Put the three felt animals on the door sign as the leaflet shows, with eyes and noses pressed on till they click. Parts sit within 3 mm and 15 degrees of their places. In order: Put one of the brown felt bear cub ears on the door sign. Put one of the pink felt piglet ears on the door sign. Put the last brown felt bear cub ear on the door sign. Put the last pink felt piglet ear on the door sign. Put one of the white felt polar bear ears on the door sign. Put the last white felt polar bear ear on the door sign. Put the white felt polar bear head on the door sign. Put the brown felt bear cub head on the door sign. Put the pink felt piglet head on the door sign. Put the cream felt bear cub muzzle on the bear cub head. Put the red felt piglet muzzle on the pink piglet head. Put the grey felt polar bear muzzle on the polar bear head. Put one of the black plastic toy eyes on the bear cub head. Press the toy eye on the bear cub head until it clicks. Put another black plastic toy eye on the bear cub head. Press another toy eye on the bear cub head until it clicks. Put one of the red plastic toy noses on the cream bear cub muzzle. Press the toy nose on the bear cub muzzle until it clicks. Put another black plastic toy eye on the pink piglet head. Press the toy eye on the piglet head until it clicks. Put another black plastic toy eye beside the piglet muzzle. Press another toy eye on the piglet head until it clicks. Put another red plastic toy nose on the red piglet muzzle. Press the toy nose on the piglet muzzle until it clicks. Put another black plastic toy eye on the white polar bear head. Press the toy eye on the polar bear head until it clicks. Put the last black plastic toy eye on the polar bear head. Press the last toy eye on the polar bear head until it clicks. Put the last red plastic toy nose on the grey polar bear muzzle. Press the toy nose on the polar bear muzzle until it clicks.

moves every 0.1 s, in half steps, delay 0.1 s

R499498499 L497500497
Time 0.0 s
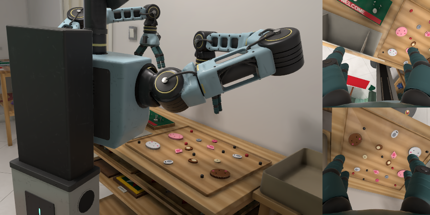C517 R538570489500600500412500548112t519434631i519566631m481566631r481434631e571514420 L489547571500600500588500452112t519566631i519434631m481434631r481566631e421506539

R499494499 L499494499
R499482499e500482503 L499482499e503486500
R497466500e500464503 L497466500e503468500
R497448500e500450503 L496448499e503452500
R496436499e499444501 L496436499e506446497
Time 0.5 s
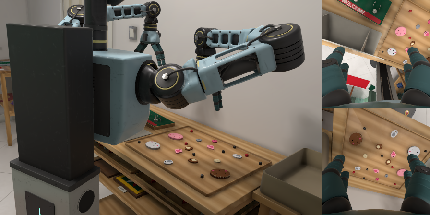C517 R538565489500600500412500548112t519434631i519566631m481566631r481434631e571509420 L489542571500600500588500452112t519566631i519434631m481434631r481566631e421502538

R497438497e499444501 L497438497e506448497
R497444497e499446501 L497444497e504450499
R499450499e500450503 L497450497e503452500
R499450499e500450503 L497450500e503452500
R499448499e500450503 L497448500e503452500
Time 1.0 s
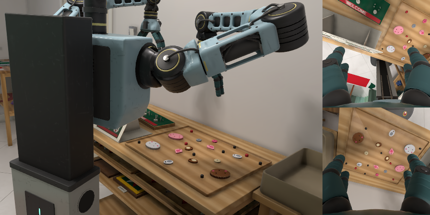C517 R538553489500600500412500548112t519434631i519566631m481566631r481434631e571500420 L489531571500600500588500452112t519566631i519434631m481434631r481566631e421492538

R497450497e500450503 L499450499e503452500
R496452499e501450504 L497452497e501452501
R497464500e501452504 L497464497e499456504
R499478499 L496478499
hold
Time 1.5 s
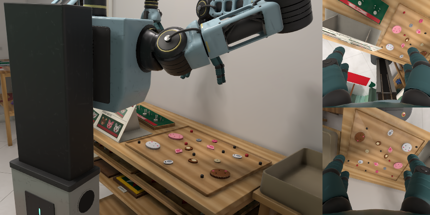C517 R538544489500600500412500548112t519434631i519566631m481566631r481434631e571488420 L489521571500600500588500452112t519566631i519434631m481434631r481566631e421480539

hold
L499498499
hold
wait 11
B499501496
B498504490
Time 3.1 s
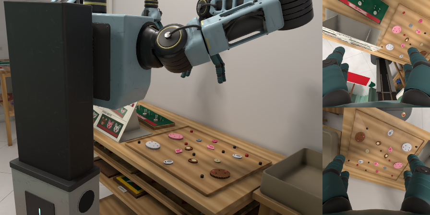C517 R538543489500600500412500548112t519434631i519566631m481566631r481434631e571488419 L489521571500600500588500452112t519566631i519434631m481434631r481566631e421480539

B497508482
B496511475
B494513468
B493516461
B492519453
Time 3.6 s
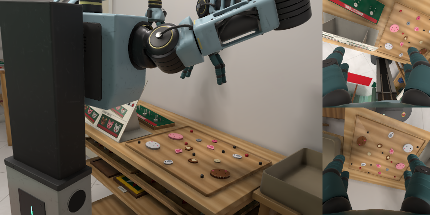C517 R537543483500600500416500554112t519434631i519566631m481566631r481434631e565488412 L494521568500600500584500446112t519566631i519434631m481434631r481566631e423480541

B491522447
B491524442
B490527436
B489529431
B488531427
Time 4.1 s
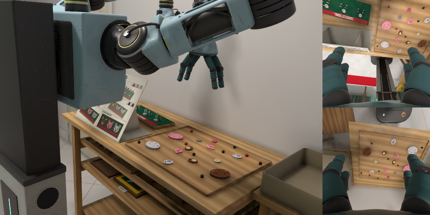C517 R531543465500600500430500571112t519434631i519566631m481566631r481434631e539488387 L508521558500600500570500429112t519566631i519434631m481434631r481566631e434480547

R496498500 B488532423
B488534419
B487535417
B487536415
B487536413
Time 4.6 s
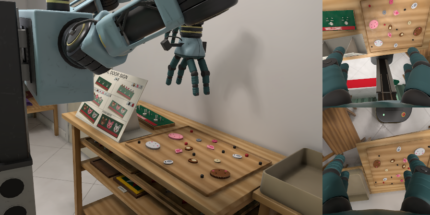C517 R517543444500600500453500588112t519434631i519566631m481566631r481434631e502488367 L521521540500600500547500412112t519566631i519434631m481434631r481566631e448480551

B487536412
B486536413
B486536414
B487536415
B487535417
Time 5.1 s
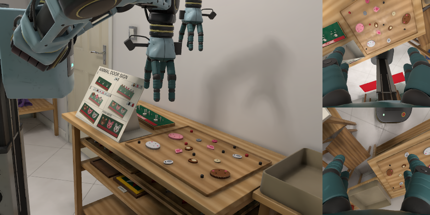C517 R498543428500600500480500598112t519434631i519566631m481566631r481434631e466488359 L529521519500600500520500402112t519566631i519434631m481434631r481566631e460480550

B488534419
B488532423
B489531427
B489529431
B490527436
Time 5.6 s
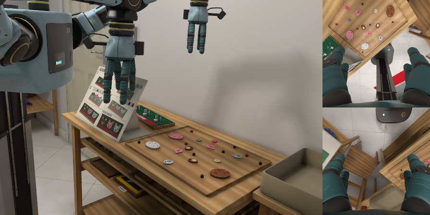C517 R475543419500600500509500600112t519434631i519566631m481566631r481434631e424488362 L530521497500600500491500400112t519566631i519434631m481434631r481566631e474480546

B490524441
B491522447
B492519454
B493516461
B494513467
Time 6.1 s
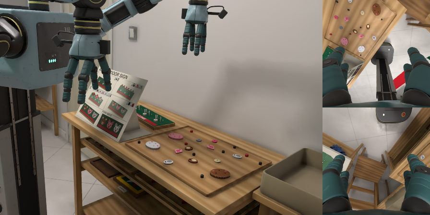C517 R456543417500600500531500595112t519434631i519566631m481566631r481434631e392488372 L527521480500600500469500405112t519566631i519434631m481434631r481566631e483480540

B496511474
B497508482
B498504490
hold
hold
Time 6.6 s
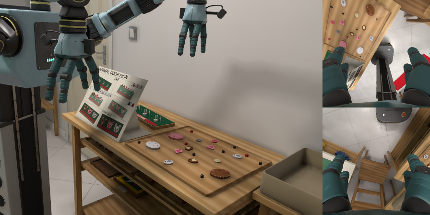C517 R450543417500600500538500593112t519434631i519566631m481566631r481434631e385488376 L526521475500600500462500407112t519566631i519434631m481434631r481566631e486480539

hold
hold
hold
L498518517500492503500t500497500i500504500m500504500r500496500
L501540530502482506500t500488500i500512500m500512500r500488500
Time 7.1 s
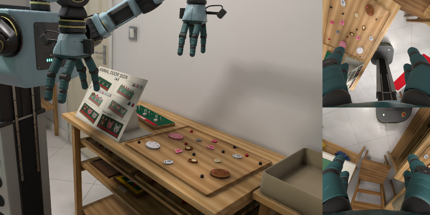C517 R450543416500600500538500593112t519434631i519566631m481566631r481434631e385488376 L525521475500600500462500407112t519566631i519434631m481434631r481566631e486480539

L503574549502468509500t500488500i500512500m500512500r500488500
L505598560503460513500t500489500i500511500m500511500r500489500
L505616567501454514500t500489500i500511500m500511500r500489500
L505622570503454516500t500489497i500511498m500511498r500489498
L505626570501454514500t500489492i500511494m500511494r500489494e517544556
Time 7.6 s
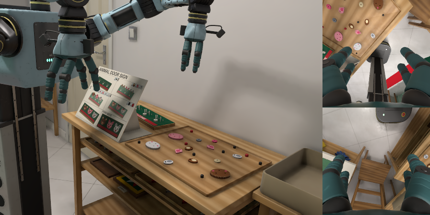C517 R450543416500600500538500593112t519434631i519566631m481566631r481434631e385488376 L526537484493600501484500401086t519551631i519448631m481448631r481552631e489485548

L507626569500454516500t500485485i500512487m500512487r500488487e513546551
L508628568498454514500t500485484i500516483m500516483r500484483
L507628566498454514500t500488487i500514485m500514485r500486485
L508630565497456512500t500498496i500507493m500507493r500493493
L508630565497456512500t500498499i500502499m500502499r500498499
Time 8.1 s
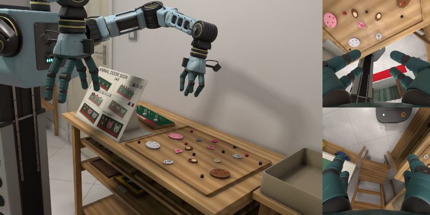C517 R450543416500600500538500593112t519434631i519566631m481566631r481434631e385488376 L528567500481598496522500402041t519528613i519471614m481471614r481529614e493499562

L509632562494458512500t500498498i500502497m500502497r500498497
L509632562493458511500t500498499i500502499m500502499r500498499e502576537
L509632559495460509500t500499499i500503499m500503499r500497499
L508634558495462509500t500500499i500501498m500501498r500499498
L507632551495466507500t500499499i500502499m500502499r500498499
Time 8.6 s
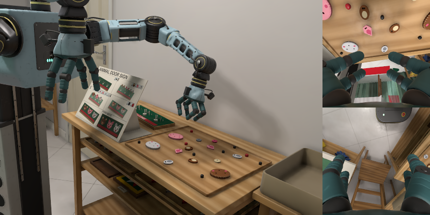C517 R450543417500600500538500593112t519434631i519566631m481566631r481434631e385488376 L530596512474596485551501414037t519527612i519473613m481473613r481527613e493514569

L507628543494470505500
L505608532494478502500i500500499m500500499r500500499
L502584519497486500500t500498499i500502499m500502499r500498499
L501548507499494498500t500499499i500500499m500500499r500500499
Lt500499499i500502499m500502499r500498499
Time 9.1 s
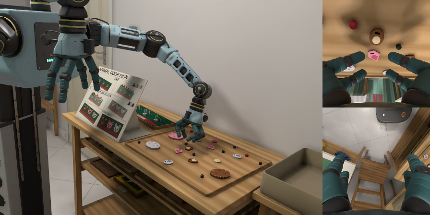C517 R450543417500600500538500593112t519434631i519566631m481566631r481434631e385488376 L532621520474594477566500425034t519525610i519475611m481475611r481525611e493527568

Lt500501501i500499500m500499500r500501500
Lt500502501
L498498501
Lt500501500i500499500m500499500r500501500
hold
L497498500
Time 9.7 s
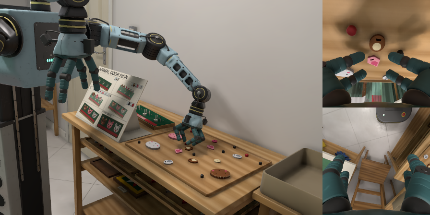C517 R450543417500600500538500593112t519434631i519566631m481566631r481434631e385488376 L532622520474594477566500425036t519526611i519474611m481474611r481526611e493527568

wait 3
L497510500
L499522498
L499530498500498500500
L497530500
L498524501
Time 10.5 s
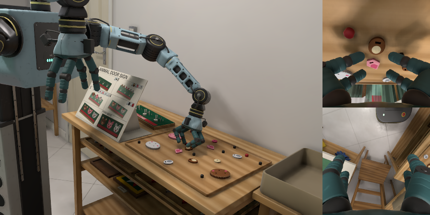C517 R450543417500600500538500593112t519434631i519566631m481566631r481434631e385488376 L532625520474594477566500425036t519526611i519474611m481474611r481526611e493529566

L497520500
hold
hold
L498506501
hold
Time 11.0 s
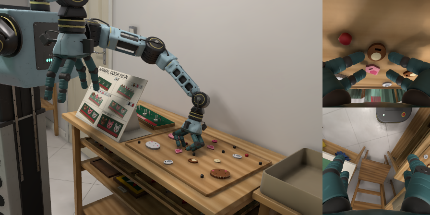C517 R450543417500600500538500593112t519434631i519566631m481566631r481434631e385488376 L532628520475594477567500426035t519526610i519474610m481474611r481526611e493532564

hold
L497508502t500495499i500504499m500504498r500496498
Lt500491499m500509498r500490498
Lt500495500
L497504502t500495500i500505500r500495499
L497502502t500500501i500501500m500500499r500500499
Lt500499500i500502500m500501499r500500499
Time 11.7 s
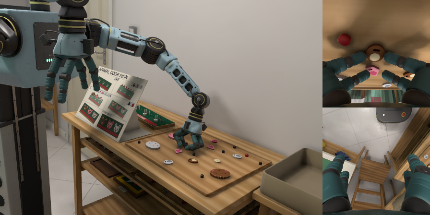C517 R450543416500600500538500593112t519434631i519566631m481566631r481434631e385488376 L532629520475594477567500426025t519519609i519478609m481482609r481517609e493532564

L497500502t500499499m500500499
L497496502t500498499i500503499m500502499r500498499
L498476507
L501452517
L509430549e495454542
L517424586500498500500
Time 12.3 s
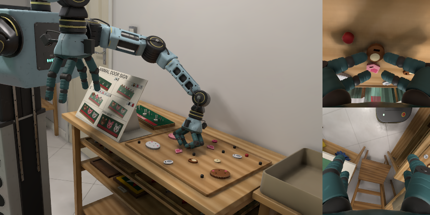C517 R450543417500600500538500593112t519434631i519566631m481566631r481434631e385488376 L533624521475594477567500426024t519518609i519479609m481483608r481517608e492527569

L521432619498492501500
L522444639500488503500
L516456648500480503500
L512464652501474502500
L502470652501466502500
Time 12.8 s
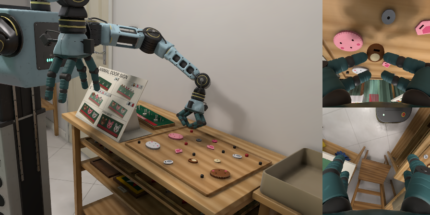C517 R450543417500600500538500593112t519434631i519566631m481566631r481434631e385488376 L537611548477594474573500432023t519518608i519479609m481484608r481516607e485521585

L494474653500458500500
L482480650500448500500
L472484648500438500500
L461488646501428502500
L453490643501420502500
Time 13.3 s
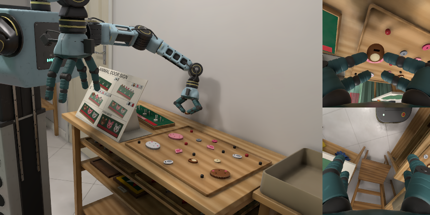C517 R450543417500600500538500593112t519434631i519566631m481566631r481434631e385488376 L535606580488594467593499463023t519518608i519479609m481484608r481516607e472520601

L441494637501412502500
L431496632501404502500
L422500627501398502500
L416502619500394500500
L409504611502394499500e373494533
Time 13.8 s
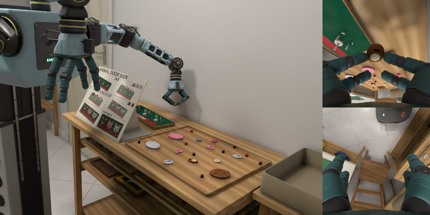C517 R450543417500600500538500593112t519434631i519566631m481566631r481434631e385488376 L523606610510594467595501531023t519518608i519479609m481484608r481516607e447519614

L406506603500392500500e379492522
L401510597500392500500e389484512
L399514591500392500500e401476505
L397520585500396500500
L398526577500400500500
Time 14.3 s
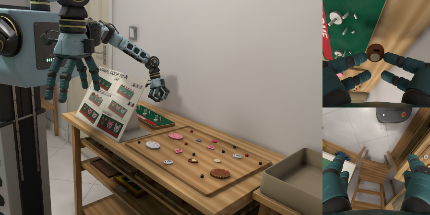C517 R450543417500600500538500593112t519434631i519566631m481566631r481434631e385487376 L503608632531594485543500590023t519518608i519479609m481484608r481516607e423516616

L413530562500418500500
L433532544500440500500
L462524526500466500500
hold
hold
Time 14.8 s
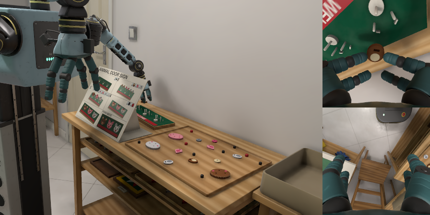C517 R450543417500600500538500593112t519434631i519566631m481566631r481434631e385487376 L488615644534594502494500600023t519518608i519479609m481484608r481516607e419512616

hold
hold
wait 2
L499500496
hold
L499500496500498500500
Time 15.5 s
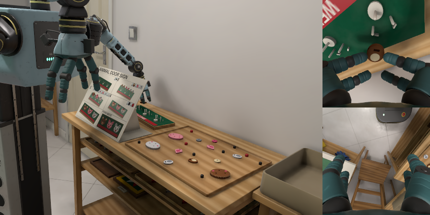C517 R450543417500600500538500593112t519434631i519566631m481566631r481434631e385487376 L488615644534594502494500600023t519518608i519479609m481484608r481516607e419512616

L499498498
hold
hold
L500510500
L504522502
L504532502
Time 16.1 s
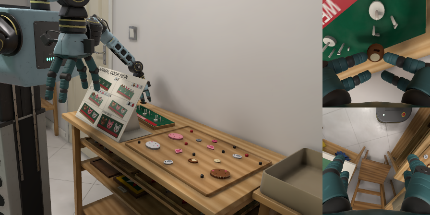C517 R450543417500600500538500593112t519434631i519566631m481566631r481434631e385487376 L488616644534594502493500600023t519518608i519479609m481484608r481516607e420513616

L501532502
L500526500
L497518500
L499512498
L497510500
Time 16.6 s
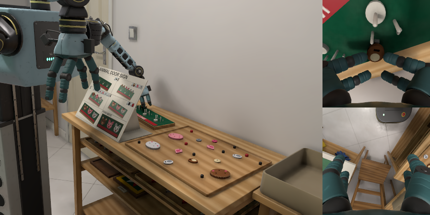C517 R450543417500600500538500593112t519434631i519566631m481566631r481434631e385487376 L489622644534594502493501600023t519518608i519479609m481484608r481516607e423516616

L497508500e500508500
L496506498e497508500
L496506498e500506500
L497506500e503508500
L499506498e503506500
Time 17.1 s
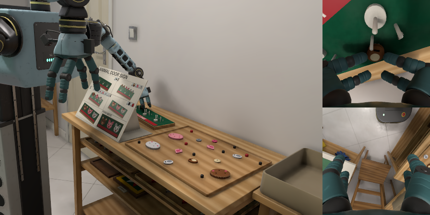C517 R450543417500600500538500593112t519434631i519566631m481566631r481434631e385488376 L488624644534594502493500600023t519518608i519479609m481484608r481516607e423517616

hold
hold
hold
hold
L497498500t500499500i500501499
L497496500t500501500i500499500
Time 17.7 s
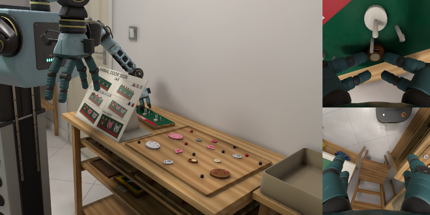C517 R450543417500600500538500593112t519434631i519566631m481566631r481434631e385488376 L488625644534594502493500600023t519518608i519479608m481484608r481516607e423518616

Lt500502500i500498500m500498500r500502500
L499492498t500505500i500497501m500495500r500505500
L499474498t500507501i500495503m500492502r500508502
L503456498i500496502m500493502r500507502
L522440483500506500500t500503501i500498501m500495502r500505502
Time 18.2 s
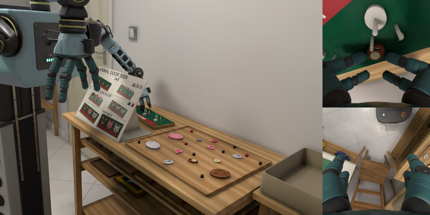C517 R450543417500600500538500593112t519434631i519566631m481566631r481434631e385488376 L488622644534594502493500600033t519524609i519475610m481478608r481521608e422515616

L548434464501514502500t500501501
L579438439500524503500m500498501r500502501e528476500
L604450419500530503500e547492501
L616462405500534503500e564502500
L617472396500534503500e576512498
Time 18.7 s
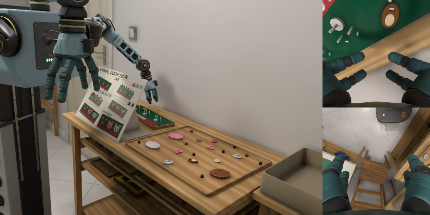C517 R450543417500600500538500593112t519434631i519566631m481566631r481434631e385488376 L503610633532595498506500600036t519526610i519474611m481475610r481525610e429511616

L615478390500534503500e577518494
L612482387500532503500
L606486382501530502500
L602490378501528502500
L597492374501526502500
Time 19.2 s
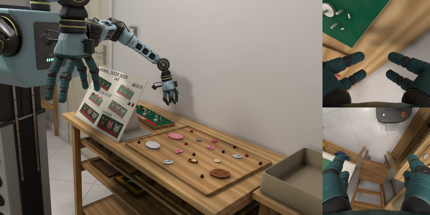C517 R450543417500600500538500593112t519434631i519566631m481566631r481434631e385488376 L525606612529595491528500596036t519526610i519474611m481474610r481526610e444514615

L591496371501524502500
L584500368502520503500
L581502364502518503500
L575504360501516502500
L568508358501516502500
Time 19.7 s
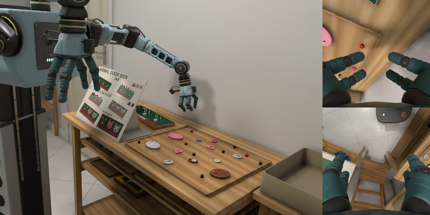C517 R450543417500600500538500593112t519434631i519566631m481566631r481434631e385488376 L545606584524596488545500589036t519526610i519474611m481474610r481526610e464521606

L562512356501514502500e590524418
L556518355502512503500e584524407
L553522355503508500500e580524398
L547528354503506500500
L538540359501504502500
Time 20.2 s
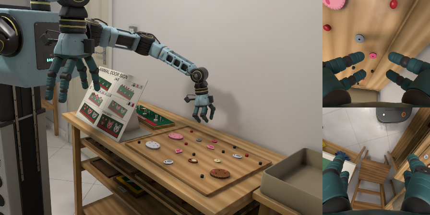C517 R450543417500600500538500593112t519434631i519566631m481566631r481434631e385488376 L560610550520597487554500584036t519526610i519474611m481474610r481526610e485528583

L532548370
L520556400501502502500
L512554434502500499500
L503538469
L500520490
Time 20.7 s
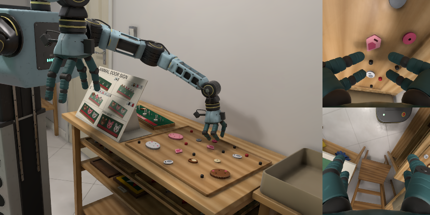C517 R450543416500600500538500593112t519434631i519566631m481566631r481434631e385488376 L566621527518598487555501583036t519526610i519474611m481474610r481526610e492537562

hold
L497500502
hold
hold
hold
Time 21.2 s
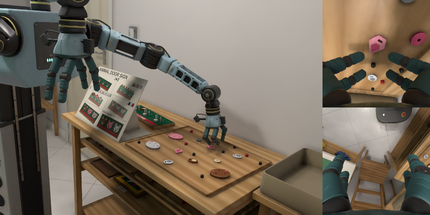C517 R450543417500600500538500593112t519434631i519566631m481566631r481434631e385488376 L566623526519597488555500583036t519526610i519474611m481474610r481526610e492537562

hold
L497498502
L498498504
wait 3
L496510501500502500500
L496522501
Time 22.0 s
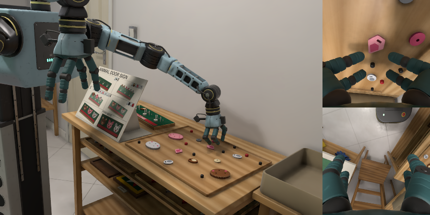C517 R450543417500600500538500593112t519434631i519566631m481566631r481434631e385488376 L566623526519597488555500583036t519526610i519474611m481474610r481526610e492537562

L496530501
L494530499500502500500
L497524500
L497518500
hold
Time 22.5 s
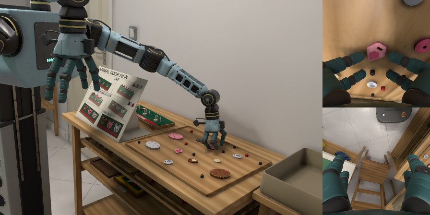C517 R450543417500600500538500593112t519434631i519566631m481566631r481434631e385488376 L566629526518598487556500583036t519526610i519474611m481474610r481526610e491541558

L496506501
hold
hold
Lt500496499i500504499m500509499r500491499
L498508501
L498506501t500496500i500504500
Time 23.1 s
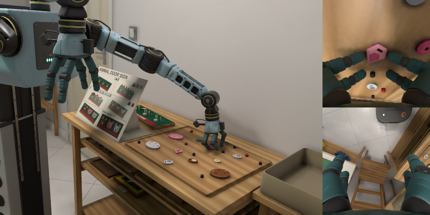C517 R450543416500600500538500593112t519434631i519566631m481566631r481434631e385488376 L566629526518598488556500583034t519525610i519475610m481475610r481524610e491541557

Lt500495500i500505500
L496502501
L496500501t500500501i500500501
Lt500500499i500502499m500503498r500497498
L497496502
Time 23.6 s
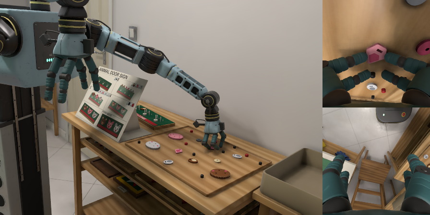C517 R450543416500600500538500593112t519434631i519566631m481566631r481434631e385488376 L566629526518598488556500583025t519520609i519479609m481483609r481517609e491541557

L495474504t500499500i500503499m500503499r500497499
L492448512499496498500t500498500
L474424541500486500500
L452414572500476500500m500501500r500499500
L432420603500468500500t500498499
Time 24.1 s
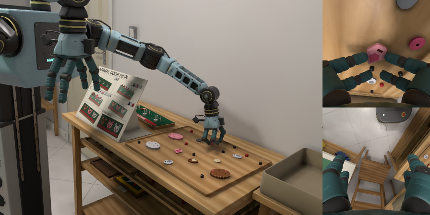C517 R450543416500600500538500593112t519434631i519566631m481566631r481434631e385488376 L565623528519597488554500584024t519520609i519480609m481486608r481514608e491536565

L418434622498462501500
L411452632498458501500
L409464637500456503500
L406472639500454503500
L405478640500454503500
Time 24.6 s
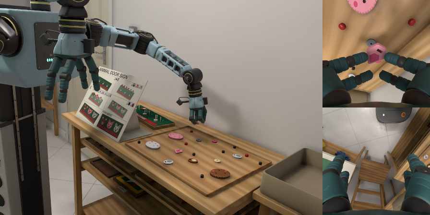C517 R450543417500600500538500593112t519434631i519566631m481566631r481434631e385488376 L547609557523597494526499597024t519520609i519480609m481487608r481513608e473523599

L405484640500454503500
L405490640500454503500
L403496642500454503500
L403500642501454502500e393472542
L402506643501454502500e397476531
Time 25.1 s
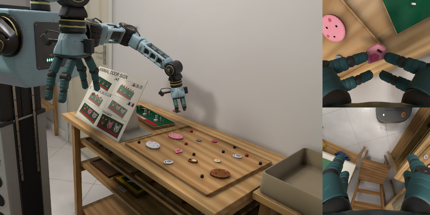C517 R450543417500600500538500593112t519434631i519566631m481566631r481434631e385488376 L529606584523597501495500600023t519519609i519480609m481487608r481513608e454518611

L405512640500454500500e402480522
L405520635498456501500
L409530627500458500500
L426538600501468502500
L449540571501478502500
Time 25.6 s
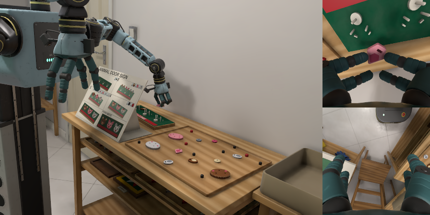C517 R450543417500600500538500593112t519434631i519566631m481566631r481434631e385488376 L507610617521597508460501592023t519519609i519480609m481487608r481513608e433512616

L472528538501488502500
L487514516
hold
hold
hold
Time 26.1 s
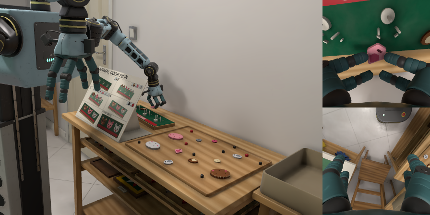C517 R450543417500600500538500593112t519434631i519566631m481566631r481434631e385488376 L502615624520598510453500588023t519519608i519480609m481487608r481513608e433512616

hold
hold
L500498497
hold
hold
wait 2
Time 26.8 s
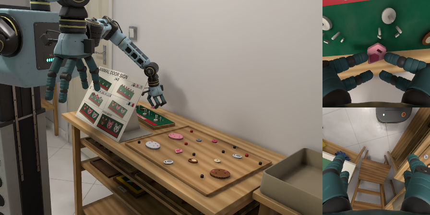C517 R450543417500600500538500593112t519434631i519566631m481566631r481434631e385488376 L502615623520598510453500588023t519519608i519480609m481487608r481513608e433512616

L499512498
L500524500500502500500
L500534500500504500500
L498534501
L497528500
L497520500
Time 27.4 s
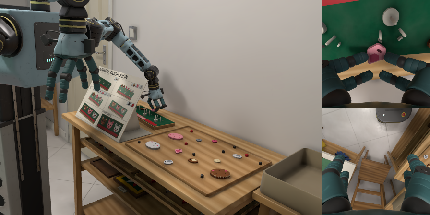C517 R450543417500600500538500593112t519434631i519566631m481566631r481434631e385488376 L503620623520598510455500589023t519519608i519480609m481487608r481513608e437514616

L497514500
L497510500
L497506500
L496504498
L496506498
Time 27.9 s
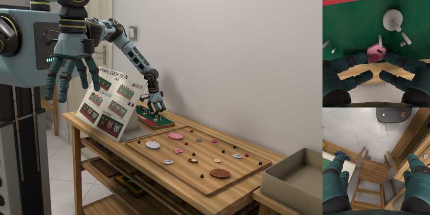C517 R450543417500600500538500593112t519434631i519566631m481566631r481434631e385488376 L503624623520598510455500589023t519519608i519480609m481487608r481513608e439515615

L496508498
hold
hold
hold
hold
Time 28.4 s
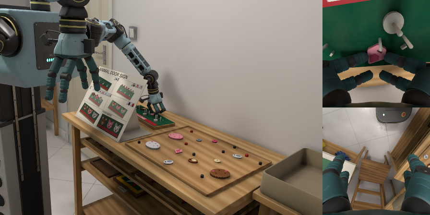C517 R450543417500600500538500593112t519434631i519566631m481566631r481434631e385488376 L502625623520598510455500589023t519519608i519480609m481487608r481513608e440515615

Lt500499500
Lt500500499i500499500
L499496498t500502500i500498500m500498500r500502500
L499492498t500504500i500496500m500495500r500505500
L497474500t500507503i500494503m500488502r500512502e475498504
L499456496t500505502i500495502
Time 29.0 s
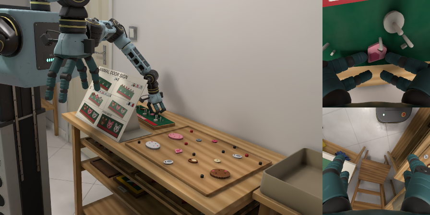C517 R450543417500600500538500593112t519434631i519566631m481566631r481434631e385488376 L503624623520598510455500589030t519523609i519477609m481482608r481518608e439515616

L506438472500506500500i500497501m500492502r500508502
L517430441500512500500r500504501
L531434401500520500500
L541446372500526500500
L548460352500532500500m500499500
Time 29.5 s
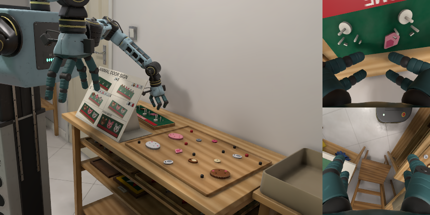C517 R450543417500600500538500593112t519434631i519566631m481566631r481434631e385488376 L506612612520597509462500592036t519526610i519474610m481475610r481525610e434513616

L550470345499534498500
L549478343499534498500
L547484342499534498500
L547488342500534500500
L547492342498532501500
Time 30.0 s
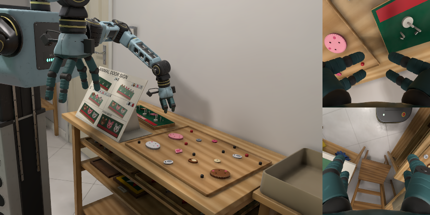C517 R450543417500600500538500593112t519434631i519566631m481566631r481434631e385488376 L518606575522597503488499599036t519526610i519474610m481474610r481525610e451517613

L547496342497532500500
L547500342497532500500
L546504343499534498500e607526425
L546506343499534498500
L546508343499534498500
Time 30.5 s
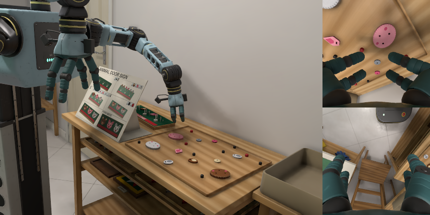C517 R450543417500600500538500593112t519434631i519566631m481566631r481434631e385488376 L528607544522598498510500599036t519526610i519474610m481474610r481525610e469523602

L544514344499532498500
L546520346499532498500
L544528347499532498500
L542540354499532498500e555532367
L536552366499528498500
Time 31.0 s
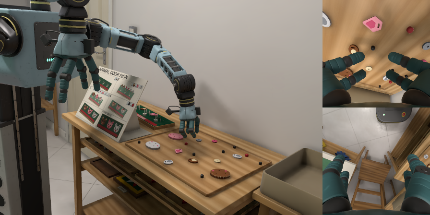C517 R450543417500600500538500593112t519434631i519566631m481566631r481434631e385488376 L539612507520598492536500593036t519526610i519474610m481474610r481525610e490530572

L528558401499522496500
L517556435499514496500
L507538471
hold
L501506502
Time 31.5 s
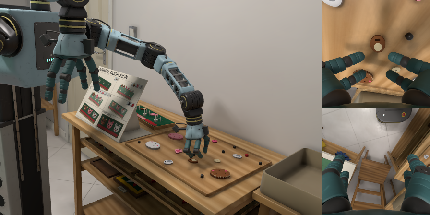C517 R450543416500600500538500593112t519434631i519566631m481566631r481434631e385487376 L542622493520598490546500589036t519526610i519474610m481474610r481525610e493536557

hold
L500500503
hold
hold
L498512504
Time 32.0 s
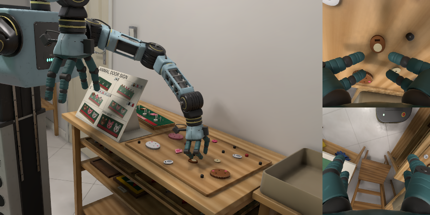C517 R450543416500600500538500593112t519434631i519566631m481566631r481434631e385488376 L543623493520597490546500589036t519526610i519474610m481474610r481525610e493536556

L498524504
L498532504
L500530503
L498524501
L498518501
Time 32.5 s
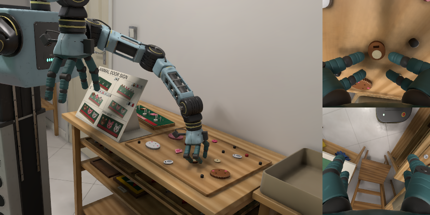C517 R450543416500600500538500593112t519434631i519566631m481566631r481434631e385488376 L543628493520597490546500589036t519526610i519474610m481474610r481525610e492539555

hold
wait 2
Li500499501
hold
L497506502t500495499i500504500m500505499r500495499
L497508502t500491499m500510499r500491499
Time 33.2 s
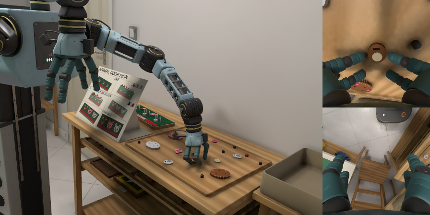C517 R450543416500600500538500593112t519434631i519566631m481566631r481434631e385488376 L543629493520597490546500589034t519525610i519475610m481475610r481525610e492540554

Lt500493499
Lt500495500i500505500m500506499
Lt500500499i500501500m500501499r500499499
L501504504t500499499i500503499m500500498r500499498
L501502504m500500499r500500499
Lt500498500i500503500m500502499r500498499
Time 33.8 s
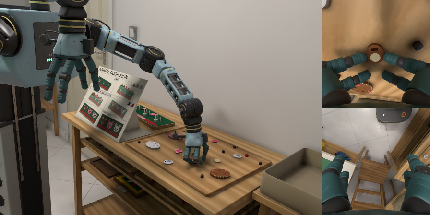C517 R450543416500600500538500593112t519434631i519566631m481566631r481434631e385488376 L543629493520597490546500589025t519519608i519478608m481483608r481517608e492540554

L499494506500498500500i500503500
L498474510
L495450519500494500500
L490432554500486500500
L485426597500474500500
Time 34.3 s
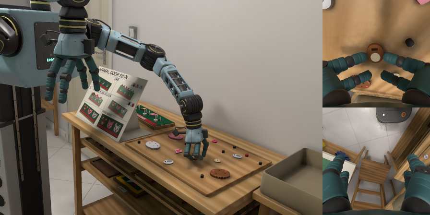C517 R450543416500600500538500593112t519434631i519566631m481566631r481434631e385488376 L543624495520597490544500590024t519518609i519478609m481485608r481515608e492538556

L478434633500464500500
L472444653500458500500e458452631
L468458664500456500500
L463466665500454503500
L459474666500454503500
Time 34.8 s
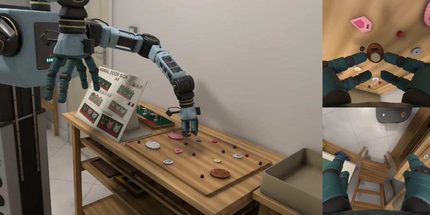C517 R450543417500600500538500593112t519434631i519566631m481566631r481434631e385488376 L538612524523597496518500598023t519518609i519479609m481485608r481515608e486528582

L456478666500454503500
L452482667501452502500
L448484665501452502500
L443486666501452502500
L439490664501452502500
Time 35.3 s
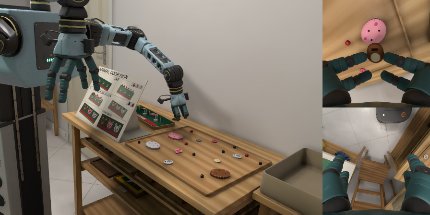C517 R450543417500600500538500593112t519434631i519566631m481566631r481434631e385488376 L527607563523597504480501598023t519518609i519479609m481485608r481515608e463521607

L438492662501452502500
L434494661501452502500e400470539
L430494659501452502500e403476529
L427496656501452502500e407478521
L423500654501454502500e416478513
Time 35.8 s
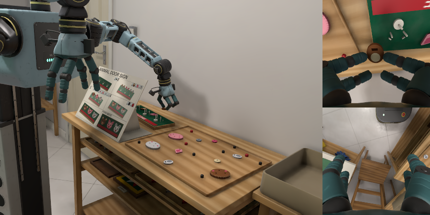C517 R450543417500600500538500593112t519434631i519566631m481566631r481434631e385488376 L515606595520597511450501587023t519518609i519479609m481485608r481515608e445515614

L419502652501454502500e419482508
L417504649501454502500
L413506647501452502500
L411510645502454499500
L407514643502454499500
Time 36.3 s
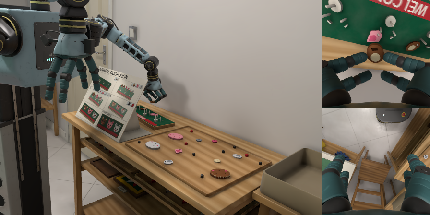C517 R450543417500600500538500593112t519434631i519566631m481566631r481434631e385488376 L496608631514598517421500561023t519518609i519479609m481485608r481515608e425510616

L406520639503456500500e465504498
L410524628503458500500e476512499
L428532602501466502500e489518499
L445534572500474500500
L470526539
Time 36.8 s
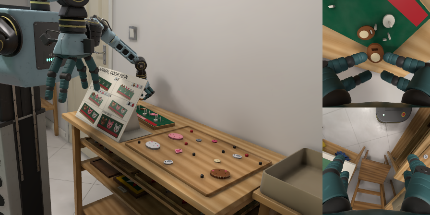C517 R450543417500600500538500593112t519434631i519566631m481566631r481434631e385488376 L479613655509598520408500538023t519518609i519479609m481485608r481515608e421512616

L487512516503494500500
L497502502
hold
hold
L498510501500502500500
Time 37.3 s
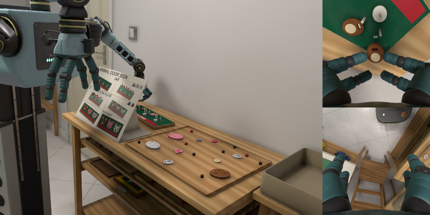C517 R450543417500600500538500593112t519434631i519566631m481566631r481434631e385488376 L477615659508597521406500534023t519518609i519479609m481485608r481515608e422514616

L499522506
L499532506500502500500
L500532503
L497528500
L499520498
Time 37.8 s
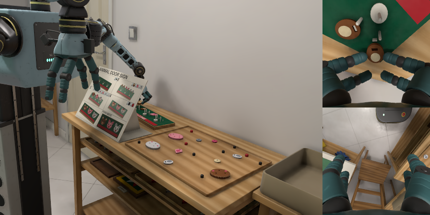C517 R450543417500600500538500593112t519434631i519566631m481566631r481434631e385488376 L477622660508597521406500535023t519518609i519479609m481485608r481515608e425517616

L499512498
L499508498
L498506497
L498506497
L498506497
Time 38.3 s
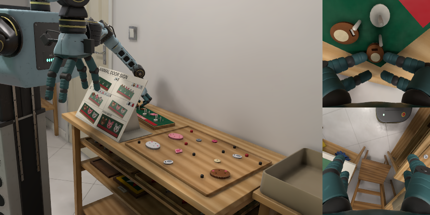C517 R450543417500600500538500593112t519434631i519566631m481566631r481434631e385488376 L477624659508597521406500535023t519518609i519479609m481485608r481515608e427518616

L499508498i500503498
hold
hold
hold
Li500502499
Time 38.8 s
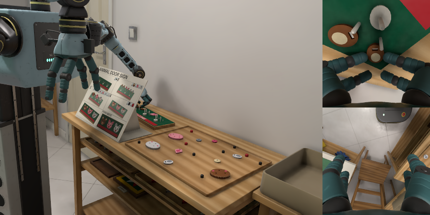C517 R450543417500600500538500593112t519434631i519566631m481566631r481434631e385488376 L477625659508597521406500535023t519518609i519479608m481485608r481515608e428518616

L497496500t500499500i500501500
Lt500501500i500499500m500499500r500501500
L497492500t500503500i500497500m500497500r500503500
L499476498t500506500i500496501m500494500r500506500e482492499
L501456494500504500500t500507501i500494503m500491502r500509502e470486501
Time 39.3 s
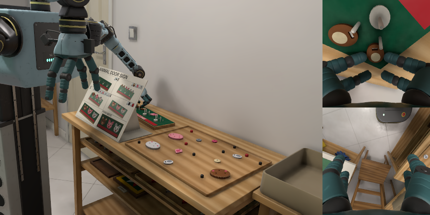C517 R450543417500600500538500593112t519434631i519566631m481566631r481434631e385488376 L477625659508597521406500535027t519520609i519477609m481483608r481517608e427518616

L510440471500520500500i500497502
L522434441500542500500m500494502
L541438403500570500500r500503501
L552448373500590500500r500502501e469468494
L560462354499602498500e483478495
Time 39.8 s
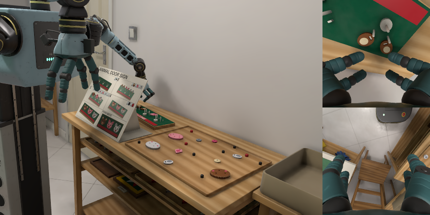C517 R450543417500600500538500593112t519434631i519566631m481566631r481434631e385487376 L483612645514597518424499565036t519526610i519474611m481474610r481525610e419510616

L560472347497606500500e496488498
L557478344497608500500e508494501
L554482344498610501500e525500503
L550488342497610500500e537504504
L547490342497608500500e552510504
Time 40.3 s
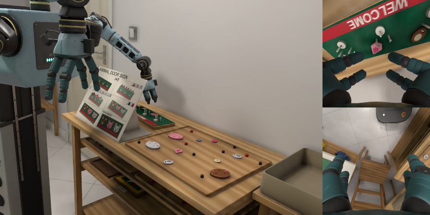C517 R450543417500600500538500593112t519434631i519566631m481566631r481434631e385488376 L496607612522598502493499600036t519526610i519474611m481474610r481526610e421509616

L545494341497608500500e558512505
L543496343499608498500e571522502
L540498345499608498500
L537500348499608498500
L534502350498606501500
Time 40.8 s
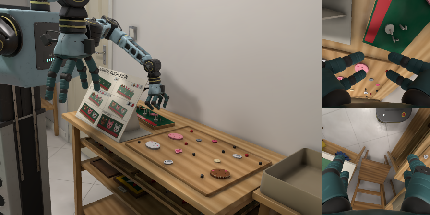C517 R450543417500600500538500593112t519434631i519566631m481566631r481434631e385488376 L505606579517598485568500574036t519526610i519474611m481474610r481526610e437513616

L531504353498606501500
L530506355498606501500
L528508359499606498500
L530512361499606498500
L529516364499606498500
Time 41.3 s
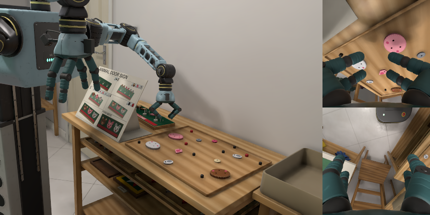C517 R450543417500600500538500593112t519434631i519566631m481566631r481434631e385488376 L512608547500598478600501503036t519526610i519474611m481474610r481526610e462521607

L529522367499606498500e614534409
L530526371499604498500
L531536378499602498500
L528546388499596498500
L521554414499574498500
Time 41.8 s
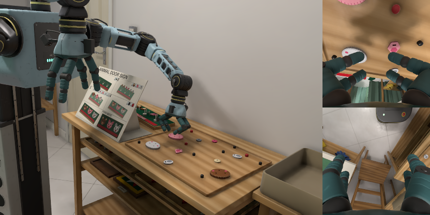C517 R450543417500600500538500593112t519434631i519566631m481566631r481434631e385488376 L518614522485597483577501437036t519526610i519474611m481474610r481526610e481527589

L512554444500548497500
L506538475500522497500
hold
hold
L498500501499500498500
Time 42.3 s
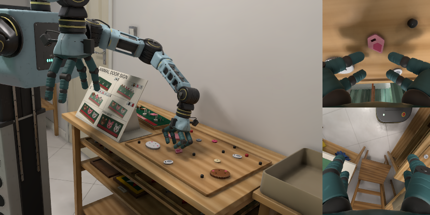C517 R450543417500600500538500593112t519434631i519566631m481566631r481434631e385488376 L520622513481597488556501417036t519526610i519474611m481474610r481526610e489534574

hold
hold
L500512503
L500524503500502500500
L498532504
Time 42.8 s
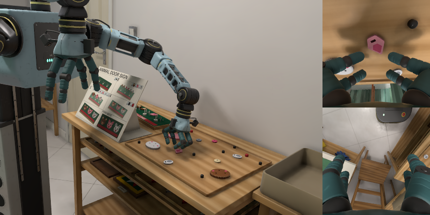C517 R450543417500600500538500593112t519434631i519566631m481566631r481434631e385488376 L520624513481597487556500417036t519526610i519474611m481474610r481526610e489535573

L497530502
L498524501
L498518501
L498512501
hold
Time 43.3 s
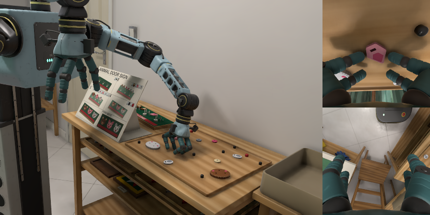C517 R450543417500600500538500593112t519434631i519566631m481566631r481434631e385488376 L520629513481597488555500417035t519526610i519474610m481474610r481526610e489537571

hold
L498506501500500500500t500501501
hold
hold
L498508501t500496500i500504500m500505499r500495499
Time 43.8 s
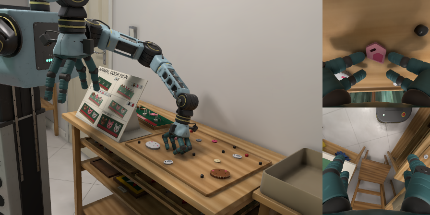C517 R450543416500600500538500593112t519434631i519566631m481566631r481434631e385488376 L520629513482598488555500417035t519525610i519475610m481474610r481526610e489537571

Lm500509500r500490499
Lt500496499m500504499r500491499
L497506502t500495500i500505500m500506499
L497504502t500495500i500505500
L497502502t500501500i500500501m500501499
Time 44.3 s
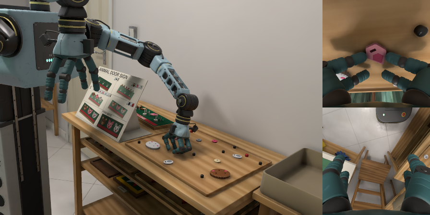C517 R450543416500600500538500593112t519434631i519566631m481566631r481434631e385488376 L520629513482598488555500417026t519520609i519478609m481481609r481517609e489537571

Lt500500499i500502499m500501499r500498498
L497496502
L495476504498496501500t500498499i500502499m500502499r500497498
L494450512498490501500t500498500r500498500
L490428539500464500500
L484418569500436500500
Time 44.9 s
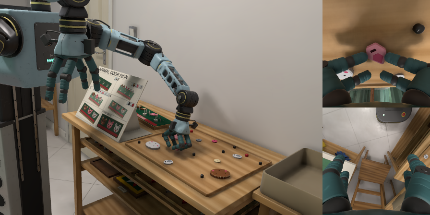C517 R450543416500600500538500593112t519434631i519566631m481566631r481434631e385488376 L520623515483598486561500421025t519520609i519479608m481484608r481514608e488534577

L478426597500412500500
L475440612498400501500i500503500m500501500r500499500
L475456620498392501500
L476466624500390503500
L477474628500390503500
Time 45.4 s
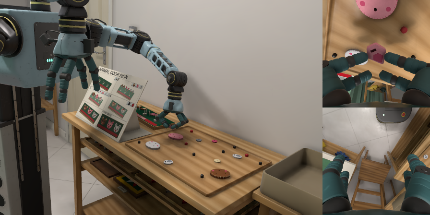C517 R450543417500600500538500593112t519434631i519566631m481566631r481434631e385488376 L516610538497597478598499482024t519520609i519480609m481485608r481513608e471524601

L477478631500392503500
L477482634498392501500
L476486637500392500500
Re503500500 L475490638501390502500e402470535
L473494639501390502500e406476527
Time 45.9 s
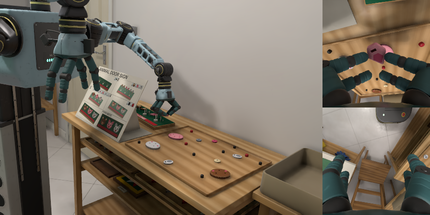C517 R450543417500600500538500593112t519434631i519566631m481566631r481434631e385488376 L512607564512597481585500553024t519520609i519480609m481485608r481513608e452517612

L472496641500392500500
L468500643500392500500
L465502646500392500500
L464504647500392500500
L459508648501392502500e450492502
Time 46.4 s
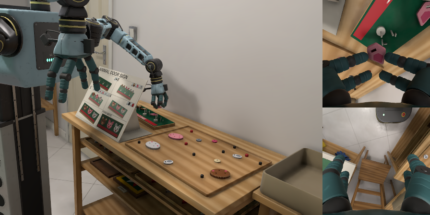C517 R450543417500600500538500593112t519434631i519566631m481566631r481434631e385488376 L506607599523597497511501599024t519520609i519480609m481485608r481513608e431511616

L458512646501392502500
L454520644501392502500
L455526636502398499500
L461534608502418499500
L470538578503440500500
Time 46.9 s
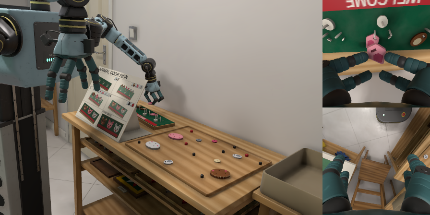C517 R450543417500600500538500593112t519434631i519566631m481566631r481434631e385488376 L497612629518597513439501579024t519520609i519480609m481485608r481513608e427511616

L483528542503468500500e514516502
hold
L497502502
L497498500500500500500
L499498498500500500500
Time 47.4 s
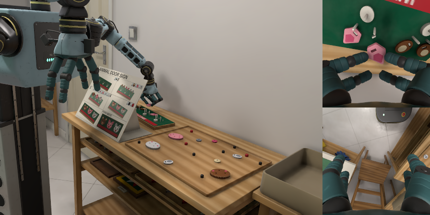C517 R450543417500600500538500593112t519434631i519566631m481566631r481434631e385488376 L495615635516597516428500570024t519520609i519480609m481485608r481513608e428513616

hold
L499502498
L500512500
L498524501500498500500
L500532500
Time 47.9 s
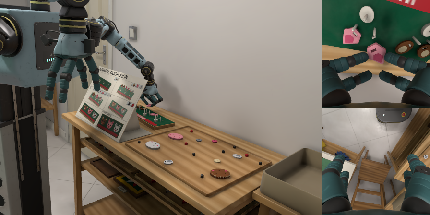C517 R450543417500600500538500593112t519434631i519566631m481566631r481434631e385488376 L495617635516597516428500570024t519520609i519480609m481485608r481513608e429513616

L498534501
L500528500
L498520501
L497512500
L496508498
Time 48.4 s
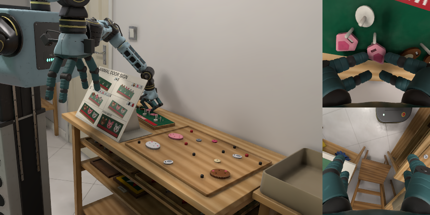C517 R450543417500600500538500593112t519434631i519566631m481566631r481434631e385488376 L495623635515597516428500569024t519520609i519480609m481485608r481513608e434515616

L496506498
L496506498
L496506498
L499508498
L499506498
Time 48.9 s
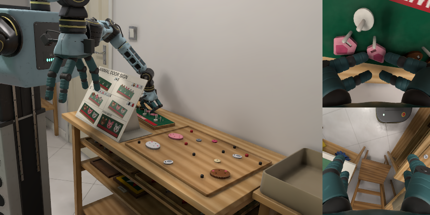C517 R450543417500600500538500593112t519434631i519566631m481566631r481434631e385488376 L495625635515597516428500569024t519520609i519480609m481485608r481513608e435515616

hold
hold
Li500502499
L497498500i500501500
L497496500t500501500i500499500m500499500r500501500
L497492500t500504500i500496500m500497500r500504500
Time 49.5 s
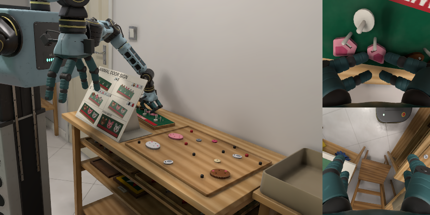C517 R450543417500600500538500593112t519434631i519566631m481566631r481434631e385488376 L495625635515597516428500569023t519520609i519480609m481485608r481513608e435515616

L498474501t500505500i500495500m500494500r500506500
L502452496500502500500t500506502i500494502m500491502r500512502
L521432478502514499500t500503501m500492502
L545422451502528499500t500501501i500498501m500494502e477488500
L576428419502548496500r500504501e500498500
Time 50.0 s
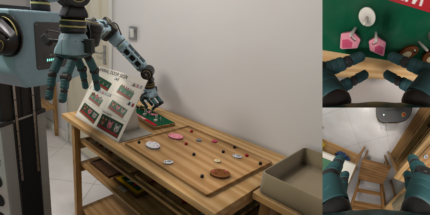C517 R450543417500600500538500593112t519434631i519566631m481566631r481434631e385488376 L497617633516597516430500572035t519526610i519474610m481476609r481524609e431513616

L600440394502562496500m500498501e527508499
L616456379503572495500e556516496
L619468374502574493500
L620478371502576493500
L616486369499576493500
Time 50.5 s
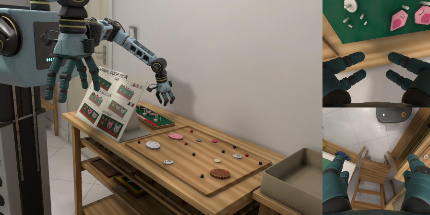C517 R450543417500600500538500593112t519434631i519566631m481566631r481434631e385488376 L519607610525597508471500596035t519526610i519474610m481474610r481526610e442515615

L616492369499576493500
L613498369499576493500
L613508369498576491500
L610516371498574491500
L605530375497572493500
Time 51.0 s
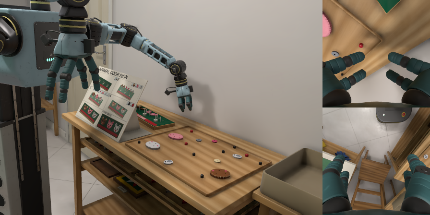C517 R450543417500600500538500593112t519434631i519566631m481566631r481434631e385488376 L545606581529595491528500596035t519526610i519474610m481474610r481526610e465521605

L595540385497566493500
L572550411498552494500
L548552441499534496500
L523538471499518496500
L507520489
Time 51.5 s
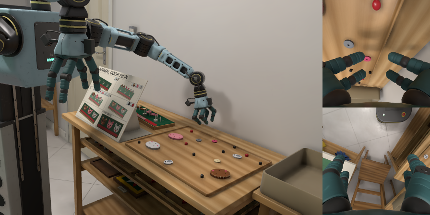C517 R450543417500600500538500593112t519434631i519566631m481566631r481434631e385488376 L561615561525594479563501578035t519526610i519474610m481474610r481526610e480529590

L500506500500500497500
L497500502
hold
hold
hold
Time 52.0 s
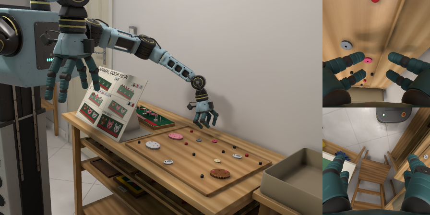C517 R450543417500600500538500593112t519434631i519566631m481566631r481434631e385488376 L562618560526594478565500576035t519526610i519474610m481474610r481526610e482530588

hold
hold
L497498502
hold
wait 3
B505495500
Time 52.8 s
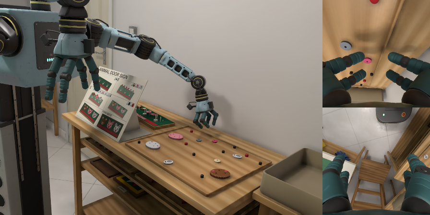C517 R450543417500600500538500593112t519434631i519566631m481566631r481434631e385488376 L562618560526594478565500576035t519526610i519474610m481474610r481526610e481530588

B515488499
B526478499
B535471499
B542464498
B546460498
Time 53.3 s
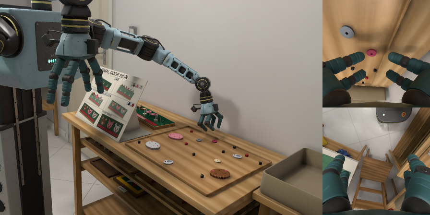C517 R457543403500600500538500593112t519434631i519566631m481566631r481434631e393488359 L569617546526594478565500576035t519526610i519474610m481474610r481526610e490530571

B548458498
B548460498
B545462498
B539467499
B531473499
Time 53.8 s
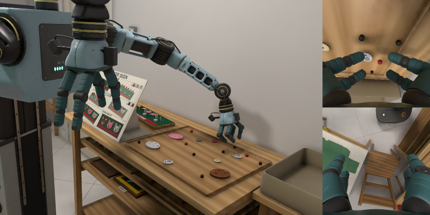C517 R471543374500600500539500592112t519434631i519566631m481566631r481434631e406488332 L585618516526594478566500575035t519526610i519474610m481474610r481526610e505530543

B521482499
B511491499
hold
hold
hold
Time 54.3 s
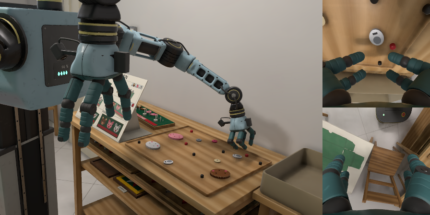C517 R475543364500600500539500592112t519434631i519566631m481566631r481434631e409488325 L589617506526594478566500575035t519526610i519474610m481474610r481526610e509530537

hold
hold
L499498496
hold
hold
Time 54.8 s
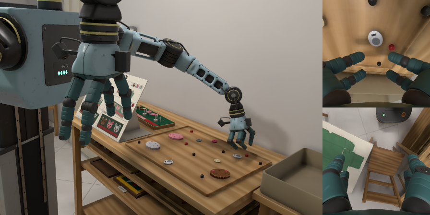C517 R475543365500600500539500592112t519434631i519566631m481566631r481434631e410488325 L589618507526594478566500575035t519526610i519474610m481474610r481526610e509530536

L497516500
L499530498
L500530497
hold
hold
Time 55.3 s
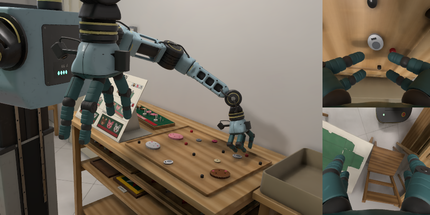C517 R475543365500600500539500592112t519434631i519566631m481566631r481434631e410488325 L589622507525594477566500575035t519526610i519474610m481474610r481526610e510533534

hold
hold
L496516498
L496534498
L496540498
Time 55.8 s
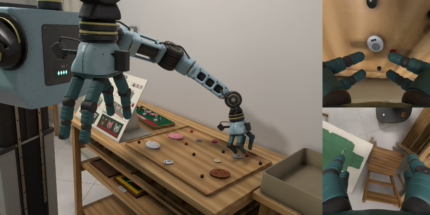C517 R475543365500600500539500592112t519434631i519566631m481566631r481434631e410488325 L589623507526594477566500575035t519526610i519474610m481474610r481526610e510534533

L496534498
L497518500
hold
Lt500501501i500499501
hold
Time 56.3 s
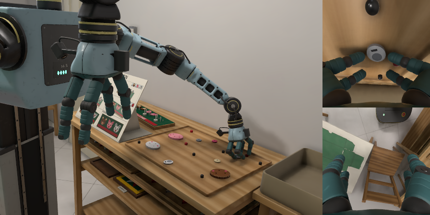C517 R475543365500600500539500592112t519434631i519566631m481566631r481434631e410488325 L589628506526594477566500575035t519525610i519475610m481474610r481526610e510537531

hold
L497506500t500496500i500504500m500505499r500495499
L497508500m500509499r500491499
Lm500509499
L498504501t500495500i500505500
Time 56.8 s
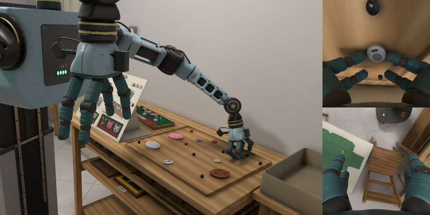C517 R475543365500600500539500592112t519434631i519566631m481566631r481434631e410488325 L589628506526594478566500575029t519522609i519477609m481481610r481519609e511537530

Lt500495500i500505500
L497502500t500497500i500502500
L497500500t500500499i500502499m500502499r500498499
L497496500t500500499
L497478503t500498499i500503499m500503499r500497499
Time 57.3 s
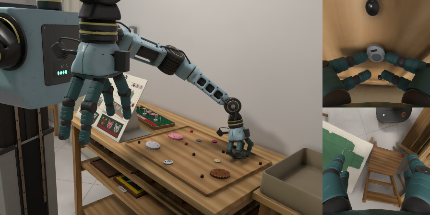C517 R475543365500600500539500592112t519434631i519566631m481566631r481434631e410488325 L589628506525594478566500575025t519520609i519479609m481484609r481516609e510537531

L495454512
L486432540
L477422573500498500500
L465428606500494500500
L458438625498490501500
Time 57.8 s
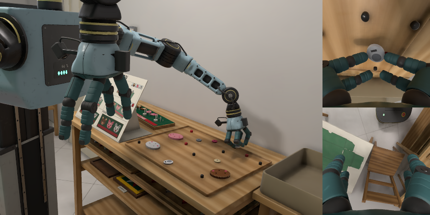C517 R475543365500600500539500592112t519434631i519566631m481566631r481434631e410488325 L586616517526594478565499576024t519519609i519480609m481486608r481514608e505529542

L450452637498484501500
L444460639498480501500
L435470639500474500500
L431474637500468500500
L424480635500460500500
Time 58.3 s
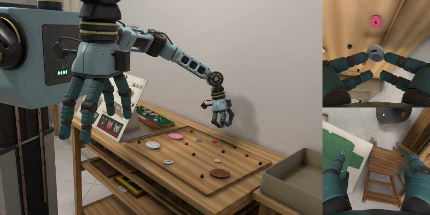C517 R475543365500600500539500592112t519434631i519566631m481566631r481434631e410488325 L574608547530594482551500586023t519519609i519480609m481486608r481514608e490521555

L419484634500454500500
L412488629501446502500
L405490627501440502500e425466528
L398494622500434500500
L393498619500428500500
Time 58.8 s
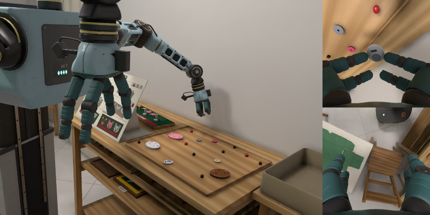C517 R475543365500600500539500592112t519434631i519566631m481566631r481434631e410488325 L556605575534594496513500599023t519519609i519480609m481486608r481514608e474513562

L385502615498422501500
L378504610500418500500
L373508604500412500500e456462503
L368514598501408502500e467464498
L367520591500406500500
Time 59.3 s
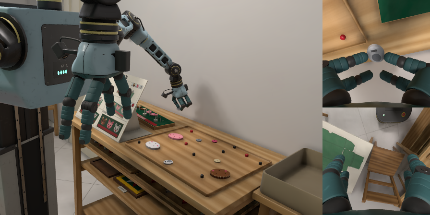C517 R475543365500600500539500592112t519434631i519566631m481566631r481434631e410488325 L530607600530594516452500588023t519519609i519480609m481486608r481514608e462505564

L371526580500410500500
L395532561500428500500
L425536541501448502500
L458526521501472502500
hold
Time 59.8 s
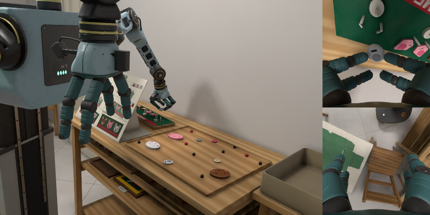C517 R475543365500600500539500592112t519434631i519566631m481566631r481434631e410488325 L510614612520594528417501556023t519519609i519480609m481486608r481514608e463503563

L493502501i500503499m500501500r500499500
hold
hold
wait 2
L500500497
hold
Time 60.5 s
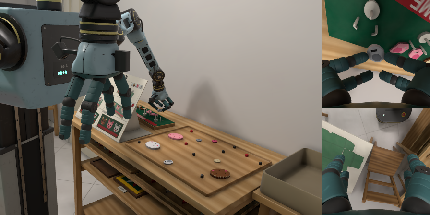C517 R475543365500600500539500592112t519434631i519566631m481566631r481434631e410488325 L509615613518594529415500553023t519519609i519480609m481487608r481513608e465503563

hold
hold
L498510501
L500522503
L500532503500502500500
L498534501
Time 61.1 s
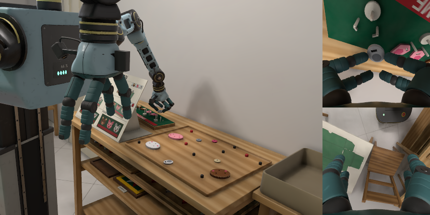C517 R475543365500600500539500592112t519434631i519566631m481566631r481434631e410488325 L509616613518594529415500553023t519519609i519480609m481487608r481513608e466505563

L497528500
L499520498
L497512500
L499508498
L497506497
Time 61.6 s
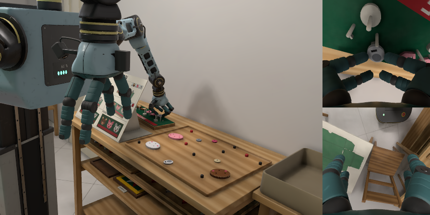C517 R475543365500600500539500592112t519434631i519566631m481566631r481434631e410488325 L509622613519594529416500554023t519519609i519480609m481487608r481513608e468509563

L496504498
L496506498
L497508500
hold
hold
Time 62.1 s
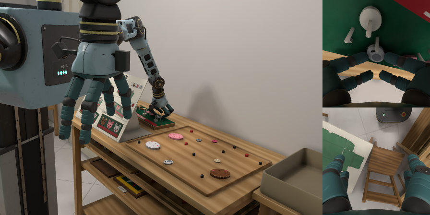C517 R475543365500600500539500592112t519434631i519566631m481566631r481434631e410488325 L509624613519594529416500554023t519519609i519480609m481487608r481513608e469511563

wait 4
L497500500
hold
hold
L497498500t500499500
Li500501500
L497496500t500501500i500499500m500499500r500501500
L497492500t500504500i500497500m500496500r500504500
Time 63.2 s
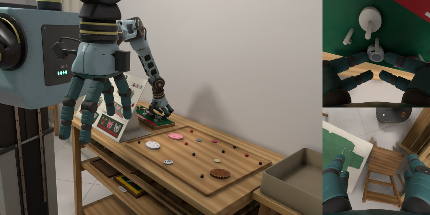C517 R475543365500600500539500592112t519434631i519566631m481566631r481434631e410488325 L509625613518594529416500554023t519519609i519480609m481487608r481513608e469511563

L497474500t500505500i500495500m500494500r500506500
L499456496500504500500t500507502i500493502m500488502r500511502e472466500
L503442479500528500500t500504501i500496501r500510502
L507440458500554500500t500502501i500498501
L510446437498582501500m500496501r500504501
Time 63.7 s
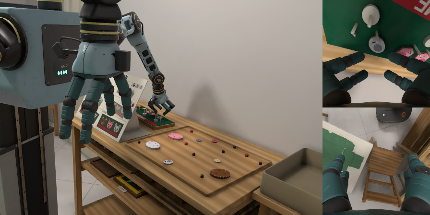C517 R475543365500600500539500592112t519434631i519566631m481566631r481434631e410488325 L509617611520594527421500561036t519526610i519474610m481477610r481523610e465506564

L513458425498598501500
L511470416498608501500e400524502
L510478411497612500500
L507482411496612501500
L504484411497612503500
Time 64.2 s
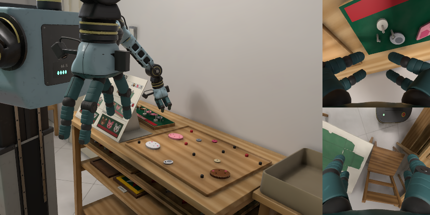C517 R475543365500600500539500592112t519434631i519566631m481566631r481434631e410488325 L512609593532595504490499600036t519526610i519474610m481474610r481526610e444507564

L502486411498612501500e467536498
L499488410498612501500e477528498
L496490413498612501500e493526501
L493490413498612501500e501518502
L491492417500612503500e514514504
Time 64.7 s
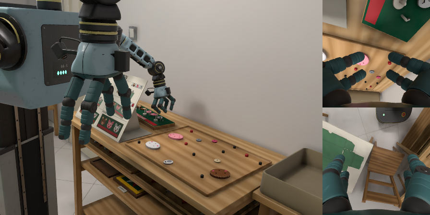C517 R475543365500600500539500592112t519434631i519566631m481566631r481434631e410488325 L512607576525595482561499580036t519526610i519474610m481474610r481526610e439511563

L490494418501612502500e519510505
L486494423501612502500e525506505
L485494425500612500500e528506506
L484494430500612500500e535500505
L484496433500610500500e538500505
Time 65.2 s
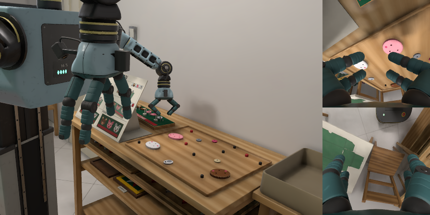C517 R475543365500600500539500592112t519434631i519566631m481566631r481434631e410487325 L509606557500596471600499499036t519526610i519474610m481474610r481526610e444513564

L485500435501610502500e538500505
L488498438501610502500e542500504
L489500442500610500500e547500503
L488500445500610500500e545500502
L491500448502610499500e547500500
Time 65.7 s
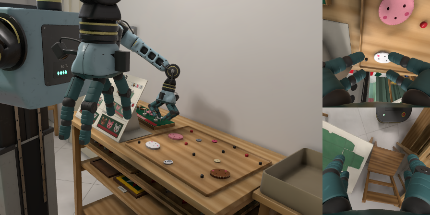C517 R475543365500600500539500592112t519434631i519566631m481566631r481434631e410488325 L506606544479596481567500426036t519526610i519474610m481474610r481526610e453513565

L494502448502610499500e548502499
L498502450500608497500e547506498
L501502450499608498500
L503502451499608498500
L505504449499610498500
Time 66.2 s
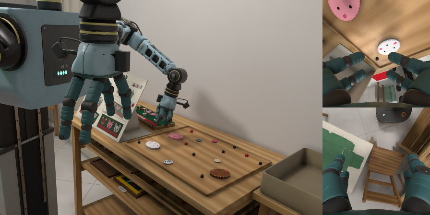C517 R475543365500600500539500592112t519434631i519566631m481566631r481434631e410488325 L506606534473596503491500400036t519526610i519474610m481474610r481526610e463513565

L508506450499610498500
L509508448499610498500
L514508447499610498500
L517510445499610498500
L520510442499608498500
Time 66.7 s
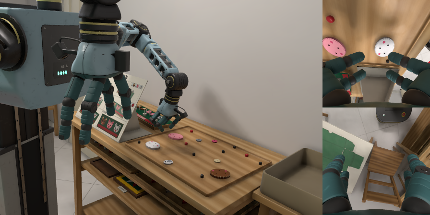C517 R475543365500600500539500592112t519434631i519566631m481566631r481434631e410488325 L508608524483597519425500434036t519526610i519474610m481474610r481526610e473515563

L520512439496608498500
L520514437496608498500
L521516434497610500500
L521520431497610500500
L521524428497610500500
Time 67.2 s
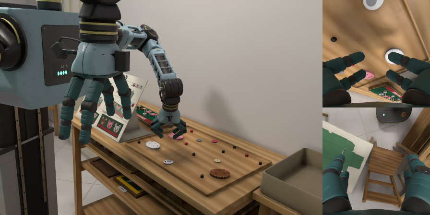C517 R475543365500600500539500592112t519434631i519566631m481566631r481434631e410488325 L514612510504597524402499519036t519526610i519474610m481474610r481526610e486521558

L520530427497608500500e550524469
L517538429497602500500
L513544440497584500500
L509548457498560501500
L502534475498534501500
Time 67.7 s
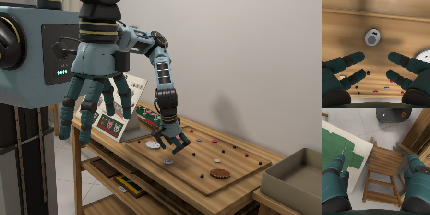C517 R475543365500600500539500592112t519434631i519566631m481566631r481434631e410487325 L518619496517597515434500575036t519526610i519474610m481474610r481526610e494525552

hold
L499504498499504498500
hold
hold
L499500498500506500500
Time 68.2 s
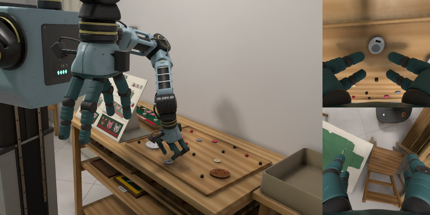C517 R475543365500600500539500592112t519434631i519566631m481566631r481434631e410487325 L518623494518597513442500581036t519526610i519474610m481474610r481526610e497527550

L500500497500512500500
L500502497500518500500
L502504499500520500500
L500508500500522500500
L500512497500520500500
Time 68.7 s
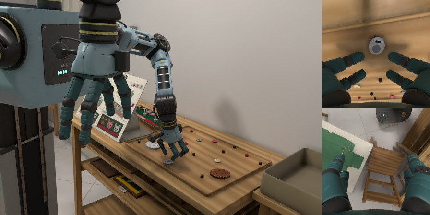C517 R475543365500600500539500592112t519434631i519566631m481566631r481434631e410487325 L519624493520597511452500588036t519526610i519474610m481474610r481526610e496527550

L499522498500516500500
L499528498500512500500
L500528500
L497524500
hold
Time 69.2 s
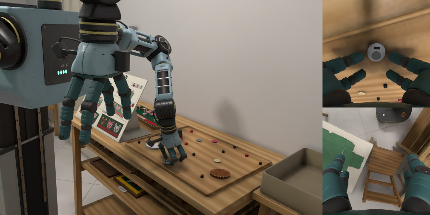C517 R475543365500600500539500592112t519434631i519566631m481566631r481434631e410487325 L519629493520597509460500592035t519526610i519474610m481474610r481526610e498529548

hold
L498506501
Lt500501501
hold
L498506501t500496500i500504500m500505499r500495499
Li500505500m500510499r500490499
L498508501
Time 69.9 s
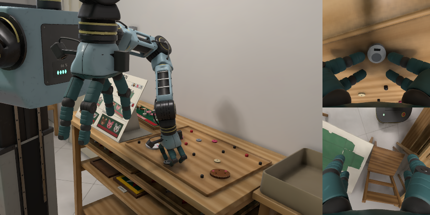C517 R475543365500600500539500592112t519434631i519566631m481566631r481434631e410487325 L519629493520598509460500592030t519523609i519477609m481478610r481522610e498529548

Lt500495500i500505500m500506499r500494499
L498504501t500495500i500505500
Lt500499500i500501500
L500502503i500502499m500502498r500498498
hold
L500496503t500499500m500503499r500497499
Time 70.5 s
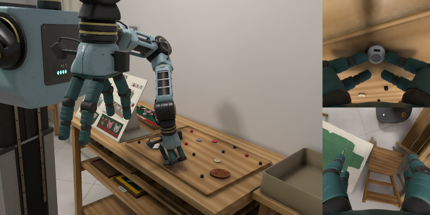C517 R475543365500600500539500592112t519434631i519566631m481566631r481434631e410487325 L519629493520598509460500592024t518520608i519480608m481484608r481516608e498530548

L498474507500494497500i500502500
L499450514500484497500
L495434535499456498500
L489432559500426500500
L486442574500402500500t500498499i500503499m500501500r500499500
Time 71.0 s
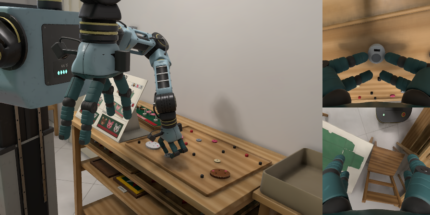C517 R475543365500600500539500592112t519434631i519566631m481566631r481434631e410487325 L518620498518597513441501581024t518520609i519480609m481486608r481513608e492525553

L484454581501392502500
L481464581501388502500
L479470579501388502500
L478476575502388499500e449478523
Re500502500 L479480572502388499500e447484520
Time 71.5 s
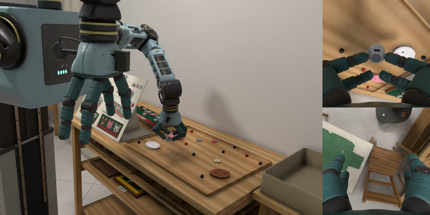C517 R475543365500600500539500592112t519434631i519566631m481566631r481434631e410487325 L515612514504598521402500520023t518520609i519480609m481487608r481513607e483519559

L479482569500388500500
L479482566501390502500
L480486563501390502500
L481488559501390502500
L483490555500390500500e454492510
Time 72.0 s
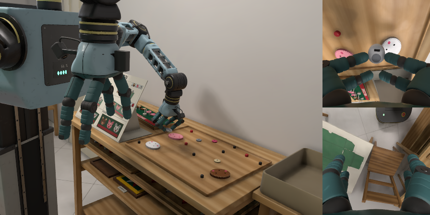C517 R475543365500600500539500592112t519434631i519566631m481566631r481434631e410488325 L510609528487597518419500441023t518520609i519481609m481487608r481513607e472515563

L486490555500390500500e452494508
L489492553500390500500e454496507
L492492553502390499500e457498504
L495494551503390500500e461498503
L498494551500390500500e463500502
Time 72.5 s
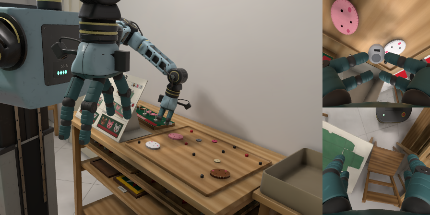C517 R475543365500600500539500592112t519434631i519566631m481566631r481434631e410488325 L508607540478597500498500400023t518520609i519481609m481487608r481513607e460513565

L501496551500390500500e463500502
L503496554500390500500e464500501
L506498555502390499500e469502500
L510498556502390499500e466504499
L511498558502390499500
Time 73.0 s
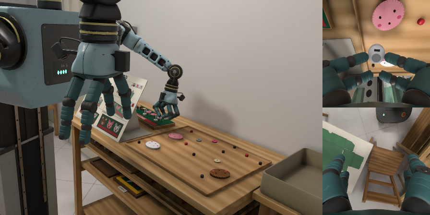C517 R475543365500600500539500592112t519434631i519566631m481566631r481434631e410487325 L509606551483597485567500426023t518520609i519481609m481487608r481513607e454513565

L511500561500390500500
L514502564500390500500e479506499
L516502567502390499500
L516502570502390499500
L516504573502390499500
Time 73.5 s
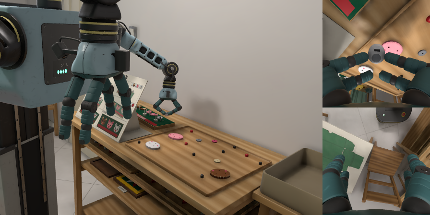C517 R475543365500600500539500592112t519434631i519566631m481566631r481434631e410487325 L513607564500597477600500500023t518520609i519481609m481487608r481513607e449514565

L514506577502390499500e492502499
L514508579502390499500e494504499
L512510581502390499500e500504500
L509512583502390499500e510504502
L506518583502390499500e514500501
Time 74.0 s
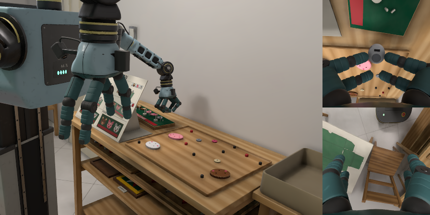C517 R475543365500600500539500592112t519434631i519566631m481566631r481434631e410488325 L517609581516597485567500574023t518520609i519481609m481487608r481513607e447515565

L505522581502396499500e523502502
L503528567502414499500e525506502
L501530551502436499500
L500522528503462500500
L499512511
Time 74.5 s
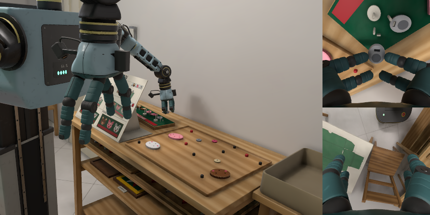C517 R475543365500600500539500592112t519434631i519566631m481566631r481434631e410488325 L518615597523597498505501600023t518520609i519481609m481487608r481513607e453517565

hold
hold
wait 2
L497498500
L499504498
L499516498
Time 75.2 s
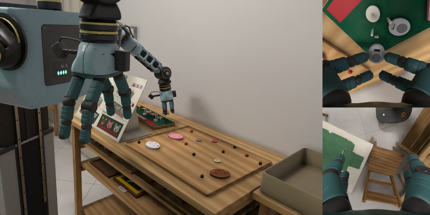C517 R475543365500600500539500592112t519434631i519566631m481566631r481434631e410488325 L518615597522598500504499600023t518520609i519481609m481487608r481513607e454516565

L502528499
L502534499
L499532498
L499524498
L497516500
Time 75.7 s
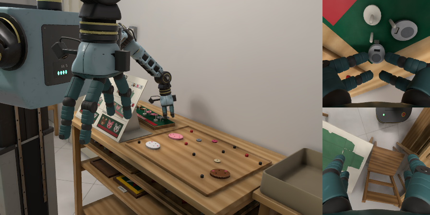C517 R475543365500600500539500592112t519434631i519566631m481566631r481434631e410488325 L519622597522598500504500600023t518520609i519481609m481487608r481513607e457519565

L497510500
L496508498
L496506498
L496506498
L497506500
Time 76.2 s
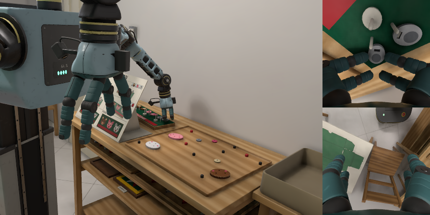C517 R475543365500600500539500592112t519434631i519566631m481566631r481434631e410488325 L518624597522597500504499600023t518520609i519481609m481487608r481513607e458521565

L497506500
hold
L499500498
hold
hold
hold
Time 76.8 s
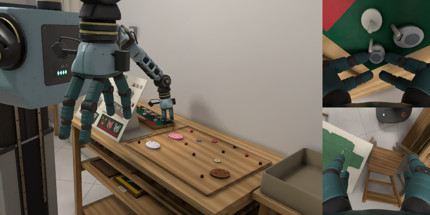C517 R475543365500600500539500592112t519434631i519566631m481566631r481434631e410488325 L518625597522598500504499600023t518520609i519481609m481487608r481513607e459521565

L499498498499498498500t500499500
Li500501500
L499496498t500501500i500499500m500499500r500501500
L499492498500500500500t500503500i500497500m500496500r500504500
L497476500t500505500i500495500m500494500r500506500
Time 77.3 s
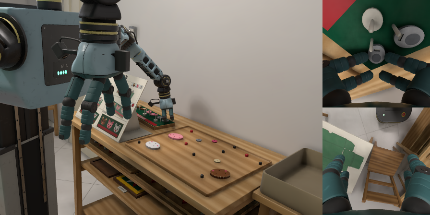C517 R475543365500600500539500592112t519434631i519566631m481566631r481434631e410488325 L519625597523597499503500600025t518521609i519480609m481486608r481514608e458521565

L496456495500504500500t500507502i500493502m500489502r500511502
L492438475500522503500t500503501i500496501m500490502r500510502e460470502
L490430446501546504500r500508502
L484436417502574506500m500496501
L480450397502594506500r500502501
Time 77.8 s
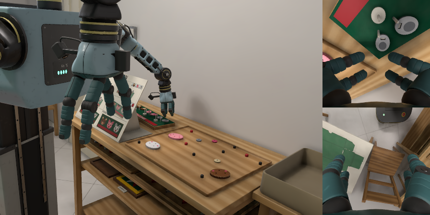C517 R475543365500600500539500592112t519434631i519566631m481566631r481434631e410488325 L518615592520598497519500598035t518526610i519474610m481476609r481525609e453516565

L477464387504604507500e468474495
L474474384504608507500e476482496
L470484385505608509500e482486497
L469488386506608508500
L465494389507608505500
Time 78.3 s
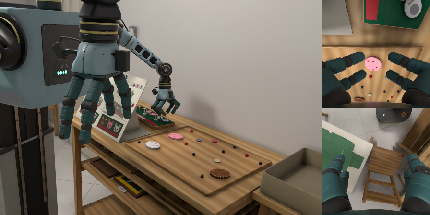C517 R475543365500600500539500592112t519434631i519566631m481566631r481434631e410487325 L512608566507599489586499551035t518526610i519474610m481474610r481526610e446509564

L465498391507608505500
L465502394507608502500e510486500
L465504397508608501500e513492500
L466508401507608499500e521496501
L467514406509606498500e533496502
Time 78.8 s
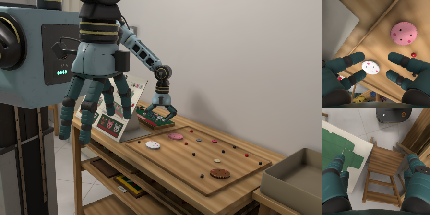C517 R475543365500600500539500592112t519434631i519566631m481566631r481434631e410487325 L505608546499600494598500481035t518526610i519474610m481475610r481526610e447506564

L469522409507604496500e544502503
L471530415506598495500e551510502
L477538431503580495500
L483540451502558496500
L490530472499532498500
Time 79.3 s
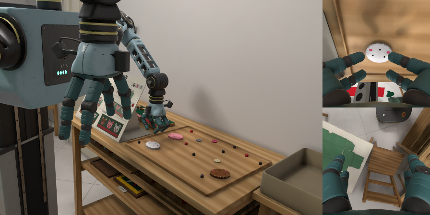C517 R475543365500600500539500592112t519434631i519566631m481566631r481434631e410488325 L499616527500600500558500419035t518526610i519474610m481475610r481526610e458508565

L495516488500514500500
hold
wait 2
Lt500501501i500499501m500499501
Lt500505507i500495507m500495507r500505507
Lt500517517i500482517m500482517r500518517
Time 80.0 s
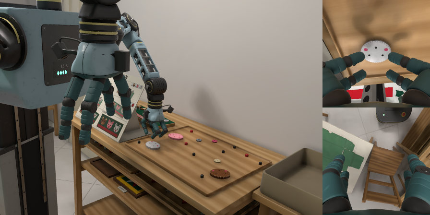C517 R475543365500600500539500592112t519434631i519566631m481566631r481434631e410488325 L498618526500600500553500415035t518526610i519474610m481474610r481526610e461509564

Lt500530519i500469520m500469520r500531520
Lt500532513i500469515m500469515r500531515
Lt500521505i500475506m500475506r500525506
Lt500509501m500486501
Lt500505500
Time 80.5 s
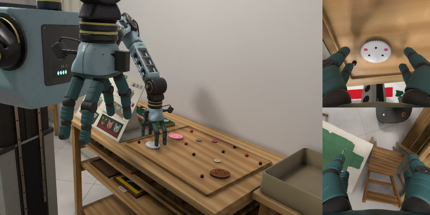C517 R475543365500600500539500592112t519434631i519566631m481566631r481434631e410488325 L498618526500600500553500415105t518561631i519440631m481441631r481559631e461509564

Lt500503500
Lt500496500i500506500m500507500r500494500
L497504500t500488500i500512500m500512500r500488500
L498510501t500488500i500512500m500512500r500488500
L497516503500498500500t500489500i500511500m500511500r500489500
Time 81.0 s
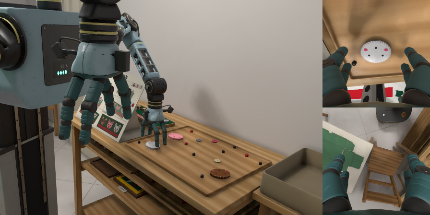C517 R475543365500600500539500592112t519434631i519566631m481566631r481434631e410488325 L498618526500600500553500415095t518555631i519444631m481444631r481556631e461509564

L498518501t500489500i500511500m500511500r500489500
L496518501t500499500i500502500m500502500r500498500
L497516500t500497500i500505500m500505500r500495500
L497516500t500496500i500504500m500504500r500496500
L498516501t500496500
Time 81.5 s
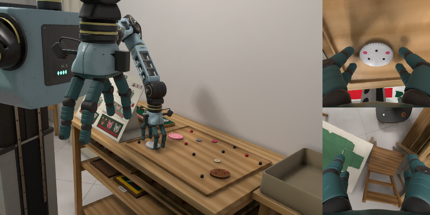C517 R475543365500600500539500592112t519434631i519566631m481566631r481434631e410488325 L498622526500600500554500416081t518548631i519452631m481452631r481548631e464510564

L498516501t500496500i500504500m500504500r500496500
L497516500i500505500m500505500r500495500
Li500502500m500502500r500498500
Lt500497500i500505500m500505500r500495500
Lt500500499i500499500m500499500r500501500
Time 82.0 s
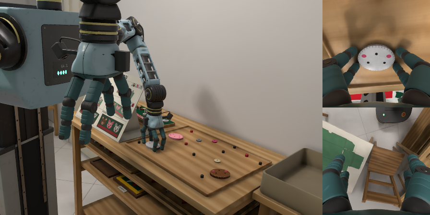C517 R475543365500600500539500592112t519434631i519566631m481566631r481434631e410488325 L498625526500600500554500416070t518543631i519457631m481457631r481543631e467512564

hold
L500502500t500501500
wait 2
L498500501t500495500i500504500m500504500r500496500
L498498501
Lt500495500r500495500
Lt500495500i500505500m500505500r500495500
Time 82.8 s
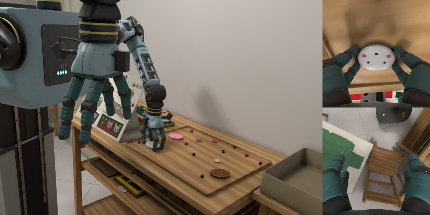C517 R475543365500600500539500592112t519434631i519566631m481566631r481434631e410488325 L498625526500600500554500416063t519539631i519460631m481460631r481539631e467512564

Lt500495500i500505500m500505500r500495500
Lt500495500i500505500m500505500r500495500
Lt500501500i500500499m500500499r500495500
Lt500499500i500502500m500502500r500498500
Lr500499500
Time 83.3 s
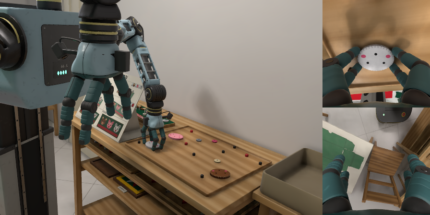C517 R475543365500600500539500592112t519434631i519566631m481566631r481434631e410488325 L498625526500600500554500416058t519536631i519462631m481462631r481535631e467512564

Lm500502500
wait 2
L499496498
L500490500
L500468503500496500500
L505446509500486500500
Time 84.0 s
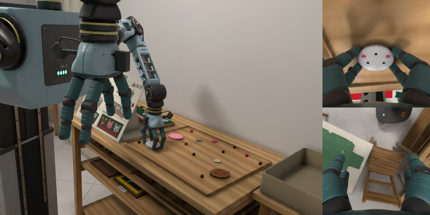C517 R475543365500600500539500592112t519434631i519566631m481566631r481434631e410488325 L499623526500600500554500416057t519536631i519463631m481463631r481535631e465511564

L517430527500458500500e436476504
L531426547500426500500e427480503
L539436564500402500500
L544450573500392500500
L542464577500388500500
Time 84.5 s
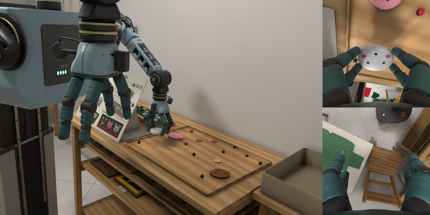C517 R475543365500600500539500592112t519434631i519566631m481566631r481434631e410488325 L505609536500600500589500454057t519536631i519463631m481463631r481535631e453507565

L539472579500388500500e477506501
L532478583502388499500e477510501
L526482585502390499500e484510500
L520486587502390499500e487508500
L515490591502390499500e490508500
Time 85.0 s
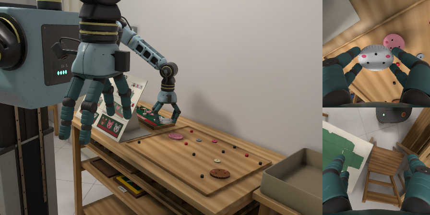C517 R475543365500600500539500592112t519434631i519566631m481566631r481434631e410488325 L512605552500600500596500528057t519536631i519463631m481463631r481535631e449508565

L508494592500388500500e493510501
L501496595500388500500
L493498596502388499500
L485500598503390500500e497502500
L478504599503390500500e494506499
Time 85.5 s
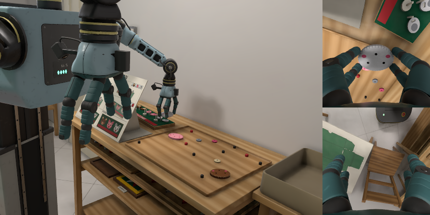C517 R475543365500600500539500592112t519434631i519566631m481566631r481434631e410487325 L513604572500600499543501590056t519536631i519463631m481463631r481535631e448510565

L469506598500390500500e498510501
L462512596502390499500e498510501
L457518592502396499500e498514501
L460528574503414500500
L466530556503436500500
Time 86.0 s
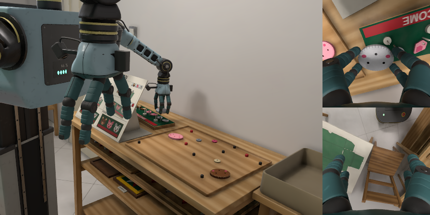C517 R475543365500600500539500592112t519434631i519566631m481566631r481434631e410488325 L506608595500600499458501591056t519536631i519463631m481463631r481535631e447513565

L479522531501464502500
hold
L496502501500496500500
L499500498502500499500
hold
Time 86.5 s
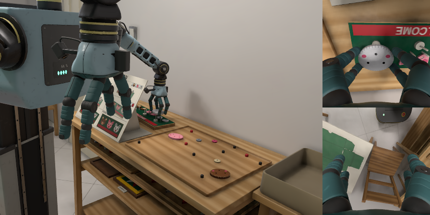C517 R475543365500600500539500592112t519434631i519566631m481566631r481434631e410488325 L503611599500600500444500583056t519536631i519463631m481463631r481535631e449514565

L497498500
L497498500
L497504500
L500510500
L500514500
L500514500
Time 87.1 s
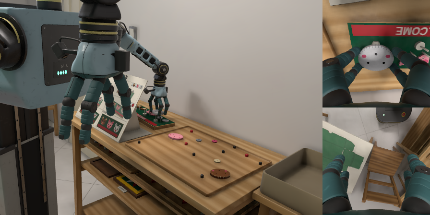C517 R475543365500600500539500592112t519434631i519566631m481566631r481434631e410488325 L503612599500600500444500583056t519536631i519463631m481463631r481535631e449514565

L499514498
L499514498
L499518498
L497520500
L499522498
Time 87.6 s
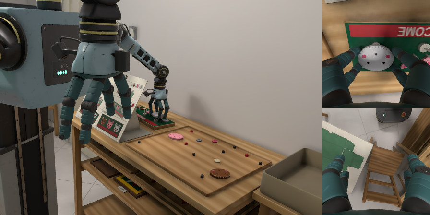C517 R475543365500600500539500592112t519434631i519566631m481566631r481434631e410488325 L503615599500600500444500583056t519536631i519463631m481463631r481535631e451516565

L497520500
L497514500
hold
hold
hold
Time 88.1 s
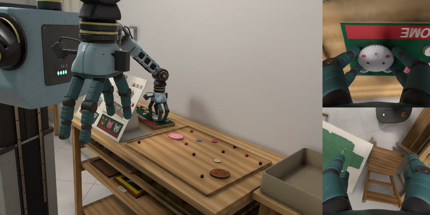C517 R475543365500600500539500592112t519434631i519566631m481566631r481434631e410488325 L503619599500600500444500583056t519536631i519463631m481463631r481535631e453517565

L499498498
Lt500501500i500499500m500499500r500501500
L499496498t500505500i500496500m500496500r500505500
L499492498t500507500i500494500m500494500r500508500
L500474497500502500500t500506500i500494500m500494500e484494500
L504454489500506500500t500504500
L518440459500520500500
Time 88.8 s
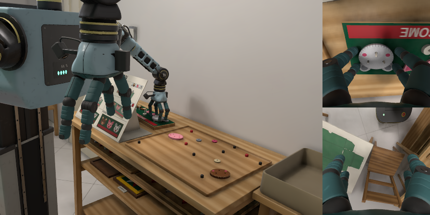C517 R475543365500600500539500592112t519434631i519566631m481566631r481434631e410488325 L504617598500600500445500583068t519542631i519458631m481458631r481542631e452517565

L536438421500536500500
L555444387500552500500e493472498
L566456366500562500500e507482499
L570466355498568501500e524492501
L570476349498570501500e538498502
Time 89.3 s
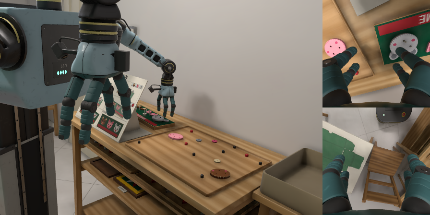C517 R475543365500600500539500592112t519434631i519566631m481566631r481434631e410488325 L515605576500600501479499598070t519543631i519457631m481457631r481543631e450510565

L570482346497572500500e555504501
L568488346497572500500e567510499
L566492347499572498500e577516496
L566494347499570498500e590526490
L565496349499570498500
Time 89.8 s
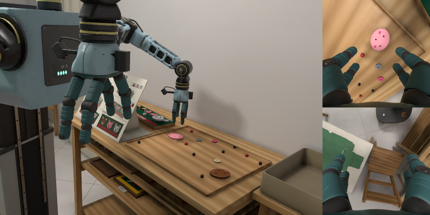C517 R475543365500600500539500592112t519434631i519566631m481566631r481434631e410488325 L528602546500600501527499596071t519543631i519457631m481457631r481543631e461512565

L563500350497570500500
L562504351500570500500
L562506351500570500500
L559510351499570498500
L558514354499570498500
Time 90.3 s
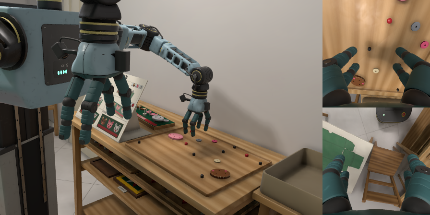C517 R475543365500600500539500592112t519434631i519566631m481566631r481434631e410488325 L544603511499600501575500566071t519543631i519457631m481457631r481543631e489520556

L557520355499570498500
L555526359499568498500
L553538366499566498500
L549548377499560498500e577534392
L538554407499546498500e554528412
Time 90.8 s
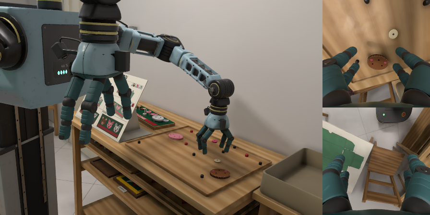C517 R475543365500600500539500592112t519434631i519566631m481566631r481434631e410488325 L555609483499600501597501525071t519543631i519457631m481457631r481543631e507526540

L523552440499530498500
L510536474
L504518492499506496500
hold
hold
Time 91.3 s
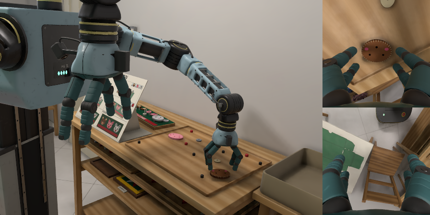C517 R475543365500600500539500592112t519434631i519566631m481566631r481434631e409488325 L559618473500600500600500507071t519543631i519457631m481457631r481543631e515531526

hold
hold
hold
hold
L498498504
hold
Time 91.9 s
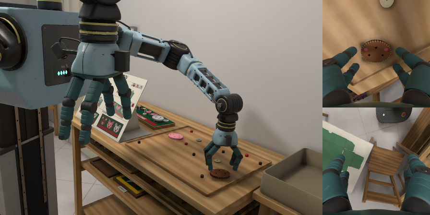C517 R475543365500600500539500592112t519434631i519566631m481566631r481434631e410488325 L559618473500600500600500507071t519543631i519457631m481457631r481543631e515531527

hold
hold
L497512500
L497526500
L497534500
L498532501
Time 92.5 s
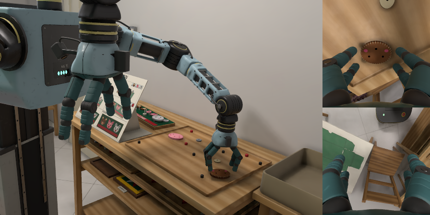C517 R475543365500600500539500592112t519434631i519566631m481566631r481434631e410488325 L559620473500600500600500507071t519543631i519457631m481457631r481543631e515532526

L498526501500500500500
L498520501
L497512500
hold
hold
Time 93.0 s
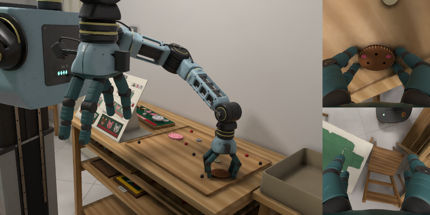C517 R475543365500600500539500592112t519434631i519566631m481566631r481434631e410488325 L559625473500600500600500507071t519543631i519457631m481457631r481543631e515534524

hold
L498500501t500495500i500505500m500505500r500496500
L498498501
Lt500495500m500505500
Lt500495500i500505500m500505500r500495500
Lt500495500i500505500m500505500r500495500
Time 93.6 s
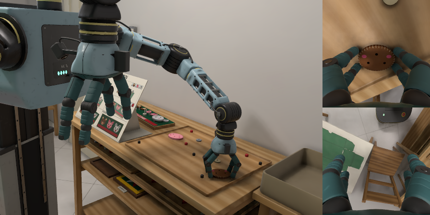C517 R475543365500600500539500592112t519434631i519566631m481566631r481434631e410488325 L559625473500600500600500507061t519538631i519461631m481462631r481540631e515534524

Lt500495500i500505500m500505500r500495500
Lt500501500i500505500m500499500r500495500
Lt500501500i500500499m500499500r500495500
Lt500499500i500501500m500502500r500499500
Li500501500
Li500502500
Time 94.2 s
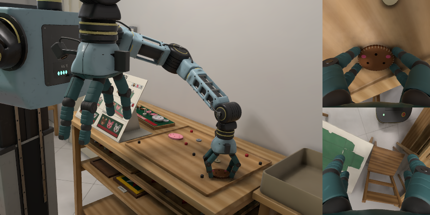C517 R475543365500600500539500592112t519434631i519566631m481566631r481434631e410488325 L559625473500600500600500507057t519536631i519463631m481462631r481536631e515534524

hold
L498496501r500499500
L498490501
L498470504500498500500
L494450515500494500500
L486434545500482500500
L474430581500470500500
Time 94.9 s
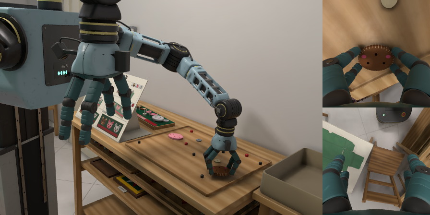C517 R475543365500600500539500592112t519434631i519566631m481566631r481434631e410488325 L559621474500600500600500508056t519536631i519463631m481463631r481536631e514532527

L463434613500456500500
L454446633498450501500
L449458643500446503500
L446466645500444503500
L443472645501442502500
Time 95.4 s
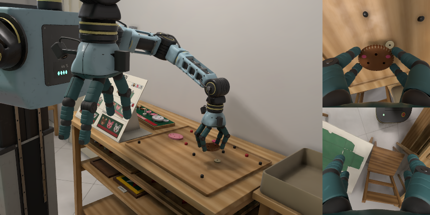C517 R475543365500600500539500592112t519434631i519566631m481566631r481434631e410488325 L552608497501600500593499537056t519536631i519464631m481463631r481536631e501524547

L439476646501442502500
L434480647500442503500
L432482647500442503500
L428486645501442502500e390470536
L423488643501442502500e394476525
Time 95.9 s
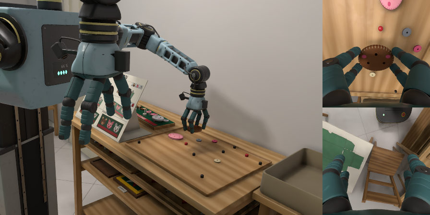C517 R475543365500600500539500592112t519434631i519566631m481566631r481434631e410488325 L538603531500600499565500576056t519536631i519464631m481463631r481536631e473514563

L421490640501442502500
L418492640500442500500
L414492638501442502500
L411494638501442502500e415482497
L407496636501442502500e422488494
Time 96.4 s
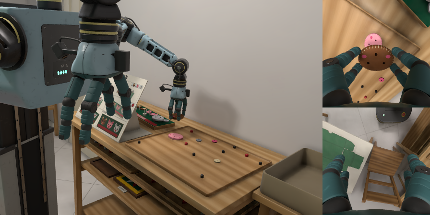C517 R475543365500600500539500592112t519434631i519566631m481566631r481434631e410488325 L521601562500600500527500596056t519536631i519464631m481463631r481536631e452509565

L405498633500442500500e431494492
L400500631500442500500e440492490
L399500629503444500500e451500491
L395504628503444500500e457508491
L393506624501444502500e465514492
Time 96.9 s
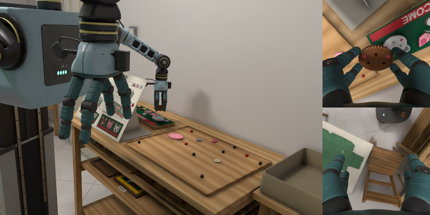C517 R475543365500600500539500592112t519434631i519566631m481566631r481434631e410488325 L500601591500600499484501599056t519536631i519464631m481463631r481536631e439509563

L390512619501444502500e475520495
L396516609501448502500e486530499
L413520590503458500500e496530501
L436522563503470500500
L464516535503482500500
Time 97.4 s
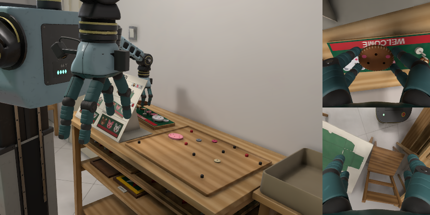C517 R475543365500600500539500592112t519434631i519566631m481566631r481434631e410488325 L480604613500600499451501587056t519536631i519464631m481463631r481536631e436514562

L484508516
hold
hold
hold
hold
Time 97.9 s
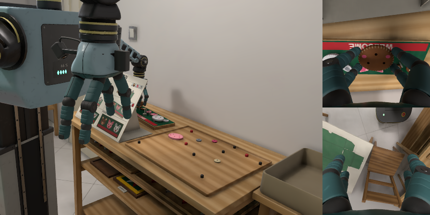C517 R475543365500600500539500592112t519434631i519566631m481566631r481434631e410488325 L476606618500600500444500583056t519536631i519464631m481463631r481536631e436516563

hold
L500498497
hold
L500498497
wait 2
B498504500
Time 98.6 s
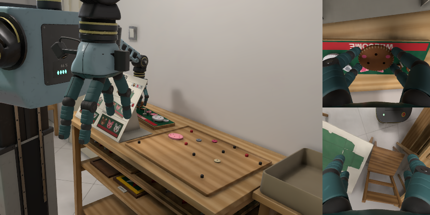C517 R475543365500600500539500592112t519434631i519566631m481566631r481434631e410488325 L476606618500600500444500583056t519536631i519464631m481463631r481536631e436516563

B492514500
B484528500
B477539500
B475543500
B477540500
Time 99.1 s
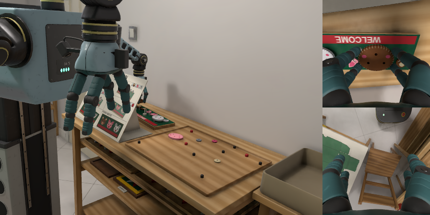C517 R473543382500600500539500592112t519434631i519566631m481566631r481434631e408487342 L474606635500600500444500583056t519536631i519464631m481463631r481536631e434516579

B483530500
B491516500
hold
hold
hold
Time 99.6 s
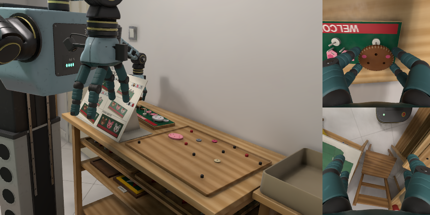C517 R471543390500600500539500592112t519434631i519566631m481566631r481434631e406488351 L473606643500600500444500583056t519536631i519464631m481463631r481536631e432515589

hold
hold
hold
hold
hold
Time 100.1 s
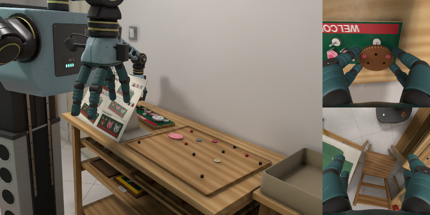C517 R472543392500600500539500592112t519434631i519566631m481566631r481434631e407487351 L473607644500600500444500583056t519536631i519464631m481463631r481536631e433516589

hold
hold
hold
L497518503
L498532504
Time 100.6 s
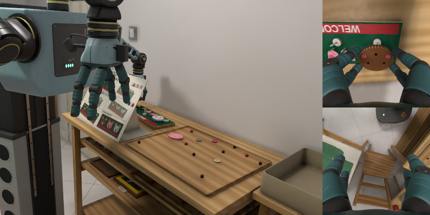C517 R472543391500600500539500592112t519434631i519566631m481566631r481434631e407488351 L473607644500600500444500583056t519536631i519464631m481463631r481536631e433516589

L497530503
hold
hold
hold
hold
hold
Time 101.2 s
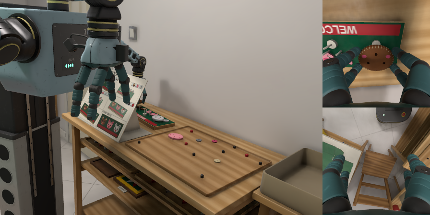C517 R472543391500600500539500592112t519434631i519566631m481566631r481434631e407488351 L473611644500600500444500583056t519536631i519464631m481463631r481536631e435518589

L499504498
L499510498500502500500
L499514498
L499516498
L500514500
L499516498
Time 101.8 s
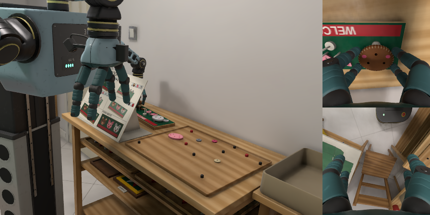C517 R472543391500600500539500592112t519434631i519566631m481566631r481434631e407488351 L473613644500600500445500583056t519536631i519464631m481463631r481536631e436520589

L499518498
L499520498
L499522498
L500520500
L500514500
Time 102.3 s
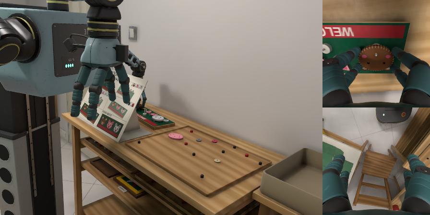C517 R472543391500600500539500592112t519434631i519566631m481566631r481434631e407488351 L473617644500600500445500583056t519536631i519464631m481464631r481536631e437523589

hold
hold
hold
Li500501500
L497498500t500501500i500501500m500499500r500501500
L497496500t500502500i500498500m500498500r500502500
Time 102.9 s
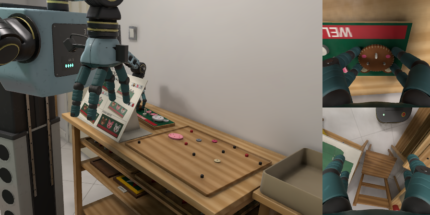C517 R472543391500600500539500592112t519434631i519566631m481566631r481434631e407488351 L473619644500600500445500583056t519536631i519464631m481464631r481536631e438524589

L499492498t500505500i500495500m500495500r500505500
L500476497t500507500i500492500m500493500r500507500
L502456490500504500500i500494500
L519438466500512500500e471450496
Re500500500 L538432435500522500500i500499500e465438492
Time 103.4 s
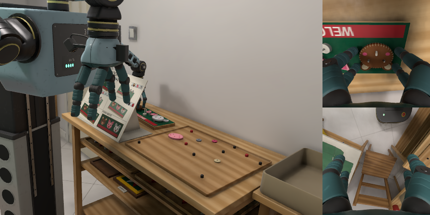C517 R472543391500600500539500592112t519434631i519566631m481566631r481434631e407487351 L473616644500600500445500583068t519542631i519458631m481458631r481542631e436521589

L557438402500532500500e468436490
L569450379499540498500e480442491
L577466367499544498500e491450492
L580476362497546500500e506466498
L579484360497548500500e520474502
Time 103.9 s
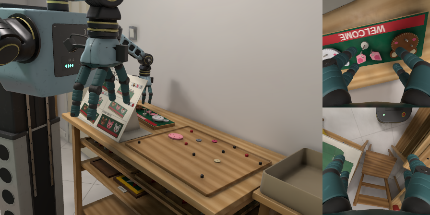C517 R472543391500600500539500592112t519434631i519566631m481566631r481434631e407488351 L484604625500600501466499594070t519543631i519457631m481457631r481543631e431508588

L579490360497548500500e531484506
L578498358497548500500e544494510
L579502357497546500500e553506514
L578508358497546500500e567518515
L578512361497546500500
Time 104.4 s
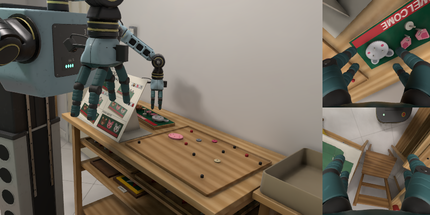C517 R472543391500600500539500592112t519434631i519566631m481566631r481434631e407487351 L503602592500600501504499600070t519543631i519457631m481457631r481543631e441505590

L576520363499546498500
L573528365499546498500
L567542370499544498500
L560552384499540498500
L544558415499528498500
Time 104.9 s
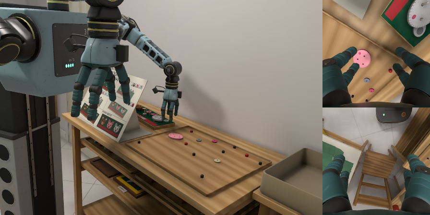C517 R472543391500600500539500592112t519434631i519566631m481566631r481434631e407487351 L520609563500600501537500593070t519543631i519457631m481457631r481543631e465512590

L525556446499518498500
L511538475
hold
L499502498
L497498500500500500500
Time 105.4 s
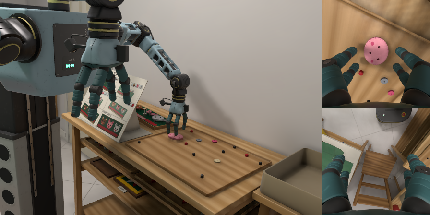C517 R472543391500600500539500592112t519434631i519566631m481566631r481434631e406488351 L524618553500600500547500588070t519543631i519457631m481457631r481543631e474516587

hold
hold
hold
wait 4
L497512503t500499500i500503500m500502500r500498500
L497526503t500497500i500506500m500506500r500495500
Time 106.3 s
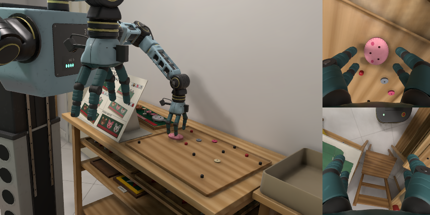C517 R472543391500600500539500592112t519434631i519566631m481566631r481434631e407487351 L524618553500600500547500588070t519543631i519457631m481457631r481543631e474516587

L497534500t500499500i500502500m500502500r500498500
L497532500t500496500i500505500m500505500r500495500
L497526500t500499500i500503500m500502500r500498500
L497520500t500497500i500506500m500506500r500495500
L499512498t500499500i500499500m500499500r500501500
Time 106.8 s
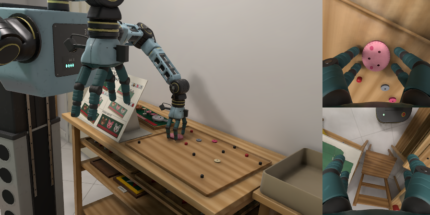C517 R472543391500600500539500592112t519434631i519566631m481566631r481434631e407488351 L524624554500600500547500588061t519540631i519462631m481462631r481538631e478518586

Lm500499500
Lm500498500
Li500496500m500497500
hold
L498502501t500495500i500504500m500504500r500496500
L498500501r500495500
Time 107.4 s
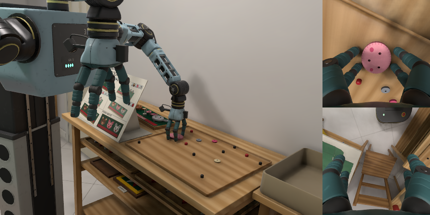C517 R472543391500600500539500592112t519434631i519566631m481566631r481434631e407487351 L524625553500600500546500589062t519539631i519461631m481462631r481538631e478518586

Lm500505500
L498498501t500495500i500505500m500505500r500495500
Lt500495500i500505500m500505500r500495500
Lt500495500i500505500m500505500r500495500
Lt500495500i500505500m500501500r500495500
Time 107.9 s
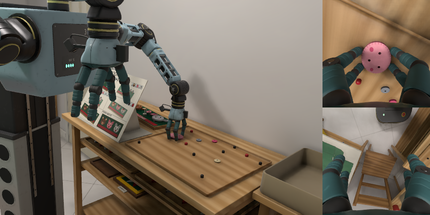C517 R472543391500600500539500592112t519434631i519566631m481566631r481434631e407488351 L524625554500600500547500588048t519532631i519468631m481468631r481533631e478518586

Lt500499500i500502500m500502500r500498500
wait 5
L497496500
L497490500
L496470501
L494450508
L481428531500506500500e434474523
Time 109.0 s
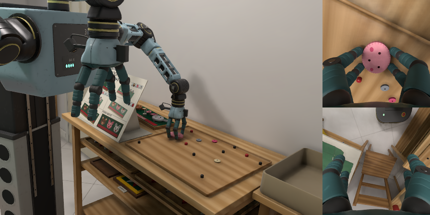C517 R472543391500600500539500592112t519434631i519566631m481566631r481434631e407487351 L524621554500600500547500588047t519532631i519468631m481468631r481532632e475517587

L464416560500512500500
L448420592500518500500
L435434613500522500500
L429454625500524500500
L427466632501526502500e398466496
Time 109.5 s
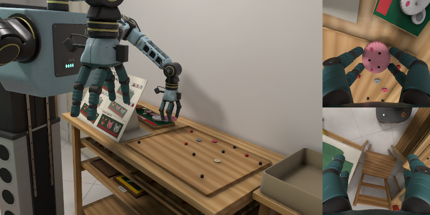C517 R472543391500600500539500592112t519434631i519566631m481566631r481434631e407488351 L514606573501600500558500582047t519532631i519468631m481468631r481532632e453508591

L426478633501526502500e414474490
L426486633501526502500e426484488
L424496635501526502500e439490488
L426504633500526500500e451502491
L426516631500526500500e468514495
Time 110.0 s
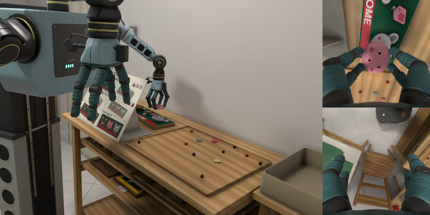C517 R472543391500600500539500592112t519434631i519566631m481566631r481434631e407488351 L498603602500600500572500569047t519532631i519468631m481468631r481532632e437505589

L431526621501524502500e482526500
L447536596503518500500
L462540565503514500500
L481530534
hold
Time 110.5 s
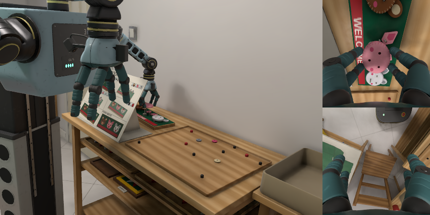C517 R472543391500600500539500592112t519434631i519566631m481566631r481434631e407488351 L488610621500600499581500559047t519532631i519468631m481468631r481532632e435510589

hold
hold
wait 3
L499500498
hold
hold
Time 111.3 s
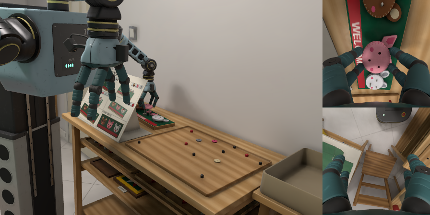C517 R472543391500600500539500592112t519434631i519566631m481566631r481434631e407488351 L488611622500600500581500559047t519532631i519468631m481468631r481532632e435511589

hold
L499504498
L499508498500502500500
L499512498
L499514498
L499516498
L499516498
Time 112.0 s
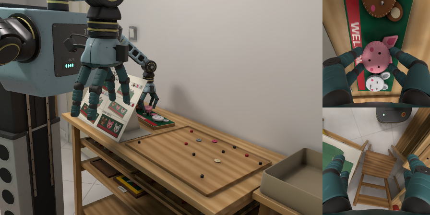C517 R472543391500600500539500592112t519434631i519566631m481566631r481434631e407488351 L488613622500600500581500558047t519532631i519468631m481468631r481532632e437512589

L499518498
L500520500
L499522498
L499520498
L497514500
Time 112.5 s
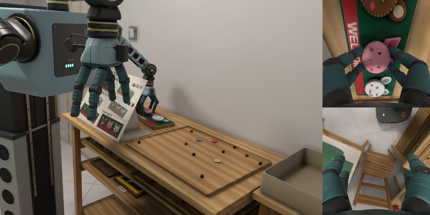C517 R472543391500600500539500592112t519434631i519566631m481566631r481434631e407488351 L488618621500600500581500558047t519532631i519468631m481468631r481532632e439514590

hold
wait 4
L499498498t500501500i500499500m500499500r500501500
L499496498t500505500i500495500m500495500r500505500
L500492500t500507500i500493500m500493500r500507500
L500474497500502500500i500493500
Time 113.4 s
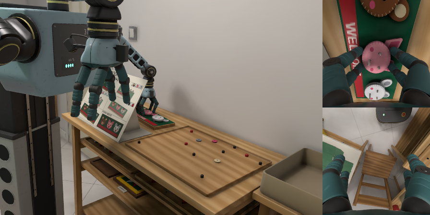C517 R472543391500600500539500592112t519434631i519566631m481566631r481434631e407488351 L488619621500600500581500558049t519533631i519468631m481467631r481533631e439514590

L505454488500504500500e481482495
L520442458499512498500
L540438426497520497500
L557446393495528497500
L568456374493534498500e510476500
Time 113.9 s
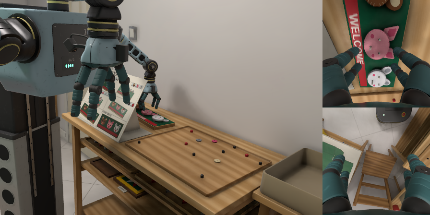C517 R472543391500600500539500592112t519434631i519566631m481566631r481434631e407488351 L492609614501600500586499551062t519539631i519461631m481462631r481538631e436508589

L572468364493536498500e524490504
L575476361492538496500e535504508
L575482361490538498500e552506509
L575486361490538498500e560514510
L573490359492538499500e574520509
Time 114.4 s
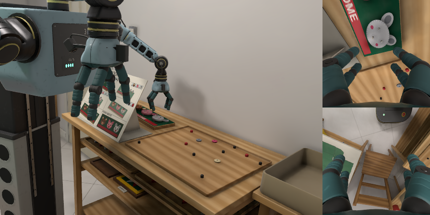C517 R472543391500600500539500592112t519434631i519566631m481566631r481434631e407488351 L508603585502600494596500526062t519539631i519461631m481462631r481538631e444507590

L575492361493538498500e585528505
L575494361492538499500
L574496364492538499500
L573498362492538499500
L572502364492538499500
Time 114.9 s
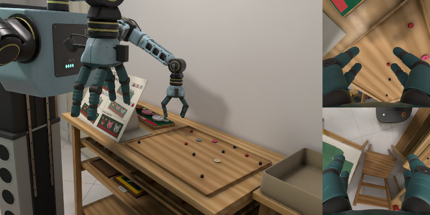C517 R472543391500600500539500592112t519434631i519566631m481566631r481434631e407488351 L523602558500599490600501501062t519539631i519461631m481462631r481538631e461512591

L573504365492538499500
L573508365492538499500
L573510365492538499500
L571514366493538501500
L573520368493538501500e611532409
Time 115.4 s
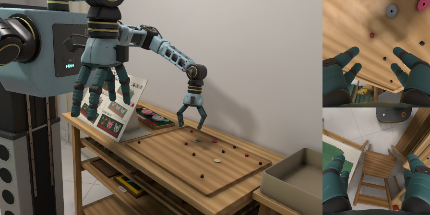C517 R472543391500600500539500592112t519434631i519566631m481566631r481434631e406488351 L539603528495599485596501472062t519539631i519461631m481462631r481538631e487520581

L572526371493536501500e605530395
L571536375494534499500
L564544385494532499500
L547552412494524499500
L531552443496516498500
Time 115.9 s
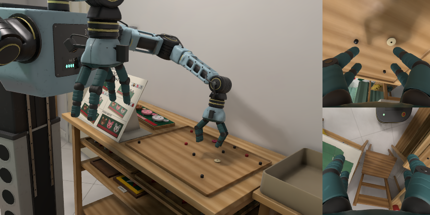C517 R472543391500600500539500592112t519434631i519566631m481566631r481434631e406488351 L554610501488598483585501447062t519539631i519461631m481462631r481538631e509527559

L514538476
L505520493
L500506503500500497500
hold
hold
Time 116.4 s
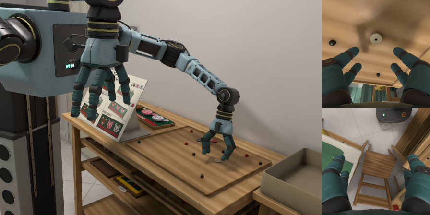C517 R472543391500600500539500592112t519434631i519566631m481566631r481434631e406488351 L558617493487597482581500441062t519539631i519461631m481462631r481538631e513532549

hold
hold
hold
L500498503
hold
hold
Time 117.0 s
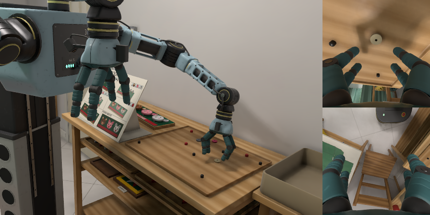C517 R472543391500600500539500592112t519434631i519566631m481566631r481434631e406488351 L558617493487598482581500441062t519539631i519461631m481462631r481538631e513532549

hold
Lt500501500m500499500r500501500
Lt500505501i500496501m500495501r500505501
Lt500513501i500487501m500487501r500513501
Lt500520501i500479501m500478501r500522501
Lt500520499i500477499m500477499r500523499
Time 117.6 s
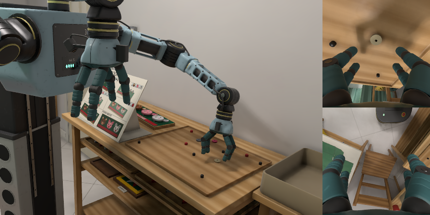C517 R472543391500600500539500592112t519434631i519566631m481566631r481434631e406488351 L559617493487598482581500441084t519551633i519451633m481451633r481549633e513532549

Lt500515498
hold
hold
hold
L497506500t500495500i500505500m500505500r500495500
L496514501t500488500i500512500m500511500r500489500
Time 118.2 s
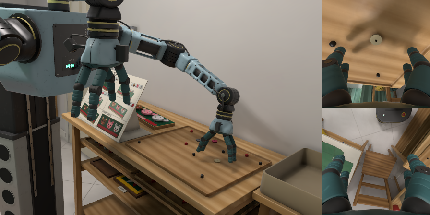C517 R472543391500600500539500592112t519434631i519566631m481566631r481434631e406488351 L559617493487598482581500441112t519565631i519435631m481435631r481565631e513532549

L496518501t500488500m500511500r500489500
L498520501t500488500i500511499m500510499r500490499
L498520501t500488499i500510499m500510499r500490499
L498520501t500488493i500511497m500511498r500490499
L497518500t500487487i500512490m500512492r500489492
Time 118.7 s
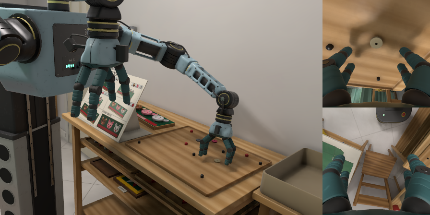C517 R472543391500600500539500592112t519434631i519566631m481566631r481434631e406488351 L559621493487597482581500441083t519549631i519449631m481449631r481551631e513534548

L497518500t500484483i500515485m500514486r500487487
L497520500t500487486i500516484m500516483r500483483
L498520501t500490490i500513487m500513486r500486486
L498520501t500497496i500509491m500510490r500490489
L498518501t500498498i500503496m500503496r500497495
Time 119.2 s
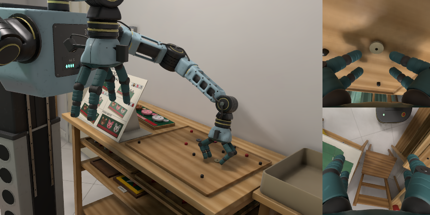C517 R472543391500600500539500592112t519434631i519566631m481566631r481434631e406488351 L558626493487597482581500441038t519526611i519472613m481471614r481529614e513537546

L497520500i500502497m500502497r500498497
L498518501i500501500m500501500r500499500
L498512501t500498499i500503499m500503499r500497499
Li500501499m500502499r500498499
L498506501t500498499i500503499m500503498r500497498
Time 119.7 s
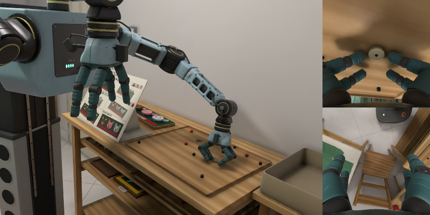C517 R471543391500600500539500592112t519434631i519566631m481566631r481434631e406488351 L558629494487598482581500441033t519525609i519475609m481475610r481525611e513538544

hold
Li500501500
Lt500498500i500502500
L497504503m500501499r500498499
L497506503
L498504501t500499500i500502500m500501499
hold
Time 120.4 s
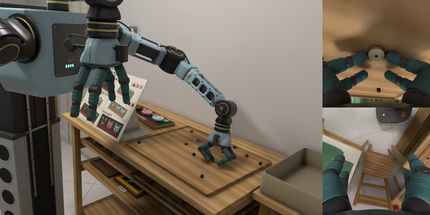C517 R472543391500600500539500592112t519434631i519566631m481566631r481434631e406488351 L558630493488598482581500441027t519522607i519479607m481478608r481522608e513538544

L498502501m500501500
L497500503
L497498503
L497494503t500499501m500501500r500499500
L495474507498498501500
L491450515498492501500m500501500
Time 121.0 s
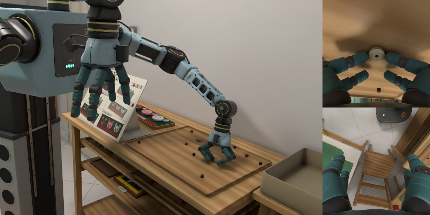C517 R472543391500600500539500592112t519434631i519566631m481566631r481434631e406488351 L558629494487598482581500442025t519521608i519480608m481479608r481521608e513538545

L474430544500476500500t500499500i500501500m500501500r500499500
L456426575500456500500t500496501i500503501m500503501r500496501
L437432603500440500500m500504501
L428444621498432501500t500496501i500504501m500504501r500496501
L423458630500428503500t500496500i500504501m500504501r500496501
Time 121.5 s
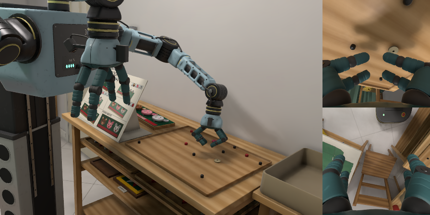C517 R472543391500600500539500592112t519434631i519566631m481566631r481434631e406488351 L550614509495598479595499470018t519517609i519483608m481483609r481517609e502527568

L435472613500438503500t500498499i500502499m500502499r500498499
L458484568500460503500t500499500i500500501m500501500r500499500
Lt500498499i500502499m500503499r500497499
L495498507t500499500i500500501m500500501r500499500
L498500501i500501500m500501500
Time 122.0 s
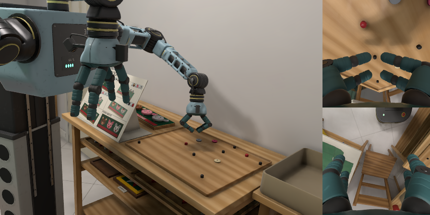C517 R472543391500600500539500592112t519434631i519566631m481566631r481434631e406488351 L542611524500597478600499498012t519514609i519485609m481486608r481514609e489522580

Lt500501501m500500501
hold
L499494498t500509500i500492500m500492500r500509500
L504482492500502500500t500511500i500490501m500489500r500511501
L512474474500506500500
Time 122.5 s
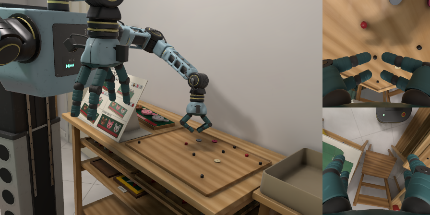C517 R472543391500600500539500592112t519434631i519566631m481566631r481434631e406488351 L542610524500598478600500498020t519518609i519482609m481483609r481517609e489522580

L530480445500512500500
L548496417500520500500
L561516395500526500500
L565532387500528500500i500499500
L562548390499526498500
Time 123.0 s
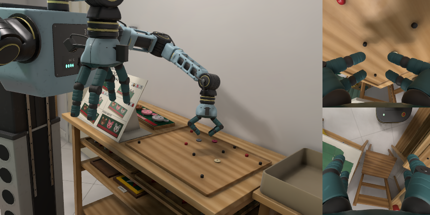C517 R472543391500600500539500592112t519434631i519566631m481566631r481434631e406488351 L552610507495597478599501483033t519525609i519476610m481475609r481525609e503527567

L553558404499522498500
L535560432500514497500
L519554461500508497500
L507536484
hold
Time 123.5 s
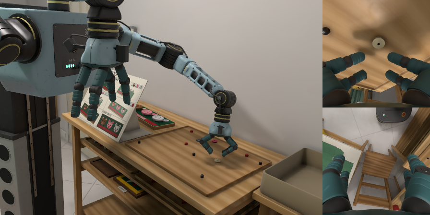C517 R472543391500600500539500592112t519434631i519566631m481566631r481434631e406488351 L560622492493597478596501472034t519525609i519475610m481475609r481525609e511535550

L500504503500500497500
hold
hold
L498512501
L500524500
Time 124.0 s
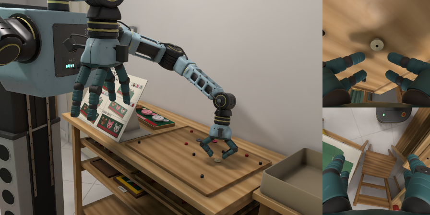C517 R472543391500600500539500592112t519434631i519566631m481566631r481434631e406488351 L560623493494597478596500472034t519525609i519475610m481475609r481525609e511536550

L500530500
L500528500
L498524501
L498520501
hold
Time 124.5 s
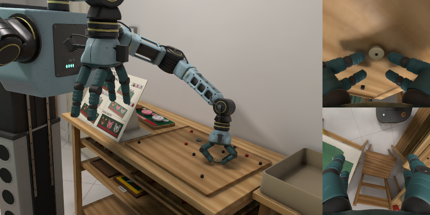C517 R472543391500600500539500592112t519434631i519566631m481566631r481434631e406488351 L560629493493597478596500472034t519525609i519475610m481475609r481525609e511538548

L498506501
hold
hold
L498506501t500494501i500506501m500506500r500494500
Lt500497500i500502500m500502500r500498500
Lt500498499i500503499m500503499r500497498
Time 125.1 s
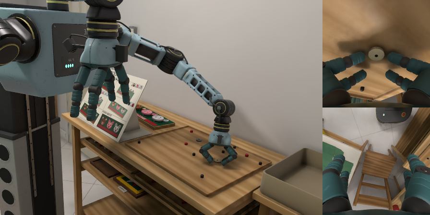C517 R472543391500600500539500592112t519434631i519566631m481566631r481434631e406488351 L560629493494598479596500472029t519522609i519477609m481477609r481523609e511539547

L497504503t500498499i500503499m500503498r500497498
Lm500503499
L497500503
hold
L497494503
L497476505500498500500i500502500m500501500
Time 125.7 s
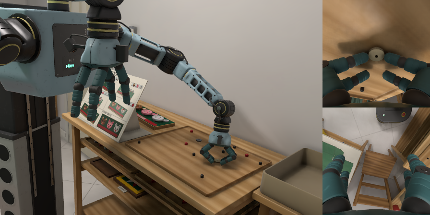C517 R472543391500600500539500592112t519434631i519566631m481566631r481434631e406488351 L560630493494598479596500472023t519520608i519481607m481481608r481519608e511539547

L496452514500494500500
L486434543500482500500t500499500
L474428576500468500500r500499500
L462434609498454501500
L456446626498446501500
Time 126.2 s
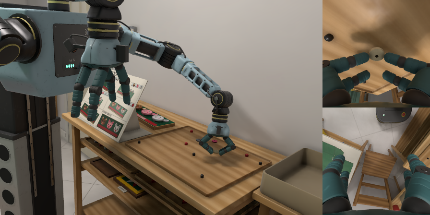C517 R472543391500600500539500592112t519434631i519566631m481566631r481434631e406488351 L558619501497598478599499484022t519519608i519482608m481482608r481519608e506531562

L451458636498440501500t500499500m500501500
L448466638498440501500
L445472641500438503500
L442476641500438503500t500498500i500502500r500499500
L439480640500438503500
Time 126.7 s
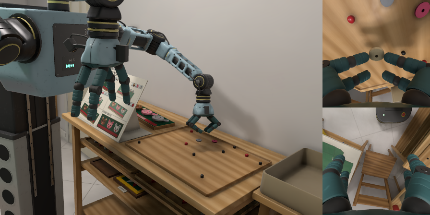C517 R472543391500600500539500592112t519434631i519566631m481566631r481434631e406488351 L548610530507597478596499528021t519519608i519482608m481482608r481518608e485520582

L437484640500438500500e394454548
L434486640500438500500i500503499m500501500e396458537
L431488640500438500500r500499500e394460528
L427490638500438503500t500498499
L424492637500438503500
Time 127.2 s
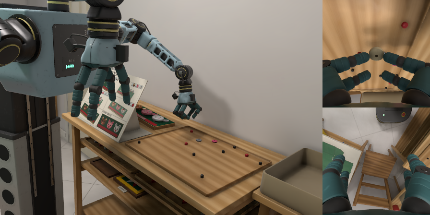C517 R472543391500600500539500592112t519434631i519566631m481566631r481434631e406488351 L536607558516597483576499565020t519518609i519482608m481483608r481517607e467512589

L421494637501436502500
L418494637500436500500e421470498
L416496637500438500500e421480495
L411498635500438500500
L409500632500438500500
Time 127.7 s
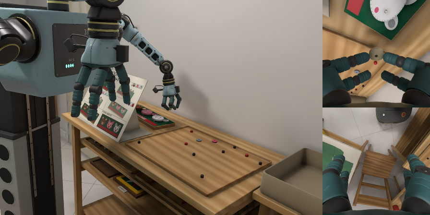C517 R472543391500600500539500592112t519434631i519566631m481566631r481434631e407488351 L518606591522597492533500594019t519518609i519482608m481483608r481516607e445505590

L405504630501438502500e446494490
L402504630501438502500e448502491
L401506628501438502500e454510491
L397510626500438500500e462512492
L394514623500438500500e469520494
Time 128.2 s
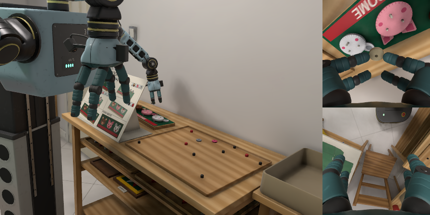C517 R472543391500600500539500592112t519434631i519566631m481566631r481434631e407487351 L500607617523597501492501600019t519518609i519482608m481483608r481516607e435505588

L393518619503440500500e475532498
L400524608501444502500
L416530584501454502500
L440532559501468502500
L467522532503482500500
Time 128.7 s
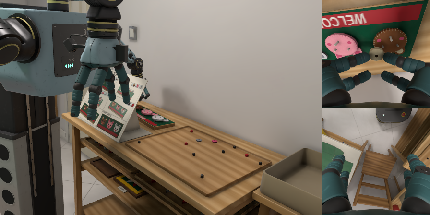C517 R472543391500600500539500592112t519434631i519566631m481566631r481434631e407488351 L477612643520597510449502586019t519518609i519482608m481483608r481516607e430514588

hold
L497502503
hold
L502500499501500502500
hold
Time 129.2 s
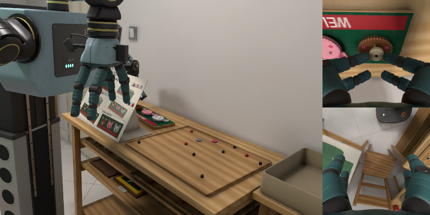C517 R472543391500600500539500592112t519434631i519566631m481566631r481434631e407488351 L474615646519597512444501583019t519518609i519482608m481483608r481516607e430515588

L500498497
L499498498
hold
hold
L500506497
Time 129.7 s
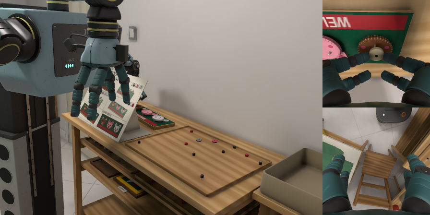C517 R472543391500600500539500592112t519434631i519566631m481566631r481434631e407488351 L474615646519597513444500583019t519518609i519482608m481483608r481516607e430515588

L503514497
L502518499
L500518500
L499520498
L499522498
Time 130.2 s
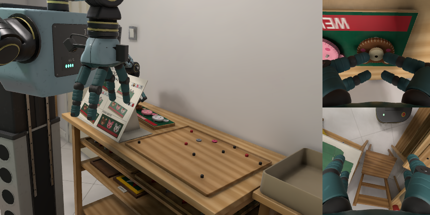C517 R472543391500600500539500592112t519434631i519566631m481566631r481434631e407488351 L475618646519597512444500583019t519518608i519482608m481483608r481516607e431517588

hold
hold
L499502498
L499500498
hold
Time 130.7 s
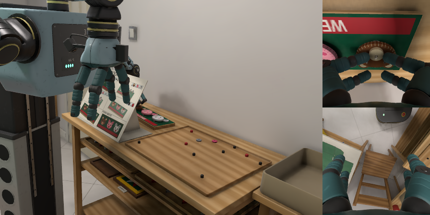C517 R472543391500600500539500592112t519434631i519566631m481566631r481434631e407488351 L474620646519597513444500583019t519517608i519482608m481483608r481516607e432519588

hold
Lt500499500
L499496498i500501500
Lt500501500i500499500m500499500r500501500
L500492497t500503500i500497500m500496500r500503500
L508476491500506500500t500505500i500495500m500494500r500506500
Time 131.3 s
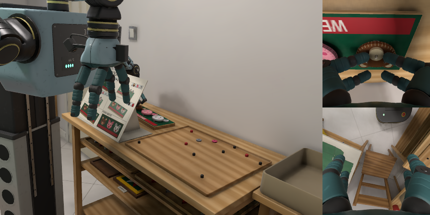C517 R472543391500600500539500592112t519434631i519566631m481566631r481434631e407488351 L474620646519597513444500583022t519519609i519481609m481483608r481517607e432518588

L521456478500516500500t500507500i500493500m500493501r500507501
L548446448500536500500t500505501i500495501e488454495
L576446417500556500500r500504502e493454495
L600456392500574500500m500498501e503462497
L611466380499582498500e517472502
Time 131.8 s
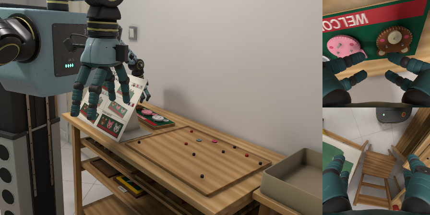C517 R472543391500600500539500592112t519434631i519566631m481566631r481434631e407488351 L486610633521597508470499595034t519525610i519475609m481476609r481524609e431509588

L613476376499586498500e529488507
L612482375499586498500e539496509
L611486373499588498500e549506512
L609490374499588498500e557514513
L606492374499586498500e570520513
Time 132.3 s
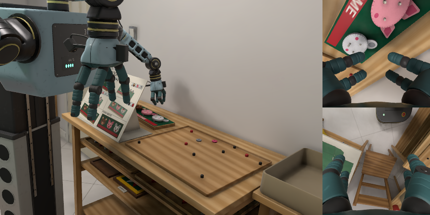C517 R472543391500600500539500592112t519434631i519566631m481566631r481434631e407488351 L508607609522597495527499596034t519525610i519475610m481475609r481525610e438507589

L605496375500586500500e579526511
L602498378500586500500
L600502379500586500500
L598506380499586498500
L597508382499584498500
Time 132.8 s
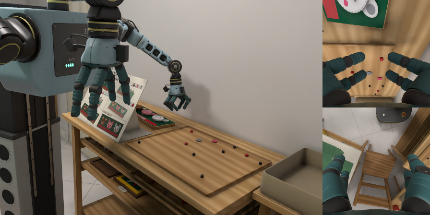C517 R472543391500600500539500592112t519434631i519566631m481566631r481434631e407487351 L530607583513598483580500560034t519525610i519475610m481475609r481525610e455512591

L597510384500584500500
L595514386500584500500
L593522390500584500500
L592528391499582498500
L590538398500580497500
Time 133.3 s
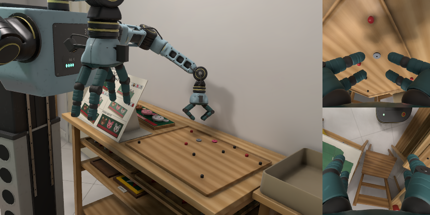C517 R472543391500600500539500592112t519434631i519566631m481566631r481434631e407487351 L553611555498597477600501494034t519525610i519475610m481475609r481525610e488521580

L582548407500574497500
L561554429500556497500
L538554455500536497500
L516538479
L503520495
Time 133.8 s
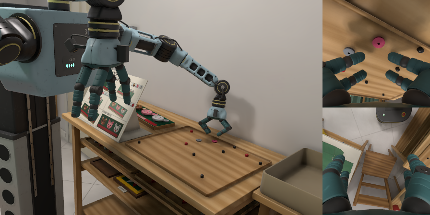C517 R472543391500600500539500592112t519434631i519566631m481566631r481434631e406487351 L566622541489597479590500456034t519525610i519475610m481475609r481525610e505530563

hold
L497500503502500499500
hold
L498500501
L498510501
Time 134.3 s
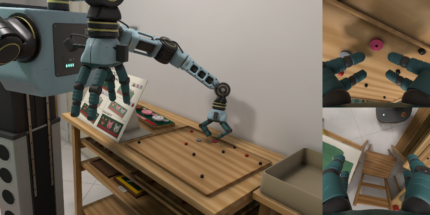C517 R472543391500600500539500592112t519434631i519566631m481566631r481434631e406487351 L566623541490597480590500456034t519525610i519475610m481475609r481525610e505531562

L498522501
L498530501
L498530501
L497524500
L497518500
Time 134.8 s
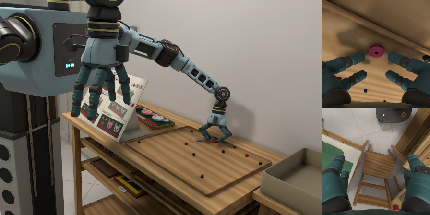C517 R472543391500600500539500592112t519434631i519566631m481566631r481434631e406487351 L566628541490597480590500456034t519525610i519475610m481475609r481525610e506534559

hold
L497506500
hold
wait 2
Lt500489500i500511500m500511500r500489500
L498506501t500498499i500503499m500503499r500497499
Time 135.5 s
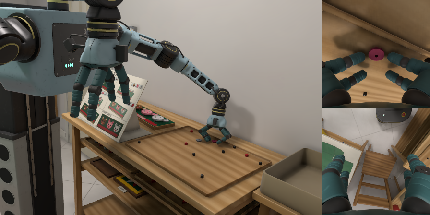C517 R472543391500600500539500592112t519434631i519566631m481566631r481434631e407487351 L566629541491598480590500456033t519525609i519475609m481475609r481525610e507535559

Lt500498499i500504499m500503498r500497498
Lt500499499i500503499m500503498r500498498
L498500501r500497499
Lt500498501m500503500
L497498500
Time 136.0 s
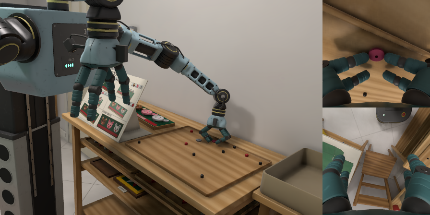C517 R472543391500600500539500592112t519434631i519566631m481566631r481434631e406487351 L566630541490598480590500456021t519519607i519482607m481482608r481518608e507535558

L496494501e501490502
L494474502500498500500
L488448510500496500500
L466424531500486500500t500498499i500502499
L439414552500476500500m500501500
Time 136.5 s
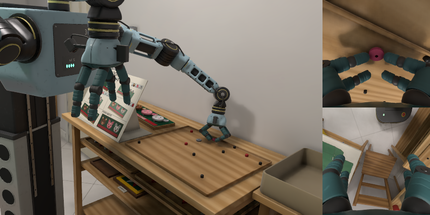C517 R472543391500600500539500592112t519434631i519566631m481566631r481434631e406488351 L565624542491598480590500457021t519519609i519482608m481483608r481517608e504529565

L413422574498466501500i500502500
L399434588498460501500r500499500
L391450597498456501500
L386462601498454501500i500503499
L385472602498454501500e370468555
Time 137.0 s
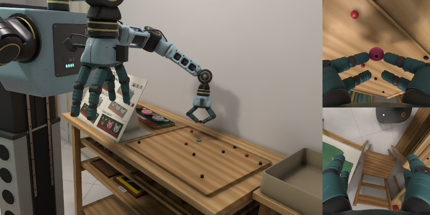C517 R472543391500600500539500592112t519434631i519566631m481566631r481434631e406488351 L547610559498598479599499483020t519518608i519482609m481484608r481516608e479518585

L385478605500452503500e374472539
L383484606500452503500e374476526
L381490608500452503500
L383496609498452501500
L384500608498452501500e399480497
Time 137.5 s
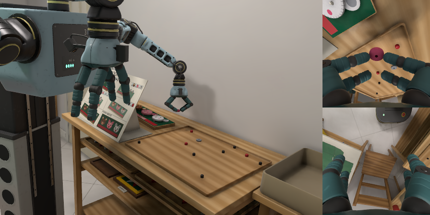C517 R472543391500600500539500592112t519434631i519566631m481566631r481434631e407488351 L523606582505598479598499518020t519518608i519483609m481484608r481516608e452512591

L384504608498454501500e408488492
L384510608498454501500e415492487
L386518607500454500500e430502487
L394528600501456502500e443510487
L414536578501466502500e461518491
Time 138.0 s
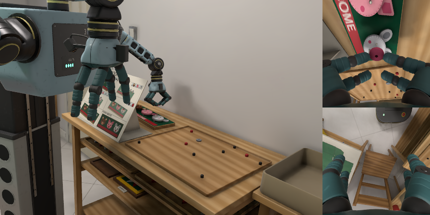C517 R472543391500600500539500592112t519434631i519566631m481566631r481434631e407488351 L498608606513597480586499551019t519518608i519483609m481484608r481516608e434511589

L439540555501476502500e481522495
L469530528
L487514513
L497502503
hold
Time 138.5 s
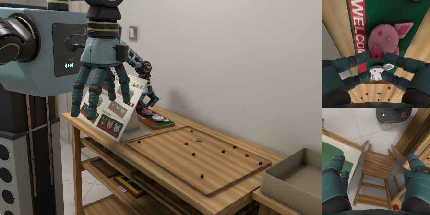C517 R472543391500600500539500592112t519434631i519566631m481566631r481434631e407487351 L489615615515597482578500563019t519518608i519483609m481484608r481516608e432515588

hold
hold
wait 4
L497506497
L497514497
L499518498
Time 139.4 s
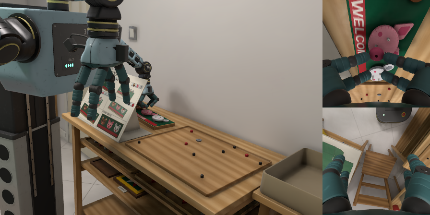C517 R472543391500600500539500592112t519434631i519566631m481566631r481434631e407487351 L488616615514597483578500563019t519518608i519483609m481484608r481516608e432515589

L499518498
L499520498
L499520498
L500514500
hold
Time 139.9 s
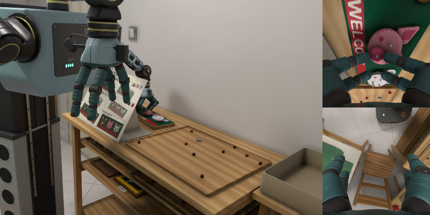C517 R472543391500600500539500592112t519434631i519566631m481566631r481434631e407487351 L488620615514597483578500563019t519518608i519483609m481484608r481516608e434517589

hold
hold
L499498498t500499500
Li500501500
L499496498t500501500i500499500m500499500r500501500
L499492498t500503500i500496500m500496500r500504500
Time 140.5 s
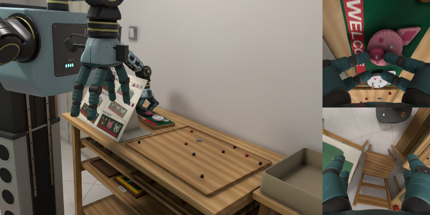C517 R472543391500600500539500592112t519434631i519566631m481566631r481434631e407487351 L489620615514597483578500563020t519518609i519482609m481484608r481516608e434517589

L505472491500498500500t500505500i500494500m500494500r500506500
L518452480500494500500t500506501i500493500m500493501r500507501
L544440453500484500500i500496500m500494501e495456497
L571442426500476500500
L595452401499468498500i500499500m500498501r500502501
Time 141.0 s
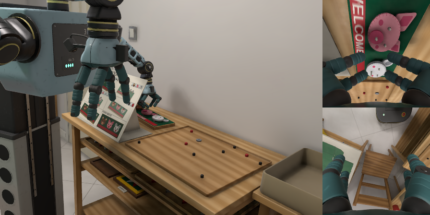C517 R472543391500600500539500592112t519434631i519566631m481566631r481434631e407487351 L493613611515598484574499567033t519525609i519476609m481477608r481523609e433512589

L604464391499466498500
L609478387497464500500e569472508
L611486386497464500500e582488508
L609494384497462500500e586504507
L609500384499462498500e593514503
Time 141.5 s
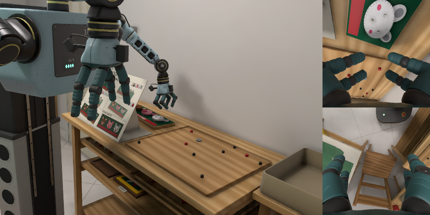C517 R472543391500600500539500592112t519434631i519566631m481566631r481434631e407488351 L519606585519598489552500585034t519525610i519475609m481475609r481524609e449504590

L608506386499462498500e598530500
L609512387499462498500e601544494
L608518388499462498500
L604528391500464497500
L600542395500466497500
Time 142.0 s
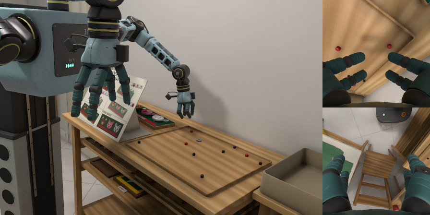C517 R472543391500600500539500592112t519434631i519566631m481566631r481434631e407487351 L540609563521598493529500596034t519525610i519475609m481475609r481525609e467511589

L590554405500468497500
L565562428502476499500
L540560457502484499500
L516542482
L503520495
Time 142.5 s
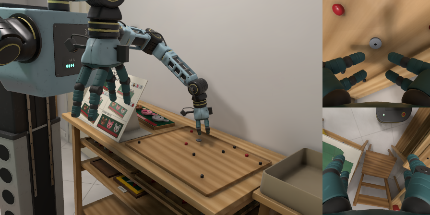C517 R472543391500600500539500592112t519434631i519566631m481566631r481434631e406488351 L556622546522598498511500599034t519525610i519475609m481475609r481525609e490524579

hold
hold
hold
hold
hold
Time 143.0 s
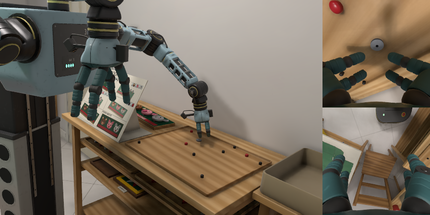C517 R472543391500600500539500592112t519434631i519566631m481566631r481434631e406488351 L556623546522597498511500599034t519525610i519475609m481475609r481525609e490525579

hold
L497498503
hold
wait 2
L497510500
L497522500
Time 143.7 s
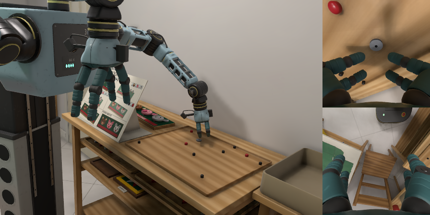C517 R472543391500600500539500592112t519434631i519566631m481566631r481434631e406488351 L556623547522597498511500599034t519525610i519475609m481475609r481525609e490524579

L497530500
L500530500
L499524498
L499518498
L497510500
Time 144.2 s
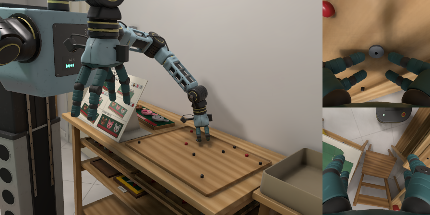C517 R472543391500600500539500592112t519434631i519566631m481566631r481434631e406488351 L556629547522598498511500599034t519525610i519475609m481475609r481525609e492527577

hold
Li500500501
hold
hold
L497506500t500489500i500510501m500511500r500490500
Lt500498499i500503499m500503499r500497499
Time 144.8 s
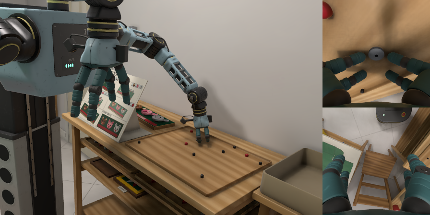C517 R472543391500600500539500592112t519434631i519566631m481566631r481434631e407488351 L556629547522598498511499599030t519523609i519477609m481477609r481523609e492527577

Lt500498499i500504499m500503498r500497498
L498504501t500499499i500504499m500502498r500497498
Lm500503499
L500498503499500498500
L498498501
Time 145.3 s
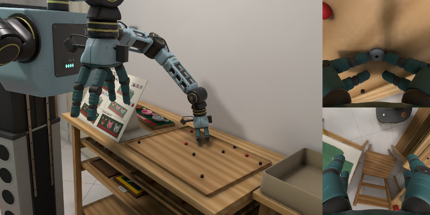C517 R472543391500600500539500592112t519434631i519566631m481566631r481434631e407488351 L556630546522598498511500599021t519519608i519482607m481482608r481518608e492528577

L498494501
L497472503
L490446510500496500500
L467420532500486500500
L440410559500476500500
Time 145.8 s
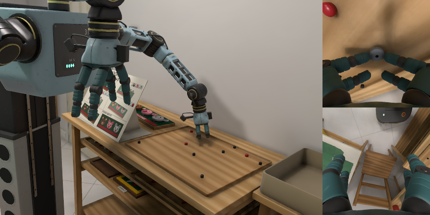C517 R472543391500600500539500592112t519434631i519566631m481566631r481434631e406488351 L555622548522597498508500600021t519519608i519482608m481483608r481517607e488524580

L413418587500468500500
L397434605500462500500e386432547
L386456617500456500500e381436535
L382470621498454501500e384440523
L377484622498452501500e392442511
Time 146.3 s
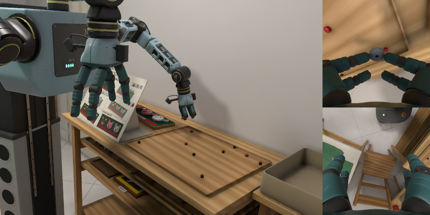C517 R472543391500600500539500592112t519434631i519566631m481566631r481434631e407488351 L534609571523597505480500598021t519519608i519483608m481483608r481517607e464509590

L377494622498452501500e400448502
L379506620500454503500
L384518614501456502500
L407530592501466502500
L434536565500476500500
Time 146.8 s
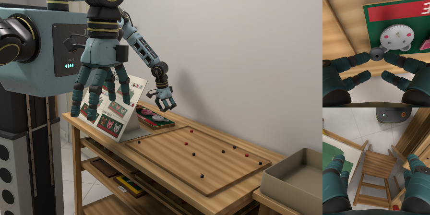C517 R472543391500600500539500592112t519434631i519566631m481566631r481434631e407488351 L511610594520597511451500587021t519519608i519483608m481483608r481517607e449501590

L464528535501486502500
L483514514
L494504502501498502500
hold
hold
L499504498
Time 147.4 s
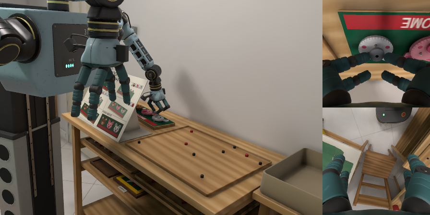C517 R472543391500600500539500592112t519434631i519566631m481566631r481434631e407488351 L505615600519597513444500583021t519519608i519483608m481483608r481517607e447501589

L500510497
L500514497
L500516497
L499514498
L499514498
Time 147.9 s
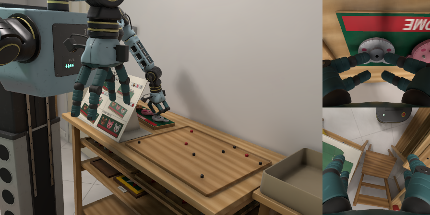C517 R472543391500600500539500592112t519434631i519566631m481566631r481434631e407488351 L505618600519597513444500583021t519519608i519483608m481483608r481517607e450502590

L497514500
L497516500
L499512498
L499506498t500498500
hold
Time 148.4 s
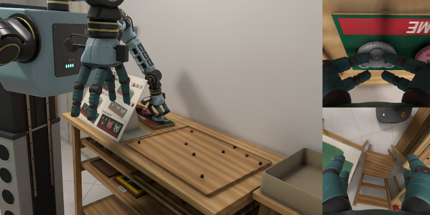C517 R472543391500600500539500592112t519434631i519566631m481566631r481434631e407488351 L505621600518597513444500583020t519519608i519483608m481483608r481517607e451504590

hold
hold
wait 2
L499498498t500499500i500501500
L499496498t500501500i500499500
Lt500502500i500498500m500498500r500502500
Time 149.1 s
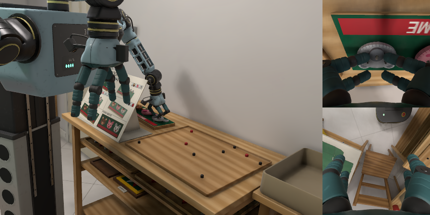C517 R472543391500600500539500592112t519434631i519566631m481566631r481434631e407488351 L505620600518597513444500583020t519519609i519482609m481483608r481517607e451504590

L499492498t500504500i500496500m500495500r500505500
L504474492t500505500i500494500m500493501r500507501
L514454483500502500500
L540444454500506500500m500496501r500504501e487490497
L565444428500510500500m500498501r500502501e506502501
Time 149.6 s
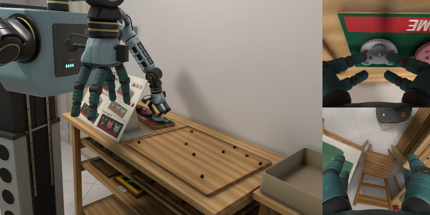C517 R472543391500600500539500592112t519434631i519566631m481566631r481434631e407488351 L507615598519597513445500583032t519524609i519477609m481477608r481523608e449502590

L587454405500512500500i500499501e529518504
L599464393499514498500r500501501
L603476389499514498500
L603482387499514498500
L603488387500514500500
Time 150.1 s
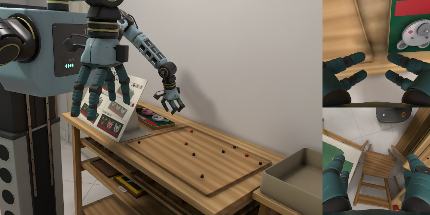C517 R472543391500600500539500592112t519434631i519566631m481566631r481434631e407488351 L524608579519597511452500588033t519525609i519475610m481476609r481525609e456506590

L604494387500514500500
L604498387500516500500
L604502387500516497500
L602508385500516497500
L601514386500514497500
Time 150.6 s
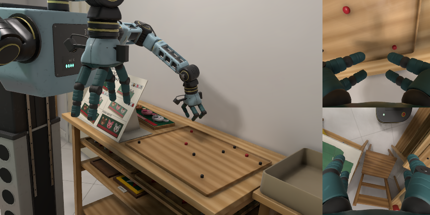C517 R472543391500600500539500592112t519434631i519566631m481566631r481434631e407488351 L549607552520598509463500593033t519525609i519475610m481476609r481525609e483519583

L601522386499514498500
L600530389499514498500e598550412
L594542397500514497500e591548402
L586552406500512497500e578546397
L562560431500510497500e557542412
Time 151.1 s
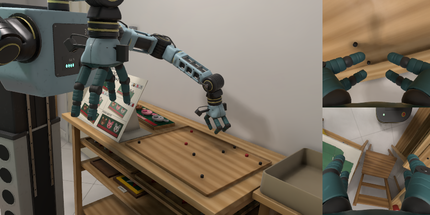C517 R472543391500600500539500592112t519434631i519566631m481566631r481434631e406487351 L571613529520598506472500596033t519525609i519475610m481476609r481525609e504530564

L537556457
L516538482
L505518496
hold
hold
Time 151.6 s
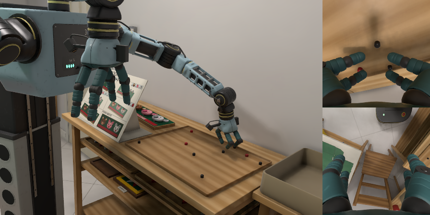C517 R472543391500600500539500592112t519434631i519566631m481566631r481434631e406488351 L578622521521598505476500597033t519525609i519475610m481476609r481525609e509535556

hold
L498512501t500495500i500504499m500505500r500495499
L496524501
L496532501t500495500i500504500m500505500r500495500
L498530501t500499499i500503499m500502499r500498499
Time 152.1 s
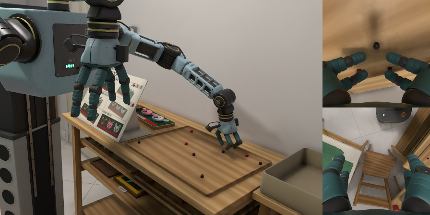C517 R472543391500600500539500592112t519434631i519566631m481566631r481434631e406488351 L578625521522598505476500597026t519521609i519478609m481479609r481521609e509536555

L498524501t500499499i500504499m500503499r500497499
L497518500t500499500i500501500m500501500r500499500
L497510500t500498500i500502499m500502499r500498499
Lm500502499
Lt500500501i500500501m500499501r500500501
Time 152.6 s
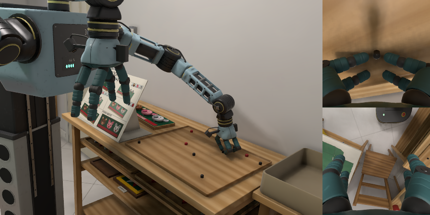C517 R472543391500600500539500592112t519434631i519566631m481566631r481434631e406488351 L578629521522597505476500597021t519518608i519481608m481482608r481518608e509538553

Lm500499501
Lt500501502
Lt500496501i500504501m500505500r500495500
L498504501m500505500r500495500
L498506501t500496501i500504501r500495500
Lt500496501i500504501m500504500r500495500
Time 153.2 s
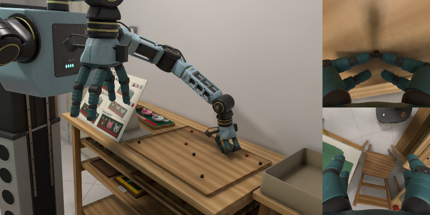C517 R472543391500600500539500592112t519434631i519566631m481566631r481434631e406488351 L578629521522598505476500597015t519515608i519484608m481485609r481516609e509538553

L498504501t500500501i500501500m500501499r500499499
L498502501t500499500i500502500m500503499r500498499
Lt500499500i500502499r500498499
L498500501
L498494501
L495474504
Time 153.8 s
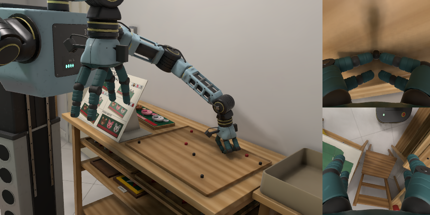C517 R472543391500600500539500592112t519434631i519566631m481566631r481434631e406488351 L578629521521598505476500597009t519512608i519487608m481489608r481511608e509538553

L489452512502498499500m500501500
L468432539502492499500i500502500r500499500
L445426568500486500500t500498499
L422432598500480500500
L409444613498476501500m500501500
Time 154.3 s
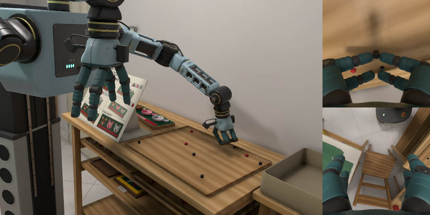C517 R472543391500600500539500592112t519434631i519566631m481566631r481434631e406488351 L572618528522597507471500596008t519512609i519488609m481490608r481510608e502530567

L403458621498474501500i500502499
L401466625500474503500
L399472627500474503500i500503499r500499500
L398476628500474503500
L398480628500474503500
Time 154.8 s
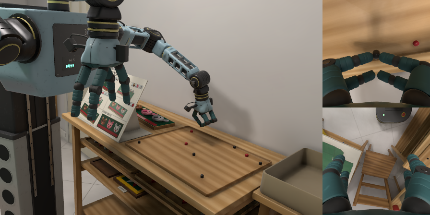C517 R472543391500600500539500592112t519434631i519566631m481566631r481434631e406488351 L552610555521597510454500589008t519512609i519488609m481491608r481509608e481518585

L397484626501474502500e397448535
L395486628501474502500
L397490626500474500500
L397492626498474501500
L397492626500474500500e413460501
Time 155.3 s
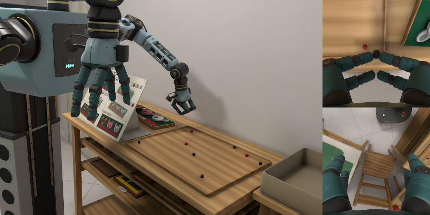C517 R472543391500600500539500592112t519434631i519566631m481566631r481434631e407488351 L532607580519597514439500579008t519512609i519488609m481491608r481509608e463508590

L397494626501472502500
L397496626501472502500r500501500
L397500626501474502500
L397500626500474500500e445490493
L397502626500474500500t500499500e449504495
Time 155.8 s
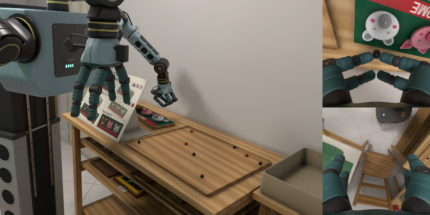C517 R472543391500600500539500592112t519434631i519566631m481566631r481434631e407488351 L511606607515597517424500566008t519512609i519488609m481491608r481509608e447501589

L397506623500474500500e453516497
L397510623501474502500i500503498r500499500e462524498
L397514623501474502500t500498499e466538500
L400520621501474502500i500502498
L406526613502476499500
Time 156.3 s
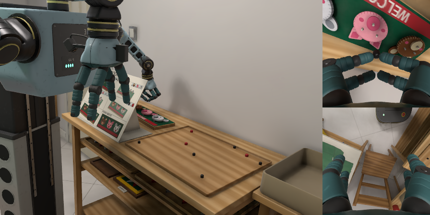C517 R472543391500600500539500592112t519434631i519566631m481566631r481434631e407488351 L486609637511598519412500548007t519512609i519488609m481491608r481509608e435507589

L426532589503480500500t500499499r500501500
L446534563503486500500i500502499m500499500
L473524533i500501499
L489512515i500502499
L497502503t500498499m500501500
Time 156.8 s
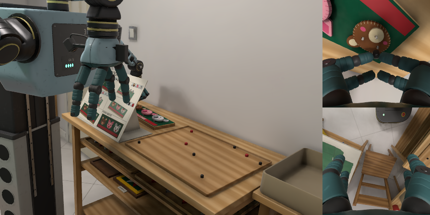C517 R472543391500600500539500592112t519434631i519566631m481566631r481434631e407488351 L473615653509597520407501538008t519512609i519488609m481490608r481510608e435517589

Lr500499500
hold
hold
hold
hold
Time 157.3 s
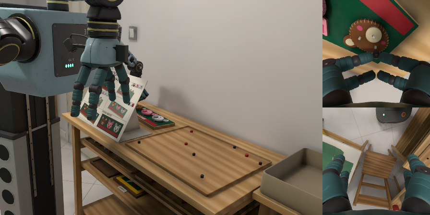C517 R472543391500600500539500592112t519434631i519566631m481566631r481434631e407488351 L473615653509597521407500538007t519511609i519488609m481491608r481509608e436517589

L500498497t500499500m500499501
Lr500501501
Li500502499
hold
Lt500499499i500501499m500499500r500501500
hold
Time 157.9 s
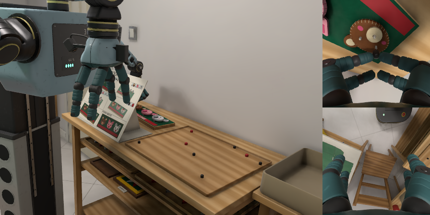C517 R472543391500600500539500592112t519434631i519566631m481566631r481434631e407488351 L473615653509597521407500538008t519512609i519488609m481491608r481510608e436516589

L500504500r500501500
L501512502
L501518502i500502499m500501500r500499500
L498518501i500503498m500501499r500499499
L500516500
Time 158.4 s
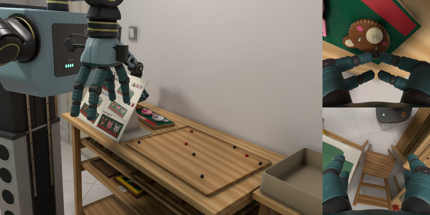C517 R472543391500600500539500592112t519434631i519566631m481566631r481434631e407488351 L474618654509597521407500538008t519511609i519487609m481490608r481510608e437519590

L497514500t500498499
L499510498i500503499
hold
hold
hold
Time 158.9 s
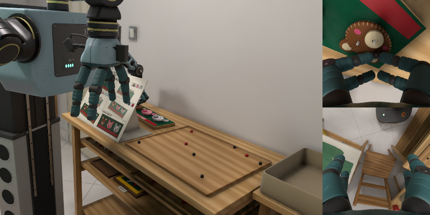C517 R472543391500600500539500592112t519434631i519566631m481566631r481434631e407488351 L474620654509597521407500538007t519511609i519488609m481491608r481509608e438520590

Lt500499499i500501499
L499498498t500500499i500500499
L499496498t500502500i500498500m500498500r500502500
L499492498t500505500i500496500m500495500r500505500
L500482500t500505500i500495500m500495500r500505500
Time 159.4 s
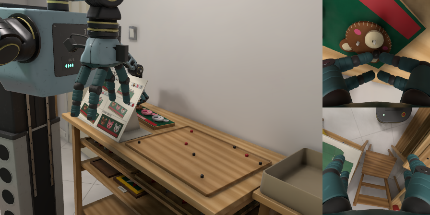C517 R472543391500600500539500592112t519434631i519566631m481566631r481434631e407488351 L474620654509597521407500538010t519513609i519487609m481490608r481510608e437520590

L500474500i500497500m500495500r500505500
L502478499m500496501r500504501
hold
Lm500498501
L499498498
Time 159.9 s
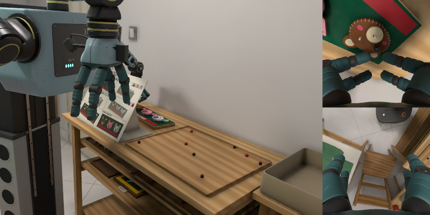C517 R472543391500600500539500592112t519434631i519566631m481566631r481434631e407488351 L474616654509597521407500538018t519517609i519483609m481484608r481516608e437517590

Lt500500501
Lt500496501i500505501m500504501r500496501
Li500505500
Lt500495500m500505500r500495500
Lt500495500i500505500m500505500r500495500
Lt500495500i500505500m500505500r500495500
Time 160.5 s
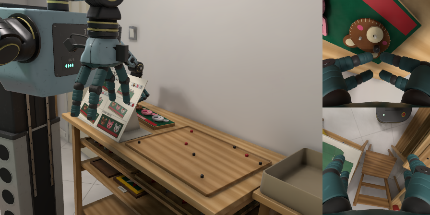C517 R472543391500600500539500592112t519434631i519566631m481566631r481434631e407488351 L474616654509597521407500538008t519512609i519488609m481488609r481512609e437517590

Lt500495500i500505500m500505500r500495500
Lt500495500i500505500m500505500r500495500
Lt500497500i500503500m500503500r500497500
Lt500498498i500503498m500503498r500497498
L499502498t500498498i500503498m500503498r500497498
L499506498e497512500
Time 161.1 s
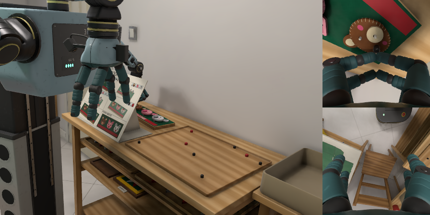C517 R472543391500600500539500592112t519434631i519566631m481566631r481434631e407488351 L474616654509597521407500538000t519506609i519493609m481493609r481507609e437517590

L499508498
L497510500
L499510498
L500512500t500498499i500504498m500504498r500496498
Lt500497499m500504497r500496497
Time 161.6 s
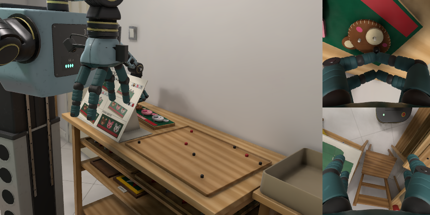C517 R472543391500600500539500592112t519434631i519566631m481566631r481434631e407488351 L474618653509597521407500538000t519506608i519493608m481494609r481506609e437519590

hold
hold
L502486496500502500500t500499500i500503499m500502498r500498498
L507466486500506500500t500505501i500497500m500496499r500504499
L526450453500520500500t500510500i500490500m500490500r500510500
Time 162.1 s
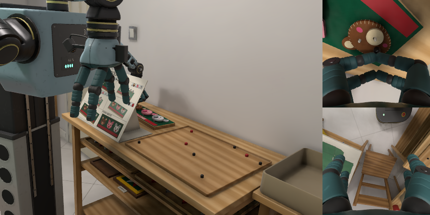C517 R472543391500600500539500592112t519434631i519566631m481566631r481434631e407488351 L474617653509598520408500538000t519506609i519493609m481494609r481506609e436517589

L546448411502534499500t500510500i500488500m500488500r500512500e474426490
L563456375502548499500t500509501r500510501e479422487
L574466357500556500500m500495501e490434488
L580478349497560500500e502446490
L580484346497560500500t500501500r500501500e513458494
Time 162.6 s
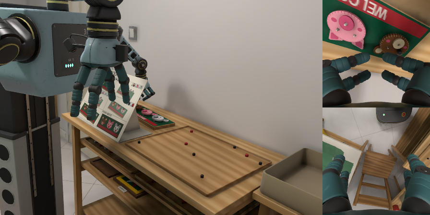C517 R472543391500600500539500592112t519434631i519566631m481566631r481434631e407488351 L486608632514597519422499563020t519518609i519482609m481482609r481518609e433502587

L579490344497560500500e522468498
L578492343497562500500e530478501
L578494340497562500500e534494506
L578496340499562498500e542506510
L577500341499562498500e550518513
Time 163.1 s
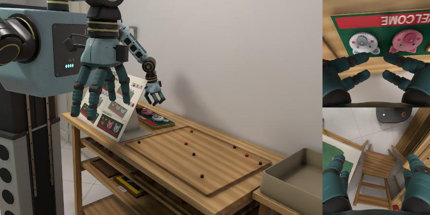C517 R472543391500600500539500592112t519434631i519566631m481566631r481434631e407488351 L503606599520597510458499591021t519519609i519481609m481482609r481519609e440498588

L575502343499560498500
L572504342497560500500
L571506344497560500500
L571508344500560500500
L569510345500560500500
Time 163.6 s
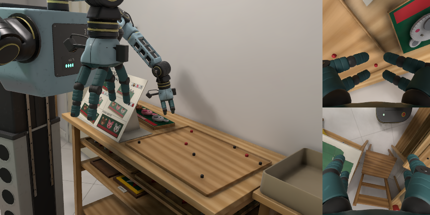C517 R472543391500600500539500592112t519434631i519566631m481566631r481434631e407487351 L519607564522598500502500600021t519519609i519481609m481482609r481519609e457505590

L568512343499560498500
L566516345499560498500
L565522346499560498500
L565526349499558498500
L561536354499556498500
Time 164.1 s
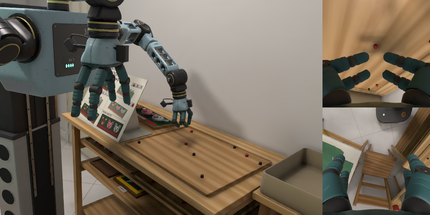C517 R472543391500600500539500592112t519434631i519566631m481566631r481434631e407487351 L533610534520598491541500591021t519519609i519481609m481482609r481519609e477516586

L557546365499552498500
L543552395499540498500
L528552430499528498500e557538443
L512536467
L504518489
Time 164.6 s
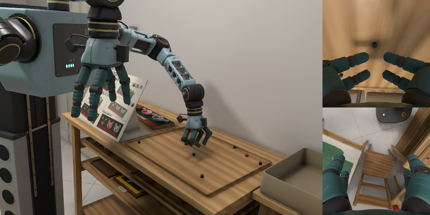C517 R472543391500600500539500592112t519434631i519566631m481566631r481434631e406488351 L544621506515598484571500570021t519519609i519481609m481482609r481519609e499530570

hold
hold
hold
hold
hold
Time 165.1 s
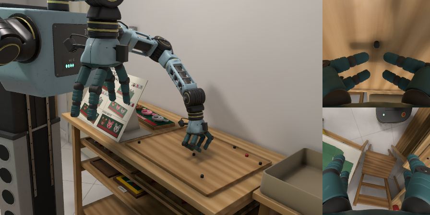C517 R472543391500600500539500592112t519434631i519566631m481566631r481434631e406488351 L545623506516597484572500570021t519519609i519481609m481482609r481519609e499530570

hold
L497498503
hold
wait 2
L498512501
L498524501
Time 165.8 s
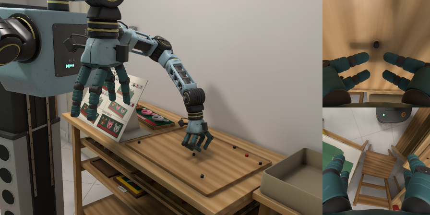C517 R472543391500600500539500592112t519434631i519566631m481566631r481434631e406488351 L544623506516597484572500570021t519519609i519481609m481482609r481519609e499530570

L497532500
L497530500
L497524500
L498518501
L497512500
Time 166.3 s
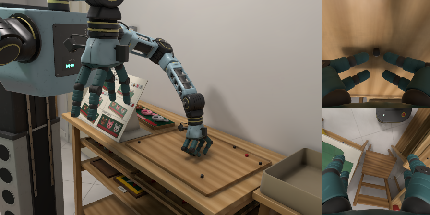C517 R472543391500600500539500592112t519434631i519566631m481566631r481434631e406488351 L544628506516597484572500570021t519519609i519481609m481482609r481519609e500533568

hold
Li500500501
L498504501
hold
Lt500496501i500504501m500505500r500495500
L498506501
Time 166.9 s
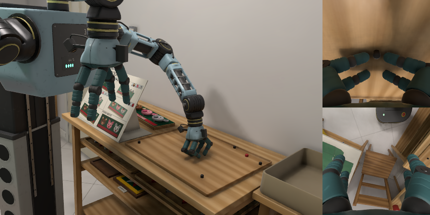C517 R472543391500600500539500592112t519434631i519566631m481566631r481434631e406488351 L544629506516598484572500570020t519518608i519482608m481482609r481518609e500533568

Lt500496501i500504501m500505500r500495500
Lt500496501i500504501m500504500r500495500
L498504501t500500501i500500501m500502499r500499499
L498502501t500499500i500502500m500503498r500498499
hold
L498500501t500499500r500498499
L497496503
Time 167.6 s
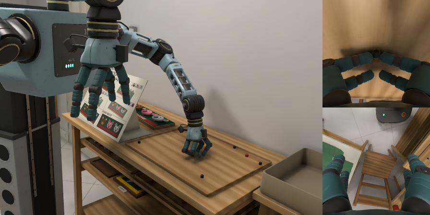C517 R472543391500600500539500592112t519434631i519566631m481566631r481434631e406488351 L544629506515598484572500570009t519513608i519487608m481489608r481512608e500533568

L497476505
L493452514m500501500
L481432539500494500500i500502499r500499500
L464424573500488500500
L449432604500482500500t500499500m500501500
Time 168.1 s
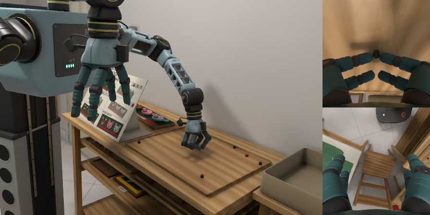C517 R472543391500600500539500592112t519434631i519566631m481566631r481434631e406488351 L542620512516597485570500572009t519513608i519488608m481490608r481511607e495528575

L439442625500478500500
L434456634500476500500
L435464639501476502500t500498499
L434472640500476503500e382436540
L432476641500476503500r500499500
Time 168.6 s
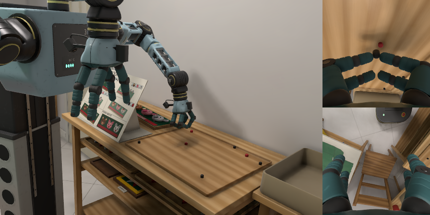C517 R472543391500600500539500592112t519434631i519566631m481566631r481434631e407488351 L529610540519597488556499583008t519512608i519488608m481491607r481510608e471513588

L432482641498476501500i500502499
L431484642500476500500m500501500
L431488642500476500500
L431490642501476502500e416460492
L432492641501476502500e421474489
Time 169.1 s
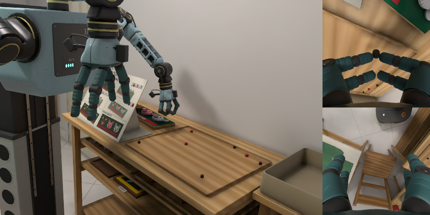C517 R472543391500600500539500592112t519434631i519566631m481566631r481434631e407487351 L515607571521597490541501591008t519512608i519488608m481492607r481509607e449501590

L431494642503476500500e429488489
L432498644502476499500e434498489
L431500642502474499500e441512491
L431504642500474500500e448526493
L431506642501476502500e458534496
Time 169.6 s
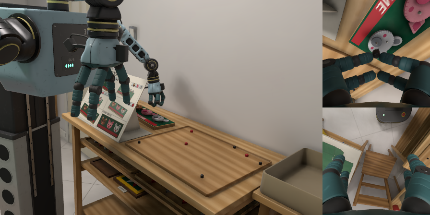C517 R472543391500600500539500592112t519434631i519566631m481566631r481434631e407487351 L500607602523597494523500597008t519512608i519488608m481492607r481509607e434501587

L431510642501476502500e467544498
L431514640501476502500e480548501
L431520637503476500500e494556505
L436526627503478500500e506562508
Re500500500 L449534602503482500500e515562506
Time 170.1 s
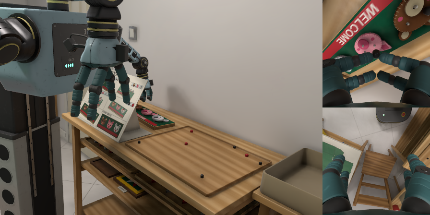C517 R472543391500600500539500592112t519434631i519566631m481566631r481434631e407488351 L486610632523597498506501600008t519512608i519488608m481492607r481509607e430513588

L465536570503488500500
L482526538
L493512516504496502500
hold
hold
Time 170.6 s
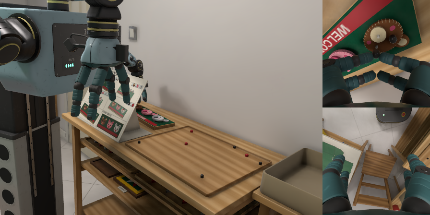C517 R472543391500600500539500592112t519434631i519566631m481566631r481434631e407488351 L481615642523597500500500600008t519512608i519488608m481492607r481509607e432520588

hold
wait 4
L500498497
hold
hold
hold
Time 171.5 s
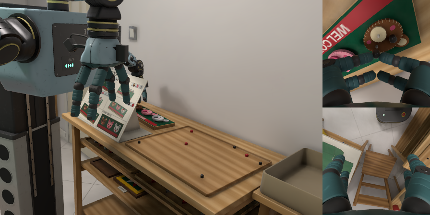C517 R472543391500600500539500592112t519434631i519566631m481566631r481434631e407487351 L482615642523597500500500600008t519512608i519488608m481492607r481509607e433520589

L500508500
L503516500
L503520500
L500518500
L499516498
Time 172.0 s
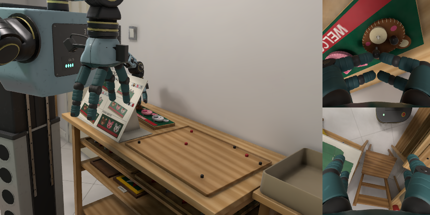C517 R472543391500600500539500592112t519434631i519566631m481566631r481434631e407488351 L482618642523597500500500600008t519512608i519488608m481492607r481509607e434522589

L497514500
hold
hold
hold
L500498500t500499500
Li500501500
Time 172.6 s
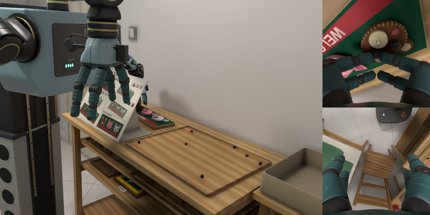C517 R472543391500600500539500592112t519434631i519566631m481566631r481434631e407487351 L482620642523597500500500600008t519512608i519488608m481492607r481509607e435524589

L500494500t500501500i500499500m500499500r500501500
L499492498t500503500i500497500m500496500r500504500
L499482498t500505500i500495500m500495500r500505500
L499476496
L497478497i500498500m500495501r500504501
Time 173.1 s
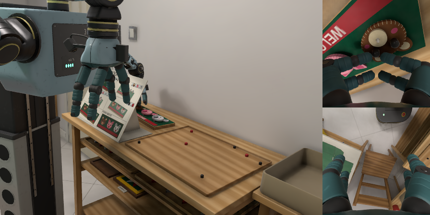C517 R472543391500600500539500592112t519434631i519566631m481566631r481434631e407487351 L482618642523597500500500600015t519515609i519484609m481488607r481513608e434522589

Lm500495501r500503501
Lm500496501r500503501
Lr500502501
Lm500499501
hold
hold
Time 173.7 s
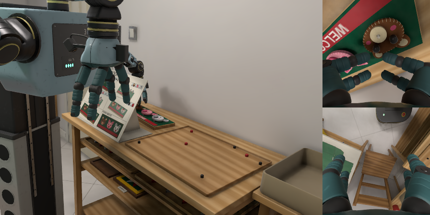C517 R472543391500600500539500592112t519434631i519566631m481566631r481434631e407487351 L482616642523597500500500600018t519517609i519483609m481483609r481517609e433521589

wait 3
Lt500495500i500505500m500505500r500495500
hold
Lm500505500r500495500
Lt500495500i500505500m500505500r500495500
Lt500495500i500504500m500505500r500495500
Li500504500m500505500r500495500
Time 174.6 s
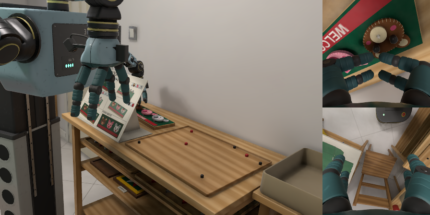C517 R472543391500600500539500592112t519434631i519566631m481566631r481434631e407487351 L482616642523597500500500600005t519510609i519489609m481489609r481511609e433521589

Lt500495500i500505500m500505500r500495500
Lm500505500r500495500
L497500500t500499500i500501500m500501500r500499500
L497504500t500499499i500503499m500503498r500497498
L499508498t500498498i500503498m500504497
L499510498t500498499
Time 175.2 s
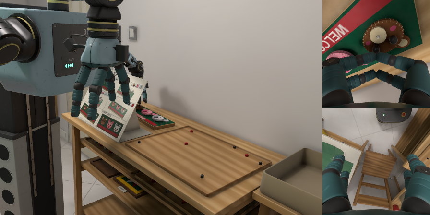C517 R472543391500600500539500592112t519434631i519566631m481566631r481434631e407487351 L482617642523597500500500600000t519506609i519493609m481493610r481506609e434521589

L499510498r500497498
L499510498t500497499i500504498m500505497r500495497
L500510497
Li500504498
hold
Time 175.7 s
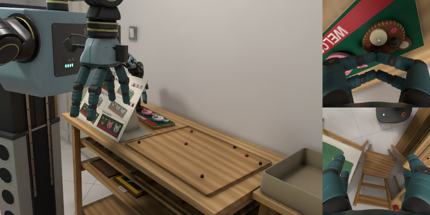C517 R472543391500600500539500592112t519434631i519566631m481566631r481434631e407487351 L482618642522597501500499600000t519505608i519493608m481494609r481506609e434522589

hold
L503484497499502498500t500499500i500502498m500503497r500497497
L510464490499508498500t500506501i500496500m500496499r500504499
L535446461499526498500t500512501i500490501m500489500r500511500e486458499
L561442426500550500500i500488500m500487500r500513500e493456498
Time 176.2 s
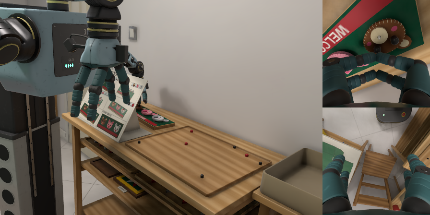C517 R472543391500600500539500592112t519434631i519566631m481566631r481434631e407488351 L482616641522597500501500600000t519506608i519492608m481494609r481507609e434520589

L587450395500570500500t500510500e506460501
L602464378500582500500t500505500i500494500e522474505
L609478371499588498500e535488508
L608488370497590500500e553496511
L606494371497592500500e567506512
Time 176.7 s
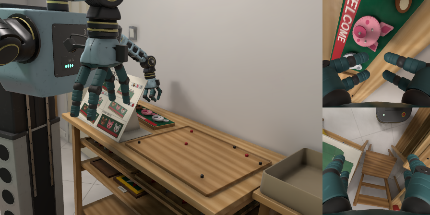C517 R472543391500600500539500592112t519434631i519566631m481566631r481434631e407487351 L502607618519598489553499585023t519519609i519480609m481481609r481519609e438512590

L603500374497592500500e579512511
L603506374499590498500e589518507
L600512376499590498500e601522503
L598520380499588498500e613524493
L597528384500588500500e623524482
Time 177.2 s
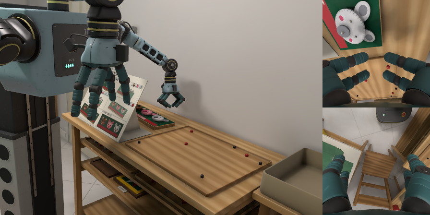C517 R472543391500600500539500592112t519434631i519566631m481566631r481434631e407488351 L522607593508597479592500538023t519520609i519480609m481481609r481520609e453515591

L592542391500582500500
L582554401502576499500
L561562426500556497500
L537560454500536497500
L516542479500516497500
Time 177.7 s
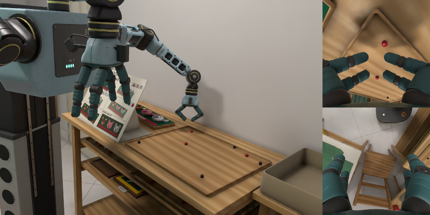C517 R472543391500600500539500592112t519434631i519566631m481566631r481434631e406488351 L542619569494597478597501477023t519520609i519480609m481481609r481520609e484521583

hold
hold
hold
hold
L499510498500500500500
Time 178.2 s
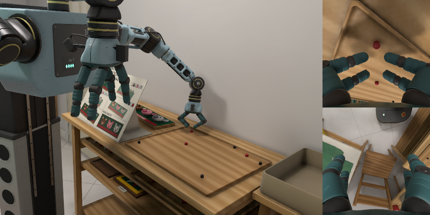C517 R472543391500600500539500592112t519434631i519566631m481566631r481434631e406488351 L543623568494597478596500473023t519520609i519480609m481481609r481520609e486522581

L499522498
L497530500
L498530501
L498524501
L497518500
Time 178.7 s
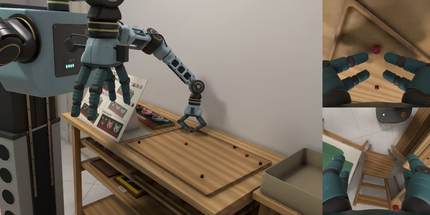C517 R472543391500600500539500592112t519434631i519566631m481566631r481434631e406488351 L543628568494597478596500473023t519520609i519480609m481481609r481520609e490524579

L497510500
hold
Li500500501
hold
Lt500500501
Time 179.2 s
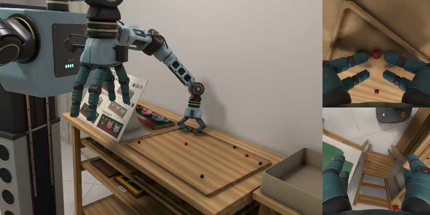C517 R472543391500600500539500592112t519434631i519566631m481566631r481434631e406488351 L543629568494598479596500472023t519520608i519480608m481481609r481520609e490524579

Lt500496501i500504501m500505500r500495500
L497504500
L497506500t500496501i500504501m500505500r500495500
L497504500t500496501i500504501m500504500r500495500
Lt500500501i500500501m500501500r500499500
L497502500t500499500i500502500m500503499r500498499
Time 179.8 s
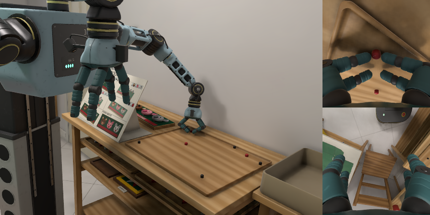C517 R472543391500600500539500592112t519434631i519566631m481566631r481434631e407488351 L543629568494598479596500473014t519515608i519485608m481486609r481514609e490524579

L497500500r500498499
Lt500499500
L497494500
L496476501500498500500
L492452506500494500500t500499500i500502499m500501499
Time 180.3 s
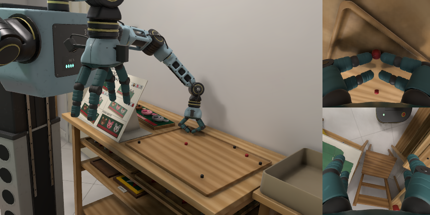C517 R472543391500600500539500592112t519434631i519566631m481566631r481434631e406488351 L543629568494598479596500472011t519514608i519486608m481488608r481512608e489524579

L475428523500474500500i500502499
L454416545500452500500
L432420569497430500500m500501500r500499500
L418434586497414500500e364474542
L408448596498404501500e365478531
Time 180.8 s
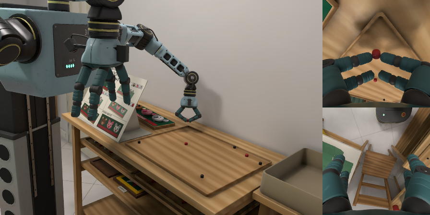C517 R472543391500600500539500592112t519434631i519566631m481566631r481434631e406488351 L538616574500598478600499496011t519513608i519487608m481489608r481511608e475518587

L405460601498398501500t500498500e369480517
L403470606498396501500e380478505
L401478610498396501500
L398484612498398501500t500498499i500502500m500501500r500499500
L397488613500398500500
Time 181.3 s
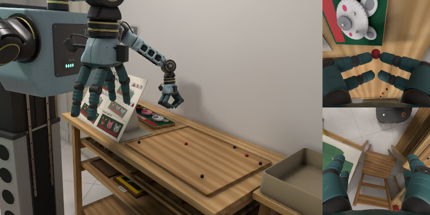C517 R472543391500600500539500592112t519434631i519566631m481566631r481434631e407488351 L516607599516597484571500571010t519513609i519487608m481490608r481511608e443512591

L395494615500398500500e430478485
L393498616500396500500e440484484
L390504619500396500500e453494487
L389510617501398502500e464496488
L389518614501402502500t500499500m500499501
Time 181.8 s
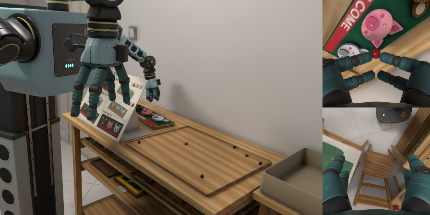C517 R472543391500600500539500592112t519434631i519566631m481566631r481434631e407488351 L494607625523597499501501600010t519512609i519486609m481491608r481510608e430509588

L396524606501408502500i500502499r500501501
L415532583501426502500
L439536558501448502500
L467526529501472502500t500500499i500501499
L487514513r500501500
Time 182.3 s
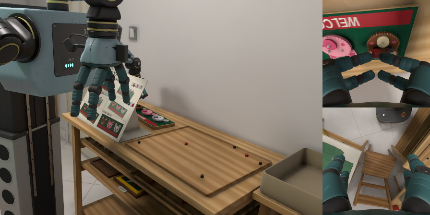C517 R472543391500600500539500592112t519434631i519566631m481566631r481434631e407487351 L476612644520597511448501586010t519512609i519486609m481490608r481510609e430513588

hold
Lt500499500i500502499
L500498497t500498499i500503498m500501499r500499499
L499500498r500498499
L500506500
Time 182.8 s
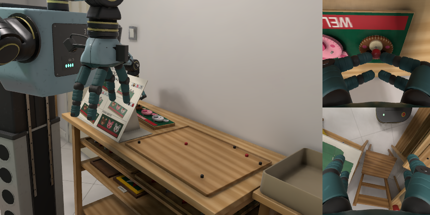C517 R472543391500600500539500592112t519434631i519566631m481566631r481434631e407487351 L474614645519597512444500583010t519513609i519487609m481490608r481511608e430514588

L501512502
L503516500
L503516500i500502499
L500514500
L499512498r500501500
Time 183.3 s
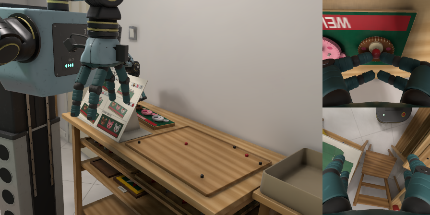C517 R472543391500600500539500592112t519434631i519566631m481566631r481434631e407487351 L475617646519598512444500583010t519512609i519487609m481491608r481509608e432516588

L499508498t500499500m500500501
hold
hold
hold
L499498498t500499500i500501500
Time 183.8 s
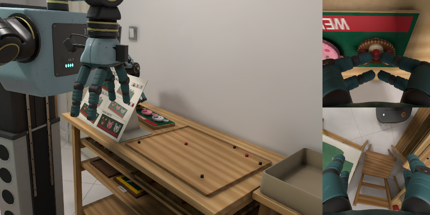C517 R472543391500600500539500592112t519434631i519566631m481566631r481434631e407487351 L475618646519598512444500583010t519513609i519487609m481491608r481510608e432517588

L499496498t500501500i500499500m500499500r500501500
L499492498t500503500i500496500m500497500r500503500
L499484498t500505500i500495500m500494500r500505500
L499476498
L499478498i500498500m500494500r500505501
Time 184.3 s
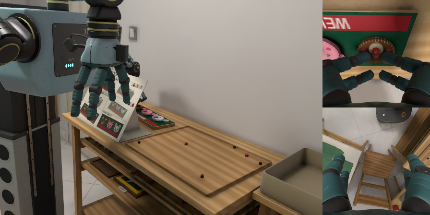C517 R472543391500600500539500592112t519434631i519566631m481566631r481434631e407487351 L475616646518598512444500583018t519517609i519483609m481486609r481514608e432515588

hold
Lr500503501
hold
hold
L497508497
L497516497
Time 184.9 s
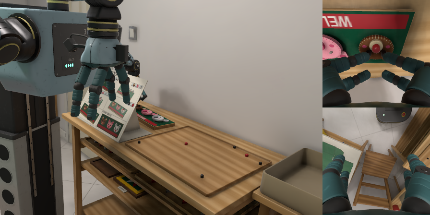C517 R472543391500600500539500592112t519434631i519566631m481566631r481434631e407487351 L475615646519597512444500583020t519518609i519482609m481482609r481518609e431514588

L497520497
L499516498e497516497
L497510500
hold
hold
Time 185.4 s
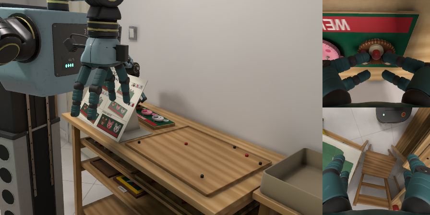C517 R472543391500600500539500592112t519434631i519566631m481566631r481434631e407487351 L474618645519597512444500583020t519518609i519482609m481482609r481518609e431517588

hold
Lt500495500i500505500m500505500r500495500
hold
Lt500495500r500495500
Lt500499499i500502499r500498499
hold
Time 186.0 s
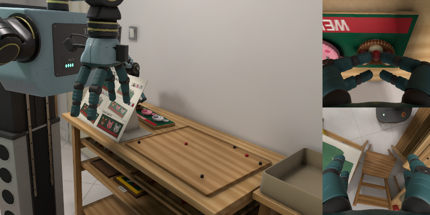C517 R472543391500600500539500592112t519434631i519566631m481566631r481434631e407487351 L474618645519598512444500583011t519513609i519486609m481487609r481513609e431517588

Lt500499499i500502499m500501499r500499499
hold
hold
hold
L499498498
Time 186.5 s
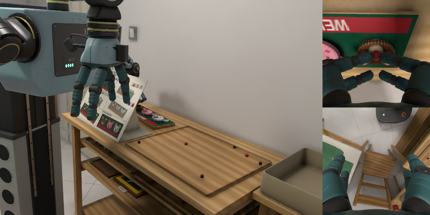C517 R472543391500600500539500592112t519434631i519566631m481566631r481434631e407487351 L474618645519598512444500583011t519513609i519486609m481488608r481512608e431517588

L499496498
L499494498
L499494498
L499494498
hold
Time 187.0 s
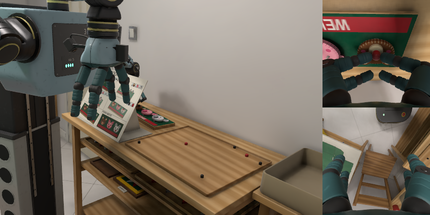C517 R472543391500600500539500592112t519434631i519566631m481566631r481434631e407487351 L474617645519597512444500583011t519513609i519486609m481488608r481512608e431517588

L499496498
hold
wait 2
L500494500t500498500i500503499m500501500r500499500
L500490500
L499484498
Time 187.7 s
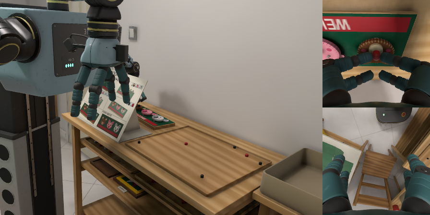C517 R472543391500600500539500592112t519434631i519566631m481566631r481434631e407487351 L474617645519598512444500583010t519513609i519487609m481488608r481512608e431516588

L499482498
L499482498
L499484498
hold
hold
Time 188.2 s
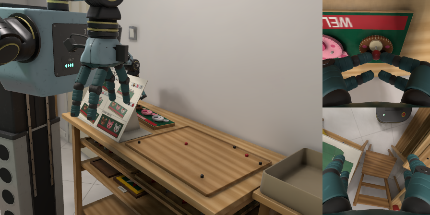C517 R472543391500600500539500592112t519434631i519566631m481566631r481434631e407487351 L474613645519598512444500583010t519513609i519487609m481489608r481511608e430513588

hold
hold
L499508498
L499516498
L499520498
L500518500
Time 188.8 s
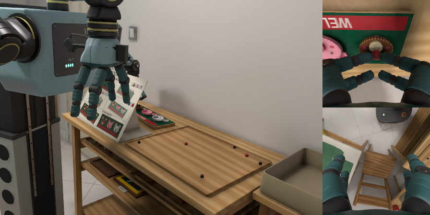C517 R472543391500600500539500592112t519434631i519566631m481566631r481434631e407487351 L474616645519597512444500583010t519513609i519487609m481489608r481511608e431515588

L499516498
L499514498
hold
L499504498
hold
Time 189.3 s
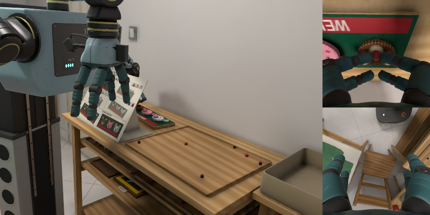C517 R472543391500600500539500592112t519434631i519566631m481566631r481434631e407487351 L474618645519597512444500583010t519513609i519487609m481489608r481511608e431517588

hold
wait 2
L500498500t500499499i500502499
Li500501500
L500494500t500501500i500499500m500499500r500501500
L499492498t500503500i500497500m500496500r500504500
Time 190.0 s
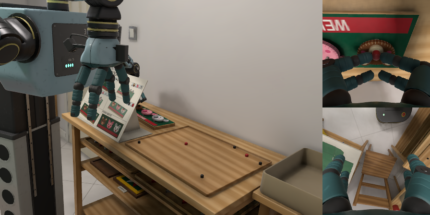C517 R472543391500600500539500592112t519434631i519566631m481566631r481434631e407487351 L474618645519598512444500583010t519513609i519486609m481489608r481511608e432517588

L500482500t500505500i500495500m500495500r500505500
L502476499
L502478499t500503500i500498500m500497501r500503501
Lm500498501r500502501
Lm500498501r500502501
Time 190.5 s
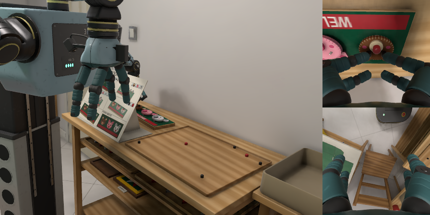C517 R472543391500600500539500592112t519434631i519566631m481566631r481434631e407487351 L475615645519597512444500583020t519518609i519482609m481483608r481517609e431514588

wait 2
Lt500495499i500505499m500505500r500495500
Lm500505500r500495500
Lt500495500i500505500r500495500
Lt500495500i500505500m500505500r500495500
Lt500495500i500505500m500505500r500495500
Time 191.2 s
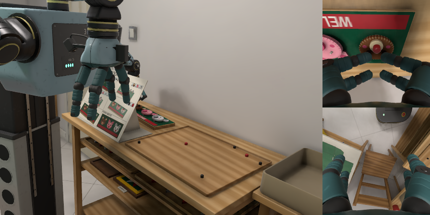C517 R472543391500600500539500592112t519434631i519566631m481566631r481434631e407487351 L475615645519597512444500583012t519514609i519486609m481486609r481513609e431514588

Lt500495500i500505500r500495500
Lt500495500i500505500m500505500r500495500
Lt500495500i500505500m500505500r500495500
L500500500i500504500r500496500
L500504500t500499499i500503498m500502499r500497498
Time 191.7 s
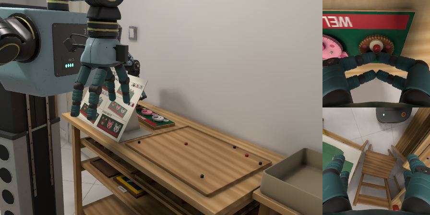C517 R472543391500600500539500592112t519434631i519566631m481566631r481434631e407487351 L475615645519597512444500583000t519507609i519493609m481493609r481507609e431514588

L499508498t500498499i500503498m500503498r500497498
L497510500
L497510500t500498499i500503498r500497498
L498512501t500497498i500505497m500504497r500495497
L498512501
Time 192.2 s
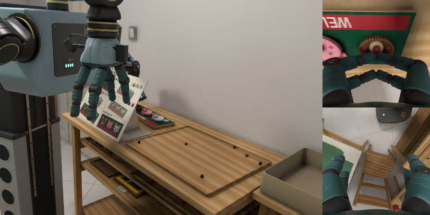C517 R472543391500600500539500592112t519434631i519566631m481566631r481434631e407487351 L475616645519598512444500583000t519506609i519493609m481493609r481506609e431515588

hold
hold
L498508501502500499500
hold
hold
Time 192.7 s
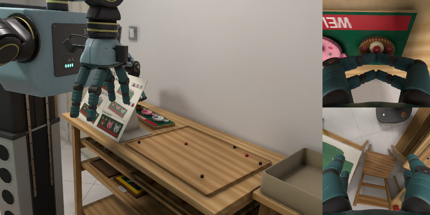C517 R472543391500600500539500592112t519434631i519566631m481566631r481434631e407487351 L475616645518598512444500583000t519505608i519493608m481494609r481505609e432516588

hold
L502488496502504499500t500499500i500503499m500503498r500498498
L510470487502510499500t500505501i500497500m500497499r500504499
L536458455502532499500t500510501i500490501m500490500r500511500e481464492
L562456418500554500500t500512501i500488501m500488500r500512500
L584464385499574498500
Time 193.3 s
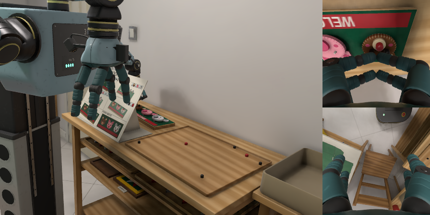C517 R472543392500600500539500592112t519434631i519566631m481566631r481434631e407487351 L478612641520597511453499588007t519512609i519489609m481489609r481511609e430510587

L593472367499584498500t500505500i500495500
L593482359499586498500e514478501
L591486355497584500500e525486505
L586490352497582500500e529492507
L581492350498578501500e539496509
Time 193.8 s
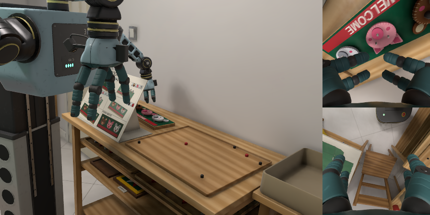C517 R472543391500600500539500592112t519434631i519566631m481566631r481434631e407487351 L498607613522597498511499599021t519519609i519482609m481481609r481518609e433504588

L577494348500576500500e550498511
L575494348499572498500e559504511
L570496349497568500500e564512512
L565498349497564500500e571518511
L562500348497560500500e577526509
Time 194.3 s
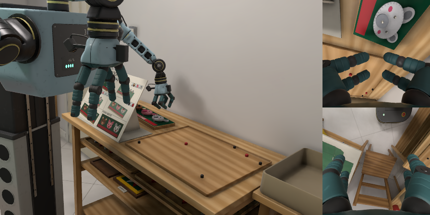C517 R472543391500600500539500592112t519434631i519566631m481566631r481434631e407488351 L514606580517598487561500579021t519519609i519481609m481481609r481518609e446505590

L557500349499558498500
L556502348499554498500
L551502347499550498500
L548504347499544498500
L543504348499542498500
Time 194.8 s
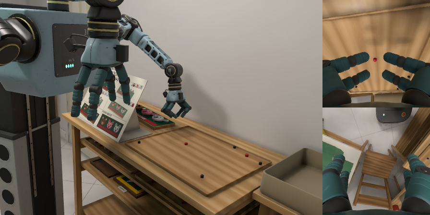C517 R472543391500600500539500592112t519434631i519566631m481566631r481434631e407488351 L526606547511598481588500548021t519519609i519481609m481481609r481518609e467512589

L541506348500538500500
L538508347500534500500
L536510346499530498500
L532512347499526498500
L529514347499524498500e604546412
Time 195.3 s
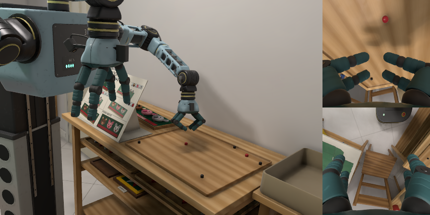C517 R472543391500600500539500592112t519434631i519566631m481566631r481434631e406488351 L535608514505598479597500523021t519519609i519481609m481481609r481518609e491523578

L526518346499520498500e599538400
L524522346499516498500
L522526347499512498500
L519534353499508498500
L516540362499506498500
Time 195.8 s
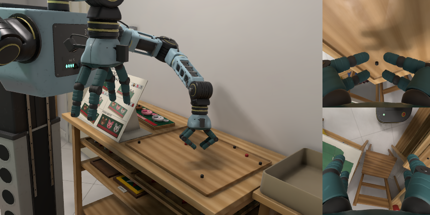C517 R472543391500600500539500592112t519434631i519566631m481566631r481434631e406488351 L541613481501598478600501509021t519519609i519481609m481481609r481518609e510532554

L510548393
L506548428
L500536466
hold
hold
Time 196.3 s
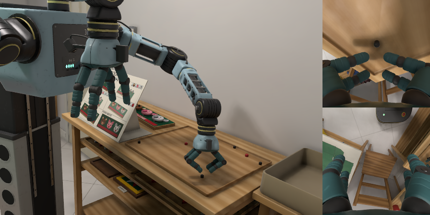C517 R472543391500600500539500592112t519434631i519566631m481566631r481434631e406488351 L543622462501598478600501507021t519519609i519481609m481481609r481518609e514539539

hold
hold
hold
hold
L500500503
L501500504
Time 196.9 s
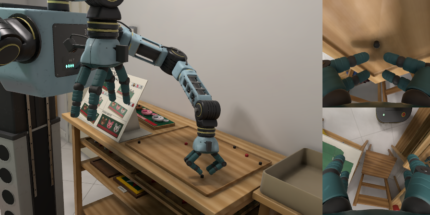C517 R472543391500600500539500592112t519434631i519566631m481566631r481434631e406488351 L543623462501597478600500507021t519519609i519481609m481481609r481518609e514539539

hold
L500498503
hold
hold
L497518503
L497534503
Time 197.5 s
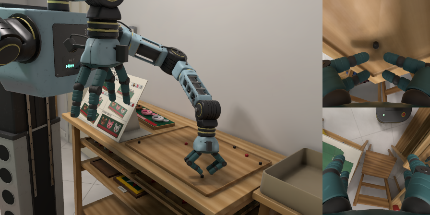C517 R472543391500600500539500592112t519434631i519566631m481566631r481434631e406488351 L543623462501597478600500507021t519519609i519481609m481481609r481518609e514539539

L497542503
L498532501
L498520501
hold
hold
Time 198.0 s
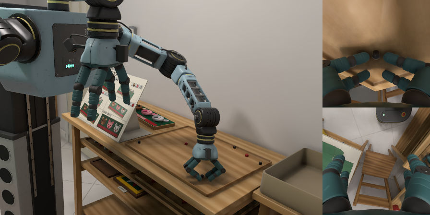C517 R472543391500600500539500592112t519434631i519566631m481566631r481434631e406488351 L543629462501597478600500507021t518518608i519482608m481481609r481518609e513542537

L498504501
hold
Lt500496501i500504501m500505500r500495500
hold
L498506501t500496501i500504501m500505500r500495500
Lt500496501i500504501m500505500r500496500
L498504501t500500501i500501500m500501499r500499499
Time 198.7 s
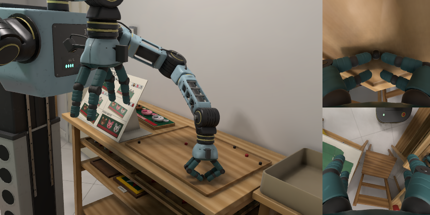C517 R472543391500600500539500592112t519434631i519566631m481566631r481434631e406488351 L543629462502598478600500507013t518514608i519485608m481485609r481514609e513542537

L497502503t500499500i500502500m500502499r500497499
hold
L498500501t500499500m500502499
L498494501
L498474507499498498500
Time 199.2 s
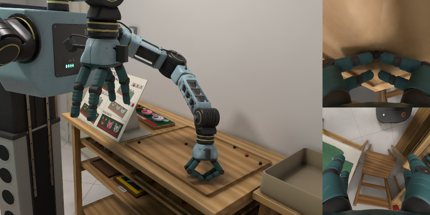C517 R472543391500600500539500592112t519434631i519566631m481566631r481434631e406488351 L543629462501598478600500507009t518513608i519487608m481489608r481511608e513542537

L498450517499492498500i500502500
L496432552500478500500t500499500i500502499m500501500r500499499
L494426593500460500500
L489434628500444500500e463446619
L485446649498434501500t500498499r500499500
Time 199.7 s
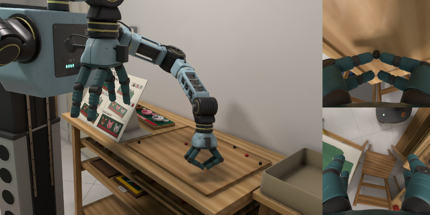C517 R472543391500600500539500592112t519434631i519566631m481566631r481434631e406488351 L543618472506597478597499522009t518512609i519488608m481490608r481510607e510534553

L483458659500430503500
L481466663500428503500i500502499
L475474665501428502500m500501500
L471478666501426502500
L467482667501426502500
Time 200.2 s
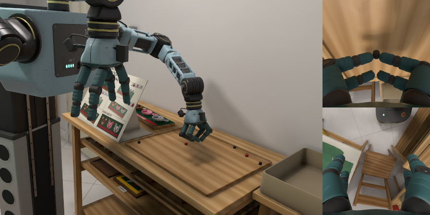C517 R472543391500600500539500592112t519434631i519566631m481566631r481434631e406488351 L540610506516597483573499568008t518512608i519488608m481490608r481509608e492524578

L462484668500424503500
L459488668501424502500
L454490667501424502500e391448540
L450492666501426502500e392450529
L446494664500426500500e394454519
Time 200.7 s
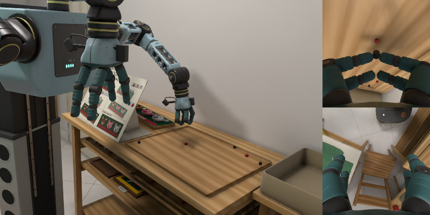C517 R472543391500600500539500592112t519434631i519566631m481566631r481434631e407487351 L532607543522597494526500597008t518512608i519488608m481491607r481509608e468512589

L441496665500426500500e400460510
L437498663501426502500e407464504
L431500662501426502500
L428500658501426502500
L424502656503426500500
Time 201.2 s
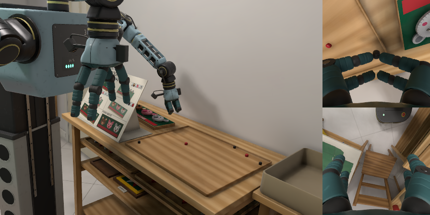C517 R472543391500600500539500592112t519434631i519566631m481566631r481434631e407488351 L520606575522597505476501597008t518512608i519488608m481491607r481509608e451505590

L420506654503426500500e447486492
L415510652501426502500e457496494
L414514651500426500500e465502495
L412520645500428500500e475510498
L413526634503434500500e486522501
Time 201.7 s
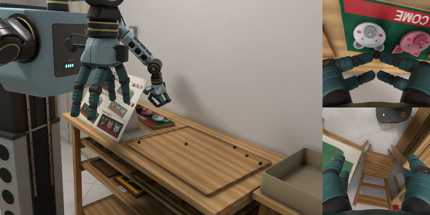C517 R472543391500600500539500592112t519434631i519566631m481566631r481434631e407488351 L501609612515598516425501566008t518512608i519488608m481491607r481509608e439503589

L429532605503446500500
L447534574503462500500
L471526540501478502500
hold
hold
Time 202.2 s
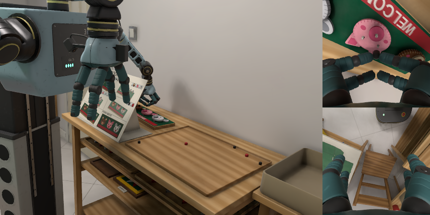C517 R472543391500600500539500592112t519434631i519566631m481566631r481434631e407488351 L489615631509597520408501538008t518512608i519488608m481491607r481509608e439508589

hold
hold
hold
hold
L500498497
hold
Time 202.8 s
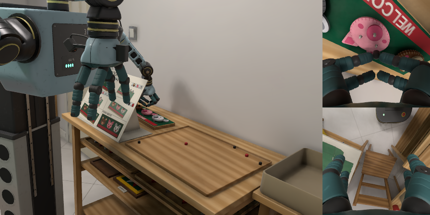C517 R472543391500600500539500592112t519434631i519566631m481566631r481434631e407488351 L489615631508597521407500537008t518512608i519488608m481491607r481509608e439508590

hold
hold
L499508498
L497518500
L497522500
L497518500
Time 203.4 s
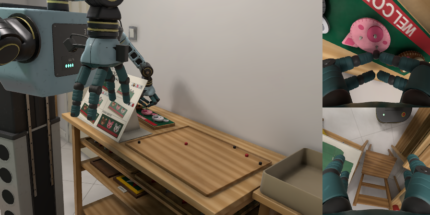C517 R472543391500600500539500592112t519434631i519566631m481566631r481434631e407488351 L489617631508597521407500537008t518512608i519488608m481491607r481509608e441509590

L499514498
L499512498
L499508498
hold
hold
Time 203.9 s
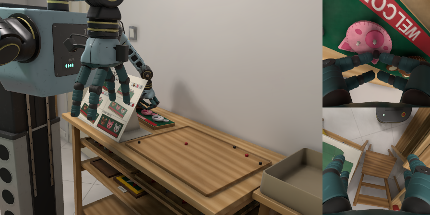C517 R472543391500600500539500592112t519434631i519566631m481566631r481434631e407488351 L489620631508597521407500537008t518512608i519488608m481491607r481509608e442510590

Lt500499500
L499498498i500501500
L499496498t500501500i500499500m500499500r500501500
L499492498t500503500i500496500m500496500r500504500
L500482500t500505500i500495500m500495500r500505500
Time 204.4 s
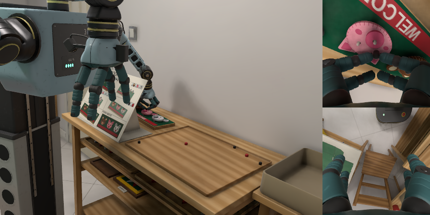C517 R472543391500600500539500592112t519434631i519566631m481566631r481434631e407488351 L489620631508597521407500537009t518513609i519487609m481490608r481509608e442510590

L498474501
L498478501t500502500i500498500m500496501r500505501
Lm500497501
Lm500497501
Lr500502501
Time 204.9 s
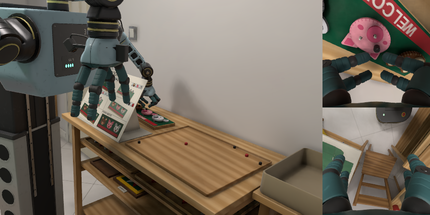C517 R472543391500600500539500592112t519434631i519566631m481566631r481434631e407487351 L489616631508597521407500537018t518517609i519483609m481484608r481516608e440508590

hold
L499500498
L497506497
L497514497t500501500
L497520497
L499518498
hold
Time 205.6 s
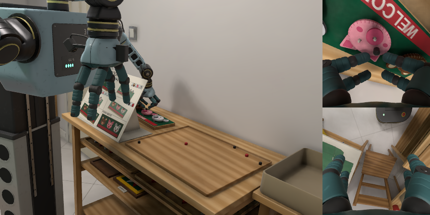C517 R472543391500600500539500592112t519434631i519566631m481566631r481434631e407488351 L489619631508597521407500537018t518517609i519483609m481483609r481517609e442509590

L499504498
hold
hold
hold
Lt500495500i500505500m500504500r500495500
hold
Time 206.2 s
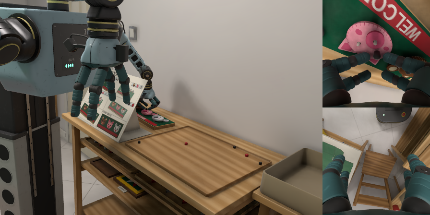C517 R472543391500600500539500592112t519434631i519566631m481566631r481434631e407488351 L489620631508597521407500537019t518518609i519483609m481483609r481517609e442510590

Lt500495500m500504500r500495500
Lt500499500i500501500m500501500r500498499
Li500501499m500501499r500499499
Lt500499499i500502499m500502499r500499499
hold
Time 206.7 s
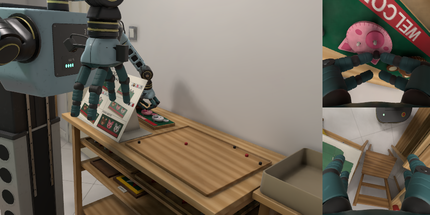C517 R472543391500600500539500592112t519434631i519566631m481566631r481434631e407487351 L489620631508597521407500537010t518513609i519487609m481487608r481512608e442510590

Lm500501500
Lt500499500i500501500
hold
hold
L499496498r500499500
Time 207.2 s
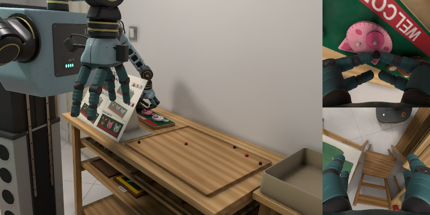C517 R472543391500600500539500592112t519434631i519566631m481566631r481434631e407487351 L489620631508597521407500537009t518513609i519487609m481488608r481511608e442510590

hold
L499494498
L499494498
L499494498
hold
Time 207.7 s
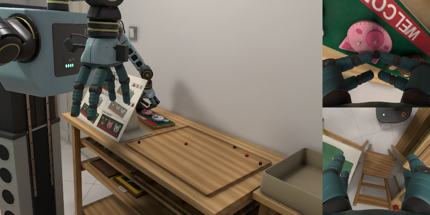C517 R472543391500600500539500592112t519434631i519566631m481566631r481434631e407487351 L489619631508597521407500537009t518513609i519487609m481488608r481511608e442509590

L497496500
Le492504499
hold
hold
hold
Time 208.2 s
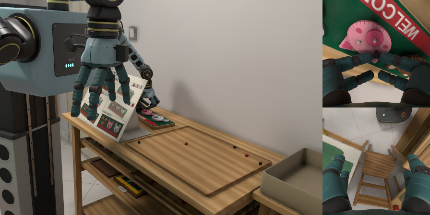C517 R472543391500600500539500592112t519434631i519566631m481566631r481434631e407487351 L489619631508597521407500537009t518513609i519487609m481488608r481511608e441510590

hold
L499494498t500499499i500503499m500501500r500499500
L499490498
L499486498
L499484498t500498500m500501500
L499482498
L499484498
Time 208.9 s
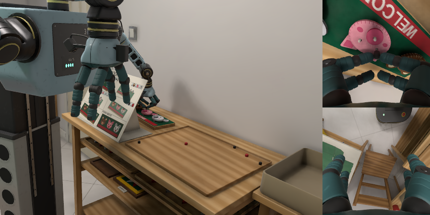C517 R472543391500600500539500592112t519434631i519566631m481566631r481434631e407487351 L489617631508597521407500537008t518513609i519488609m481489608r481510608e440508590

L499488498
hold
hold
hold
L498510501
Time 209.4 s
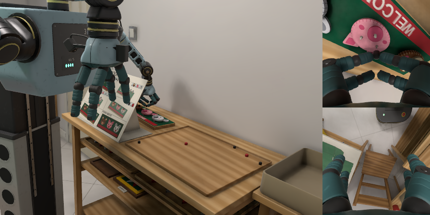C517 R472543391500600500539500592112t519434631i519566631m481566631r481434631e407487351 L489615630508597521407500537008t518512609i519488609m481490608r481510608e439507590

L498518501
L500522500
L499518498
L499514498
L497514500
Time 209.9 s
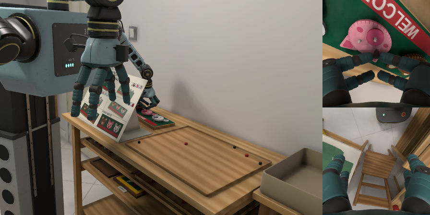C517 R472543391500600500539500592112t519434631i519566631m481566631r481434631e407487351 L489619631508597521407500537008t518512609i519488609m481490608r481510608e441509590

hold
hold
L499500498
hold
hold
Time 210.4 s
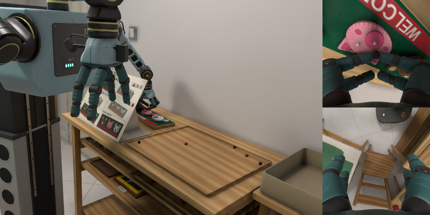C517 R472543391500600500539500592112t519434631i519566631m481566631r481434631e407487351 L489620631508597521407500537008t518512609i519488609m481490608r481510608e442510590

Lt500499499i500502499
L499498498i500501500
L499494498t500501500i500499500m500499500r500501500
L498490501t500503500i500496500m500496500r500504500
L498482501t500505500i500495500m500495500r500505500
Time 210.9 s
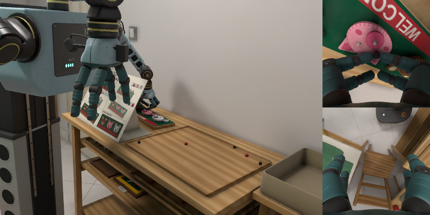C517 R472543391500600500539500592112t519434631i519566631m481566631r481434631e407487351 L489620631508597521407500537009t518513609i519487610m481489608r481510608e442510590

L498476501
L500480500m500496501r500504501
L500488500r500503501
hold
hold
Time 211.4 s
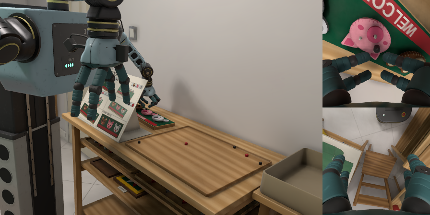C517 R472543391500600500539500592112t519434631i519566631m481566631r481434631e407487351 L489617631508597521407500537019t518517609i519483610m481483609r481516609e441508590

hold
Lr500501500
Lt500495500i500505499m500505500r500495500
hold
Lt500495500i500505500
Lt500495500i500505500m500505500r500495500
Lt500495500i500505500m500505500r500495500
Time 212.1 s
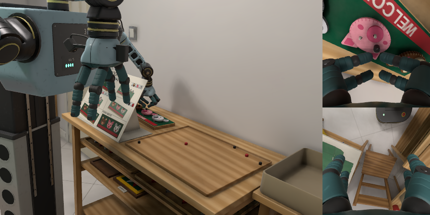C517 R472543391500600500539500592112t519434631i519566631m481566631r481434631e407487351 L489617631508597521407500537007t518512609i519488609m481488609r481511609e441508590

Lt500495500i500505500r500495500
Lt500495500i500505500m500505500r500495500
Lt500496500i500505500m500504500r500496500
Lt500498499i500502499m500502499r500498499
L497502500t500498498i500503498m500503498r500497498
L497506500
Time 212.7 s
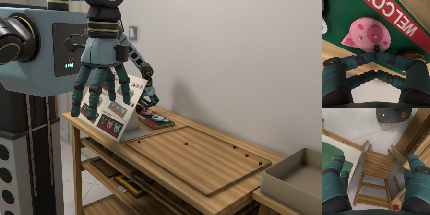C517 R472543391500600500539500592112t519434631i519566631m481566631r481434631e407487351 L489617631508597521407500537000t519506610i519493610m481493609r481506610e441508590

L499508498i500503498r500497498
L499510498t500498499
L499510498t500497499i500504498m500504498r500496498e497510500
L499512498t500497499i500505497m500505497r500495497e497510500
Le497508500
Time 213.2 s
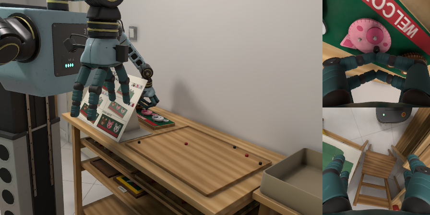C517 R472543391500600500539500592112t519434631i519566631m481566631r481434631e407488351 L489618631508597521407500537000t518505608i519493609m481494609r481506609e441509590

Lr500496497
hold
hold
L495490504502500499500t500499500i500503499m500503498r500497498
L492472512t500505501i500498500m500497499r500503499
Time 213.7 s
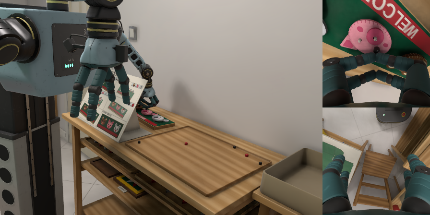C517 R472543391500600500539500592112t519434631i519566631m481566631r481434631e407488351 L489618631508598520407500537000t518505608i519493609m481494609r481506609e440510590

L472464541t500510501i500492500m500491500r500509500
L451466569t500510500i500490500m500489500r500511500
L432482594t500508500
L428498601e476554499
L439516586m500498500
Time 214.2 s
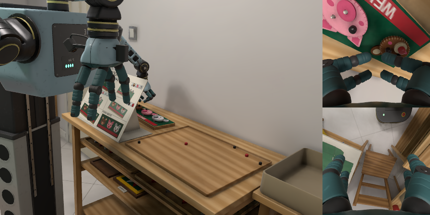C517 R472543391500600500539500592112t519434631i519566631m481566631r481434631e407488351 L479613645509597521407500537017t518517609i519484609m481483609r481516609e435512589

L454526561
L475522533
hold
hold
L499498498
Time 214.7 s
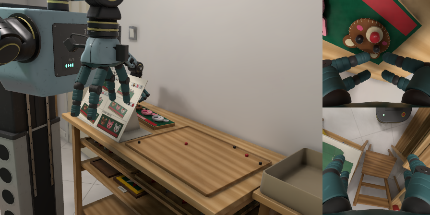C517 R472543391500600500539500592112t519434631i519566631m481566631r481434631e407488351 L474617654509597521407501538018t518517609i519483609m481483609r481517609e435520589

hold
L499500498
L499506498
L497514497
L497518497
L499516498
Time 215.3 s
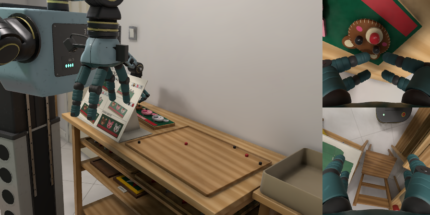C517 R472543391500600500539500592112t519434631i519566631m481566631r481434631e407487351 L474618654509597521407500537018t518517609i519483609m481483609r481517609e435521589

L499510498
hold
hold
hold
Lt500495500i500505500m500505500r500495500
hold
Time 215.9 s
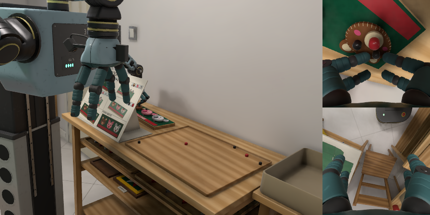C517 R472543391500600500539500592112t519434631i519566631m481566631r481434631e407487351 L473620653509597521407500537018t518517609i519483609m481483609r481517609e436522589

Lt500495500i500505500m500505500r500495500
Lt500499500i500501499m500502499r500498499
Li500501499m500501499r500499499
Lt500499499i500502499m500501499r500498499
hold
Lm500501500
Lt500499500
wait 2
L499496498
hold
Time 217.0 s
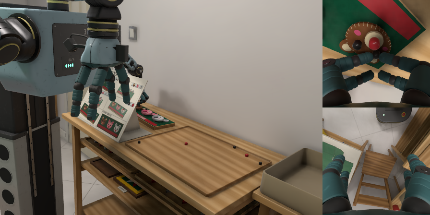C517 R472543391500600500539500592112t519434631i519566631m481566631r481434631e407487351 L474620653509597521407500537008t518512609i519488609m481489608r481511608e436522589

L499494498i500502499
hold
L499494498m500501500
hold
L499496498
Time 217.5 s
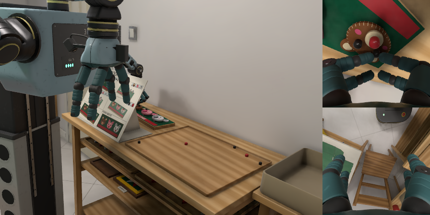C517 R472543391500600500539500592112t519434631i519566631m481566631r481434631e407487351 L474619653509597521407500537006t518511609i519489608m481489608r481511608e435521589

Lt500500501i500500501m500500501r500501501
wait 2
L500496500t500508500i500491501m500491501r500509501
Li500491500m500491500
L499494498r500507500
L499492498500502500500
L499482493500514500500t500501500
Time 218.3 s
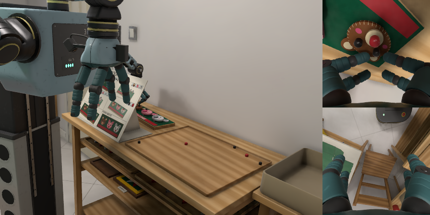C517 R472543391500600500539500592112t519434631i519566631m481566631r481434631e407487351 L474619653509597521407500537021t518519609i519482609m481482609r481519610e435521589

L501470486500532500500
L501468473500558500500
L502472465500578500500e450500484
L502488462500578500500e456512484
L502502467499564498500e470520489
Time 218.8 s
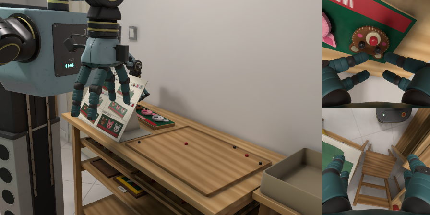C517 R472543391500600500539500592112t519434631i519566631m481566631r481434631e407487351 L474613649515597517426500567023t518519609i519480609m481480609r481519609e428519587

L502508480499540498500
hold
hold
hold
hold
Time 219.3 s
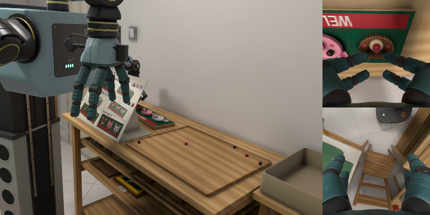C517 R472543391500600500539500592112t519434631i519566631m481566631r481434631e407488351 L475614646519597512444500583023t518519609i519480609m481480609r481519609e426521586

L496508498t500498499i500502499m500502499r500498499
L496516498i500503499m500503499r500497499
L496520498t500499499i500501499m500501499r500498499
L499518498t500500501i500501501m500500501r500500501
Lt500500501i500500501r500501501
L499504498m500500501
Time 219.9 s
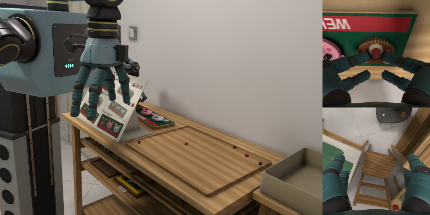C517 R472543391500600500539500592112t519434631i519566631m481566631r481434631e407488351 L474618645519597512444501583020t518518609i519482609m481482609r481518609e427523586

hold
hold
Lt500495500i500505500m500505500r500495500
hold
Lt500495500i500505500m500505500r500495500
Lt500499499i500502499m500502499r500498499
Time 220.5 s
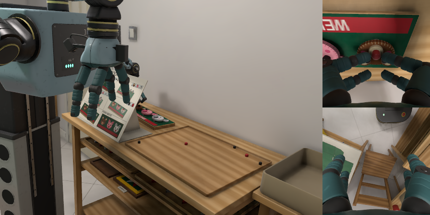C517 R472543391500600500539500592112t519434631i519566631m481566631r481434631e407488351 L474618645519597512444500583012t518514609i519485609m481485609r481515609e427523586

Lt500499499m500501499r500499499
Lt500498499i500502499m500502499r500498499
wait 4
Li500502499
L499496498
hold
L499494498
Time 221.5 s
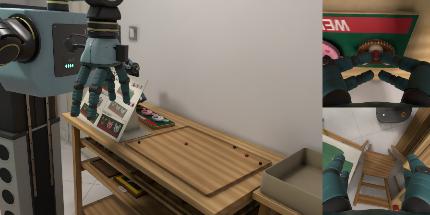C517 R472543391500600500539500592112t519434631i519566631m481566631r481434631e407488351 L474618645519597512444500583010t518513609i519486609m481488608r481512608e426523586

L499494498
L499492498
Li500502499
hold
Lt500501501i500500501m500499501r500501501
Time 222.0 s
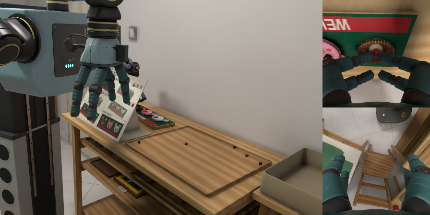C517 R472543391500600500539500592112t519434631i519566631m481566631r481434631e407488351 L474617645519597512444500583008t518512609i519488609m481488609r481512609e426522586

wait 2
L500498500t500507500i500493501m500493501r500507501
L500496500i500493500
hold
L502492499
L513478494
L531462487
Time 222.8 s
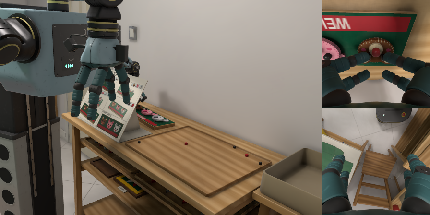C517 R472543391500600500539500592112t519434631i519566631m481566631r481434631e407488351 L474617646519597512444500583021t518519609i519481609m481482610r481519610e426522586

L569456474502498499500
L606460462e541468515
L633468451503498497500e555472517
L640476444
L641482436502498496500
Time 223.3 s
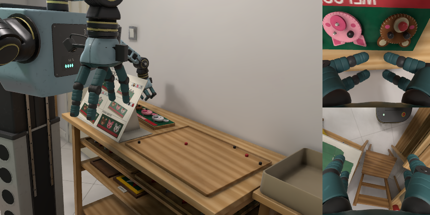C517 R472543391500600500539500592112t519434631i519566631m481566631r481434631e407487351 L493608639519597514443500582022t518519609i519481609m481481610r481519610e435514589

L639486430e578492513
L637488424502498496500
L634490421502498496500
L629492415502498496500
L627496409502498496500e583512497
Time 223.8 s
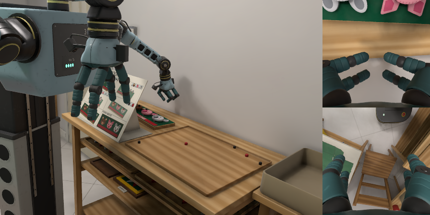C517 R472543391500600500539500592112t519434631i519566631m481566631r481434631e407487351 L523606624521597516441500581022t518519609i519481609m481481610r481519610e453512591

L623496404502498496500e583516491
L619498399502498496500e586522489
L615500395502498496500
L610502389502498496500
L605502385503498495500
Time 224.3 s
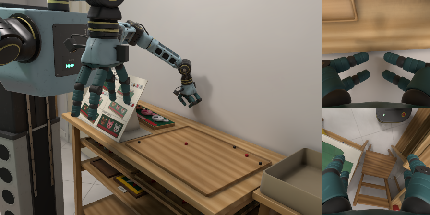C517 R472543391500600500539500592112t519434631i519566631m481566631r481434631e407488351 L550606602522596517440500580022t518519609i519481609m481481610r481519610e473517588

L600504382
L594508379502498496500
L591510374502498496500
L585514371502498496500
L580516367e588524425
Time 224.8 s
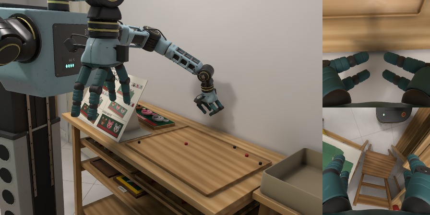C517 R472543391500600500539500592112t519434631i519566631m481566631r481434631e406488351 L572608576524595519438500579022t518519609i519481609m481481610r481519610e493522577

L574520364502498496500e585522415
L570524365503498495500
L564534367
L555542375
L538550401502500496500
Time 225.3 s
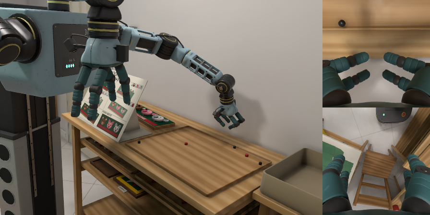C517 R472543391500600500539500592112t519434631i519566631m481566631r481434631e406488351 L587613550525594521437500578022t518519609i519481609m481481610r481519610e507527561

L522548433
L509534467
hold
L499504498
hold
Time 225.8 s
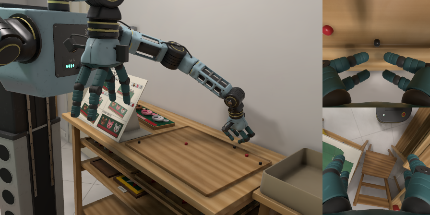C517 R472543391500600500539500592112t519434631i519566631m481566631r481434631e406488351 L592622536527594522437500578022t518519609i519481609m481481610r481519610e513534546

hold
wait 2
L497498503
L495498504
hold
hold
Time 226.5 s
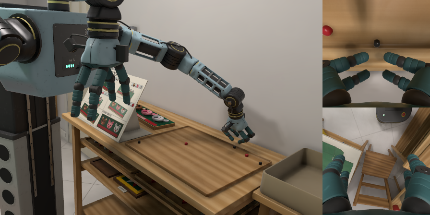C517 R472543391500600500539500592112t519434631i519566631m481566631r481434631e406488351 L592622536527594522437500578022t518519609i519481609m481481610r481519610e513534547

hold
L497510500
L497522500
L497530500
L497528500
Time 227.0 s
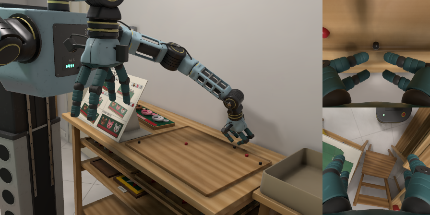C517 R472543391500600500539500592112t519434631i519566631m481566631r481434631e406488351 L592625536527594522437500578022t518519609i519481609m481481610r481519610e513536545

L497524500
L497518500
L497514500r500500499
hold
hold
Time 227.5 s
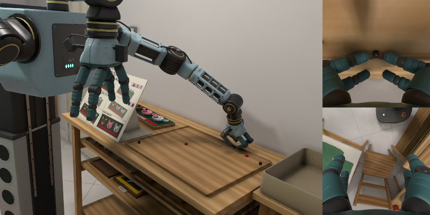C517 R472543391500600500539500592112t519434631i519566631m481566631r481434631e406488351 L592629536527594522437500578021t518519609i519481609m481481610r481519609e513538542

hold
L498504501t500495500i500504500m500506499r500495500
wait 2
L498502501t500496501i500504501m500504500r500495500
L498500501i500504501
Lt500500501i500500501m500501500r500499500
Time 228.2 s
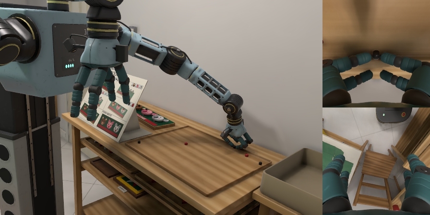C517 R472543391500600500539500592112t519434631i519566631m481566631r481434631e406488351 L592629536527594521437500578011t518513608i519486608m481487609r481513609e513538542

L498498501t500500499i500501500m500502499r500498499
L500494503t500500499i500501499
L498476504t500498500m500503499r500498499
L492452512500502500500i500502499
L476430537500506500500
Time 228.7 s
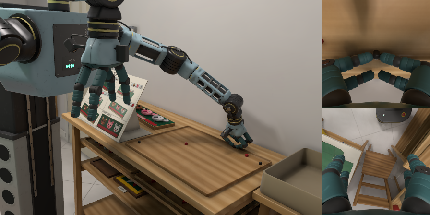C517 R472543391500600500539500592112t519434631i519566631m481566631r481434631e406488351 L592627536527594522437500578009t518512608i519487608m481490608r481511608e513536545

L457420564500510500500r500499499
L437426590500516500500
L423438608498520501500i500502499m500501500r500499500
L413454615498522501500
L408462615498522501500
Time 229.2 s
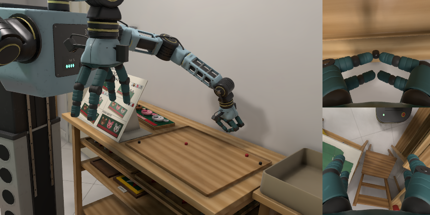C517 R472543391500600500539500592112t519434631i519566631m481566631r481434631e406488351 L582612553530594519446500584008t518512609i519487608m481491608r481509607e500524570

L404470613501522502500
L400476611501522502500
L394480608500522503500
L390484606500522503500t500498499i500502500e383472552
L386488604498524501500e379474542
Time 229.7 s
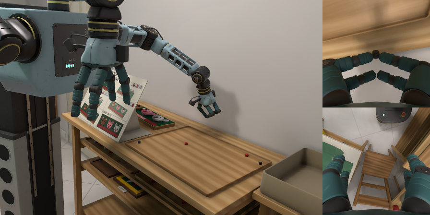C517 R472543391500600500539500592112t519434631i519566631m481566631r481434631e406488351 L561607576532594514460500592008t518512609i519487608m481492608r481509608e476517587

L382492599500524500500e380476531
L380494593500524500500t500499499m500499500e384476520
L377498590500522500500i500501499
L374502586500522503500m500499501r500501501
L372504584500522503500e400480494
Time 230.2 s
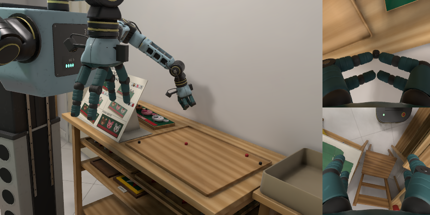C517 R472543391500600500539500592112t519434631i519566631m481566631r481434631e407487351 L539605595534594509475500597008t518511609i519487609m481491608r481509608e455513591

L370508578500522500500i500502499e404494491
L369514574500522500500e402506485
L370520568500522500500e407522481
L376530560500522500500e424522480
L402536544500518500500e452518485
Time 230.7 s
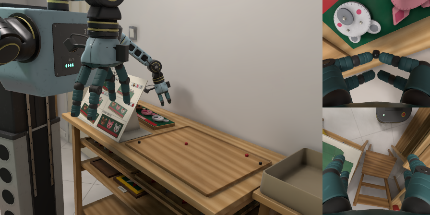C517 R472543391500600500539500592112t519434631i519566631m481566631r481434631e407487351 L509608614534594502493500600008t518511608i519487609m481491609r481510609e430513588

L432538530501512502500e482510494
L463526515e497508500
L482514507e500502500
Lt500500501e500502500
hold
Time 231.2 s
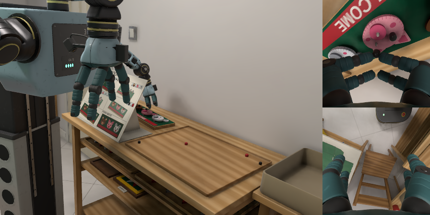C517 R472543391500600500539500592112t519434631i519566631m481566631r481434631e407487351 L497615619534594500500500600007t518511608i519488609m481491609r481510609e428515587

hold
hold
hold
hold
L500500497
hold
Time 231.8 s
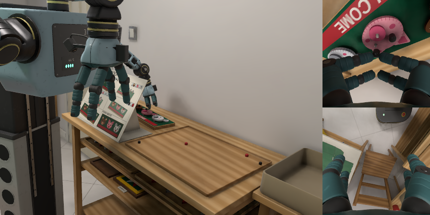C517 R472543391500600500539500592112t519434631i519566631m481566631r481434631e407488351 L497615619534594500500500600007t518511609i519488609m481491609r481510609e428515587

hold
hold
L502506499
L503514497
L503518497i500500501
L502518499
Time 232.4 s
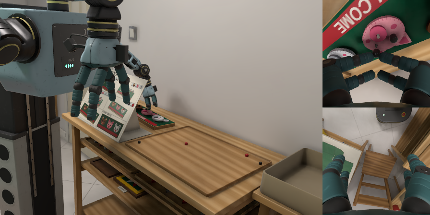C517 R472543391500600500539500592112t519434631i519566631m481566631r481434631e407488351 L498616619534594500500500600007t518511609i519488609m481491609r481510609e429516587

L500516500
L498514501i500500499
L497510500
hold
Li500501500
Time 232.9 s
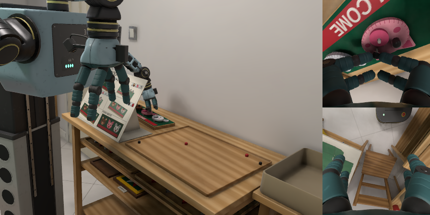C517 R472543391500600500539500592112t519434631i519566631m481566631r481434631e407488351 L498619619534594500500500600008t518511609i519487609m481491609r481510609e430518588

hold
hold
hold
L500498500i500500499
L500496500t500502500i500498500m500498500r500502500
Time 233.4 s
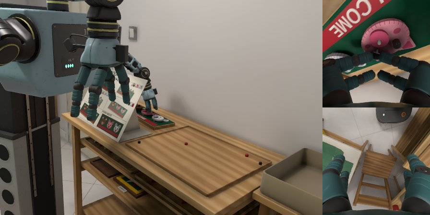C517 R472543391500600500539500592112t519434631i519566631m481566631r481434631e407488351 L498619619534594500500500600008t518511609i519487609m481491609r481510609e430518588

L500492500t500505500i500495500m500495500r500505500
L497484500t500506500i500494500m500493500r500507500
L497478500i500496500m500494500
L496480498i500499500
hold
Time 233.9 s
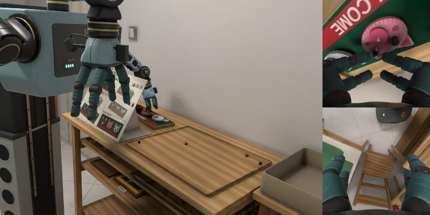C517 R472543391500600500539500592112t519434631i519566631m481566631r481434631e407488351 L498617619534594500500500600019t518517609i519482609m481485609r481516609e429516588

Li500501500m500499500
hold
hold
L502486493499520506500t500499500i500501500
L505474488500538513500
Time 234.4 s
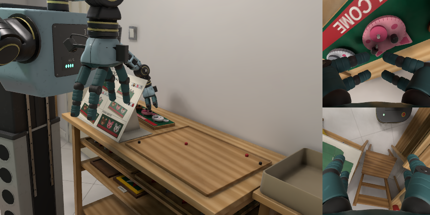C517 R472543391500600500539500592112t519434631i519566631m481566631r481434631e407488351 L498616619534594500500500600019t518517609i519483609m481483609r481517609e429515587

L509478485502552519500
L507494486504552517500
L505504491503536513500
hold
hold
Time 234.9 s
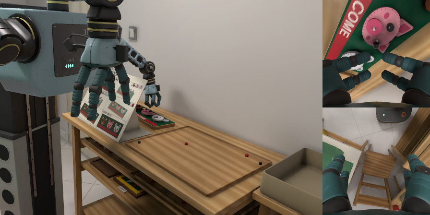C517 R472543391500600500539500592112t519434631i519566631m481566631r481434631e407488351 L499613616523597493530500595017t518516609i519483609m481483609r481517609e433514589

L496498498500502500500
hold
hold
hold
L500512500
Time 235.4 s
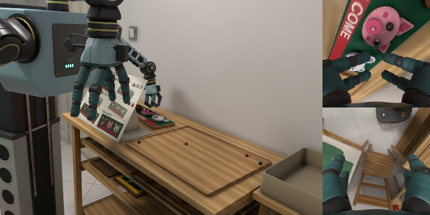C517 R472543391500600500539500592112t519434631i519566631m481566631r481434631e407488351 L499614616521597492533500594017t518516609i519483609m481483609r481517609e434514589

L500524500
L500532500
L499530498
L499524498
L499518498e502512499
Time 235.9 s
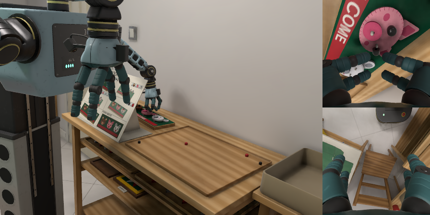C517 R472543391500600500539500592112t519434631i519566631m481566631r481434631e407488351 L499620616521597492533500594017t518516609i519483609m481483609r481517609e436517590

L499510498e500512500
hold
Lt500501500
hold
hold
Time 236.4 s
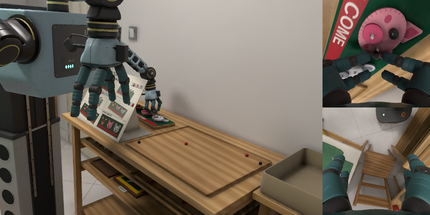C517 R472543391500600500539500592112t519434631i519566631m481566631r481434631e407488351 L499621616521597492533500594017t518516609i519484609m481483609r481517609e436519590

L498502501t500496500i500504500m500505500r500495500
hold
Lt500496500i500504500
L499500498t500499500i500501500m500501499r500499499
L499498498t500499500i500502500m500502499r500498499
L499496498i500502499
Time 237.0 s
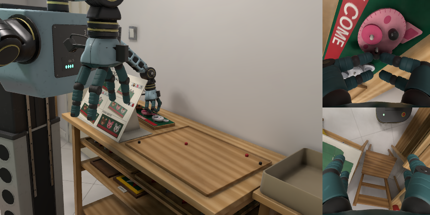C517 R472543391500600500539500592112t519434631i519566631m481566631r481434631e407488351 L499621616521597492533500594009t518513608i519487608m481488608r481513608e437519590

hold
L499494498
L499484498m500501500r500499500
L499472498
L499462498t500498500
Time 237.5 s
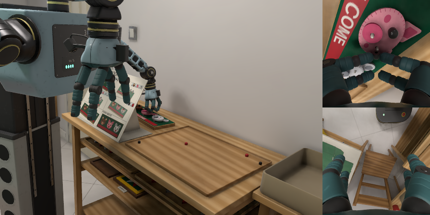C517 R472543391500600500539500592112t519434631i519566631m481566631r481434631e407488351 L499619616521597492533500594008t518512609i519488608m481489608r481511608e436517589

L497462500t500498499i500502500
L500472500m500501500
Lr500499500
L499494498
Li500503499
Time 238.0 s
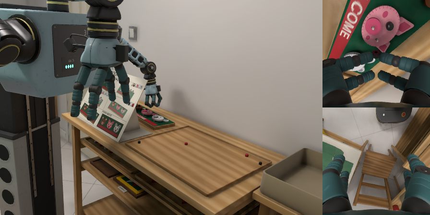C517 R472543391500600500539500592112t519434631i519566631m481566631r481434631e407488351 L499614616521597492533500594007t518511608i519488609m481490608r481510608e434514589

L497498500
hold
hold
hold
hold
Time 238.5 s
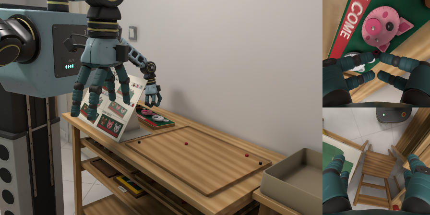C517 R472543391500600500539500592112t519434631i519566631m481566631r481434631e407488351 L499614616521597492533500594007t518512608i519489609m481490608r481510608e434514589

L497500500
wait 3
L511484485
L524468470
L544462446e511470501
L555468429e521476503
L565476418500500500500e534482506
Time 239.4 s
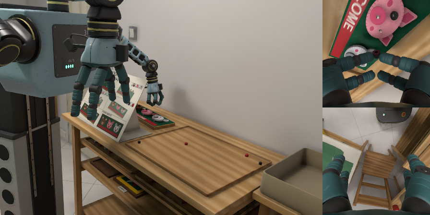C517 R472543391500600500539500592112t519434631i519566631m481566631r481434631e407488351 L503609610521597493533500594007t518512608i519489609m481490608r481510608e436510589

L568482416e542486507
L568488416e548492508
L569492414t500499500m500501500
L569494414t500500501i500499501m500498501r500501501
L570494414
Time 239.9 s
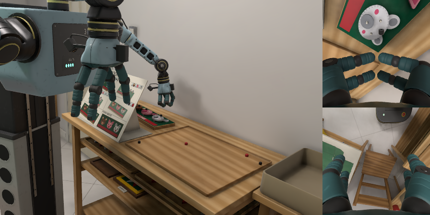C517 R472543391500600500539500592112t519434631i519566631m481566631r481434631e407487351 L518606593521598493533500594004t518510608i519491608m481491608r481510608e446508591

L570498414m500498501
L567500414r500501501e562520500
L567502414i500499500
L568502416
L568504416
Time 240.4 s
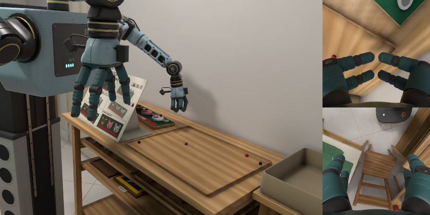C517 R472543391500600500539500592112t519434631i519566631m481566631r481434631e407488351 L534606574521598493533500594005t518511609i519489609m481489609r481511609e461511590

L568508416
L568510416
L568514416
L566516417
L566520417
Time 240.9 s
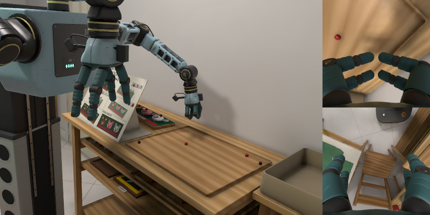C517 R472543391500600500539500592112t519434631i519566631m481566631r481434631e407488351 L547608558521598493533500594006t518511609i519489609m481489609r481511609e475516587

L565524418
L563530420
L561540424
L555550429e573536438
L544558446e563530441
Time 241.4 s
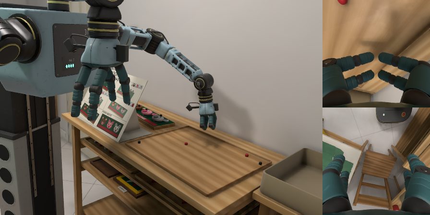C517 R472543391500600500539500592112t519434631i519566631m481566631r481434631e406488351 L562615540521598493533500594006t518511609i519489609m481489609r481511609e492524577

L528560464e543528452
L513554484e525524467
L503542495
L498530501
L496522501
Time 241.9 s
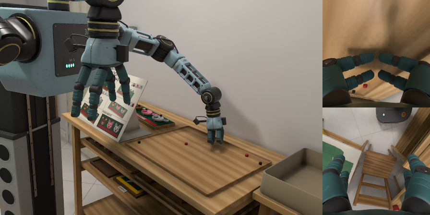C517 R472543391500600500539500592112t519434631i519566631m481566631r481434631e406487351 L568627532521598493533500594006t518511609i519489609m481489609r481511609e502530567

hold
hold
hold
Lt500508501i500492501m500494501r500507500
L498500501t500509501i500491501
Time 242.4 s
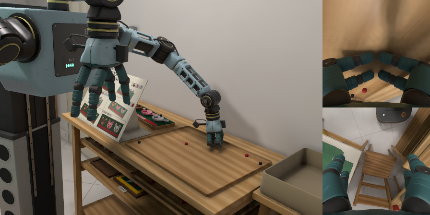C517 R472543391500600500539500592112t519434631i519566631m481566631r481434631e406487351 L568629532521597493533500594005t518511609i519489608m481489609r481511609e502531566

Lt500510501i500490501m500494500
Li500493501
Li500495501
L497500500i500498500m500501499r500499499
Lt500498499i500503499m500503498r500497498
L497498500
L498494501m500502499r500498499
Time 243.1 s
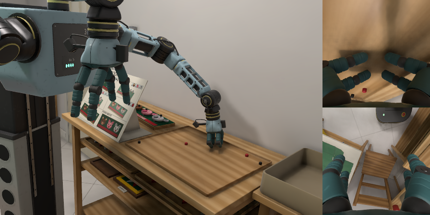C517 R472543391500600500539500592112t519434631i519566631m481566631r481434631e406487351 L568629532521597493533500594023t518520608i519481608m481484608r481516608e502531567

L498488501
L497482500t500499500i500501500
L497474500t500501501i500499501m500498501r500502501
L497468500t500499501i500500501
L499464498
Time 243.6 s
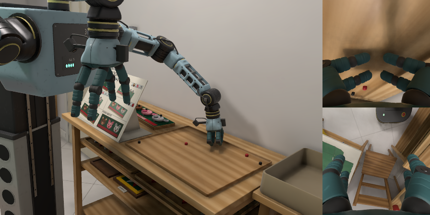C517 R472543391500600500539500592112t519434631i519566631m481566631r481434631e406487351 L568627532521597493533500594019t518518608i519483608m481485608r481515608e501530568

L498474501
Lm500499501r500501501
hold
hold
L491474508m500501500r500499500
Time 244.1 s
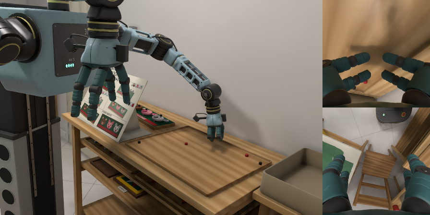C517 R472543391500600500539500592112t519434631i519566631m481566631r481434631e406487351 L568622533521597493533500594018t518517609i519483609m481483609r481517609e500528569

L481450521
L457432551
L431432580500498500500
L409442603
L399454617
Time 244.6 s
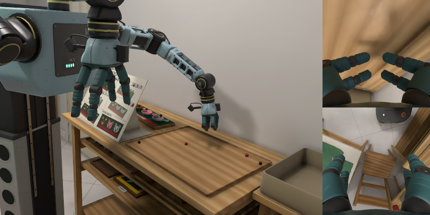C517 R472543391500600500539500592112t519434631i519566631m481566631r481434631e406487351 L559610544522597493532499595018t518517609i519483609m481484609r481516609e487521581

L396468622e379458558
L394478623500498503500m500499500e376464545
L394486623e380466531
L394494623
L393500624498498501500
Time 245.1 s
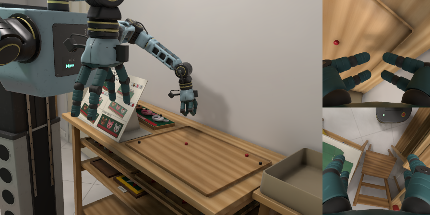C517 R472543391500600500539500592112t519434631i519566631m481566631r481434631e407488351 L537606571522597493531500595018t518517609i519483609m481483609r481516609e461512590

L394506623500498500500
L396516622500496500500e416486499
L402526614e432496496
L422536590e453508497
L444540564e479516499
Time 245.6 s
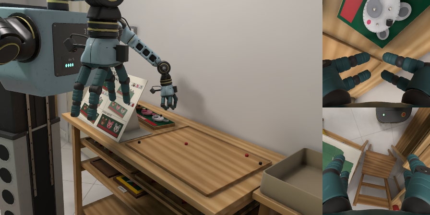C517 R472543391500600500539500592112t519434631i519566631m481566631r481434631e407488351 L516610596522597493529500596018t518517609i519483609m481483609r481516609e444509590

L470528533
L486514514
hold
hold
hold
L500500503500476500500
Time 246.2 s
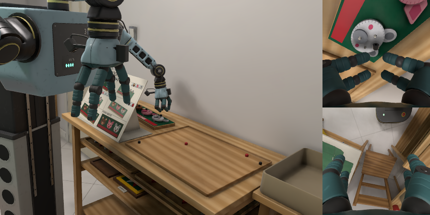C517 R472543391500600500539500592112t519434631i519566631m481566631r481434631e407487351 L512614600522597493529500596018t518517609i519483609m481483609r481516609e443511591

L502500506500454500500
L502502509500436500500e516484500
L502504509500432500500e518486500
L499508511500430500500e518490500
L498510510500432500500e523488499
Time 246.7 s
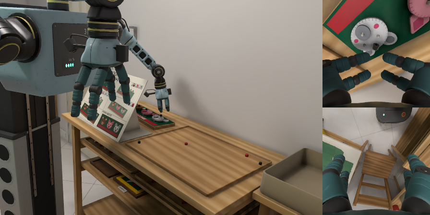C517 R472543391500600500539500592112t519434631i519566631m481566631r481434631e407487351 L512614602523597500498500600018t518517609i519483609m481483609r481516609e445508591

L496520508500442500500e524498501
L498528504500456500500
L498530504500474500500
L498526501
hold
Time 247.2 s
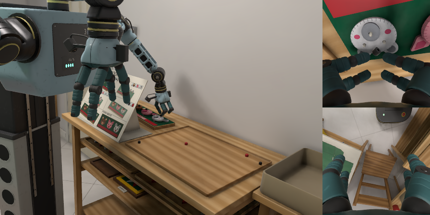C517 R472543391500600500539500592112t519434631i519566631m481566631r481434631e407487351 L512620604521597509459500591018t518517609i519483609m481483609r481516609e452509591

L497506500
hold
Lt500500501i500500501
hold
Lt500496501i500504501m500505500r500495500
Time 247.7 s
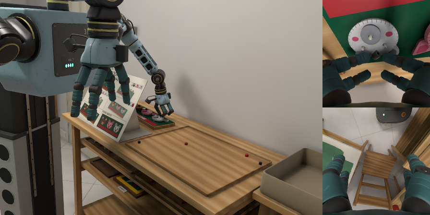C517 R472543391500600500539500592112t519434631i519566631m481566631r481434631e407487351 L512621604520597509458500591017t518517609i519483608m481483609r481516609e452509591

L497502500
Lt500495500i500505500m500505500
Lt500499499i500501499m500501499r500499499
Lt500499499i500502499m500501499r500499499
L499500498
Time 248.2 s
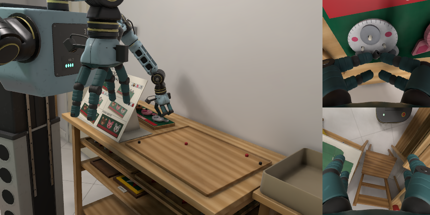C517 R472543391500600500539500592112t519434631i519566631m481566631r481434631e407487351 L512621604520597509458500591010t518513608i519487608m481488608r481512608e452509591

L499498498i500501500
L499496498
L499494498
L499484498
L497472500m500501500r500499500
L497462500i500502499
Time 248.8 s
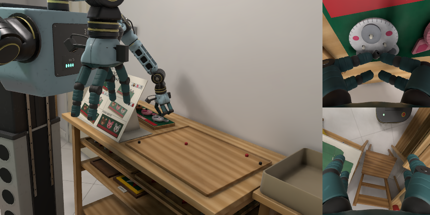C517 R472543391500600500539500592112t519434631i519566631m481566631r481434631e407487351 L512619604520597509458500591010t518513608i519487609m481488608r481511608e451508591

L498460501
L499472498t500499500
hold
L499494498
Li500502499m500501500r500499500
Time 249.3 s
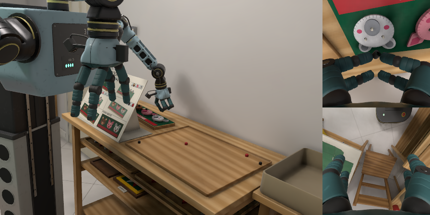C517 R472543391500600500539500592112t519434631i519566631m481566631r481434631e407487351 L512614604521597509458500591010t518513609i519487608m481489608r481510608e448505590

Lt500498500
L500498497
L509488482500502500500
L519480464500506500500i500502500m500501500r500499500
L534478441502510499500i500500501m500499501r500501501e506502501
L544484425502514499500
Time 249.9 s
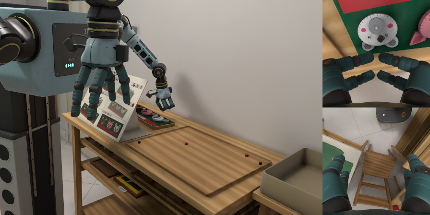C517 R472543391500600500539500592112t519434631i519566631m481566631r481434631e407487351 L514612600521597509460500592006t518511609i519489608m481490608r481509608e448505590

L552492416500514500500m500499501
L553498413500516500500
L554504412500516500500
L554510412499516498500
L551518414500516500500
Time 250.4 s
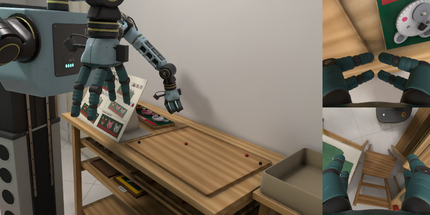C517 R472543391500600500539500592112t519434631i519566631m481566631r481434631e407487351 L526611582521597507471499596006t518511609i519489609m481489609r481510609e458509591

L550524415499514498500
L548534419500514500500
L543544426499512498500
L531556443500510500500
L521560462499508498500
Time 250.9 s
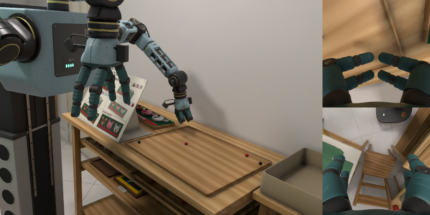C517 R472543391500600500539500592112t519434631i519566631m481566631r481434631e407487351 L537618565522597505481500598006t518511609i519489609m481489609r481510609e473516588

L509554480
L501544492
L497532497
L497522500
hold
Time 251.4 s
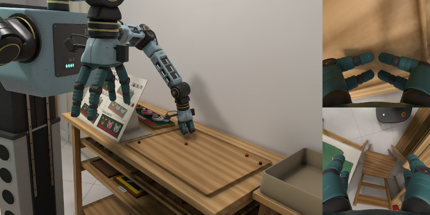C517 R472543391500600500539500592112t519434631i519566631m481566631r481434631e406488351 L539629561522597503483500599006t518511609i519489609m481489609r481510609e480520585

hold
Li500500501
Lt500501501
hold
Lt500507501i500493501m500494500r500507500
L498500501t500510501i500490501m500493500r500508500
Lt501511501i500489502
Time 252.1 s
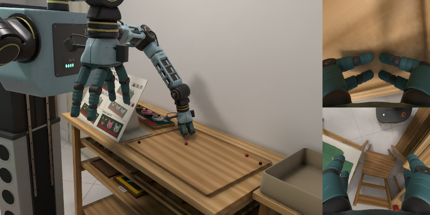C517 R472543391500600500539500592112t519434631i519566631m481566631r481434631e407488351 L539629561522597503483500599013t518515608i519486608m481485609r481515609e480520585

Lt501508501i500491502m500496500
Lt501506501i500493502
hold
Lt499500500i500501500m500502499r500498499
L498500501t499498500i500504499
Lm500503499
L498494501t500498500
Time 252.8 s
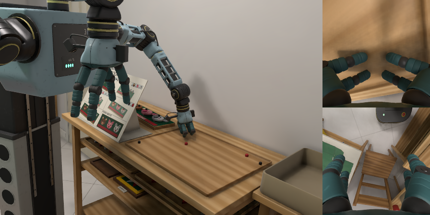C517 R472543391500600500539500592112t519434631i519566631m481566631r481434631e407488351 L539629561522597503483500599024t518521608i519480608m481483608r481517608e480520585

L497490500
L497482500t500498501i500499501m500498501r500502501
L497474500t500499501i500499501m500497501
L499466498
L499464498
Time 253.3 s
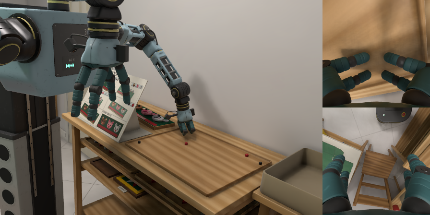C517 R472543391500600500539500592112t519434631i519566631m481566631r481434631e407488351 L539627562522597504483500599021t518519609i519482609m481483609r481517609e479519585

L498474501
L499486498
hold
hold
hold
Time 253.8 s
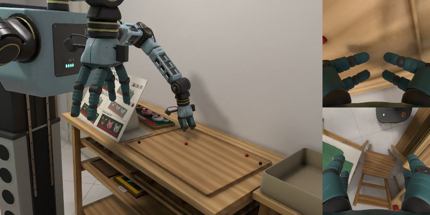C517 R472543391500600500539500592112t519434631i519566631m481566631r481434631e407487351 L539622561522597503483500599021t518519609i519481609m481481609r481518609e476517586

L492478509
L484458521
L464442548e430472522
L444440574
L429450597
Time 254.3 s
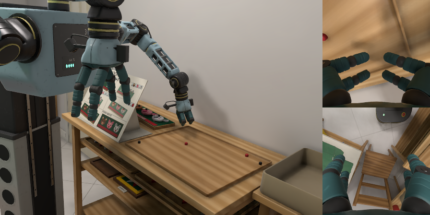C517 R472543391500600500539500592112t519434631i519566631m481566631r481434631e407488351 L534614568523597504483500599021t518519609i519481609m481481609r481518609e466513590

L421462609
L419476613
L424488609e428468497
L437500590e451484497
L452508568e465496498
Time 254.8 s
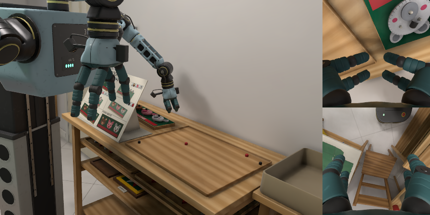C517 R472543391500600500539500592112t519434631i519566631m481566631r481434631e407488351 L519609589523597503483501599021t518519609i519481609m481481609r481518609e451505590

L469508538
L486504517
hold
hold
L489498509503514500500t500495500i500505500m500505500r500495500
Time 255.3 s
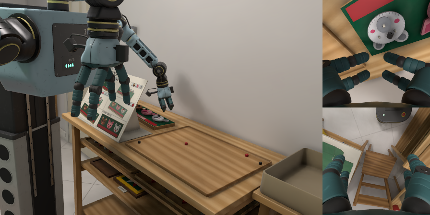C517 R472543391500600500539500592112t519434631i519566631m481566631r481434631e407487351 L515610596523597503483501599021t518519609i519481609m481481609r481518609e446505590

L477500519502530499500
L469512525500538500500t500495500i500505500m500505500r500495500
L472526523500536500500t500495500i500505500m500505500r500495500
L481524515500524500500t500497500i500503500m500503500r500497500
Lt500498499i500503499m500503499r500497499
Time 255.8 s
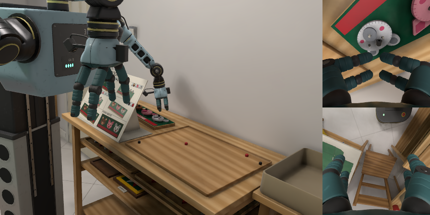C517 R472543391500600500539500592112t519434631i519566631m481566631r481434631e407488351 L510614600523597499506500600007t518511609i519488609m481488609r481512609e444506590

Lt500498500i500502500m500502500r500498500
Lt500498499i500502499m500502499r500498499
Lt500500501i500500501m500500501r500500501
L499500498t500499499i500502499m500503499r500498499
L499512498500504500500t500500501i500501501m500501501r500500501
L499524498500506500500
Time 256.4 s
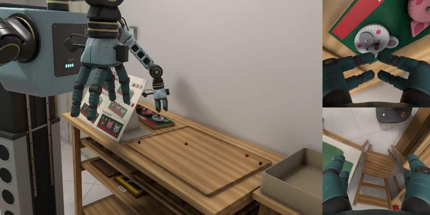C517 R472543391500600500539500592112t519434631i519566631m481566631r481434631e407487351 L510615600523597498508500600003t518510609i519491608m481491609r481509608e444507590

L499528498
L499522498
L497512500
hold
hold
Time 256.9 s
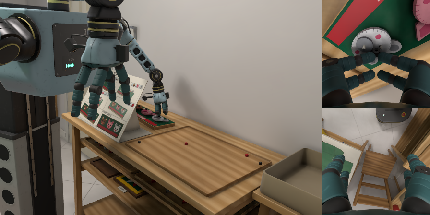C517 R472543391500600500539500592112t519434631i519566631m481566631r481434631e407487351 L510619600523597498510500600003t518510610i519491609m481491610r481510609e447509591

Lt500500499i500499500
hold
hold
hold
hold
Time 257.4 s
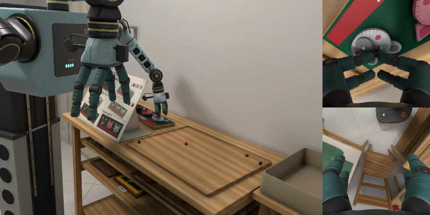C517 R472543391500600500539500592112t519434631i519566631m481566631r481434631e407487351 L510619600523597498510500600003t518510609i519490609m481491610r481510609e447509591

L500500503
L501500507
L502500512
L501498514
L501500514i500500501
L501498514
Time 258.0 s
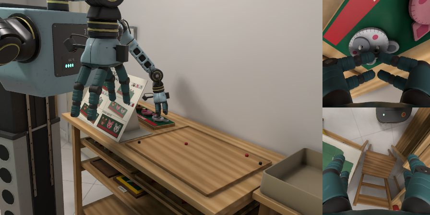C517 R472543391500600500539500592112t519434631i519566631m481566631r481434631e407487351 L510619602522597498510500600004t518510609i519490609m481491610r481510609e447510591

L502498509
L501496504
L500494503
L498488501e489498499
L497482500e489496499
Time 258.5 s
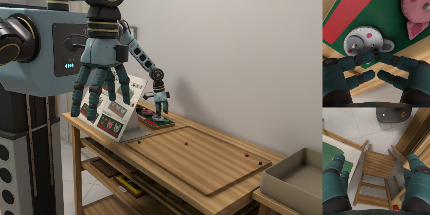C517 R472543391500600500539500592112t519434631i519566631m481566631r481434631e407488351 L511619604523597498510500600004t518510609i519490609m481491610r481510609e447510591

L499476498e486496499
hold
L499488498
hold
hold
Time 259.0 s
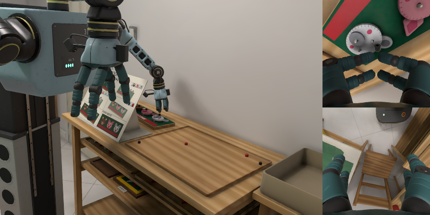C517 R472543391500600500539500592112t519434631i519566631m481566631r481434631e407487351 L511615604523597498510500600004t518510609i519490610m481491610r481510609e445509591

hold
L497502500498498510500t500506501i500494500m500494500r500506500
L498504501495496522500t500507501i500493500m500492500r500507500
L498504501491494533500t500506500i500494499
L498506501489492537500
L496506501488492539500
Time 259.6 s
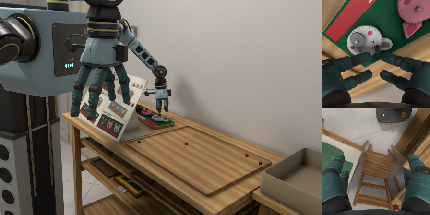C517 R472543391500600500539500592112t519434631i519566631m481566631r481434631e407487351 L510616604510599495507505600016t518516609i519484609m481484610r481516609e452510591

L496508501488494539500
L496508501486494537500
L497512500488496533500
L496516498492498528500
L496518498494498521500
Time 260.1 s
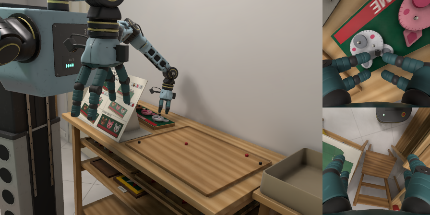C517 R472543391500600500539500592112t519434631i519566631m481566631r481434631e407487351 L509618604483597485500515599017t518517609i519483609m481483610r481517609e466515590

L497520500
L497518500
L497514500
L497512500
L497508500
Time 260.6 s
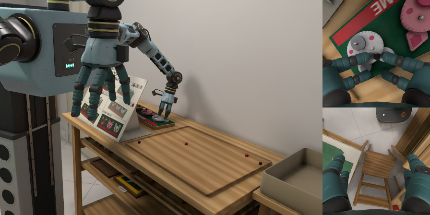C517 R472543391500600500539500592112t519434631i519566631m481566631r481434631e407488351 L509622604476596483498517598017t518517609i519483609m481483610r481517609e471518588

hold
L499502498
Li500500501
hold
hold
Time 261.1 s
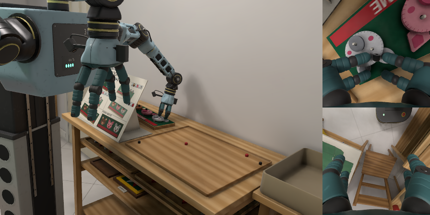C517 R472543391500600500539500592112t519434631i519566631m481566631r481434631e407487351 L509623604477596483498517598017t518517609i519484608m481483610r481517609e472518588

hold
hold
Li500499502
Lt500495500i500504501m500506499r500495499
Lr500495500
Lt500495500i500504501r500495500
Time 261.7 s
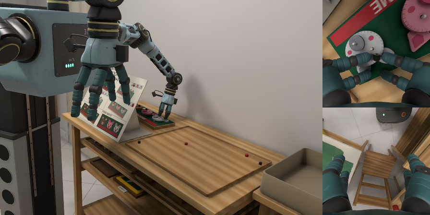C517 R472543391500600500539500592112t519434631i519566631m481566631r481434631e407487351 L509623604476596483498517598012t518513609i519486609m481486609r481514609e472518588

Lt500500499i500501499m500501499r500499499
Lt500500499
hold
Lt500499500i500502500m500501500r500499500
hold
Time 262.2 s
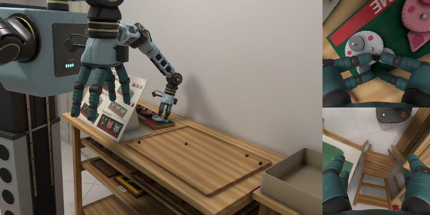C517 R472543391500600500539500592112t519434631i519566631m481566631r481434631e407487351 L509623604477596483498517598010t518513608i519487608m481488608r481513608e472518588

hold
Li500501501
L497498500
L497496500
L497490500
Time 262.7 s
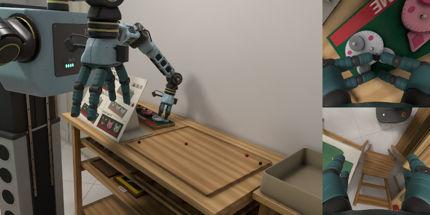C517 R472543391500600500539500592112t519434631i519566631m481566631r481434631e407487351 L509623604477596483498517598009t518513609i519487608m481489608r481511608e472518588

L497482500
L497474500
L497466500i500501499
L499470498
hold
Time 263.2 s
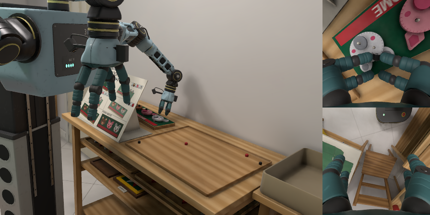C517 R472543391500600500539500592112t519434631i519566631m481566631r481434631e407487351 L509618604477596483498517599009t518513609i519487609m481489608r481511608e468516589

L499492498
hold
hold
hold
L507482484501510494500e478496505
L522466467504520486500
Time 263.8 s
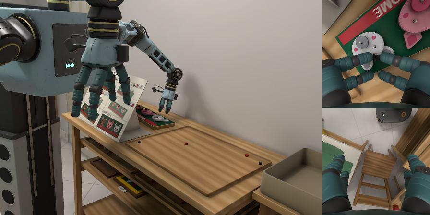C517 R472543391500600500539500592112t519434631i519566631m481566631r481434631e407487351 L509617604477596483499517599009t518513609i519487608m481489608r481511608e467516589

L543458439507536474500
L558462419508548462500
L568470403504558455500
L573478396499562452500e474496503
L571486395493566451500e486502501
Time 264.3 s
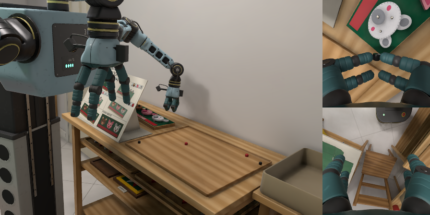C517 R472543391500600500539500592112t519434631i519566631m481566631r481434631e407487351 L522610587498600492537508593009t518513609i519487608m481489608r481511608e459512591

L571492395489566452500e498512501
L567498396482566456500e510516500
L566504397474566459500e527522498
L564514398468566464500e546530490
L561522404465566470500e565534485
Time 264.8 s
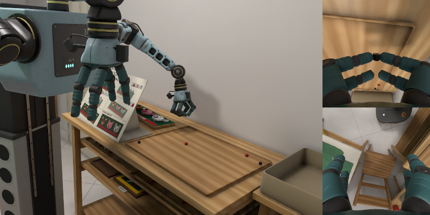C517 R472543391500600500539500592112t519434631i519566631m481566631r481434631e407488351 L537610564521594472578501563009t518513609i519487608m481489608r481511608e463516590

L556536410463562476500e589532476
L552546421466556481500e612524463
L541556443473542486500e607520456
L528558464484526490500
L513554484
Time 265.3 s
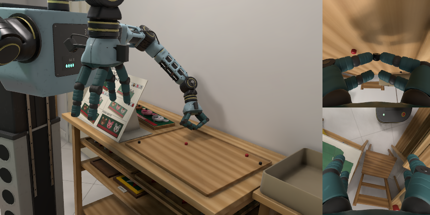C517 R472543391500600500539500592112t519434631i519566631m481566631r481434631e407488351 L548620548516582445596501529009t518513609i519487608m481489608r481511608e484521583

L503544495
L497532500
L497522500
L498512501
L500506500500500500500
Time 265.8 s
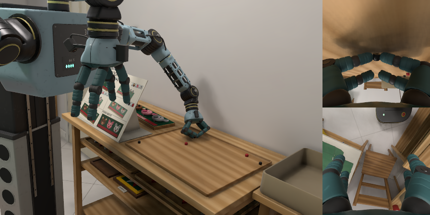C517 R472543391500600500539500592112t519434631i519566631m481566631r481434631e406488351 L548627547516581444596500528009t518513609i519487608m481489608r481511608e489524579

hold
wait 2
L497500500
hold
Lt500501500i500499500m500499500r500501500
Lt500504500i500496500m500496500r500504500
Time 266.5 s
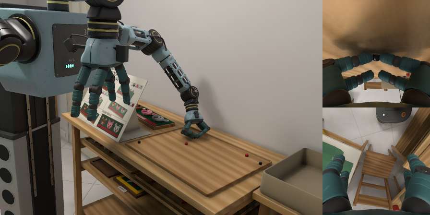C517 R472543391500600500539500592112t519434631i519566631m481566631r481434631e407488351 L548627547516581444596500528009t518512608i519487608m481489608r481511608e489524579

Lt500506500i500494500m500494500r500506500
Lt500508501i500492501m500493500r500507500
Lt500507501i500492501
Lt500506502i500493502m500497501
hold
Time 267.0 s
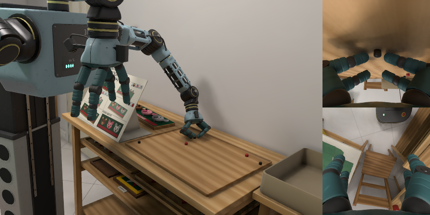C517 R472543391500600500539500592112t519434631i519566631m481566631r481434631e406488351 L548627547516581444596500528024t518520608i519480608m481482608r481518609e489524579

Lt500503502i500496502
Lt500501501i500500501m500501500r500499500
L500498500t500499500i500502500m500502499r500498499
hold
L499496498
L497492500t500499499i500502499
L497486500t500499500
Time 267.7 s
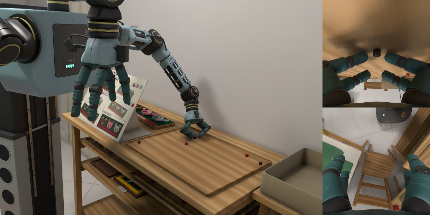C517 R472543391500600500539500592112t519434631i519566631m481566631r481434631e407488351 L548627547516581444596500528024t518520608i519480608m481483608r481518608e489524579

L497480500t500500501i500500501m500498501r500502501
L497470500t500500501
L497462500
L499470498
L499482498m500499500
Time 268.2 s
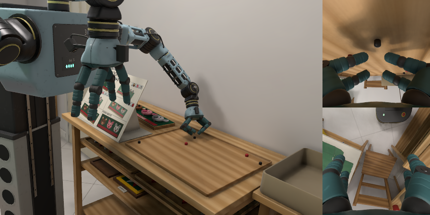C517 R472543391500600500539500592112t519434631i519566631m481566631r481434631e406488351 L548621547516581444596500528024t518520609i519480609m481481609r481519609e485522582

hold
hold
hold
L497482500510498502500
L497470500521492506500
L500474500540486514500
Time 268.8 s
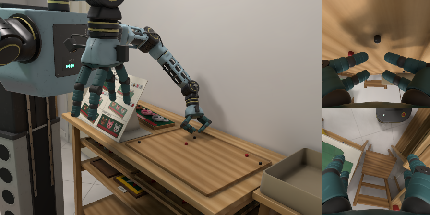C517 R472543391500600500539500592112t519434631i519566631m481566631r481434631e406488351 L548619547516583446596500528024t518520609i519480609m481480609r481519609e482521584

L503494503554480518500
L507520505554480518500
L508536504541484513500
L504532502523492509500
hold
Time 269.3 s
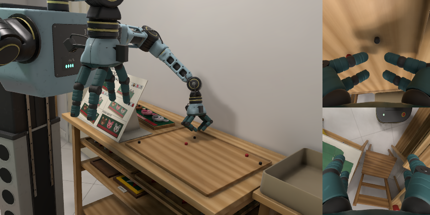C517 R472543391500600500539500592112t519434631i519566631m481566631r481434631e407488351 L549620549511596475592500539024t518520609i519480609m481480609r481519609e485521582

hold
L497500500502500499500
hold
hold
L497512500
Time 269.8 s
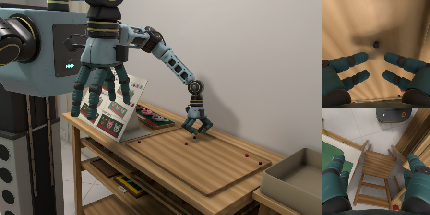C517 R472543391500600500539500592112t519434631i519566631m481566631r481434631e406488351 L549623549509597479591500541024t518520609i519480609m481480609r481519609e487521581

L497522500
L497530500
L497528500
L498524501
L497518500
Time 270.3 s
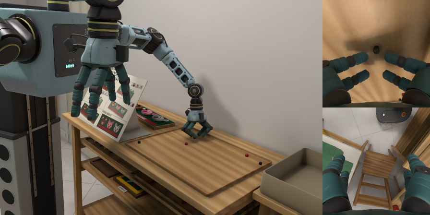C517 R472543391500600500539500592112t519434631i519566631m481566631r481434631e406488351 L549627549509597480591500541024t518520609i519480609m481480609r481519609e490522579

L497512500
hold
hold
hold
Lt500496501i500504501m500505500r500495501
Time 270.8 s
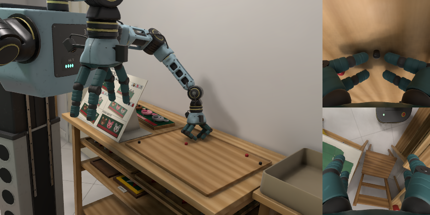C517 R472543391500600500539500592112t519434631i519566631m481566631r481434631e407488351 L549629549509598480591500541023t518520608i519480608m481480609r481519609e491523578

L498506501
Lt500496501i500504501m500505500r500495500
L497504500t500496501i500504501m500505500r500495500
L497502500t500496501i500504501m500504500
L497500500t500496501i500504501
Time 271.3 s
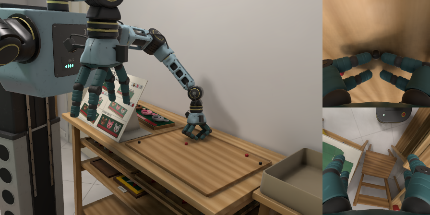C517 R472543391500600500539500592112t519434631i519566631m481566631r481434631e407488351 L549629549509598480591500541011t518513608i519486608m481487609r481513609e491523578

Lt500499500i500501500m500502499r500497499
L497494500i500501499m500502498r500498498
L494474502t500499499i500502499m500503498r500497498
L489446509500494500500
L471420534500482500500m500502500
L451406563500468500500r500499500
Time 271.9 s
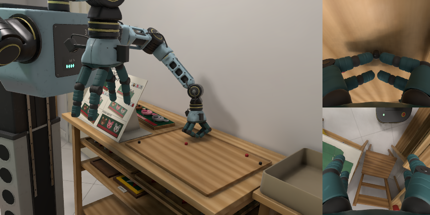C517 R472543391500600500539500592112t519434631i519566631m481566631r481434631e406488351 L548624550510598480591500542008t518512609i519488608m481491607r481509607e485521582

L427414594498454501500
L412430614498446501500
L404452626498440501500
L400466631500438500500
L397478633500436500500e373476503
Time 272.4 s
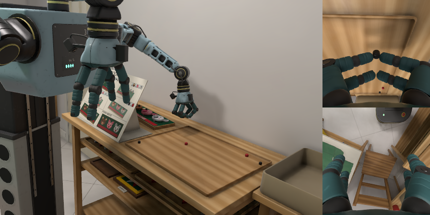C517 R472543391500600500539500592112t519434631i519566631m481566631r481434631e407488351 L532609572517597484570500572008t518512609i519488608m481491608r481508608e455516591

L396486635500434500500e386478493
L394496636498434501500e399486487
L393506637500436503500e418490485
L395516633501438502500e433498485
L401530625501440502500e451510488
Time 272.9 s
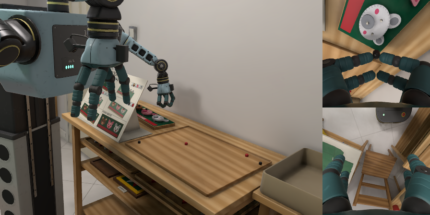C517 R472543391500600500539500592112t519434631i519566631m481566631r481434631e407488351 L510607601522597493528500596008t518512609i519488608m481491608r481508608e434513589

L422542598501452502500
L444546567501468502500
L471534534503484500500
hold
L497502503
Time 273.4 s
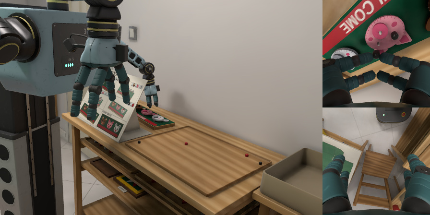C517 R472543391500600500539500592112t519434631i519566631m481566631r481434631e407487351 L497615619523597500501500600008t518512609i519488608m481491608r481508608e431516588

L499500498500500500500
L499498498500500500500
hold
L500500500
L500508500
L500514500
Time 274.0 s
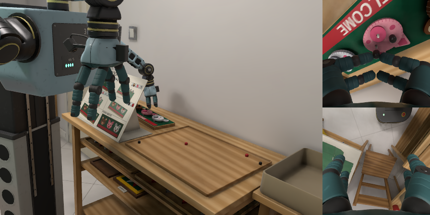C517 R472543391500600500539500592112t519434631i519566631m481566631r481434631e407487351 L497616619523597500500500600008t518512609i519488608m481491608r481508608e431517588

L499518498
L499516498
L499514498
L499512498
L499508498
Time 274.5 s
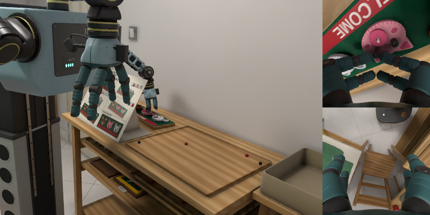C517 R472543391500600500539500592112t519434631i519566631m481566631r481434631e407487351 L497620619523597500500500600008t518512609i519488608m481491608r481508608e433518589

hold
hold
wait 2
L498496501i500501500
L498494501t500501500i500499500m500499500r500501500
L499490498t500504500i500497500m500496500r500504500
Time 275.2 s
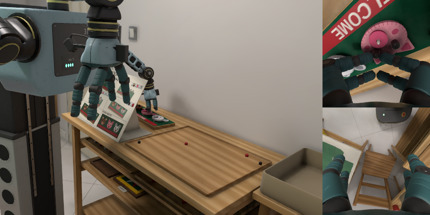C517 R472543391500600500539500592112t519434631i519566631m481566631r481434631e407487351 L497620619523597500500500600009t518512609i519487608m481491608r481508608e433519589

L499484498t500505500i500495500m500495500r500505500
L500478497m500494500r500506500
L500480500i500498500m500495501r500505501
Lr500504501
hold
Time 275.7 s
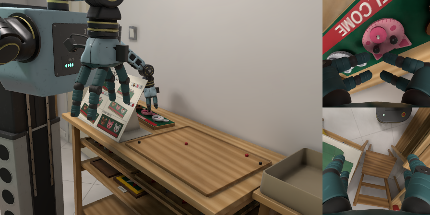C517 R472543391500600500539500592112t519434631i519566631m481566631r481434631e407487351 L497616619523597500500500600018t518517609i519483609m481484608r481515608e432517588

Lm500498501r500502501
hold
Lt500495501i500504501m500504501r500496501
Lm500505500
Li500505500m500505500r500495500
Lt500495500i500505500m500505500r500495500
Lt500494500i500505500m500505500r500495500
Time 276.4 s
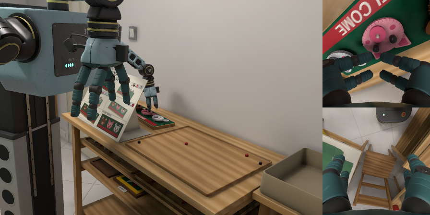C517 R472543391500600500539500592112t519434631i519566631m481566631r481434631e407487351 L497616619523597500500500600009t518512610i519487609m481488609r481513609e432517588

Li500505500m500505500r500495500
Lt500495500i500505500m500505500r500495500
Li500505500m500505500r500495500
L499500498t500498498i500502498m500502498r500498498
L499502498t500497498i500503498m500503498r500497498
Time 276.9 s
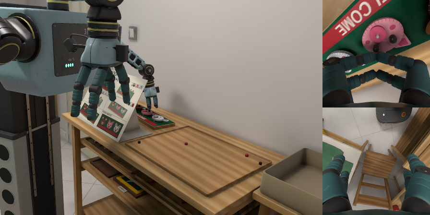C517 R472543391500600500539500592112t519434631i519566631m481566631r481434631e407487351 L497616619523597500500500600000t518506610i519493610m481494610r481507610e432517588

L499506498
L499508498
L499510498
L499510498
L498512501t500497498i500505497m500504497r500496497
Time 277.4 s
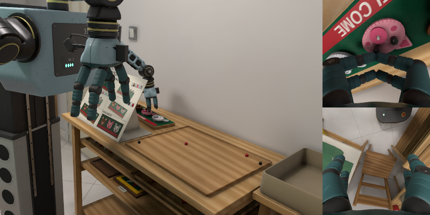C517 R472543391500600500539500592112t519434631i519566631m481566631r481434631e407487351 L497618619523597500500500600000t518505609i519493609m481494609r481506609e433517589

hold
hold
L498508501
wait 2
L500486497500502500500t500499500i500503499m500502498r500497498e486496496
L504464489499508498500t500506501i500497500m500496499r500504499
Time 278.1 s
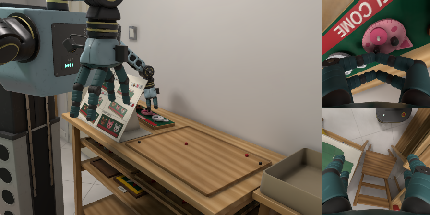C517 R472543391500600500539500592112t519434631i519566631m481566631r481434631e407487351 L497618619522598500500500600000t518504608i519493608m481494609r481506609e433517589

L520446452499532498500t500510500i500490500m500489500r500511500
L537442413499558498500t500513500i500488500m500487500r500513500
L551450373500584500500t500510501i500490501m500490501e510478502
L560464352500598500500e526488507
L562476343500606500500e540498511
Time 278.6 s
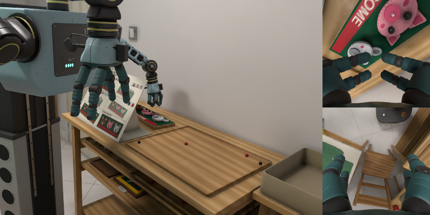C517 R472543391500600500539500592112t519434631i519566631m481566631r481434631e407487351 L504608603521597493535500594020t518518609i519482609m481482609r481518609e432512588

L562488343500608500500e558506514
L559494342497608500500m500499500e580512515
L556500345497608500500e594514513
L555506349498608501500e609520509
L554512352500608500500e624524499
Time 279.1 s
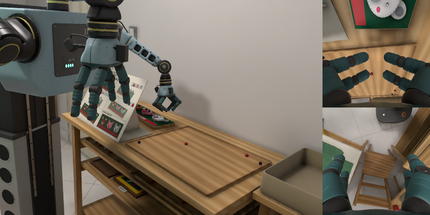C517 R472543391500600500539500592112t519434631i519566631m481566631r481434631e407487351 L517607570509598480592500540023t518519609i519481609m481480609r481520609e449514591

L553520356499606498500
L550530363499604498500
L548542373497600500500
L543556385500590500500
L531562415499566498500
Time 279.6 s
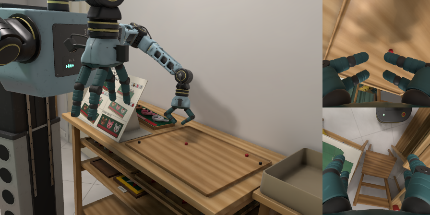C517 R472543391500600500539500592112t519434631i519566631m481566631r481434631e407488351 L528613540491597479593501463023t518519609i519481609m481480609r481520609e481520585

L520560445499542498500
L508542475499520498500
hold
hold
hold
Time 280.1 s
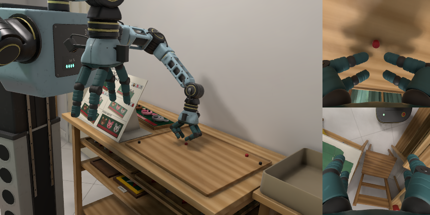C517 R472543391500600500539500592112t519434631i519566631m481566631r481434631e406488351 L531623530486597482581500441023t518519609i519481609m481480609r481520609e491523578

hold
L498512501
L500524503
L500530503
L498528501
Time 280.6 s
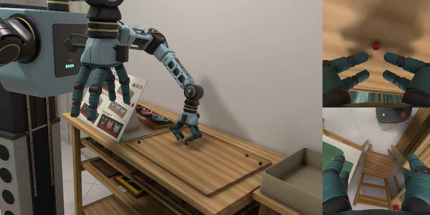C517 R472543391500600500539500592112t519434631i519566631m481566631r481434631e406488351 L532625531487597482581500441023t518519609i519481609m481480609r481520609e492523578

L497524500
L497518500
L497512500
hold
Lt500501500
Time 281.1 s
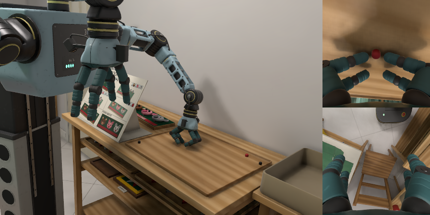C517 R472543391500600500539500592112t519434631i519566631m481566631r481434631e406488351 L532629531487597482581500441022t518519609i519481609m481480609r481520609e494525576

L498504501
hold
Lt500496501i500504501m500505500r500495500
L498504501
L498506501t500496501i500504501m500505500
Lt500496500i500504501m500505500r500495500
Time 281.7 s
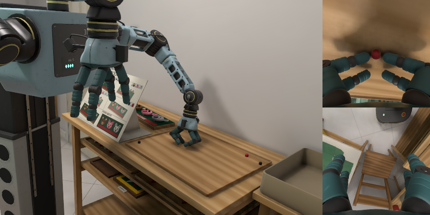C517 R472543391500600500539500592112t519434631i519566631m481566631r481434631e407488351 L532629531487598482581500441017t518517608i519483608m481483609r481517609e494525576

L498504501t501500500i500500501m500501499r500499499
L498502501t501499500i500501500m500502499r500498499
L498500501i500501500
Lm500502499r500498499
L498494501
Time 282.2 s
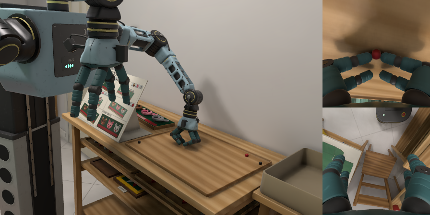C517 R472543391500600500539500592112t519434631i519566631m481566631r481434631e407488351 L532630531487598482581500441011t519514607i519486608m481487608r481513608e494525576

L497472505500498500500
L496446514500494500500i500502500
L491422543500482500500t500499500
L485414580500470500500
L476420613500456500500m500501500
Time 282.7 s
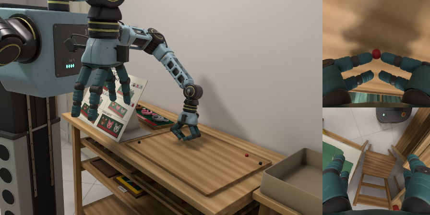C517 R472543391500600500539500592112t519434631i519566631m481566631r481434631e406488351 L531622533488598482583500444011t519514608i519487608m481488608r481512607e489522580

L468434635498448501500e379476548
L459450645498442501500t500498499e377484536
L451462649498438501500r500499500e381486528
L442474646501438502500e386488519
L433482645501436502500i501502499e393490508
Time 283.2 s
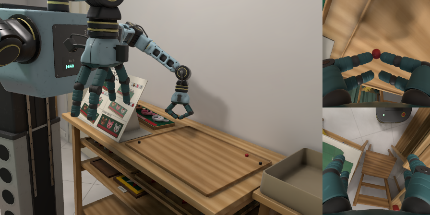C517 R472543391500600500539500592112t519434631i519566631m481566631r481434631e406488351 L525609561496597478598499479010t519513608i519487608m481489608r481512607e463517590

L425488642501436502500i501502499
L415494639500436500500t500499500i501502499
L407500633500438500500i501502499e414494490
L401506628500438500500e419500486
L396516619501440502500e428506484
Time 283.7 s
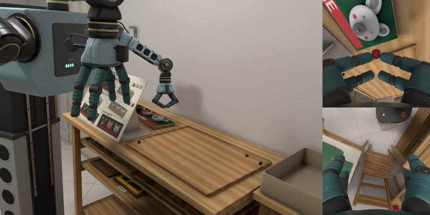C517 R472543391500600500539500592112t519434631i519566631m481566631r481434631e407487351 L510606592506597478596500526010t519513609i519487608m481489608r481511607e441514590

L396526609501444502500
L414536584501456502500
L436538558501468502500
L464528529
L485514513503492500500
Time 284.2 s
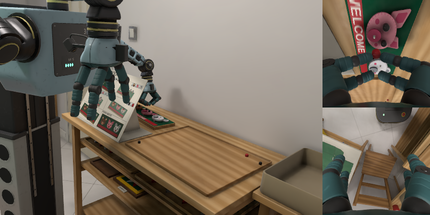C517 R472543391500600500539500592112t519434631i519566631m481566631r481434631e407487351 L489613614514597481579500562010t519513609i519487608m481489608r481511607e429518588

hold
Li501502499m500501500
Li501502499
Li501502499
L499500498i501502499
L499502498i501502499
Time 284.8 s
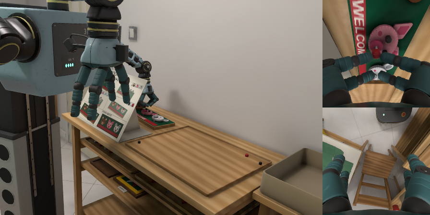C517 R472543391500600500539500592112t519434631i519566631m481566631r481434631e407487351 L489614615514597483578500563010t519513609i519487608m481490607r481511607e429517588

L500508497i501502499
L500512497i501502499r500499500
L502514499i501502499
L500514500t500498499i501502499
L499514498i501502499
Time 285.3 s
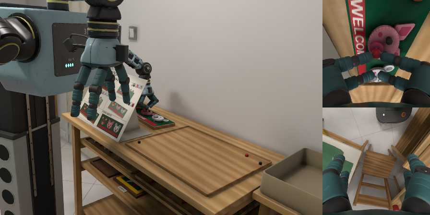C517 R472543391500600500539500592112t519434631i519566631m481566631r481434631e407487351 L489617615514597483578500563010t519513609i519487608m481490607r481510607e430519588

L499510498i501502499
Li501502499
Li501502499
Li501502499
Li501502499
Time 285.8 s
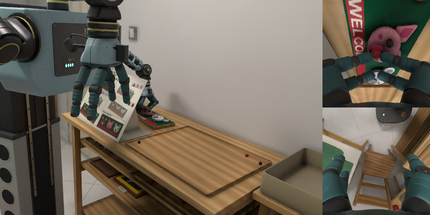C517 R472543391500600500539500592112t519434631i519566631m481566631r481434631e407487351 L489618615514597483578500563009t519513609i519487608m481490607r481510607e431519588

Li501502499
Lt500499499i501501499
L499498498t500501500i500500499
L499496498t500502500i500498500m500498500r500502500
L499494498t500504500i500496500m500495500r500505500
L499488498t500504500i500495500m500495500r500505500
L497480500i500497500m500495500r500505500
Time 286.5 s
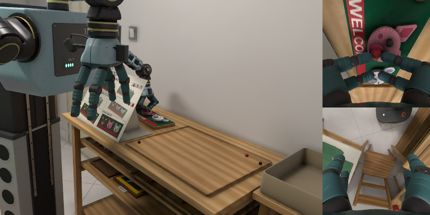C517 R472543391500600500539500592112t519434631i519566631m481566631r481434631e407487351 L489617615514597483578500563015t519516609i519485608m481487608r481512607e431519588

L497478500m500496501r500504501
Lm500497501
L499492498r500502501
Li500499501r500502501
Lm500499501
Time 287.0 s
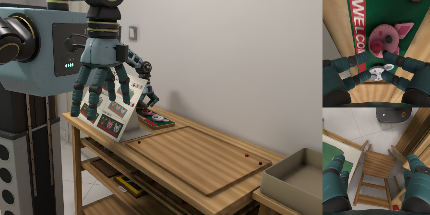C517 R472543391500600500539500592112t519434631i519566631m481566631r481434631e407487351 L489615615514597483578500563019t519518609i519482608m481483608r481517608e430517588

Lr500501501
Lt500495500i500505500m500504500r500496500
Lm500505500r500495500
Lt500495500i500505500m500505500r500495500
Lt500495500i500505500m500505500r500495500
Lt500495500i500505500m500505500r500495500
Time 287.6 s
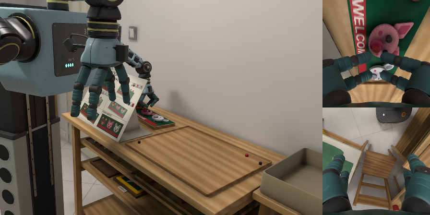C517 R472543391500600500539500592112t519434631i519566631m481566631r481434631e407487351 L489614615514597483578500563010t519513609i519487609m481487609r481514609e430517588

Lt500495500i500505500m500505500r500495500
Lt500495500i500505500m500505500r500495500
Lt500495500i500505500m500505500r500495500
L499500498i500504500m500504500r500495500
L499504498t500498499i500503498m500502499r500498499
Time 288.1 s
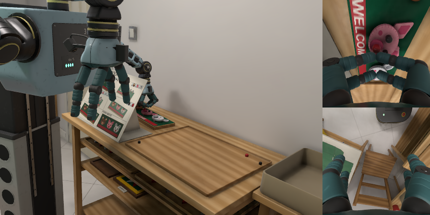C517 R472543391500600500539500592112t519434631i519566631m481566631r481434631e407487351 L489614615514597483578500563000t519506609i519493610m481493609r481507609e430517588

L500508500t500498498i500504497m500503498r500497498
L500510500
L498510501e500516500
L497512500t500496498i500506496m500506496r500495496e500514500
Lt500495496i500509494m500508494r500492494
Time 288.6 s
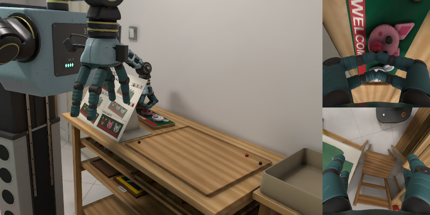C517 R472543391500600500539500592112t519434631i519566631m481566631r481434631e407488351 L489616615514598483578500563000t519505608i519493609m481494609r481506609e430519588

Lt500495497m500508494
hold
Lt500497499i500505498m500504497r500496497
Lt500498500r500497498
hold
L502496499t500499500i500503499m500502498r500498498
L506476495t500505501i500497500m500496499r500504499
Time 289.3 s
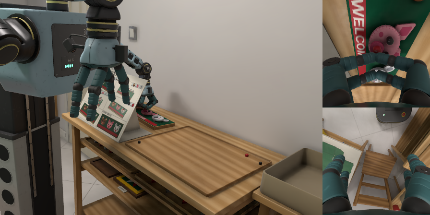C517 R472543391500600500539500592112t519434631i519566631m481566631r481434631e407488351 L489616615514598484578500563000t519505608i519493609m481494609r481506609e430519588

L524460475t500510501i500490500m500489500r500510500
L548452442t500510500i500488500m500488500r500512500
L574458411t500510501r500509501e521472506
L593466390e540478511
L603476379t500503500i500498500e555488514
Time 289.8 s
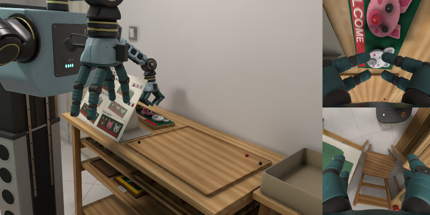C517 R472543391500600500539500592112t519434631i519566631m481566631r481434631e407487351 L500608602514598484578499563020t519518609i519482609m481482609r481518609e432512588

L604484378e567494515
L606488377
L604490378
L605494375
L605496375e604522500
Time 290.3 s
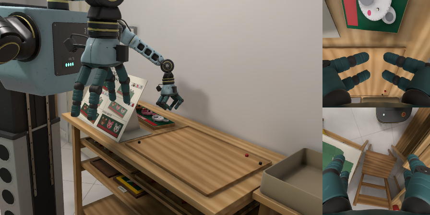C517 R472543391500600500539500592112t519434631i519566631m481566631r481434631e407487351 L521605579514598483578500563021t519518609i519481609m481482609r481518609e446511591

L605498375
L606498377
L603502377499500498500
L604504378
L603508379
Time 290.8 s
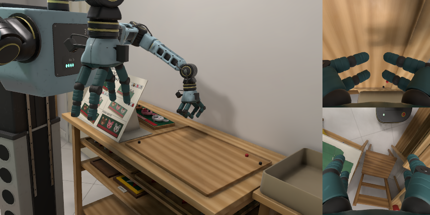C517 R472543391500600500539500592112t519434631i519566631m481566631r481434631e407487351 L546606549513598483578500563021t519518609i519481609m481482609r481518609e476517587

L604510378
L603512377
L604516378
L601522381e606528392
L598530386
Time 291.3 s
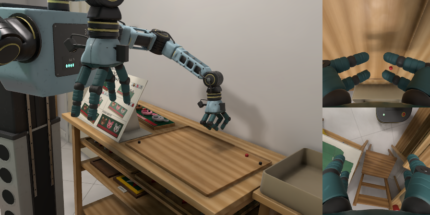C517 R472543391500600500539500592112t519434631i519566631m481566631r481434631e406487351 L569610523513598482578501563021t519518609i519481609m481482609r481518609e502524568

L585538402
L562546428
L537540457
L516524482
hold
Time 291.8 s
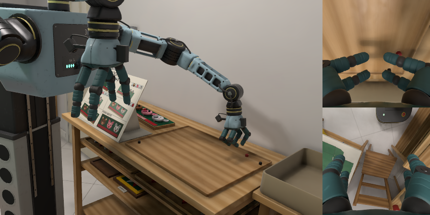C517 R472543391500600500539500592112t519434631i519566631m481566631r481434631e406488351 L582617507513598482578501563021t519518609i519481609m481482609r481518609e513530550

hold
hold
hold
L498500501
hold
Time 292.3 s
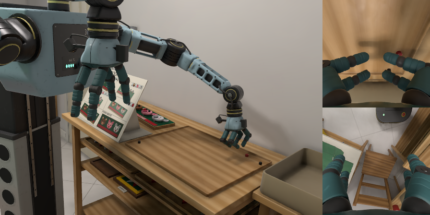C517 R472543391500600500539500592112t519434631i519566631m481566631r481434631e406488351 L582618507514597483578500563021t519518609i519481609m481482609r481518609e513531549

L500500503
L500498503
hold
hold
B501500500
B506496503
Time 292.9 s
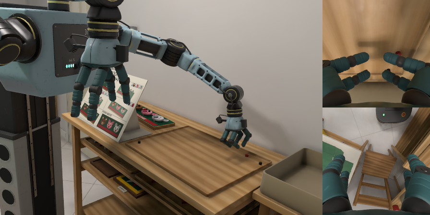C517 R472543391500600500539500592112t519434631i519566631m481566631r481434631e406488351 L582618508514597483578500563021t519518609i519481609m481482609r481518609e513531549

B516489509
B528481516
B539474521
B547469525
B552467527
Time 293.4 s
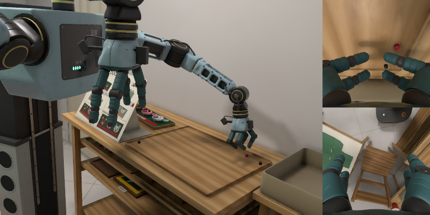C517 R487543379500600500533500594112t519434631i519566631m481566631r481434631e424488335 L591618502515597483574500568021t519518609i519481609m481482609r481518609e519531539

B553466528
B551467528
B547470526
B540474521
B530480516
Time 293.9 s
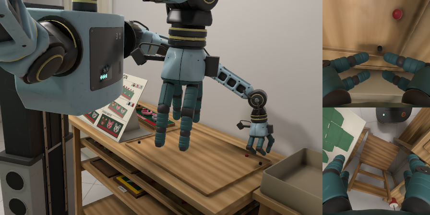C517 R512543363500600500525500597112t519434631i519566631m481566631r481434631e450488316 L604618495517597485567500574021t519518609i519481609m481482609r481518609e528531527

B518488510
hold
hold
hold
L498500501
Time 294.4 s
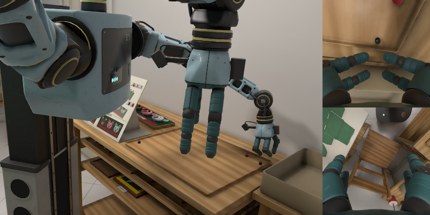C517 R518543360500600500522500597112t519434631i519566631m481566631r481434631e461488309 L607618493517597485566500575021t519518609i519481609m481482609r481518609e532531523

hold
hold
hold
hold
hold
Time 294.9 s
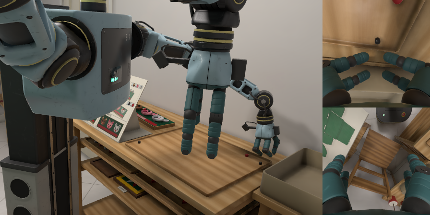C517 R519543359500600500522500597112t519434631i519566631m481566631r481434631e461488309 L608618493517597485566500575021t519518609i519481609m481482609r481518609e532531522

hold
hold
L502516499
L504530500
L504530500
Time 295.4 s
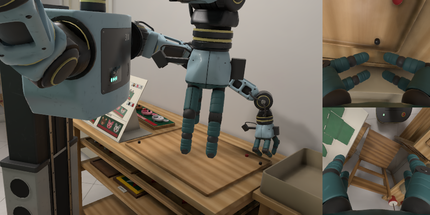C517 R519543360500600500522500597112t519434631i519566631m481566631r481434631e461488309 L608621493517597485566500575021t519518609i519481609m481482609r481518609e533532521

hold
hold
hold
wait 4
L497496499
hold
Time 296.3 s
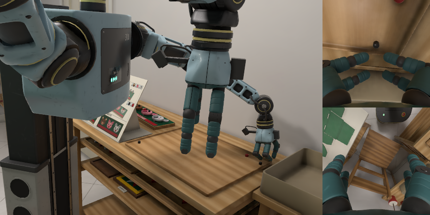C517 R519543360500600500522500597112t519434631i519566631m481566631r481434631e461488309 L609623493517597485566500575021t519518609i519481609m481482609r481518609e533534519

hold
hold
L497512499
L497524502
L497532502
L496530500
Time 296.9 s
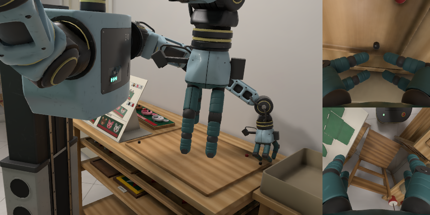C517 R519543360500600500522500597112t519434631i519566631m481566631r481434631e461488309 L608625493517597485566500575021t519518609i519481609m481482609r481518609e533536518

L497524499
L497518499
L497510499
hold
hold
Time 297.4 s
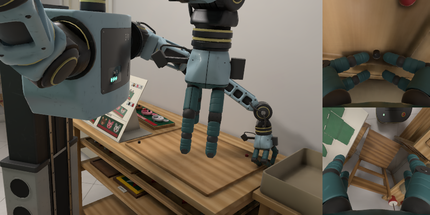C517 R518543359500600500522500597112t519434631i519566631m481566631r481434631e461488309 L608629493517597485566500575021t519518608i519481608m481482609r481518609e534538516

Li500500501
Lt500501501
Lt500496501i500504501m500505500r500495500
L498504501
L498506501t500496501i500504501r500495500
Lt500496501i500504501m500504500r500496500
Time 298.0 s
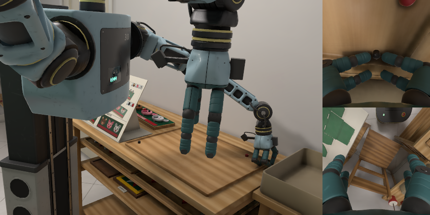C517 R518543359500600500522500597112t519434631i519566631m481566631r481434631e461488309 L608629493517598486566500575014t519515608i519485608m481485609r481515609e534538516

L497504499t499500500i500501500m500501499r500499499
L497502499t500499500i500502500m500502499r500498499
Lt500499500m500502499r500498499
L497498499i500502500
L497494499
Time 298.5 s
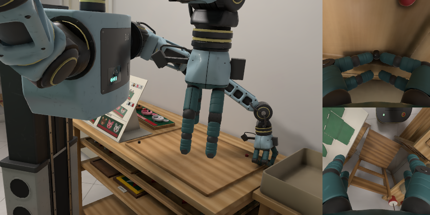C517 R519543359500600500522500597112t519434631i519566631m481566631r481434631e461488309 L608629493517598486566500575009t519513608i519487608m481489608r481511608e534538516

L495474503
L490450515m500501500r500499500
L475428544500494500500
L454420577500490500500t500498499i500502499m500501500
L434428606500488500500r500499500
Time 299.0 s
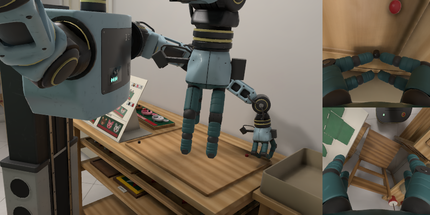C517 R519543359500600500522500597112t519434631i519566631m481566631r481434631e461488309 L605619499518597486564499577009t519513609i519488608m481490608r481510608e529531526

L421440625498486501500m500501500
L414456632498484501500
L409464632498484501500
L404472630499484503500
L398476629499484503500
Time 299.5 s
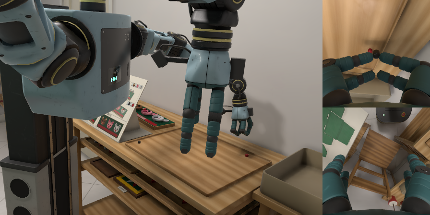C517 R519543360500600500522500597112t519434631i519566631m481566631r481434631e461488309 L588609527520597488554499584008t519512608i519488608m481491608r481509608e509522546

L396482628499484503500
L392484626500482500500
L388488623501482502500
L385490618501482502500e402476519
L381496614499484503500e406480512
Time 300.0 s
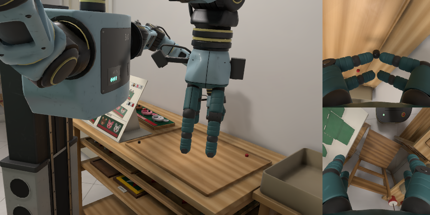C517 R518543360500600500522500597112t519434631i519566631m481566631r481434631e461488309 L565606554521597491543500590008t519512608i519488608m481491608r481509608e486516553

L379498610500484500500e409482506
L376500605500484500500e413486501
L372504603500484500500
L370510599501484502500
L368514596501482502500
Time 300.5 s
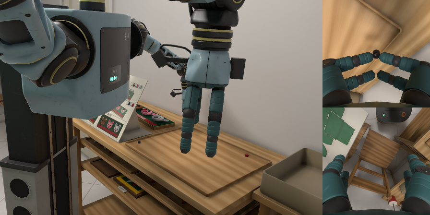C517 R518543360500600500522500597112t519434631i519566631m481566631r481434631e461487309 L538607577522597493532500595008t519512608i519488608m481491608r481509608e467513554

L370520590501484502500e441508490
L374526583500484500500e448520490
L398534563500488500500
L425538542
L459526521501496502500
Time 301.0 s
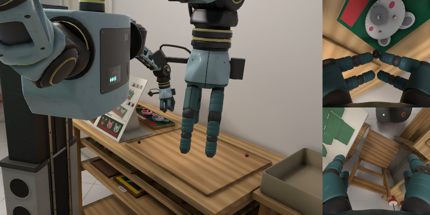C517 R518543360500600500522500597112t519434631i519566631m481566631r481434631e461488309 L514613594523597495522500598008t519512608i519488608m481491608r481509608e458516552

L482514508
hold
hold
hold
L502506499
L502514499
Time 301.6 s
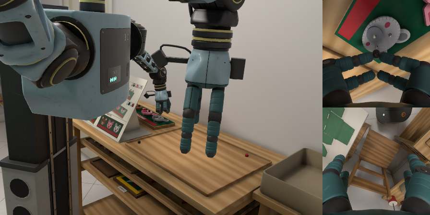C517 R518543360500600500522500597112t519434631i519566631m481566631r481434631e461488309 L512615595522597495521500598008t519512608i519488608m481491608r481509608e458517552

L502516499
L499516498
L499514498
L499512498
L499508498
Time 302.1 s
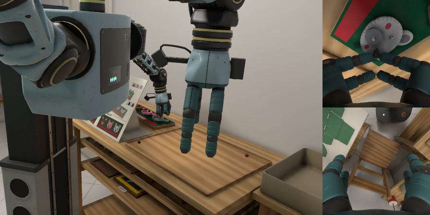C517 R518543360500600500522500597112t519434631i519566631m481566631r481434631e461488309 L513619595522597495521500598008t519512608i519488608m481491608r481509608e460519552

hold
hold
hold
L499496498t500499500
Li500501500
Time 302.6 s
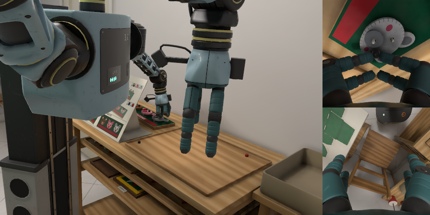C517 R518543360500600500522500597112t519434631i519566631m481566631r481434631e461488309 L513620595522597495521500598008t519512608i519488608m481491608r481509608e460520552

L497494499t500501500i500499500m500499500r500501500
L497490499t500503500i500497500m500496500r500504500
L499482498t500505500i500495500m500495500r500505500
L499476498i500496500m500495500r500505500
L499480498i500498500m500496501r500505501
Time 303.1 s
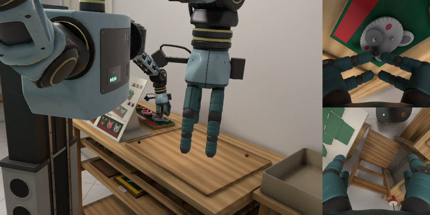C517 R518543360500600500522500597112t519434631i519566631m481566631r481434631e461488309 L513618595522597495521500598015t519516609i519485609m481487608r481513608e459518552

Li500499500m500497501
hold
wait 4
L498500497m500499500
hold
hold
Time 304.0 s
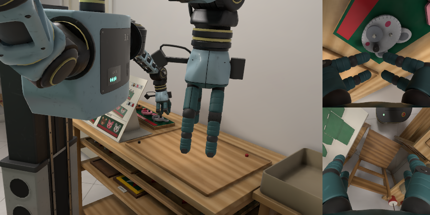C517 R518543360500600500522500597112t519434631i519566631m481566631r481434631e461488309 L513616595522597495521500598018t519517609i519483609m481483609r481517609e459517552

hold
Lt500495500i500505500m500505500r500495500
hold
Lt500495500i500505500r500495500
Lt500495500i500505500m500505500r500495500
Lt500495500i500505500m500505500r500495500
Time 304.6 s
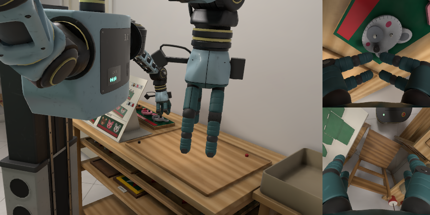C517 R518543360500600500522500597112t519434631i519566631m481566631r481434631e461488309 L513616595522597495521500598007t519511609i519488609m481488609r481511609e459517552

Lt500495500i500505500r500495500
Lt500495500i500505500m500505500r500495500
Lt500496500i500505500m500505500r500496500
Lt500499499i500501499m500501499r500499499
L499502498t500498498i500503498m500502498r500497498
L499504498m500503498
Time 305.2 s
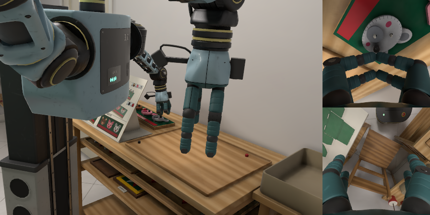C517 R518543360500600500522500597112t519434631i519566631m481566631r481434631e461488309 L513617595522597495521500598000t519506609i519493609m481493609r481506609e459517552

L499508498m500503499
L497508499t500498499i500503498
L497510499
L497510499t500497499i500504498m500504498r500496498
Li500505497m500504497r500495497
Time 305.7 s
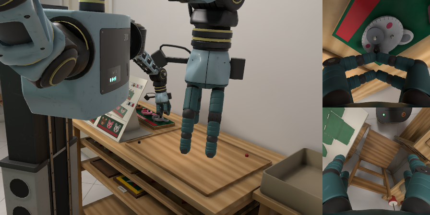C517 R518543360500600500522500597112t519434631i519566631m481566631r481434631e461488309 L513618595522597495521500598000t519505608i519493609m481493609r481506609e460518552

hold
Lr500496497
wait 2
L502486496t500499500i500503498m500502498r500498498
L508468486t500505501i500497499m500496499r500504499e479482496
L528454456500504496500t500510501i500490500m500490500r500511500
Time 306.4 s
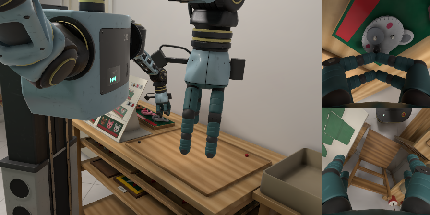C517 R518543360500600500522500597112t519434631i519566631m481566631r481434631e461488309 L513617594521598495521500598000t519505608i519493609m481493609r481506609e459517552

L550452421500512496500t500512500i500488500m500488500r500512500
L563462384499526494500m500491501
L564472362497544495500t500505500
L549482355497568495500e496484498
L529488357495590496500e495500498
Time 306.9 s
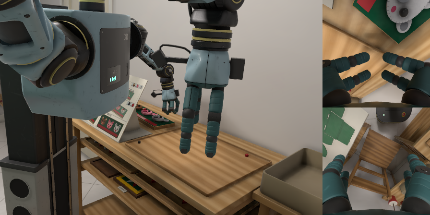C517 R518543360500600500522500597112t519434631i519566631m481566631r481434631e461487309 L524609574523597491538499593021t519518609i519481609m481482609r481518609e457509551

L503492372495602496500e492506498
L483496390494608497500e497508499
L467500409495610498500e497506499
L458502422495610498500e496506500
L449504435495610498500e503504501
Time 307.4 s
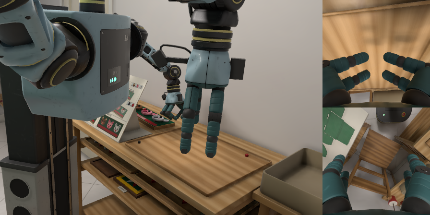C517 R518543360500600500522500597112t519434631i519566631m481566631r481434631e461488309 L523608549512596475591500541021t519518609i519481609m481482609r481518609e456510551

L443504445496610500500e505500502
L436506456497608502500e503498501
L434506464497608502500e503494501
L433508471495608503500e508492502
L432510477497608502500e510490501
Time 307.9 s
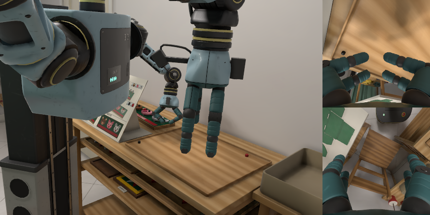C517 R519543360500600500522500597112t519434631i519566631m481566631r481434631e461487309 L511609539491596472595500470021t519518609i519481609m481482609r481518609e456509551

L432510481498608504500e513484502
L430512487499608503500e512484500
L431512491499608503500e509482500
L433514495499608503500e513482499
L435516498500606504500e514480501
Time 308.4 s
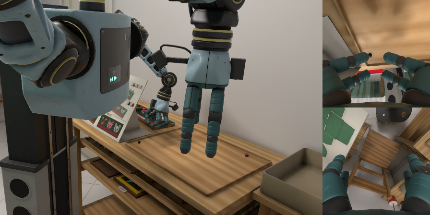C517 R519543360500600500522500597112t519434631i519566631m481566631r481434631e461487309 L496612536472595487543500410021t519518609i519481609m481482609r481518609e458506551

L437520499500606504500e517484502
L440526500500604504500
L444530499501600502500
L454534501501582502500
L466536501500560500500
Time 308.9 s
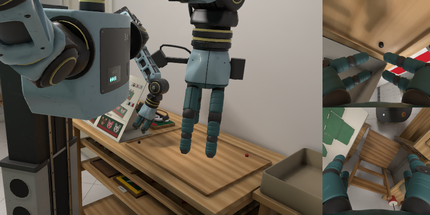C517 R518543360500600500522500597112t519434631i519566631m481566631r481434631e461488309 L481618537469594514459501409021t519518609i519481609m481482609r481518609e464502552

L479528500500534500500
hold
L497504499500504500500
hold
hold
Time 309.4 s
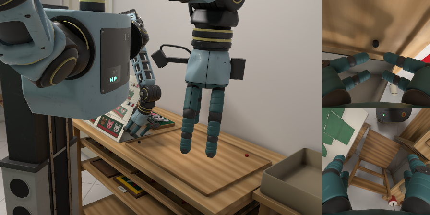C517 R518543360500600500522500597112t519434631i519566631m481566631r481434631e461488309 L478622537473594520441500419021t519518609i519481609m481482609r481518609e467504553

hold
hold
L498500501
L499500503
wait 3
L498518501e528510505
L500534500e551520508
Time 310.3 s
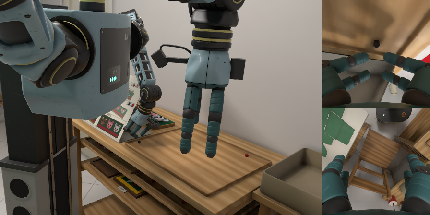C517 R518543360500600500522500597112t519434631i519566631m481566631r481434631e461488309 L479622537473594520441500419021t519518609i519481609m481482609r481518609e467504553

L500540500e555526508
L500534500e544522505
L499520498
hold
Li500500501
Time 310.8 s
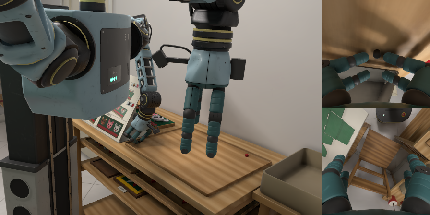C517 R519543360500600500522500597112t519434631i519566631m481566631r481434631e461488309 L479629537473594520441500419021t519518608i519481608m481482609r481518609e476508554

Lt500502502
hold
L498504501500500500500i500500502
L500506500494500494500
L500506500490500487500t500503503
L499506498490500487500i500500502
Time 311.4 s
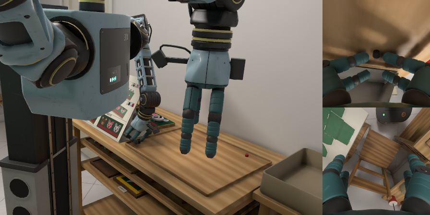C517 R518543359500600500522500597112t519434631i519566631m481566631r481434631e461488309 L479629537474595519441500419020t519518608i519481608m481482609r481518609e476507554

hold
Li500500502
Lt499504503i500500502
hold
Lt500497502i500505501m500505500r500495500
L498506501t501495500
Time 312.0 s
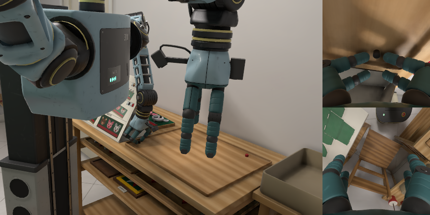C517 R518543360500600500522500597112t519434631i519566631m481566631r481434631e461488309 L479629537480597515441500419020t518519609i519482609m481482609r481518609e473505553

L498508501t501495500i500505500m500505500
Lt500497500i500502500
L499506503t500499500i500502499m500503499r500498499
L499504503t500499500i500502499r500498499
L499502503r500498499
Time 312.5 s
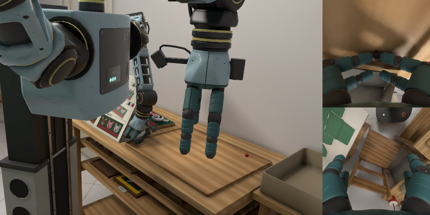C517 R518543359500600500522500597112t519434631i519566631m481566631r481434631e461488309 L479629537480597515441500419010t519513608i519487608m481488609r481513608e474506553

L499500503m500501499
L499496503
L501476502501496502500
L506454503501486502500t500499500r500499500
L521436509500458500500i500502500m500501500e454452484
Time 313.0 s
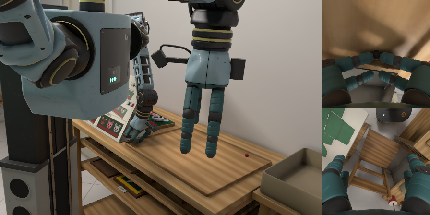C517 R519543360500600500522500597112t519434631i519566631m481566631r481434631e461488309 L479627537479597515442500418009t519513608i519488608m481489608r481512608e471503553

L537434513502430499500e452458484
L550444515500408500500e456472488
L557456519500398500500e466492492
L557466520500394500500t500498499e470504496
L557472523500392500500r500499500
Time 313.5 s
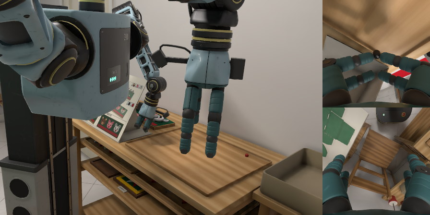C517 R518543359500600500522500597112t519434631i519566631m481566631r481434631e461488309 L487616539474597504487500401008t519513608i519488608m481490608r481511608e464497551

L555476524499392498500
L553480525499392498500i500502499
L553484528499394498500e489514501
L552486530500394500500e489516501
L549486534500394500500e487514501
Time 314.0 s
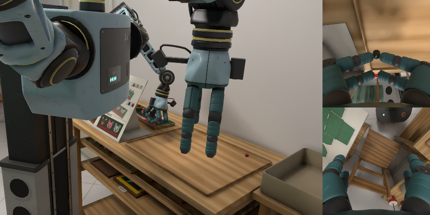C517 R519543360500600500522500597112t519434631i519566631m481566631r481434631e461488309 L500611545481597482569500428008t519512608i519488609m481490608r481510608e460500551

L545488539500394500500
L543490543502394499500
L541492544502394499500
L537492548502394499500e495502498
L534494552501394497500e492502498
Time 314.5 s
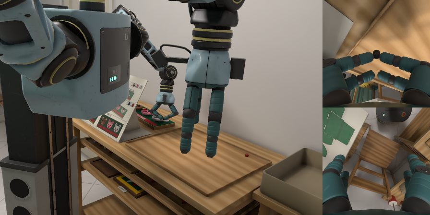C517 R518543360500600500522500597112t519434631i519566631m481566631r481434631e461487309 L510609553497597474600501492008t519512608i519488609m481490608r481510608e459502551

L528494558501394497500e492502498
L523496561502394499500e497498499
L518496564500394500500
L512498567500394500500
L507500569502394499500
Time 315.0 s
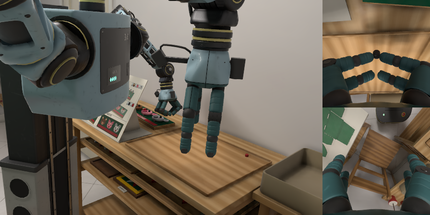C517 R518543360500600500522500597112t519434631i519566631m481566631r481434631e461487309 L517608567518597482570501572008t519512608i519488609m481490608r481510608e459501551

L502500572502394499500
L494500575502392499500
L488502576502392499500
L482504577502394499500e533484502
L474506577502394499500e539490503
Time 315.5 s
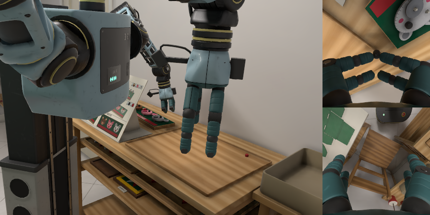C517 R518543360500600500522500597112t519434631i519566631m481566631r481434631e461487309 L517608582526597498504500600008t519512608i519488609m481490608r481510608e463498551

L468506578502394499500
L461510577500394500500
L457514575500396500500
L453518571501400502500
L459524558503418501500
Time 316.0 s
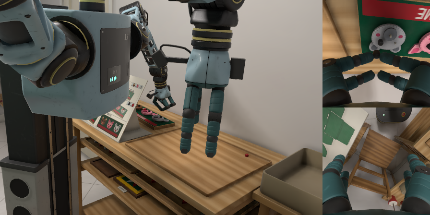C517 R518543360500600500522500597112t519434631i519566631m481566631r481434631e461488309 L510611601518597518427501568008t519512608i519488609m481490608r481510608e475497552

L466526542503438501500
L479520524502464499500
hold
L494502501
L496500498501500502500
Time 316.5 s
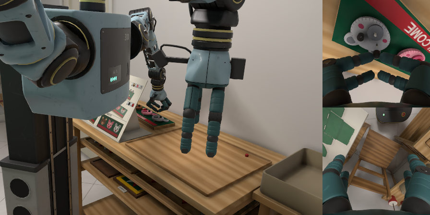C517 R519543360500600500522500597112t519434631i519566631m481566631r481434631e461488309 L505615608510597524407501538008t519512608i519488609m481490608r481510608e480501552

hold
hold
hold
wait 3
L496496498
hold
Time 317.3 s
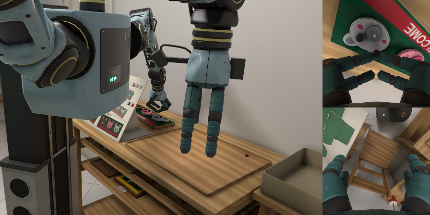C517 R519543360500600500522500597112t519434631i519566631m481566631r481434631e461488309 L504615608509597524407500538008t519512608i519488609m481490608r481510608e481501552

hold
L499498498
hold
hold
L499508498
L500516500
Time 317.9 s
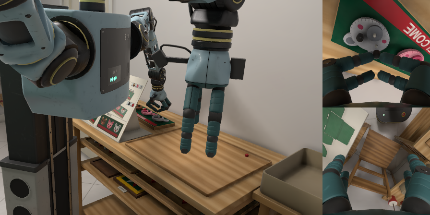C517 R519543360500600500522500597112t519434631i519566631m481566631r481434631e461488309 L504615608510597524407500538008t519512608i519488609m481490608r481510608e481501552

L500520500
L500516500
L498514497
L499512498
hold
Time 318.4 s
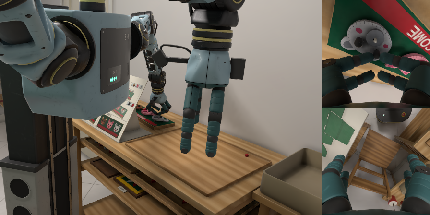C517 R519543360500600500522500597112t519434631i519566631m481566631r481434631e461488309 L505619608510597524407500538008t519512608i519488609m481490608r481510608e482504553

L497504499
hold
hold
hold
L499496498t500499500
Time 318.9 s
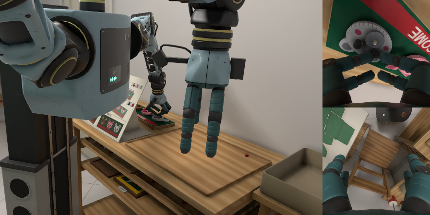C517 R519543360500600500522500597112t519434631i519566631m481566631r481434631e461488309 L505620608510597524407500538008t519512608i519488609m481490608r481510608e482505553

Lt500500501i500499500
L499494498t500502500i500498500m500498500r500502500
L497490499t500504499i500495500m500495500r500505500
L497482499t500504499
L498476501m500496500r500505500
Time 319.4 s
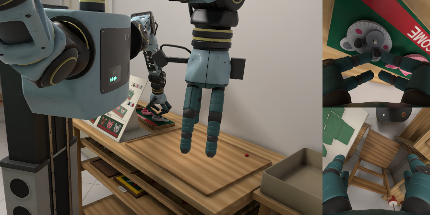C517 R519543360500600500522500597112t519434631i519566631m481566631r481434631e461488309 L505619608510597524407500538015t519516608i519485609m481486608r481513608e482504553

L500480500t500501501m500497501r500503501
Li500499500r500502501
L499496498
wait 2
Lt500495500i500505500m500505500r500495500
hold
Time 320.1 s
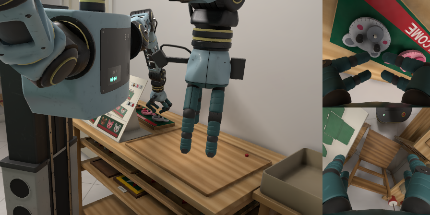C517 R519543360500600500522500597112t519434631i519566631m481566631r481434631e461488309 L505616608509597524407500538017t519517609i519483609m481484609r481516609e481502553

Lt500495500
Lt500495500i500505500m500505500r500495500
Lt500495500i500505500m500505500r500495500
Lt500495500i500505500
Lt500495500i500505500m500505500r500495500
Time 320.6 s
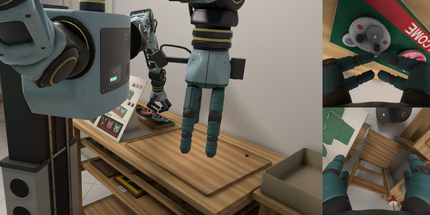C517 R519543360500600500522500597112t519434631i519566631m481566631r481434631e461488309 L505616608509597524407500538002t519508609i519491609m481491609r481509609e481502553

Li500505500m500504500
L499500498t500498499i500502499m500502499r500498499
L497504499t500498498i500503498m500503498r500497498
L497506499
L497508499i500503498
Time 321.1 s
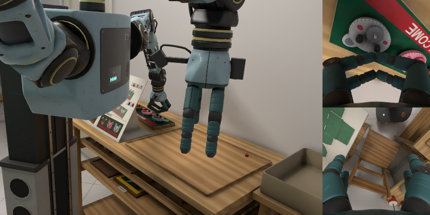C517 R519543360500600500522500597112t519434631i519566631m481566631r481434631e461488309 L505617608509597524407500538000t519505609i519493609m481494609r481506609e481502553

L498510497
L498510497
L499510498t500498499i500504497m500504497r500496497
Lt500497499i500505497
L497508499
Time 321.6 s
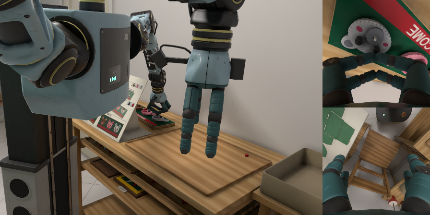C517 R518543359500600500522500597112t519434631i519566631m481566631r481434631e461488309 L505618608509597524407500538000t519505607i519493609m481494609r481506609e482504553

hold
hold
L501488497500502500500t500498500
L508468491500508500500t500502501i500501499m500500499r500500499
L534450467502530499500t500509501i500493500m500492500r500508500e481452490
L565446436500554500500t500510499i500488500m500487500r500513500e483446487
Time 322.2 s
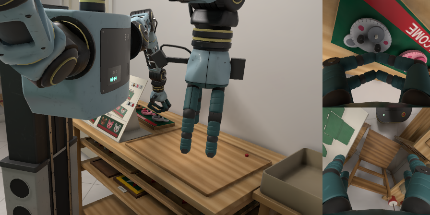C517 R519543360500600500522500597112t519434631i519566631m481566631r481434631e461488309 L506615607510597523408500540000t519506609i519493609m481493609r481507609e481502553

L593454408500578500500t500512500i500488500e490454487
L609464392498592501500
L617476383497600499500i500496500r500504500
L618482380497604499500
L616488377497604499500
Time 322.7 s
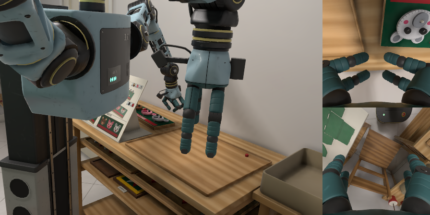C517 R519543360500600500522500597112t519434631i519566631m481566631r481434631e461487309 L527607587521597514447499585023t519519609i519481609m481481609r481519609e480493550

L613490376500604500500m500499500
L610494373500604500500
L608498374500604500500
L605500374497604499500
L602504376498604501500
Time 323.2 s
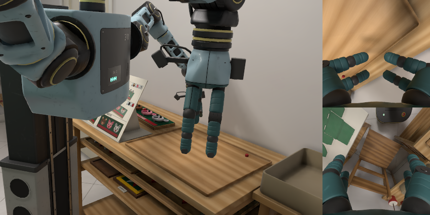C517 R519543360500600500522500597112t519434631i519566631m481566631r481434631e461488309 L551606560523597495523499597023t519520609i519480609m481480609r481520609e485497551

L599506379500602500500
L596508381500602500500
L594512382499600498500
L591518384500600500500
L590524387502600499500e589618447
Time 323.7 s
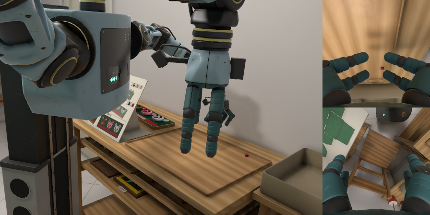C517 R519543360500600500522500597112t519434631i519566631m481566631r481434631e461488309 L572608533512597480584501554023t519520609i519480609m481480609r481520609e496517551

L588530392502600499500
L585538399501594497500
L577548408501586497500
L555554430503564498500
L533554453503542498500
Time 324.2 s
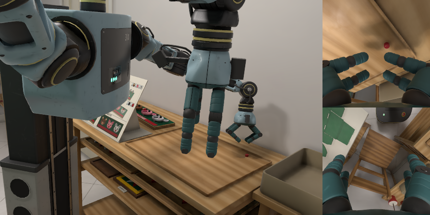C517 R519543360500600500522500597112t519434631i519566631m481566631r481434631e461488309 L592618510495597477598501481023t519520609i519480609m481480609r481520609e521542530

L515538478503520498500
hold
hold
L498500504501500497500
hold
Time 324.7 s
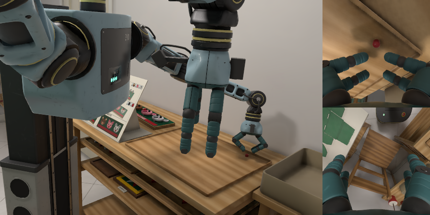C517 R518543360500600500522500597112t519434631i519566631m481566631r481434631e461488309 L594622507493597478596500472023t519520609i519480609m481480609r481520609e525544525

hold
L498512501
L499524503
L498532501
L498530501
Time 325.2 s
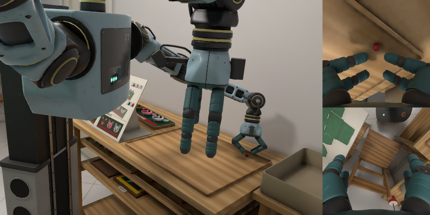C517 R518543360500600500522500597112t519434631i519566631m481566631r481434631e461488309 L594625508494597478596500472023t519520609i519480609m481480609r481520609e525545524

L497524499
L497518499
L498510501
hold
Li500500501
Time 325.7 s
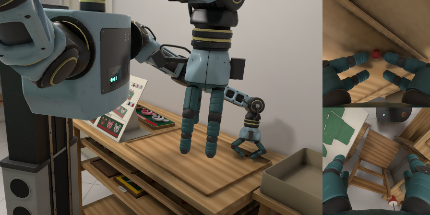C517 R518543359500600500522500597112t519434631i519566631m481566631r481434631e461488309 L594629508494597478596500472023t519519608i519480608m481480609r481520609e526547521

hold
Lt500501501
Lt500496501i500504501m500505500r500495500
L498504501
L497506499t500496500i500504500
Lt500496500i500504500m500505500r500495500
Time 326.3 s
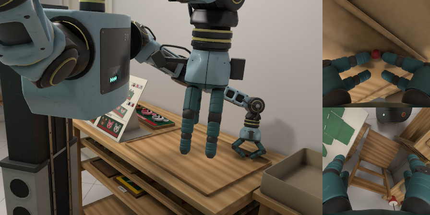C517 R518543359500600500522500597112t519434631i519566631m481566631r481434631e461488309 L594629508494598479596500472016t519516608i519484608m481484609r481516609e526547521

L496504500t500500501i500501500m500501500r500499500
L496502500t500499500i500502500m500502499r500498499
L496500500t500499500i500502500m500502499r500498499
hold
L496494500
L494474501500498500500
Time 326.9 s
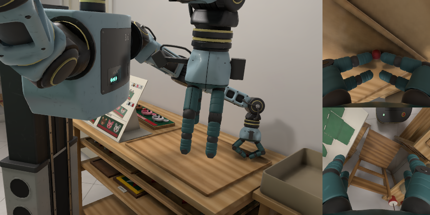C517 R519543359500600500522500597112t519434631i519566631m481566631r481434631e461488309 L594629508494598479596500472011t519514608i519486608m481487608r481513608e526547521

L489448509500492500500
L468426532500474500500t500499500m500501500r500499500
L442418556498452501500i500502499
L416424580498434501500
L403436592498422501500
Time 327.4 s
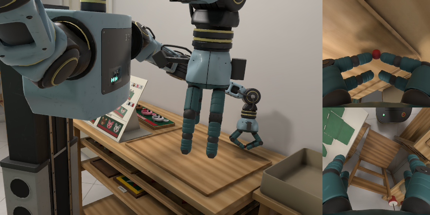C517 R519543359500600500522500597112t519434631i519566631m481566631r481434631e461488309 L590619512497598479599499485011t519513608i519487608m481488608r481511608e519542533

L394450601498416501500t500498500
L392462605497412502500
L392470610497410502500m500501500
L391476612497410502500t500498499i500502499r500499500
L389480616498410501500e432384506
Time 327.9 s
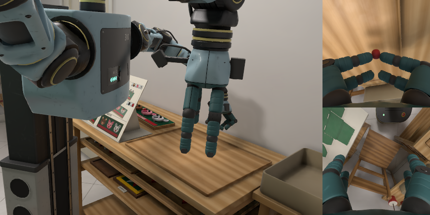C517 R518543360500600500522500597112t519434631i519566631m481566631r481434631e461488309 L569609534511597481589499545010t519513609i519487608m481489608r481511608e496518551

L386484620498410501500e436402497
L384488619498410501500e443424493
L382492620498410501500e448438490
L380496621501410502500e453452490
L378500622501410502500
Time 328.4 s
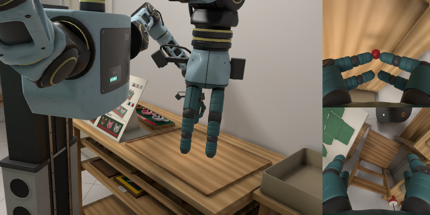C517 R518543360500600500522500597112t519434631i519566631m481566631r481434631e461488309 L543606562522597491535500594009t519512609i519487608m481490608r481510608e481495551

L377506623501410502500
L376510621501410502500
L376516618501412502500i500502500
L381524611501418502500
L403532588503434501500
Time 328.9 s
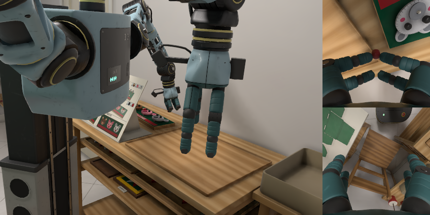C517 R519543360500600500522500597112t519434631i519566631m481566631r481434631e461488309 L517608589522597506469501595010t519512609i519487609m481490608r481510608e473495551

L432536562503454501500
L463526532503474501500
L485512513
hold
Lr500501500
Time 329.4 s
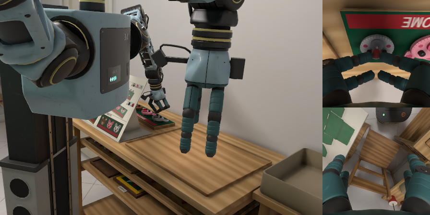C517 R519543360500600500522500597112t519434631i519566631m481566631r481434631e461488309 L505614600519597513444500583010t519512609i519487609m481490608r481510608e473499552

Lm500499500
L497500499
L498506501
L500512500r500499500
L502514499i500503498m500501500
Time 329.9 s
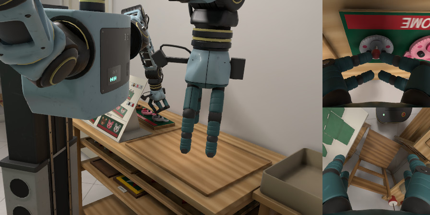C517 R518543360500600500522500597112t519434631i519566631m481566631r481434631e461487309 L505614600519597513444500583010t519512609i519487609m481489608r481511608e473499552

L500514500
L497514499
L497512499
hold
hold
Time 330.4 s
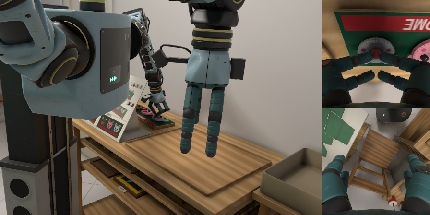C517 R519543360500600500522500597112t519434631i519566631m481566631r481434631e461488309 L505618600519597513444500583009t519512609i519487609m481490608r481510608e474502553

L499500498i500502499
Lr500501500
Lm500499500
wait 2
L499498498t500499500i500501500
L499496498t500499500i500499500m500501500
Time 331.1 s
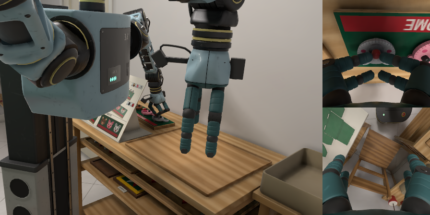C517 R518543360500600500522500597112t519434631i519566631m481566631r481434631e461487309 L505618600519597513444500583009t519512609i519487609m481489608r481511608e474503553

L499494498t500502500i500498500m500498500r500502500
L499492498t500505500i500496500m500496500r500504500
L499484498t500505500i500495500m500495500r500505500
L499476498i500497500m500495500r500505500
Lm500496501r500504501
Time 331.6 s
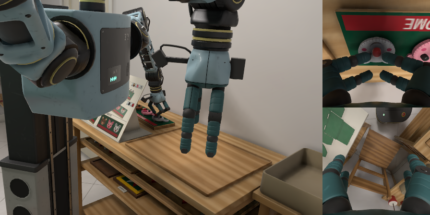C517 R519543360500600500522500597112t519434631i519566631m481566631r481434631e461487309 L505616600519597513444500583019t519517609i519482609m481485608r481515608e474501552

L499488498t500501500
hold
hold
hold
Lt500495500i500505500m500505500r500495500
L497498499
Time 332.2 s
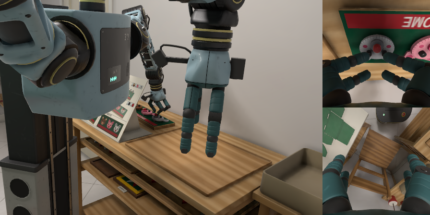C517 R519543360500600500522500597112t519434631i519566631m481566631r481434631e461487309 L506615600519597513444500583019t519517609i519483609m481483609r481517609e473500552

Lt500495500i500505500
Lt500495500i500505500m500505500r500495500
Lt500495500i500505500m500505500r500495500
Lt500495500i500505500m500505500
Lt500495500i500505500m500505500r500495500
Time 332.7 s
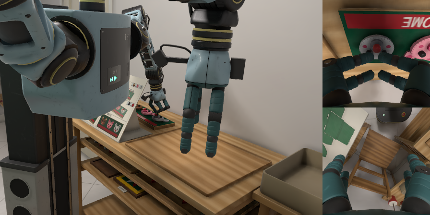C517 R519543360500600500522500597112t519434631i519566631m481566631r481434631e461487309 L505615600519597513444500583004t519510609i519490609m481490609r481510609e473500552

Lt500495500i500505500m500505500r500495500
L499500498i500504500
L497504499t500498499i500503498m500502499r500498499
L497506499t500498498i500504497m500503498r500497498
L497508499
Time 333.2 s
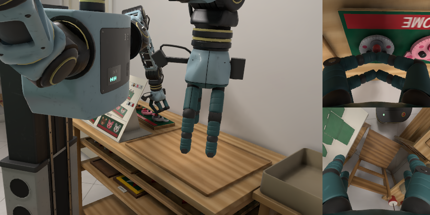C517 R519543360500600500522500597112t519434631i519566631m481566631r481434631e461487309 L505615600519597513444500583000t519506610i519493610m481494609r481507609e473500552

L499510498
L499512498t500496498i500506497m500505497r500495497
L499512498t500496498i500506496m500506496r500494496
Lt500496498
Lt500496498i500507496m500507495r500494495
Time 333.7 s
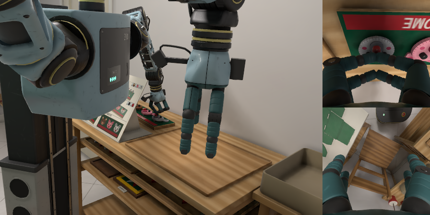C517 R518543359500600500522500597112t519434631i519566631m481566631r481434631e461487309 L505616600518597513444499583000t519505608i519494608m481494609r481506609e474501553

Lt500495498r500493495
Li500508495m500508494r500493494
hold
L499496498499500498500t500498500i500505498m500505497r500495497
L499476498t500510507i500492506m500491505r500508505e485482494
L496450493t500524511i500477510m500475510r500526511e477458488
L494426481t500530510i500473509m500473509r500529510e474434478
L483406457t500524506i500474507m500474507r500526507e471412466
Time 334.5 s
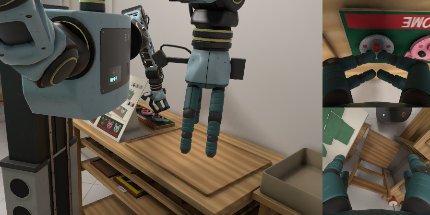C517 R519543360500600500522500597112t519434631i519566631m481566631r481434631e461487309 L505611600518597513444500583020t519519616i519483615m481483615r481518616e471495551

L477392430e466392448
L473396421e465392439
L475418424t500502500e473414444
L482450444r500501500e482446460
L489476469e488474479
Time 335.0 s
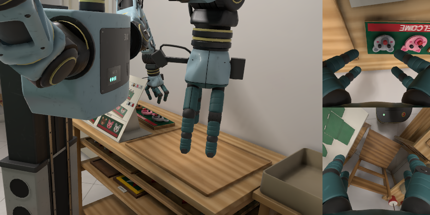C517 R518543359500600500522500597112t519434631i519566631m481566631r481434631e461487309 L501591586519597514444499583059t519538620i519462620m481462620r481538620e466475540

L496492489e493492492
Le497500499
hold
hold
L504498502
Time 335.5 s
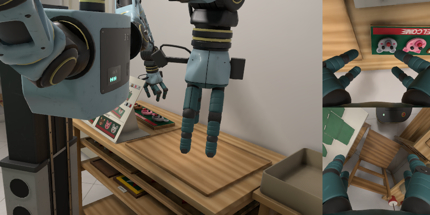C517 R518543360500600500522500597112t519434631i519566631m481566631r481434631e461488309 L500590583519597513444500583060t519538620i519462620m481462620r481538620e465474539

L509498508
L515500514
L519500517
L527500524
L536498530
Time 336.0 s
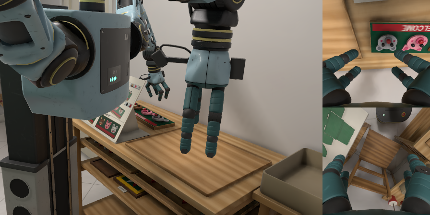C517 R518543360500600500522500597112t519434631i519566631m481566631r481434631e461488309 L503590586519597512444500583060t519538620i519462620m481462620r481538620e467475540

L539498536
L542498538
L539500536
L536500530
L523498519
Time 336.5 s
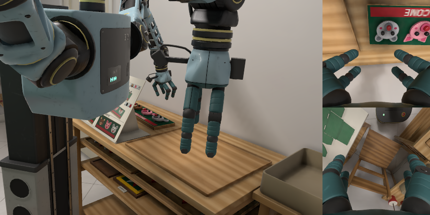C517 R519543360500600500522500597112t519434631i519566631m481566631r481434631e461488309 L512590594519598512444501583060t519538620i519462620m481462620r481538620e473480544

L510498510
hold
hold
hold
hold
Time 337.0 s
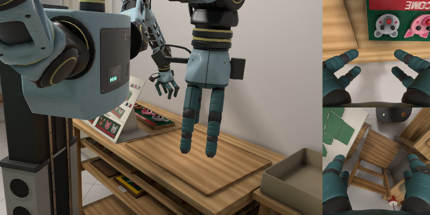C517 R518543360500600500522500597112t519434631i519566631m481566631r481434631e461488309 L514590596519597512444500583060t519538620i519462620m481462620r481538620e474481545

hold
hold
hold
hold
hold
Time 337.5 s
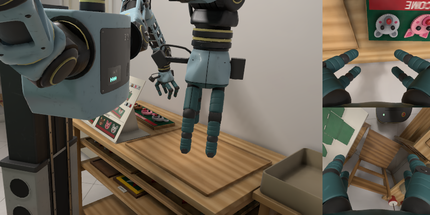C517 R519543360500600500522500597112t519434631i519566631m481566631r481434631e461488309 L514590596519597512444500583060t519538620i519462620m481462620r481538620e474481545

done
